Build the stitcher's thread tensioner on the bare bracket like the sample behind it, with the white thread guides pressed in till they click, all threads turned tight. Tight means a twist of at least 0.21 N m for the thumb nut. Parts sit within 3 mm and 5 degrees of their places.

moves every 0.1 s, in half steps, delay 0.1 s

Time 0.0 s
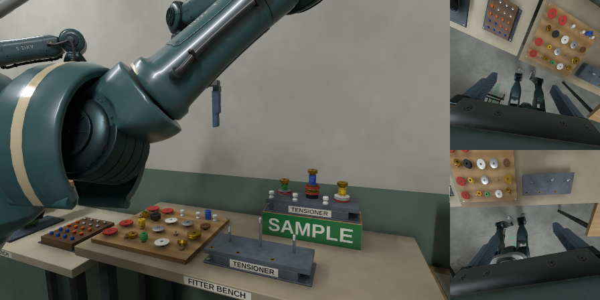C508 R478511403501600500598499479110e520460341 L396511450500600500598500479110e329473421

hold
R500494500 L500494500
R500480500e500482500 L500480500e500482500
R500464500e500464500 L500464500e500464500
R500452500e500452500 L500452500e500452500
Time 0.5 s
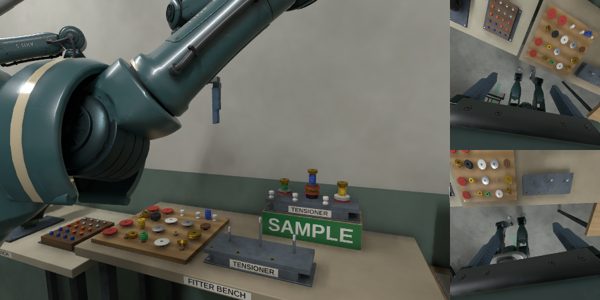C508 R478508403501600500598499479110e520459341 L396508451500600500598500479110e329472421

R500450500e500452500 L500450500e502452499
R500456500e500456500 L500454500e500456500
R500466500e503460501 L500466500e498460501
Re503476501
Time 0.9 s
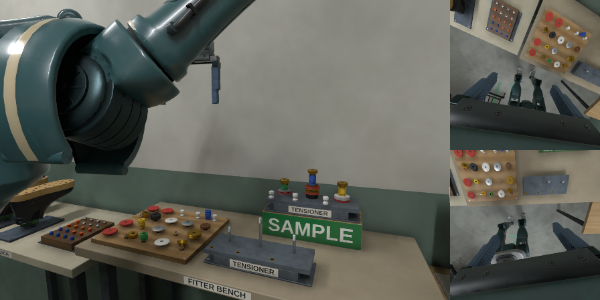C508 R478498403501600500598499479110e520449341 L396497450500600500598500479110e330462421

L500498500
hold
hold
hold
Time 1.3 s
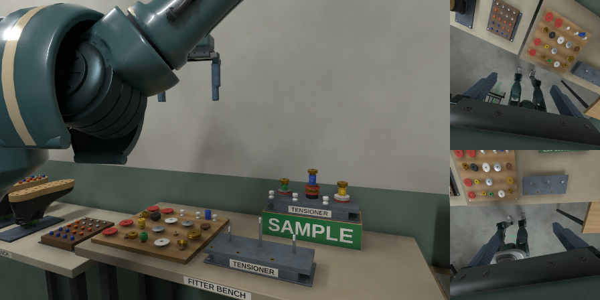C508 R478497403501600500598499479110e521446341 L396497451500600500598500479110e329459421

hold
B501503501
B504509502
B508516504
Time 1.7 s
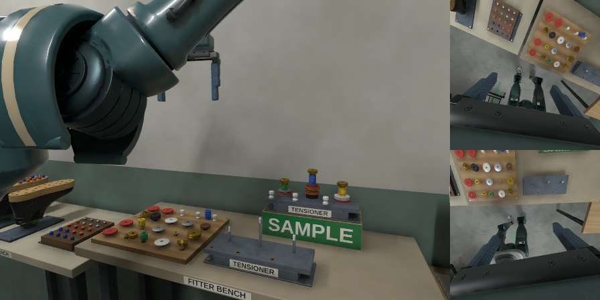C508 R478497403501600500598499479110e520446341 L396496451500600500598500479110e329459421

B511522506
B514527507
B516531508
B517534509
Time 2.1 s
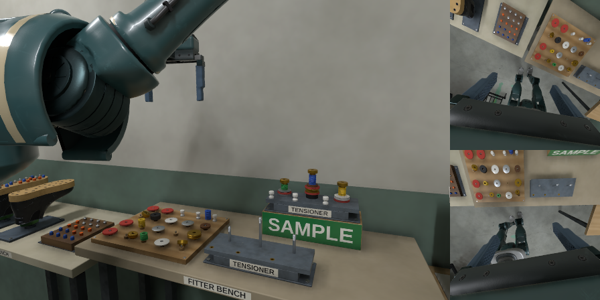C508 R468497411501600500598499480110e513446349 L385497457500600500598500481110e320459426

B518536509
B518535509
B517534509
B515531508
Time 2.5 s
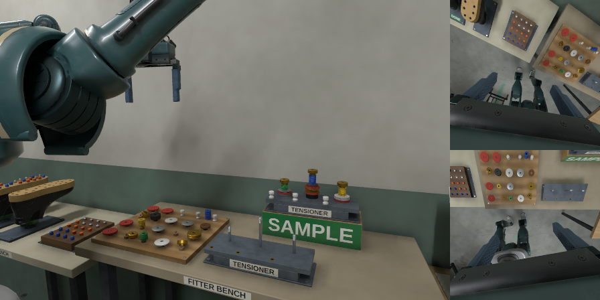C508 R453497424501600500599499483110e499446362 L368497468500600500599500483110e305459434

B514528507
B512523506
B508516504
B505510503
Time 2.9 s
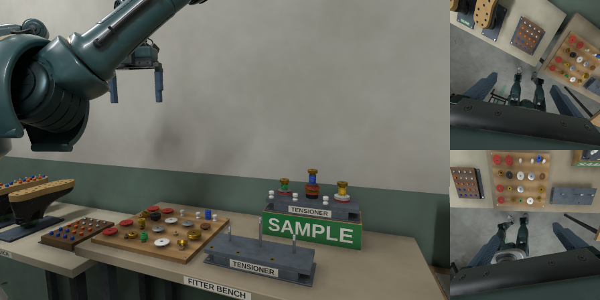C508 R441497433501600500599499485110e488446373 L356497475501600500599499485110e292459440

hold
hold
hold
hold
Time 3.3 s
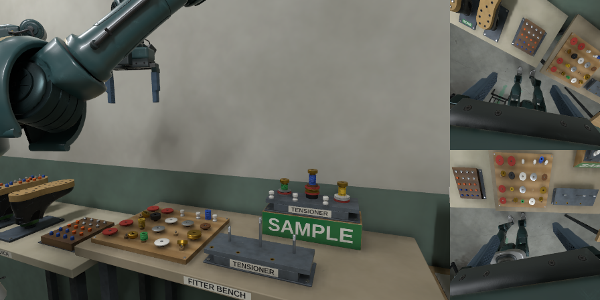C508 R439497434501600500599499485110e486446375 L354497476500600500599500486110e289459442

hold
hold
R501500502
R505502504502500499500
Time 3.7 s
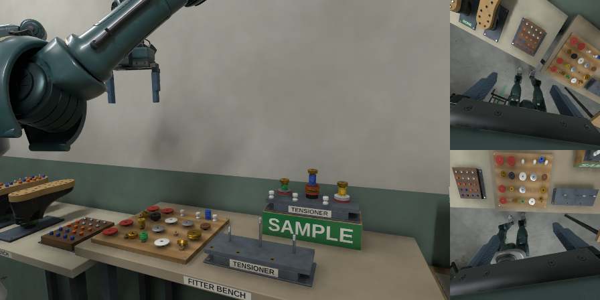C508 R439497434501600500599499485110e486446375 L354497476500600500599500486110e289459442

R509504509506498499500
R515506515508496498500
R522508522512496498500
R527512528514494497500e508506489
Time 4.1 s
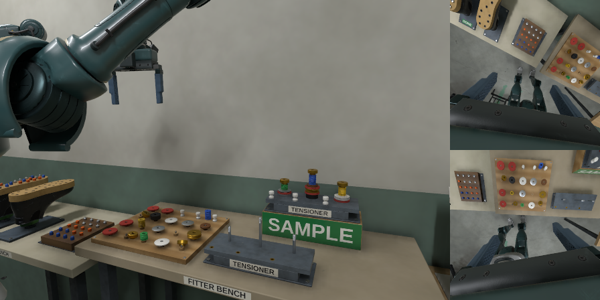C508 R442498436502600504599499487110e487447374 L354497475500600500599500486110e289459442

R534514532518492495500e508506486
R541512537521490493500e510510485
R546514541523488492500e515516485
R549514544525486488500e515518485
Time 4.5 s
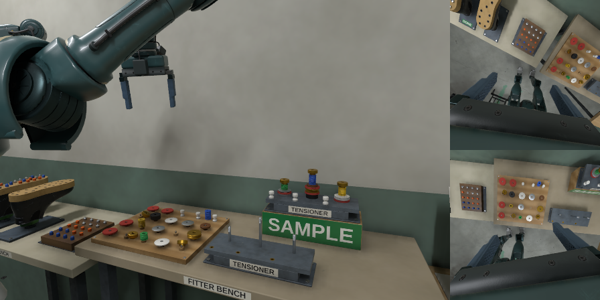C508 R449500444505598518600496493110e489449372 L354497476500600500599500486110e289459442

R556514547526484485500e517520481
R558514548529480482500e517522481
R559514549530478479500e519526480
R559512549530474476500e520528478
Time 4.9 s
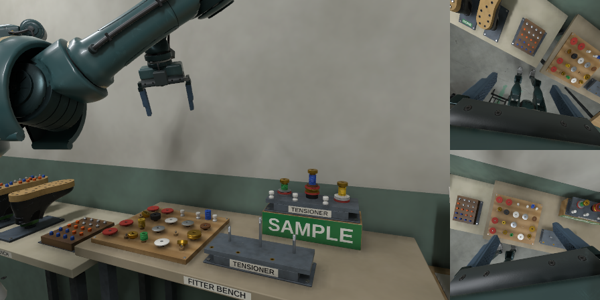C508 R461504454512592538599485505110e492453368 L354497476500600500599500486110e289459442

R558510548531470474500e521532477
R555510545531468469500e521534477
R548510542530464467500e520538478
R541510541530460463500e520542478
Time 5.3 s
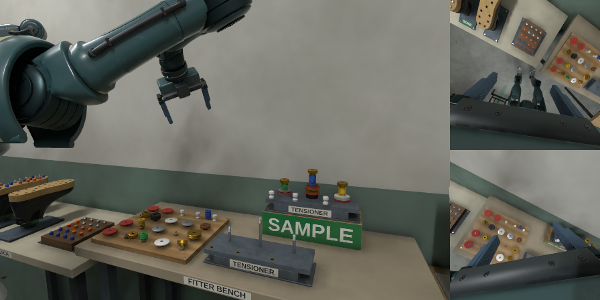C508 R473506464517578560591464521110e496460364 L354497475500600500599500486110e289459442

R535502542532458459500e520544478
R536476549541460459500e519548476
R541448553548462459500e519554476
R539434549551464456500e518558479
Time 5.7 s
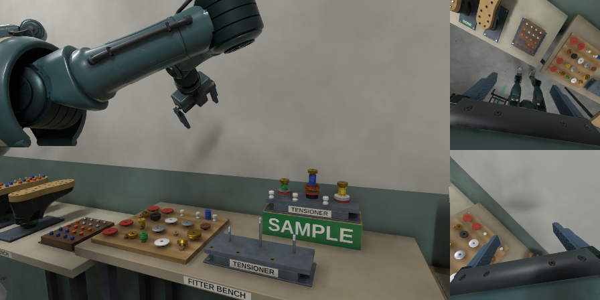C508 R481503473515553583568433531110e500469359 L354497476500600500599500486110e289459442

R528438539548464451500e517564481
R514446529547462444500e515568485
R498458522545462441500e512566489
R486468512542462436500e509566495
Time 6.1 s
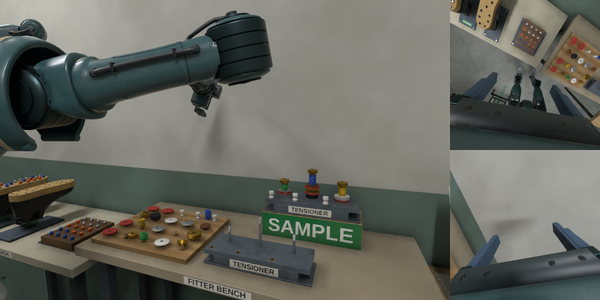C508 R486491481502518598530406516110e504481355 L354497476500600500599500486110e289459442

R479472507543462428500e507568501
R470480503542464422500
R460500497538464420500
R450522496534464417500
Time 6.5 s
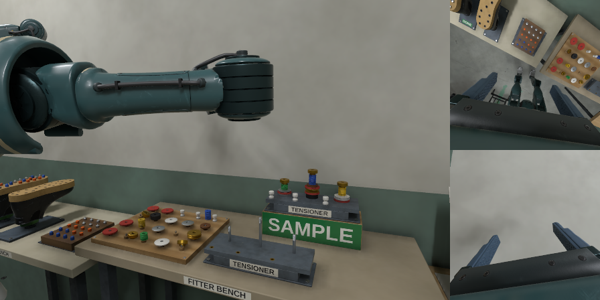C508 R480486482478493597476404488110e505494355 L354497476500600500599500486110e289459442

R442540493531462416500
R434562493527460417500
R436580492523460417500
R438594491521458418500
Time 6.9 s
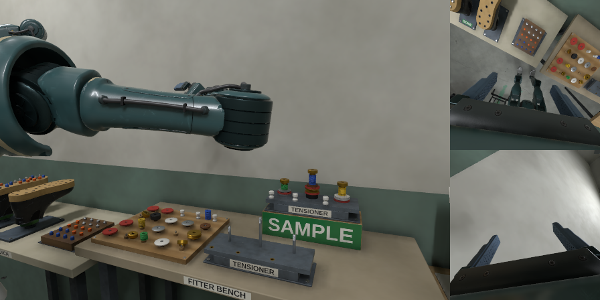C508 R468496481447496585434439456110e505505359 L354497476500600500599500486110e289459442

R443604488517456420500
R449614487513456420500
R458618487511454421500
R472620486509452424500
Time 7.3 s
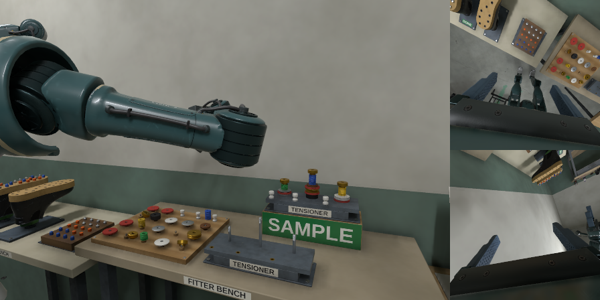C508 R457518479429524566430488429110e503514367 L354497476500600500599500486110e289459442

R483616486506452428500
R496608484501454431500
R505598484497456433500
R516588484497458437500
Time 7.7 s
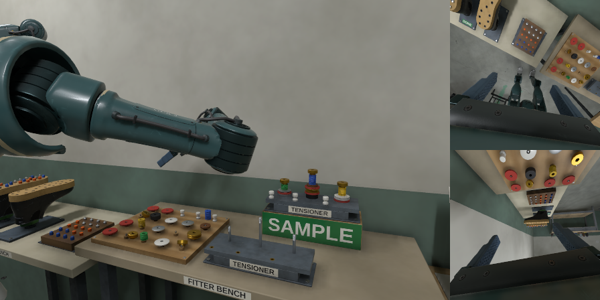C508 R454542476432560543461520410110e501519377 L354497476500600500599500486110e289459442

R525578486495460441500
R532566487492462445500
R535552490490466449500e484504541
R538540490490468453500e485502538
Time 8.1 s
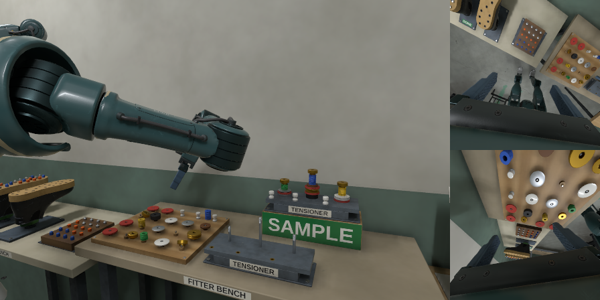C508 R460558473453586523498525403110e498519386 L354497476500600500599500486110e289459442

R539530492489472456500e485500536
R538520495489476460500e487498530
R535514497490480465500e488498527
R532508496490482469500
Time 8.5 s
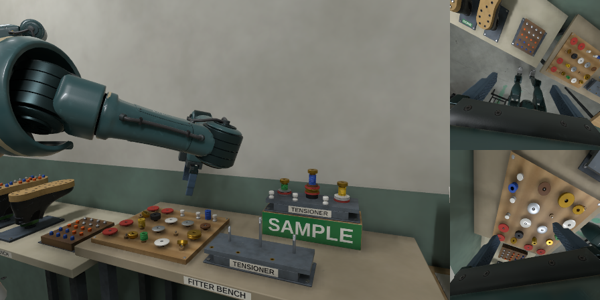C508 R468564472479597509524514404110e495520393 L354497476500600500599500486110e289459442

R529504498491486475500
R524500498493488479500
R518500499496490484500
R513498499496494489500
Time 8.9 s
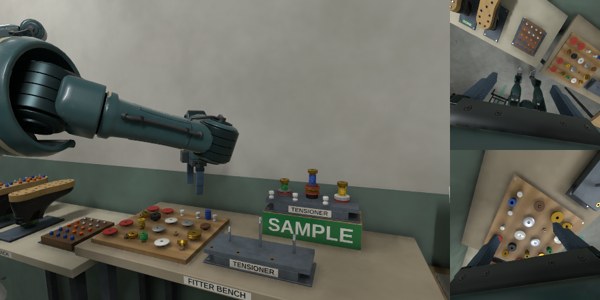C508 R473564471496600501535503406110e493518398 L354497476500600500599500486110e289459442

R506500499497496495500
hold
hold
R501492502
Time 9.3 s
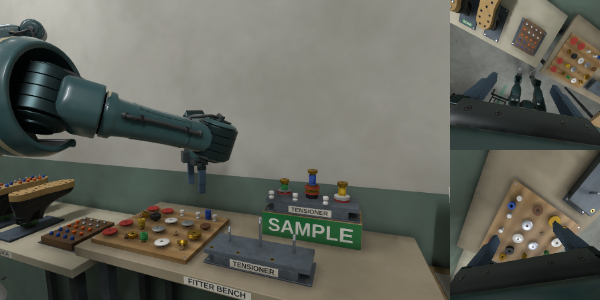C508 R475564471500600500537500407110e493518399 L354497476500600500599500486110e289459442

R504488503500504500500
R513500507500516500500
R524526510500526500460
R535552513500532500460
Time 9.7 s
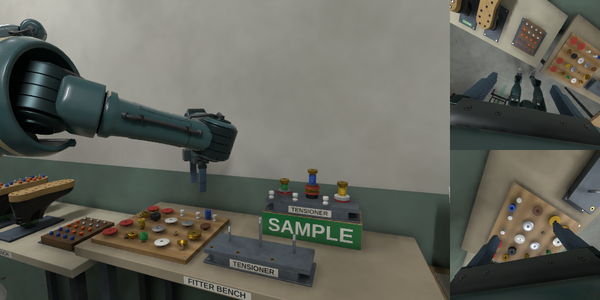C508 R477564472500600500530500405110e492517399 L354497475500600500599500486110e289459442

R542570518499536498460
R545580519499538498460
R542578518502538499460
R532562512502530499460
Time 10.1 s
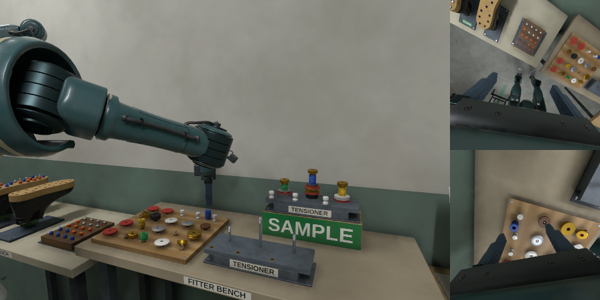C508 R485579476500600499504499400077e490521401 L354497476500600500599500486110e289459442

R518540508502520499460
R507520505500512500465
R501508502
R500502500
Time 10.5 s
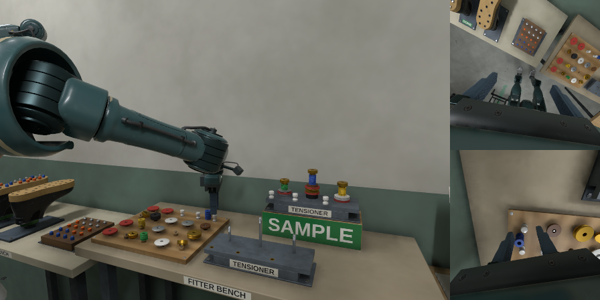C508 R489586477499600500491500400041e487524403 L354497476500600500599500486110e289459442

hold
hold
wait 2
R500512500502500499495
R501526502
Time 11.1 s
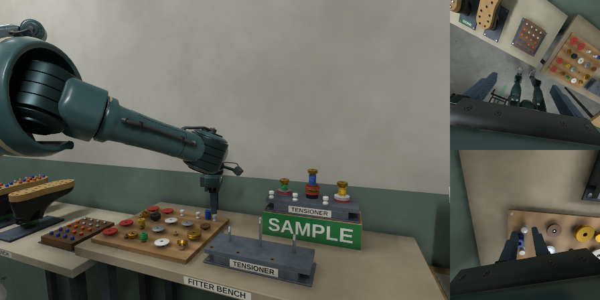C508 R489586477500600500491500400029e487525403 L354497476500600500599500486110e289459442

R501532502
R501526502
R501514502
hold
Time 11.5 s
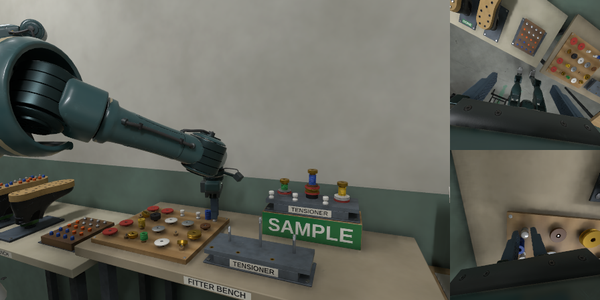C508 R489592478500600500491500400024e486526403 L354497476500600500599500486110e289459442

R500500500
R500500500499500498476
hold
R500500500
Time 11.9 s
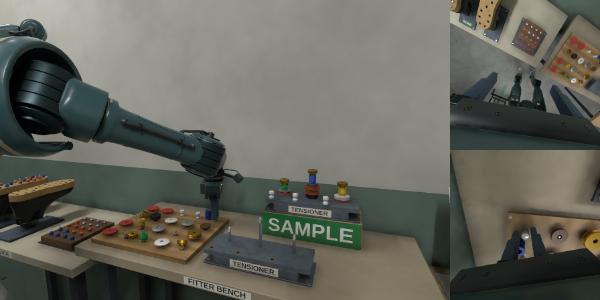C508 R489592478500600500491500400020e486527403 L354497476500600500599500486110e289459442

hold
hold
hold
R501484493500498500500
R500466479500494500500
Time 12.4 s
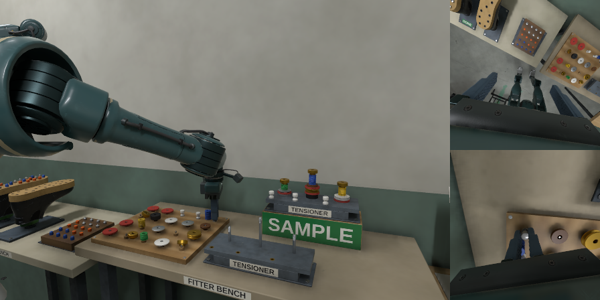C508 R489592478501600500491500400015e486527404 L354497476500600500599500486110e289459442

R501456449498486501500
R502456421499478503500e550484422
R503462402499476503500
R502466396500476500500
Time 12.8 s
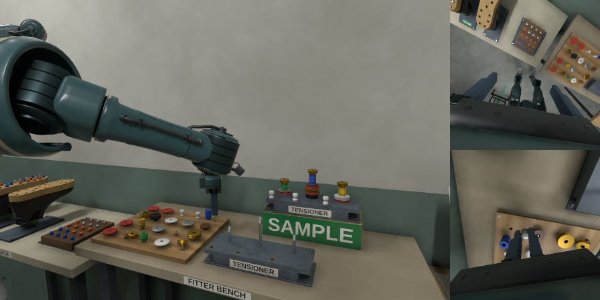C508 R489584466500600500503500400014e493524394 L354497476500600500599500486110e289459442

R501470394500478500500
R501472394498480501500
R503476393499478503500
R502482392499478503500
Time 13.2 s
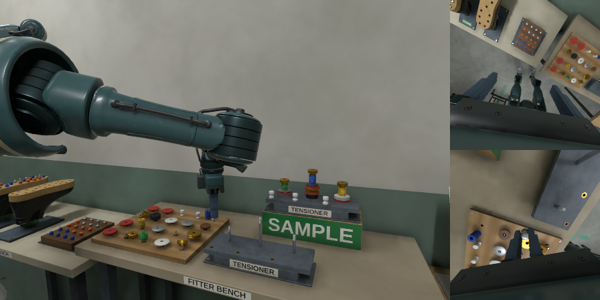C508 R490578443501600500518500402014e503514373 L354497476500600500599500486110e289459442

R501490394498476501500
R501498403498474501500
R501510436498480501500
R502518467500490500500
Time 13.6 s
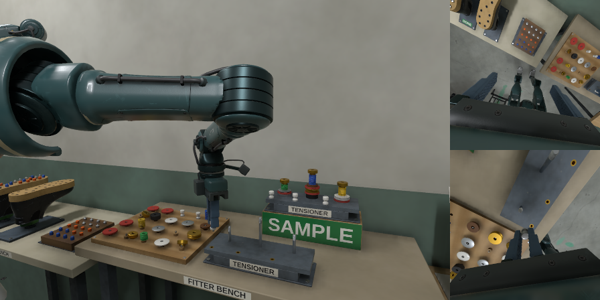C508 R490576422501600500535500406014e505498355 L354497475500600500599500486110e289459442

R501516490
R501508497
hold
hold
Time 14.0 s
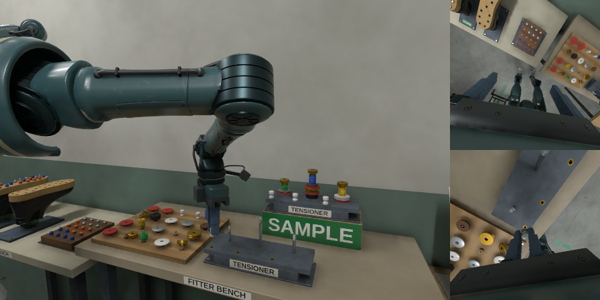C508 R490579420501600500537500407014e505495353 L354497476500600500599500486110e289459442

hold
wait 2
R497508499
R495516498
R495518498498500501500
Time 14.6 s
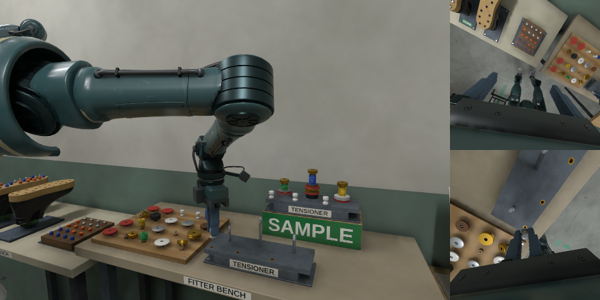C508 R490580420501600500537500407014e505496353 L354497476500600500599500486110e289459442

R496516500
R496516500
R498516501
R500516500
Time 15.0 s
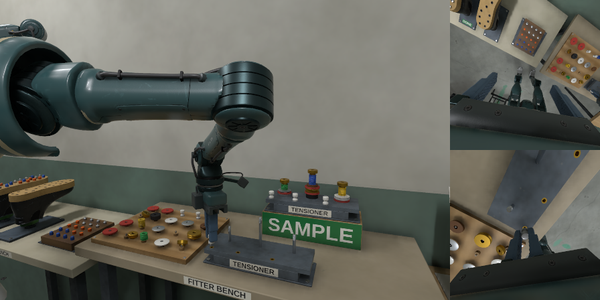C508 R489583420500600500537499407014e505498354 L354497476500600500599500486110e289459442

R500516500
R500516500
R500514500
R499516498
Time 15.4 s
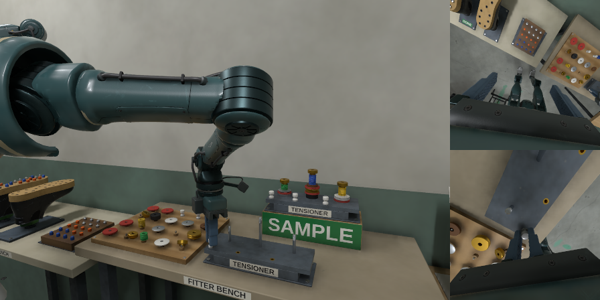C508 R489586420500600500537499407014e505499355 L354496475500600500599500486110e289459442

R499520498
R499522498
hold
hold
R499510498
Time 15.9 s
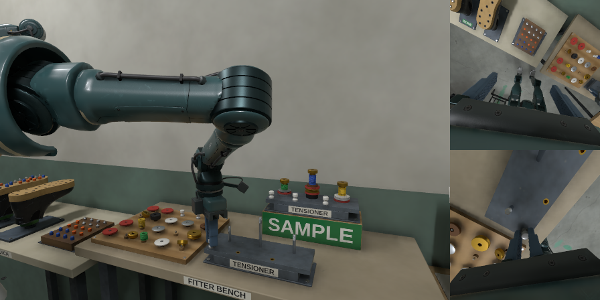C508 R489586420501600500537500407015e505499355 L354497475501600501599500486110e289459442

R499500498
R499498498
R499496498
hold
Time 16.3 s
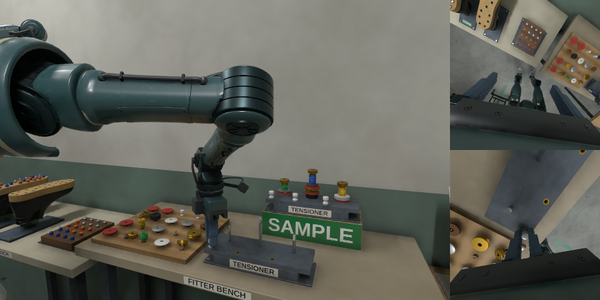C508 R489586420500600500537500407014e505499355 L354497476500600500599500486110e289460442

R500494500
hold
hold
R500494500500500500514
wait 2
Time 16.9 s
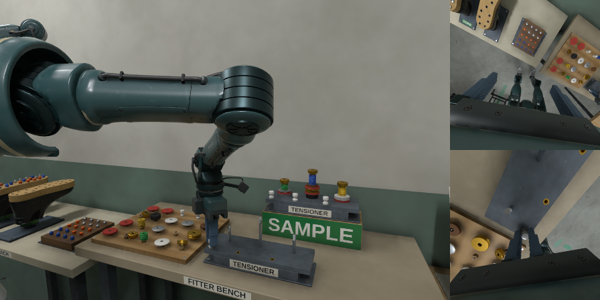C508 R489586420500600500537500407020e505499355 L354496476500600500599500486110e290459442

R497500499
hold
hold
hold
R499482507
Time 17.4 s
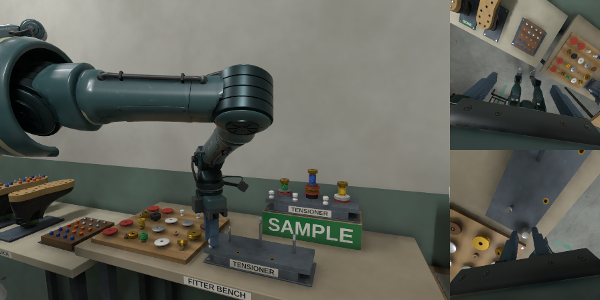C508 R489586420500600500537500407028e505499355 L354497476500600500599500486110e289459442

R495464521
R487460555
R479470590
R476484609
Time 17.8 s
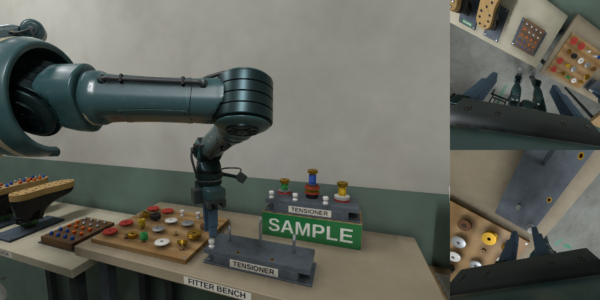C508 R487580425500600500537500407028e505501357 L354496475500600500599500486110e289459442

R475494612e479574598
R473502613
R473506616
R474512610500502500500
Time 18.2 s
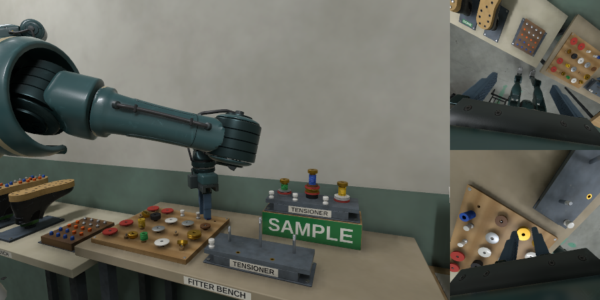C508 R482578449500600500537500407028e501517377 L354496475500600500599500486110e289459442

R474516610
R475524608
R475530603
R484532575
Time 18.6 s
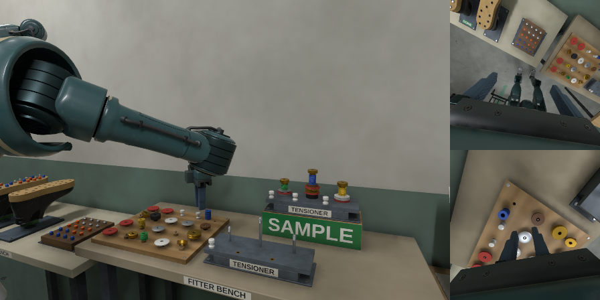C508 R477580469499600499536499407028e490525399 L354497476500600500599500486110e289459442

R491530546
R498520522
R500508509
hold
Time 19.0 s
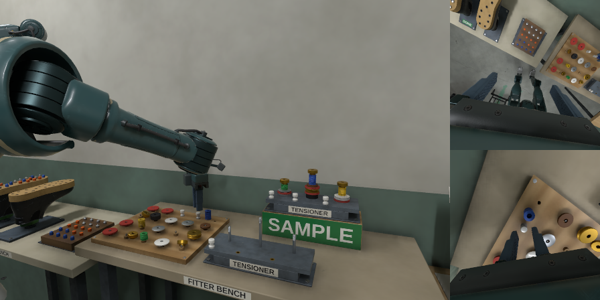C508 R474586484500600499536500407028e481526410 L354497476500600500599500486110e289459442

hold
hold
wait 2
R502514499500500500496
R502526499
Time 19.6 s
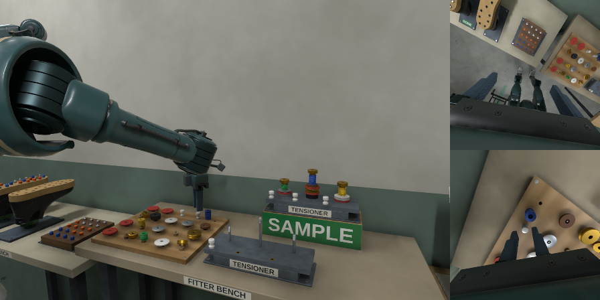C508 R474586484500600500536500407028e481527410 L354497476500600500599500486110e289459442

R500532500
R500526500
R500516500
hold
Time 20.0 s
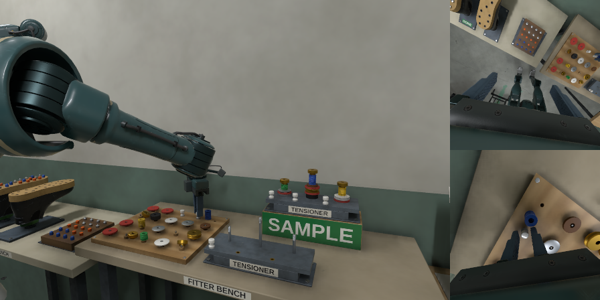C508 R475592484500600500536500407024e480528410 L354497476500600500599500486110e289459442

hold
R500500500500500500476
hold
hold
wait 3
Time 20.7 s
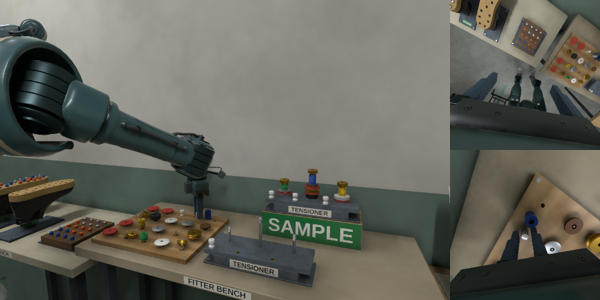C508 R475593484500600500536500407023e479529410 L354497476500600500599500486110e289459442

hold
hold
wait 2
R502478495
R506456485
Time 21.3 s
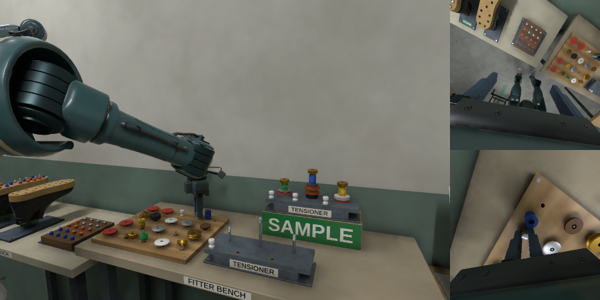C508 R475593484500600500536500407014e479529410 L354497476500600500599500486110e289459442

R519440460
R529440436
R537448418
R539456410
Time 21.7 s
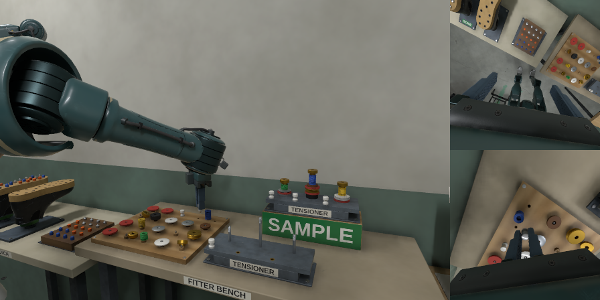C508 R478582476500600500536500407014e488525402 L354497476500600500599500486110e289459442

R544464405
R543470403
R543476403
R543478401
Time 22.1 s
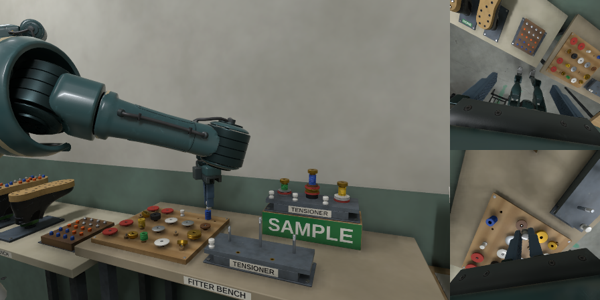C508 R486574457500600500537500407014e499518383 L354497476500600500599500486110e289459442

R543484401
R545488400
R545494400
R543502401
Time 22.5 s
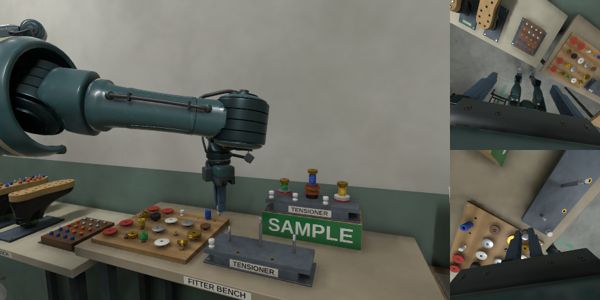C508 R495571436500600500536500407014e505505362 L354497476500600500599500486110e289459442

R542518406
R536530416
R525536445
R513536474
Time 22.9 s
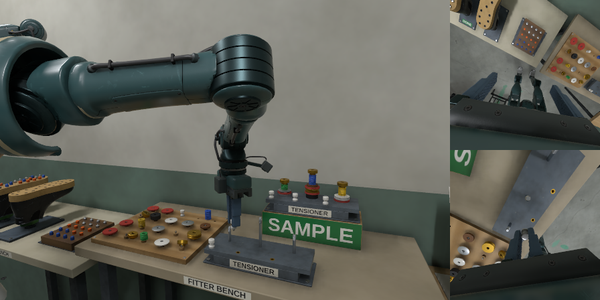C508 R504574416500600500536500407014e504489348 L354497475500600500599500486110e289459442

R505524493
R501510497
R500502500
hold
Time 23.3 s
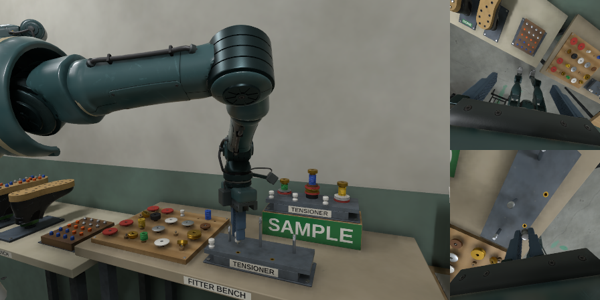C508 R505579413500600500536500407014e504488347 L354497476500600500599500486110e289459442

hold
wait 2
R498508501
R498516501
R498520501499500503500
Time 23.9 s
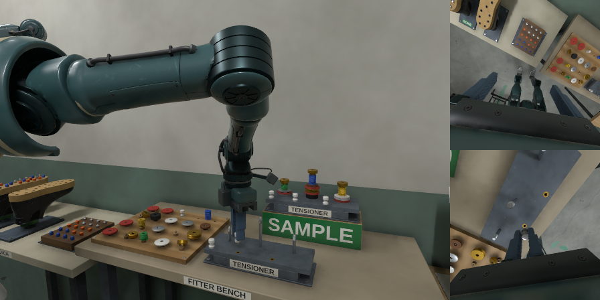C508 R505579413500600500536500407014e504488348 L354497476500600500599500486110e289459442

R500518500
R500516500
R500516500
R500516500
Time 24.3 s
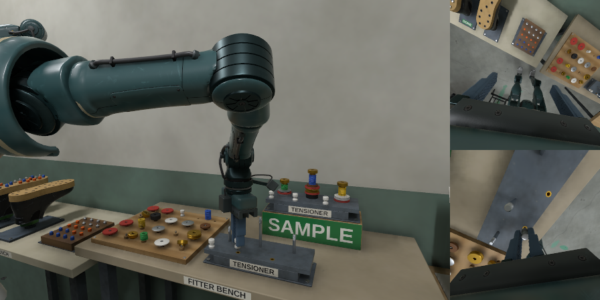C508 R505583413499600499536500407014e504490349 L354497476500600500599500486110e289459442

R500516500
R500514500
R500514500
R500516500
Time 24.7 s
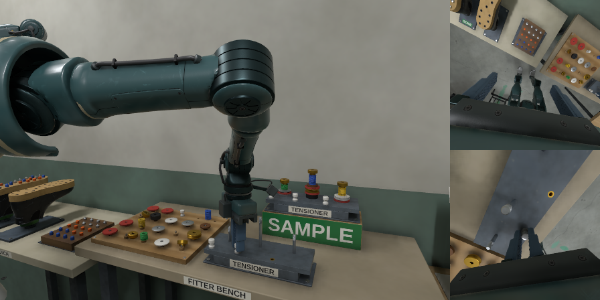C508 R505586413499600499536500407014e505492350 L354497476500600500599500486110e289459442

R500520500498500501500
R499522498
hold
hold
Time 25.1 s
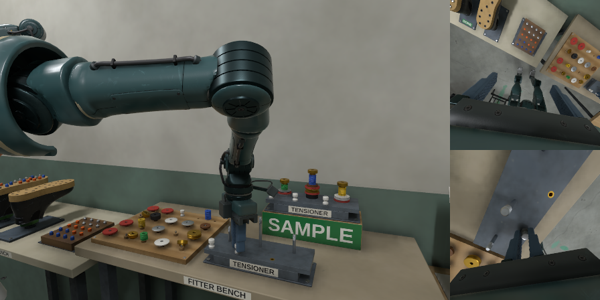C508 R505586413499600499536500407014e505492350 L354497475501600501599500486110e289459442

R497510499
R497502499
R498498501
R498496501
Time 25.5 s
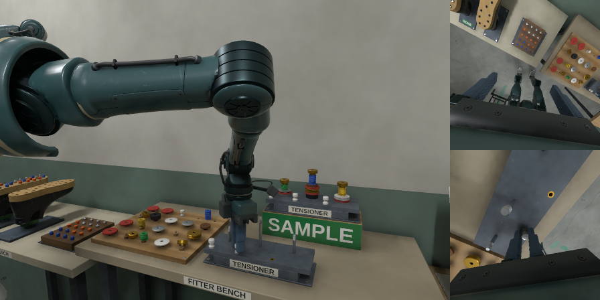C508 R505586413499600499536500407014e505492350 L354497476500600500599500486110e289460442

hold
hold
R498496501500500500514
hold
hold
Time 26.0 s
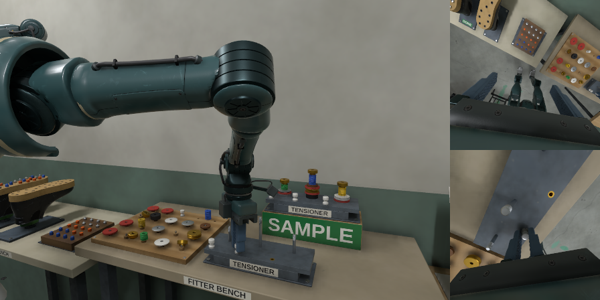C508 R505586413499600499536500407020e505492350 L354496476500600500599500486110e289459442

hold
R502500499
hold
hold
hold
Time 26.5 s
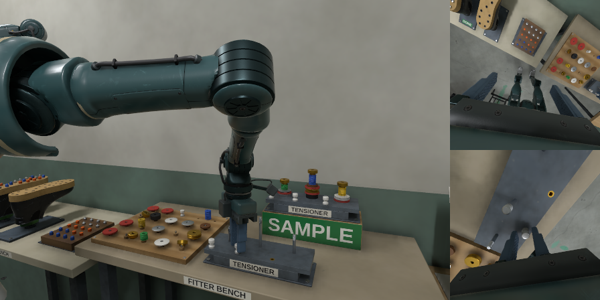C508 R505586413499600499536500407028e505492350 L354497476500600500599500486110e289459442

hold
R502500499
hold
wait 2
R498478501
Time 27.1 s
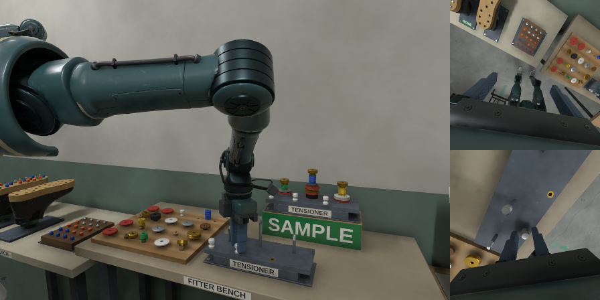C508 R505586413499600499536500407028e505492350 L354497476500600500599500486110e289459442

R496456509
R483438532
R467438557
R454452578
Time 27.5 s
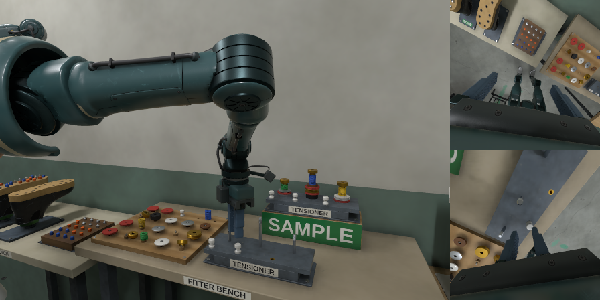C508 R503576417499600499536500407028e504490349 L354497475500600500599500486110e289459442

R448470588
R446488592
R445496594
R443504595e483568594
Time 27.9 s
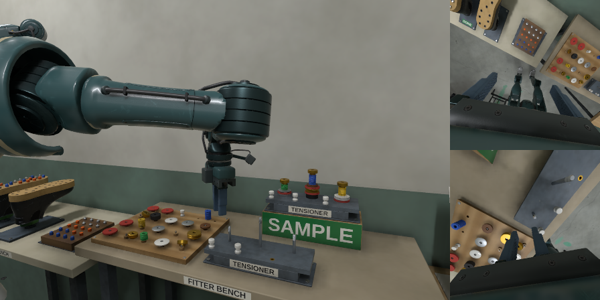C508 R492571435499600499536499407028e505504360 L354497476500600500599500486110e289459442

R443508595502500499500e475556596
R442512594e466554596
R444516593
R446520592
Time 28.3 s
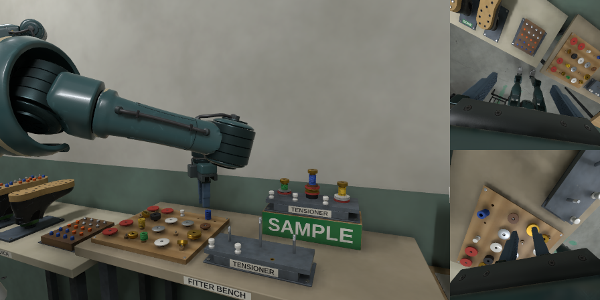C508 R480572455499600499536500407028e500517381 L354497476500600500599500486110e289459442

R445524590
R444528588501500497500
R446530589
R449536585
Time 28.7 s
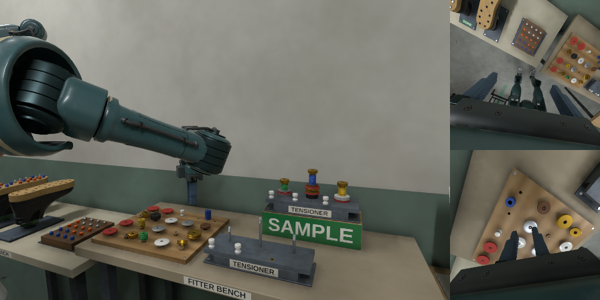C508 R469577475500600499536499407028e489525400 L354497476500600500599500486110e289459442

R452540579
R466538558
R482530533
R494518515
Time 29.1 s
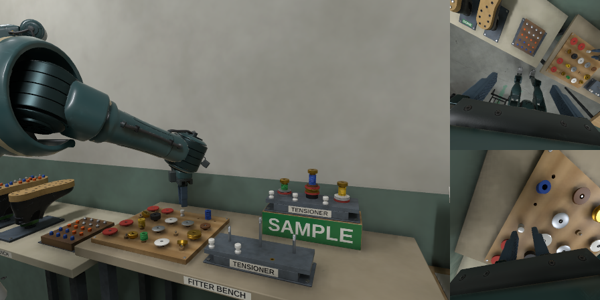C508 R460585489500600499536499407028e475527415 L354497476500600500599500486110e289459442

R498508505
hold
R500502500
hold
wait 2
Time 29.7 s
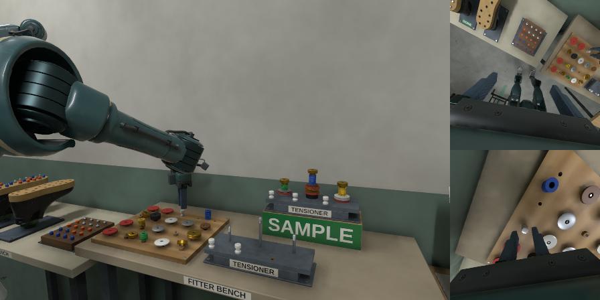C508 R460587490500600500536500407028e473527417 L354497476500600500599500486110e289459442

R500514500500500500496
R498526501
R497530499
R498524501
R500516500
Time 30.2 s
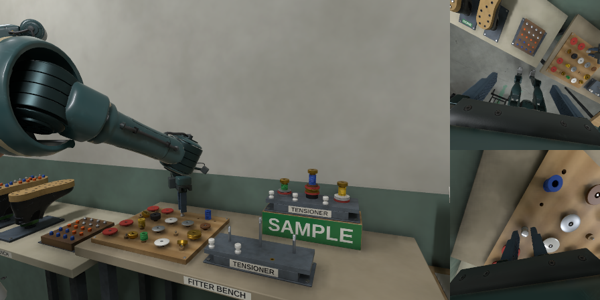C508 R460591490500600500536500407024e472529417 L354497476500600500599500486110e289459442

hold
hold
R500500500500500500476
hold
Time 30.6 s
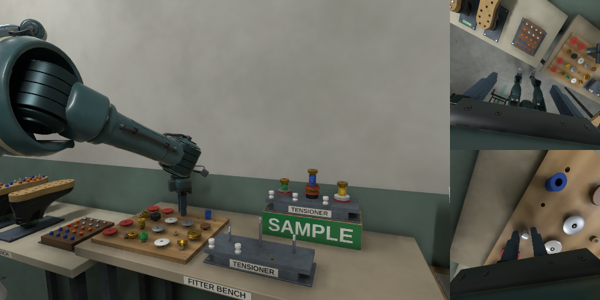C508 R460593490500600500536500407024e471529417 L354497476500600500599500486110e289459442

hold
hold
hold
hold
R505482493
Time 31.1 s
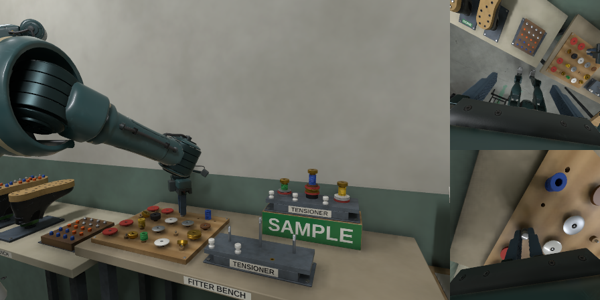C508 R460593490500600500536500407014e471529417 L354497476500600500599500486110e289459442

R514464483
R532452462
R545448441
R557452425
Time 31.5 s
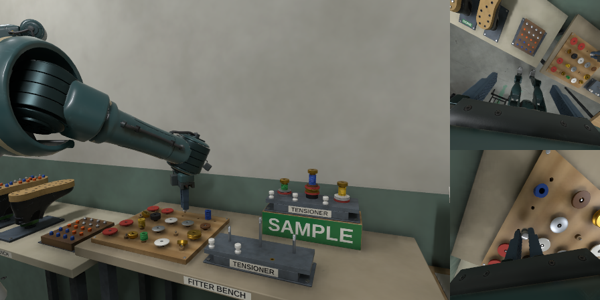C508 R464585485500600500536500407015e477528413 L354497476500600500599500486110e289459442

R561454420
R563458419
R563460420
R564464417
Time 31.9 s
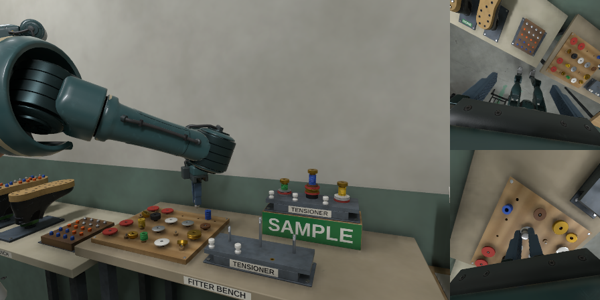C508 R476576468500600500536500407015e491523397 L354497476500600500599500486110e289459442

R565464416
R564468417
R564472417
R565474416
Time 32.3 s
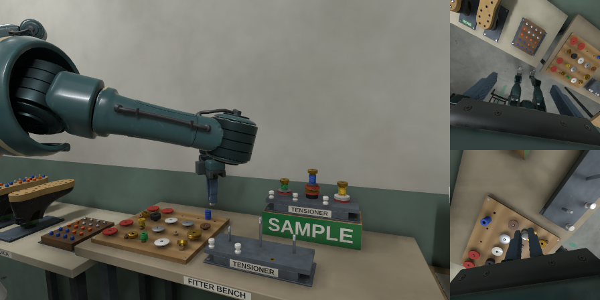C508 R490569451500600500536500407015e501515379 L354497476500600500599500486110e289459442

R565476416
R565480416
R566484413
R566490413
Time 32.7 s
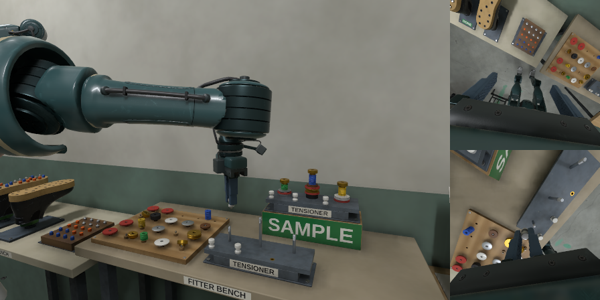C508 R503564433500600500536500407015e505502361 L354497476500600500599500486110e289459442

R566498413
R567508415
R564522417
R553546427
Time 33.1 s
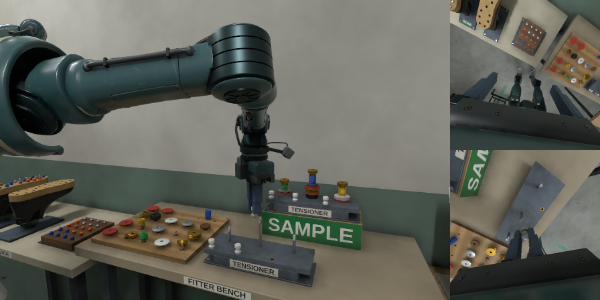C508 R517565414500600500536500407015e504487346 L354497476500600500599500486110e289459442

R542562445
R526560468
R509546488
R501528497
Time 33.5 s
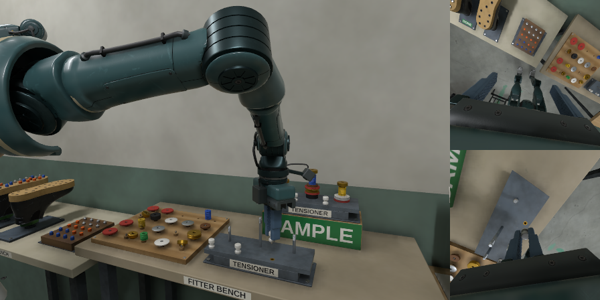C508 R525576404500600500536500407015e503484344 L354497476500600500599500486110e289459442

hold
hold
R500500500
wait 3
R498508501
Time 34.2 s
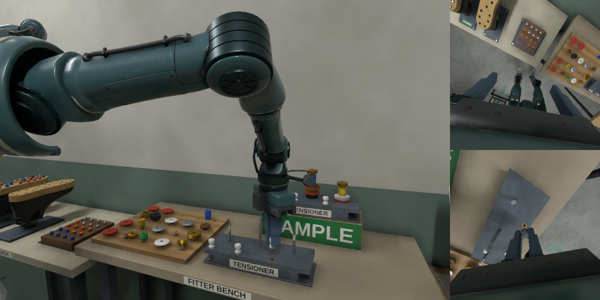C508 R525579404500600500536500407015e503485345 L354497476500600500599500486110e289459442

R498518501498500501500
R498522501
R500520500497500499500
R500518500
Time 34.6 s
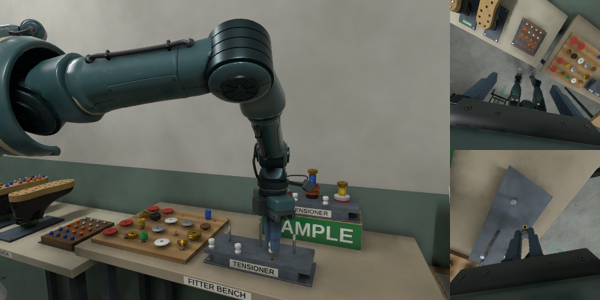C508 R525582404500600499536499407015e503487346 L354497476500600500599500486110e289459442

R499516498
R499514498
R500514500
R500514500
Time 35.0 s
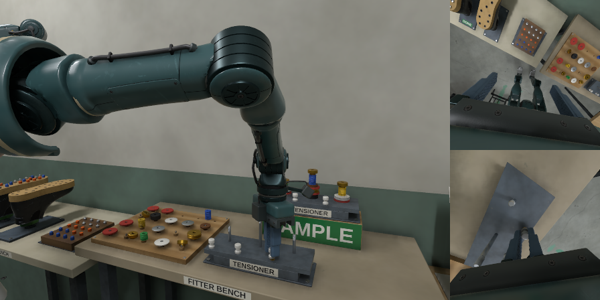C508 R525585404500600498536498407015e504488347 L354497476500600500599500486110e289459442

R500516500
R500518500
R500522500
hold
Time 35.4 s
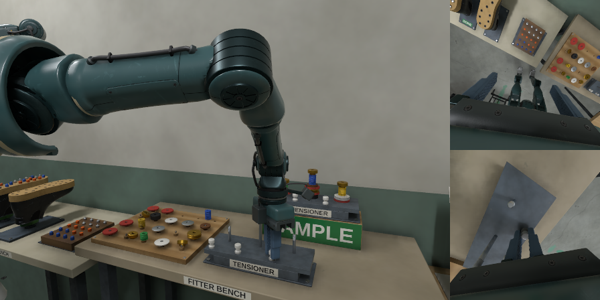C508 R525586404500600498536498407014e504489348 L354497475501600500599500486110e289459442

hold
R499510498
R499502498
R499498498
R500496500
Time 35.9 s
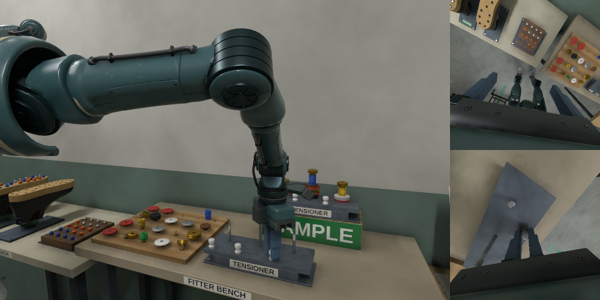C508 R525586404500600498536498407014e504489348 L354497476500600500599500486110e289459442

hold
hold
R500496500498500501514
hold
hold
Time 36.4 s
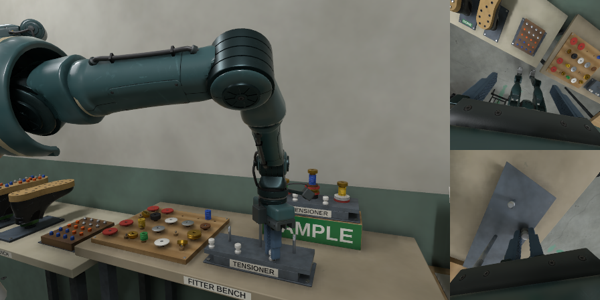C508 R525586404500600498536498407020e504489348 L354496476500600500599500486110e289459442

hold
hold
hold
R498476501
R497448504
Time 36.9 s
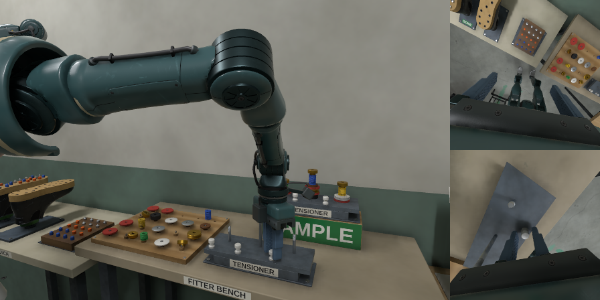C508 R525586404500600498536498407028e504489348 L354497476500600500599500486110e289459442

R492420511
R484406520
R469402535
R456414549502500499500
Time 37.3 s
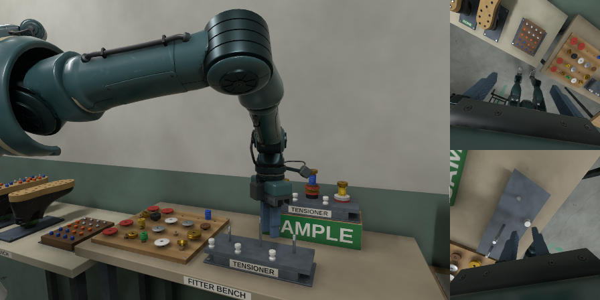C508 R523571407500600498536498407028e503484344 L354497475500600500599500486110e289459442

R445436565
R434458575501500502525
R428480581
R425496583
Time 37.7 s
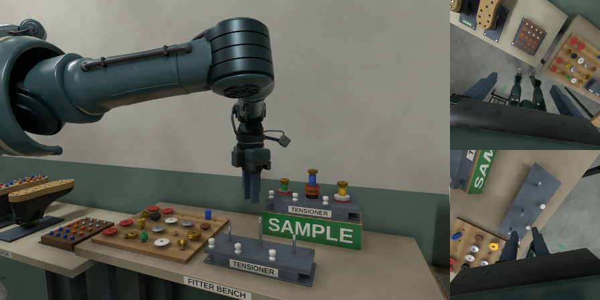C508 R512556419500600499536499407028e504487347 L354497475500600500599500486110e289459442

R424510586
R425520583e497580586
R425532583502500499500
R427538579
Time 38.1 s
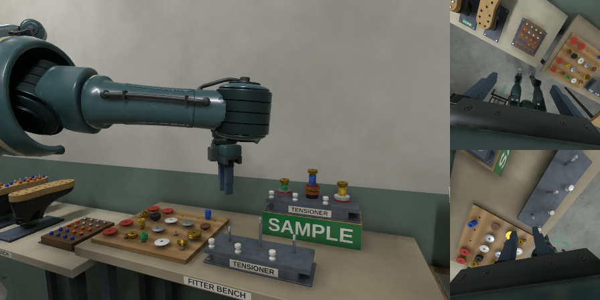C508 R496557437500600498536499407035e505505363 L354496476500600500599500486110e289459442

R430548575
R431552573
R434560571
R437566567
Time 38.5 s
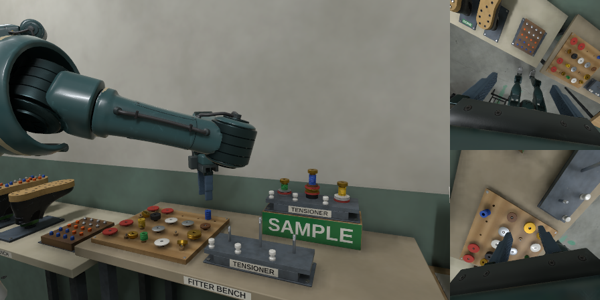C508 R481567453500600499536499407053e500518381 L354497476500600500599500486110e289459442

R443574559
R454578548503500501500
R470568533
R485548515
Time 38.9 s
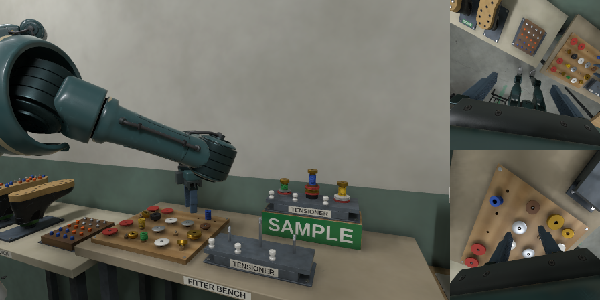C508 R469582466500600499536499407053e491528394 L354497476500600500599500486110e289459442

R496526505
hold
R502502499
hold
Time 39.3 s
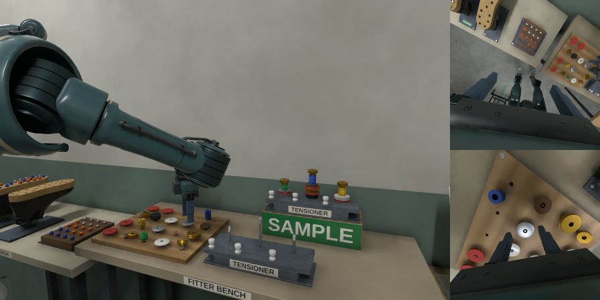C508 R468589468500600500536500407053e488531396 L354497476500600500599500486110e289459442

R500500500
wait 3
R500508500500500500495
R498518501
R497522499
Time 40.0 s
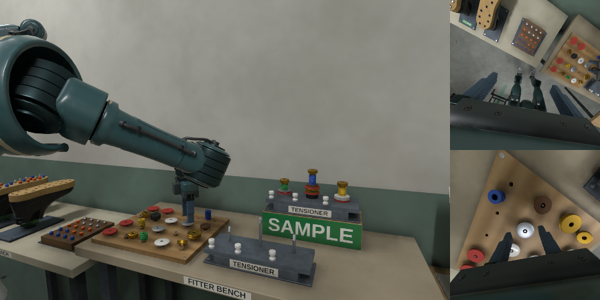C508 R468589468500600500536500407051e488531396 L354497476500600500599500486110e289459442

R497518499
hold
hold
hold
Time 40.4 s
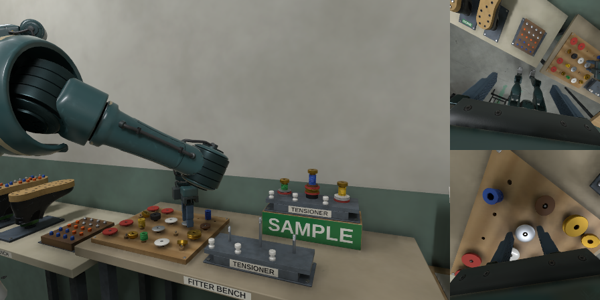C508 R467593468500600500536500407048e487532396 L354497476500600500599500486110e289459442

R500500500500500500483
hold
hold
hold
hold
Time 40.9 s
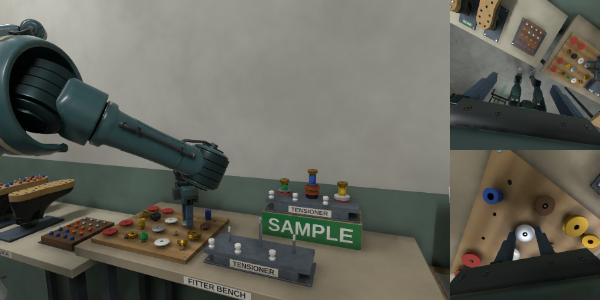C508 R467593468500600500536500407039e487532396 L354497476500600500599500486110e289459442

hold
R500500500500500500490
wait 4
R504482495
R513462486
R530446467
R546438447
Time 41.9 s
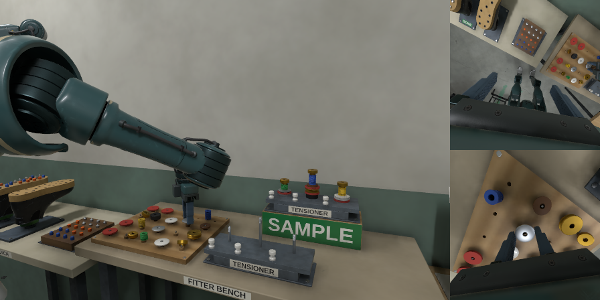C508 R468589467500600500536500407039e489530395 L354497476500600500599500486110e289459442

R555436435
R560438430
R562442427
R562446427
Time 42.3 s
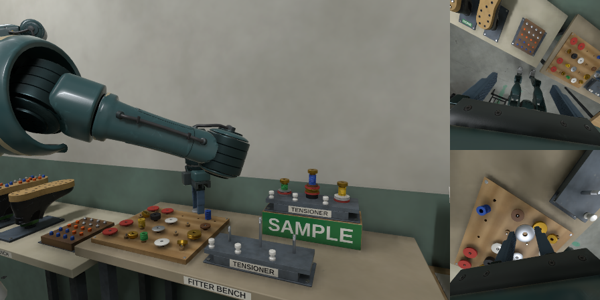C508 R479576454500600500536500407039e499521382 L354497476500600500599500486110e289459442

R564448426
R564450426
R562460429
R555470435
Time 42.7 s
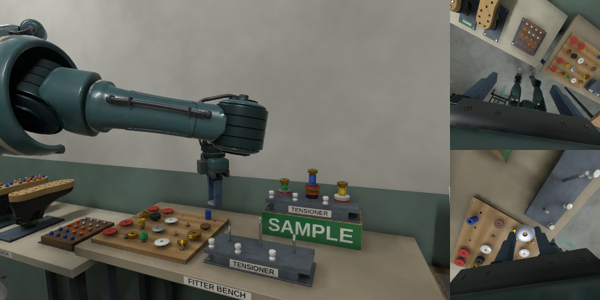C508 R492565438500600500536500407039e505507365 L354497476500600500599500486110e289459442

R536490457
R520508478
R508512493
R504506498
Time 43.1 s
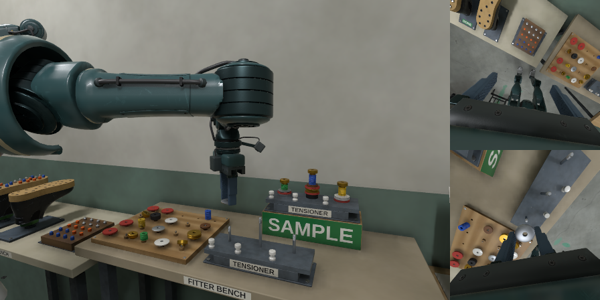C508 R500562429500600500536500407039e505497355 L354497475500600500599500486110e289459442

hold
hold
hold
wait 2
R499514498
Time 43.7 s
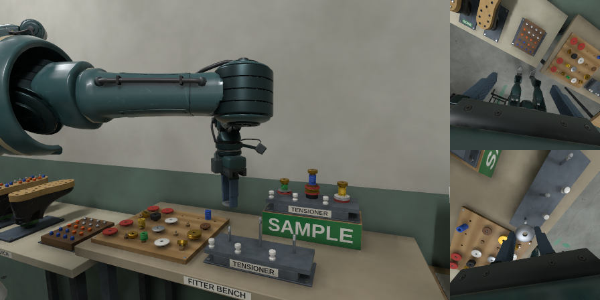C508 R501563428500600500536500407039e505497355 L354497476500600500599500486110e289459442

R499530498
R499546498
R499552498
R499544498
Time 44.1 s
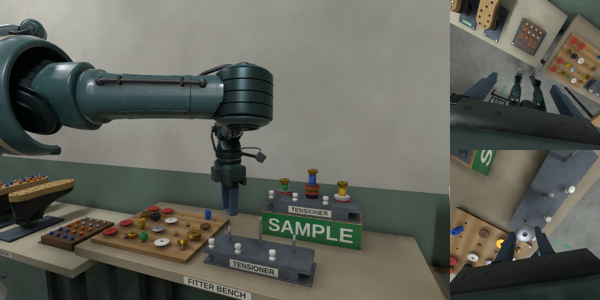C508 R500570428500600500536500407039e505498355 L354497476500600500599500486110e289459442

R499528498
R499516498
hold
hold
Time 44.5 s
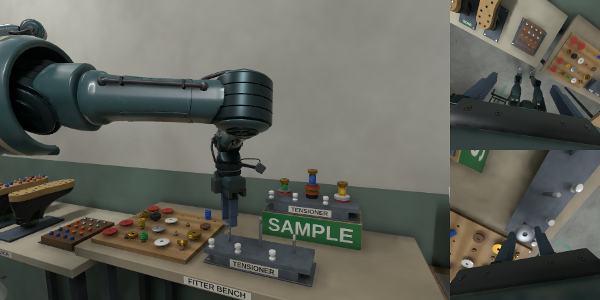C508 R500576428500600500536500407039e505500356 L354497476500600500599500486110e289459442

hold
R498502501
R498508501
R500512500
R502516499
R500530500
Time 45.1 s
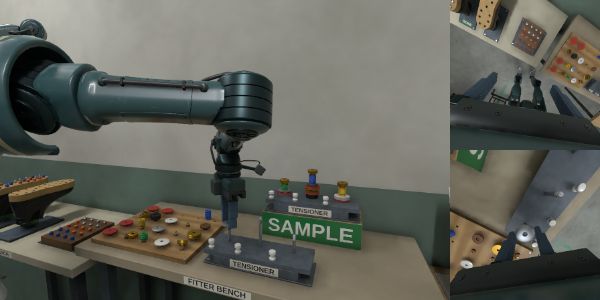C508 R500577428500600500536500407039e505501357 L354497476500600500599500486110e289459442

R500544500
R500548500
R500540500
R499524498
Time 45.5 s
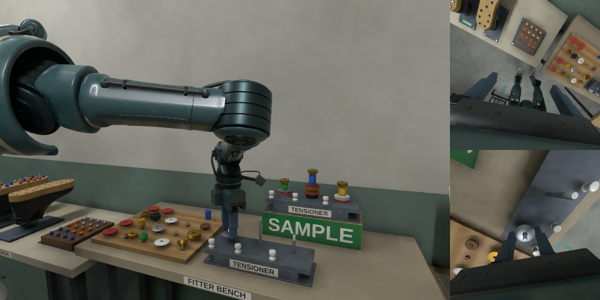C508 R500585428500600500536500407039e505504358 L354497476500600500599500486110e289459442

hold
R500500500
hold
R500500500500500500513
hold
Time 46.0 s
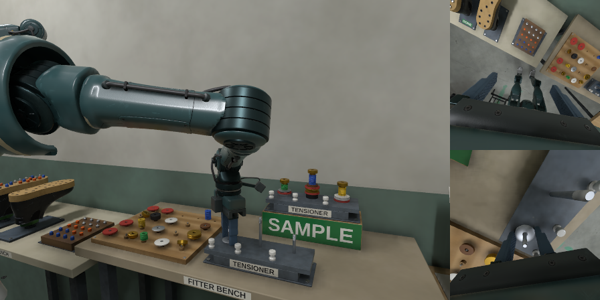C508 R500588428500600500536500407039e505505359 L354497476500600500599500486110e289459442

hold
hold
hold
hold
R499476503
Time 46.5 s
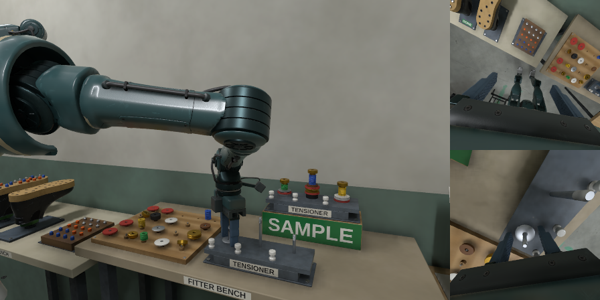C508 R500588428500600500536500407052e505505359 L354497476500600500599500486110e289459442

R497452506
R483430523
R464424543
R448438563
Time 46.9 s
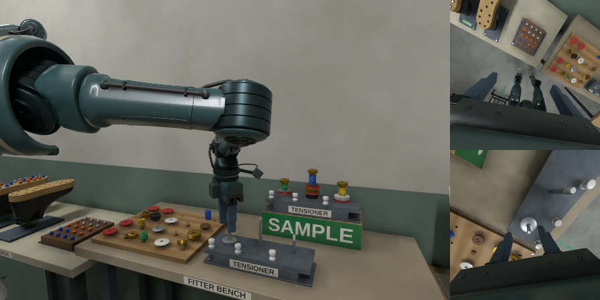C508 R498577431500600500536500407052e505503359 L354497475500600500599500486110e289459442

R438458578500500500505
R434480582
R430492584
R430504584
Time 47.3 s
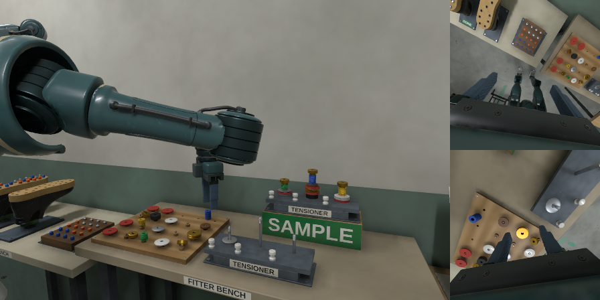C508 R485569447500600500536500407057e503514372 L354497476500600500599500486110e289459442

R429510587
R429516587
R430522584
R432526583
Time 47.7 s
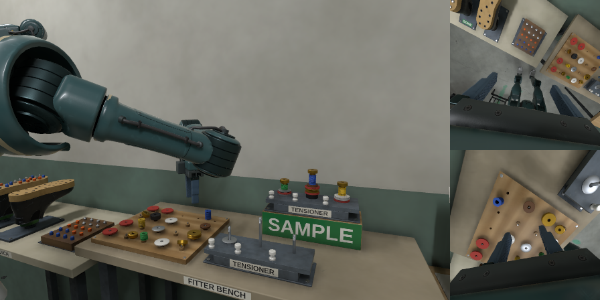C508 R470572465500600500536500407057e494524392 L354497476500600500599500486110e289459442

R432528583
R434532580
R434538580
R436544579
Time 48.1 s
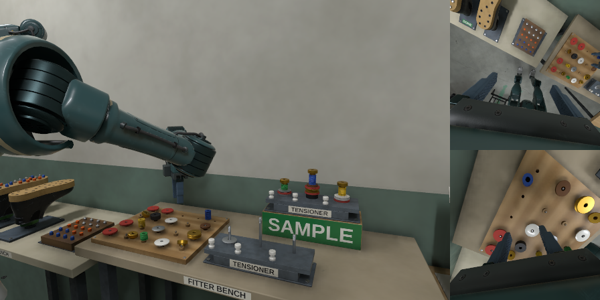C508 R456578483500600499536500407057e480528409 L354497476500600500599500486110e289459442

R443546570
R459540550
R475532530
R491522512
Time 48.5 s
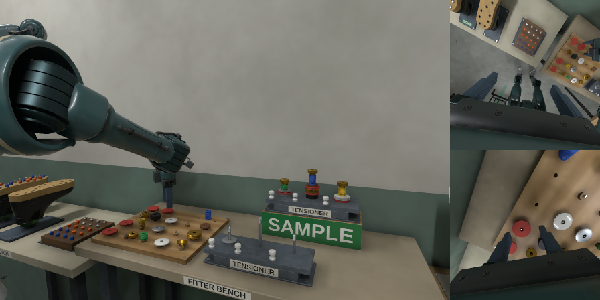C508 R445587496500600500536500407057e464528422 L354497476500600500599500486110e289459442

R498510505
hold
hold
hold
hold
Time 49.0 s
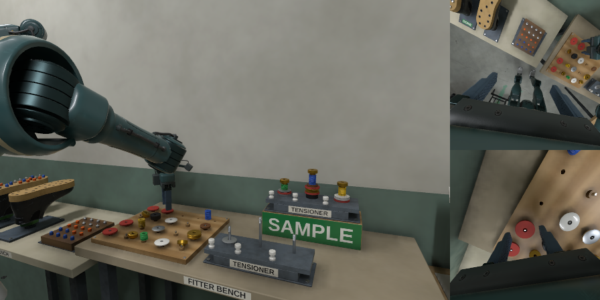C508 R445589497500600500536500407057e461529424 L354497476500600500599500486110e289459442

hold
R500510500499500498495
R500518500
R500520500
R500516500
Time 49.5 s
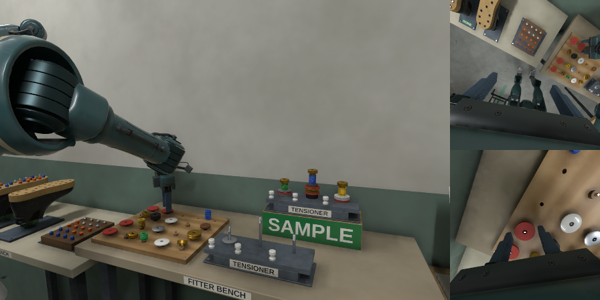C508 R445591497501600500536500407052e460529424 L354497476500600500599500486110e289459442

R500512500
hold
hold
R500498500501500502483
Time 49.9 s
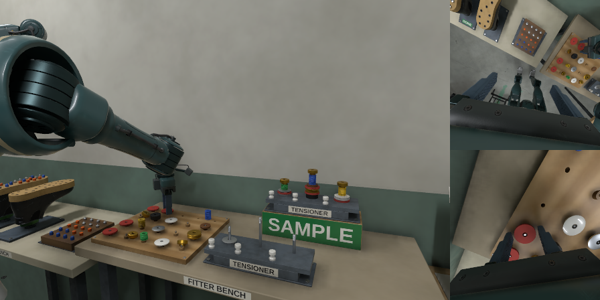C508 R445593497501600500536500407052e459530424 L354497476500600500599500486110e289459442

hold
R500500500500500500500
hold
hold
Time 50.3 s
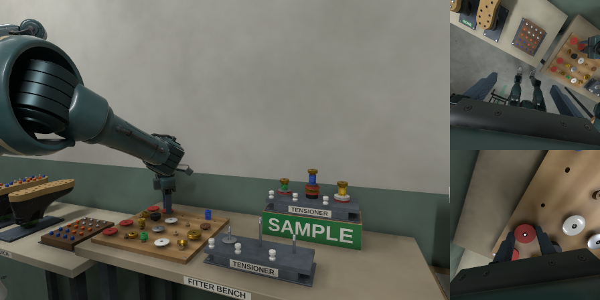C508 R445593497500600500536500407043e460530424 L354497475500600500599500486110e289459442

hold
R504484495
R511468487
R531460465
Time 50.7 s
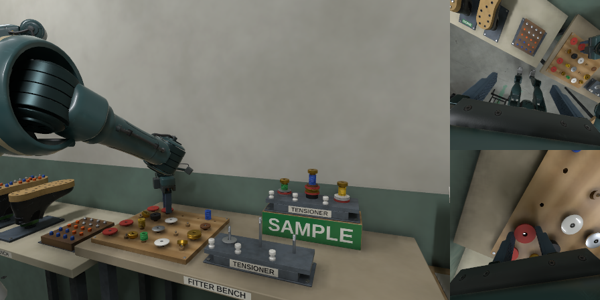C508 R445591496500600500536500407043e460530423 L354497476500600500599500486110e289459442

R548460442
R561464428
R565468423
R566472420
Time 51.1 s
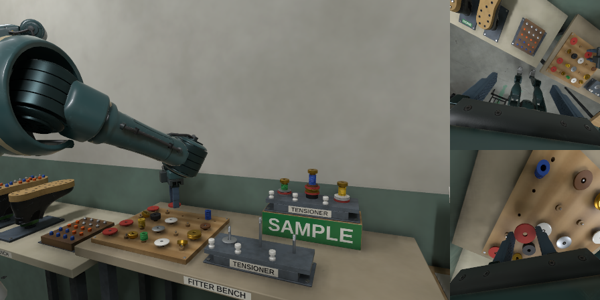C508 R456583484501600501536500407043e475529414 L354497476500600500599500486110e289459442

R566474420
R566476420
R566478418e557480418
R565482419e551478415
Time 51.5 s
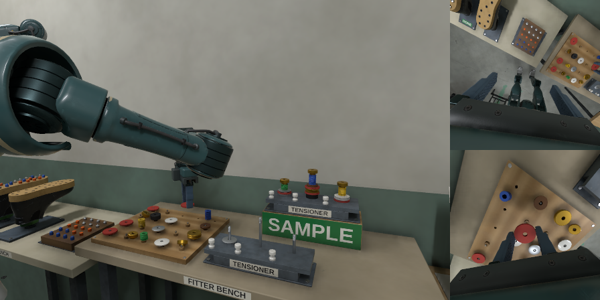C508 R469577467500600500536500407043e490526397 L354497476500600500599500486110e289459442

R566482420
R567482419
R567486419
R566490418
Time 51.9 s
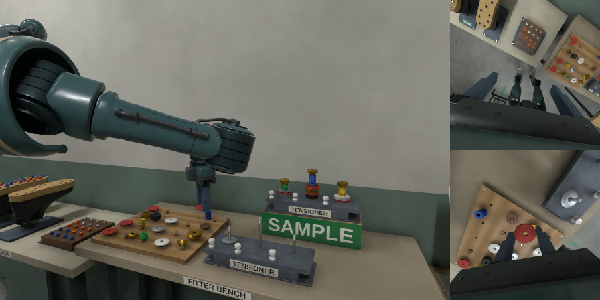C508 R483574450500600500536500407043e500519379 L354497476500600500599500486110e289459442

R567490419
R564498421
R557504430
R537516452
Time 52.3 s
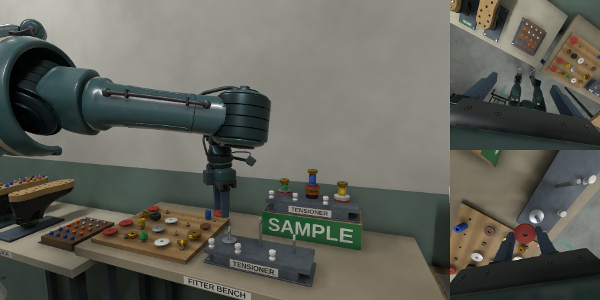C508 R496573433500600500536500407043e505506362 L354497475500600500599500486110e289459442

R520522475
R508518493
hold
R500500500
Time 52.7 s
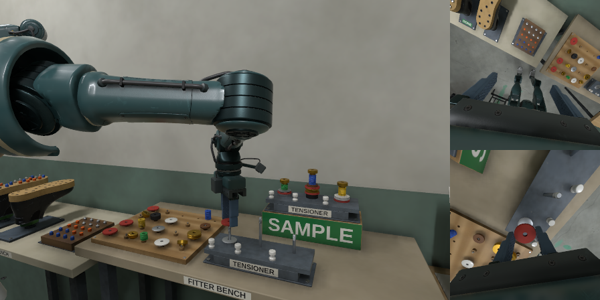C508 R500576428500600500536500407043e505500356 L354497476500600500599500486110e289459442

hold
R500500500
R500506500
R500510500
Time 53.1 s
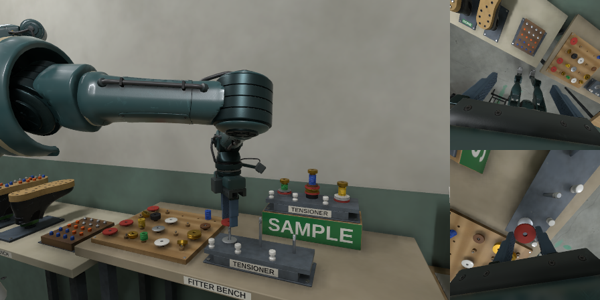C508 R500576428500600500536500407043e505500356 L354497476500600500599500486110e289459442

R500512500
R500516500
R499526498
R499538498
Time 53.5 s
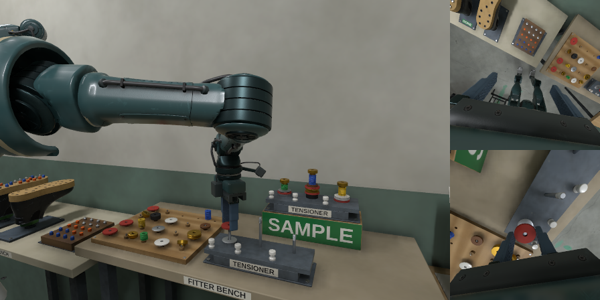C508 R501579428500600500536500407043e505501357 L354497476500600500599500486110e289459442

R500540500
R500536500
R500520500
hold
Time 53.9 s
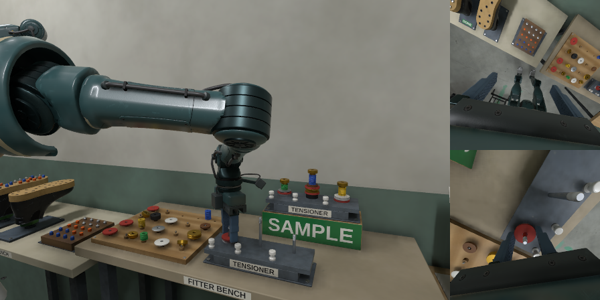C508 R500587428500600500536500407043e505504358 L354497476500600500599500486110e289459442

R500500500
hold
R500500500500500500513
hold
hold
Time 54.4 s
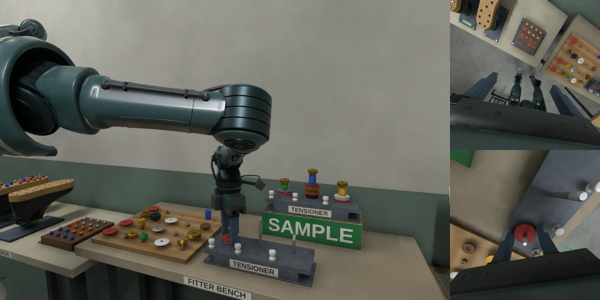C508 R500587428500600500536500407052e505505359 L354497476500600500599500486110e289459442

hold
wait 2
R498478501
R493456504
R475436516
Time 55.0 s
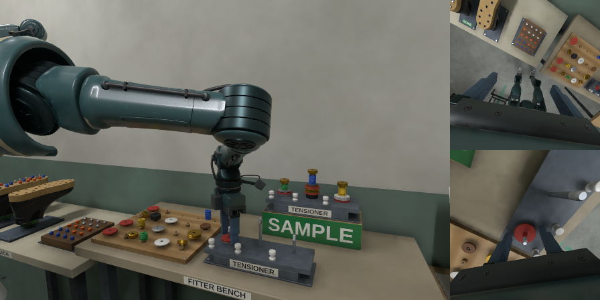C508 R500586428500600500536500407056e505504358 L354497476500600500599500486110e289459442

R451434527500500500497
R428448540
R414472547
R408492553
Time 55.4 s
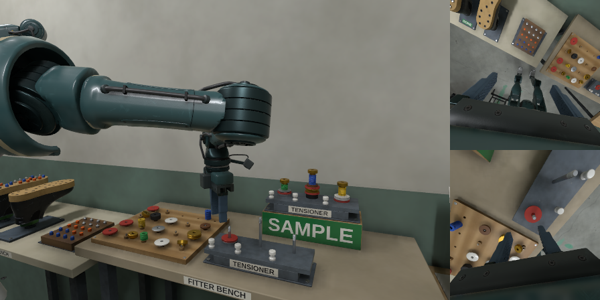C508 R491573433501600500536500407053e505505361 L354497475500600500599500486110e289459442

R406504554
R409514550
R406522550
R408530549
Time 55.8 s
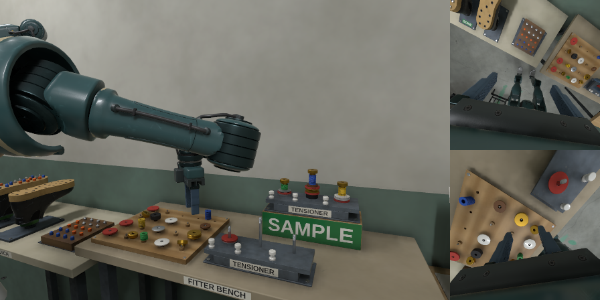C508 R472573444501600500536500407053e501519375 L354497476500600500599500486110e289459442

R412536548
R418544545
R428548540
R450546525
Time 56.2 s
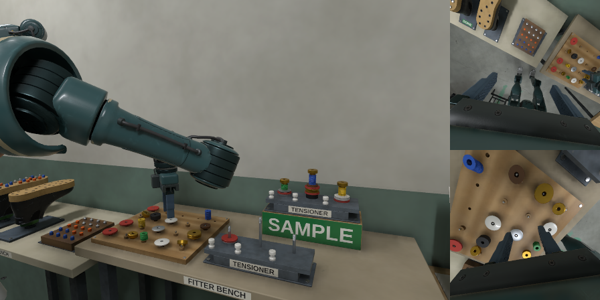C508 R453580454501600500536499407053e492530391 L354497476500600500599500486110e289459442

R473536513
R489522506
R496510502
hold
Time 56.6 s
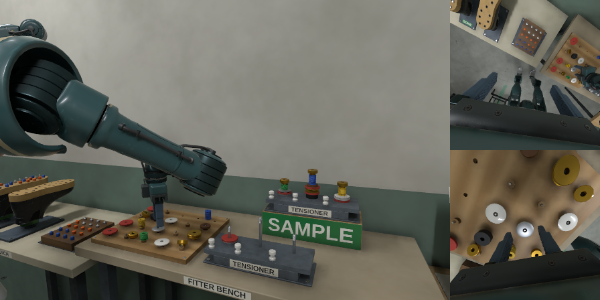C508 R446588458500600500536500407053e486535395 L354497476500600500599500486110e289459442

hold
hold
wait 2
R500510500500500500495
R497520499
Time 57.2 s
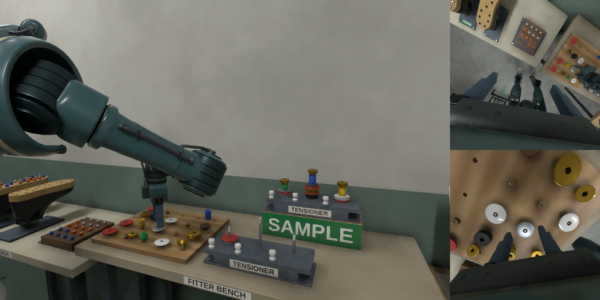C508 R446588458500600500536500407053e486535395 L354497476500600500599500486110e289459442

R497522499
R497518499
R499512498
hold
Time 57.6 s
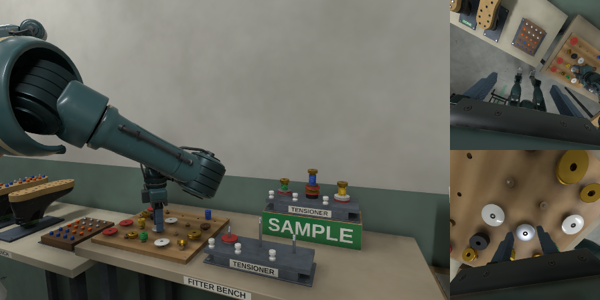C508 R446592458500600500536500407048e485536395 L354497476500600500599500486110e289459442

hold
R500500500500500500483
hold
hold
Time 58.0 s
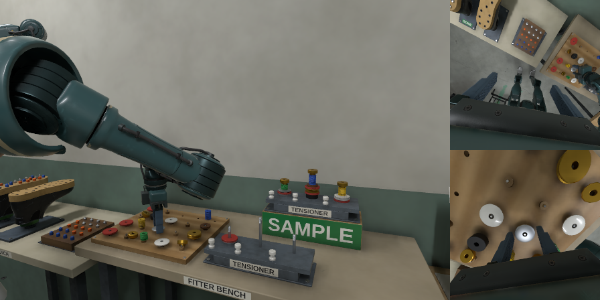C508 R446593458500600500536500407043e485537395 L354497476500600500599500486110e289459442

hold
hold
hold
R505484497500500500490
R515468494
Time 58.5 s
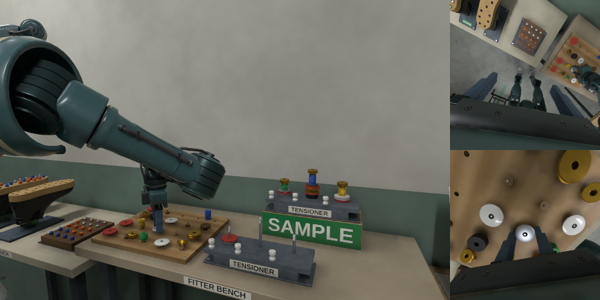C508 R446593458500600500536500407039e485537395 L354497476500600500599500486110e289459442

R538456481
R562456468
R577458457
R582464455
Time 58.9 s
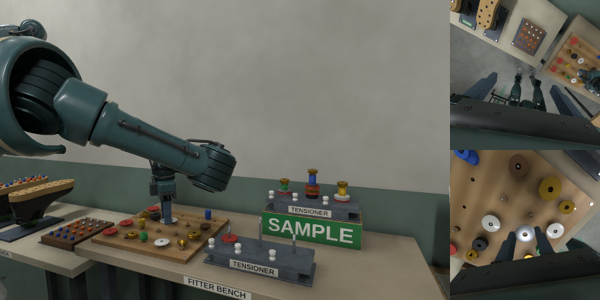C508 R455584453500600500536500407039e491531390 L354497476500600500599500486110e289459442

R584468454
R587470454
R588472453
R588476452
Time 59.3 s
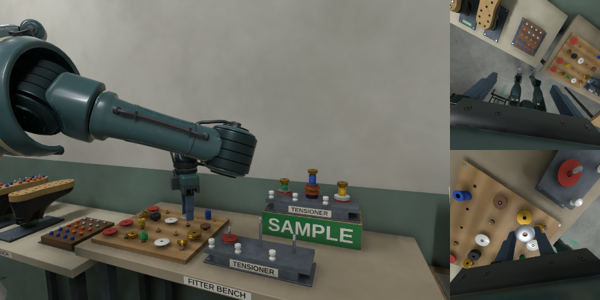C508 R473577443500600500536500407039e500520376 L354497476500600500599500486110e289459442

R589480451
R588482453
R583490456
R575498458
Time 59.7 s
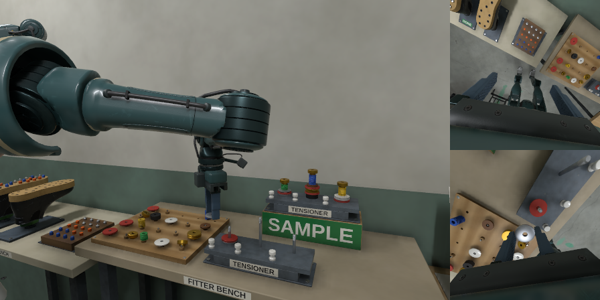C508 R491573433500600500536500407039e505507362 L354497476500600500599500486110e289459442

R551510472
R525518486
R507516496
hold
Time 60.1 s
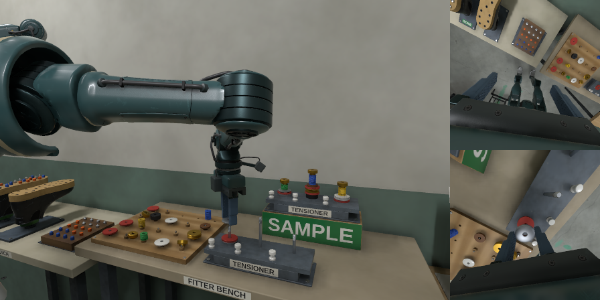C508 R500575428500600500536500407039e505500356 L354497476500600500599500486110e289459442

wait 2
R500500500
hold
R500504500
R500508500
R500512500
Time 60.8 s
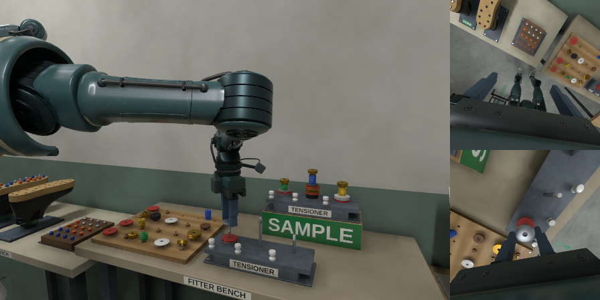C508 R500576428500600500536500407039e505500357 L354497476500600500599500486110e289459442

R500516500
R499524498
R499532498
R500536500
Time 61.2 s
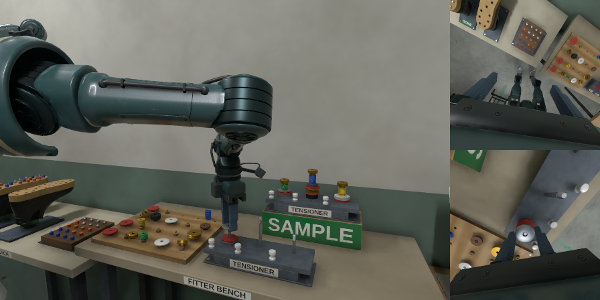C508 R500580428500600500536500407039e505502357 L354497476500600500599500486110e289459442

R500530500
R500516500
hold
hold
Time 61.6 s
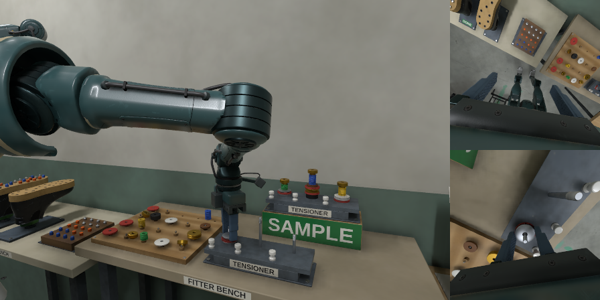C508 R500586428500600500536500407039e505504358 L354497476500600500599500486110e289459442

R500500500
R500500500500500500513
hold
hold
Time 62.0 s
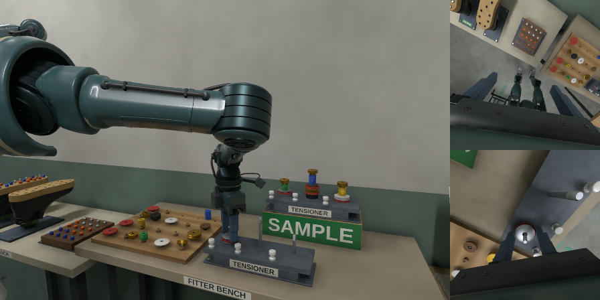C508 R500586428500600500536500407049e505504358 L354497476500600500599500486110e289459442

hold
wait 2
R498480501
R494456501
R472438507
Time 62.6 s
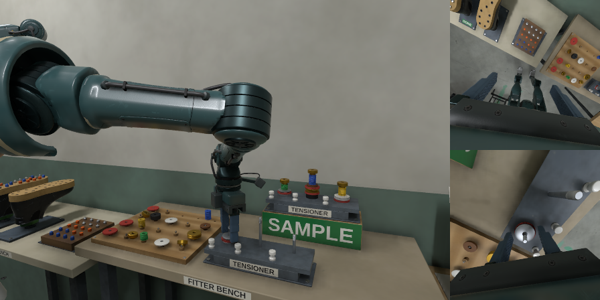C508 R500584428500600500536500407052e505504358 L354497476500600500599500486110e289459442

R446434514500500500483
R422450520
R405472523
R399492524
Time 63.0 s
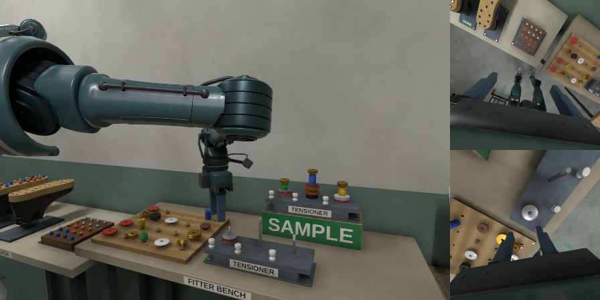C508 R490572431501600500536500407041e505503359 L354497475500600500599500486110e289459442

R399504524
R399514524
R399520524e478560563
R399526524e472558566
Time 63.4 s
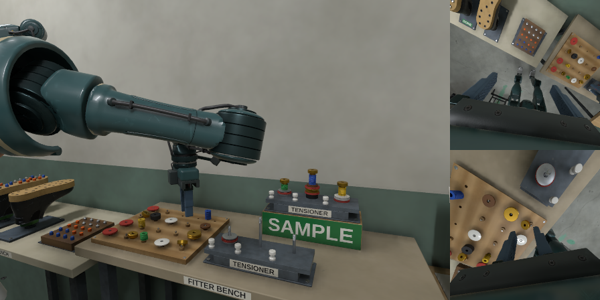C508 R469572435501600500536500407035e503515369 L354497476500600500599500486110e289459442

R402532522
R406538520
R415540520
R437538514
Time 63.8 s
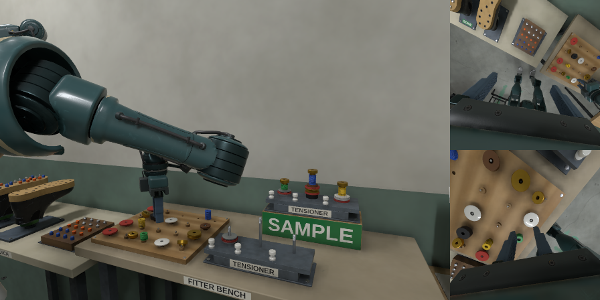C508 R448579440501600500536499407035e496527383 L354497476500600500599500486110e289459442

R465530508
R485520502
R496508500
hold
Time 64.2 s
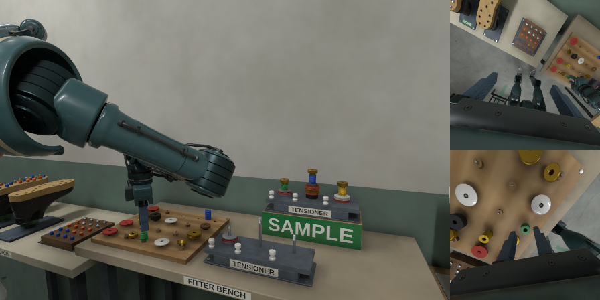C508 R439585442501600500536500407035e490534388 L354497476500600500599500486110e289459442

hold
hold
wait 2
R500514500500500500495
R499528498
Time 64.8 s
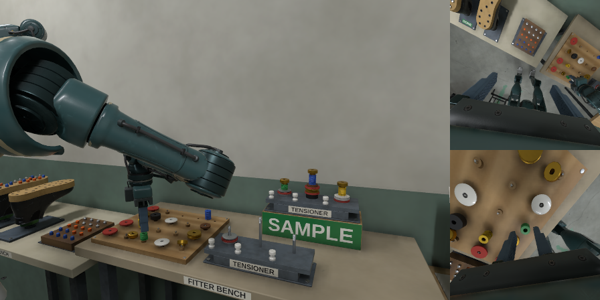C508 R439585442500600500536500407034e491534388 L354497476500600500599500486110e289459442

R499532498
R499526498
R500516500
R500506500
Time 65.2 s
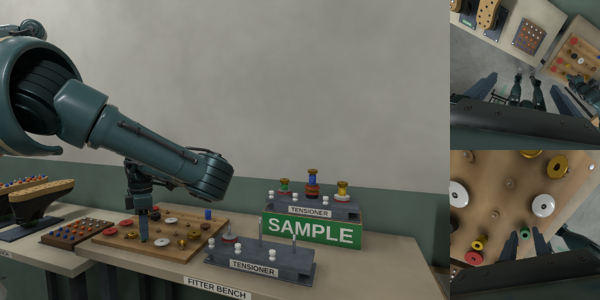C508 R439591442500600500536500407030e490535387 L354497476500600500599500486110e289459442

hold
R500500500500500500483
hold
R500500500
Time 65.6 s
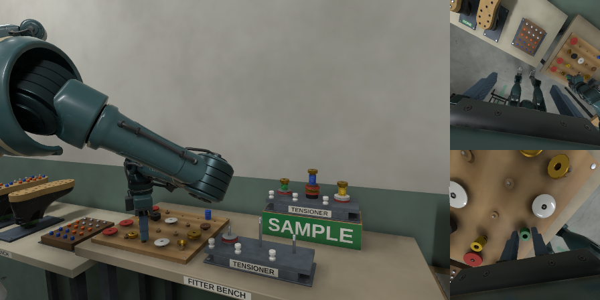C508 R439592442500600500536500407022e490536387 L354497476500600500599500486110e289459442

hold
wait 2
R506484499501500502490
R516466496
R544456492500500500500
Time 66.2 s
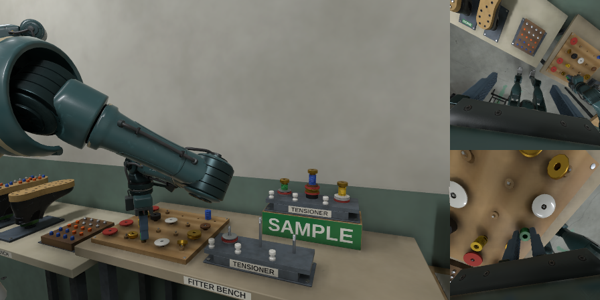C508 R439591442500600500536500407021e490535387 L354497476500600500599500486110e289459442

R567456486
R588460481
R594462480
R596466479
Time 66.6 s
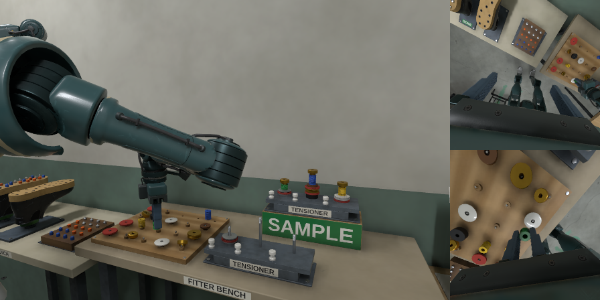C508 R452582439500600500536500407021e497526380 L354497476500600500599500486110e289459442

R596470479
R598474478
R598476478
R599480477
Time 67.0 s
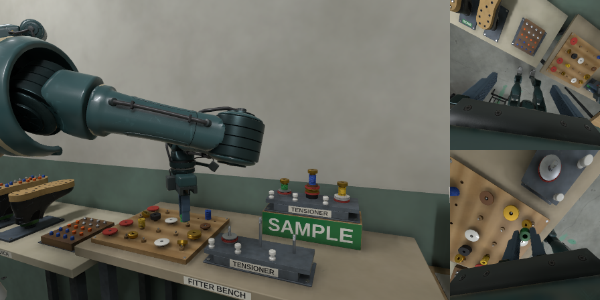C508 R472575435500600500536500407021e504513367 L354497476500600500599500486110e289459442

R598482478
R595490477
R583498481
R555512488
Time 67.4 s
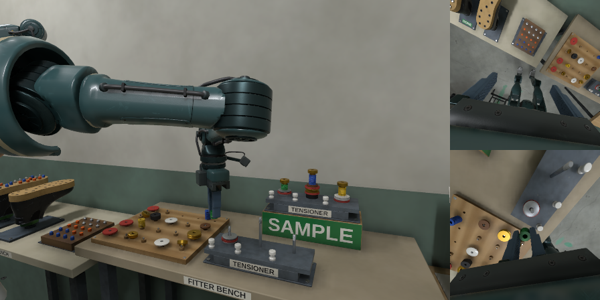C508 R493571430500600500536500407021e505501358 L354497476500600500599500486110e289459442

R528520493499500498500
R508516498
hold
hold
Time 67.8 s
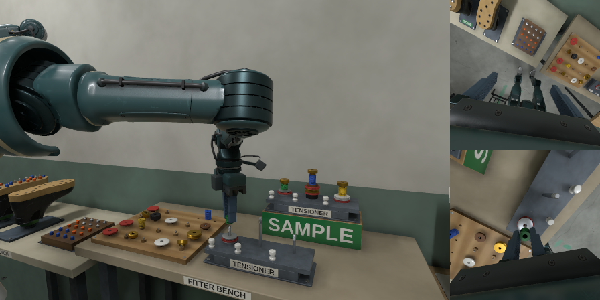C508 R501574428500600500536500407021e505500356 L354497476500600500599500486110e289459442

hold
hold
hold
R498500501
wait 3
R500504500501500497500
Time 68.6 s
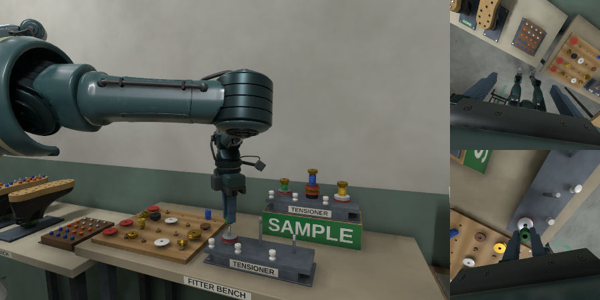C508 R500574428500600500536500407021e505500356 L354497476500600500599500486110e289459442

R500508500503500496500
R500514500501500497500
R500516500
R499522498
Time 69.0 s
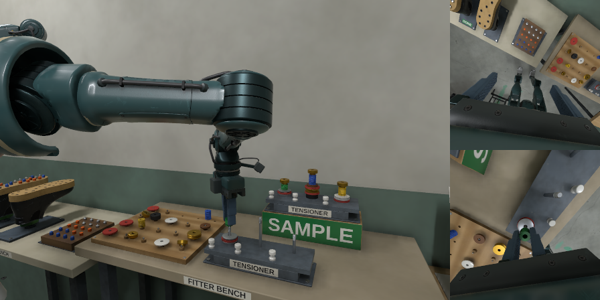C508 R500576428502600501536500407021e505500356 L354497475500600500599500486110e289459442

R501526497
R500532500
R501524502
R500512500
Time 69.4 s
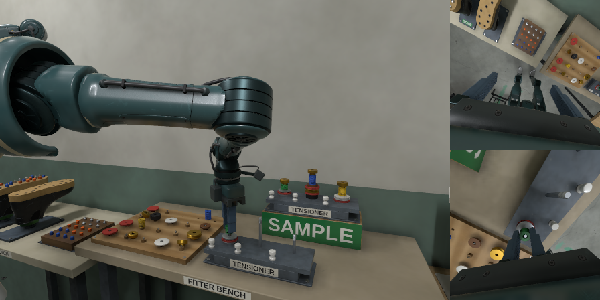C508 R500582428502600500536500407020e505502357 L354497476500600500599500486110e289459442

R500504500
hold
hold
R500500500500500500514
hold
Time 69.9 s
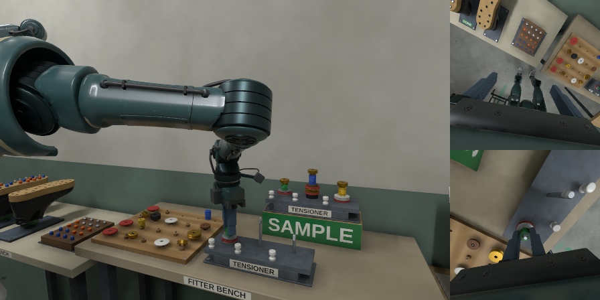C508 R500583428502600500536500407020e505503358 L354497476500600500599500486110e289459442

hold
hold
hold
hold
R496478502
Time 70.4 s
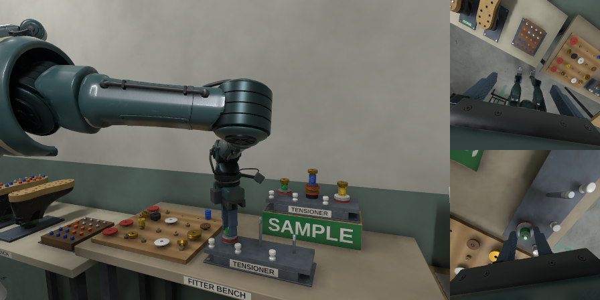C508 R500583428502600500536500407034e505503358 L354497476500600500599500486110e289459442

R492458502498496501500
R484458504497484506500
R476472506493474513500
R471484509490468515500
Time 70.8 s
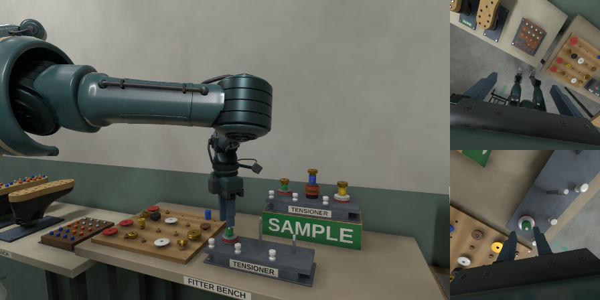C508 R498576429499600499543499410034e505501357 L354497475500600500599500486110e289459442

R466492512488466516508
R462500514485466515500
R459504513484466513500
R456510515486466512500
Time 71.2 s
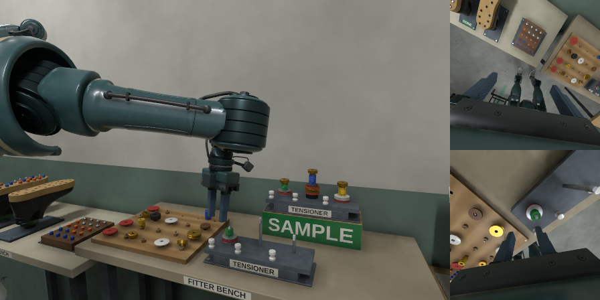C508 R491574431490599488564497423042e505508363 L354497475500600500599500486110e289459442

R455514514486468512500
R455518514485468510500
R456520515484466509500
R457524513483466507500
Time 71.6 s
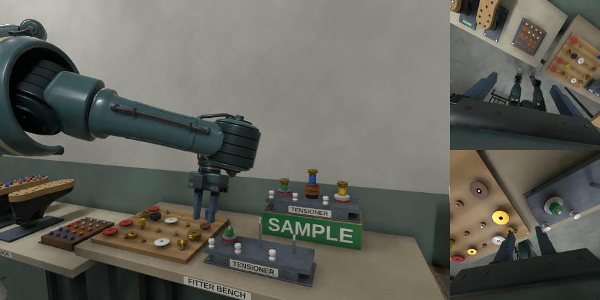C508 R481577434487596475581496441042e502517373 L354497476500600500599500486110e289459442

R458524512482468508500
R462524510482468508500e474524556
R468524508482466505500e475510555
R472524507483466502500e478500556
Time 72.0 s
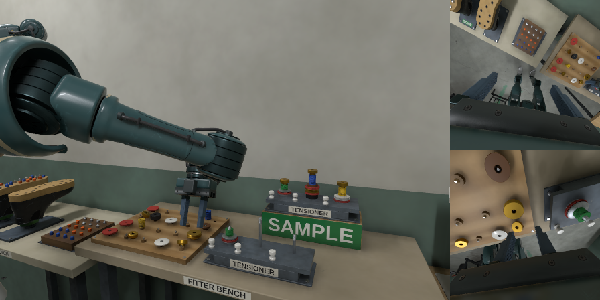C508 R473582437489591460593495463042e496525385 L354497476500600500599500486110e289459442

R477522504483468502500e480494550
R482518501485474502500e483494539
R489516497491482500500e487498526
R494512497496492500500e495498512
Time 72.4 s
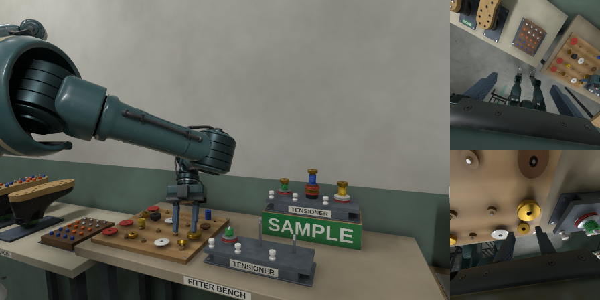C508 R469587437498585448599493484042e492524396 L354497476500600500599500486110e289459442

Re500494504
R500502500500500500500
R501500502
hold
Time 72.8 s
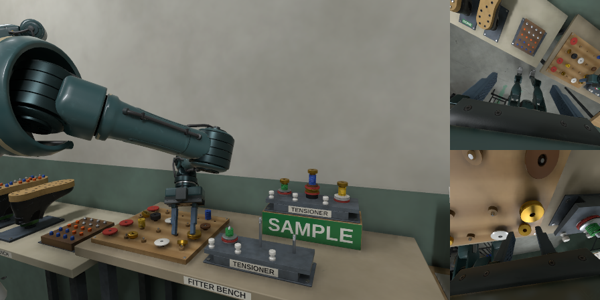C508 R468588437499585447599493487042e491523397 L354497476500600500599500486110e289459442

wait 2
R498510492500500500495
R498520485502500499500
R499524482
R498520485503500501500
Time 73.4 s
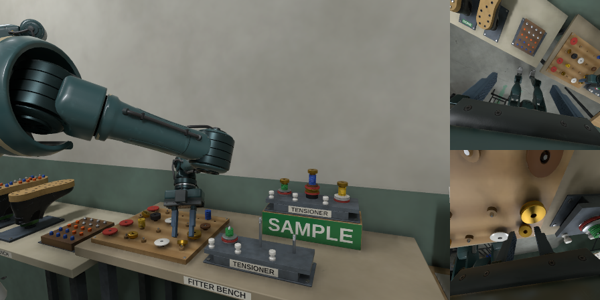C508 R468590436499585447599493487037e491524396 L354497476500600500599500486110e289459442

R497512490
hold
hold
R500500500500500500480
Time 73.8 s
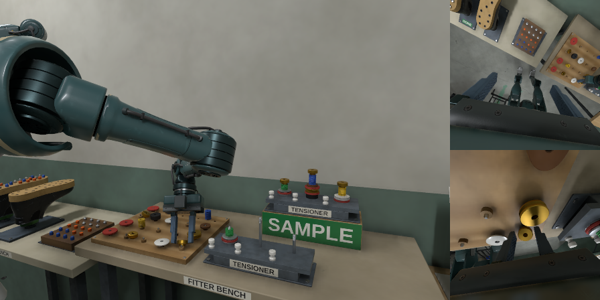C508 R468593434499586448599493487037e492525395 L354497476500600500599500486110e289459442

hold
hold
hold
hold
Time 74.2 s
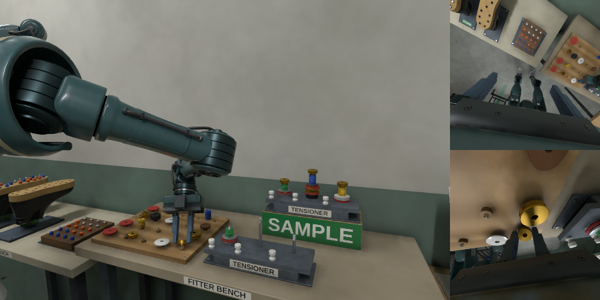C508 R468593434499586448599493487028e492525395 L354497476500600500599500486110e289459442

hold
R505482509503500501500
R515462515507500501500
R535444510518498499500
R556438499530498500500
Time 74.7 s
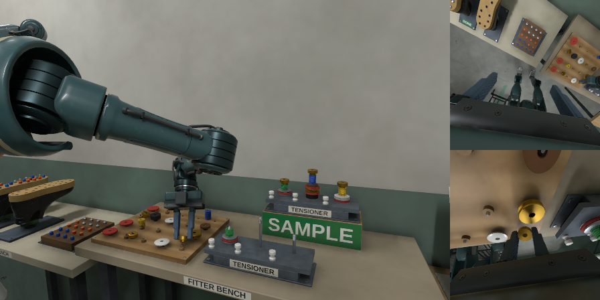C508 R469589435499587450599494487027e493523394 L354497476500600500599500486110e289459442

R571434488534498499500
R577434482532498500500
R580438479532498500500
R581444478532498500500
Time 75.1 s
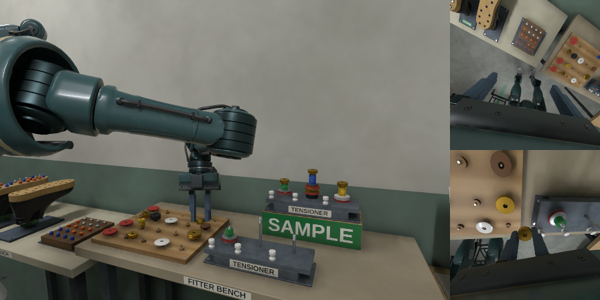C508 R483576433500596471599496487027e502512378 L354497475500600500599500486110e289459442

R575456479534498499500
R561468482532498500500
R537490489523500501500
R518506495
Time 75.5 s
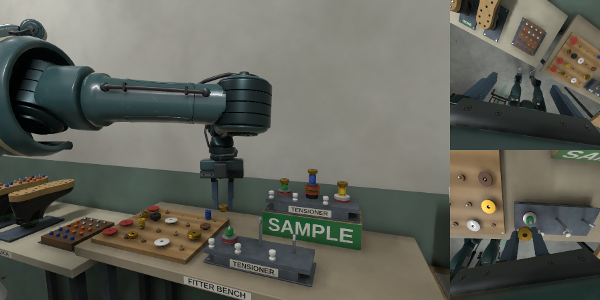C508 R498566429500600495599499488027e506499358 L354497475500600500599500486110e289459442

R506510499
R503506501
hold
hold
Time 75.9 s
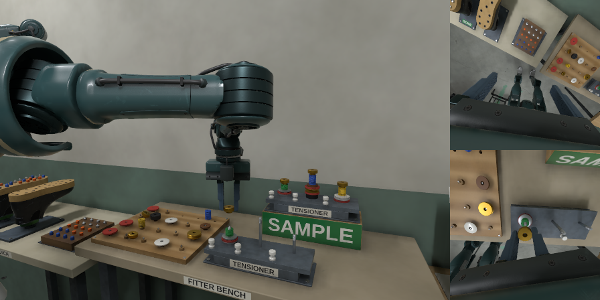C508 R500567428500600500599500488027e505498355 L354497476500600500599500486110e289459442

hold
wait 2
R500514500
R501530497
R501536497
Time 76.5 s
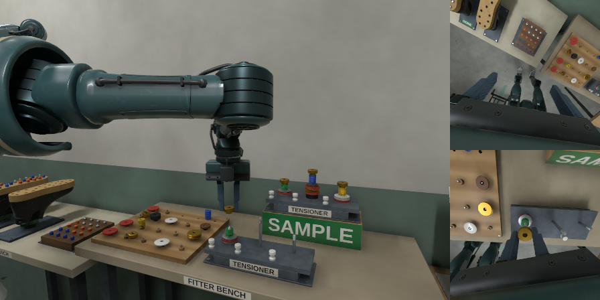C508 R500568428500600499599500488027e505498356 L354497476500600500599500486110e289459442

R501528497502498499500
R500516500
hold
hold
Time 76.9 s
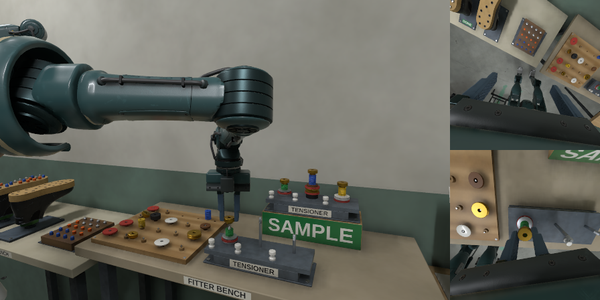C508 R500574428500600500599500488027e505499356 L354497476500600500599500486110e289459442

hold
R500504500
R500508500
R500512500
R499512498
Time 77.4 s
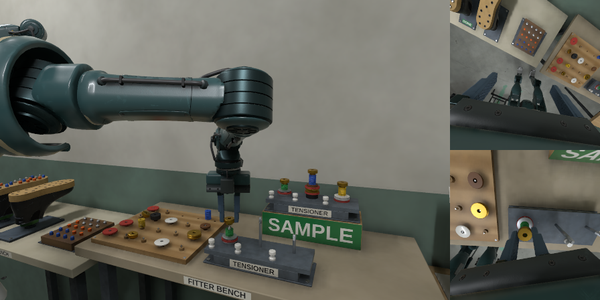C508 R500575428500600500599500488027e505499356 L354497476500600500599500486110e289459442

R499510498
R500506500500504500500
R500502500500518500500
R498500501500536500500
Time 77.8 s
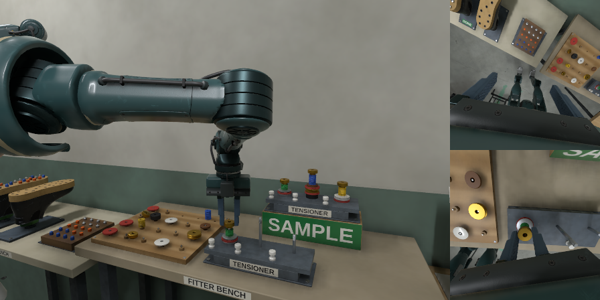C508 R500577428500600500599500488027e505499357 L354497476500600500599500486110e289459442

R498500501500566500500
R498500501500594500500
R500500500500608500500
R500500500500610500500
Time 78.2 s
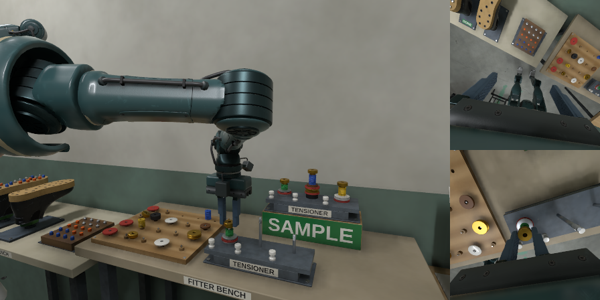C508 R500577428500600500584500445027e505500357 L354497476500600500599500486110e289459442

R500500500499610498500
R498500501499610498500
R498500501499612498500
R498500501499610498500
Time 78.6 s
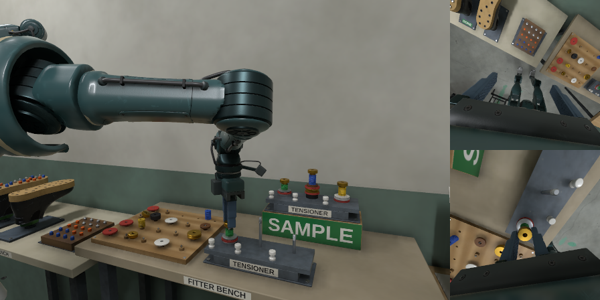C508 R500577428500600500519500402027e505500357 L354497475500600500599500486110e289459442

R500500500499610498500
R500500500500612500500
R498500501500610500500
R498500501499612498500
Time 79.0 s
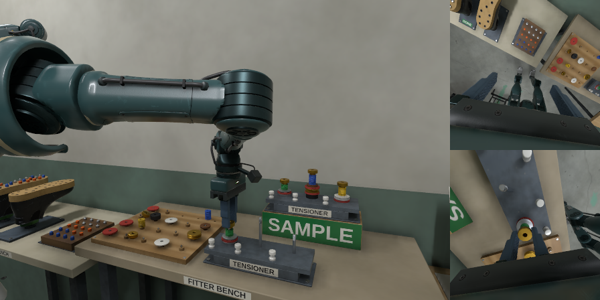C508 R500577428500600500442500419027e505500357 L354497476500600500599500486110e289459442

R498500501499612498500
R498500501499610498500
R498500501500610500500
R500500500502612499500
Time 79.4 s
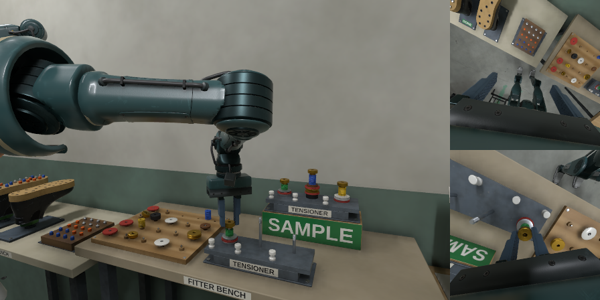C508 R500577428500600500401500485027e505500357 L354497476500600500599500486110e289459442

R500500500501610497500
R498500501499612498500
R498500501499612498500
R498500501499612498500
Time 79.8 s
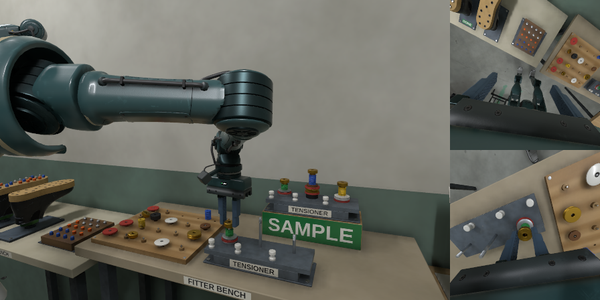C508 R500577428500600500421500561027e505500357 L354497476500600500599500486110e289459442

R500500500499612498500
R500500500499612498500
R500500500499610498500
R498500501499612498500
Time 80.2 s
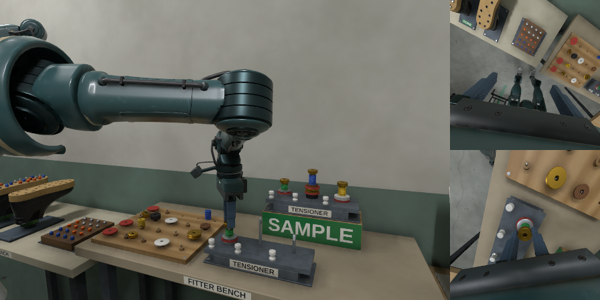C508 R500577428500600500489500599027e505500357 L354497475500600500599500486110e289459442

R498500501499612498500
R498500501499612498500
R498500501499612498500
R500500500500604500500
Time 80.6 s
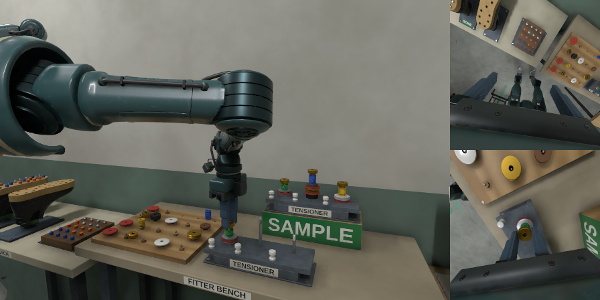C508 R500577428500600500565500576027e505500357 L354497475500600500599500486110e289459442

R500500500500566500500
R498500501500526500500
hold
hold
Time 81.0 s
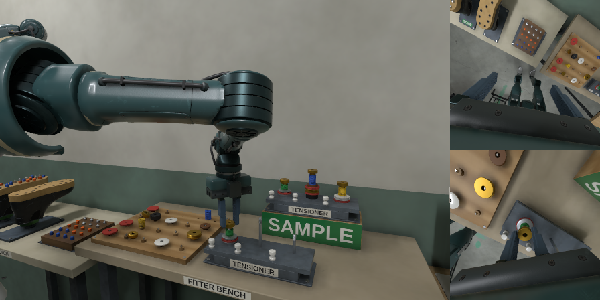C508 R500577428500600500593500536027e505500357 L354497476500600500599500486110e289459442

R498500501500482500510
R497500499500462500509
R499498498500432500500
R502498499500406500500
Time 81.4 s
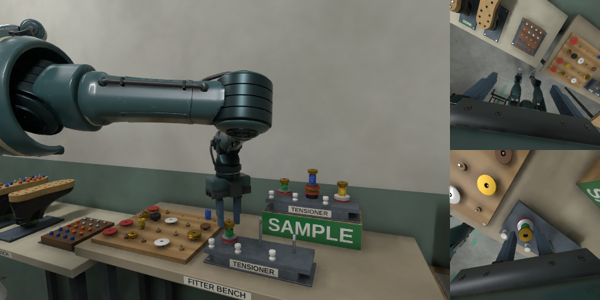C508 R500577428500600500588500547036e505500357 L354497476500600500599500486110e289459442

R502500499500392500500
R500500500498388501500
R500500500499388503500
R500500500501390502500
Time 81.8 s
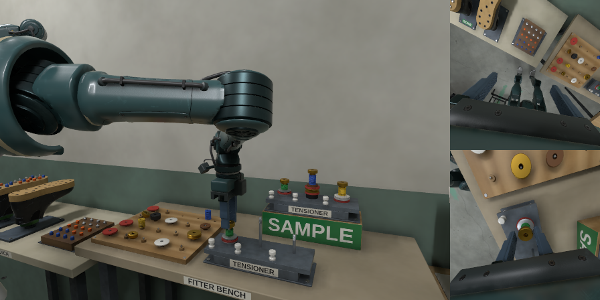C508 R500577428500600500534500594036e505500357 L354497476500600500599500486110e289459442

R502500499500390500500
R500500500500390500500
R500502500500390500500
R500500500500390500500
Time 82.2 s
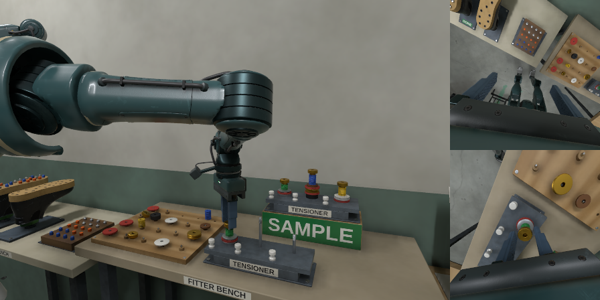C508 R500577428500600500456500590036e505500357 L354497476500600500599500486110e289459442

R500500500501390502500
R500500500499388503500
R500500500500390500500
R500500500500388500500
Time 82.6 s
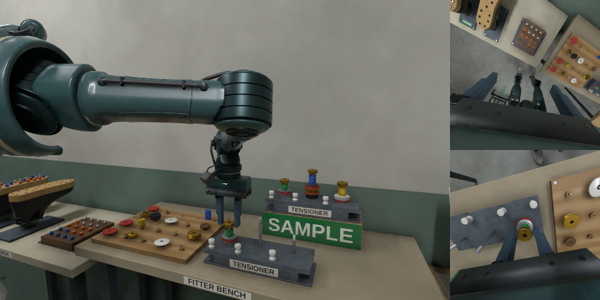C508 R500577428500600500405500531036e505500357 L354497476500600500599500486110e289459442

R500500500500388500500
R500500500501390502500
R500500500501388502500
R500500500500390500500
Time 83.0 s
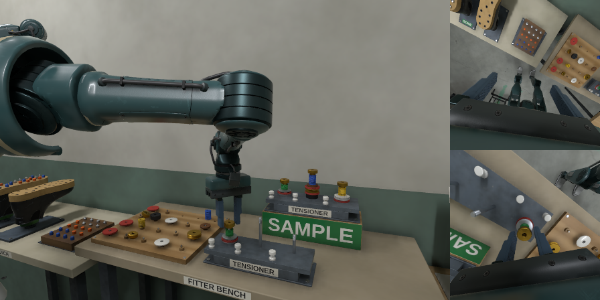C508 R500577428500600500412500452036e505500357 L354497476500600500599500486110e289459442

R500500500500388500500
R500500500498388501500
R501500502498388501500
R500500500500390500500
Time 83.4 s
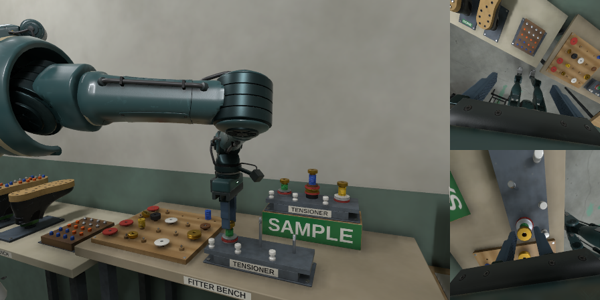C508 R500577428500600500474500404036e505500357 L354497476500600500599500486110e289459442

R500500500501390502500
R500500500501390502500
R500500500500390500500
R500500500500390500500
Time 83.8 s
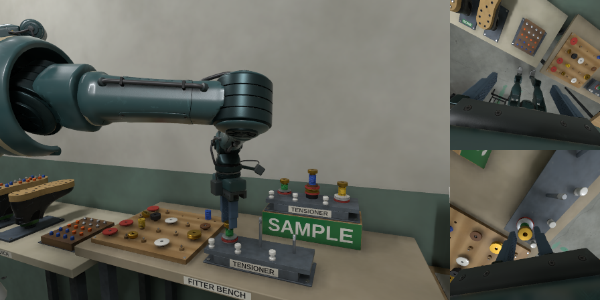C508 R500577428500600500551500414036e505500357 L354497475500600500599500486110e289459442

R500500500498388501500
R500500500498400501481
R500500500500450500500
R500500500500510500500
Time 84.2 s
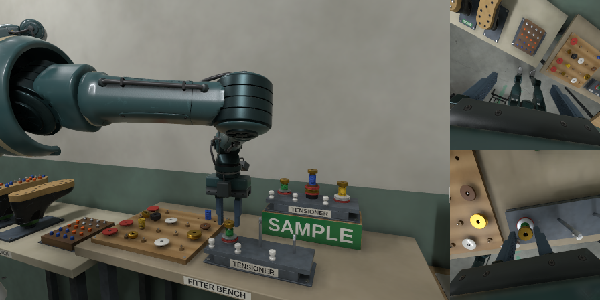C508 R500577428500600500597500475035e505501357 L354497476500600500599500486110e289459442

R498500501500562500500
R498500501500594500500
R498500501502610499500
R498500501502612499500
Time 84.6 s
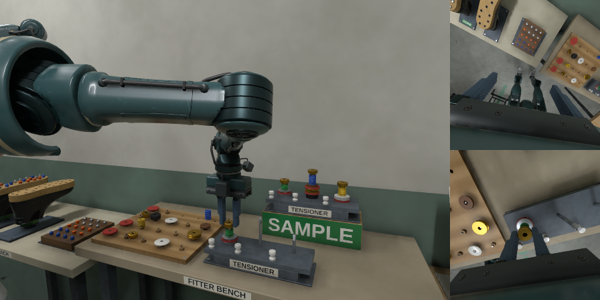C508 R500577428500600500583500445029e505501357 L354497476500600500599500486110e289459442

R498500501499612498500
R500500500500610500500
R500500500500612500500
R500500500500610500500
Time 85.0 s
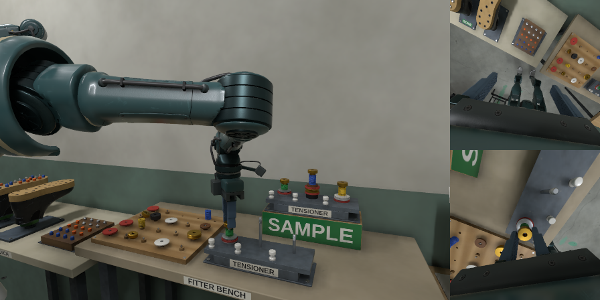C508 R500577428500600500517500401029e505500357 L354497475500600500599500486110e289459442

R500500500499610498500
R500500500499612498500
R499500498499612498500
R499500498500612500500
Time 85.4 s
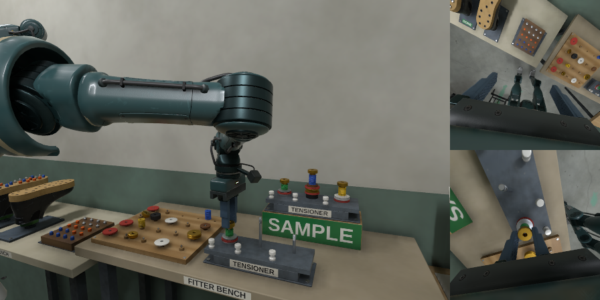C508 R500577428500600500442500419029e505501357 L354497476500600500599500486110e289459442

R499500498500614500500
R499500498500614500500
R499500498499610498500
R499500498499610498500
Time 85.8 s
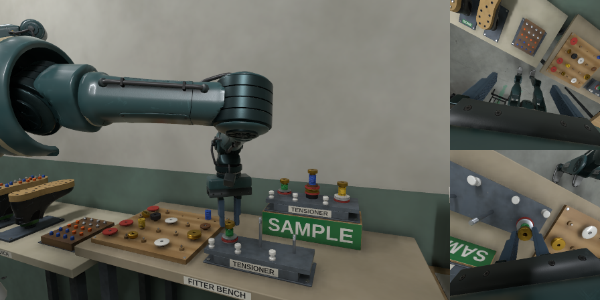C508 R500577428500600500401500487029e505501357 L354497476500600500599500486110e289459442

R497500499499610498500
R497500499499612498500
R497500499500610500500
R497500499500610500500
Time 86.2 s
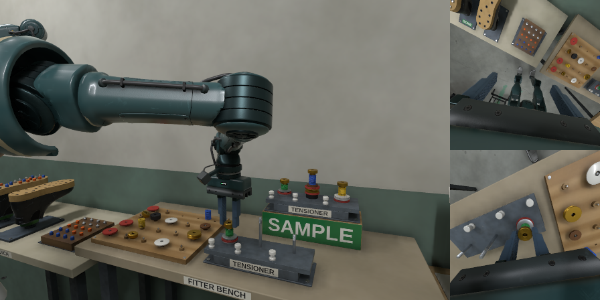C508 R500577428500600500422500562028e505501357 L354497476500600500599500486110e289459442

R498500501500610500500
R500500500499612498500
R500500500499612498500
R500500500499612498500
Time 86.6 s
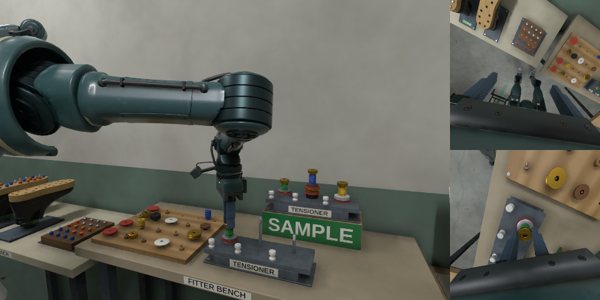C508 R500577428500600500490500599027e505501356 L354497476500600500599500486110e289459442

R500500500499612498500
R500500500499612498500
R499500498499610498500
R499500498499604498500
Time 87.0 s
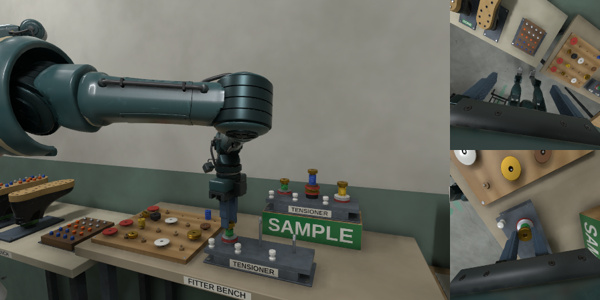C508 R500577428500600500565500576027e505501357 L354497476500600500599500486110e289459442

R499500498500568500500
R499500498500526500500
hold
hold
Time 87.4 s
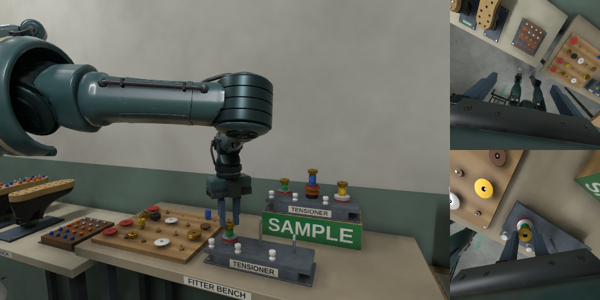C508 R500577428500600500593500536027e505501357 L354497476500600500599500486110e289459442

R499500498500484500510
R499500498500462500509
R499500498500430500500
R500500500500404500500
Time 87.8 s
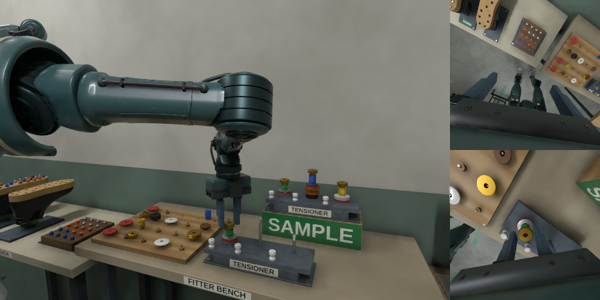C508 R500577428500600500588500547037e505501356 L354497476500600500599500486110e289459442

R500500500500392500500
R500500500500388500500
R500500500500388500500
R500500500498388501500
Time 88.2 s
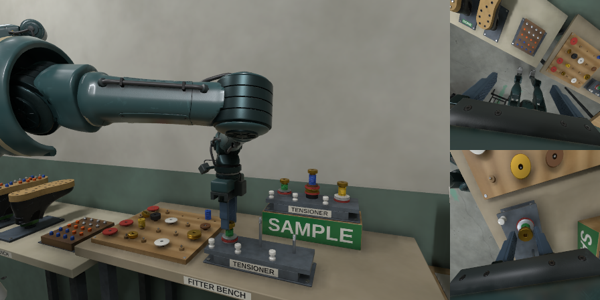C508 R500577428500600500534500594036e505501356 L354497476500600500599500486110e289459442

R500500500498390501500
R501500502501390502500
R501500502501388502500
R500498500500390500500
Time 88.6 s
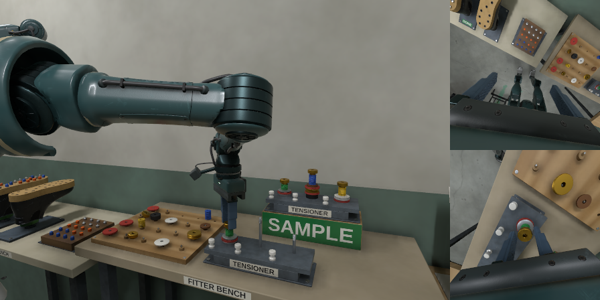C508 R500577428500600500456500590036e505501357 L354497476500600500599500486110e289459442

R500500500500390500500
R500500500500388500500
R500500500501388502500
R500500500501390502500
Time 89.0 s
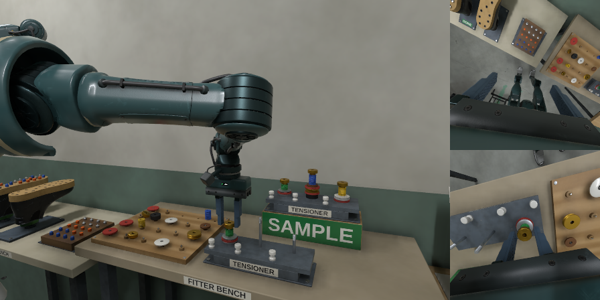C508 R500577428500600500405501530036e505501357 L354497476500600500599500486110e289459442

R502500499500390500500
R500500500500390500500
R500500500498388501500
R500500500498390501500
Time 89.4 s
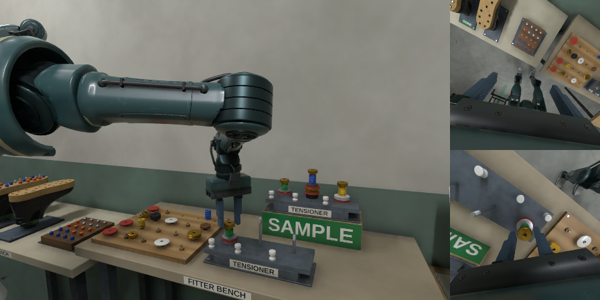C508 R500577428500600500412501452036e505501356 L354497476500600500599500486110e289459442

R500500500501388502500
R500500500501388502500
R499500498500390500500
R500500500500388500500
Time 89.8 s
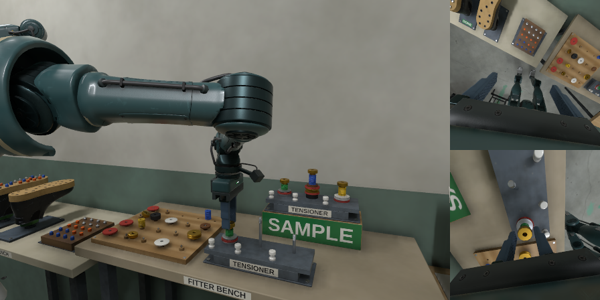C508 R500577428500600500473500404036e505501356 L354497476500600500599500486110e289459442

R500500500500388500500
R500500500498388501500
R500500500498388501500
R500500500501390502500
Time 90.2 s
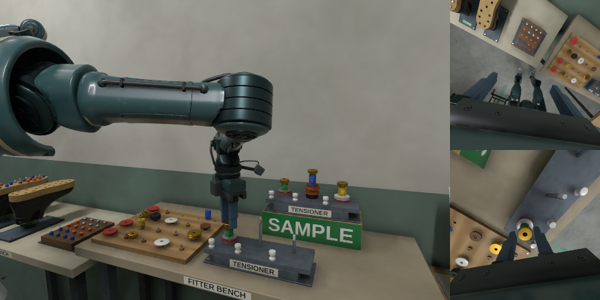C508 R500577428500600500551500414036e505501357 L354497476500600500599500486110e289459442

R500500500501390502500
R500500500500400500481
R500500500500450500500
R500500500500510500500
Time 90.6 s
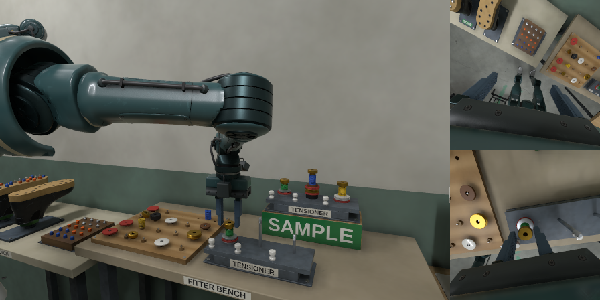C508 R500577428500600500597500475036e505501356 L354497475500600500599500486110e289459442

R498500501500564500500
R498500501500596500500
R498500501500608500500
R498500501500610500500
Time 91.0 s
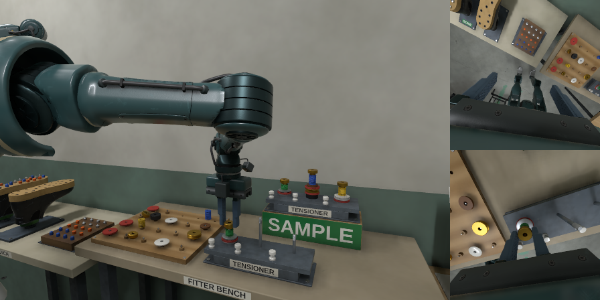C508 R500577428500600500583500444029e505501356 L354497475500600500599500486110e289459442

R498500501500612500500
R500500500499612498500
R500500500499610498500
R500500500499612498500
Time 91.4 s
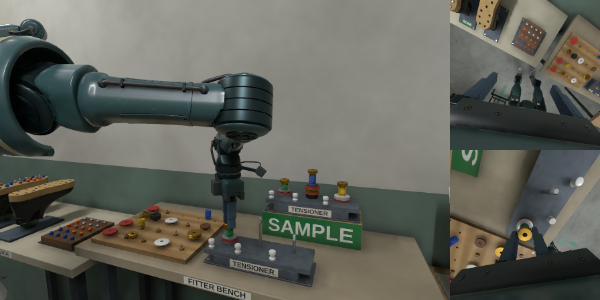C508 R500577428500600500518500402029e505501356 L354497475500600500599500486110e289459442

R500500500500612500500
R500500500500612500500
R499500498499612498500
R499500498499612498500
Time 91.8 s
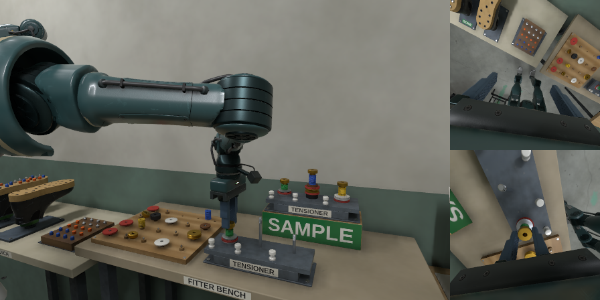C508 R500577428500600500441500419029e505501357 L354497476500600500599500486110e289459442

R499500498500610500500
R497500499502610499500
R499500498499612498500
R499500498499612498500
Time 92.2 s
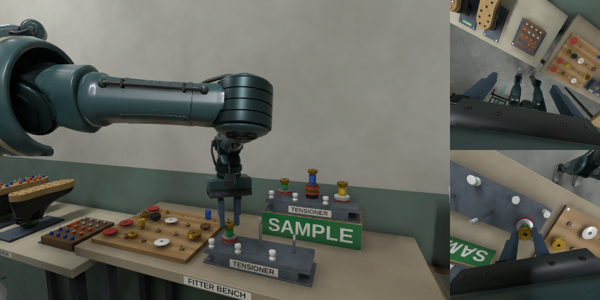C508 R500577428500600500401500486028e505501356 L354497476500600500599500486110e289459442

R497500499500612500500
R497500499500612500500
R497500499500612500500
R498500501500610500500
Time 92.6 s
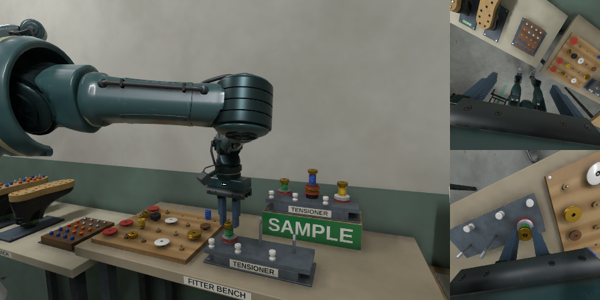C508 R500577428500600500422500562027e505501356 L354497475500600500599500486110e289459442

R500500500499612498500
R500500500499612498500
R500500500499612498500
R500500500500610500500
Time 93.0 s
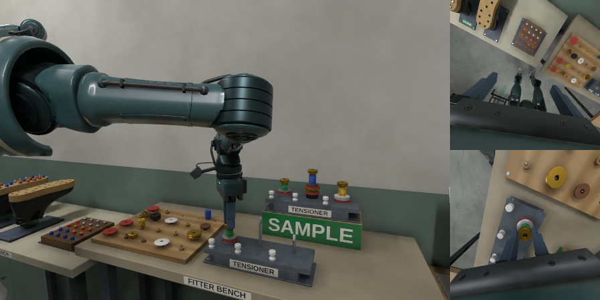C508 R500578428500600500490500600027e505501356 L354497476500600500599500486110e289459442

R500500500499612498500
R499500498499610498500
R499500498500610500500
R499500498500604500500
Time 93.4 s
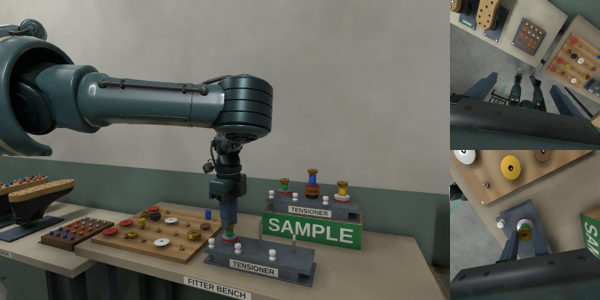C508 R500578428500600500564500576027e505502356 L354497476500600500599500486110e289459442

R499500498500566500500
R499500498500526500500
hold
hold
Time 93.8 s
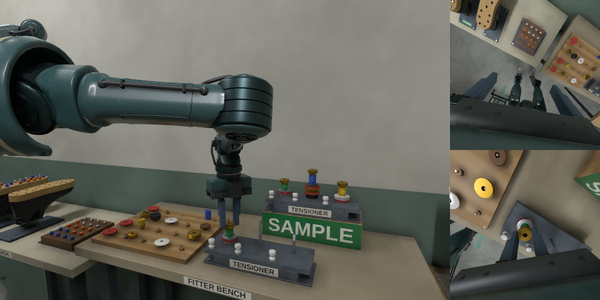C508 R500578428500600500593500536027e505502356 L354497476500600500599500486110e289459442

R499500498500484500510
R499500498500462500509
R499500498500430500500
R500500500500404500500
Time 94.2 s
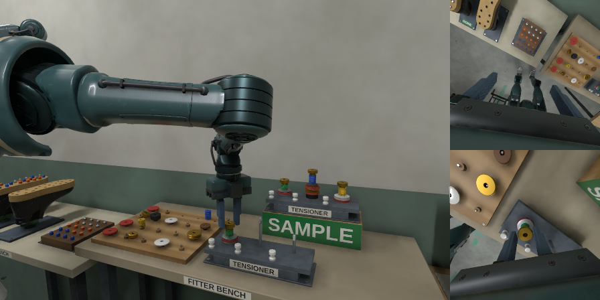C508 R500578428500600500588500547036e505502356 L354497476500600500599500486110e289459442

R500500500500392500500
R500500500500390500500
R500500500500390500500
R500500500501388502500
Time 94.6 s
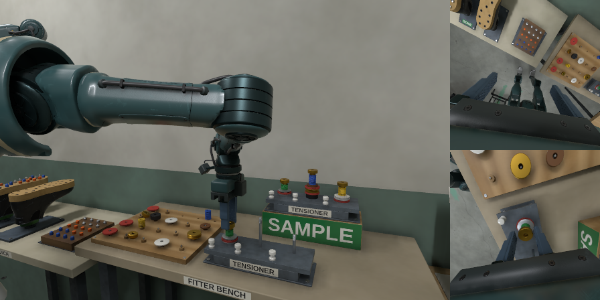C508 R500578428500600500534500594036e505502356 L354497476500600500599500486110e289459442

R500500500501388502500
R500500500500390500500
R500500500500390500500
R501500502500390500500
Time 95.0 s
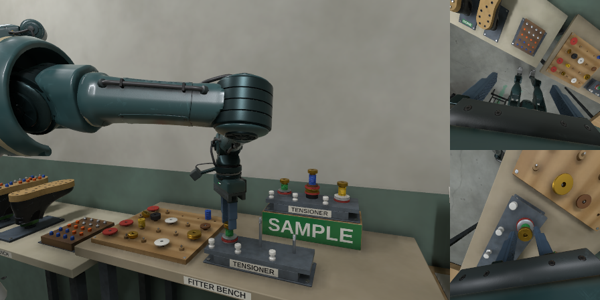C508 R500578428500600500455500590036e505501356 L354497476500600500599500486110e289459442

R501500502500388500500
R500500500498388501500
R500500500499390503500
R500500500501388502500
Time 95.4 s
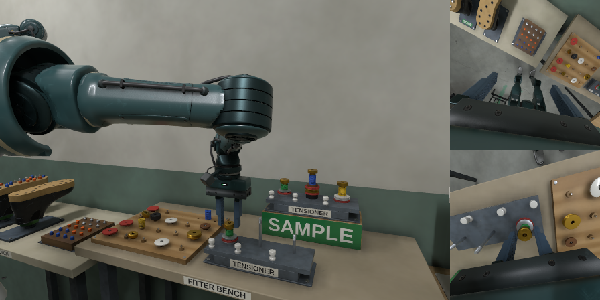C508 R500578428500600500405501530036e505502356 L354497476500600500599500486110e289459442

R500500500501388502500
R500500500500390500500
R500500500500388500500
R500500500500390500500
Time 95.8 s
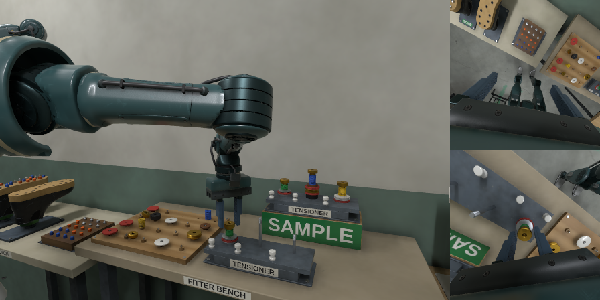C508 R500578428500600500412500452036e505502356 L354497476500600500599500486110e289459442

R500500500500388500500
R500500500499388503500
R500500500499388503500
R500500500500390500500
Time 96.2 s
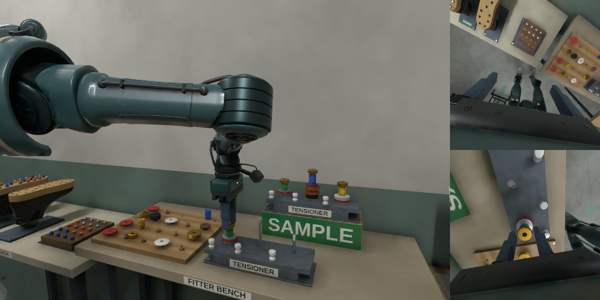C508 R500578428500600500474500404036e505502356 L354497476500600500599500486110e289459442

R500500500500388500500
R500500500500388500500
R500500500501388502500
R500500500501388502500
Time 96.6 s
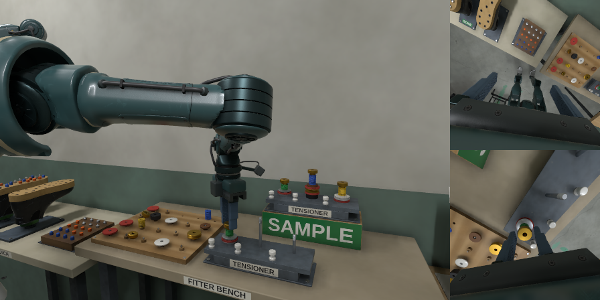C508 R500578428500600500551500414036e505502356 L354497476500600500599500486110e289459442

R500500500498390501500
R500500500500400500481
R500500500500450500500
R500500500500510500500
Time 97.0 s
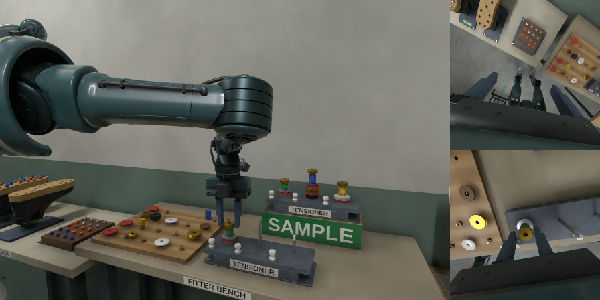C508 R500578428500600500597500474036e505502356 L354497476500600500599500486110e289459442

R498500501500564500500
R498500501500596500500
R498500501500608500500
R498500501500612500500
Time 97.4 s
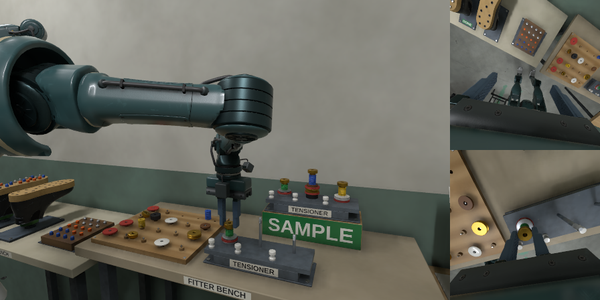C508 R500578428500600500583500444028e505502356 L354497476500600500599500486110e289459442

R498500501499610498500
R498500501499610498500
R498500501500612500500
R500500500502610499500
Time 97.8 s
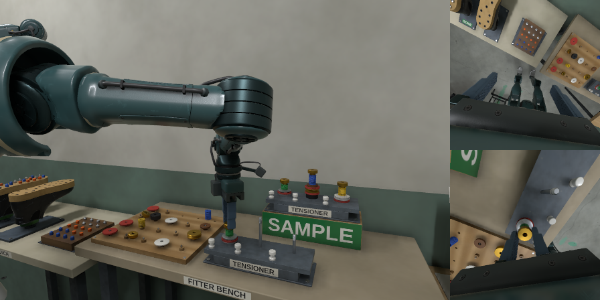C508 R500578428500600500517500402028e505502357 L354497475500600500599500486110e289459442

R500500500502612499500
R500500500499612498500
R500500500499612498500
R499500498499612498500
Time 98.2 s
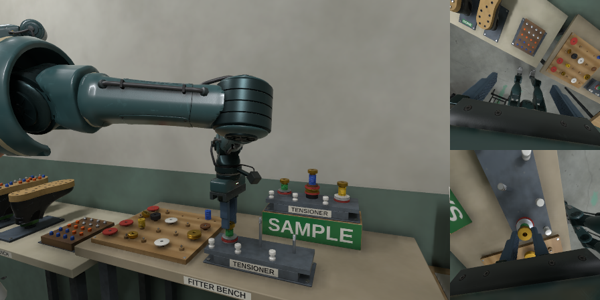C508 R500578428500600500442500419027e505502356 L354497476500600500599500486110e289459442

R499500498499614498500
R499500498499612498500
R499500498499610498500
R499500498499612498500
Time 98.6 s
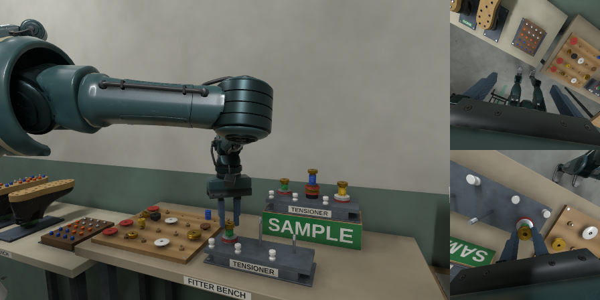C508 R500578428500600500401500486027e505502356 L354497476500600500599500486110e289459442

R498500496499612498500
R498500496499610498500
R496500497499612498500
R496500497499612498500
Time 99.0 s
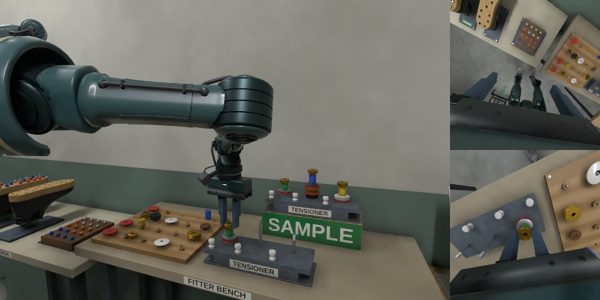C508 R500578428500600501421499562027e505502356 L354497476500600500599500486110e289459442

R496500497497610499500
R496500497497612499500
R496500497497612499500
R496500500500610500500
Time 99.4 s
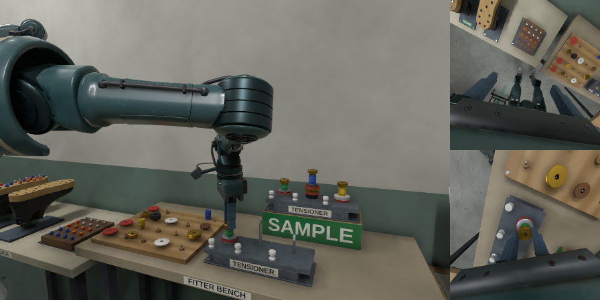C508 R501578428500600500490500600027e505502356 L354497476500600500599500486110e289459442

R496500500500612500500
R496500500500612500500
R496500500500610500500
R496500502500602500500
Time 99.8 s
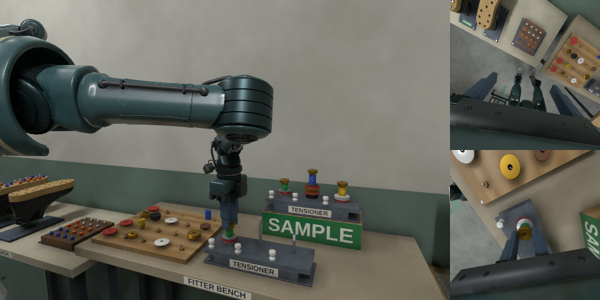C508 R500578428500600500565500576027e505502356 L354497475500600500599500486110e289459442

R496500502500566500500
hold
R496500502500504500500
R496500502500500500500
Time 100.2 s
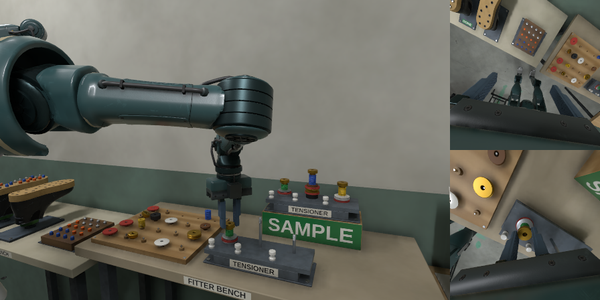C508 R500578428500600500593500536027e505502356 L354497475500600500599500486110e289459442

hold
R496500502500496500510
R496500502500482500509
R500500500500464500500
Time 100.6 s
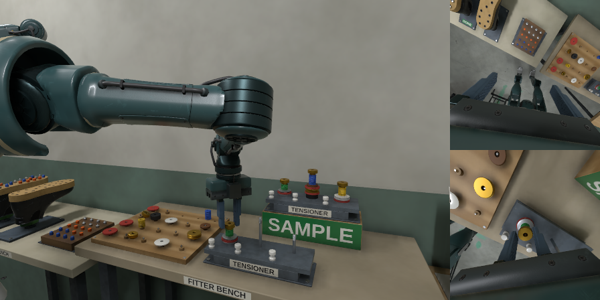C508 R500578428500600500593500538036e505502356 L354497476500600500599500486110e289459442

R502500499500432500500
R502500499500406500500
R500500500500390500500
R500498500500388500500
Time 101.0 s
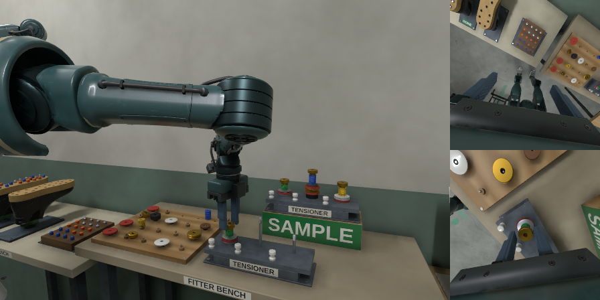C508 R500578428500600500560500580036e505502356 L354497476500600500599500486110e289459442

R500500500500390500500
R500500500498390501500
R500500500498388501500
R501500502501388502500
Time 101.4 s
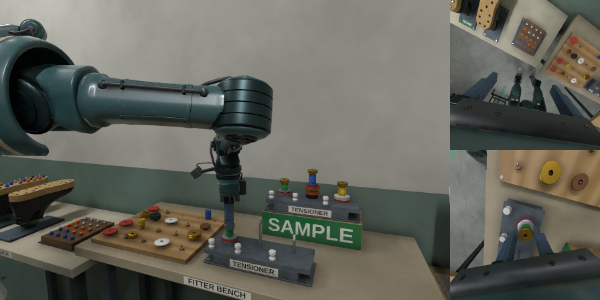C508 R500578428500600499484501599036e505502356 L354497476500600500599500486110e289459442

R500500500501390502500
R500500500500390500500
R500500500500388500500
R500500500501390502500
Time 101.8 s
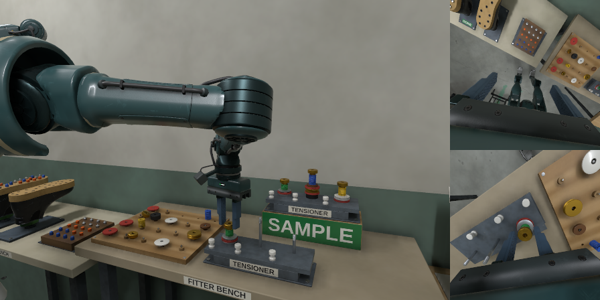C508 R500578428501600500418501557036e505502356 L354497476500600500599500486110e289459442

R500500500501390502500
R500500500500388500500
R500500500498388501500
R500500500498388501500
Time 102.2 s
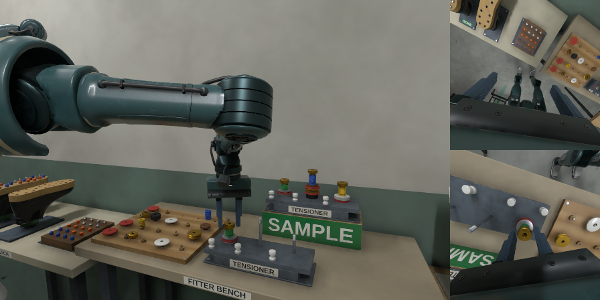C508 R500578428500600500402500481036e505502356 L354497476500600500599500486110e289459442

R500500500501388502500
R500500500501388502500
R500500500500390500500
R500500500500388500500
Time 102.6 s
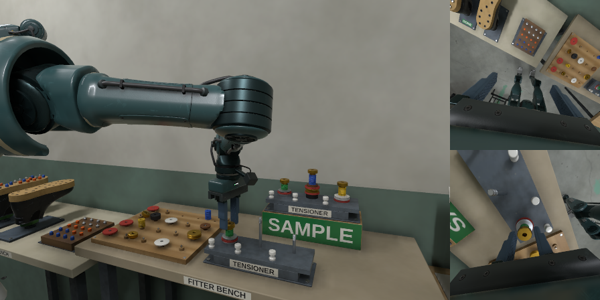C508 R500578428500600500446500416036e505502356 L354497476500600500599500486110e289459442

R500500500500388500500
R500500500500390500500
R500500500498390501500
R500500500498388501500
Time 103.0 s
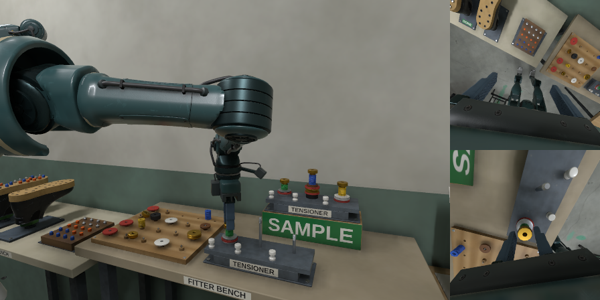C508 R500578428501600500523500403036e505502356 L354497476500600500599500486110e289459442

R500500500501390502500
R500500500501390502500
R500500500500388500500
R500500500500398500481
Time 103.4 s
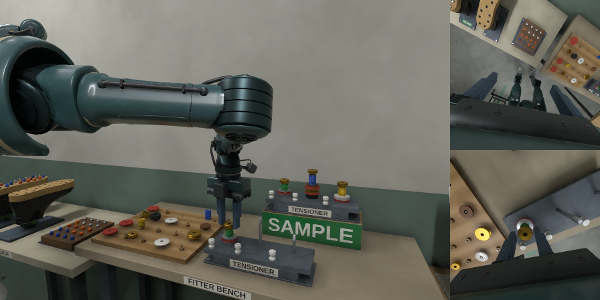C508 R500578428500600500586500449036e505502356 L354497476500600500599500486110e289459442

R500500500500450500500
R500500500498510501500
R497500499498560501500
R497500499500588500500
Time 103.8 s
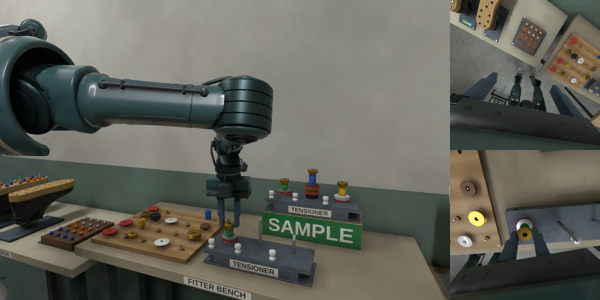C508 R500578428500600500595500470029e505502356 L354497476500600500599500486110e289459442

R497502499502602499500
R497502499500604500500
R497502499500606500500
R497502499500604500500
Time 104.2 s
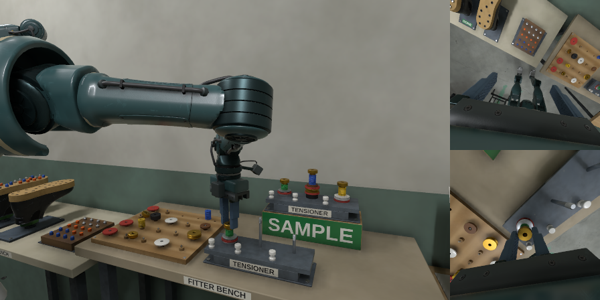C508 R500578428500600500551500414029e505502356 L354497476500600500599500486110e289459442

R497502499500602500500
R497502499500602500500
R497502499500606500500
R497502499500606500500
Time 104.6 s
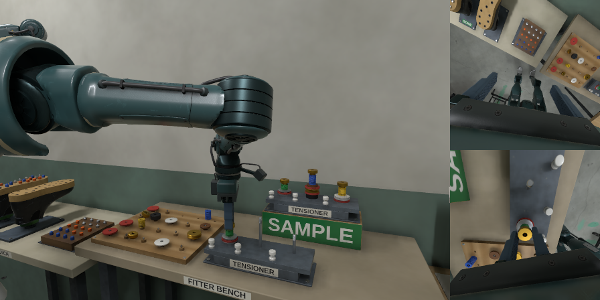C508 R500578428501600500480500402029e505502356 L354497476500600500599500486110e289459442

R497502499500604500500
R497502499500604500500
R497500499500604500500
R497500499500604500500
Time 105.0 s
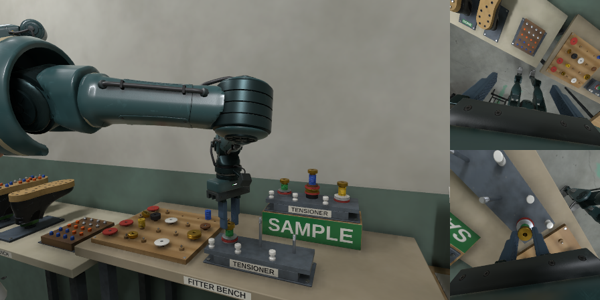C508 R500578428501600500418501443029e505502356 L354497476500600500599500486110e289459442

R497500499500604500500
R497500499500596500500
R497500499500564500500
hold
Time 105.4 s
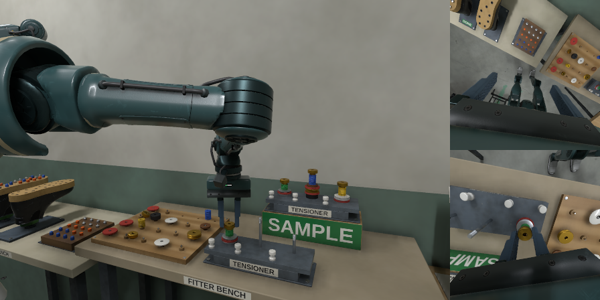C508 R500578428500600500400500508029e505502356 L354497476500600500599500486110e289459442

hold
hold
R497500499500516500500
R497500499500530500500
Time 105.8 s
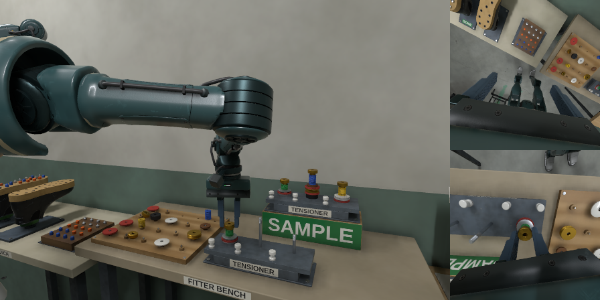C508 R500578428500600500401500514028e505502356 L354497476500600500599500486110e289459442

R498500501500526500500
R498500501500514500500
hold
R498500501500506500500
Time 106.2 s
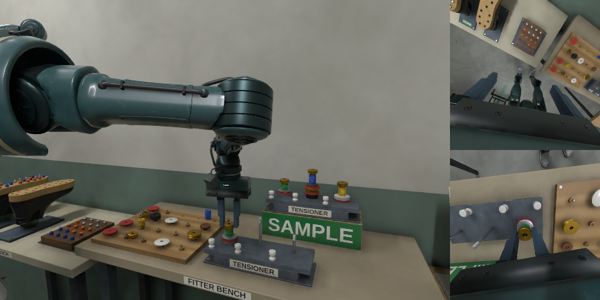C508 R500578428501600500404501528027e505502356 L354497476500600500599500486110e289459442

hold
hold
R498500501501504502514
hold
hold
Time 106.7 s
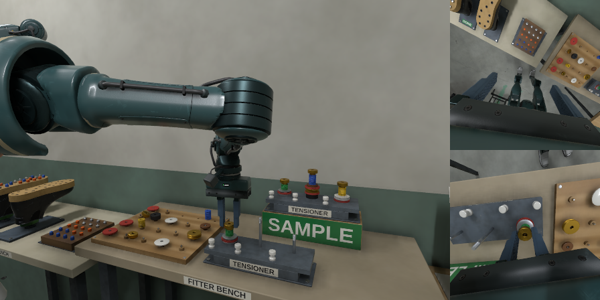C508 R500578428501600500404501529027e505502356 L354497476500600500599500486110e289459442

hold
hold
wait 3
R501502497
hold
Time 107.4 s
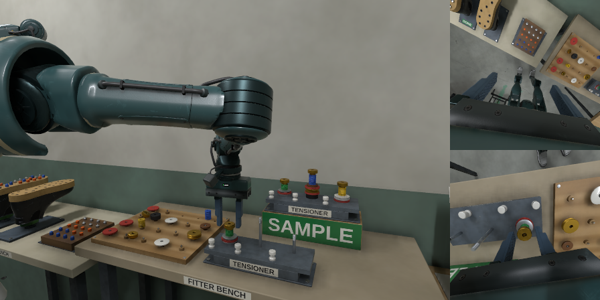C508 R500578428500600500405500531041e505502356 L354497476500600500599500486110e289459442

hold
hold
R495482503
R487466505500496500500
R467466511500484500500
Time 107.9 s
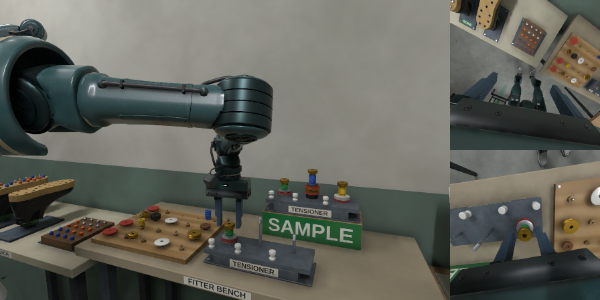C508 R500577428500600500405500530041e505502356 L354497476500600500599500486110e289459442

R447478516500472500500e500518516
R427490522500466500500
R414494527500466500516
R403502526498466501500
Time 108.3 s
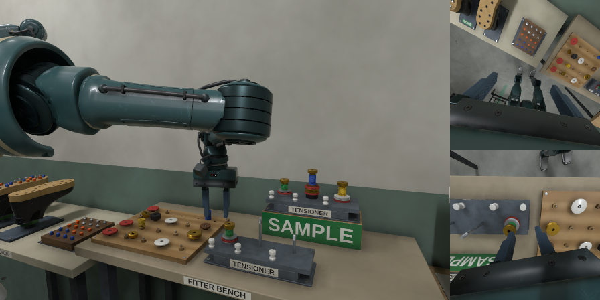C508 R490572431500600500401500514041e505505359 L354497476500600500599500486110e289459442

R397504529500466500500
R397508529500468500500
R396510530500470500500
R397514529500472500500
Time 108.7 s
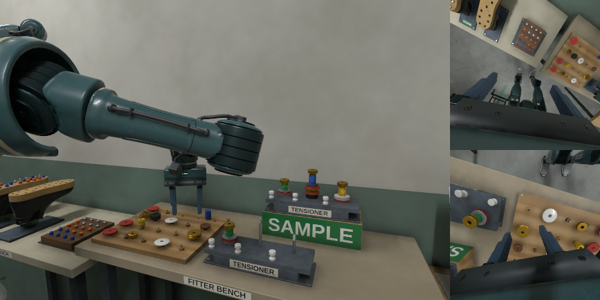C508 R469572437501600500401500489057e502520370 L354497476500600500599500486110e289459442

R397516529501472502500
R397518529501472502500
R397520529500472500500
R397522529500470500500
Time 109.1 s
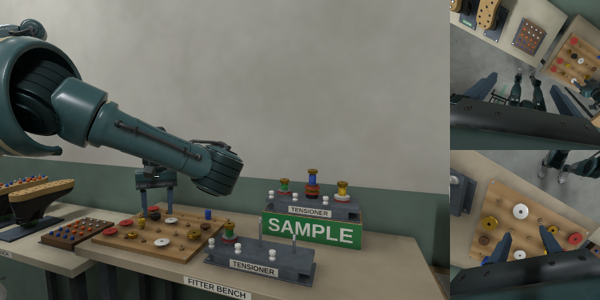C508 R447576443500600500405500469057e493532385 L354497476500600500599500486110e289459442

R397522529500470500500
R399524528500468500500
R405528527501466502500
R417530523499464503500
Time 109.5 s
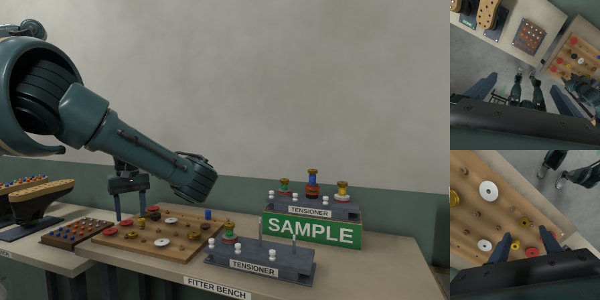C508 R426581450501600500414501449057e479540400 L354497476500600500599500486110e289459442

R431528520500466500500
R450526514500476500500
R468524508501486502500
R484516504
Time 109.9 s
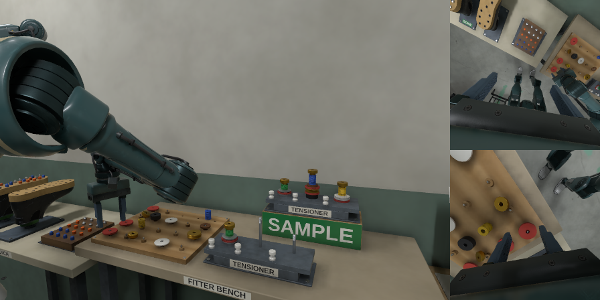C508 R411587454501600500428500430057e469543408 L354497476500600500599500486110e289459442

hold
R500502500
hold
hold
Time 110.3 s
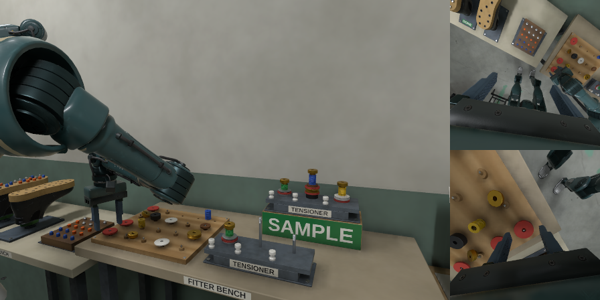C508 R409589454500600500430500429057e467544409 L354497476500600500599500486110e289459442

hold
hold
R501510502500500500495
R504518503
R503522501
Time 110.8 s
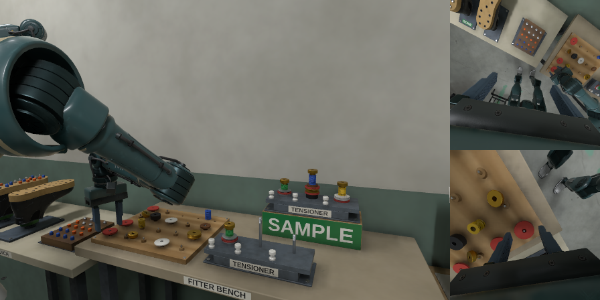C508 R409590455500600500430500429052e467544409 L354497476500600500599500486110e289459442

R503518501
R500510500
R500504500
hold
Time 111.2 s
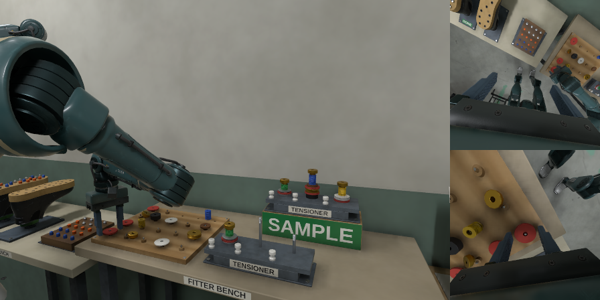C508 R409593455500600500430500429052e467545408 L354497476500600500599500486110e289459442

R500500500500500500483
hold
hold
hold
hold
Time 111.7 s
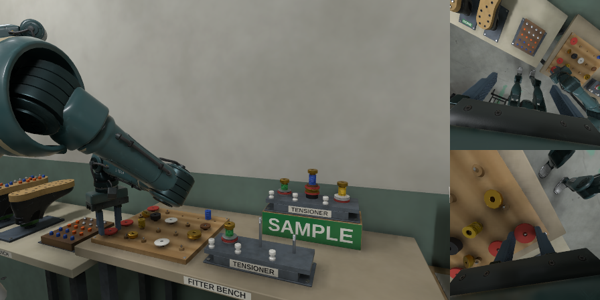C508 R409593455500600500430500429040e467545408 L354497476500600500599500486110e289459442

R500500500500500500492
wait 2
R508484498
R521468493500498500500
R545462486500486500500
R568462478500472500500
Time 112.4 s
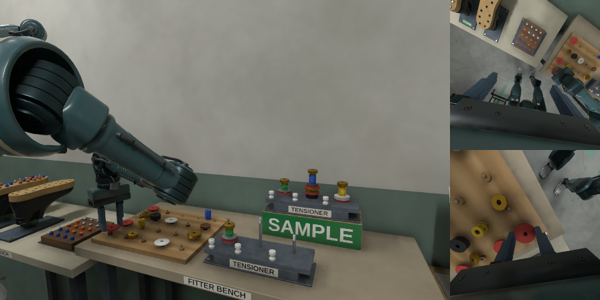C508 R412589454500600500431500428040e469543407 L354497476500600500599500486110e289459442

R587462472500468500500
R596462467500470500500
R601464467500472500500
R601468467497474499500
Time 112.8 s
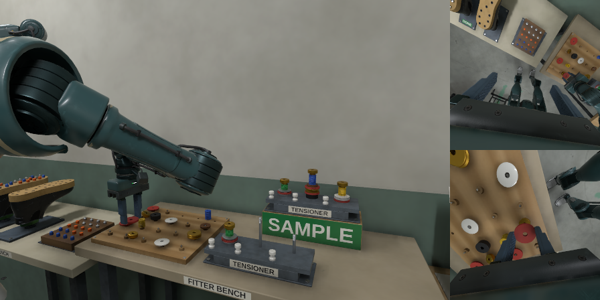C508 R431581448500600501449501414040e484535399 L354497476500600500599500486110e289459442

R602470466497476499500
R602470466500478500500
R602470466500478500500
R602472466500478500500
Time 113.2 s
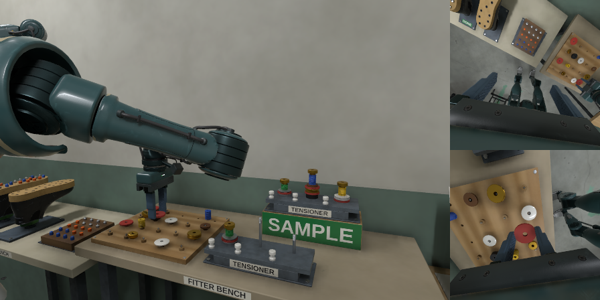C508 R452574440500600500464500407040e497524383 L354497476500600500599500486110e289459442

R604474465500478500500
R604474465500478500500
R604474465499480498500
R602474466499480498500
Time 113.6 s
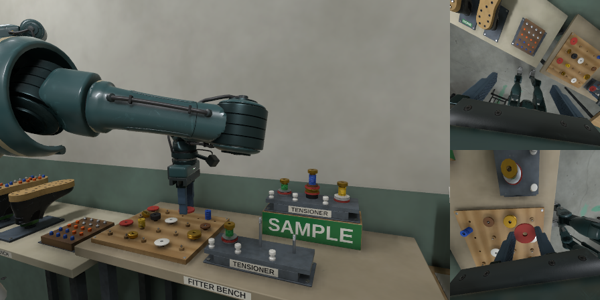C508 R474569433500600500480500402040e504509367 L354497476500600500599500486110e289459442

R604476465500478500500
R604476465500478500500
R606476464500478500500
R604478465500476500500
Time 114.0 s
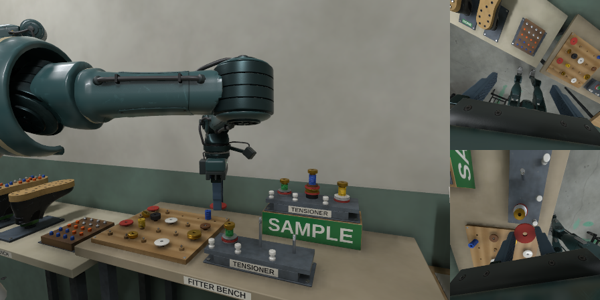C508 R496563425500600500495500400040e505496354 L354497476500600500599500486110e289459442

R604480465499476498500
R603482463497474499500
R605484463497472499500
R603486463500468500500
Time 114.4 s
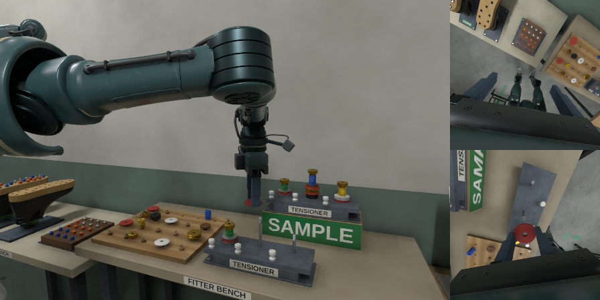C508 R518559418500600500513500401040e504488347 L354497476500600500599500486110e289459442

R596490467500466500500
R581498473500468500500
R552510483499478498500
R529516491
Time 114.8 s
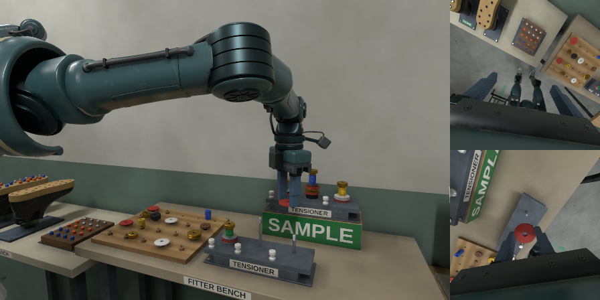C508 R537558412500600500534500406040e504487346 L354497476500600500599500486110e289459442

R511512496
R504506498500500500500
R500502500
hold
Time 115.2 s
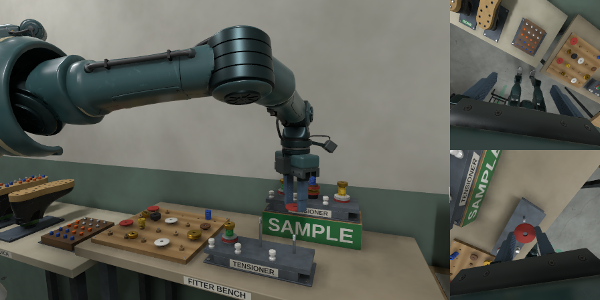C508 R539560411500600500536500407040e504488347 L354497476500600500599500486110e289459442

hold
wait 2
R501516502
R501534502
R501552502
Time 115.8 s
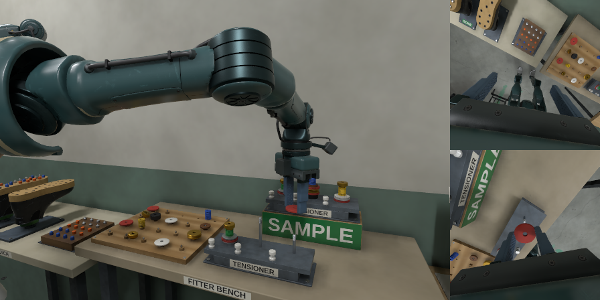C508 R539562411500600500536500407040e504488347 L354497475500600500599500486110e289459442

R501558502
R500550500
R498536501
R500518500
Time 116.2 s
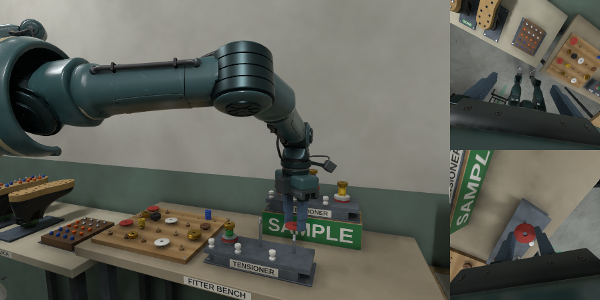C508 R539573411500600500536500407040e505492350 L354497476500600500599500486110e289459442

hold
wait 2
R500504500
R500510500
R500514500
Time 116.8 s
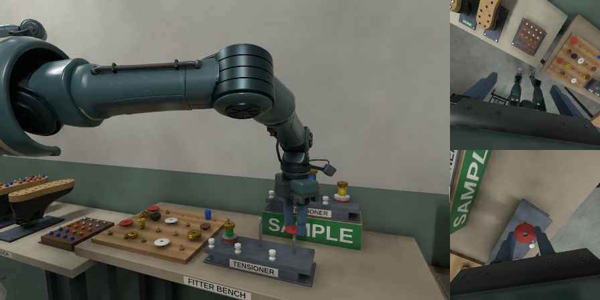C508 R539574411500600500536500407040e505493351 L354497476500600500599500486110e289459442

R500516500
R500532500
R500550500
R499556498
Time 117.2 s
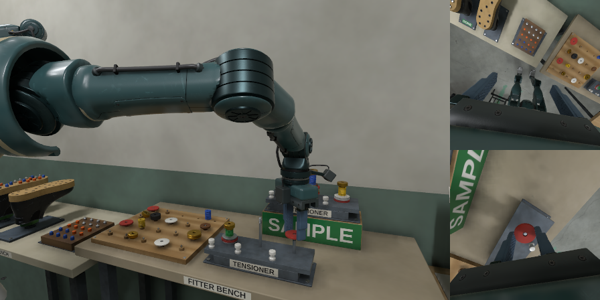C508 R539578411500600500536500407040e505495352 L354497476500600500599500486110e289459442

R500548500
R498528501
R500510500
hold
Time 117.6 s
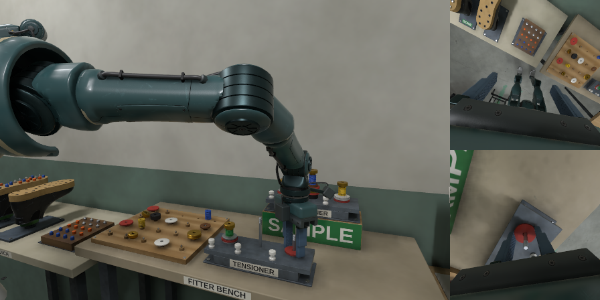C508 R539588412500600500536500407040e505499354 L354497476500600500599500486110e289459442

hold
R500500500500500500516
hold
hold
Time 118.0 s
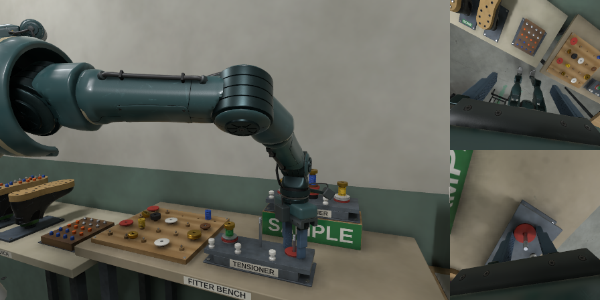C508 R539588412500600500536500407050e505499355 L354497476500600500599500486110e289459442

hold
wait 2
R500476500
R496450502
R489420504
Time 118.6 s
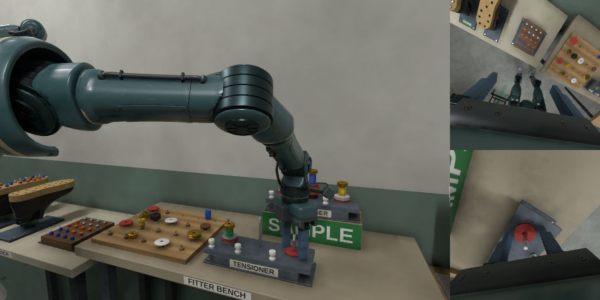C508 R539587412500600500536500407056e505498354 L354497476500600500599500486110e289459442

R474406507
R455406514
R435420520
R416442526
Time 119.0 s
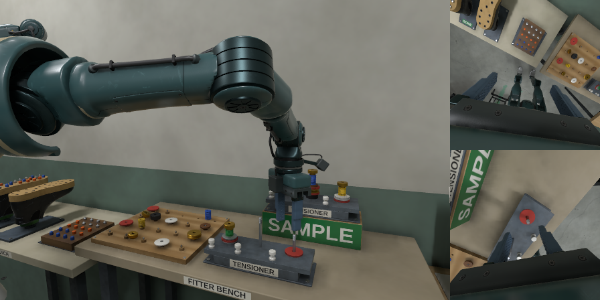C508 R534569413501600500536500407056e504490349 L354497475500600500599500486110e289459442

R404464528501500502500
R396486530
R396502530
R391514530
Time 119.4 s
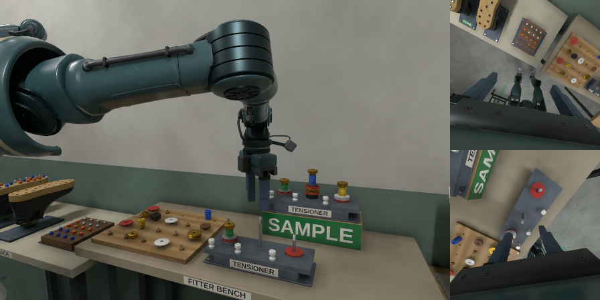C508 R515560418501600500536500407056e504487347 L354497476500600500599500486110e290459442

R396522530
R396532530
R399536528
R399540528
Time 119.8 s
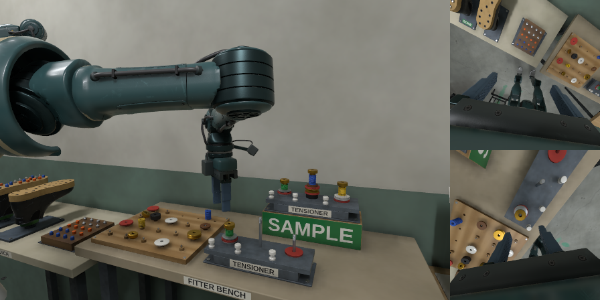C508 R492564425501600500536500407056e505494353 L354497476500600500599500486110e289459442

R401546527e497566557
R403552526
R405554527
R411558524
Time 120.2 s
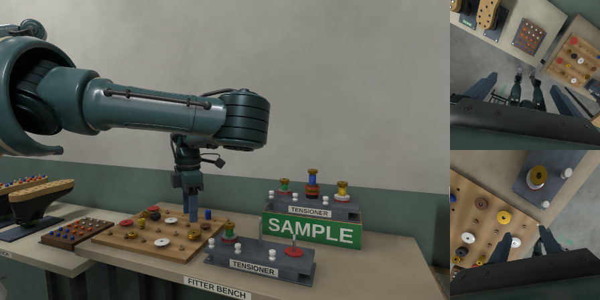C508 R472574431500600500536500407056e505509364 L354496476500600500599500486110e289459442

R419560522
R442552516
R466538509
R486522503
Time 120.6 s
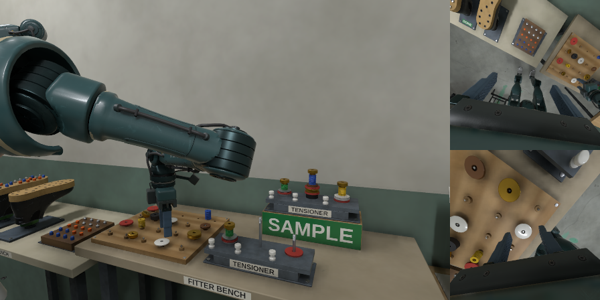C508 R455586435500600500536500407056e500523376 L354497476500600500599500486110e289459442

R494510501
hold
hold
hold
hold
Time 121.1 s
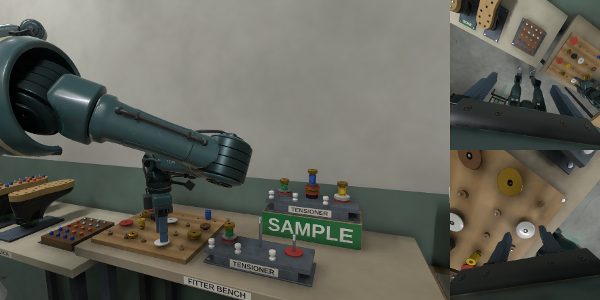C508 R453589436500600500536500407056e498525377 L354497476500600500599500486110e289459442

hold
R499510498500500500494
R499518498
R499522498
R497518499
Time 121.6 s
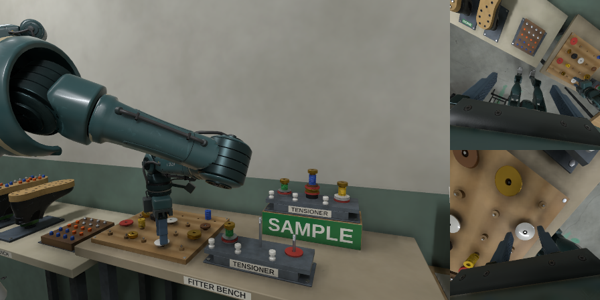C508 R453591436500600500536500407050e498526377 L354497476500600500599500486110e289459442

hold
R500504500
hold
R500500500500500500483
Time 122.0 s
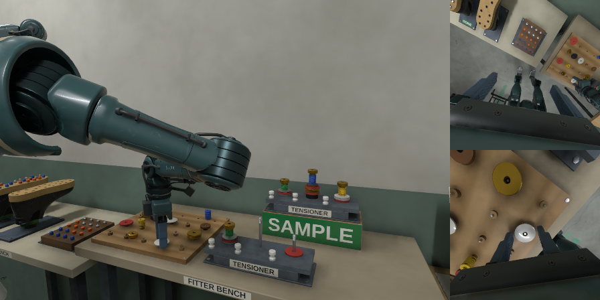C508 R453593436500600500536500407050e498527377 L354497476500600500599500486110e289459442

hold
hold
hold
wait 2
R506478499500500500490
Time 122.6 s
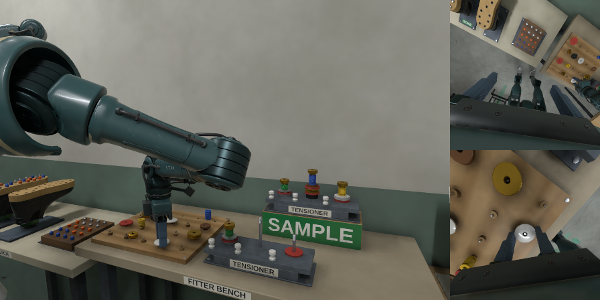C508 R453593436500600500536500407041e498527377 L354497476500600500599500486110e289459442

R516456496
R544440489
R570436482
R589440476
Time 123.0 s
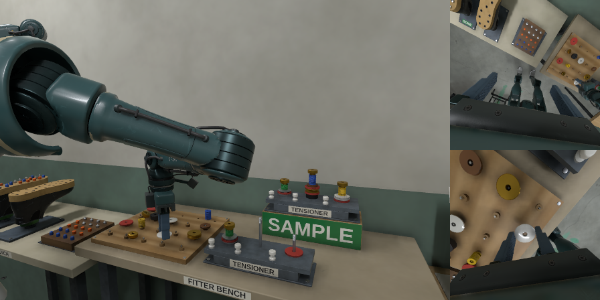C508 R457585435500600500536500407041e500521374 L354497476500600500599500486110e289459442

R597448474
R601456472
R599462473
R601468472
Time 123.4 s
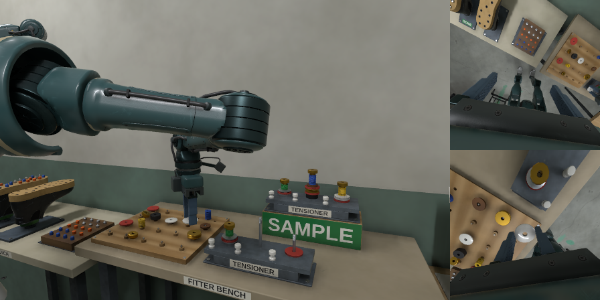C508 R477574429500600500536500407041e505505361 L354497476500600500599500486110e289459442

R605470471
R607474470
R605478471
R606482469
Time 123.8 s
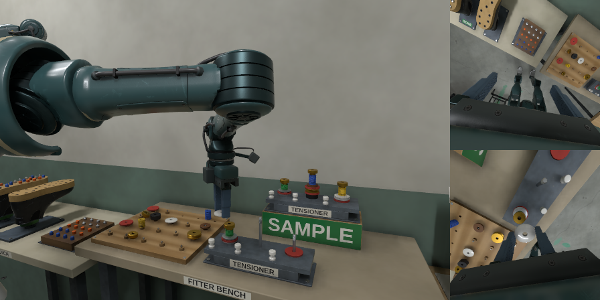C508 R498567423500600500536500407041e505493351 L354497476500600500599500486110e289459442

R606486469
R606494469
R605502471
R601520472499500498500
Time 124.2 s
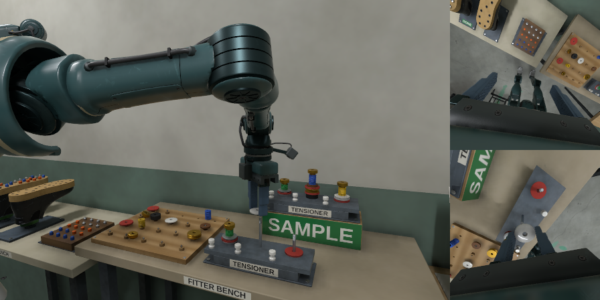C508 R521564417500600500536500407041e504487347 L354497475500600500599500486110e289459442

R587536475
R555544483
R526542493
R505528497
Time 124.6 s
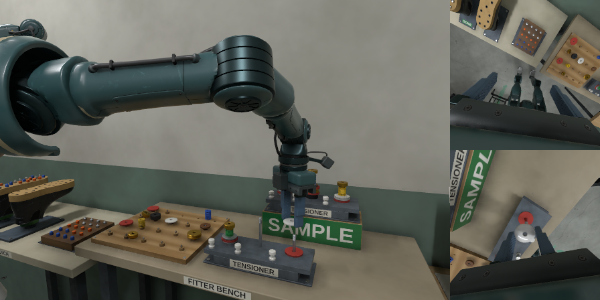C508 R539570412500600500536500407041e505491350 L354497476500600500599500486110e289459442

R500510500
hold
hold
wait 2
R498500501
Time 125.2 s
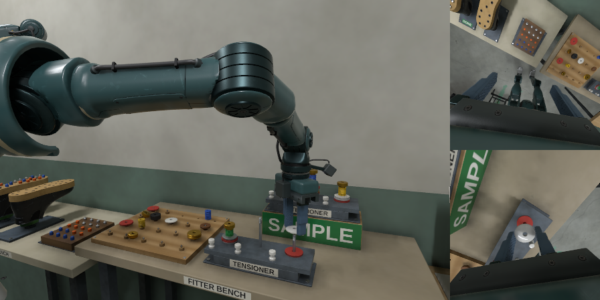C508 R539574411500600500536500407041e505492351 L354497476500600500599500486110e289459442

hold
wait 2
R500504500
R499510498
R499514498
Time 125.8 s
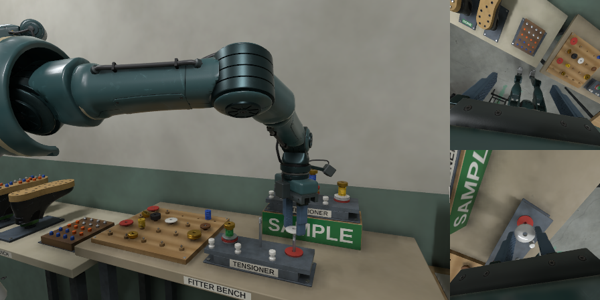C508 R539574412500600500536500407041e505492351 L354497476500600500599500486110e289459442

R500518500
R500530500
R500544500
R500550500
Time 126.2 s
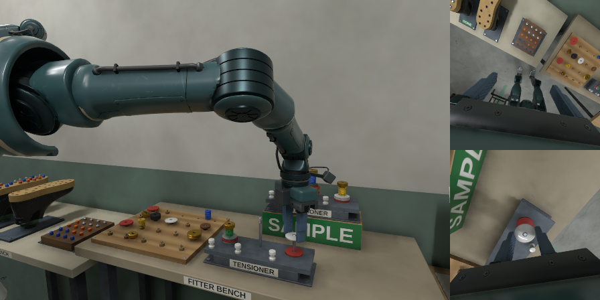C508 R539580411500600500536500407041e505494352 L354497475500600500599500486110e289459442

R500544500
R500526500
hold
hold
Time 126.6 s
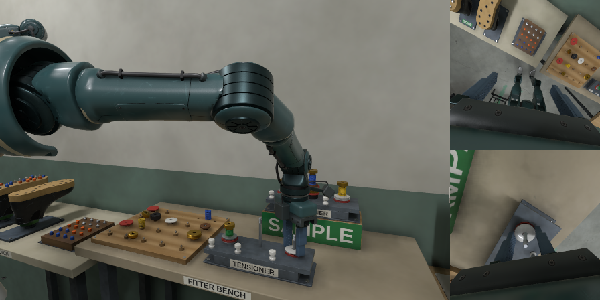C508 R539587411500600500536500407041e505498354 L354497476500600500599500486110e289459442

R500500500500500500513
hold
hold
hold
hold
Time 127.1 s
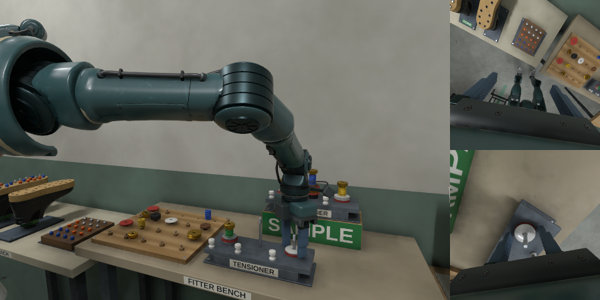C508 R539587411500600500536500407054e505498354 L354497476500600500599500486110e289459442

hold
R500476500
R496452502
R483426514
R464416527
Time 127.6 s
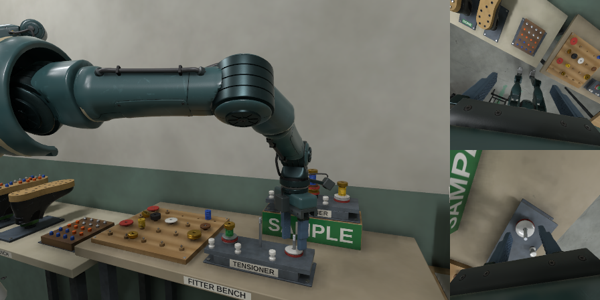C508 R539581412500600500536500407054e505496353 L354497476500600500599500486110e289459442

R445424542
R428446551
R418466562
R414480564
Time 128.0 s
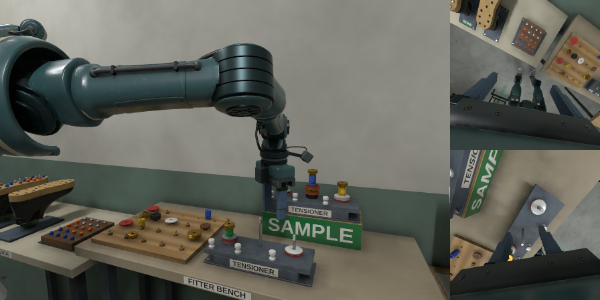C508 R526566421501600500536500407054e505492351 L354497475500600500599500486110e289459442

R412492565
R409502566
R409510566e498554554
R411514563e493552558
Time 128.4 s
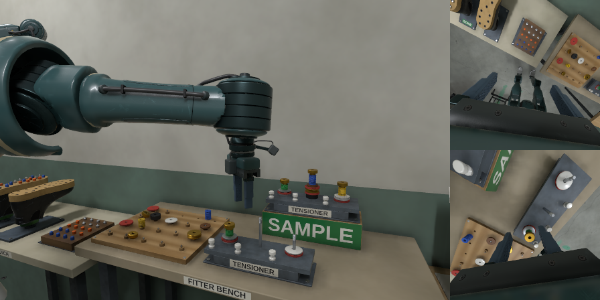C508 R510565433501600500536500407054e505502359 L354497475500600500599500486110e289459442

R411518563e488550566
R413522562
R414524564
R415528561
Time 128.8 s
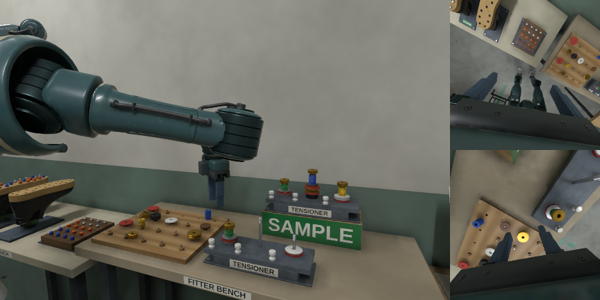C508 R489569448500600500536500407054e503512372 L354497476500600500599500486110e289459442

R413532562
R413534562
R415538561
R416542558
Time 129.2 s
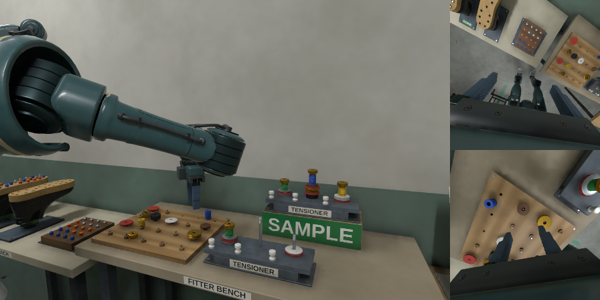C508 R471576461500600500536499407054e496523388 L354497476500600500599500486110e289459442

R421544555
R426546552
R446542539
R469532522
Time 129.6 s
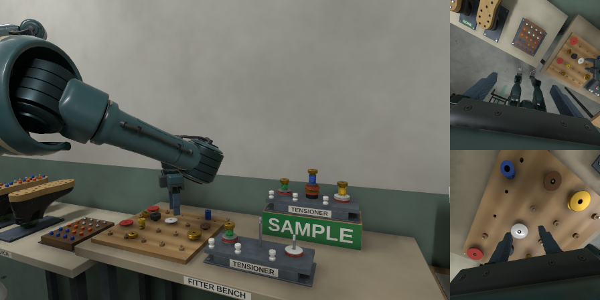C508 R455585472500600499536499407054e485530402 L354497476500600500599500486110e289459442

R487518509
hold
R500502500
hold
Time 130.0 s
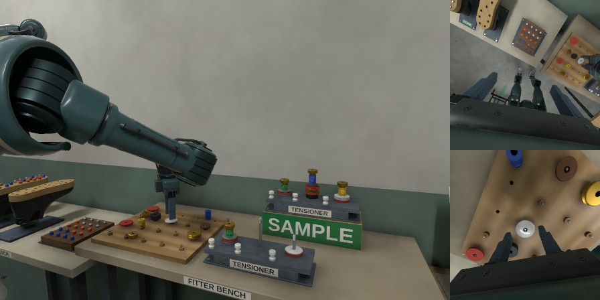C508 R452588474500600500536500407054e481532405 L354497476500600500599500486110e289459442

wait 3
R500510500500500500496
R500518500
R502522499
R502518499
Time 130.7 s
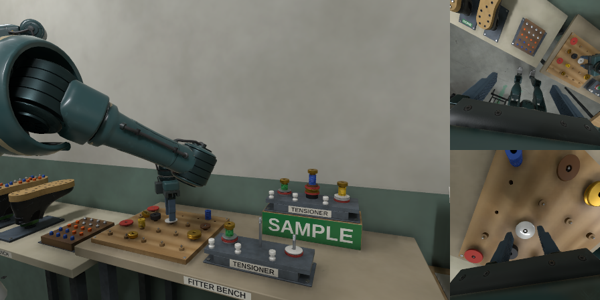C508 R452590474500600500536500407050e481533405 L354497476500600500599500486110e289459442

hold
hold
R501500502
R501500502500500500483
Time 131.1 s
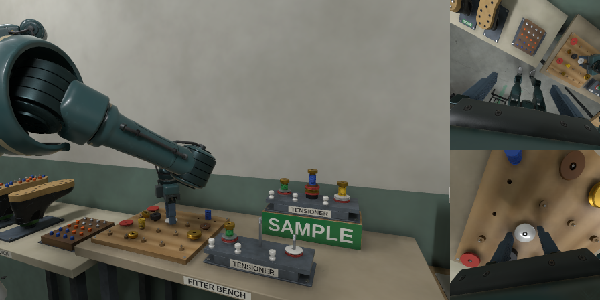C508 R452593474500600500536500407050e480533405 L354497476500600500599500486110e289459442

R500500500
hold
hold
hold
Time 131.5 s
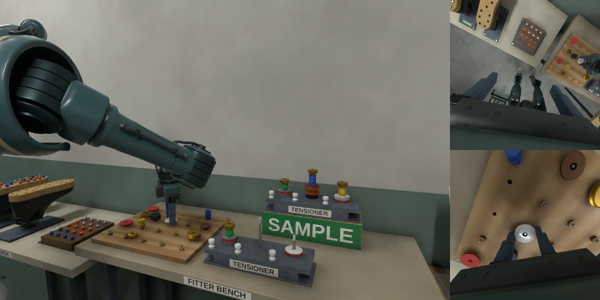C508 R452593474500600500536500407041e480533405 L354497476500600500599500486110e289459442

hold
R507480496
R518458488
R544446471
R569446451
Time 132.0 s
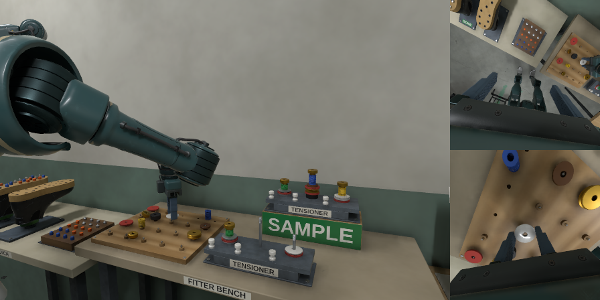C508 R455587473500600500536500407041e482532404 L354497476500600500599500486110e289459442

R583450440
R585458439
R589462437
R589466435
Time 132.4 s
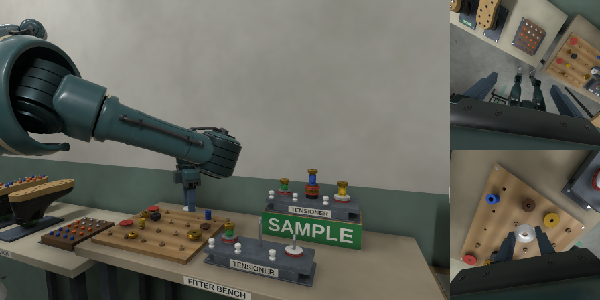C508 R472577460500600500536500407041e494524391 L354497476500600500599500486110e289459442

R591466434
R590470436
R590474436
R590476436
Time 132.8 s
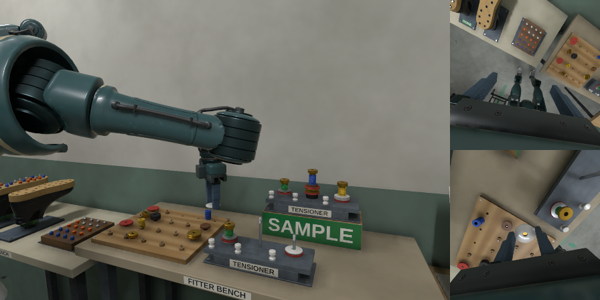C508 R491571446500600500536500407041e502514374 L354497475500600500599500486110e289459442

R591478434
R595480432
R593484433
R596488433
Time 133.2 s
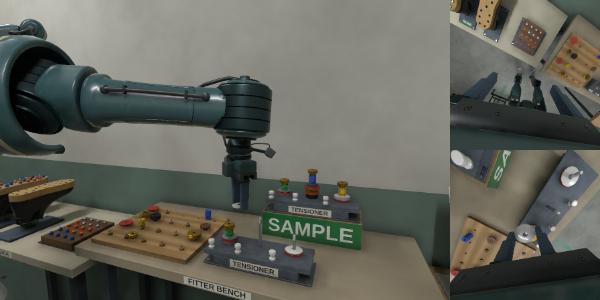C508 R510566432500600500536500407041e505502360 L354497476500600500599500486110e289459442

R591496434
R593502433
R588516435
R580532442
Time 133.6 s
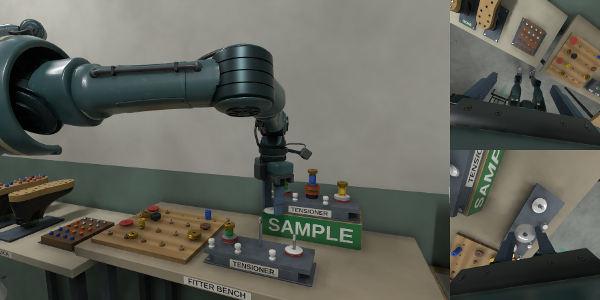C508 R530566418500600500536500407041e505492351 L354497476500600500599500486110e289459442

R552542462
R524540482
R506526494
hold
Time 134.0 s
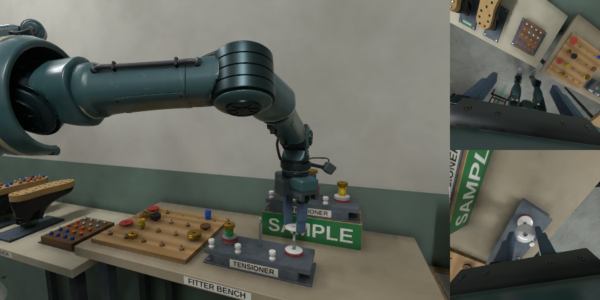C508 R539574411500600500536500407041e505492350 L354497476500600500599500486110e289459442

hold
hold
R498506501
R500510500
R500514500
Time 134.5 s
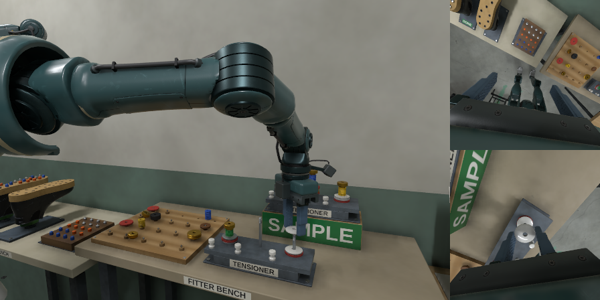C508 R539575411500600500536500407041e505492351 L354497476500600500599500486110e289459442

R500516500
R500528500
R499538498
R499542498
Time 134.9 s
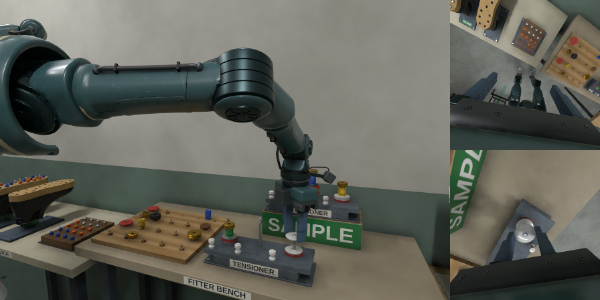C508 R539579411500600500536500407041e505494352 L354497476500600500599500486110e289459442

R500536500
R500520500
R500508500
hold
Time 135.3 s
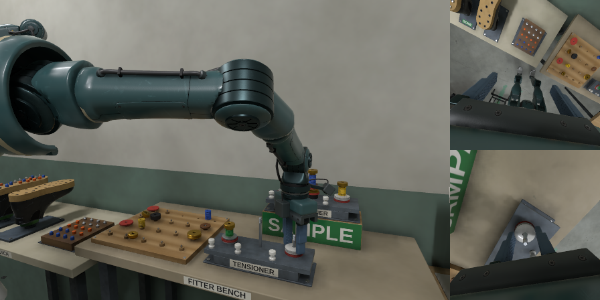C508 R539586411500600500536500407041e505497354 L354497476500600500599500486110e289459442

R500500500
R500500500500500500513
hold
hold
hold
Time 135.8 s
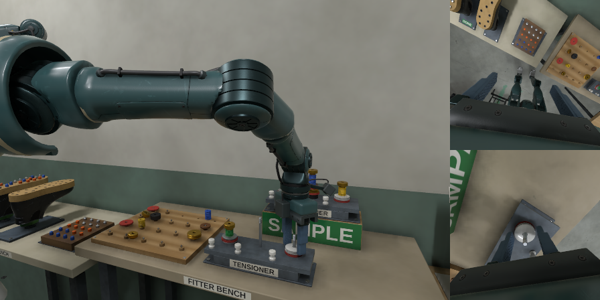C508 R539586411500600500536500407052e505497354 L354497476500600500599500486110e289459442

hold
hold
R498478501
R495452503
R479428512
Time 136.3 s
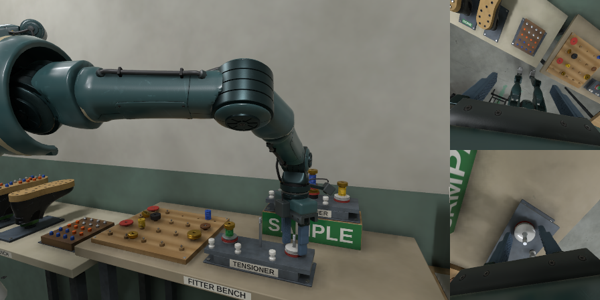C508 R539584411500600500536500407054e505496353 L354497476500600500599500486110e289459442

R460418522
R438426532
R419442540
R411462545
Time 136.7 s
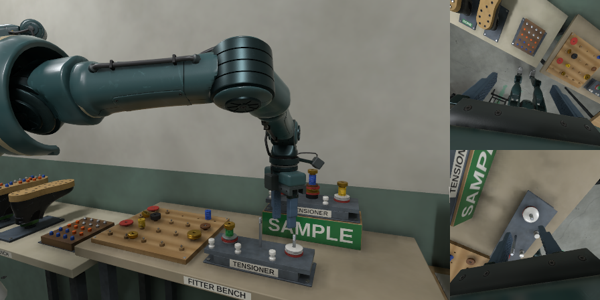C508 R531569415501600500536500407054e504490350 L354497476500600500599500486110e289459442

R404474549501500502481
R400486551
R399494549
R399502549
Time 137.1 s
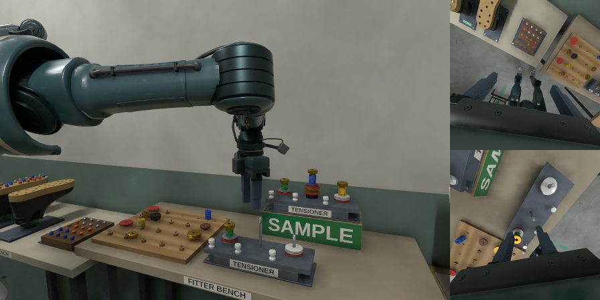C508 R512562425500600500536500407041e505493352 L354497476500600500599500486110e289459442

R400506551
R402510550
R401514548e491562567
R401516548e485560572
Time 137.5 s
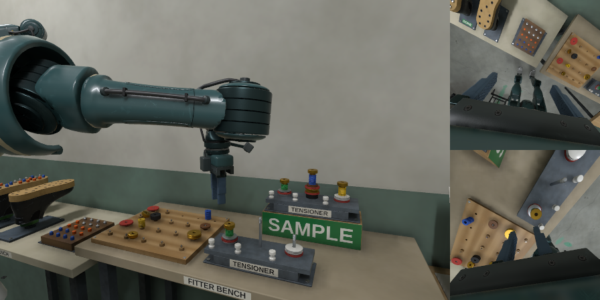C508 R491563435500600500536500407035e505505362 L354497476500600500599500486110e289459442

R399518549e480558575
R403522547
R404524546
R402528545
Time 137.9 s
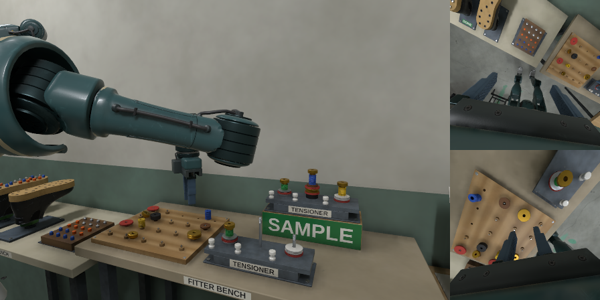C508 R470567445500600500536500407035e501517377 L354497476500600500599500486110e289459442

R404530546
R404532546
R406534545
R410538543
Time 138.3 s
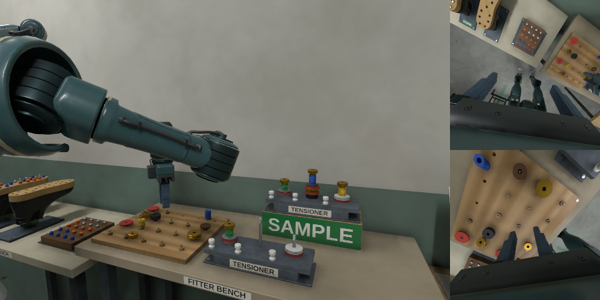C508 R450573455500600500536500407035e491528394 L354497476500600500599500486110e289459442

R417542539
R439538529
R462530519
R483516507
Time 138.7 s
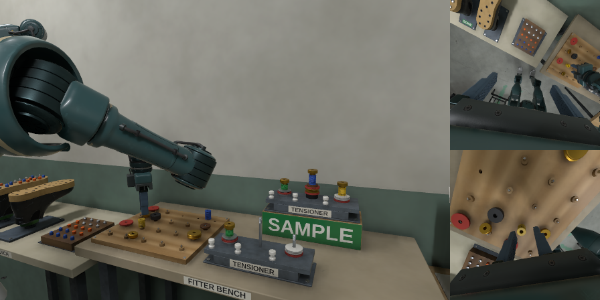C508 R433582463500600500536500407035e479534405 L354497476500600500599500486110e289459442

R494508501
R498502501500500500500
hold
hold
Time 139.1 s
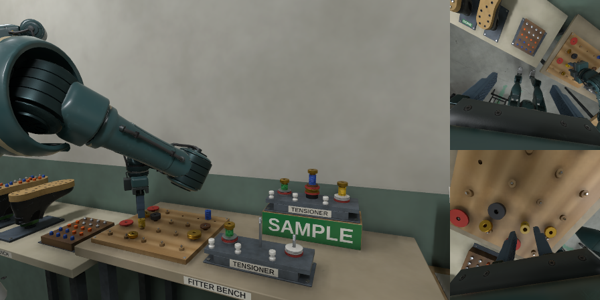C508 R431584465500600500536500407035e478535407 L354497475500600500599500486110e289459442

hold
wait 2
R502516499500500500495
R502530499
R502536499
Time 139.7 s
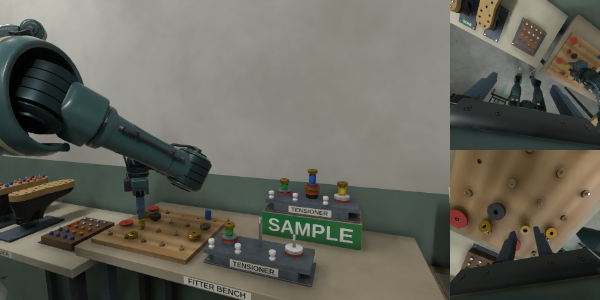C508 R431586464500600500536500407031e478536406 L354497476500600500599500486110e289459442

R500530500
R500518500
hold
hold
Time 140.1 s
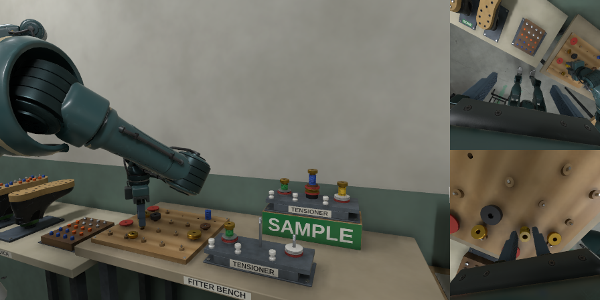C508 R431591464500600500536500407030e477537405 L354497476500600500599500486110e289459442

R500498500500500500483
hold
hold
hold
hold
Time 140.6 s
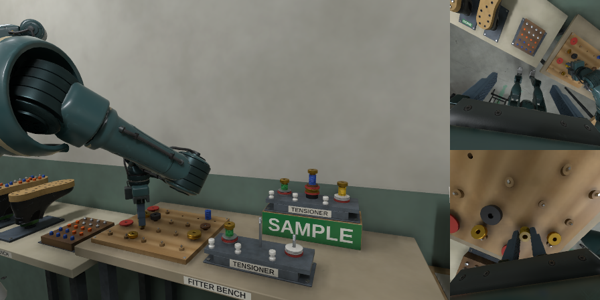C508 R431591464500600500536500407021e477537405 L354497476500600500599500486110e289459442

hold
R510480497
R522460490
R549450477
R576448465
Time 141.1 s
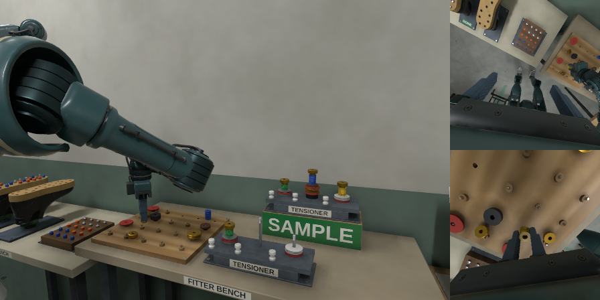C508 R434586463500600500536500407021e479536405 L354497476500600500599500486110e289459442

R594452455
R597460453
R599466452
R599468452
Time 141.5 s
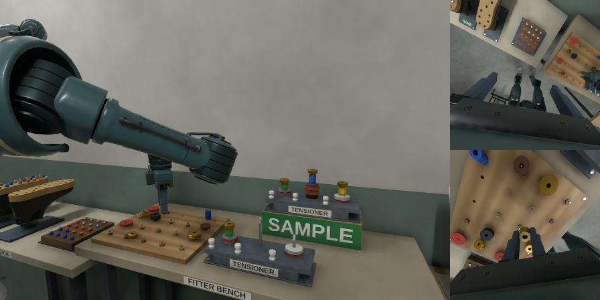C508 R453576454500600500536500407021e492527392 L354497476500600500599500486110e289459442

R601470451
R603470450
R601474451
R603476450
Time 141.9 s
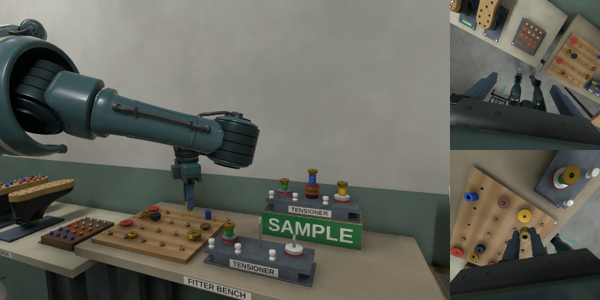C508 R474570443500600500536500407021e502516376 L354497476500600500599500486110e289459442

R603478450
R603480450
R603482450
R604486449
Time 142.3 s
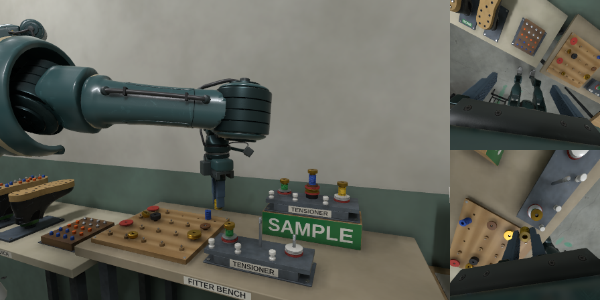C508 R496565433500600500536500407021e505503361 L354497476500600500599500486110e289459442

R603488450
R604492449
R604496449
R602504448
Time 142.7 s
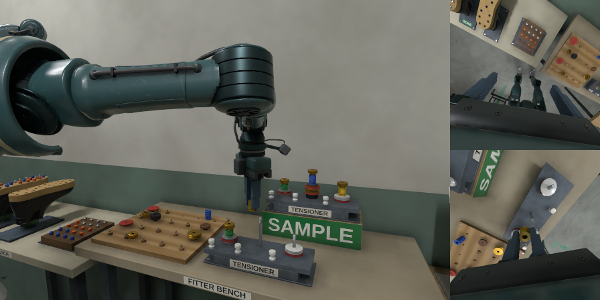C508 R518563422500600500536500407021e505492351 L354497476500600500599500486110e289459442

R599518452
R589532455
R559540470
R528540485
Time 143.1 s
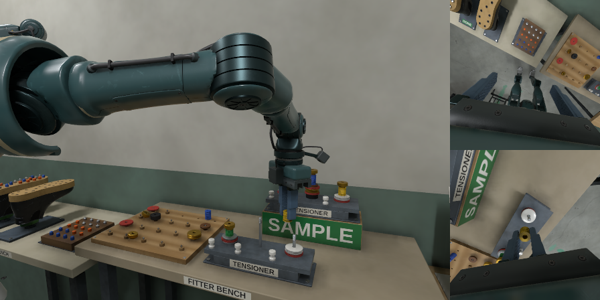C508 R537567412500600500536500407021e504490349 L354497476500600500599500486110e289459442

R507526496
R502510499
hold
hold
R498504501
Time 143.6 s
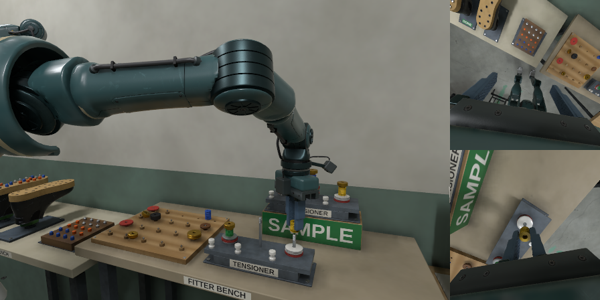C508 R539572411500600500536500407021e505491350 L354497476500600500599500486110e289459442

R498510501
R500514500
R500516500
R499524498
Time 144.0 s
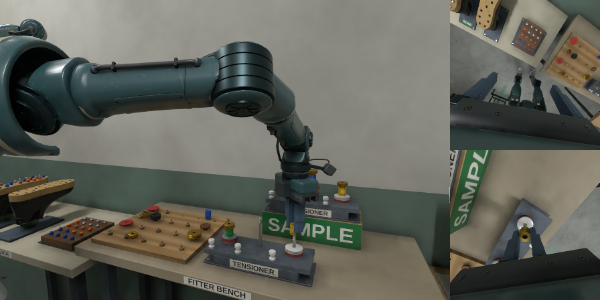C508 R539574411500600500536500407021e505492351 L354497476500600500599500486110e289459442

R499532498
R500534500
R500530500
R500518500
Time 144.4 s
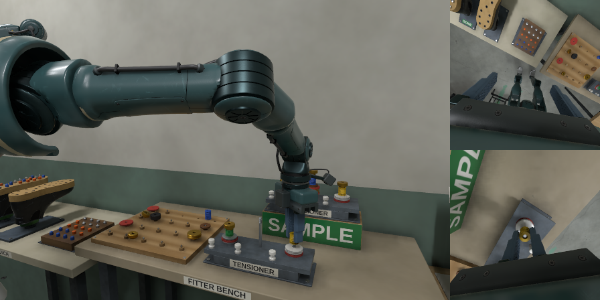C508 R539580411500600500536500407021e505494352 L354497476500600500599500486110e289459442

hold
hold
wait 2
R500500500500500500513
hold
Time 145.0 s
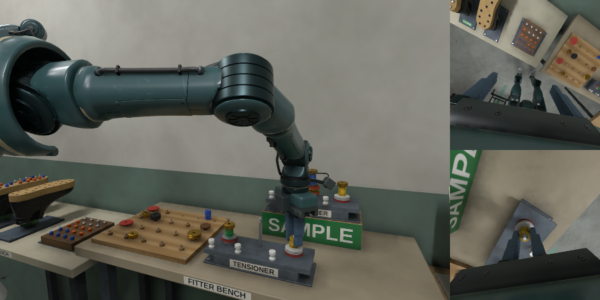C508 R539582411500600500536500407021e505495353 L354497476500600500599500486110e289459442

hold
hold
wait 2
R498476501
R491452505
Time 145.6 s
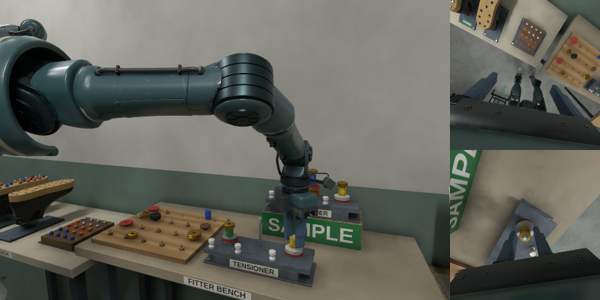C508 R539582411500600500536500407034e505495353 L354497476500600500599500486110e289459442

R468432513499500503500
R441428521
R418440529500500504500
R402460534501500506500
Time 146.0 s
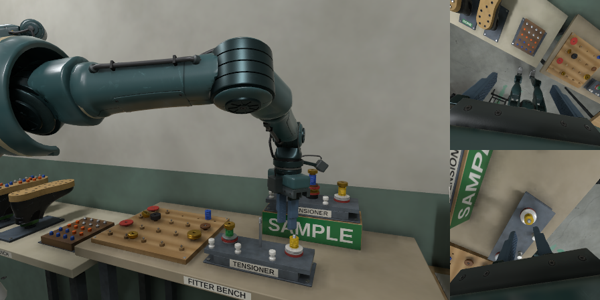C508 R533570414499600500536500407034e504490349 L354497476500600500599500486110e289459442

R394480536
R394492536500500504508
R391500538498500505500
R391506538500500504500
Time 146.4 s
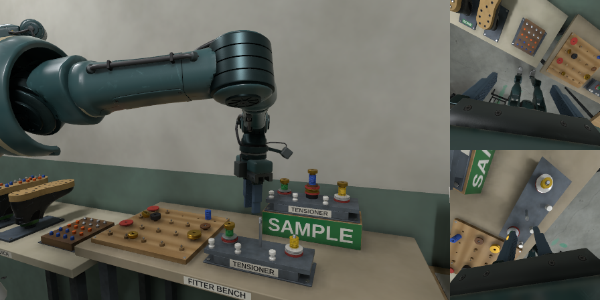C508 R511564421496600500536501407034e504489349 L354497476500600500599500486110e289459442

R391510538500500504500
R392514537500500504500
R393518538500500504500
R395520537500500504500
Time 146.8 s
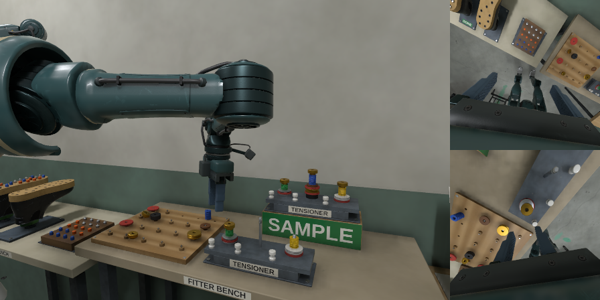C508 R488566429493600500536502407042e505499356 L354497475500600500599500486110e289459442

R396524535500500504500e492560559
R396526535500500504500
R394530536500500504500
R393534534500500504500
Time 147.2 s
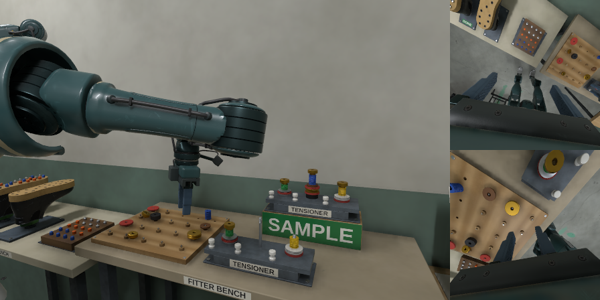C508 R467570436491600500536503407042e504512369 L354497476500600500599500486110e289459442

R398536534500500504500
R398538534500500504500
R403544531501500506500
R411548529
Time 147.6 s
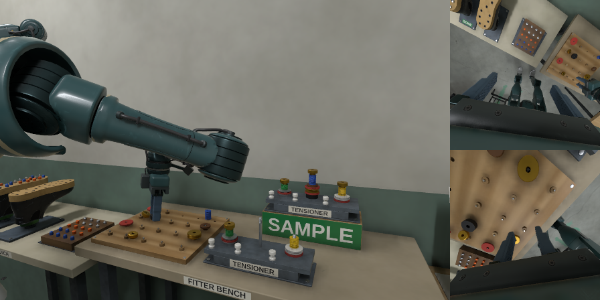C508 R445578444488599499536504407042e496526384 L354497476500600500599500486110e290459442

R435544520502500504500
R463534511501500502500
R483520502
R494508501
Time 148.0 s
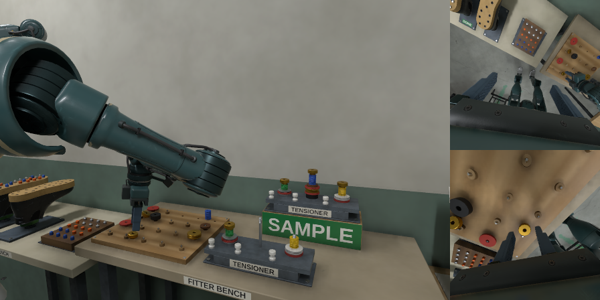C508 R431587448485599500536505407042e488535392 L354497476500600500599500486110e289459442

hold
hold
hold
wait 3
R497512499500500500495
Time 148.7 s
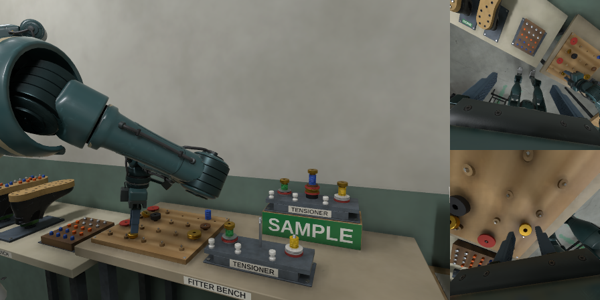C508 R430588448485599500536505407042e488535392 L354497476500600500599500486110e289459442

R496524500
R495526498
R496522497502500499500
R497514499
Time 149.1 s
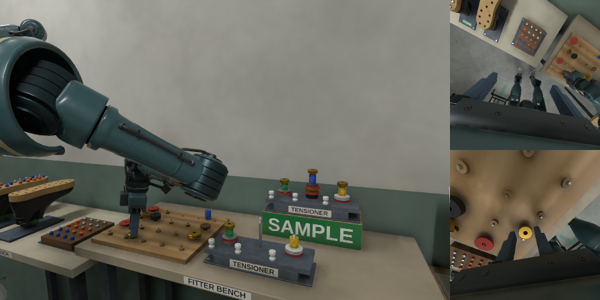C508 R429592448485599500536505407037e487537392 L354497476500600500599500486110e289459442

hold
hold
R500498500500500500480
hold
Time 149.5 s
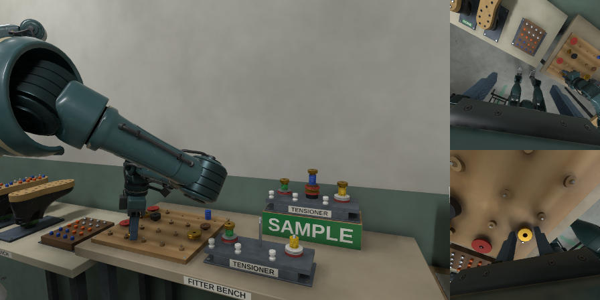C508 R429594448485599501536506407037e486538392 L354497476500600500599500486110e289459442

hold
hold
hold
hold
R511480499
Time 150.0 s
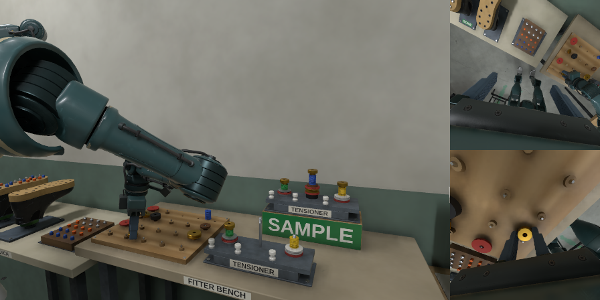C508 R429593448485599501536506407029e487537392 L354497476500600500599500486110e289459442

R526462493500498500500
R553450484499492498500
R578448475500486496500
R595452470500484496500
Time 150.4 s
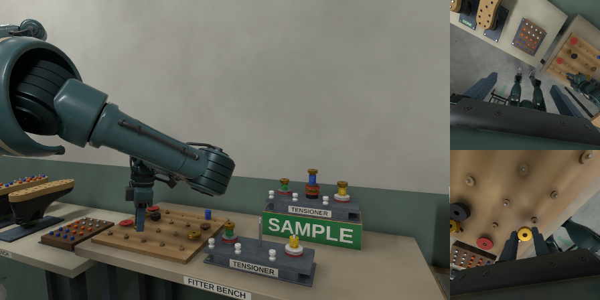C508 R436585446486599500539506408029e491533389 L354497476500600500599500486110e289459442

R601458467500486496500
R602462466498486496500
R601466467498488496500
R603468468501488497500
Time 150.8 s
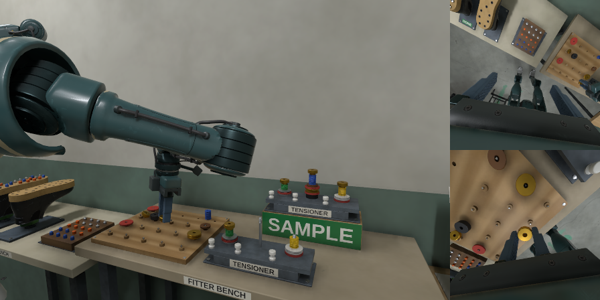C508 R457577439489599499549504413029e500520377 L354497476500600500599500486110e289459442

R602470466501488497500
R602472466500490496500
R602474466500490496500
R604476465500488496500
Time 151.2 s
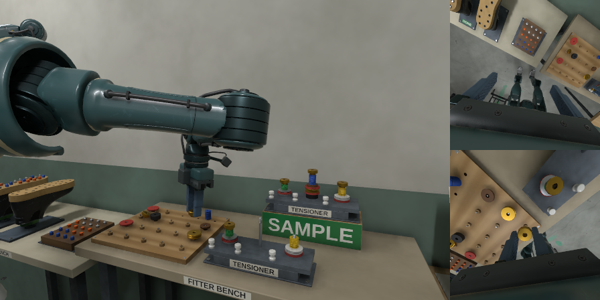C508 R479570432492600499556503417029e505507363 L354497475500600500599500486110e289459442

R606478464500488496500
R604482465501490497500
R606484464501490497500
R608486463500488496500
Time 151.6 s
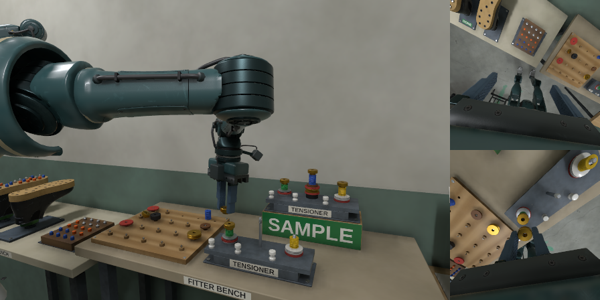C508 R501566424494600499562503422029e505495353 L354497476500600500599500486110e289459442

R608488463500486496500
R604494465502486495500
R606502464502484495500
R600518465502484495500
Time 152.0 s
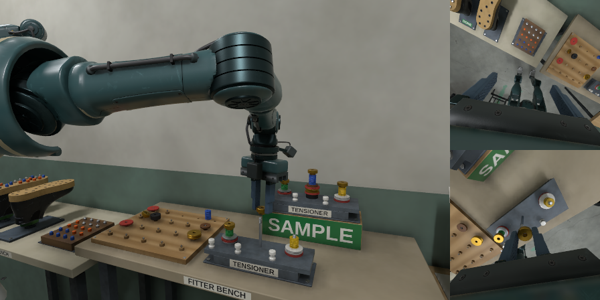C508 R523564417497600499570501428029e504489349 L354497476500600500599500486110e289459442

R589530471502484495500
R558540481500488496500
R527540492
R505526497
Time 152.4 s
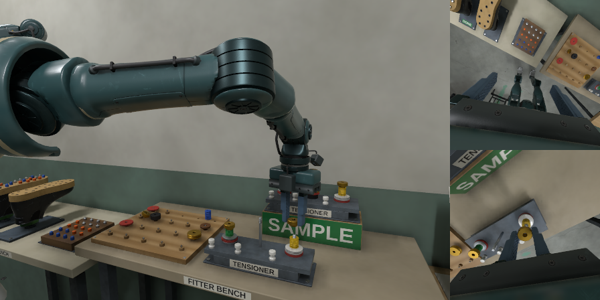C508 R539571412500600499576500435029e505491350 L354497476500600500599500486110e289459442

hold
R498500501
hold
hold
R498504501
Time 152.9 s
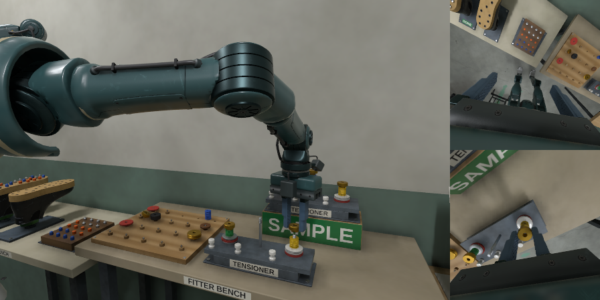C508 R539573411500600499576499435029e505492351 L354497476500600500599500486110e289459442

R500508500
R499512498501500502500
R500512500
R500510500
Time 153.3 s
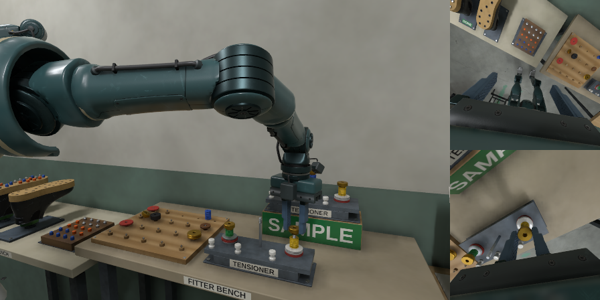C508 R539575411500600500576500435029e505493351 L354497476500600500599500486110e289459442

R500506500500502500500
R500502500499516498500
R500502500499536498500
R500502500500568500500
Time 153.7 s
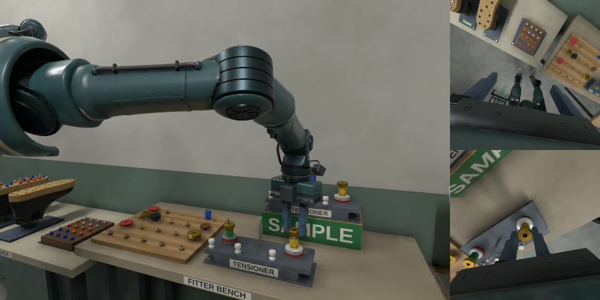C508 R539576411500600500571500430029e505493351 L354497475500600500599500486110e289459442

R500502500500594500500
R498502501499608498500
R498502501499610498500
R498502501499610498500
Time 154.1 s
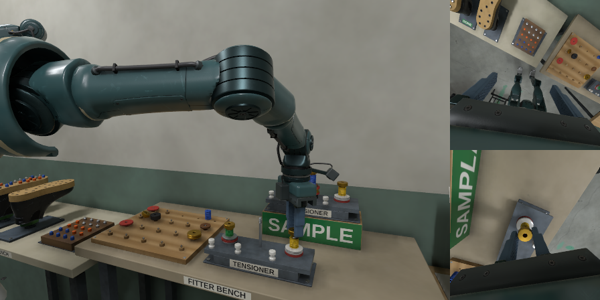C508 R539576411500600500511500401029e505493351 L354497475500600500599500486110e289459442

R498502501499612498500
R498502501499612498500
R498502501500610500500
R498502501500612500500
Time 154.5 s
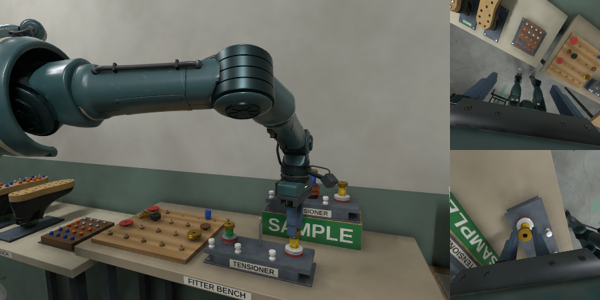C508 R539576411500600500436500423029e505493351 L354497475500600500599500486110e289459442

R498502501500612500500
R499502503501610497500
R499502503501610497500
R499502503499612498500
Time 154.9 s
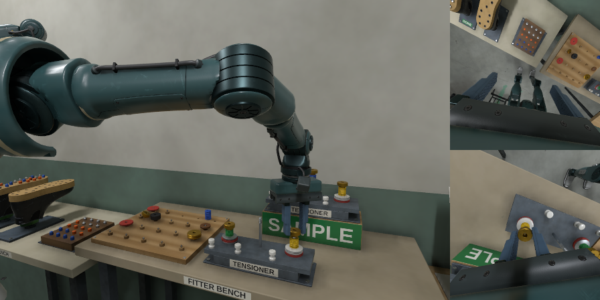C508 R539576411500600500400500493029e505493351 L354497475500600500599500486110e289459442

R501502502500612500500
R501502502502612499500
R501502502501612497500
R501502502499612498500
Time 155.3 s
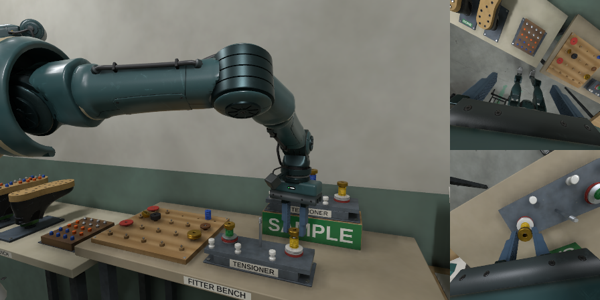C508 R539576411500600500426500567029e505493351 L354497475500600500599500486110e289459442

R501502502499612498500
R501502502499610498500
R501502502499612498500
R500502500499612498500
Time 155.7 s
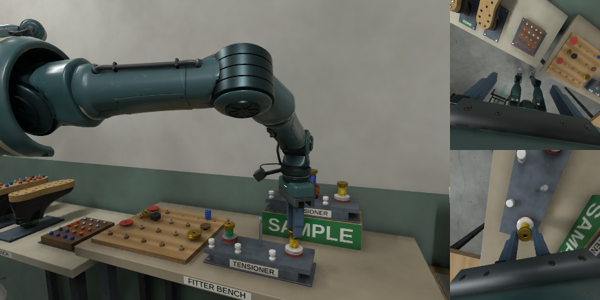C508 R539576411500600500497500600029e505492352 L354497475500600500599500486110e289459442

R500502500499612498500
R500502500499610498500
R500502500499612498500
R500502500499612498500
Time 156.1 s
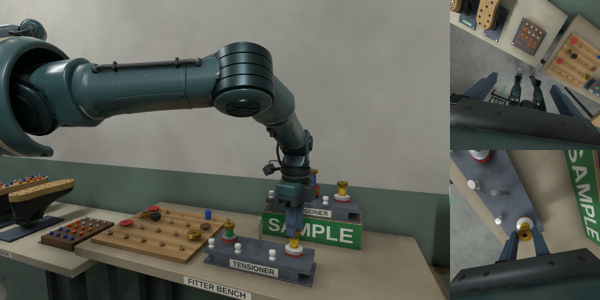C508 R539576411500600500570500572029e505492352 L354497476500600500599500486110e289459442

R500502500500612500500e501506497
R500502500500612500500
R500502500499606498500
R500502500499566498500
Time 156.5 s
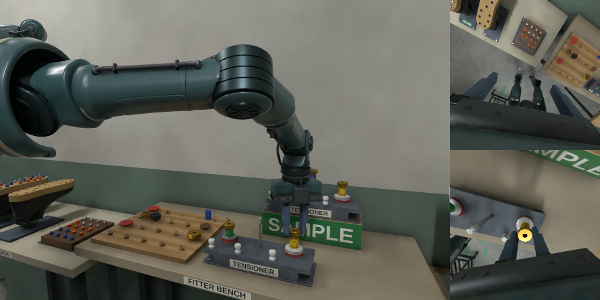C508 R539576411500600500600500499029e505493351 L354497476500600500599500486110e290460442

R500502500500524500500
hold
hold
R500500500500484500510
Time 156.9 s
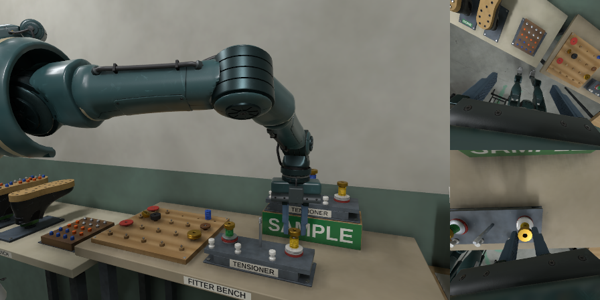C508 R539576411500600500598500479029e505493352 L354497476500600500599500486110e290460441

R500500500500464500507
R500500500500432500500
R500498500501404502500
R500500500501390502500
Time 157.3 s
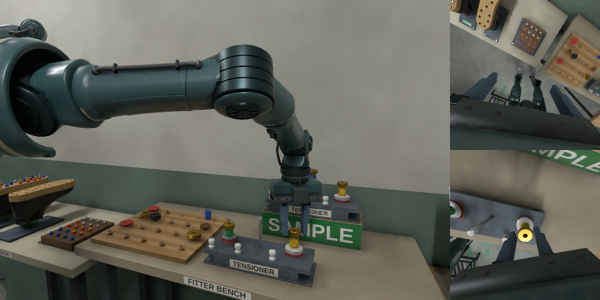C508 R539576411500600499599500514036e505493352 L354497476500600500599500486110e290460441

R501500502501390502500
R500500500500390500500
R500500500500390500500
R500500500501388502500
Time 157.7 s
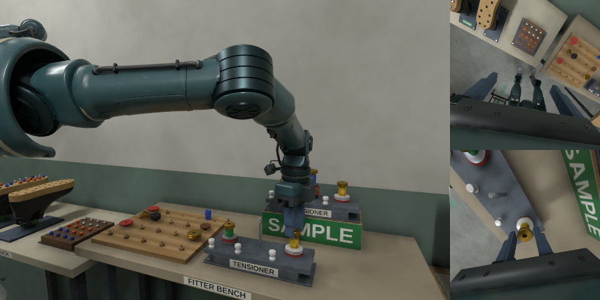C508 R539576411500600500559500581036e505493352 L354497476500600500599500486110e290460441

R500500500501388502500
R500500500501388502500
R500500500500390500500
R500500500500390500500
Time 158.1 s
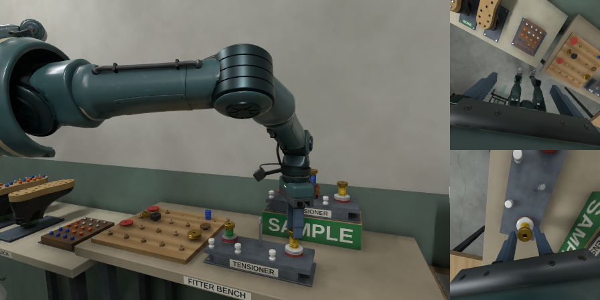C508 R539576411500600500482500598036e505493351 L354497476500600500599500486110e290460441

R500500500501388502500
R501500502501390502500
R501500502500390500500
R500500500500390500500
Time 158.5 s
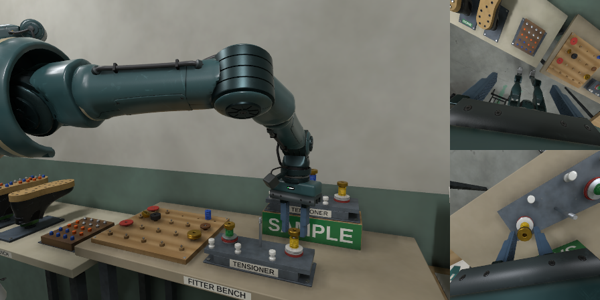C508 R539576412500600500417500556036e505493352 L354497476500600500599500486110e290460441

R500500500501388502500
R500500500501388502500
R500500500500390500500
R500500500500390500500
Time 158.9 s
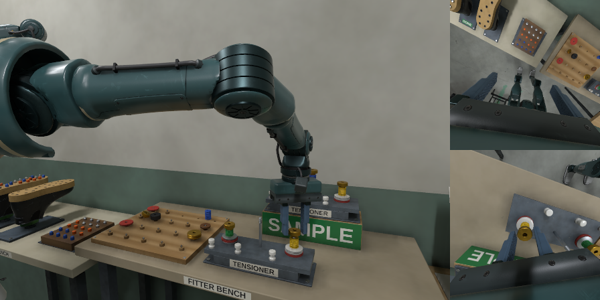C508 R539576412500600500402500478036e505493352 L354497476500600500599500486110e290460441

R500500500499388503500
R500500500499388503500
R500500500501390502500
R500500500500390500500
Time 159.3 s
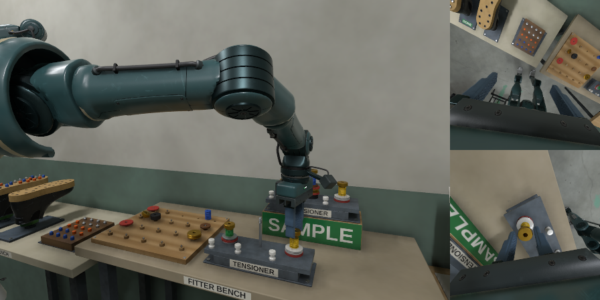C508 R539576412500600500448500415036e505493352 L354497476500600500599500486110e290460441

R500500500500390500500
R500500500501390502500
R500500500501390502500
R500500500500388500500
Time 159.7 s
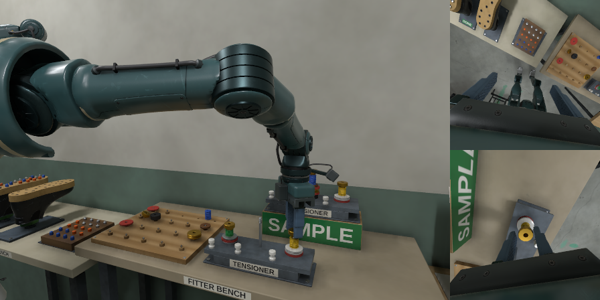C508 R539576412500600500525500403036e505493352 L354497476500600500599500486110e290460441

R500500500500398500481
R500500500500448500500
R500500500500510500500
R498500501500564500500
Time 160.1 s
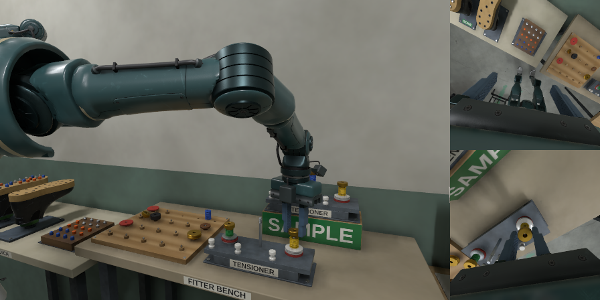C508 R539576411500600500570500429029e505492351 L354497475500600500599500486110e290460441

R498500501500596500500
R498500501500610500500e501508497 Le498500501
R498500501500612500500
R498500501499610498500
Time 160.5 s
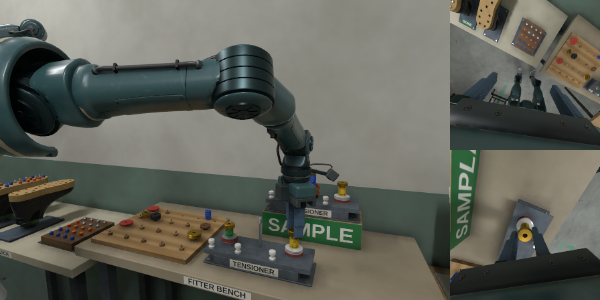C508 R539576411500600500510500400029e505493351 L354497476500600500599500486110e290460442

R498500501499612498500
R498500501499612498500
R499500503500610500500
R499500503500610500500
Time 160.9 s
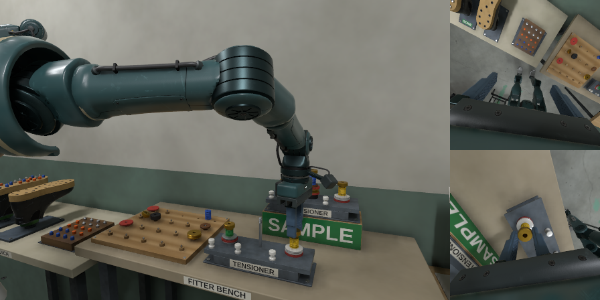C508 R539576411500600500435500424029e505493351 L354497476500600500599500486110e289460442

R499500503502612499500
R499500503502612499500
R499500503499612498500
R499500503499612498500
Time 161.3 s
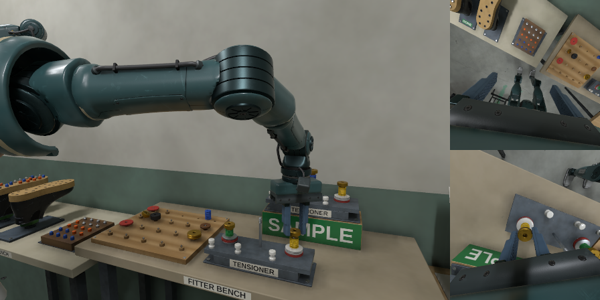C508 R539576411500600500400500494029e505493351 L354497475500600500599500486110e289460442

R499500503501610497500
R499500503501610497500
R499500503501612497500
R501500502499612498500
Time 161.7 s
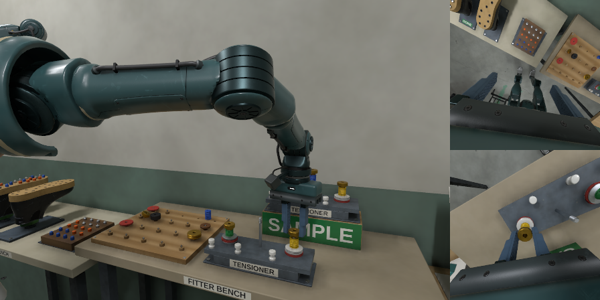C508 R539576411500600500426500567029e505493351 L354497475500600500599500486110e289460442

R501500502499612498500
R501500502499612498500
R501500502499610498500
R501500502499610498500
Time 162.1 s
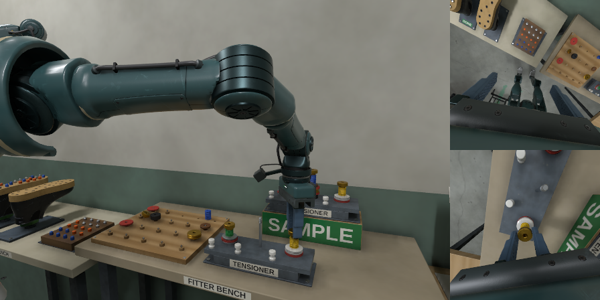C508 R539576411499600500497500600029e505493351 L354497475500600500599500486110e289460442

R501500502499612498500
R501500502499612498500
R501500502499612498500
R500500500499612498500
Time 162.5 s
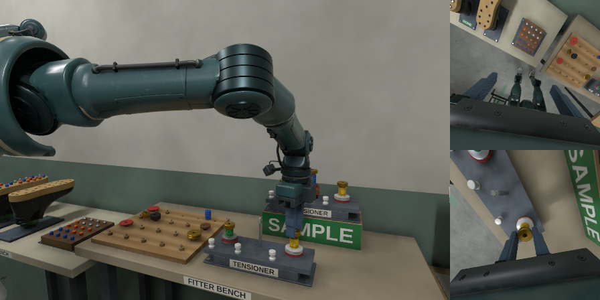C508 R539576411500600500571500571029e505493352 L354497475500600500599500486110e289460442

R500500500499610498500
R500500500499610498500
R500500500499604498500
R500500500502568499500
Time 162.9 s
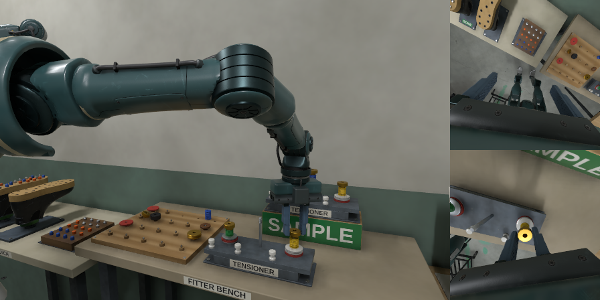C508 R539576411500600500600500499029e505493352 L354497476500600500599500486110e289460442

R500500500502526499500
hold
hold
R500500500500484500510
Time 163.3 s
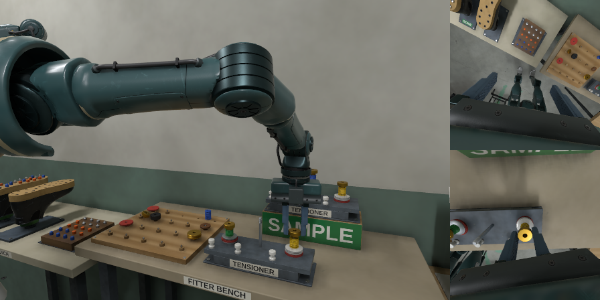C508 R539576411500600500598500479029e505492352 L354497476500600500599500486110e289460442

R500500500500462500507
R500500500500430500500
R500500500500404500500
R500500500500392500500
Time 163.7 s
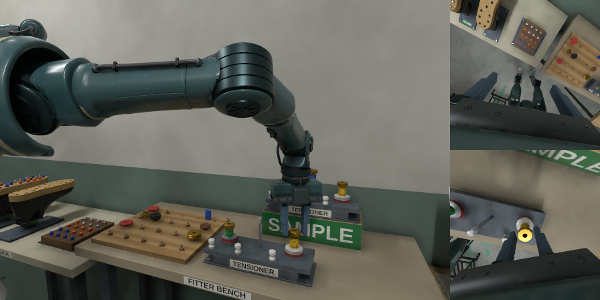C508 R539576411500600500599500514036e505492352 L354497476500600500599500486110e289460442

R500500500500390500500
R500500500500388500500
R500500500500388500500
R500500500500388500500
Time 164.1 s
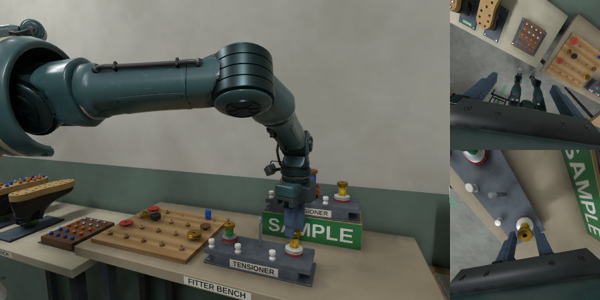C508 R539576411500600500559500581036e505492352 L354497476500600500599500486110e289460442

R500500500498388501500
R500500500499388503500
R500500500501390502500
R500500500501390502500
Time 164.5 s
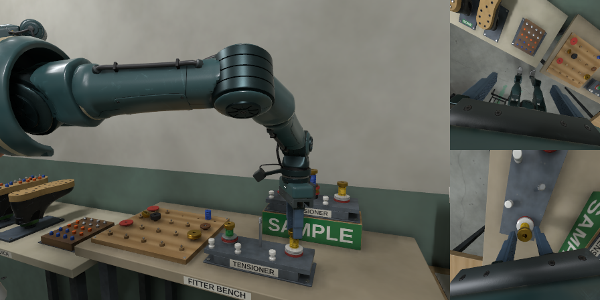C508 R539576411500600500482500598036e505493352 L354497476500600500599500486110e289460442

R500500500500390500500e501506497
R500500500500388500500
R500500500501388502500
R500498500501388502500
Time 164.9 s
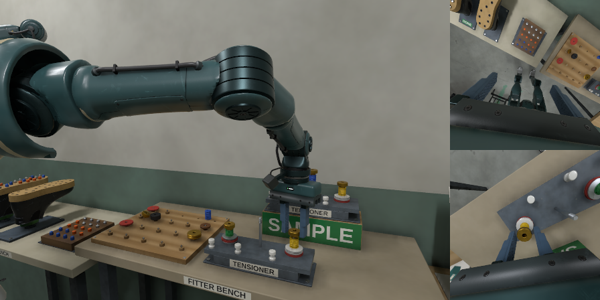C508 R539576411500600500417500555036e505493351 L354497476500600500599500486110e290460442

R501500502501390502500
R501500502500388500500
R500500500500390500500
R500500500500388500500
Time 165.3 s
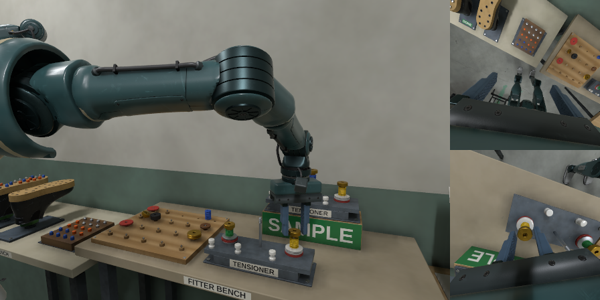C508 R539576412500600500402500478036e505493351 L354497476500600500599500486110e290460442

R500500500501388502500
R500500500501388502500
R500500500500390500500
R500500500500390500500
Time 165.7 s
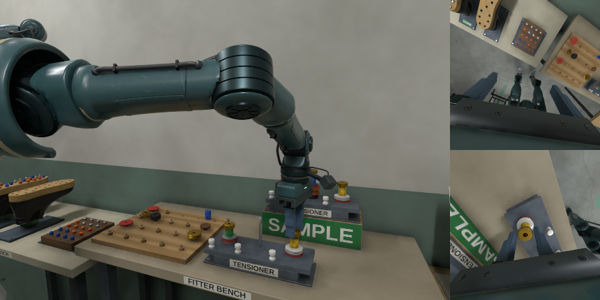C508 R539576412500600500448500414036e505493351 L354497476500600500599500486110e290460442

R500500500498390501500
R500500500499388503500
R500500500499388503500
R500500500501388502500
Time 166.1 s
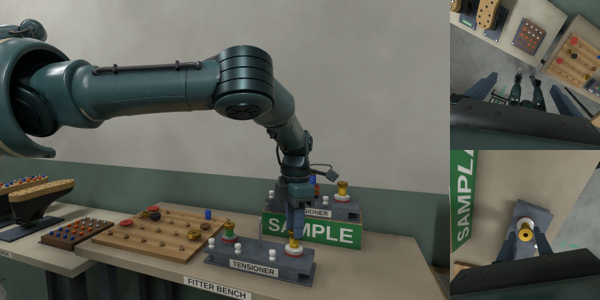C508 R539576412500600500525500403036e505493352 L354497476500600500599500486110e290460442

R500500500500398500481
R499500498500450500500
R500500500500512500500
R498500501500564500500
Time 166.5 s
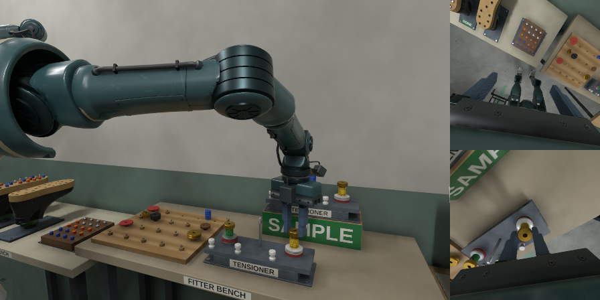C508 R539576411500600500570500428029e505493351 L354497475500600500599500486110e290460442

R498500501500594500500
R498500501500608500500
R498500501499612498500
R498500501499612498500
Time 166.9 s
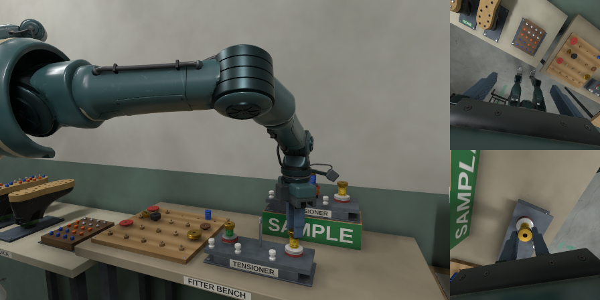C508 R539576411500600500510500401028e505493352 L354497475500600500599500486110e290460442

R498500501499612498500
R498500501502610499500
R499500503502612499500
R499500503500610500500
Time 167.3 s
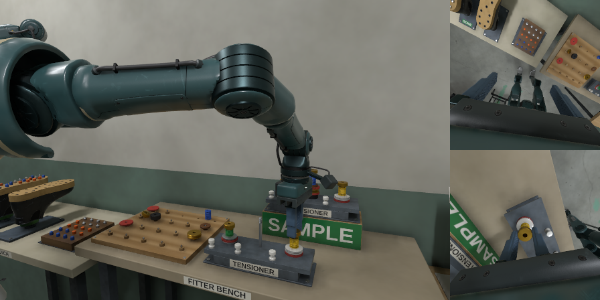C508 R539576411500600500435500424028e505493352 L354497476500600500599500486110e290460442

R499502503500610500500
R499502503501610497500
R499502503501610497500
R498502501500610500500e501506497
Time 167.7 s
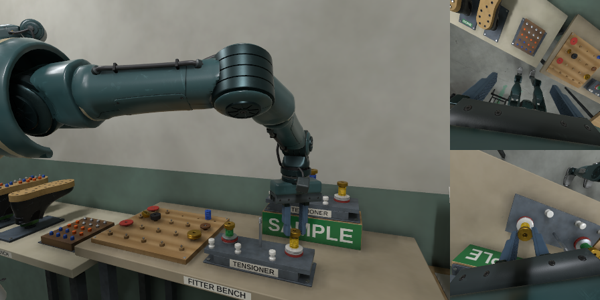C508 R539576412500600500400500494028e505493352 L354497475500600500599500486110e290460442

R500502500500612500500
R500502500500612500500
R498502501500612500500
R498502501499612498500
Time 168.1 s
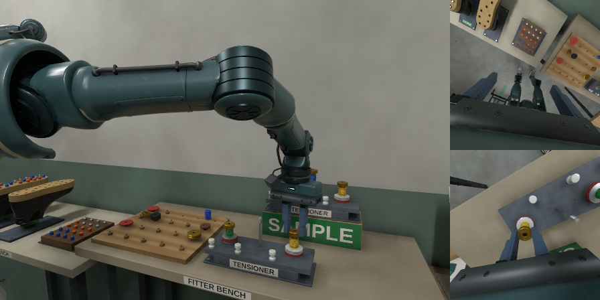C508 R539576411500600500426500567027e505493351 L354497475500600500599500486110e290460442

R498502501499612498500
R498502501499610498500
R498502501499612498500
R498502501499612498500
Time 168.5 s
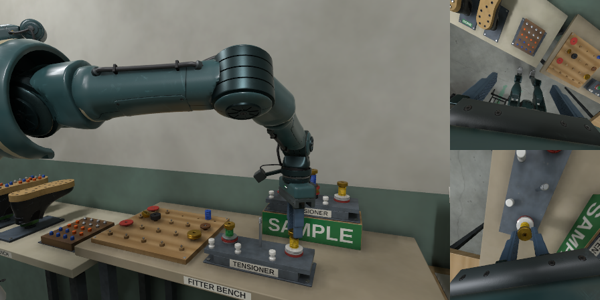C508 R539576411500600500497500600027e505493351 L354497475500600500599500486110e290460442

R498502501500612500500
R498502501500612500500
R498502501500610500500
R499502503499610498500
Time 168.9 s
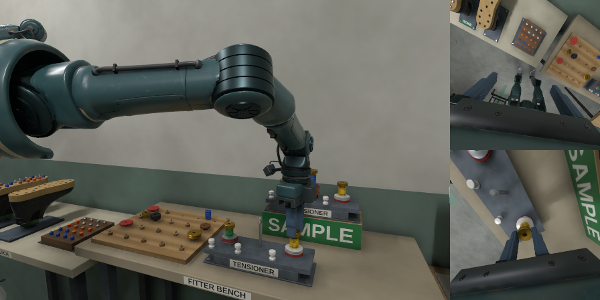C508 R539576411500600500570500571027e505493352 L354497475500600500599500486110e290460442

R499502503499612498500
R499502503501612497500
R499502503501604497500
R499502503502566499500
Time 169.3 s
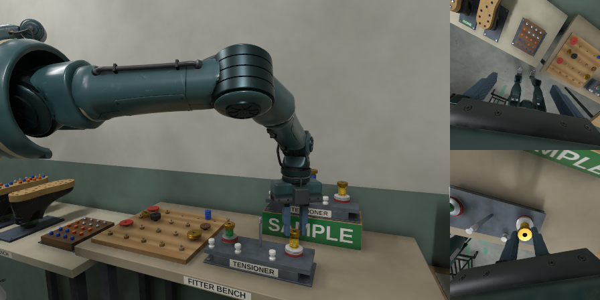C508 R539576411500600500600500499027e505493352 L354497475500600500599500486110e290460442

R499500503502526499500
hold
hold
R499500503500482500510
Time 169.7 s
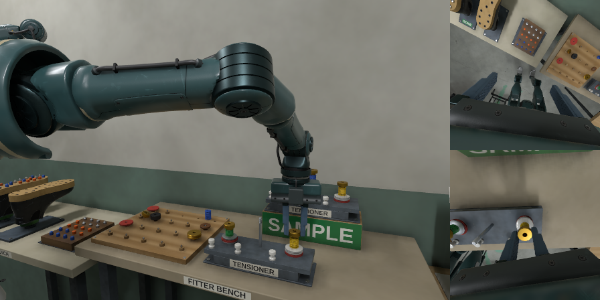C508 R539576411500600500598500478027e505492352 L354497475500600500599500486110e290460442

R499500503500460500509
R499500503500430500500
R503500501500406500500
R502500499501392502500
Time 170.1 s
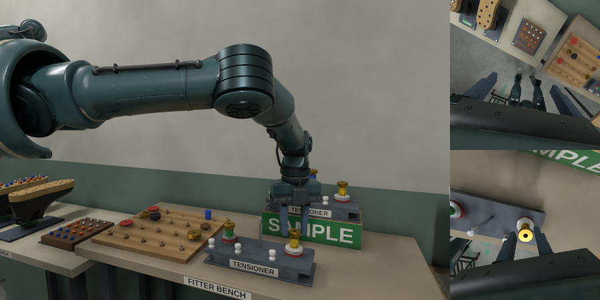C508 R539576412500600500599500515036e505493352 L354497476500600500599500486110e290460442

R500500500501390502500
R500500500500388500500
R500500500500388500500
R500500500501390502500
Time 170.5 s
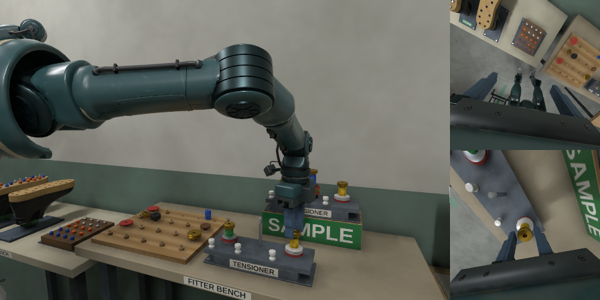C508 R539576412500600500558500581036e505493352 L354497476500600500599500486110e290460442

R500500500501388502500
R500500500500390500500
R500500500500390500500
R500500500501390502500
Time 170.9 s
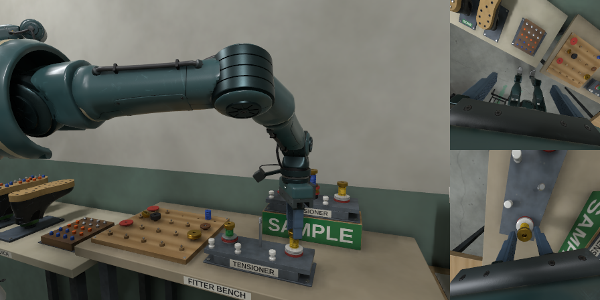C508 R539576412500600500482500598036e505493352 L354497476500600500599500486110e290460442

R500500500501388502500
R500500500500388500500
R500500500500390500500
R500500500500388500500
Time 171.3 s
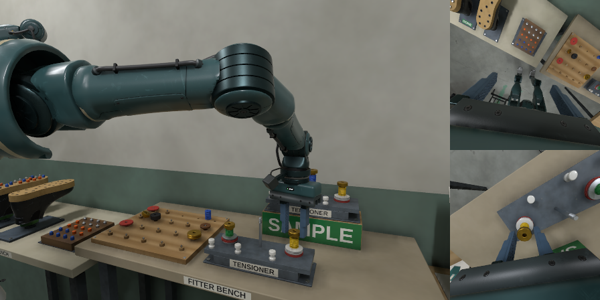C508 R539576412500600500417500556036e505492352 L354497476500600500599500486110e290460442

R500500500501388502500
R500500500499390503500
R502500499498390501500
R500500500500388500500
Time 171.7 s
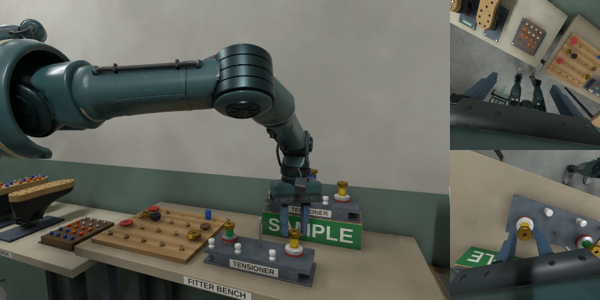C508 R539576412500600500402500478036e505493352 L354497476500600500599500486110e290460442

R500500500501390502500
R500500500501388502500
R500500500501390502500
R500500500500388500500
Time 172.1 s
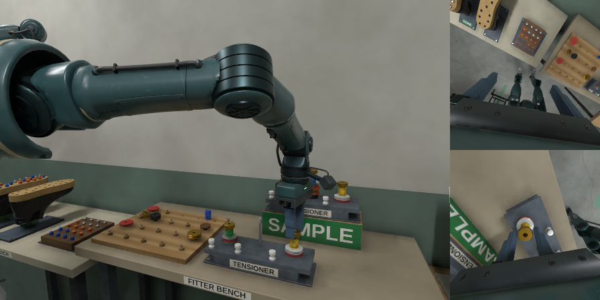C508 R539576412500600500448500415036e505493352 L354497476500600500599500486110e290460442

R500500500500388500500
R500500500500388500500
R500500500499390503500
R500500500499390503500
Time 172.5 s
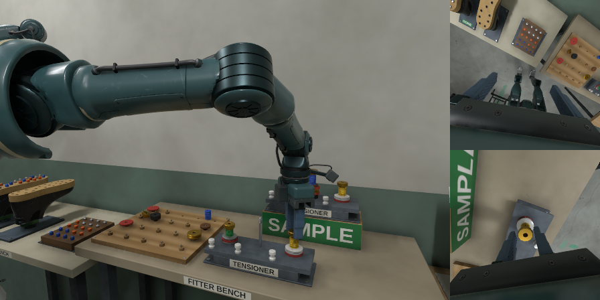C508 R539576412500600500516500401036e505492352 L354497476500600500599500486110e290460442

R500500500501398502481
R500500500500450500500
R500500500499510498500
R498500501499564498500
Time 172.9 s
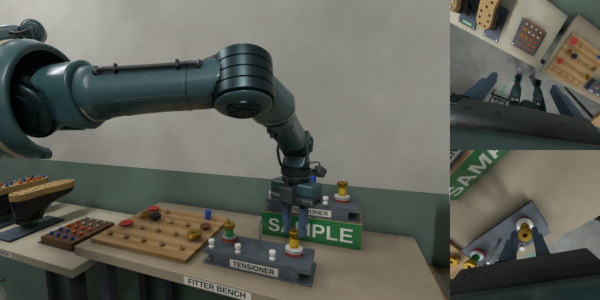C508 R539576411500600500570500428029e505492352 L354497475500600500599500486110e290460442

R498500501500596500500
R498500501500608500500
R498500501500610500500
R498500501501610497500
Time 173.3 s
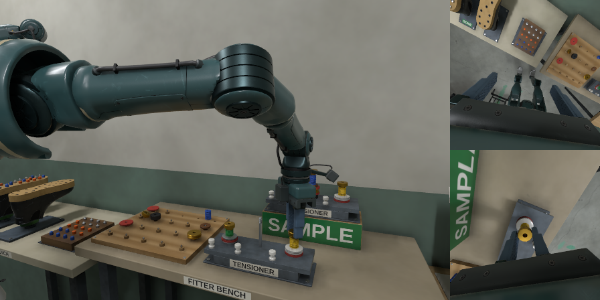C508 R539576411500600500510500400028e505493352 L354497475500600500599500486110e290460442

R499500503501612497500
R499500503500610500500
R499500503500610500500
R499500503499610498500e500506496
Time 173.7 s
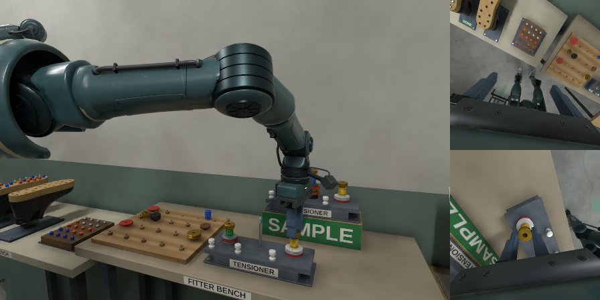C508 R539576411500600500435500424027e505492352 L354497475500600500599500486110e290460442

R499500503499612498500
R499500503501612497500
R499500503501610497500
R499500503501610497500
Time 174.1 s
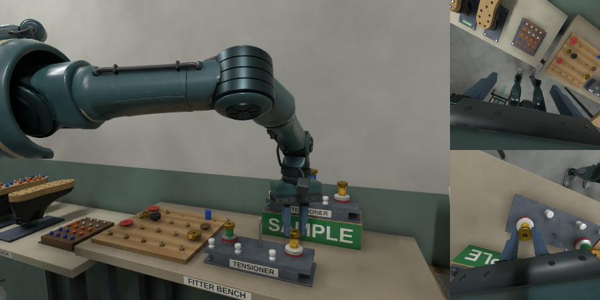C508 R539576411500600500400500493027e505493352 L354497475500600500599500486110e290460442

R499500503501612497500
R499500503501612497500
R499500503499610498500
R499500503499610498500
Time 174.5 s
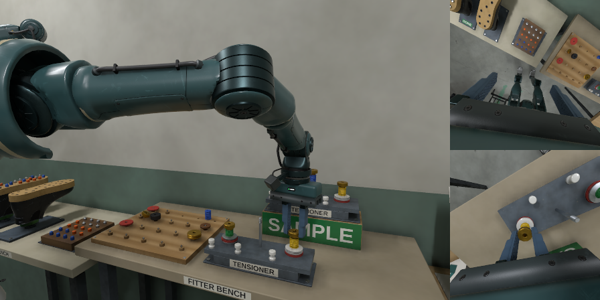C508 R539577411500600500427500568027e505493352 L354497475500600500599500486110e290460442

R499500503499612498500
R501500502499610498500
R501500502499612498500
R500500500499610498500
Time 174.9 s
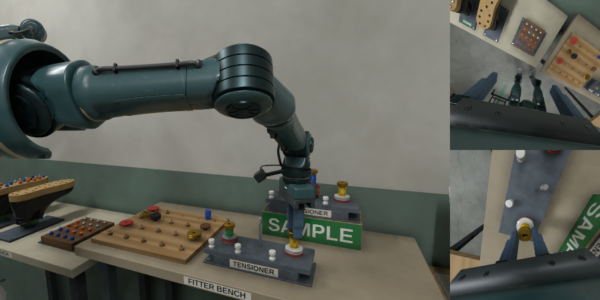C508 R539577411499600500498500600027e505493352 L354497475500600500599500486110e290460442

R499500503499612498500
R499500503499612498500
R499500503499610498500
R500500500499612498500
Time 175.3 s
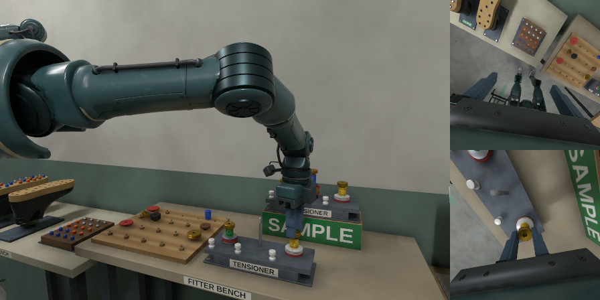C508 R539577411500600500570500571027e505492352 L354497475500600500599500486110e290460442

R500500500499610498500
R499500503499610498500
R499500503499606498500
R499500503500566500500
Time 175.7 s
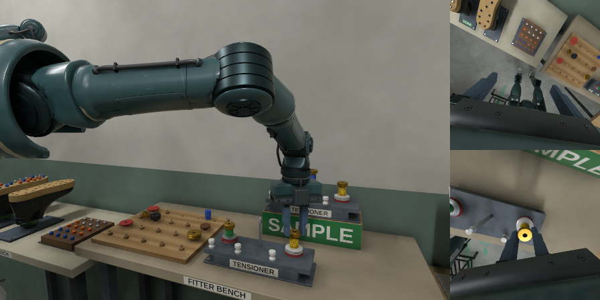C508 R539577411500600500600500499027e505492352 L354497475500600500599500486110e290460442

R500500500500526500500
hold
hold
R499500503500482500510
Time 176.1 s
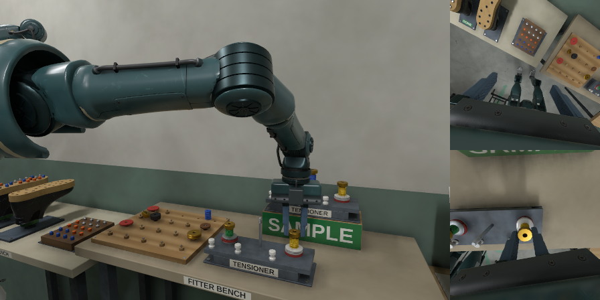C508 R539577411500600500598500479027e505492352 L354497476500600500599500486110e290460442

R499500503500462500509
R500500500500432500500
R501500497500406500500
R502500499500392500500
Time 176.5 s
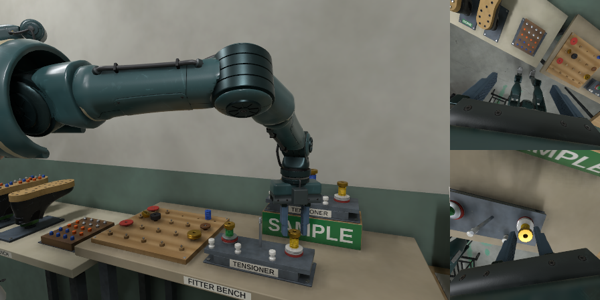C508 R539577412500600500599500515036e505492352 L354497476500600500599500486110e290460442

R500500500500390500500
R500500500501390502500
R500500500501390502500
R500500500500388500500
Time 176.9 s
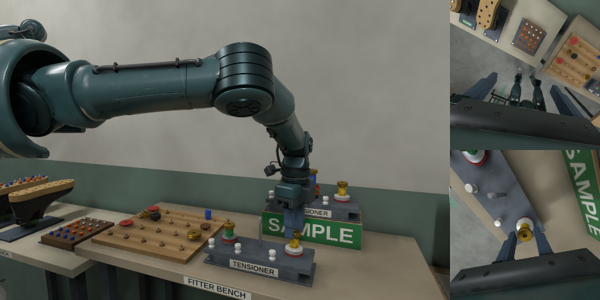C508 R539577412500600500559500581036e505492352 L354497476500600500599500486110e290460442

R500500500500388500500
R500500500500388500500
R500500500500388500500
R500500500500390500500
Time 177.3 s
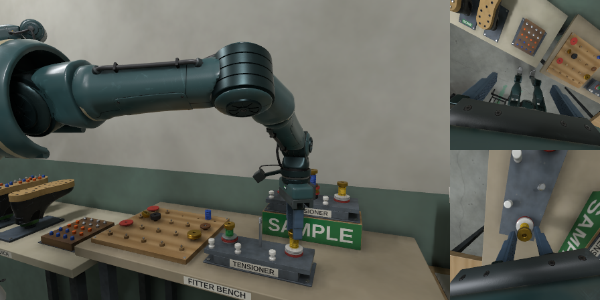C508 R539577412500600500482500598036e505492352 L354497476500600500599500486110e290460442

R502500499501388502500
R500500500499388503500
R500500500500390500500
R500500500500388500500
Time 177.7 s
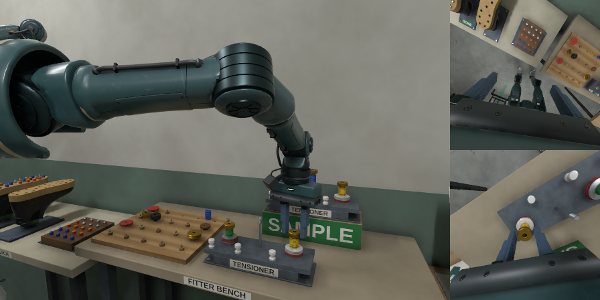C508 R539577412500600500417500555036e505492352 L354497476500600500599500486110e290460442

R500500500500390500500
R501500502501388502500
R500500500501388502500
R500500500499390503500
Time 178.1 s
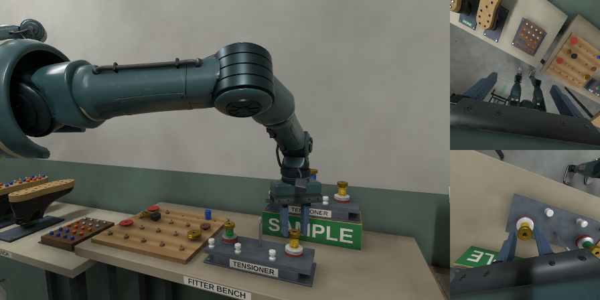C508 R539577412500600500402500478036e505492352 L354497476500600500599500486110e290460442

R500500500500390500500e502510495
R500500500500388500500
R498500501501390502500
R499500498498390501500
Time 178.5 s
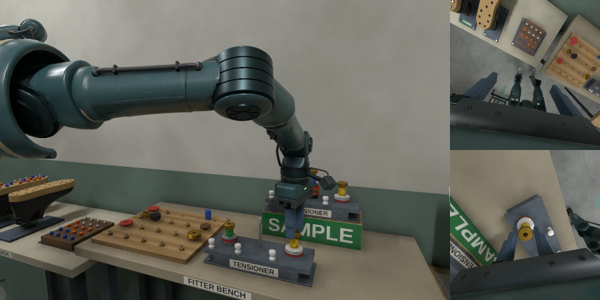C508 R539577412500600500448500415036e505493351 L354497475500600500599500486110e290460442

R500500500500390500500
R500500500500390500500
R500500500499388503500
R500500500499388503500
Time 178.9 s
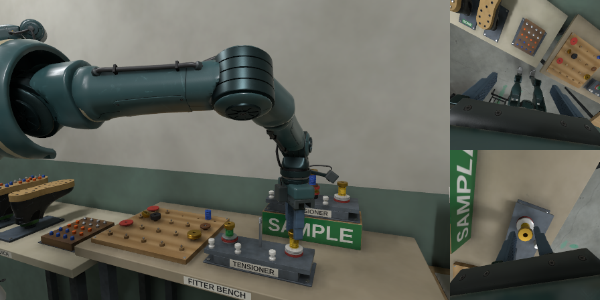C508 R539577411500600500525500403036e505493351 L354497476500600500599500486110e290460442

R501500502501398502481
R500500500500450500500
R500500500500510500500
R498500501500560500500
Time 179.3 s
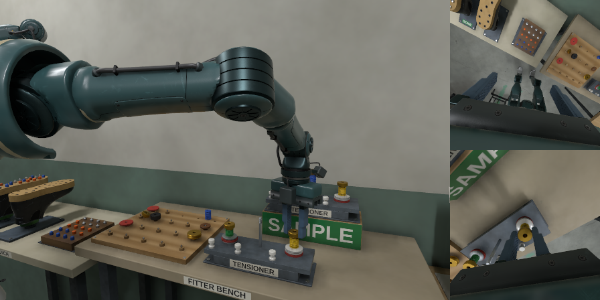C508 R539577411500600500570500428029e505494352 L354497475500600500599500486110e290460442

R498500501499590498500
R498500501499602498500
R498500501499604498500
R498500501502602499500
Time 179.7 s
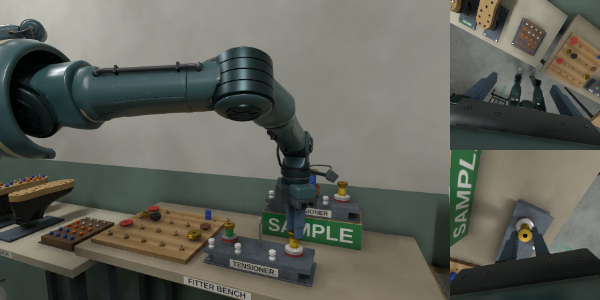C508 R539577411500600500514500401028e505493352 L354497475500600500599500486110e290460442

R498500501502604499500
R499500503500604500500
R501500502500604500500
R501500502499602498500
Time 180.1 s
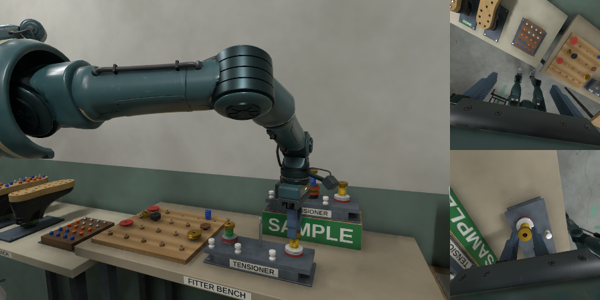C508 R539577411500600500443500418027e505493352 L354497475500600500599500486110e290460442

R500500500499604498500
R500500500499604498500
R500500500499604498500
R500500500499604498500
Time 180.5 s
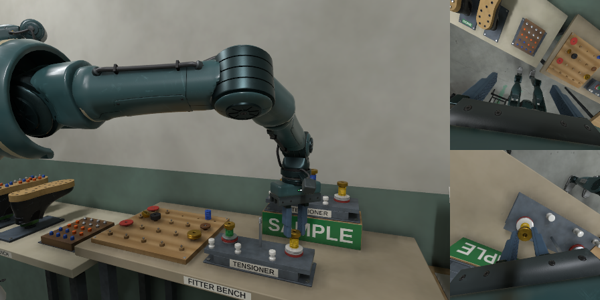C508 R539577411500600500402500479027e505493352 L354497476500600500599500486110e290460442

R500500500499604498500
R500500500499602498500
R500500500499596498500
R498500501500564500500
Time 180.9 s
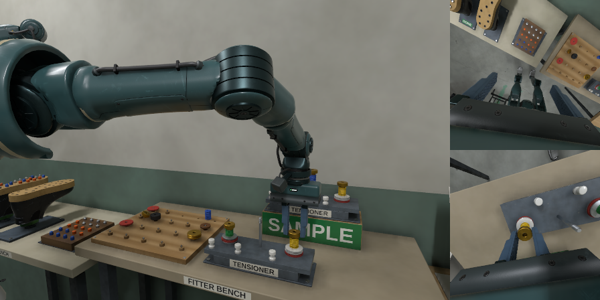C508 R539577412500600500413500550029e505493352 L354497476500600500599500486110e290460442

R498500501500526500500
hold
hold
R498500501500518500500
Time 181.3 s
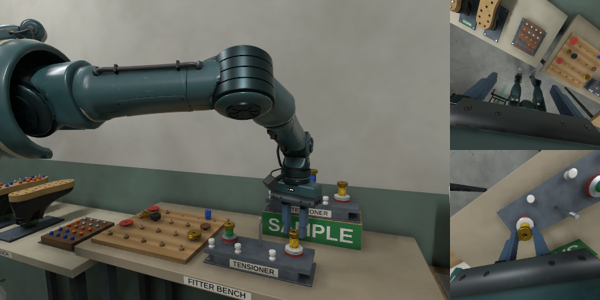C508 R539577412500600500424500566029e505493352 L354497475500600500599500486110e290460442

R498500501500532500500
R498500501500528500500
R498500501500514500500
hold
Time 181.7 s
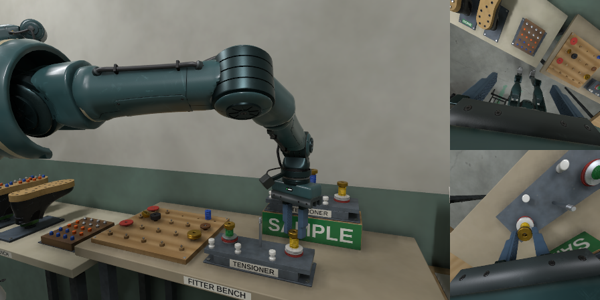C508 R539577412500600500436500577029e505493352 L354497475500600500599500486110e290460442

R498500501500502500500
hold
hold
R498500501500516500500
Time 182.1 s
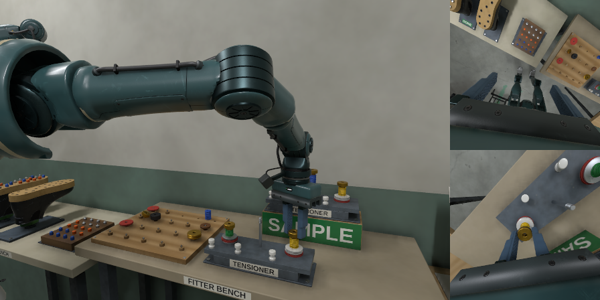C508 R539577412500600500438500578029e505493352 L354497475500600500599500486110e290460442

R498500501500530500500
R498500501500526500500
R498500501500514500500
hold
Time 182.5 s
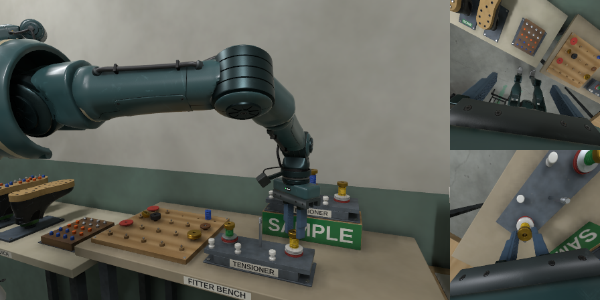C508 R539577411500600500451500587028e505493352 L354497475500600500599500486110e290460442

hold
R498500501500516500500
R498500501500530500500
R498500501500530500500
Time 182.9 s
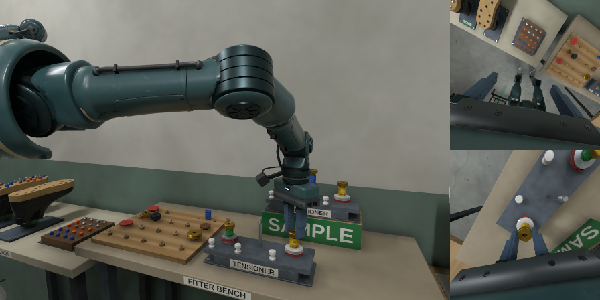C508 R539577411500600500457500590028e505493352 L354497475500600500599500486110e290460442

R498500501500518500500
R499500503500510500500
hold
hold
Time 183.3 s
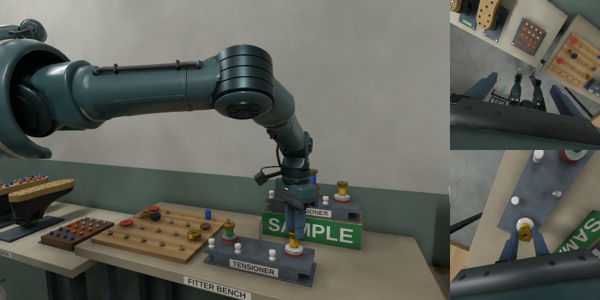C508 R539577411500600499467501594028e505493352 L354497475500600500599500486110e290460442

R499500503502518499500
R499500503502532499500
R498500501500530500500
R498500501500516500500
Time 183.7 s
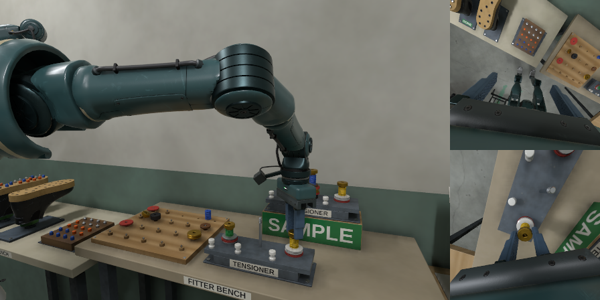C508 R539577411500600500480500598029e505493352 L354497475500600500599500486110e290460442

R501500502501508502500
hold
hold
R501500502501502497512
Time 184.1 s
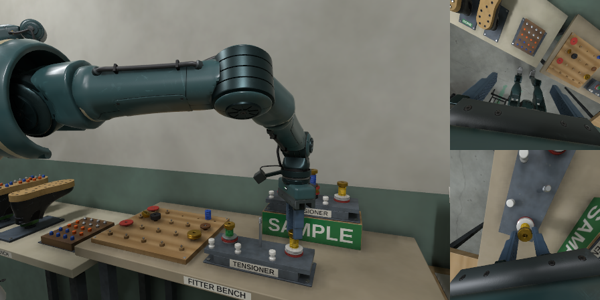C508 R539577411499600500484500599029e505493352 L354497475500600500599500486110e290460442

hold
R500500500500500500500
hold
hold
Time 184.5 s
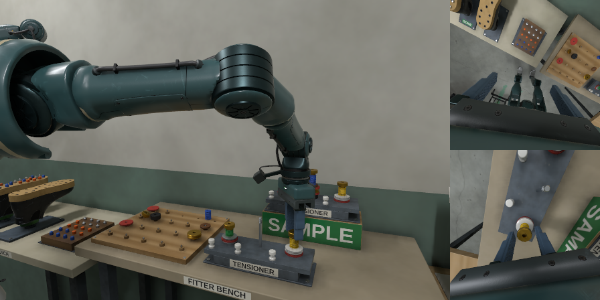C508 R539577412500600500484500599041e505493352 L354497476500600500599500486110e290460442

hold
R495478503
R489458509500498500500
R476454518500486500500
R462466526500472500500
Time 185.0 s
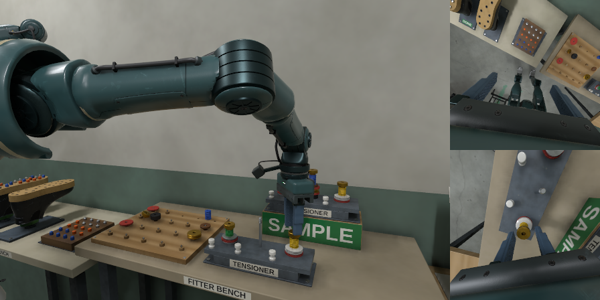C508 R538573412500600500484500599041e505491351 L354497476500600500599500486110e290460442

R449476535500464500500
R442482539500460500500
R432488547500460500500
R426492552501462502508
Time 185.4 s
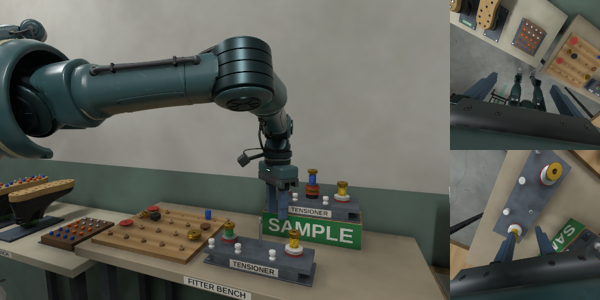C508 R528567419500600500461500592041e505490351 L354497476500600500599500486110e290460442

R419496556501462502500
R414500559500462500500
R407504563500462500500
R406506566500462500500e493572558
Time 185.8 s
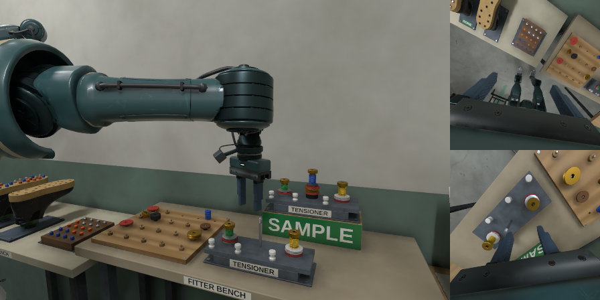C508 R511566430500600500437500577049e505501356 L354497475500600500599500486110e290460442

R404510567499464503500e487572567
R404512567500464500500
R402516563500464500500
R406516561500464500500
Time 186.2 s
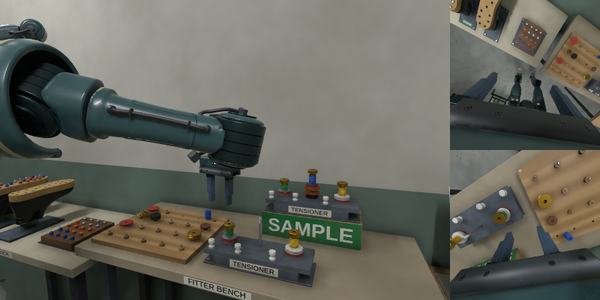C508 R491567444500600500418500558049e503516370 L354496476500600500599500486110e290460442

R405518564501464502500
R407520563501464502500
R407522563500462500500
R409524562500462500500
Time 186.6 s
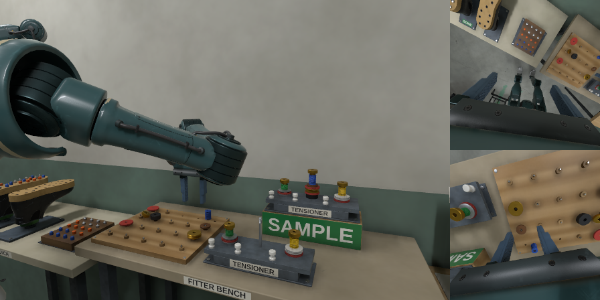C508 R472571458500600500406500534049e495527387 L354497476500600500599500486110e290460442

R412526560500462500500
R418526554501462502500
R427526550501462502500
R433526544500462500500
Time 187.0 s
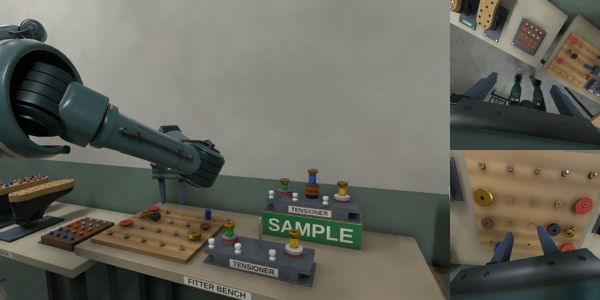C508 R453576470500600500400500507049e484532403 L354497476500600500599500486110e290460442

R442528539500460500500
R453528531501464502500
R467530523503476501500
R476528515502488499500
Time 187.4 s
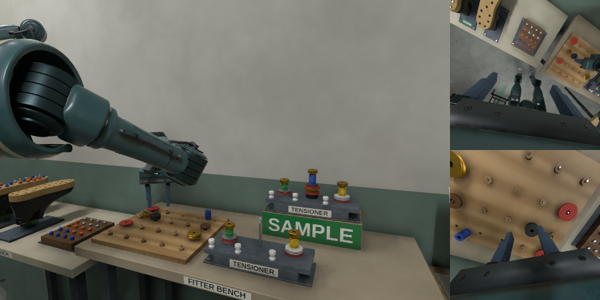C508 R441582479500600499402500479049e474534412 L354497476500600500599500486110e290460442

R485520510
hold
R500500500501500502500
hold
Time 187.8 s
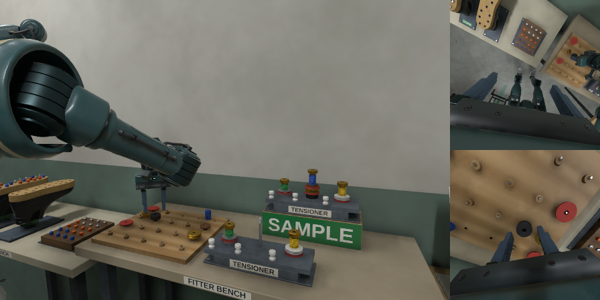C508 R437586481500600500403500474049e471535414 L354497476500600500599500486110e290460442

R500500500
hold
hold
hold
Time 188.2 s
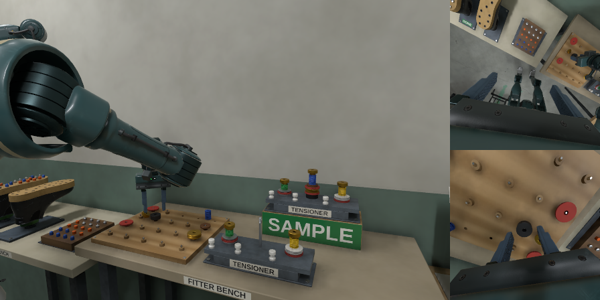C508 R438586481500600500404500474049e471535414 L354497476500600500599500486110e290460442

R502512499500500500495
R503524501
R502528499
R500524500
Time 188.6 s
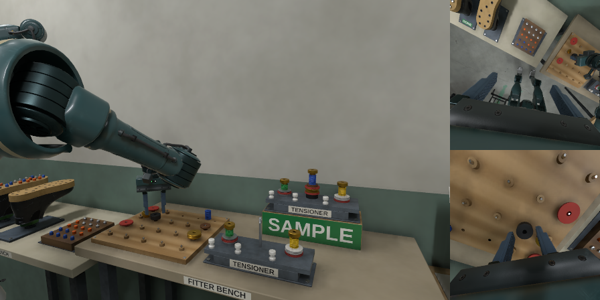C508 R438589481500600500404500474044e471536414 L354497476500600500599500486110e290460442

R500514500
hold
hold
R500500500500500500483
hold
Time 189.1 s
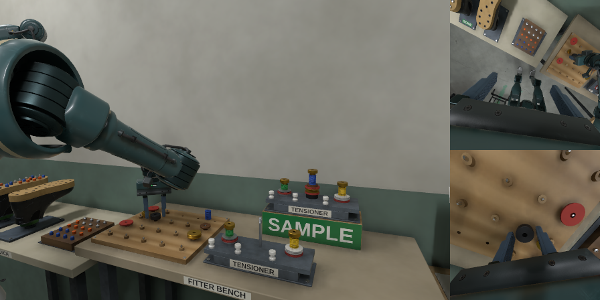C508 R438592481500600500404500474044e470537413 L354497476500600500599500486110e290460442

hold
hold
hold
hold
R507482496500498500490
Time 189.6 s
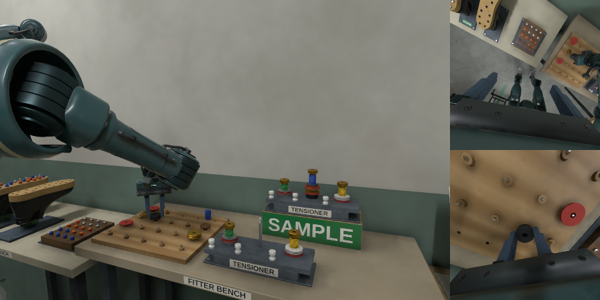C508 R438592481500600500404500474034e470537413 L354497476500600500599500486110e290460442

R515466490500496500500
R525462484500484500500
R530468476500470500500
R541468471500462500500
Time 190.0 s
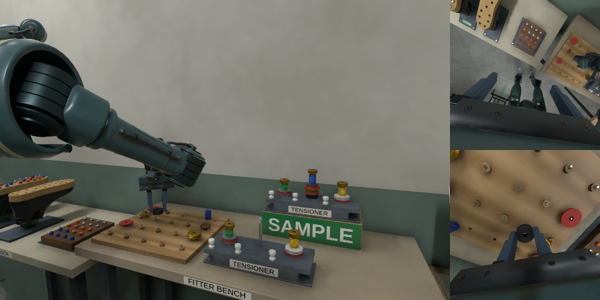C508 R442586479500600500406500466034e474534412 L354497476500600500599500486110e290460442

R548468467500462500500
R554466461498462501500
R560464455498462501500
R567462452500464500500
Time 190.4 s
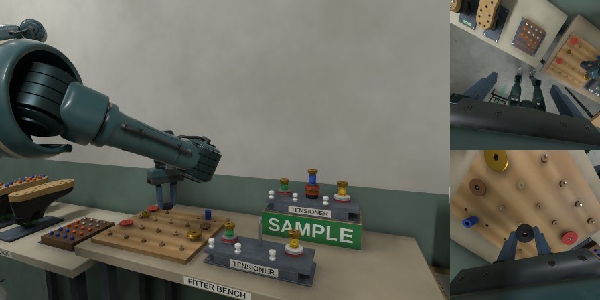C508 R452579471500600500419500441034e483530405 L354497476500600500599500486110e290460442

R570462450500464500500
R575462445498462501500
R575464445498462501500
R578464443500462500500
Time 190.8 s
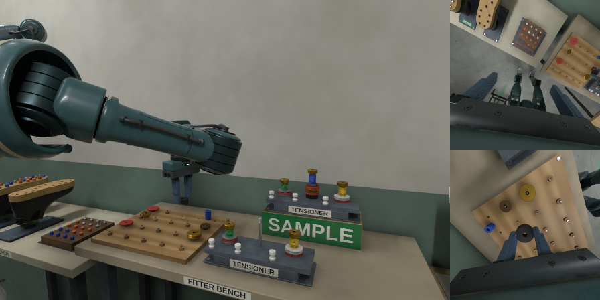C508 R467571460500600500438500421034e494523392 L354497476500600500599500486110e290460442

R580462442500464500500
R582462441500464500500
R580464442498462501500
R580468442497462499500
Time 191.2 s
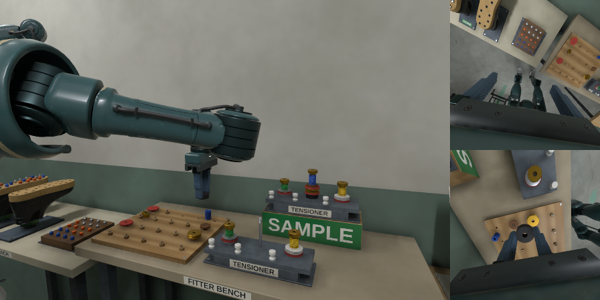C508 R481564449500600501459500409034e502513377 L354497476500600500599500486110e290460442

R578470443499462498500
R575470445500462500500
R571472447500462500500
R566476450500462500500
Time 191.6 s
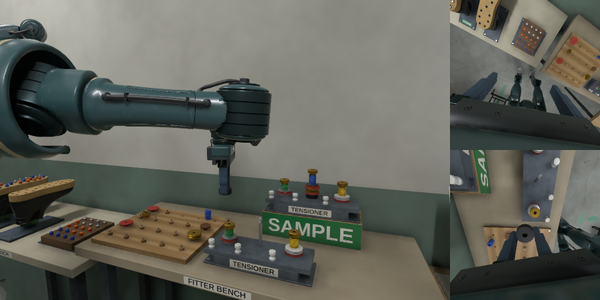C508 R500556435500600500488500401034e505503362 L354497476500600500599500486110e290460442

R563480454500462500500
R557484459498462501500
R552488462498462501500
R543494467500462500500
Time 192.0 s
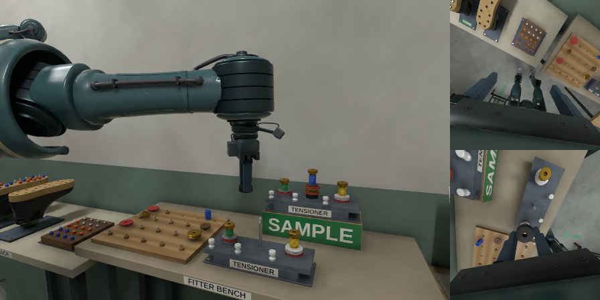C508 R512552426500600500516500401034e505495352 L354497475500600500599500486110e290460442

R536498473500464500500
R524508482500476500500
R517516489
R510514492
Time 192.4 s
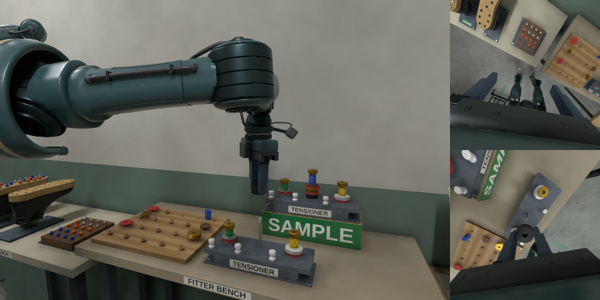C508 R519553421500600500536500407034e504491348 L354497475500600500599500486110e290460442

hold
hold
hold
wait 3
R500524500
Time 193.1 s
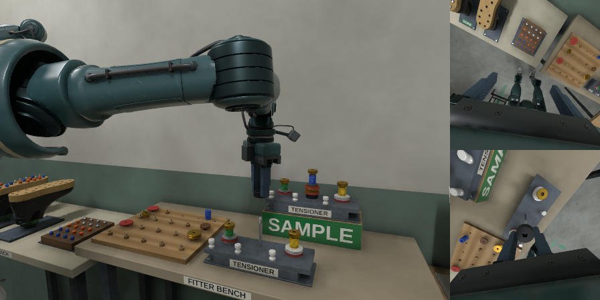C508 R520554420500600500536500407034e504491348 L354497476500600500599500486110e290460442

R499548498
R500558496
R501548497
R499528498
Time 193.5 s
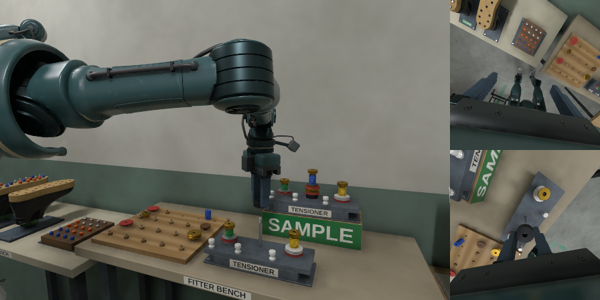C508 R520562420500600500536500407034e504491348 L354497476500600500599500486110e290460442

hold
R499500498
hold
hold
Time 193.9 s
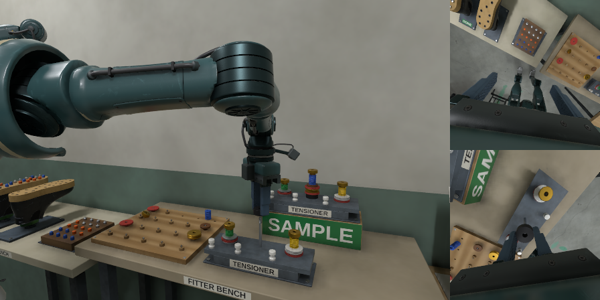C508 R520565419500600500536500407034e504492349 L354497476500600500599500486110e290460442

hold
R500504500
R500510500
R500514500
R501518502
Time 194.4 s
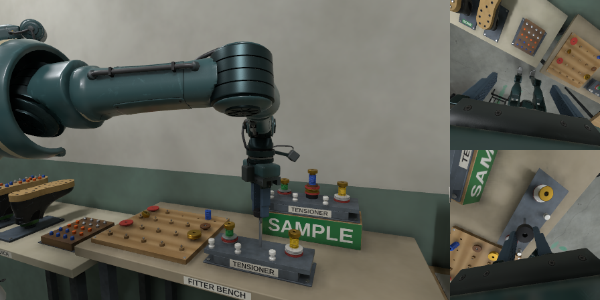C508 R520567419500600500536500407034e504492349 L354497476500600500599500486110e290460442

R500530500
R500548500
R500566500
R500574500
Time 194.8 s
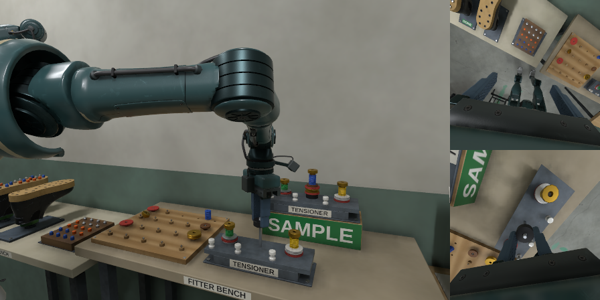C508 R520575420500600500536500407034e505494350 L354497475500600500599500486110e290460442

R499564498
R499548498
R500528500
hold
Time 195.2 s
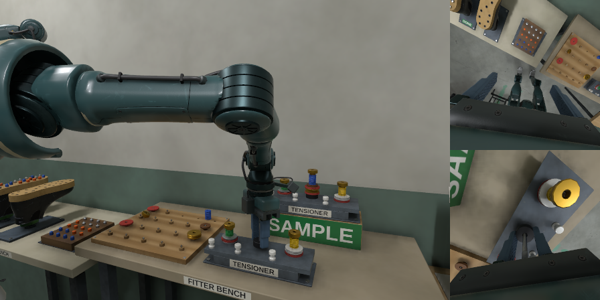C508 R520587419500600500536500407034e505499354 L354497476500600500599500486110e290460442

hold
R500500500500498500500
hold
hold
R500500500500500500514
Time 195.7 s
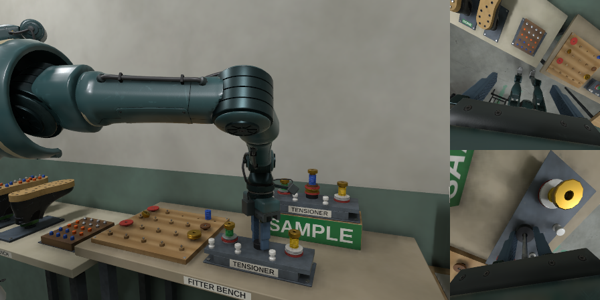C508 R520587420500600500537500407034e505499354 L354497476500600500599500486110e290460442

hold
hold
hold
hold
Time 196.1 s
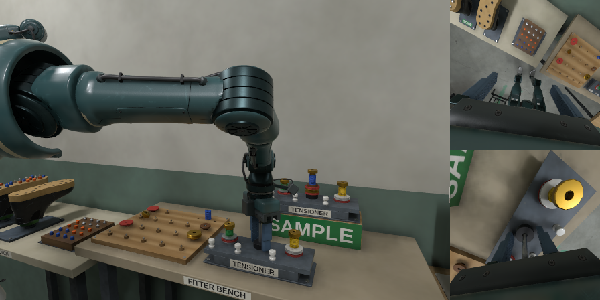C508 R520587420500600500537500407048e505499354 L354497476500600500599500486110e290460442

hold
R498478501
R496452502
R493422504
R484406509
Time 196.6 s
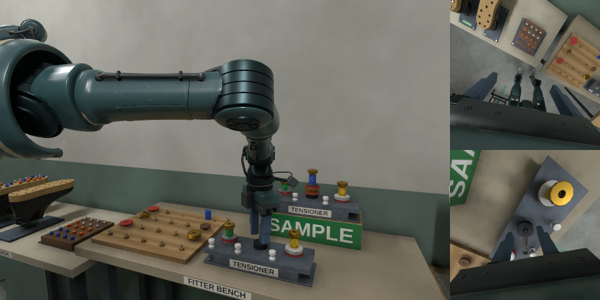C508 R519581420500600500537500407048e505497353 L354497476500600500599500486110e290460442

R470400516
R455406522
R438422532
R424438540
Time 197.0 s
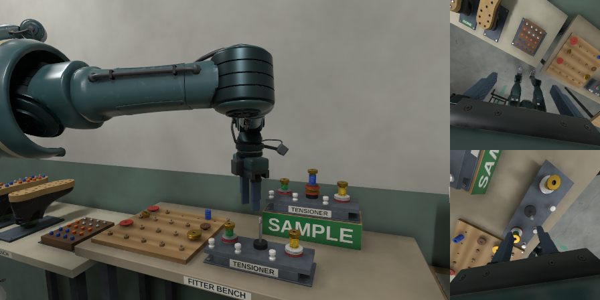C508 R512561423500600500537500407048e505493350 L354497476500600500599500486110e290460442

R412460544
R407474547500500500509
R404490549
R404502549e497548573
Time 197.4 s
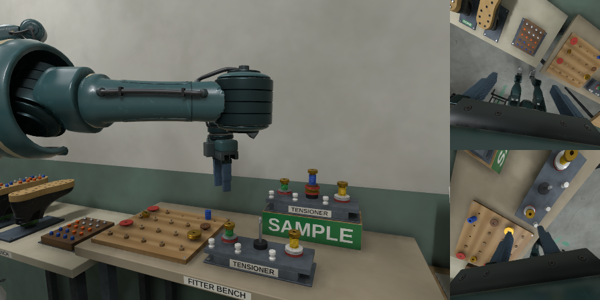C508 R493553433500600500537500407055e505499357 L354497476500600500599500486110e290460442

R404512549e491546576
R405518548e484548579
R403526547
R404530546
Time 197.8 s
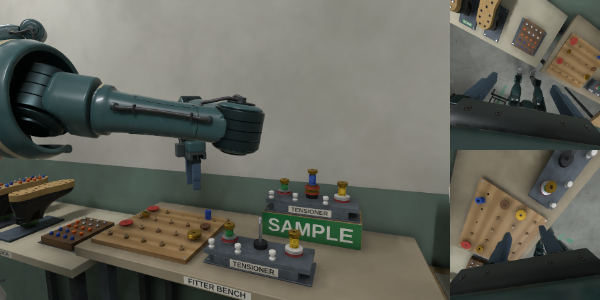C508 R473556443500600500537500407057e504510373 L354496475500600500599500486110e290460442

R408534544
R408538544
R408540544
R410544543
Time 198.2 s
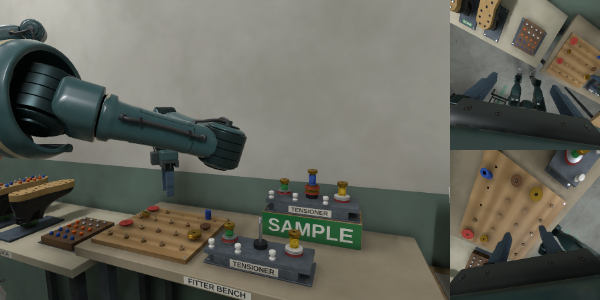C508 R454563452500600500537500407057e497520390 L354497476500600500599500486110e290460442

R410548543
R413548541
R415550540
R415554540
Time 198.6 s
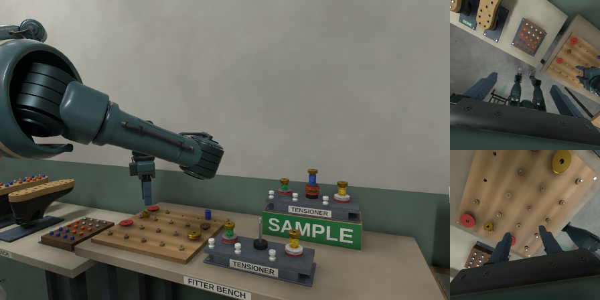C508 R435573461500600500537500407057e485528404 L354497476500600500599500486110e290460442

R419558540
R428558535
R447550525
R469538515
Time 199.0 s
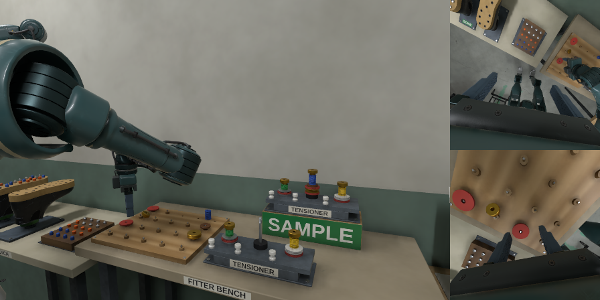C508 R419585470500600500537499407057e471534414 L354497476500600500599500486110e290460442

R488520507
R495508503
hold
hold
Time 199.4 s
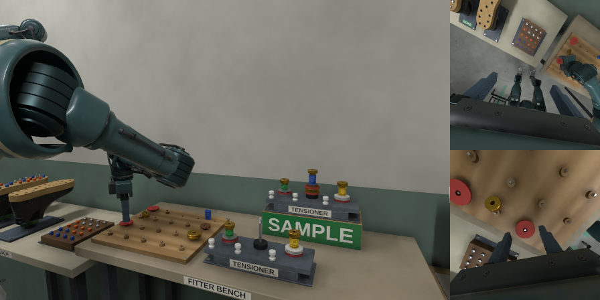C508 R416589471500600500537500407057e467536416 L354497476500600500599500486110e290460442

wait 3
R502508499500500500495
R502518499
R502522499
R500518500
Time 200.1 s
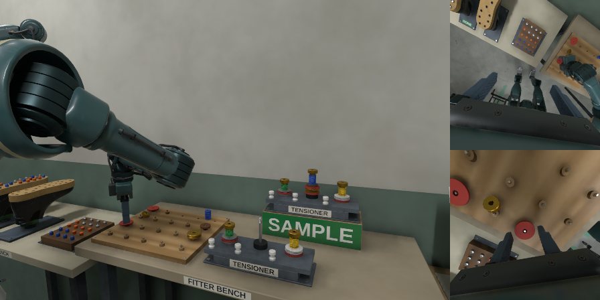C508 R416590471500600500537500407052e467537416 L354497476500600500599500486110e290460442

R500512500
R500504500
hold
R500500500500500500483
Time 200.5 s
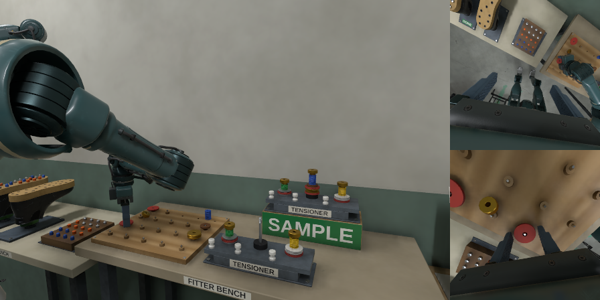C508 R416593471500600500537500407052e467538415 L354497476500600500599500486110e290460442

hold
hold
hold
hold
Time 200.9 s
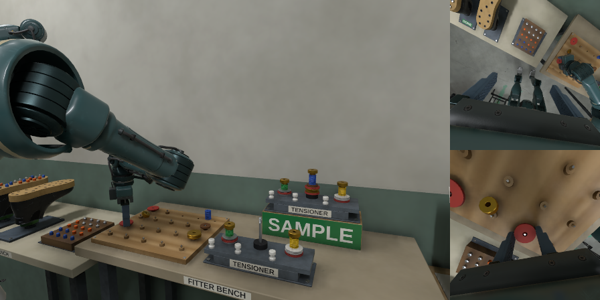C508 R416593471500600500537500407043e467538415 L354497476500600500599500486110e290460442

hold
R508484498
R520466491
R547456478
R570458466e558484461
R589460458
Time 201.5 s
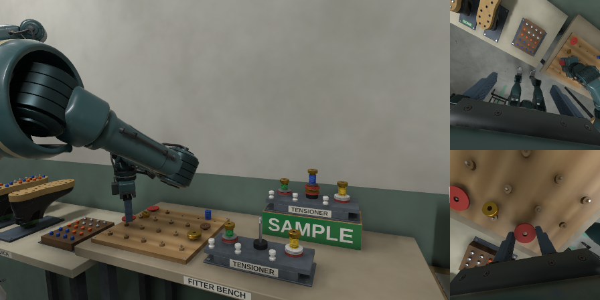C508 R421588469500600500537500407043e471535413 L354497476500600500599500486110e290460442

R591466454
R596468454
R597468453
R597470453
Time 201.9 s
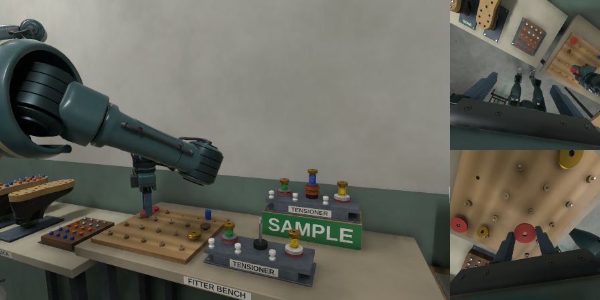C508 R440580459500600500537500407043e486530401 L354497476500600500599500486110e290460442

R596474454
R596474454
R599474452
R599476452
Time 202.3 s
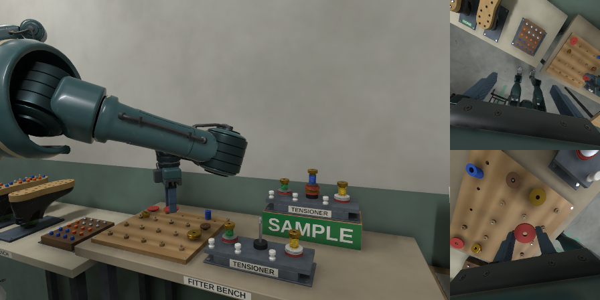C508 R460574449500600500537500407043e498521385 L354497476500600500599500486110e290460442

R597476453
R595478452
R599478452
R596482451
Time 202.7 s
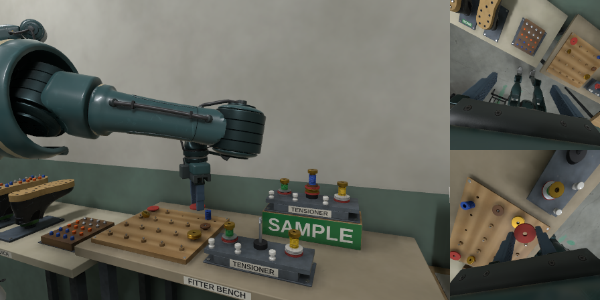C508 R481569439500600500537500407043e504510368 L354497476500600500599500486110e290460442

R599482452
R597484453
R599486452
R595492452
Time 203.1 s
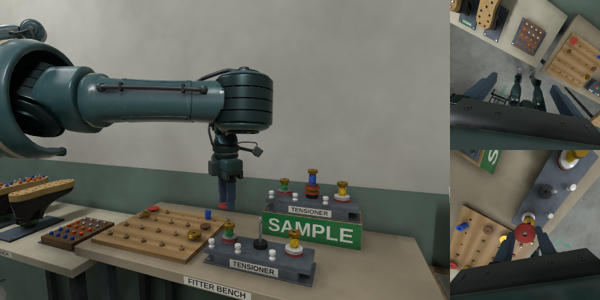C508 R501565429500600500537500407043e505498355 L354497476500600500599500486110e290460442

R584500458
R558512473
R531518485
R512514493
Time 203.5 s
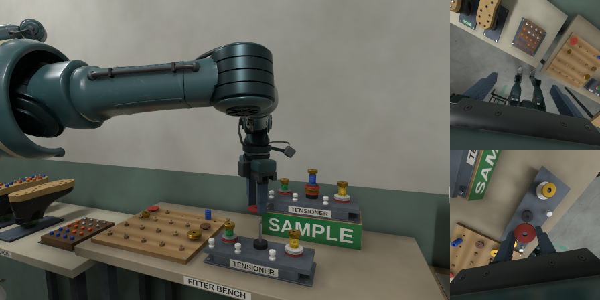C508 R518565420500600500537500407043e504492349 L354497475500600500599500486110e290460442

hold
hold
R498500501
hold
R498506501
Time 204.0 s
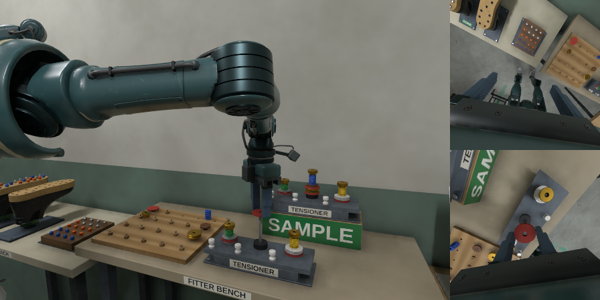C508 R520566420500600500537500407043e504492349 L354497476500600500599500486110e290460442

R500510500
R499514498
R499516498
R500526500
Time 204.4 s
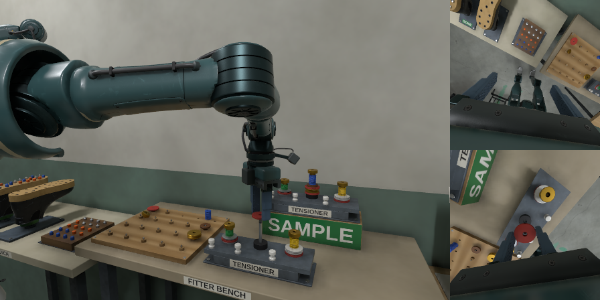C508 R520569420500600500537500407043e505492349 L354497476500600500599500486110e290460442

R500540500
R500556500
R500562500
R500554500
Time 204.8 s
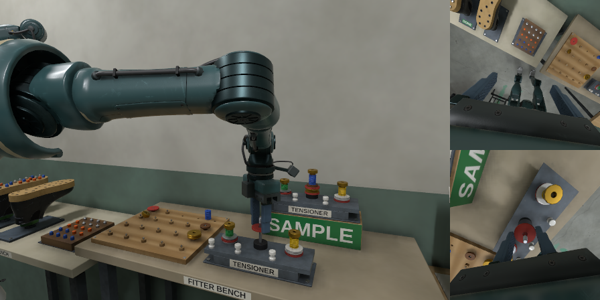C508 R520578420500600500537500407043e505495351 L354497476500600500599500486110e290460442

R500538500
R499520498
hold
R500500500
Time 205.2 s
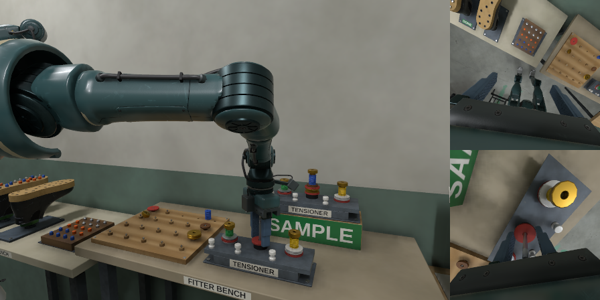C508 R520585420500600500537500407043e505498354 L354497476500600500599500486110e290460442

hold
R500500500500500500513
hold
hold
hold
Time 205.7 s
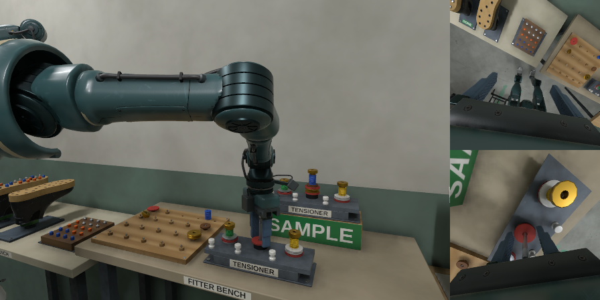C508 R520585420500600500537500407053e505498354 L354497476500600500599500486110e290460442

hold
hold
R500476500
R499448503
R492418507
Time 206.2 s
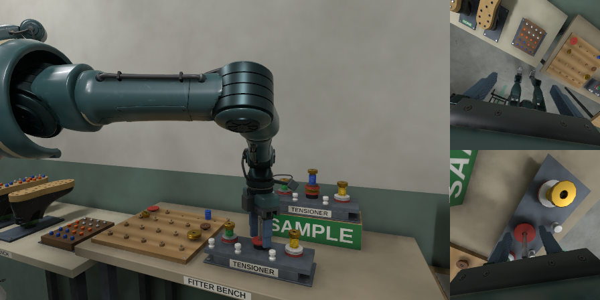C508 R520584419500600500537500407056e505497353 L354497476500600500599500486110e290460442

R483404511
R462404523
R441420535
R422462545
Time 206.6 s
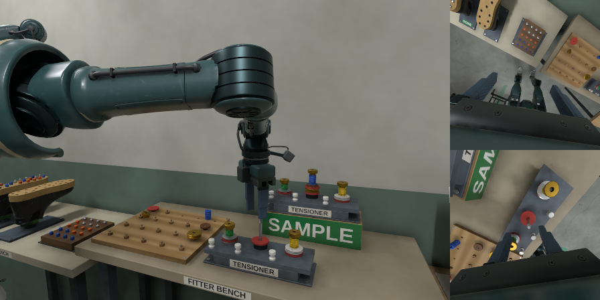C508 R516565422500600500537500407056e505492350 L354497475500600500599500486110e290460442

R411500554
R409532555
R413550553
R417564548e494558560
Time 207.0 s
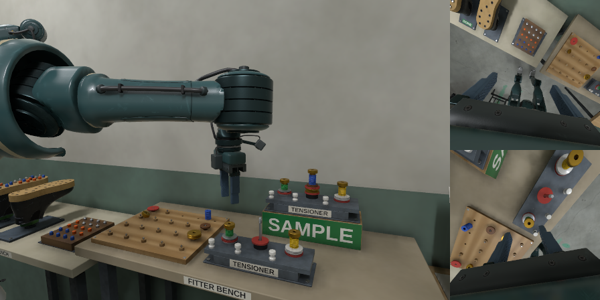C508 R498562432500600500537500407056e505501358 L354497476500600500599500486110e290460442

R421570544
R429574541
R435578536
R454564525
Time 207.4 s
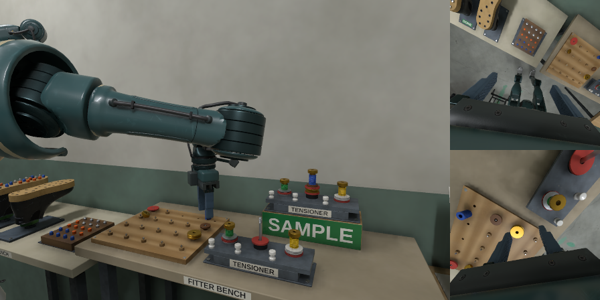C508 R482576442500600500537500407056e503514371 L354497476500600500599500486110e290460441

R474546515
R489524506
R496510500
hold
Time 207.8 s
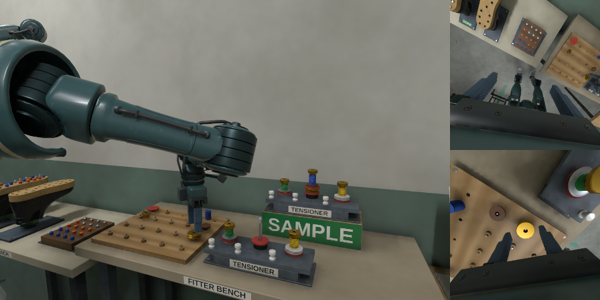C508 R475587446500600500537500407056e501520376 L354497476500600500599500486110e290460441

hold
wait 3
R500512500500500500494
R499526498
R497530499
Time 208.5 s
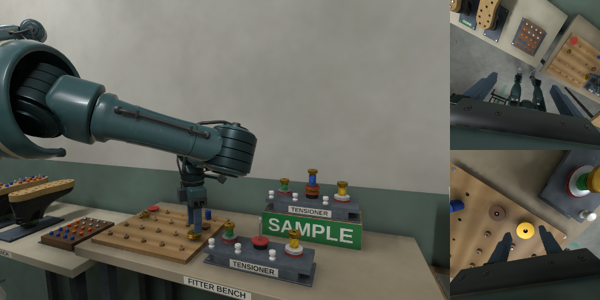C508 R475588446500600500537500407053e501521376 L354497476500600500599500486110e290460442

R497524499
R499514498
hold
hold
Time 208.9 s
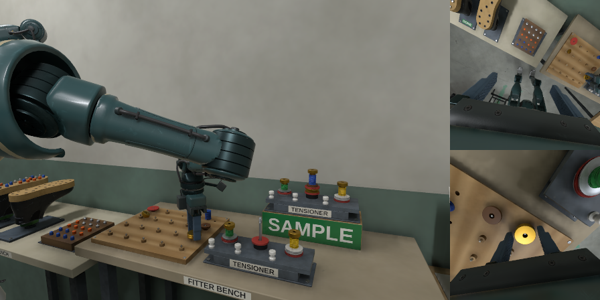C508 R475593445500600500537500407050e500523377 L354497476500600500599500486110e290460442

R500500500500500500483
hold
hold
hold
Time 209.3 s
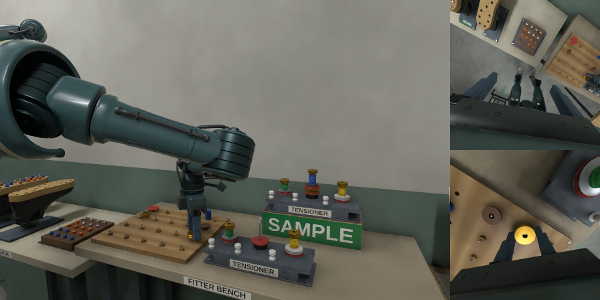C508 R475593445500600500537500407042e500523377 L354497476500600500599500486110e290460442

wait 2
R502478499
R509454495
R529432486
R550422475
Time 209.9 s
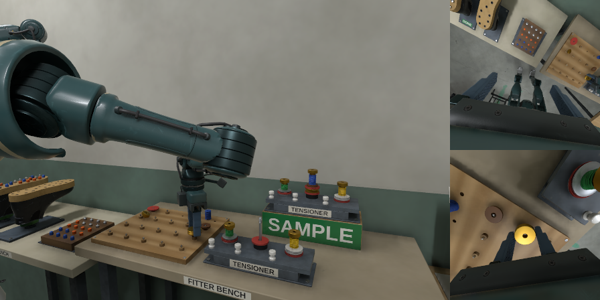C508 R476588445500600500537500407041e501521376 L354497476500600500599500486110e290460442

R568424462
R578436455
R586446453
R589456451
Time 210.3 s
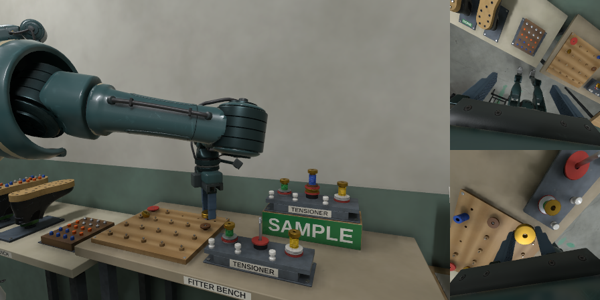C508 R488573438500600500537500407041e505509365 L354497476500600500599500486110e290460442

R593462449
R592468447
R588478449
R581490453
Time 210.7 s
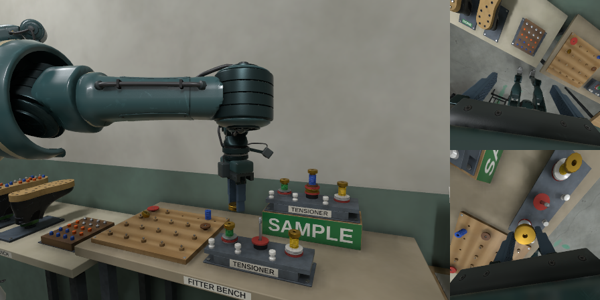C508 R507565427500600500537500407041e505497353 L354497476500600500599500486110e290460442

R557506466
R530516484
R509514495
R502506499
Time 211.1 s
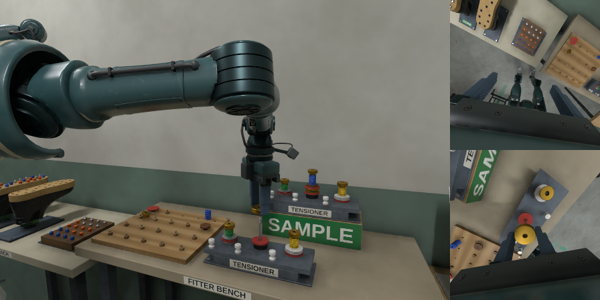C508 R520565420500600500537500407041e504492349 L354497475500600500599500486110e290460442

hold
hold
R500504500
R498510501
R497512499
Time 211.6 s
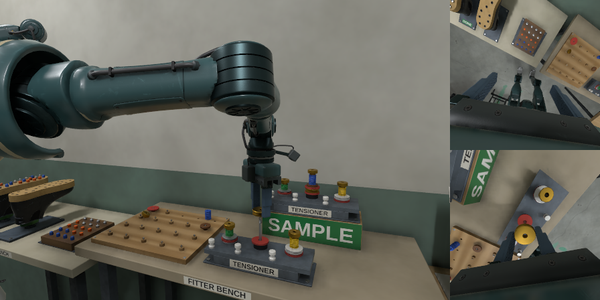C508 R520566420500600500537500407041e504492349 L354497476500600500599500486110e290460442

R499514498
R499524498
R500538500
R500550500
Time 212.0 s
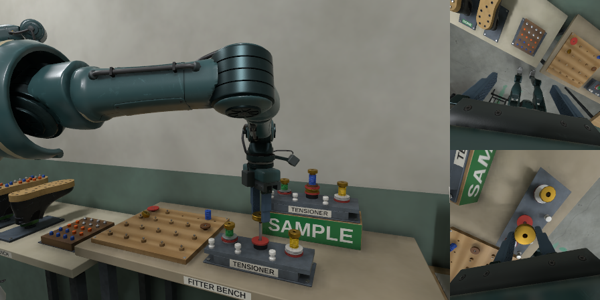C508 R520570419500600500537500407041e505493350 L354497476500600500599500486110e290460442

R500556500
R500548500
R500536500
R500518500
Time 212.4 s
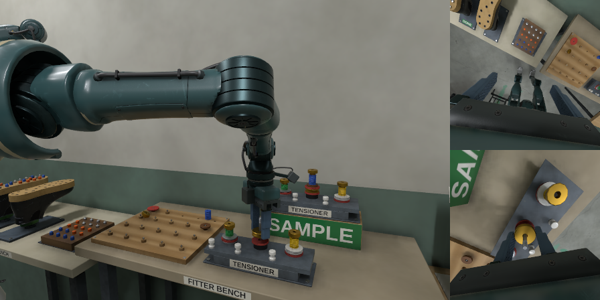C508 R520581420500600500537500407041e505497353 L354497476500600500599500486110e290460442

hold
hold
R500500500500500500513
hold
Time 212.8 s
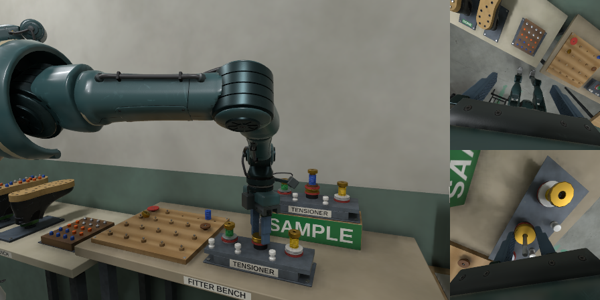C508 R520583420500600500537500407041e505498353 L354497476500600500599500486110e290460442

hold
hold
hold
hold
R500474500
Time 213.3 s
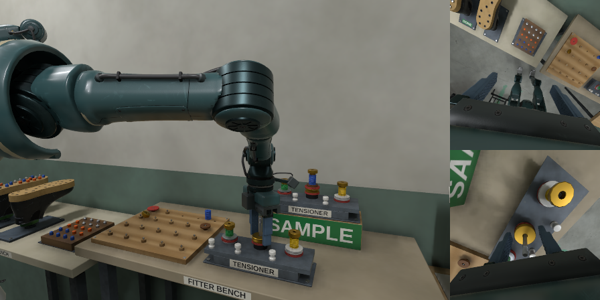C508 R520584420500600500537500407054e505498353 L354497476500600500599500486110e290460442

R497446504
R487418514
R472406527
R453412544
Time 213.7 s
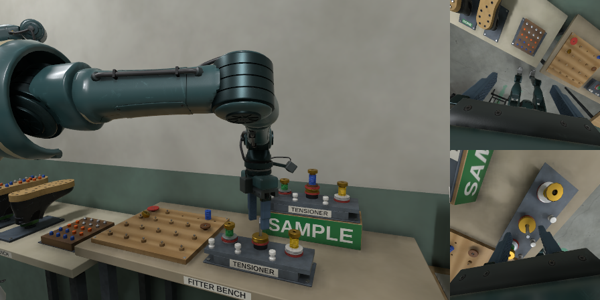C508 R518571421500600500537500407054e505495351 L354497475500600500599500486110e290460442

R437428560
R425452571
R419472577500500500503
R415490577e494556584
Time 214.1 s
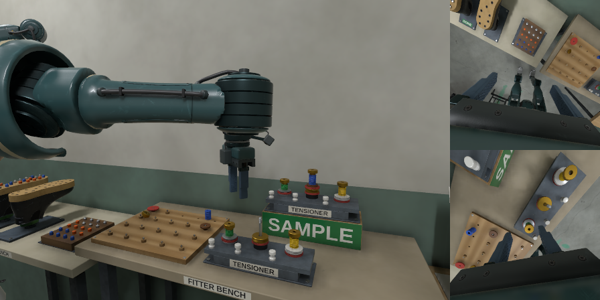C508 R504557434500600500537500407055e505500357 L354497476500600500599500486110e290460442

R412498581
R414508580
R415516577
R415522577
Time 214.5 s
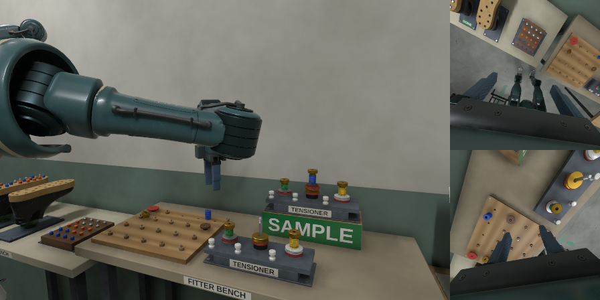C508 R486558451500600500537500407057e503512376 L354497476500600500599500486110e290460442

R417524578
R418528575
R418532575
R418536575
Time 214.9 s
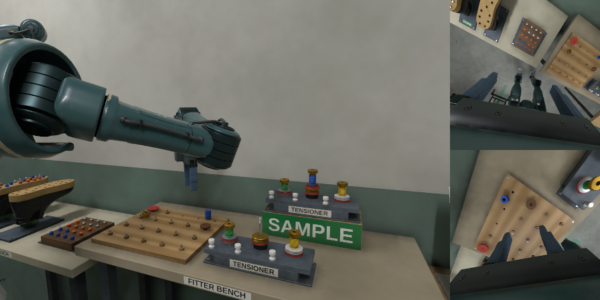C508 R469563467500600500537500407057e494520395 L354497476500600500599500486110e290460442

R418538575
R419542572
R421544571
R421548571
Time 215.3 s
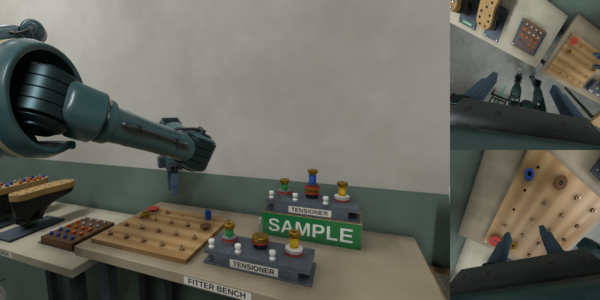C508 R452571483500600500537500407057e480525412 L354497476500600500599500486110e290460442

R423550572
R428552567
R432554563
R448548547
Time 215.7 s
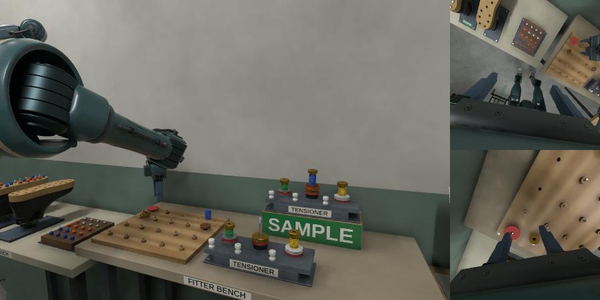C508 R436582498500600500537500407057e461526425 L354497476500600500599500486110e290460442

R470538528
R489522513
R497510506
hold
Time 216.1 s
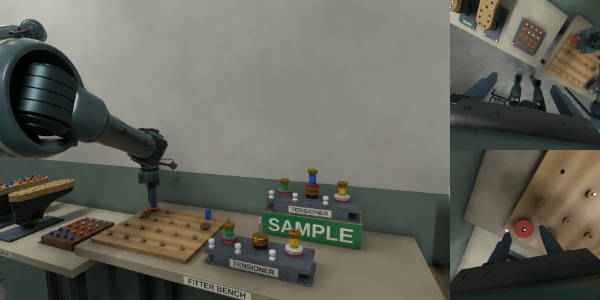C508 R430589503500600500537500407057e448526431 L354497476500600500599500486110e290460442

hold
hold
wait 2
R500508500500500500495
R503518501
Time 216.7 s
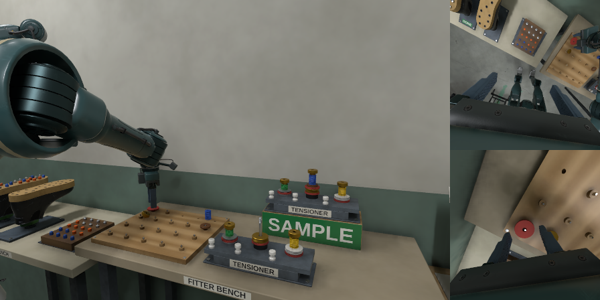C508 R430589503500600500537500407057e448526431 L354497476500600500599500486110e290460442

R503520501
R501516502
hold
R500504500
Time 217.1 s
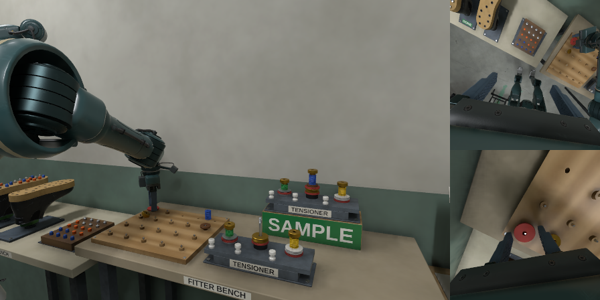C508 R430592504500600500537500407052e446527431 L354497476500600500599500486110e290460442

hold
R500500500500500500483
hold
hold
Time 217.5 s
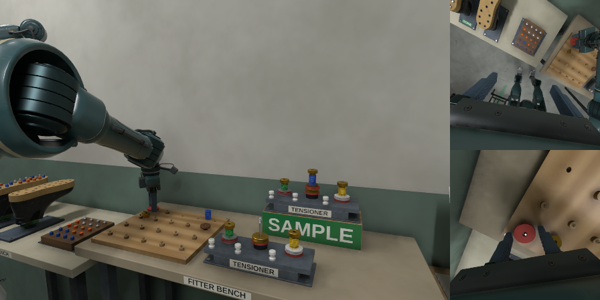C508 R430593504500600500537500407049e446527431 L354497476500600500599500486110e290460442

hold
hold
hold
R508484493500500500490
R519466485
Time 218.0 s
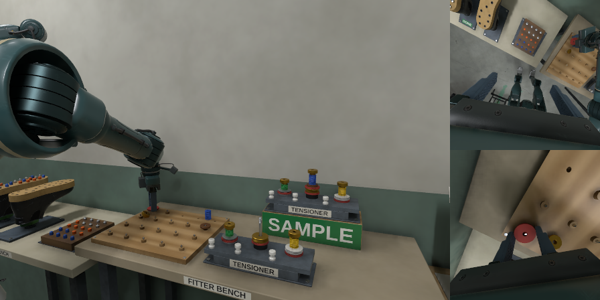C508 R430592504500600500537500407043e446527431 L354497476500600500599500486110e290460442

R543458462
R564458442
R578462430e604512440
R580464426e594508434
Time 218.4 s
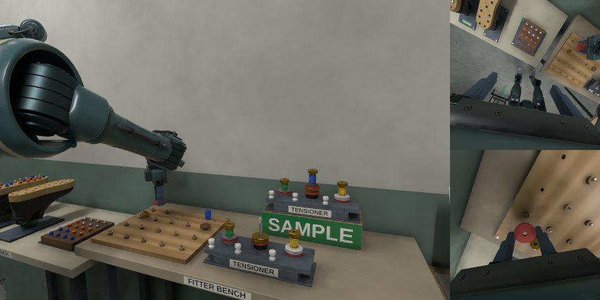C508 R440584495500600501537501407043e461528425 L354497476500600500599500486110e290460442

R583470422
R584470424
R587472422
R585472423
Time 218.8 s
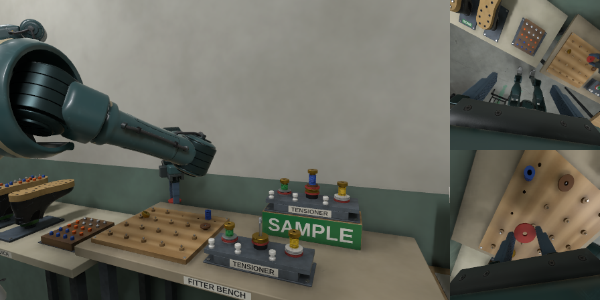C508 R457577478500600501537501407043e480528410 L354497476500600500599500486110e290460442

R583474422
R583474422498502501500
R584476421
R584478424
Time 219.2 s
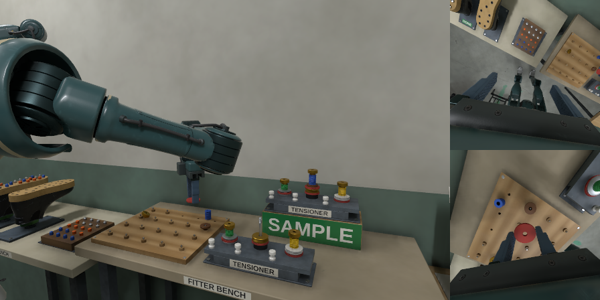C508 R475571462500600500536500407043e495523392 L354497476500600500599500486110e290460442

R585478423
R586478420
R583480422
R584482421
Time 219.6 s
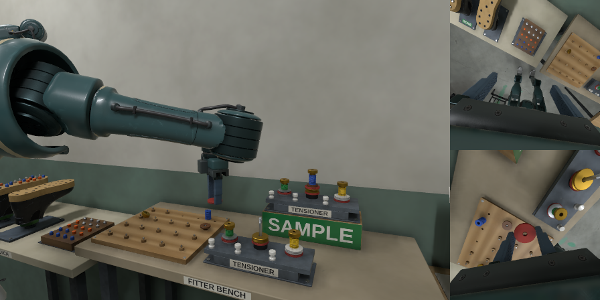C508 R493567445500600500536500407043e503513374 L354497476500600500599500486110e290460442

R584486421
R586486420
R583490422
R574498432
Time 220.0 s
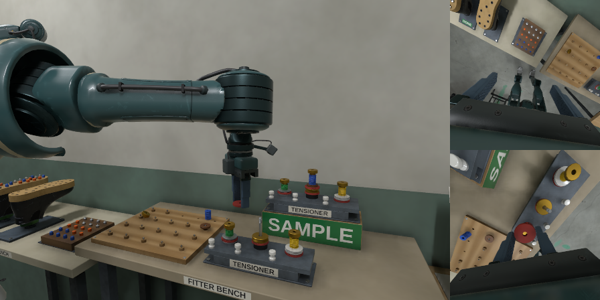C508 R510564429500600500536500407043e505499357 L354497476500600500599500486110e290460442

R553512450
R528520473
R510514490
R504506498
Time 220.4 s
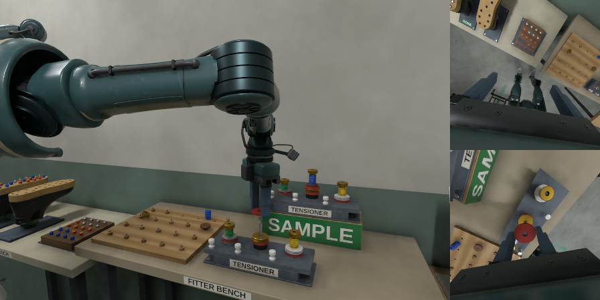C508 R520566420500600500536500407043e504491349 L354497476500600500599500486110e290460442

hold
hold
R500504500
R497510499
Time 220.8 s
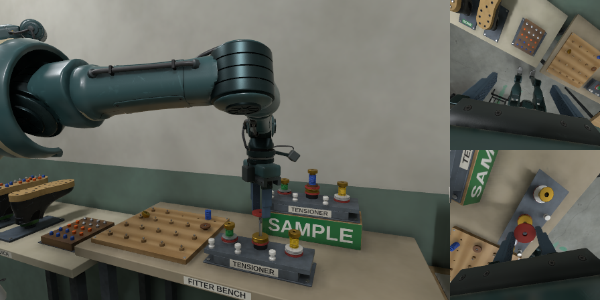C508 R520567420500600500536500407043e504491349 L354497476500600500599500486110e290460442

R499514498
R499516498
R500532500
R500550500
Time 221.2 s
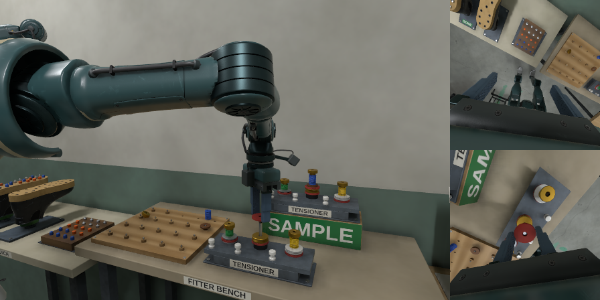C508 R520570419500600500536500407043e505492350 L354497476500600500599500486110e290460442

R500556500
R500548500
R500528500
hold
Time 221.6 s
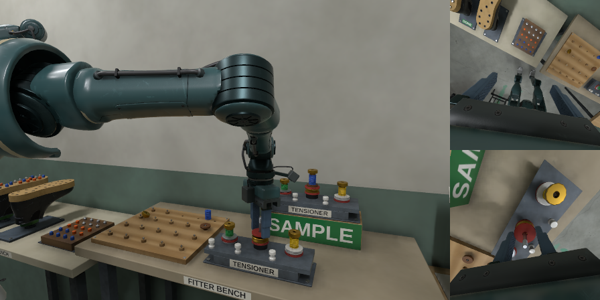C508 R520580420500600500536500407043e505496352 L354497476500600500599500486110e290460442

hold
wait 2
R500500500500500500513
hold
hold
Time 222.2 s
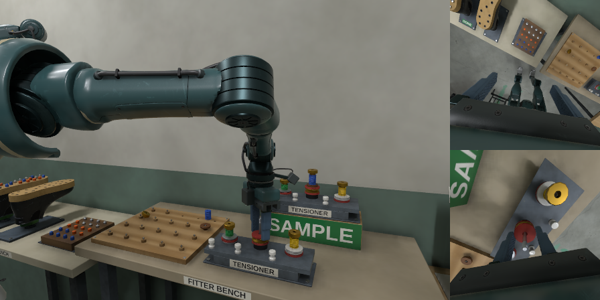C508 R520581419500600500536500407045e505496353 L354497476500600500599500486110e290460442

hold
hold
hold
R500476500
R497450504
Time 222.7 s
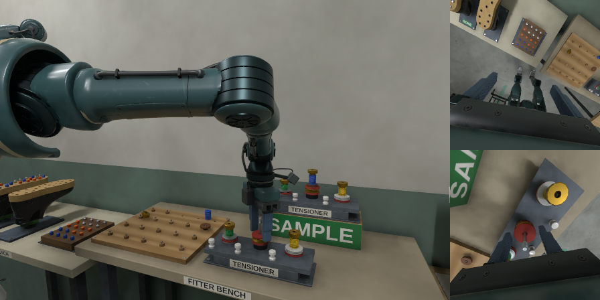C508 R520581419500600500536500407056e505496353 L354497476500600500599500486110e290460442

R490424515
R474414528
R458430548
R440458570500500500491
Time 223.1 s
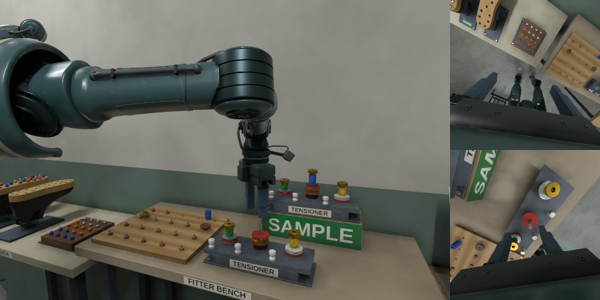C508 R517567422500600500536500407056e505493351 L354497475500600500599500486110e290460442

R432496579
R428522581
R431540577
R433548573
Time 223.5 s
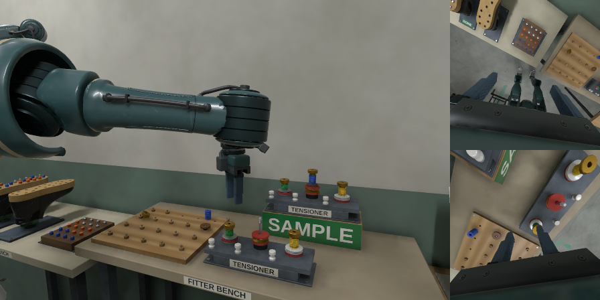C508 R502565440500600500536500407047e505506363 L354497476500600500599500486110e290460442

R436558570
R439564568e473552572
R444568563
R449568556
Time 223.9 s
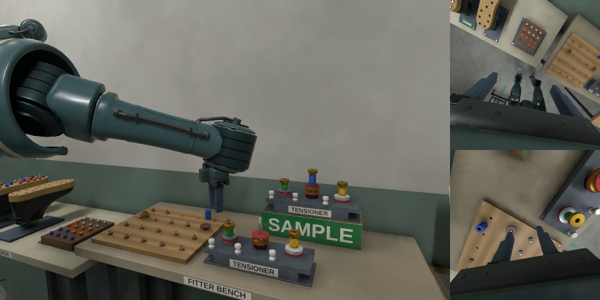C508 R489577454500600500536500407047e501519378 L354497476500600500599500486110e290460442

R462558539
R480540522
R491524509
hold
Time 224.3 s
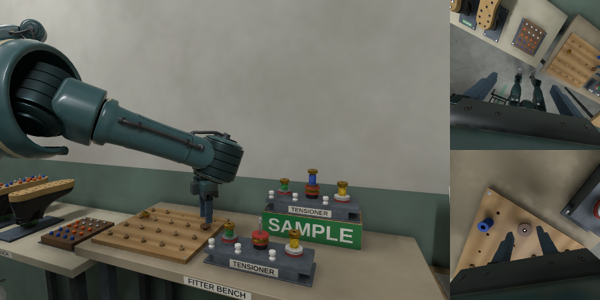C508 R482588462500600500536500407047e495526388 L354497476500600500599500486110e290460442

hold
R500500500
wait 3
R500510500500500500495
R499520498
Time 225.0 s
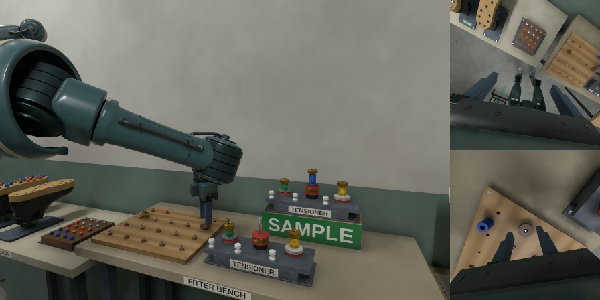C508 R482588462500600500536500407047e495527388 L354497476500600500599500486110e290460442

R498522496
R497518499
R498510501
R500504500
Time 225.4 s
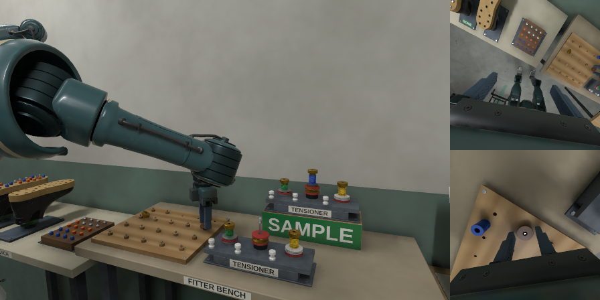C508 R482592462500600500536500407042e494528388 L354497476500600500599500486110e290460442

hold
R502500499500500500483
R500500500
hold
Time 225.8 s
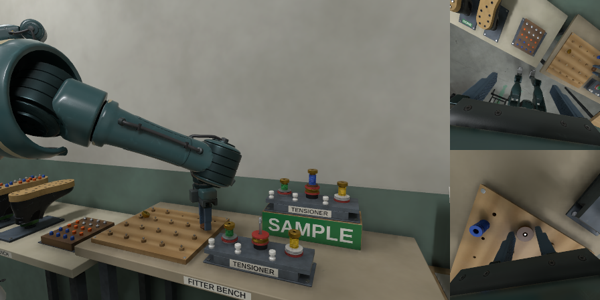C508 R482593462500600500536500407038e494528388 L354497476500600500599500486110e290460442

hold
hold
hold
R506480494
R515460485
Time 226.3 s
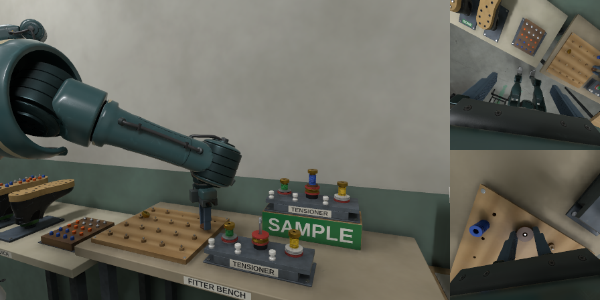C508 R482593462500600500536500407033e494528388 L354497476500600500599500486110e290460442

R535446465
R551442444
R564442430
R567444427
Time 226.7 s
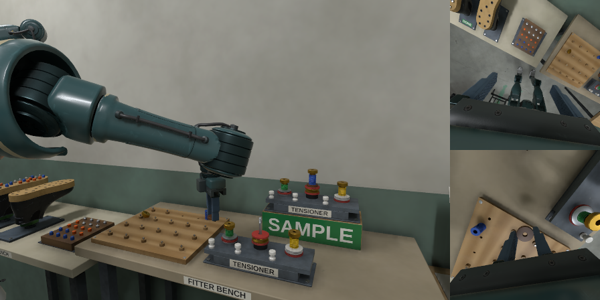C508 R490581453500600501536500407033e499522380 L354497476500600500599500486110e290460442

R569450426
R572450424
R571456422
R571458422
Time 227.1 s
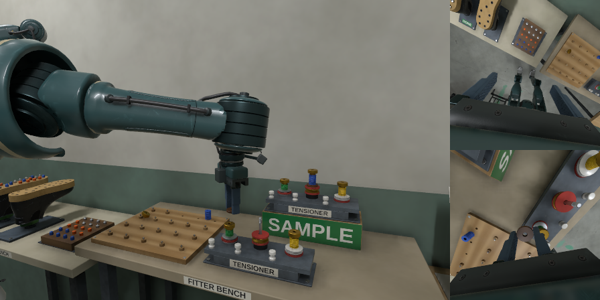C508 R505570437500600500536500407033e505508364 L354497476500600500599500486110e290460442

R569468426
R562478431
R545496452
R525512475
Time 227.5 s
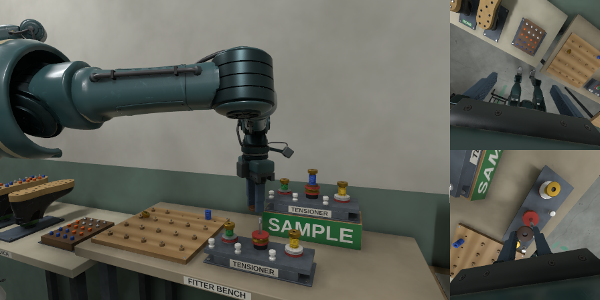C508 R518564421500600500536500407033e505493351 L354497476500600500599500486110e290460442

R509514491
hold
hold
hold
R498506501
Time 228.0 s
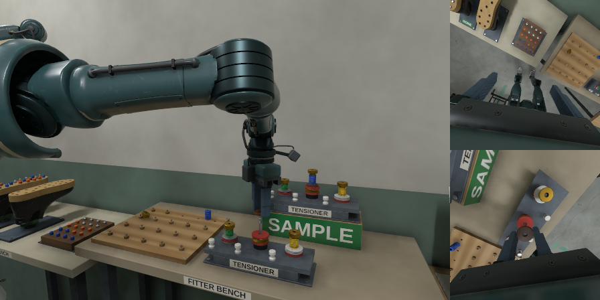C508 R520566420500600500536500407033e504491349 L354497476500600500599500486110e290460442

R497510499
R499514498
R500516500
R500530500
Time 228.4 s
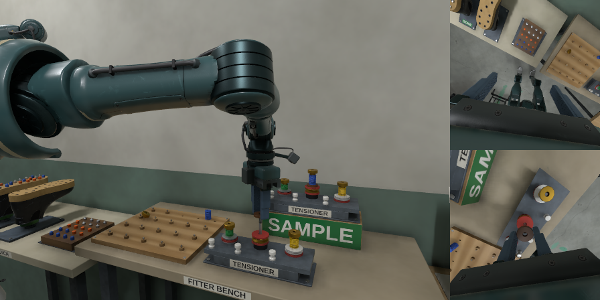C508 R520568419500600500536500407033e505491350 L354497476500600500599500486110e290460442

R500544500
R500550500
R500544500
R500524500
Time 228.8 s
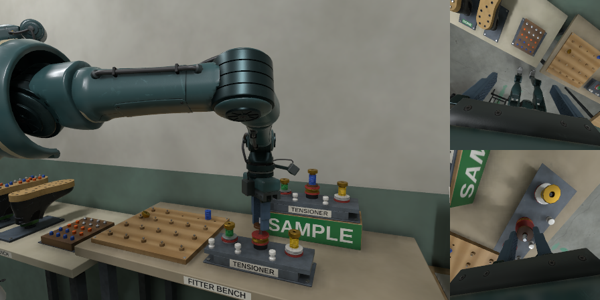C508 R520576420500600500536500407033e505494352 L354497476500600500599500486110e290460442

hold
hold
hold
R500500500500500500513
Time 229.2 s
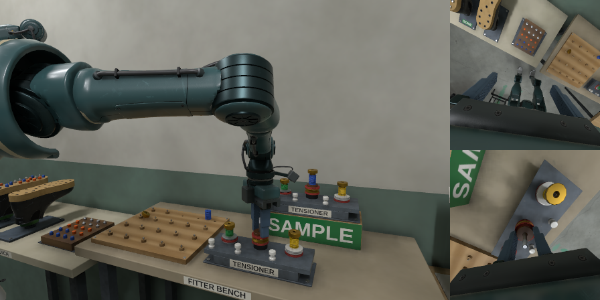C508 R520579420500600500536500407033e505495352 L354497476500600500599500486110e290460442

hold
hold
hold
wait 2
R500476500
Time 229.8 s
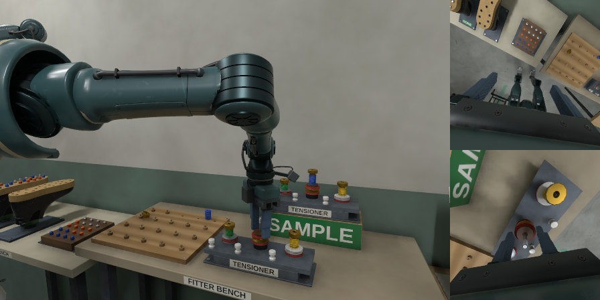C508 R520579420500600500536500407046e505495352 L354497476500600500599500486110e290460442

R498448505
R490422519
R479412537
R465424561
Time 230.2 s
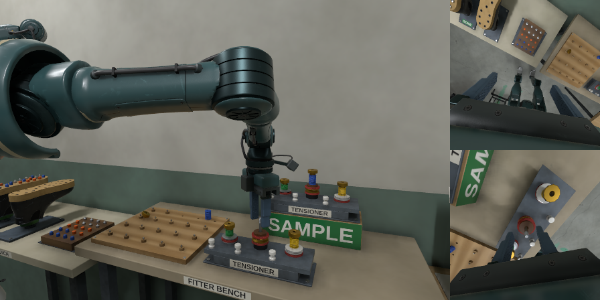C508 R519570421500600500536500407046e505493351 L354497475500600500599500486110e290460442

R452450579498500501489
R447478594
R442500598
R441520599e482568595
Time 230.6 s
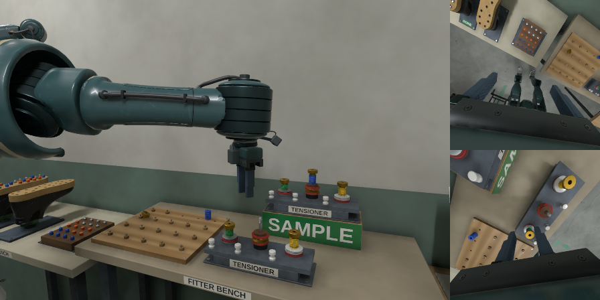C508 R510558436500600500536500407035e505504362 L354497475500600500599500486110e290460442

R441530596e474556597
R444538593e467548594
R446544589
R446550589
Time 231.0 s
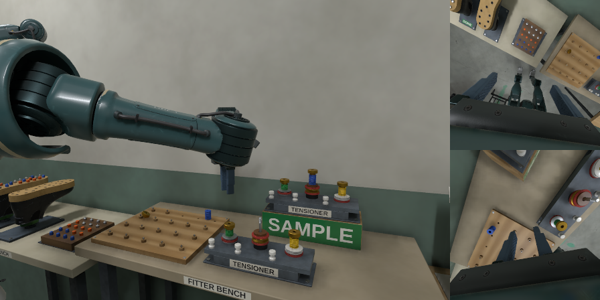C508 R498564456500600499536499407035e500517382 L354497476500600500599500486110e290460442

R449554585
R451560580
R456564573
R469556551
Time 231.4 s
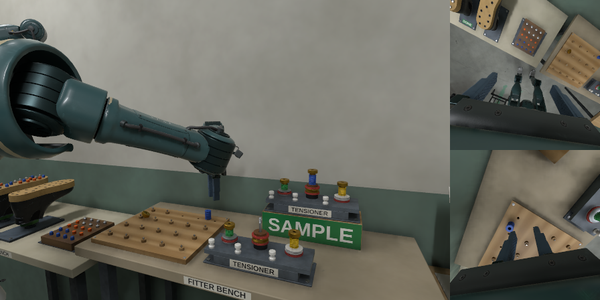C508 R487575475500600499536499407035e489524400 L354497476500600500599500486110e290460442

R482542530
R493524513
R497510504
hold
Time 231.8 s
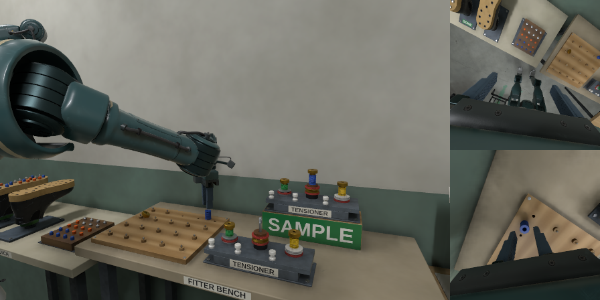C508 R483584483500600499536500407035e482527408 L354497476500600500599500486110e290460442

hold
hold
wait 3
R500516500500498500495
R503532501
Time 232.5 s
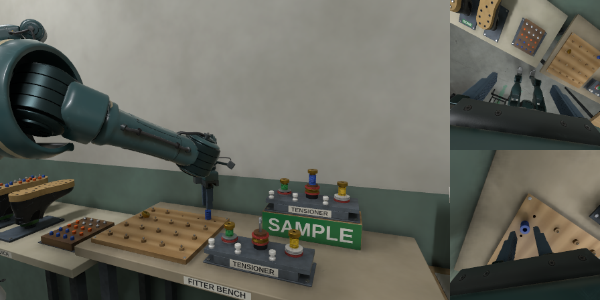C508 R483584483500600500536500407035e483527408 L354497476500600500599500486110e290460442

R502540499
R503534501
R500520500
hold
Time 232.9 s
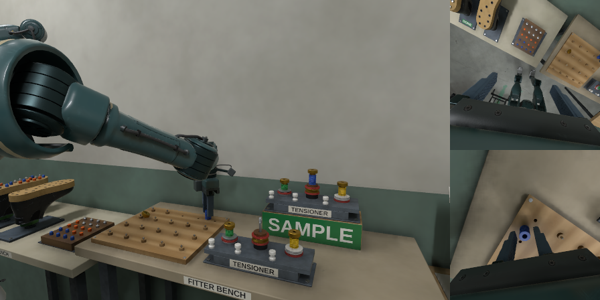C508 R483591483500600500537500407035e481530408 L354497476500600500599500486110e290460442

hold
R500500500500500500483
hold
hold
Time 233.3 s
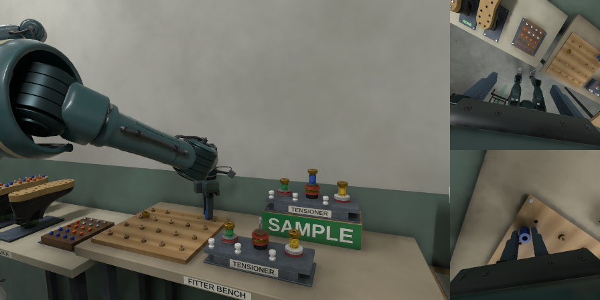C508 R483592483500600500537500407022e481530408 L354497476500600500599500486110e290460442

R500500500
hold
R500500500500500500490
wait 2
R504482495
R510464485
R524450464
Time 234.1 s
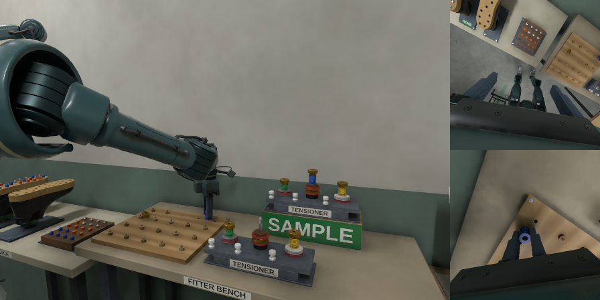C508 R483591482500600500537500407021e481529408 L354497476500600500599500486110e290460442

R535446439
R545448425
R546452422498502501500
R547456419
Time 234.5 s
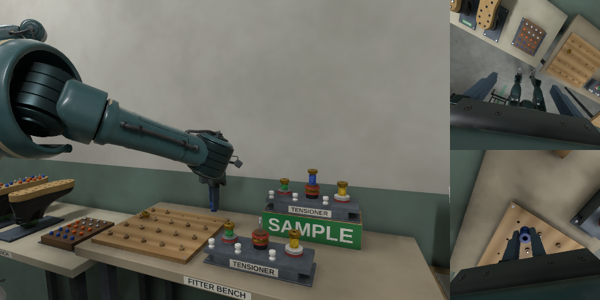C508 R490580471500600500537500407021e492525396 L354497476500600500599500486110e290460442

R549456418
R550460417
R552462416
R551464415
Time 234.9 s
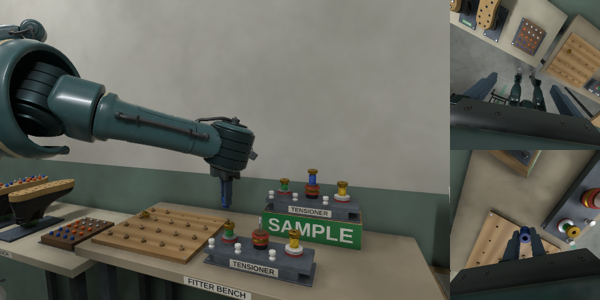C508 R500571454500600500536500407021e501518379 L354497476500600500599500486110e290460442

R552466412
R551470415498500501500
R551472415
R549480418
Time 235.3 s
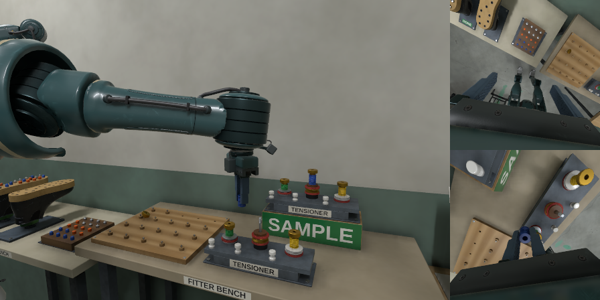C508 R511564435500600499536499407021e505505361 L354497475500600500599500486110e290460442

R543490426
R529504450
R516516475
R505516493
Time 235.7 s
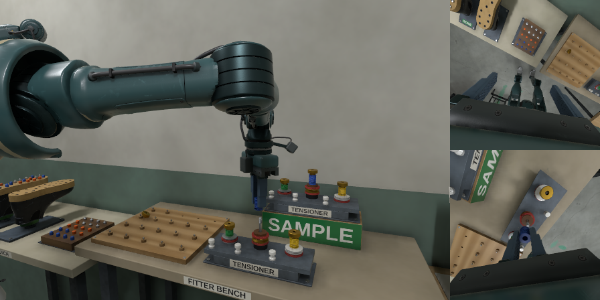C508 R519562420500600499536499407021e504491350 L354497475500600500599500486110e290460442

hold
hold
hold
R500504500
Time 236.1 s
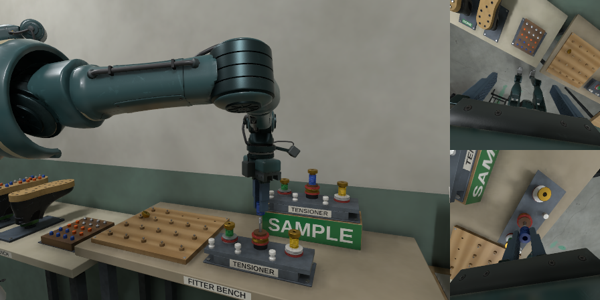C508 R520564419500600499536499407021e504491349 L354497476500600500599500486110e290460442

R500510500502500499500
R500514500
R500516500
R498528501
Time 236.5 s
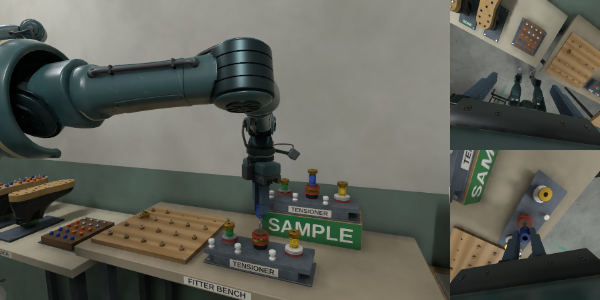C508 R520566419500600499536499407021e504491349 L354497476500600500599500486110e290460442

R500538500
R499540498
R499536498
R500522500
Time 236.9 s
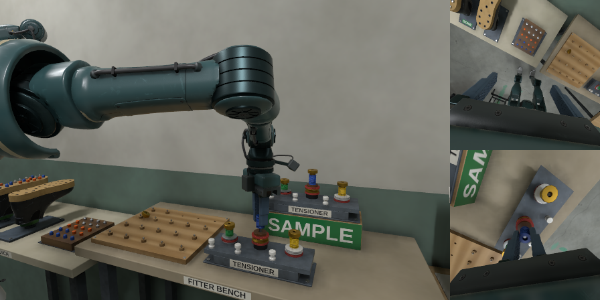C508 R520573419500600499536499407021e505493351 L354497476500600500599500486110e290460442

hold
hold
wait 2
R500500500500500500513
hold
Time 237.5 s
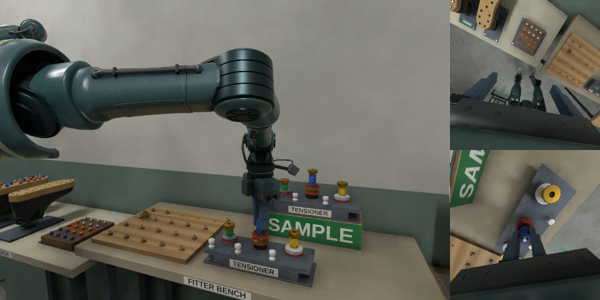C508 R520575419500600500536500407021e505494351 L354497476500600500599500486110e290460442

hold
hold
hold
hold
R497476504
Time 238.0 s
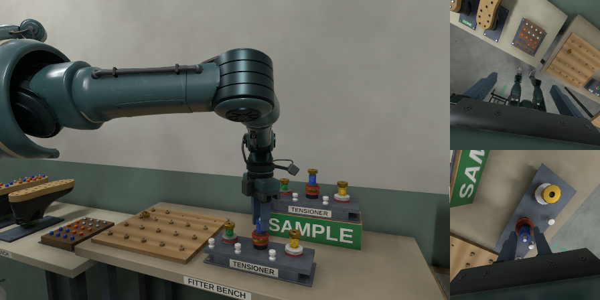C508 R520575419500600500536500407034e505494351 L354497476500600500599500486110e290460442

R490452510501500502500
R462442530499502510500
R432450551494506517500
R414468568493508520500
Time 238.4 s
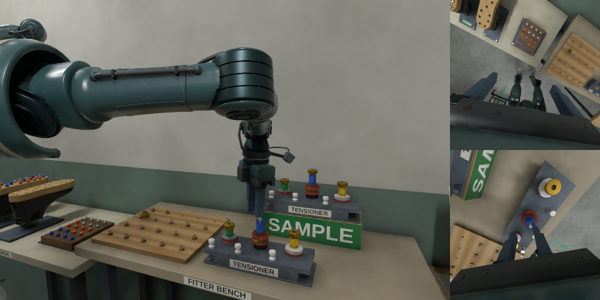C508 R514566424496600499535501406034e505493351 L354496475500600500599500486110e290460442

R410488573493508520508
R406504575495506519500
R406510575495506516500
R406516575495506516500
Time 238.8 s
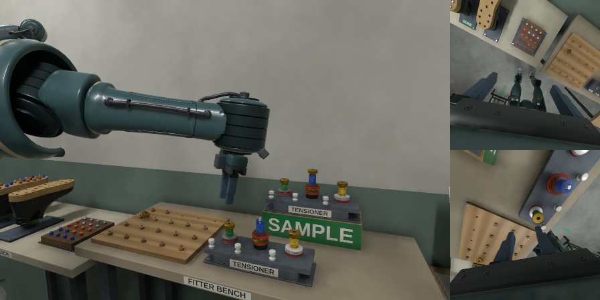C508 R496564439482598495530500405042e505508365 L354497476500600500599500486110e290460442

R408520574496506514500
R408524574496506514500
R409526571498504513500
R409530571499504514500
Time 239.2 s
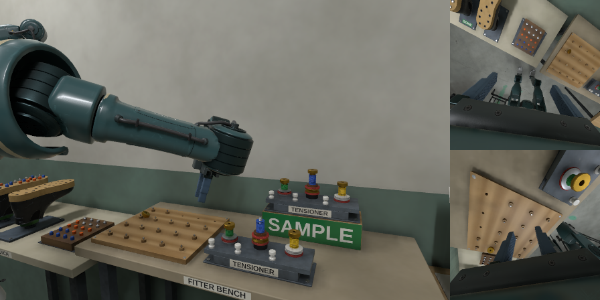C508 R476568454471595492526500403042e499521382 L354497476500600500599500486110e290460442

R409532571499506514500
R411534570497506515500
R411534570497506515500
R410536568499506514500
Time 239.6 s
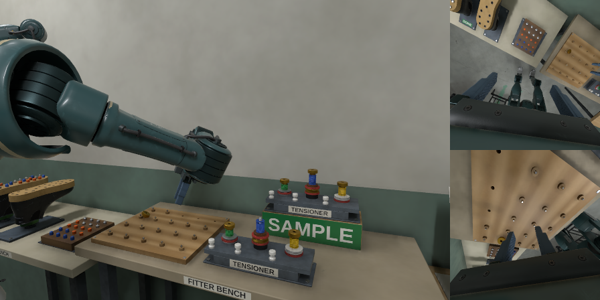C508 R457575469461592491522501403042e489529398 L354497476500600500599500486110e290460442

R411538565499506514500
R410542564498506517500
R416540558497508520500
R434536541499506514500
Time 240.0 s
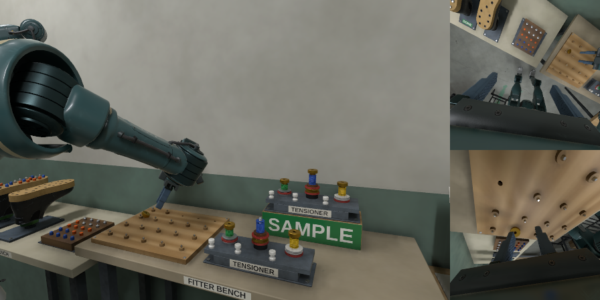C508 R438583483450586492518501402042e475533412 L354497476500600500599500486110e290460442

R457528526500504509500
R479516512
R493508504
R500502500
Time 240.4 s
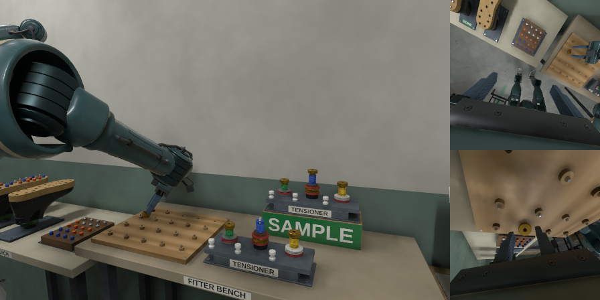C508 R430588488444583492516502401042e465535418 L354497476500600500599500486110e290460442

hold
hold
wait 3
R495510498502500499495
R487518498
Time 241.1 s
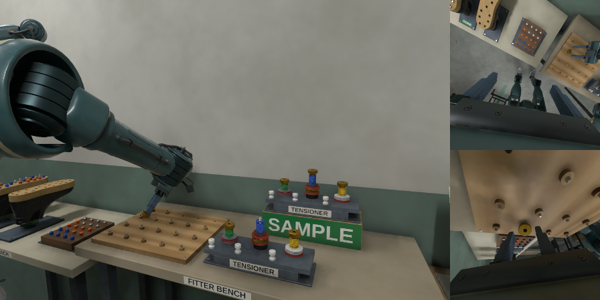C508 R430588488444583493516502401042e465535418 L354497476500600500599500486110e290460442

R486522499
R488518500502500499500
R493510499
hold
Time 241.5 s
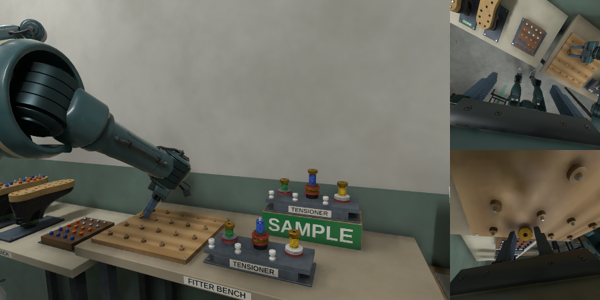C508 R427592488445583494516503401037e464537417 L354497476500600500599500486110e290460442

R500500500
R500500500500500500480
hold
hold
hold
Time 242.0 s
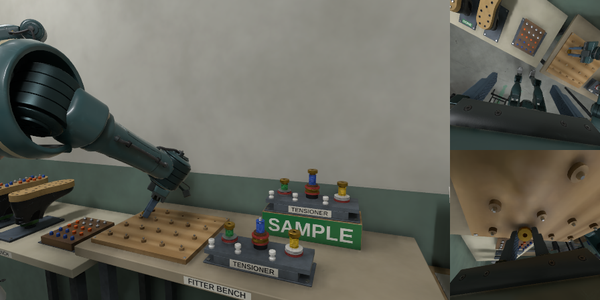C508 R427592488445583494516503401028e464537417 L354497476500600500599500486110e290460442

hold
hold
R515484494
R533470489501498497500
R553462473502486492500
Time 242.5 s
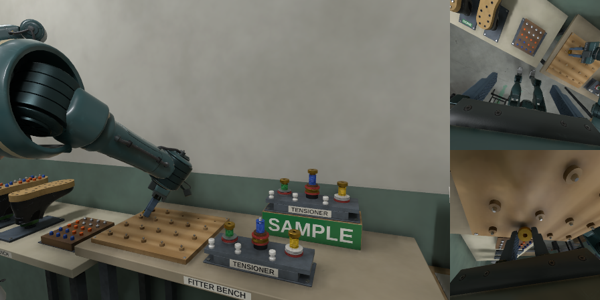C508 R429590487445584494516503401027e465537417 L354497476500600500599500486110e290460442

R564462458502474487500
R577458446503468485500
R585458439505468484500
R588458435505472484500
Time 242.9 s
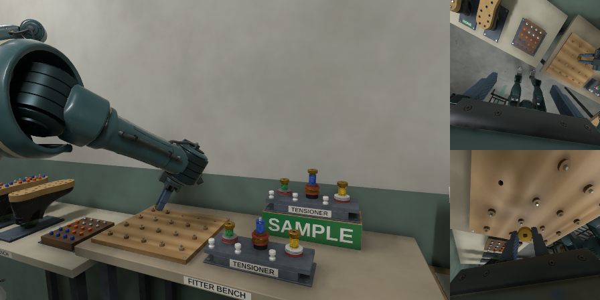C508 R444582478456589487533503406027e475533412 L354497476500600500599500486110e290460442

R589460435504474486500
R588462435505476488500
R589462433505476488500
R587464434505476488500
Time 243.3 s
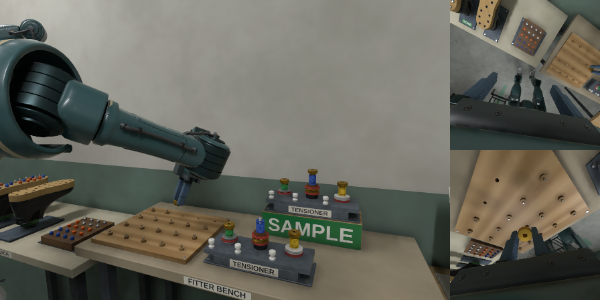C508 R462574464468593484551503414027e488527400 L354497476500600500599500486110e290460442

R587464434506478490500
R587464434506478490500
R587464434508478489500
R587468434508476489500
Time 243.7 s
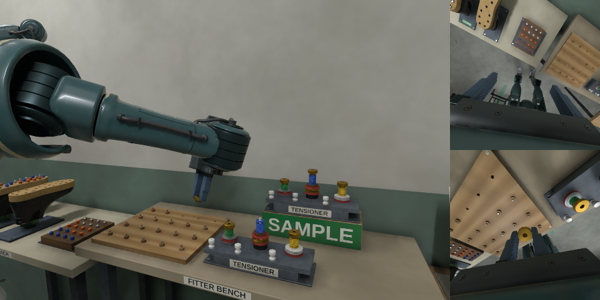C508 R480566450479596484565502424027e498520386 L354497476500600500599500486110e290460442

R587468434509476491500
R591468434509476491500
R589470433510474490500
R587474434512472489500
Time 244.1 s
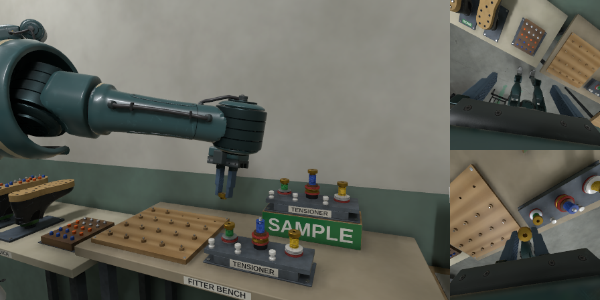C508 R499560436488599488577501436027e504509369 L354497476500600500599500486110e290460442

R584476437514470488500
R573484446515468490500
R559492458514470492500
R539506472509480495500
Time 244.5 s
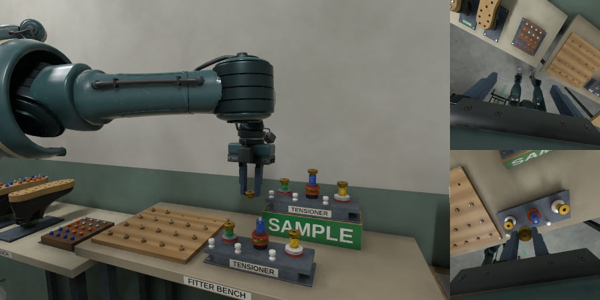C508 R515556423498600497589500455027e505495353 L354497475500600500599500486110e290460442

R523514483
R511514491501498497500
hold
R500502500500500500500
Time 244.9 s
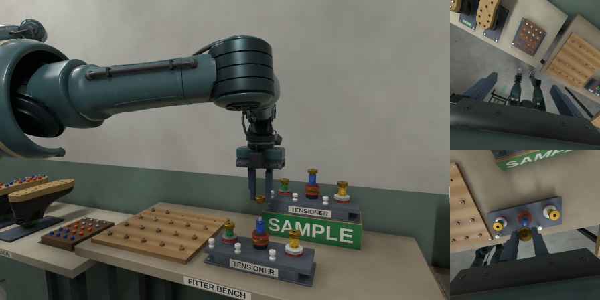C508 R520558420500600500592500461027e504490348 L354497476500600500599500486110e290460442

R500500500
hold
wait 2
R499514498
R499530498
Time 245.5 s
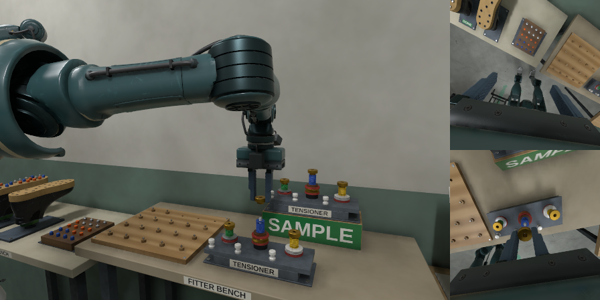C508 R520558420500600500592500461027e504490348 L354497476500600500599500486110e290460442

R499536498
R500530500
R500518500
hold
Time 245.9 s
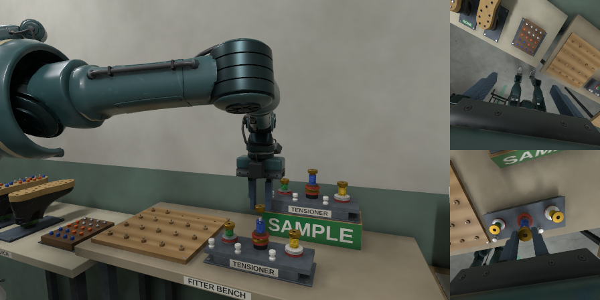C508 R520564419500600500592500461027e504491349 L354497476500600500599500486110e290460442

hold
hold
R500504500
R500508500
R498512501
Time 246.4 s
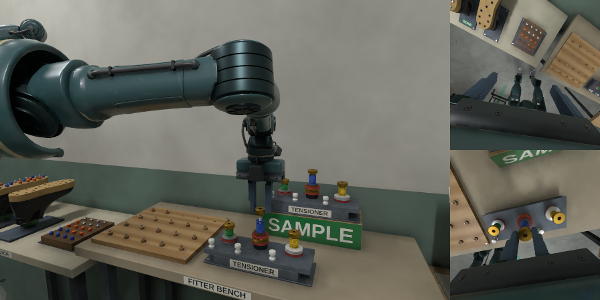C508 R520565420500600500592500461027e504492349 L354497476500600500599500486110e290460442

R498510501
R500508500
R502504499500502500500
R500502500500516500500
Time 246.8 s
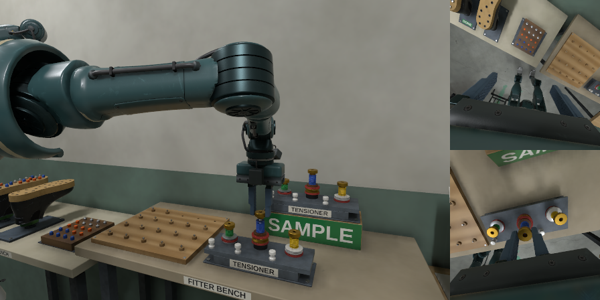C508 R520568420500600500592500461027e505492350 L354497476500600500599500486110e290460442

R500502500500536500500
R500502500500568500500
R500502500499596498500
R500502500499608498500
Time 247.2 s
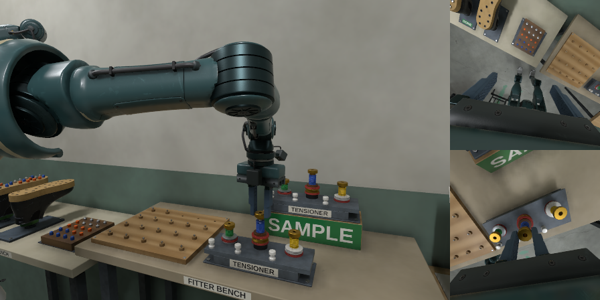C508 R520568420500600500579500438027e505492350 L354497475500600500599500486110e290460442

R500502500499610498500
R500502500499612498500
R500502500499614498500
R500502500499612498500
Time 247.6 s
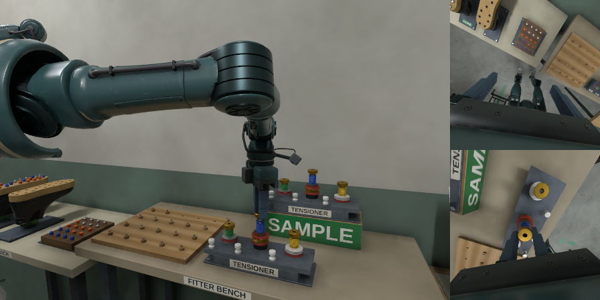C508 R520568420499600500511500401027e505492350 L354497475500600500599500486110e290460442

R498502501499610498500
R498502501499612498500
R498502501499612498500
R498502501499612498500
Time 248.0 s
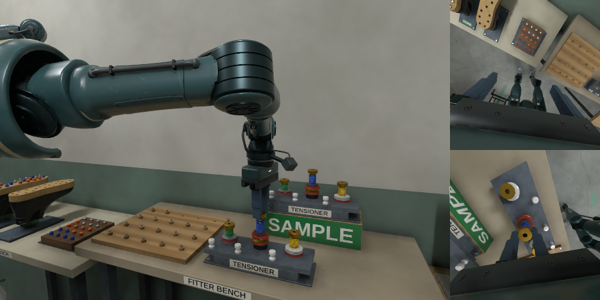C508 R520568419500600500436500423027e505491350 L354497475500600500599500486110e290460442

R500502500499610498500
R500502500499610498500
R500502500499612498500
R500502500499612498500
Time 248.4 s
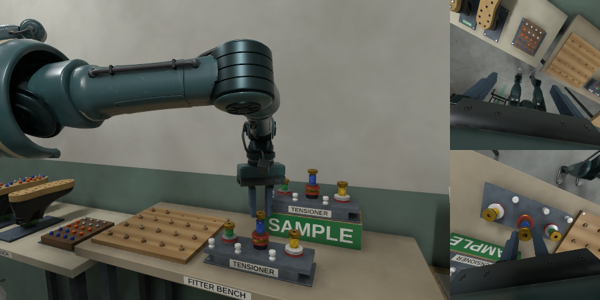C508 R520568419500600500400500493027e505491350 L354497475500600500599500486110e290460442

R500502500499612498500
R500502500499612498500
R500502500499612498500
R500502500498612496500e502510499
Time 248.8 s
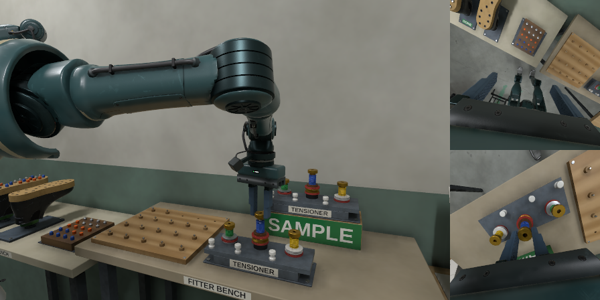C508 R520568419499600500426499568027e504491350 L354497475500600500599500486110e290460442

R500502500498610496500
R500502500499610498500
R500502500499612498500
R500502500497612499500
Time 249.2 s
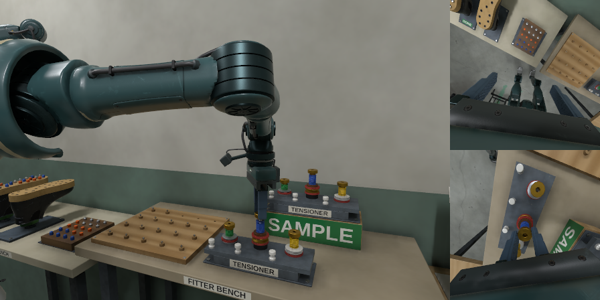C508 R520568419500600500498500600027e504492349 L354497475500600500599500486110e290460442

R500502500500612500500
R500502500500612500500
R500502500500612500500
R500502500499610498500
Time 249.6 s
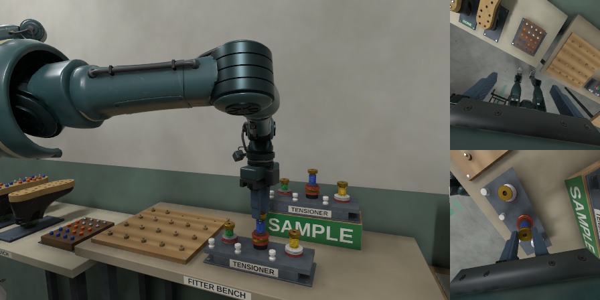C508 R520568420500600500571500570027e505492350 L354497476500600500599500486110e290460442

R500502500499604498500
R500500500500568500500
hold
hold
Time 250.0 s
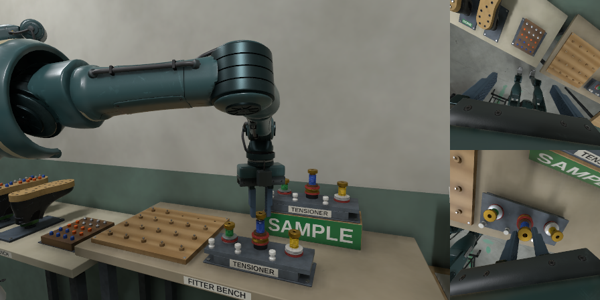C508 R520568420500600500599500510027e505492350 L354497476500600500599500486110e290460442

hold
R500500500500484500510
R499500498500462500509
R498500501500432500500
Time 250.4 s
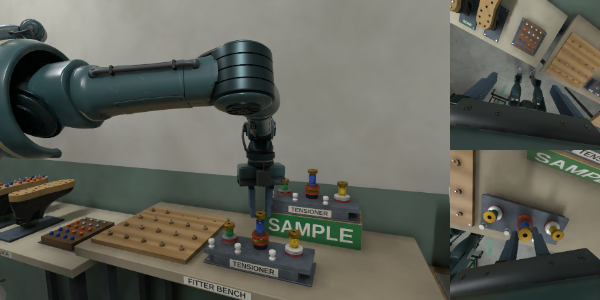C508 R520568420500600500599500512033e505492350 L354497476500600500599500486110e290460442

R500498500500406500500
R500500500500392500500
R500500500501388502500
R500500500499390503500
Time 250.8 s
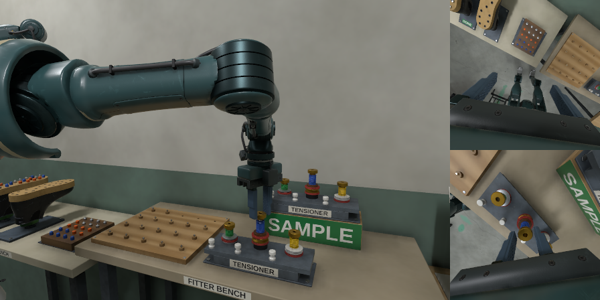C508 R520568419500600500574500567036e504491350 L354497476500600500599500486110e290460442

R500500500500390500500
R500500500500388500500
R500500500500388500500
R500500500501390502500
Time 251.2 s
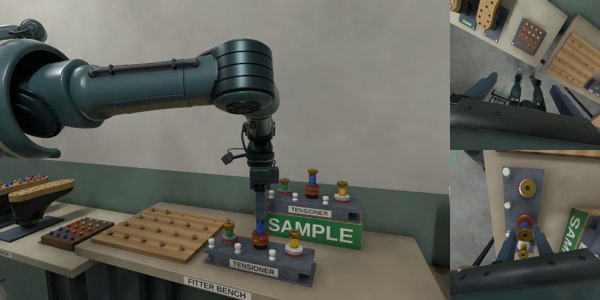C508 R520568419500600500502500600036e505491350 L354497476500600500599500486110e290460442

R500500500501390502500
R500500500500390500500
R500500500500388500500
R500500500500388500500
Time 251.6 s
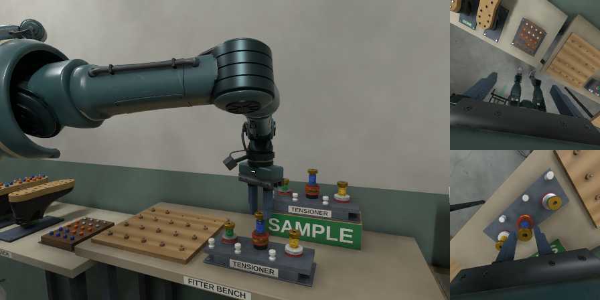C508 R520568419500600500430500571036e505491350 L354497476500600500599500486110e290460442

R500500500501388502500
R500500500501388502500e501506497
R500500500500388500500
R501500502500388500500
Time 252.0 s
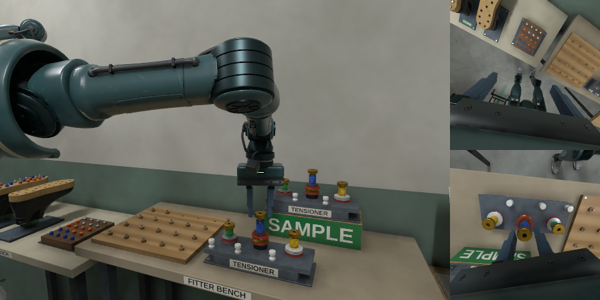C508 R519568419500600500400500499036e504491349 L354497476500600500599500486110e290460442

R500500500498388501500
R500500500498388501500
R500500500501388502500
R500500500501390502500
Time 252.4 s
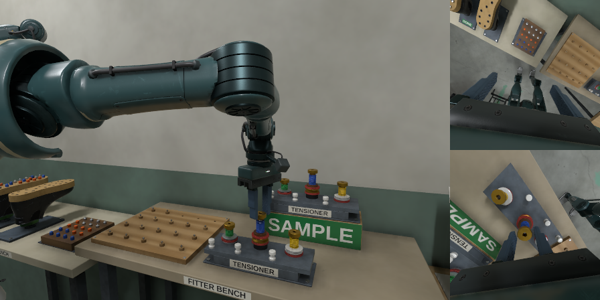C508 R520568420500600500431500427036e505492350 L354497476500600500599500486110e290460442

R500500500500390500500
R500500500500390500500
R500500500498388501500
R500500500499390503500
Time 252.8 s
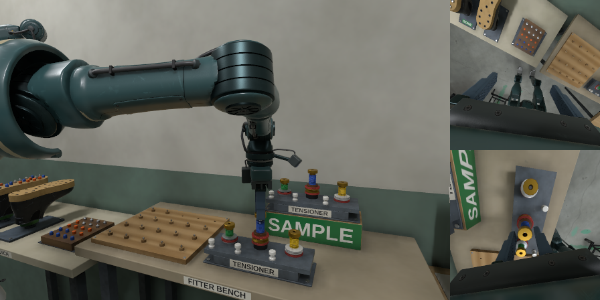C508 R519568420500600500505500400036e505492350 L354497476500600500599500486110e290460442

R500500500501390502500
R500500500501388502500
R500500500500398500481
R500500500500448500500
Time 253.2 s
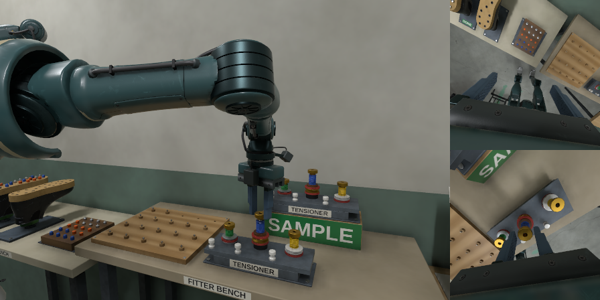C508 R520568419500600500575500434036e505491350 L354497476500600500599500486110e290460442

R500500500500510500500
R498500501500564500500
R498500501500594500500
R500500500500608500500
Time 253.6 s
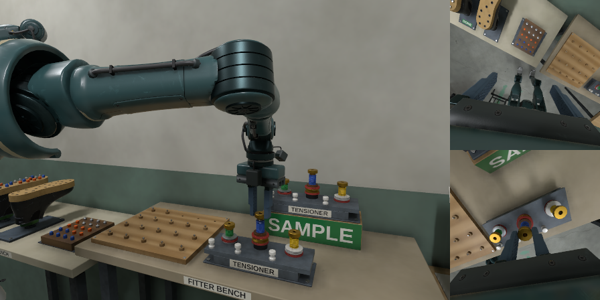C508 R520568419500600500577500437028e505491350 L354497476500600500599500486110e290460442

R500500500499612498500
R500500500499612498500
R500500500499610498500e501506497
R500500500499610498500
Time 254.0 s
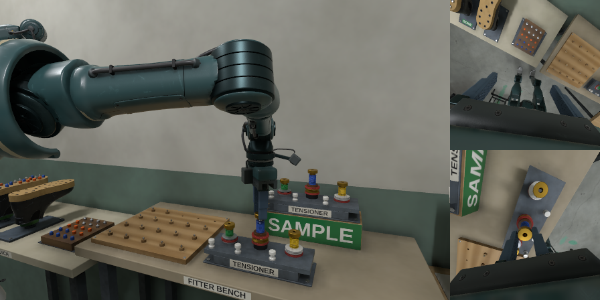C508 R520568420500600500509500400028e505491350 L354497476500600500599500486110e290460442

R500500500499612498500
R500500500499610498500
R500500500499612498500
R500500500499612498500
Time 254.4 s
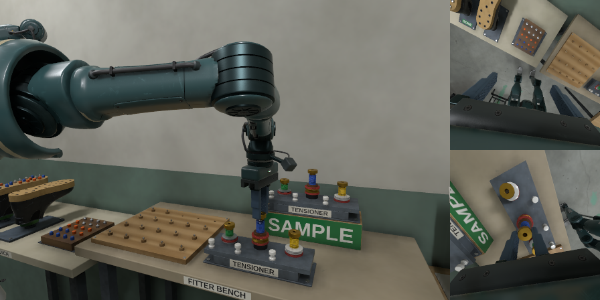C508 R520568420500600500435500424027e505492350 L354497476500600500599500486110e290460442

R499500498501612497500
R499500498501610497500
R499500498499612498500
R499500498499610498500
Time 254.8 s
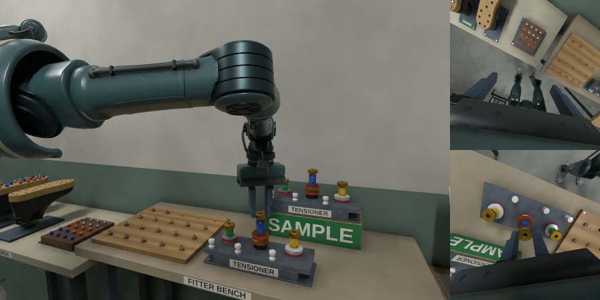C508 R520568420500600500400500495027e505491350 L354497476500600500599500486110e290460442

R499500498499610498500
R497500499499610498500
R497500499499612498500
R497500499497612499500
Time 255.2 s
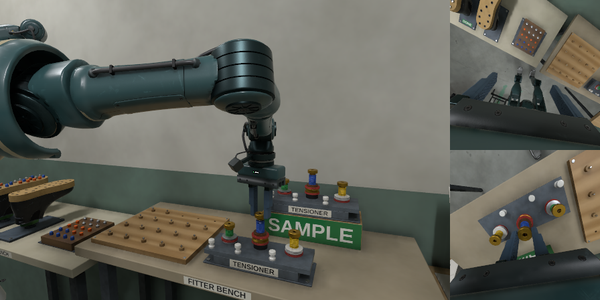C508 R520568420500600501426499568027e504491350 L354497476500600500599500486110e290460442

R497500499497610499500
R497500499497612499500
R497500499497610499500
R497500499497610499500
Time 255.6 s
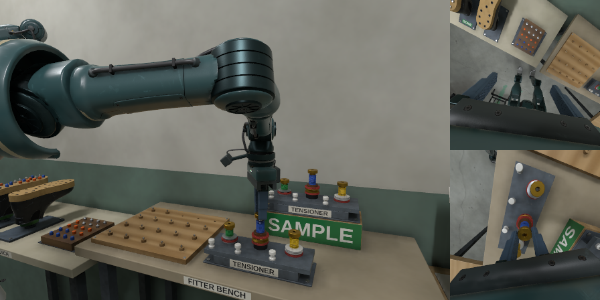C508 R520568420500600501498499600027e504491350 L354497476500600500599500486110e290460442

R497500499497610499500
R497500499500612500500e502510499
R498500501500612500500
R498500501500612500500
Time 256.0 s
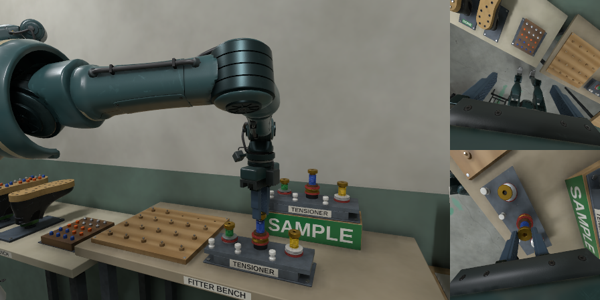C508 R520568419500600500571500571027e504491349 L354497476500600500599500486110e290460442

R498500501500604500500
R498500501500566500500
hold
R498500501500504500500
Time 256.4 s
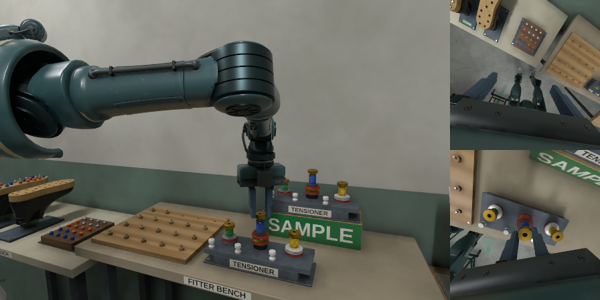C508 R520568419500600500599500510027e505492349 L354497476500600500599500486110e290460442

hold
R498500501500498500510
R498500501500484500509
R500500500500464500500
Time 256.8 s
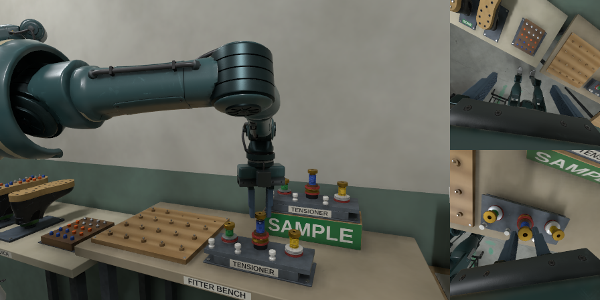C508 R519568419500600500600500510035e505492349 L354497476500600500599500486110e290460442

R500500500500432500500
R502500499500404500500
R500500500500390500500
R500500500500390500500
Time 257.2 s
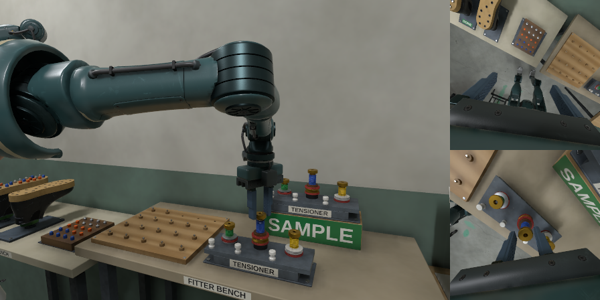C508 R519568419500600500580500560036e505492350 L354497476500600500599500486110e290460442

R500500500500390500500
R500500500500390500500
R500500500501388502500
R500500500499388503500
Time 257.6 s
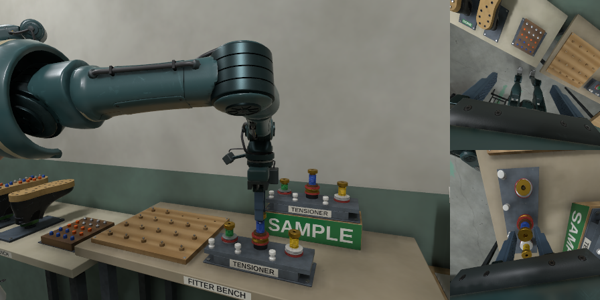C508 R519568419500600500512500599036e505492350 L354497476500600500599500486110e290460442

R502500499500390500500
R500500500500390500500
R500500500500390500500
R498500501501388502500
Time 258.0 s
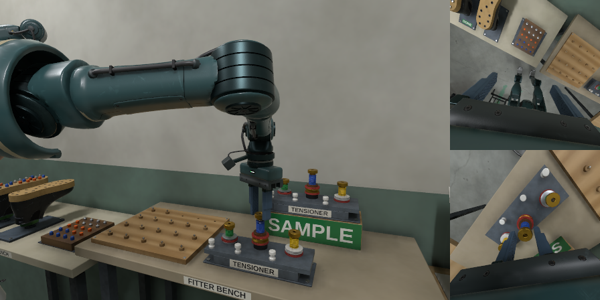C508 R519568419500600500437500578036e505492350 L354497476500600500599500486110e290460442

R500500500501390502500
R500498500500390500500
R501500502500388500500
R500500500498388501500
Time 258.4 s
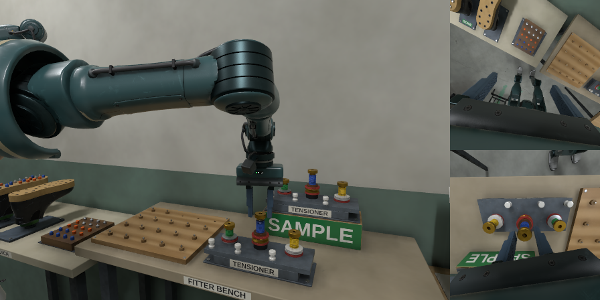C508 R519568419500600500400500509036e504491350 L354497476500600500599500486110e290460442

R500500500499390503500
R500500500501390502500
R500500500501388502500
R500500500500390500500
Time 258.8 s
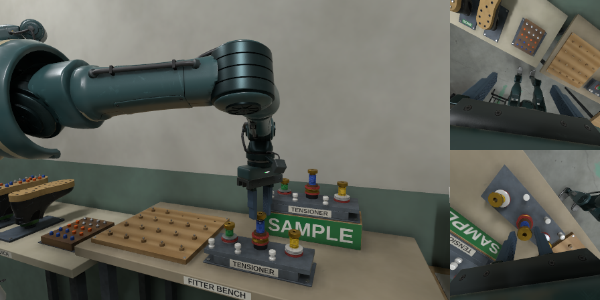C508 R519568420500600500424500435036e505491350 L354497476500600500599500486110e290460442

R500500500500388500500
R500500500501390502500
R500500500501390502500
R500500500500388500500
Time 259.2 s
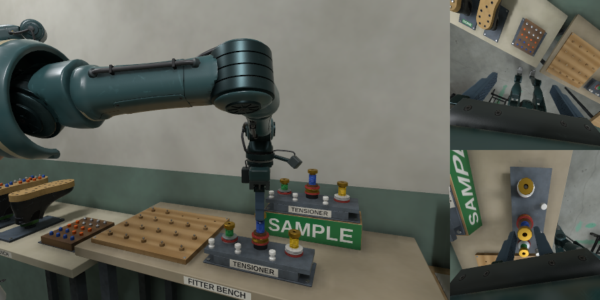C508 R519568420500600500494500400036e504491350 L354497476500600500599500486110e290460442

R500500500500388500500e502508499
R500500500498390501500
R501500502500388500500
R502502499500398500481
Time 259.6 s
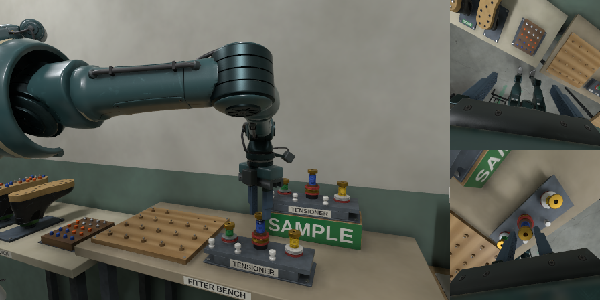C508 R519568420500600500568500427036e505492350 L354497475500600500599500486110e290460442

R500500500500450500500
R500500500500510500500
R498498501500564500500
R498500501500596500500
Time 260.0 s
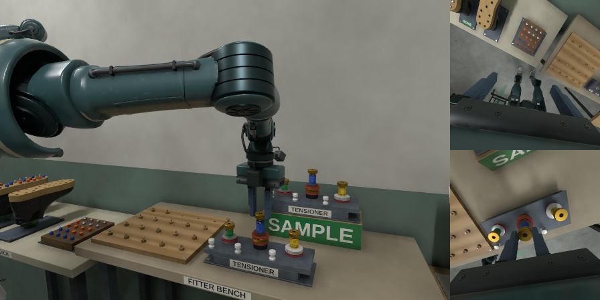C508 R520568419500600500582500443029e505492350 L354497475500600500599500486110e290460442

R498500501500608500500
R500500500500612500500
R500500500500610500500
R500500500499610498500
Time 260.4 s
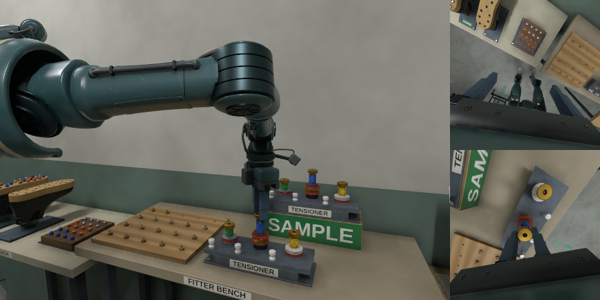C508 R520569419500600500519500402029e505492350 L354497476500600500599500486110e290460442

R498500501499612498500
R498500501499610498500
R500500500500612500500
R500500500500612500500
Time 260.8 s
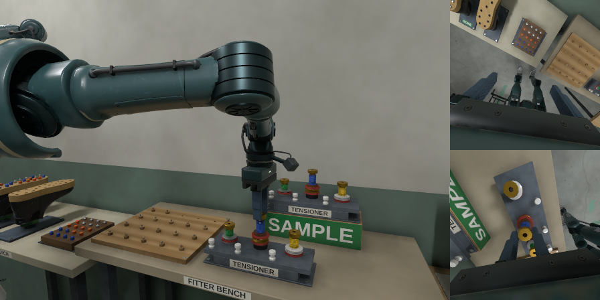C508 R520569420500600500443500418028e505492350 L354497475500600500599500486110e290460442

R500500500499612498500
R500500500499612498500
R498500501500610500500
R497500499502612499500
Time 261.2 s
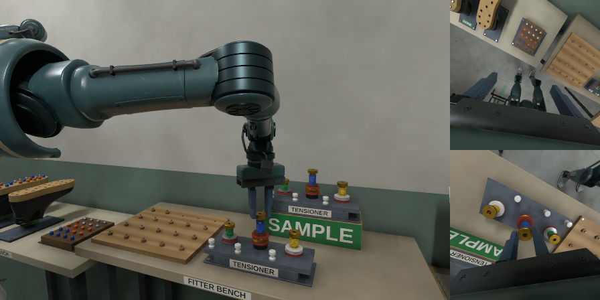C508 R520569420500600500401500484028e505492350 L354497476500600500599500486110e290460442

R499500498501612497500
R499500498499612498500
R498500501500612500500
R498500501500612500500e502510499
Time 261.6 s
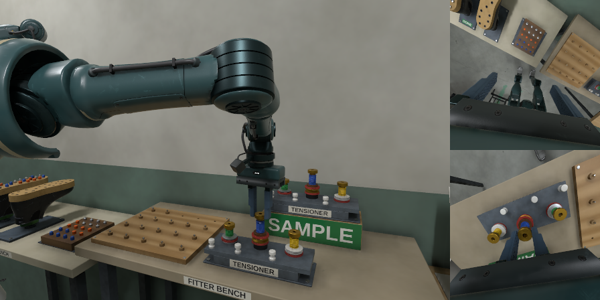C508 R520569420500600500420500560027e505491350 L354497476500600500599500486110e290460442

R498500501499610498500
R498500501499612498500
R500500500499612498500
R500500500500610500500
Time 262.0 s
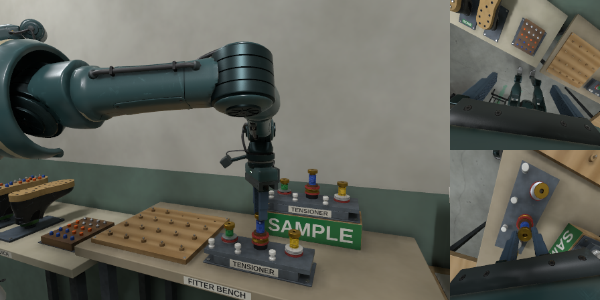C508 R520569419500600500488500599027e505492350 L354497475500600500599500486110e290460442

R500500500500612500500
R498500501499612498500
R498500501499612498500
R498500501500612500500
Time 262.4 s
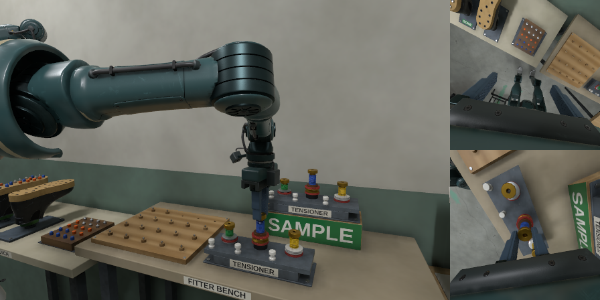C508 R520569420500600500563500578027e505492350 L354497475500600500599500486110e290460442

R498500501500612500500
R500500500500604500500
R498500501500566500500
R498498501500526500500
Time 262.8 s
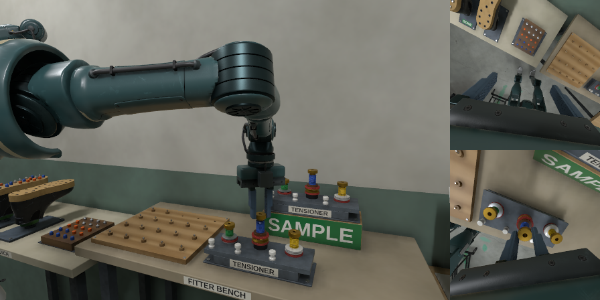C508 R520569420500600500599500513027e505492350 L354497475500600500599500486110e290460442

hold
hold
R497498499500482500510
R497498499500462500509
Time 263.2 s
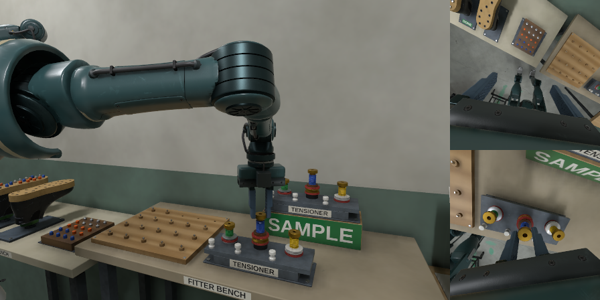C508 R520569420500600500600500509027e505492350 L354497476500600500599500486110e290460442

R500500500500430500500
R502500499500404500500
R502500499500392500500
R500500500500390500500
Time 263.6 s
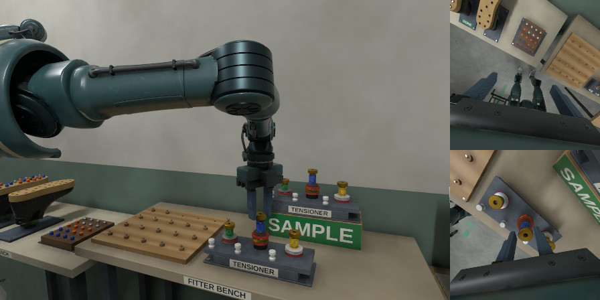C508 R519569419500600500581500559036e505492350 L354497476500600500599500486110e290460442

R500500500500388500500
R500500500501390502500
R500500500501388502500
R500500500500388500500
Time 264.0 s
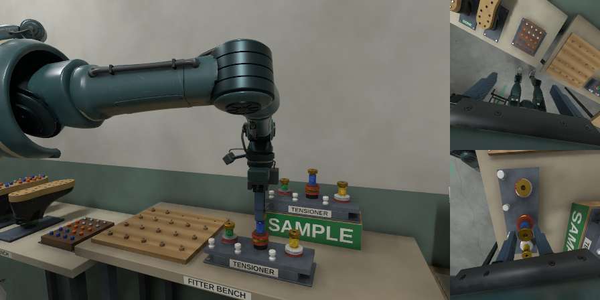C508 R519569419500600500513500599036e505491350 L354497476500600500599500486110e290460442

R500500500500390500500
R500500500498388501500
R500500500498388501500
R500500500501388502500
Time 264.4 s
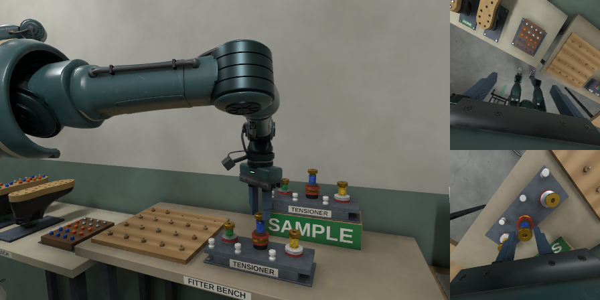C508 R519569419500600499437500578036e505491350 L354497476500600500599500486110e290460442

R500500500501390502500
R500500500501390502500
R501500502500388500500
R501500502500388500500e501506497
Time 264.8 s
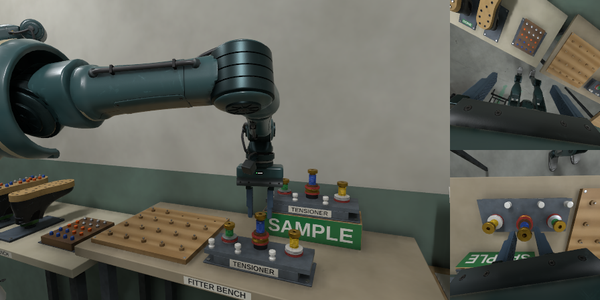C508 R519569419500600500400500509036e505491350 L354497476500600500599500486110e290460442

R500500500501388502500
R500500500501388502500
R501500497500390500500
R500500500500390500500
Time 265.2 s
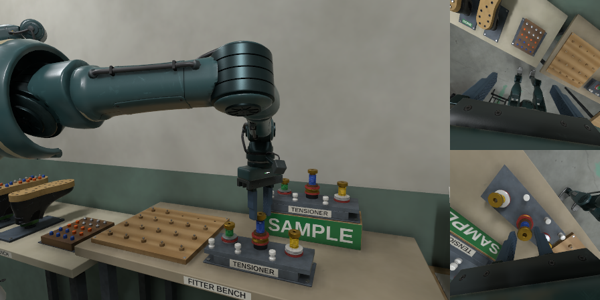C508 R520569420500600500425500434036e505492350 L354497476500600500599500486110e290460442

R500500500498390501500
R500500500499390503500
R500500500501390502500
R500500500501390502500
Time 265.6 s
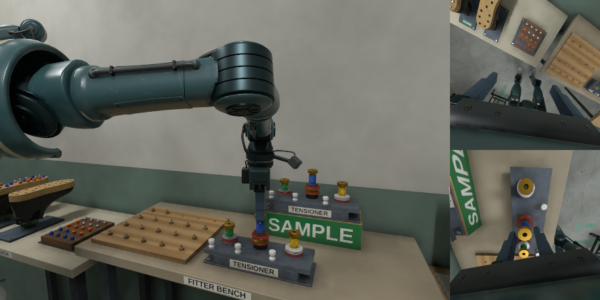C508 R520569420500600500494500400036e505492350 L354497476500600500599500486110e290460442

R500500500500388500500
R500500500500390500500
R500500500500388500500
R500500500500398500481
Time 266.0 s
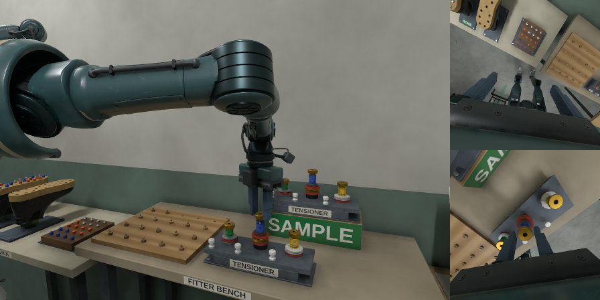C508 R520569419500600500568500427036e505491350 L354497476500600500599500486110e290460442

R500500500500450500500
R500500500500510500500
R498500501500564500500
R498500501500594500500
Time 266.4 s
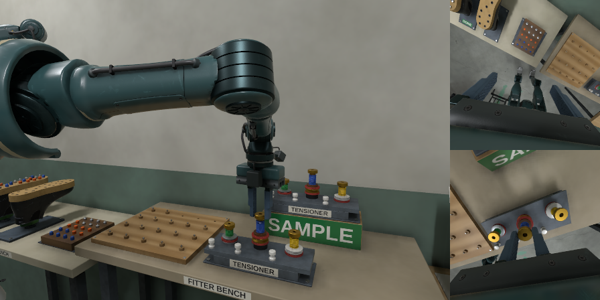C508 R520569419500600500582500443029e505491350 L354497476500600500599500486110e290460442

R498500501500608500500
R500500500500610500500
R500500500500612500500
R500500500499610498500e501506497
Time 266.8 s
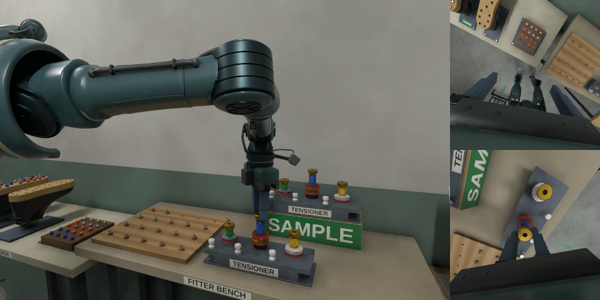C508 R520569420500600500519500402029e505491350 L354497476500600500599500486110e290460442

R500500500499612498500
R500500500499612498500
R500500500500612500500
R500500500500612500500
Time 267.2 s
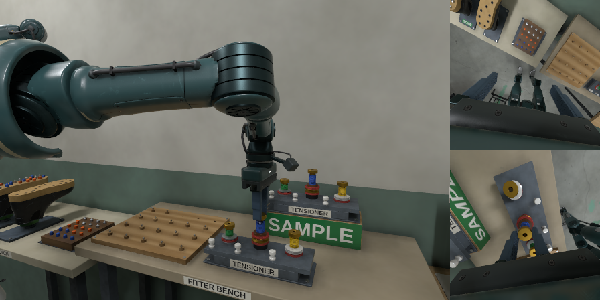C508 R520569420500600500442500418029e505492350 L354497476500600500599500486110e290460442

R500500500500610500500
R499500498499612498500
R499500498499612498500
R499500498499610498500
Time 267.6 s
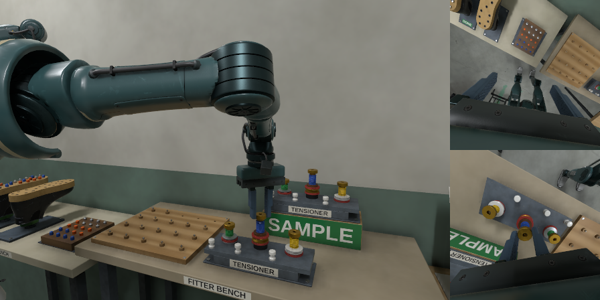C508 R520569420500600500401500485029e505492350 L354497476500600500599500486110e290460442

R499500498499612498500
R497500499499610498500
R497500499499610498500
R498500501500612500500
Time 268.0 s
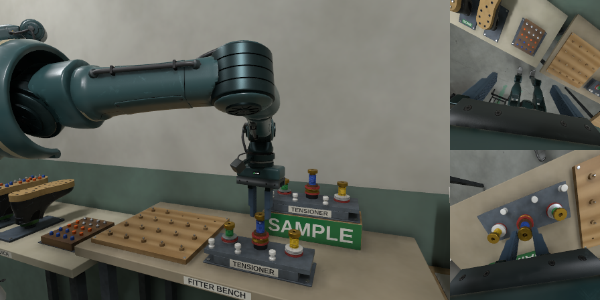C508 R520569420500600500420500560028e505492350 L354497476500600500599500486110e290460442

R498500501500612500500
R500500500501612497500
R500500500501612497500
R500500500499610498500
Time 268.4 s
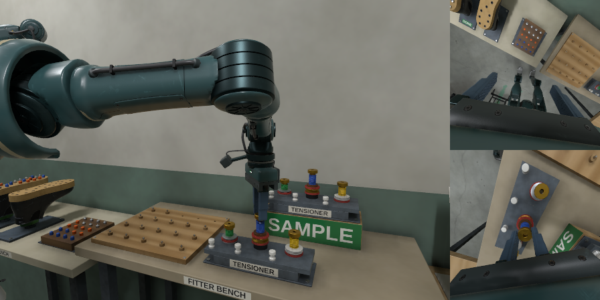C508 R520569420500600500488500599027e505491350 L354497476500600500599500486110e290460442

R500500500499612498500e502510499
R500500500499610498500
R500500500499612498500
R500500500499612498500
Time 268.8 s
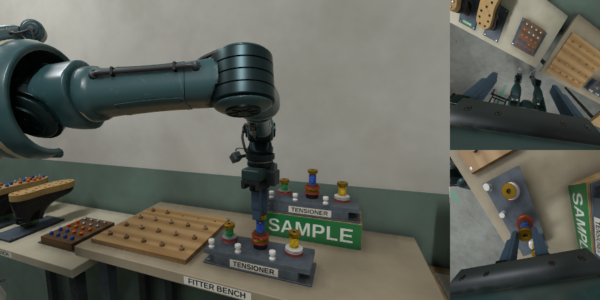C508 R520569420500600500563500578027e505492350 L354497476500600500599500486110e290460442

R499500498499612498500
R499500498499604498500
R499500498500568500500
R499500498500526500500
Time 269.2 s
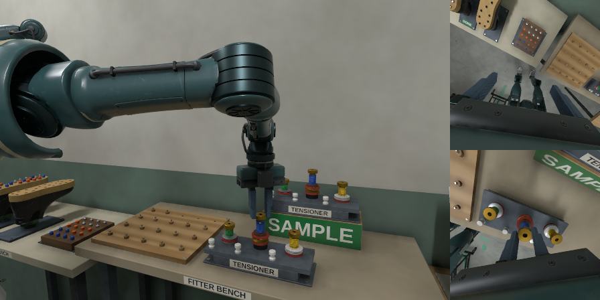C508 R520569420500600500599500513027e505492350 L354497476500600500599500486110e290460442

hold
hold
R499500498500484500510
R499500498500462500509
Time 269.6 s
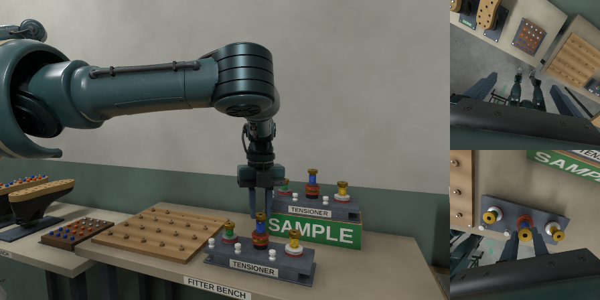C508 R520569420500600500600500509028e505492350 L354497476500600500599500486110e290460442

R500500500500430500500
R500500500500404500500
R500500500500394500500
R500500500501390502500
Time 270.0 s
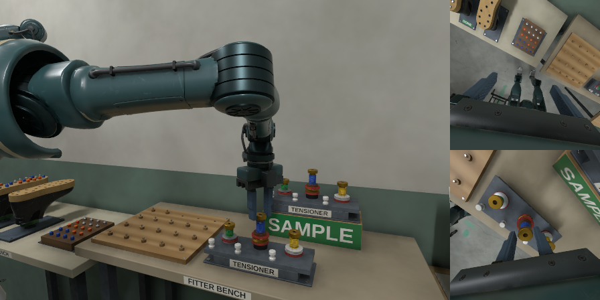C508 R519569419500600500580500560036e505492350 L354497476500600500599500486110e290460442

R500500500501390502500
R500500500500388500500
R500500500500388500500
R500500500500388500500
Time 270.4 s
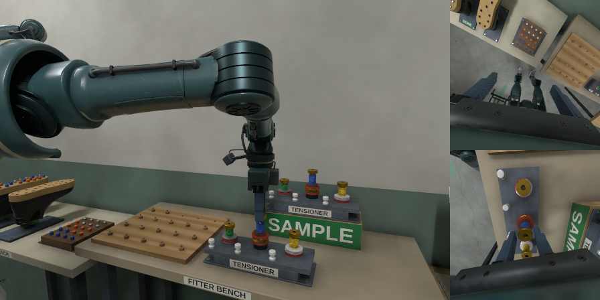C508 R520569419500600500512500599036e505492350 L354497476500600500599500486110e290460442

R500500500501390502500
R500500500501388502500
R500500500500390500500
R500500500500390500500
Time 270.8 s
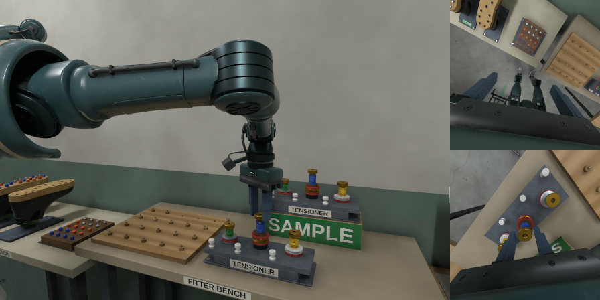C508 R519569419500600500437500578036e505491350 L354497476500600500599500486110e290460442

R500500500498388501500
R500500500498388501500
R500500500501388502500
R500500500501388502500
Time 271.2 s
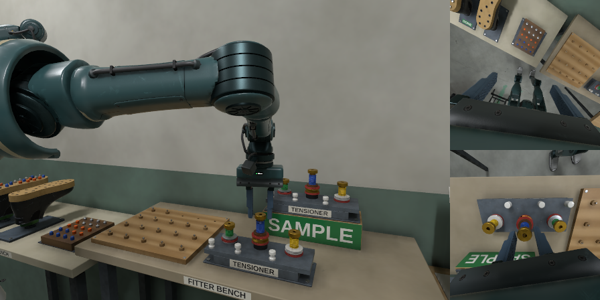C508 R519569420500600499400500509036e505492350 L354497476500600500599500486110e290460442

R500500500500390500500
R500500500500390500500
R500500500501388502500
R500500500501390502500
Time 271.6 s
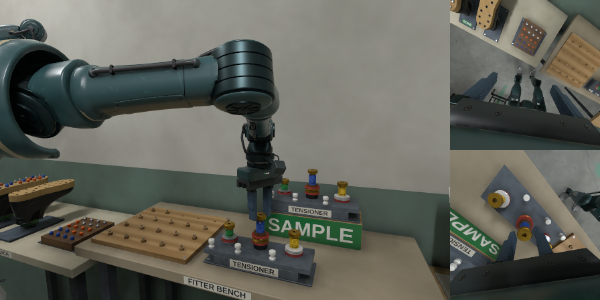C508 R520569419500600500424500435036e505491350 L354497476500600500599500486110e290460442

R500500500500388500500e501506497
R500500500498388501500
R498500501498390501500
R500500500501390502500
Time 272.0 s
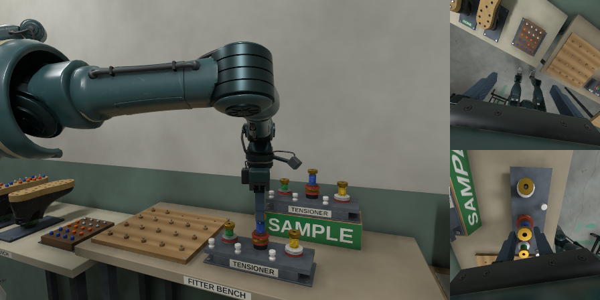C508 R519569419500600500495500400036e505492350 L354497476500600500599500486110e290460442

R500500500501388502500
R502498499500390500500
R500500500500388500500
R500500500500398500481
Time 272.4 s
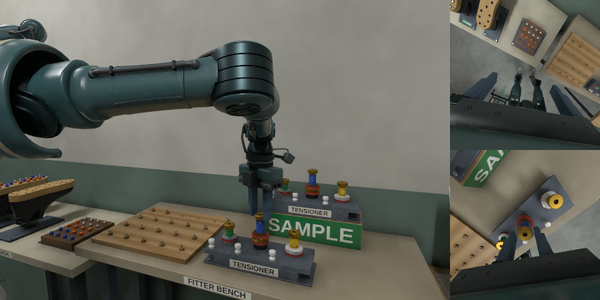C508 R520569419500600500568500427036e505492350 L354497476500600500599500486110e290460442

R500500500498448501500
R500500500498508501500
R498500501500560500500
R498500501502590499500
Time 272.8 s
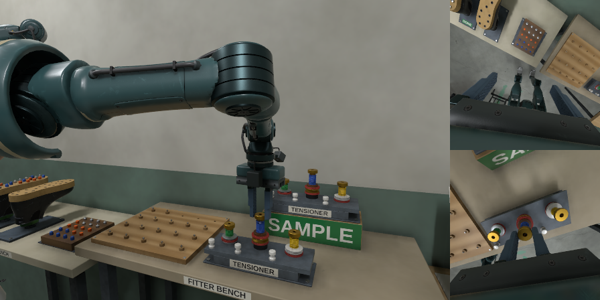C508 R520569419500600499583500444029e505492350 L354497476500600500599500486110e290460442

R500500500500602500500
R500500500500604500500
R500500500499604498500
R500500500499602498500
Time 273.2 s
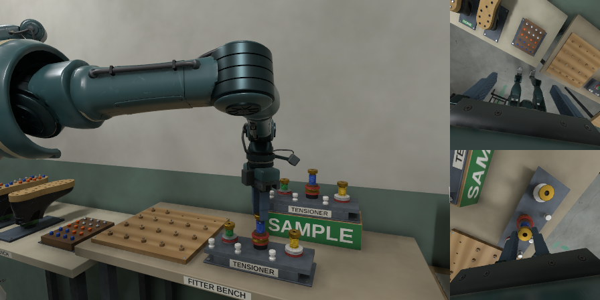C508 R520569419500600500524500403029e505492350 L354497476500600500599500486110e290460442

R500500500499602498500
R500500500499604498500
R500500500499604498500
R500500500500602500500
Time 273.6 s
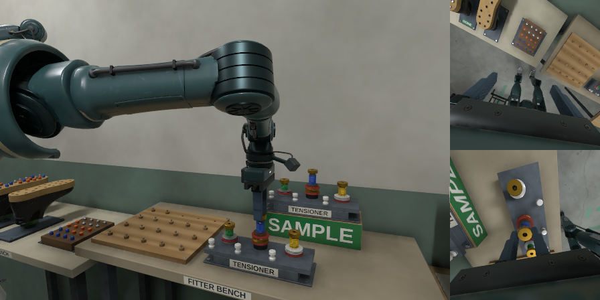C508 R520569420500600500452500412029e505492350 L354497476500600500599500486110e290460442

R500500500500604500500
R499500498499604498500
R499500498499604498500e501506497
R499500498499604498500
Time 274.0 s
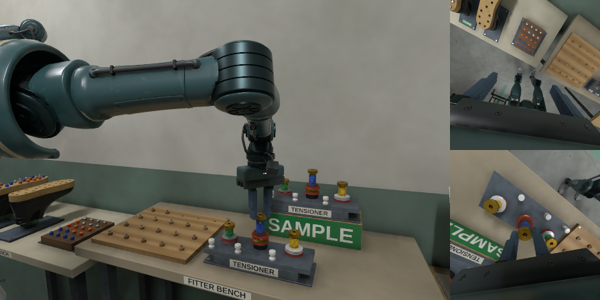C508 R520569420500600500405500468029e505492350 L354497476500600500599500486110e290460442

R499500498500602500500
R499500498500596500500
R497500499499562498500
hold
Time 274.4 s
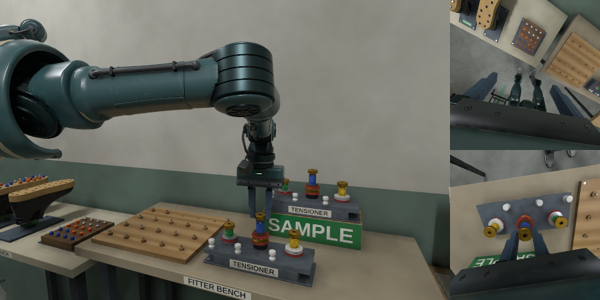C508 R520569419500600500407500536028e505492350 L354497475500600500599500486110e290460441

R498500501500506500500
hold
hold
R498500501500518500500
R498500501500532500500
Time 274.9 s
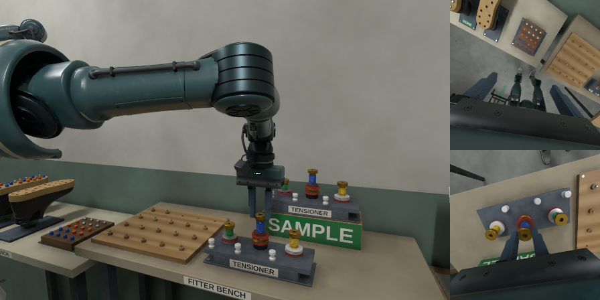C508 R520569419500600500409500541027e505492350 L354497475500600500599500486110e290460441

R498500501500530500500
R498500501500518500500
hold
hold
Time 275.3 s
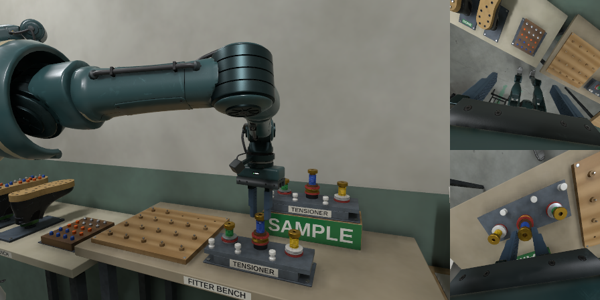C508 R520569419500600499416500555028e505492350 L354497476500600500599500486110e290460441

R498500501500504500513
hold
hold
hold
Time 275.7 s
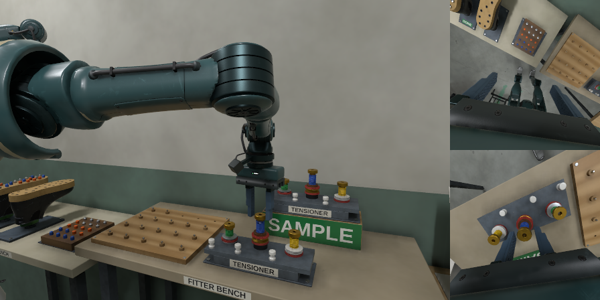C508 R519569420500600499417500556041e505492350 L354497476500600500599500486110e290460442

hold
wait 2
R502482499
R504462498500500500540
R507440492500500500540
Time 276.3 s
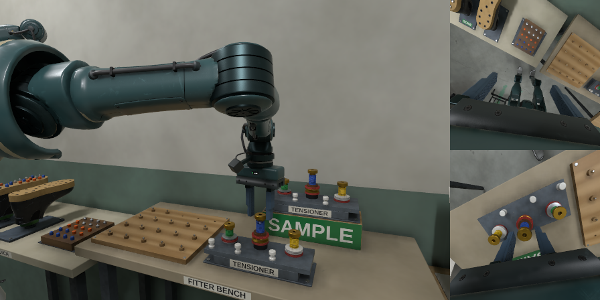C508 R520568420500600499417500556041e505492350 L354497476500600500599500486110e290460442

R511426487500500500540
R517412481500500500540
R519414480501500502540
R515432485501500502538
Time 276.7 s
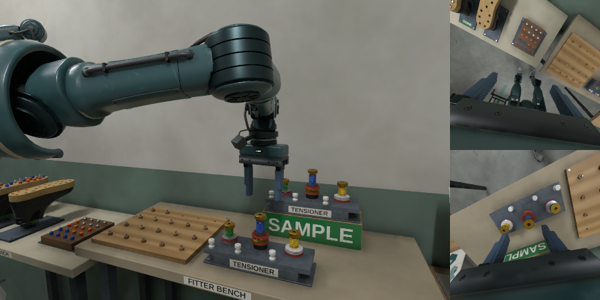C508 R522553417500600500417501556072e503486346 L354497476500600500599500486110e290460441

R510454490e498496492
R506478494e500504496
hold
hold
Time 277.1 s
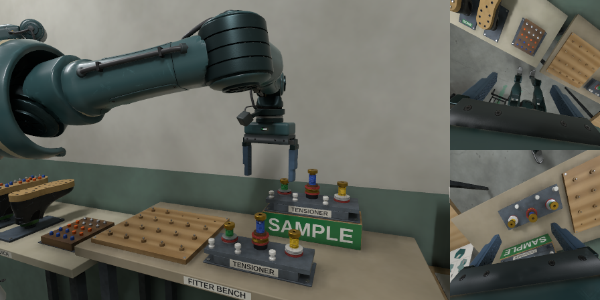C508 R524542414500600500417500556108e502484343 L354497476500600500599500486110e290460442

hold
hold
hold
hold
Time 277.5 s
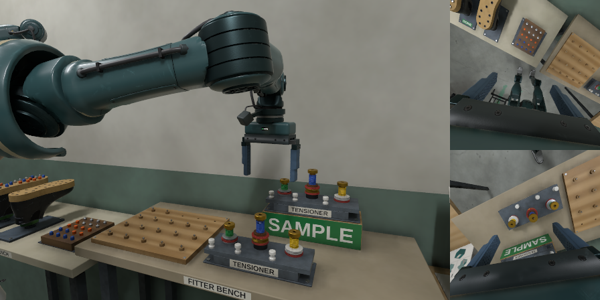C508 R524542414500600500417500556110e502485343 L354497476500600500599500486110e290460442

hold
hold
hold
hold
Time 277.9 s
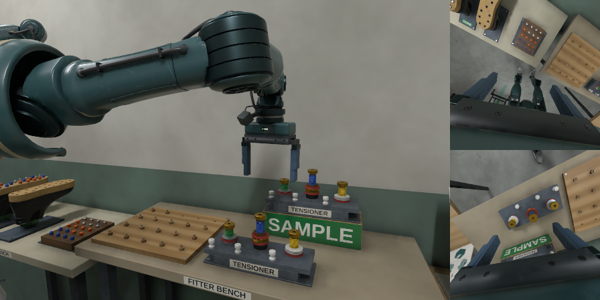C508 R524542414500600500417500556110e502485343 L354497476500600500599500486110e290460442

done
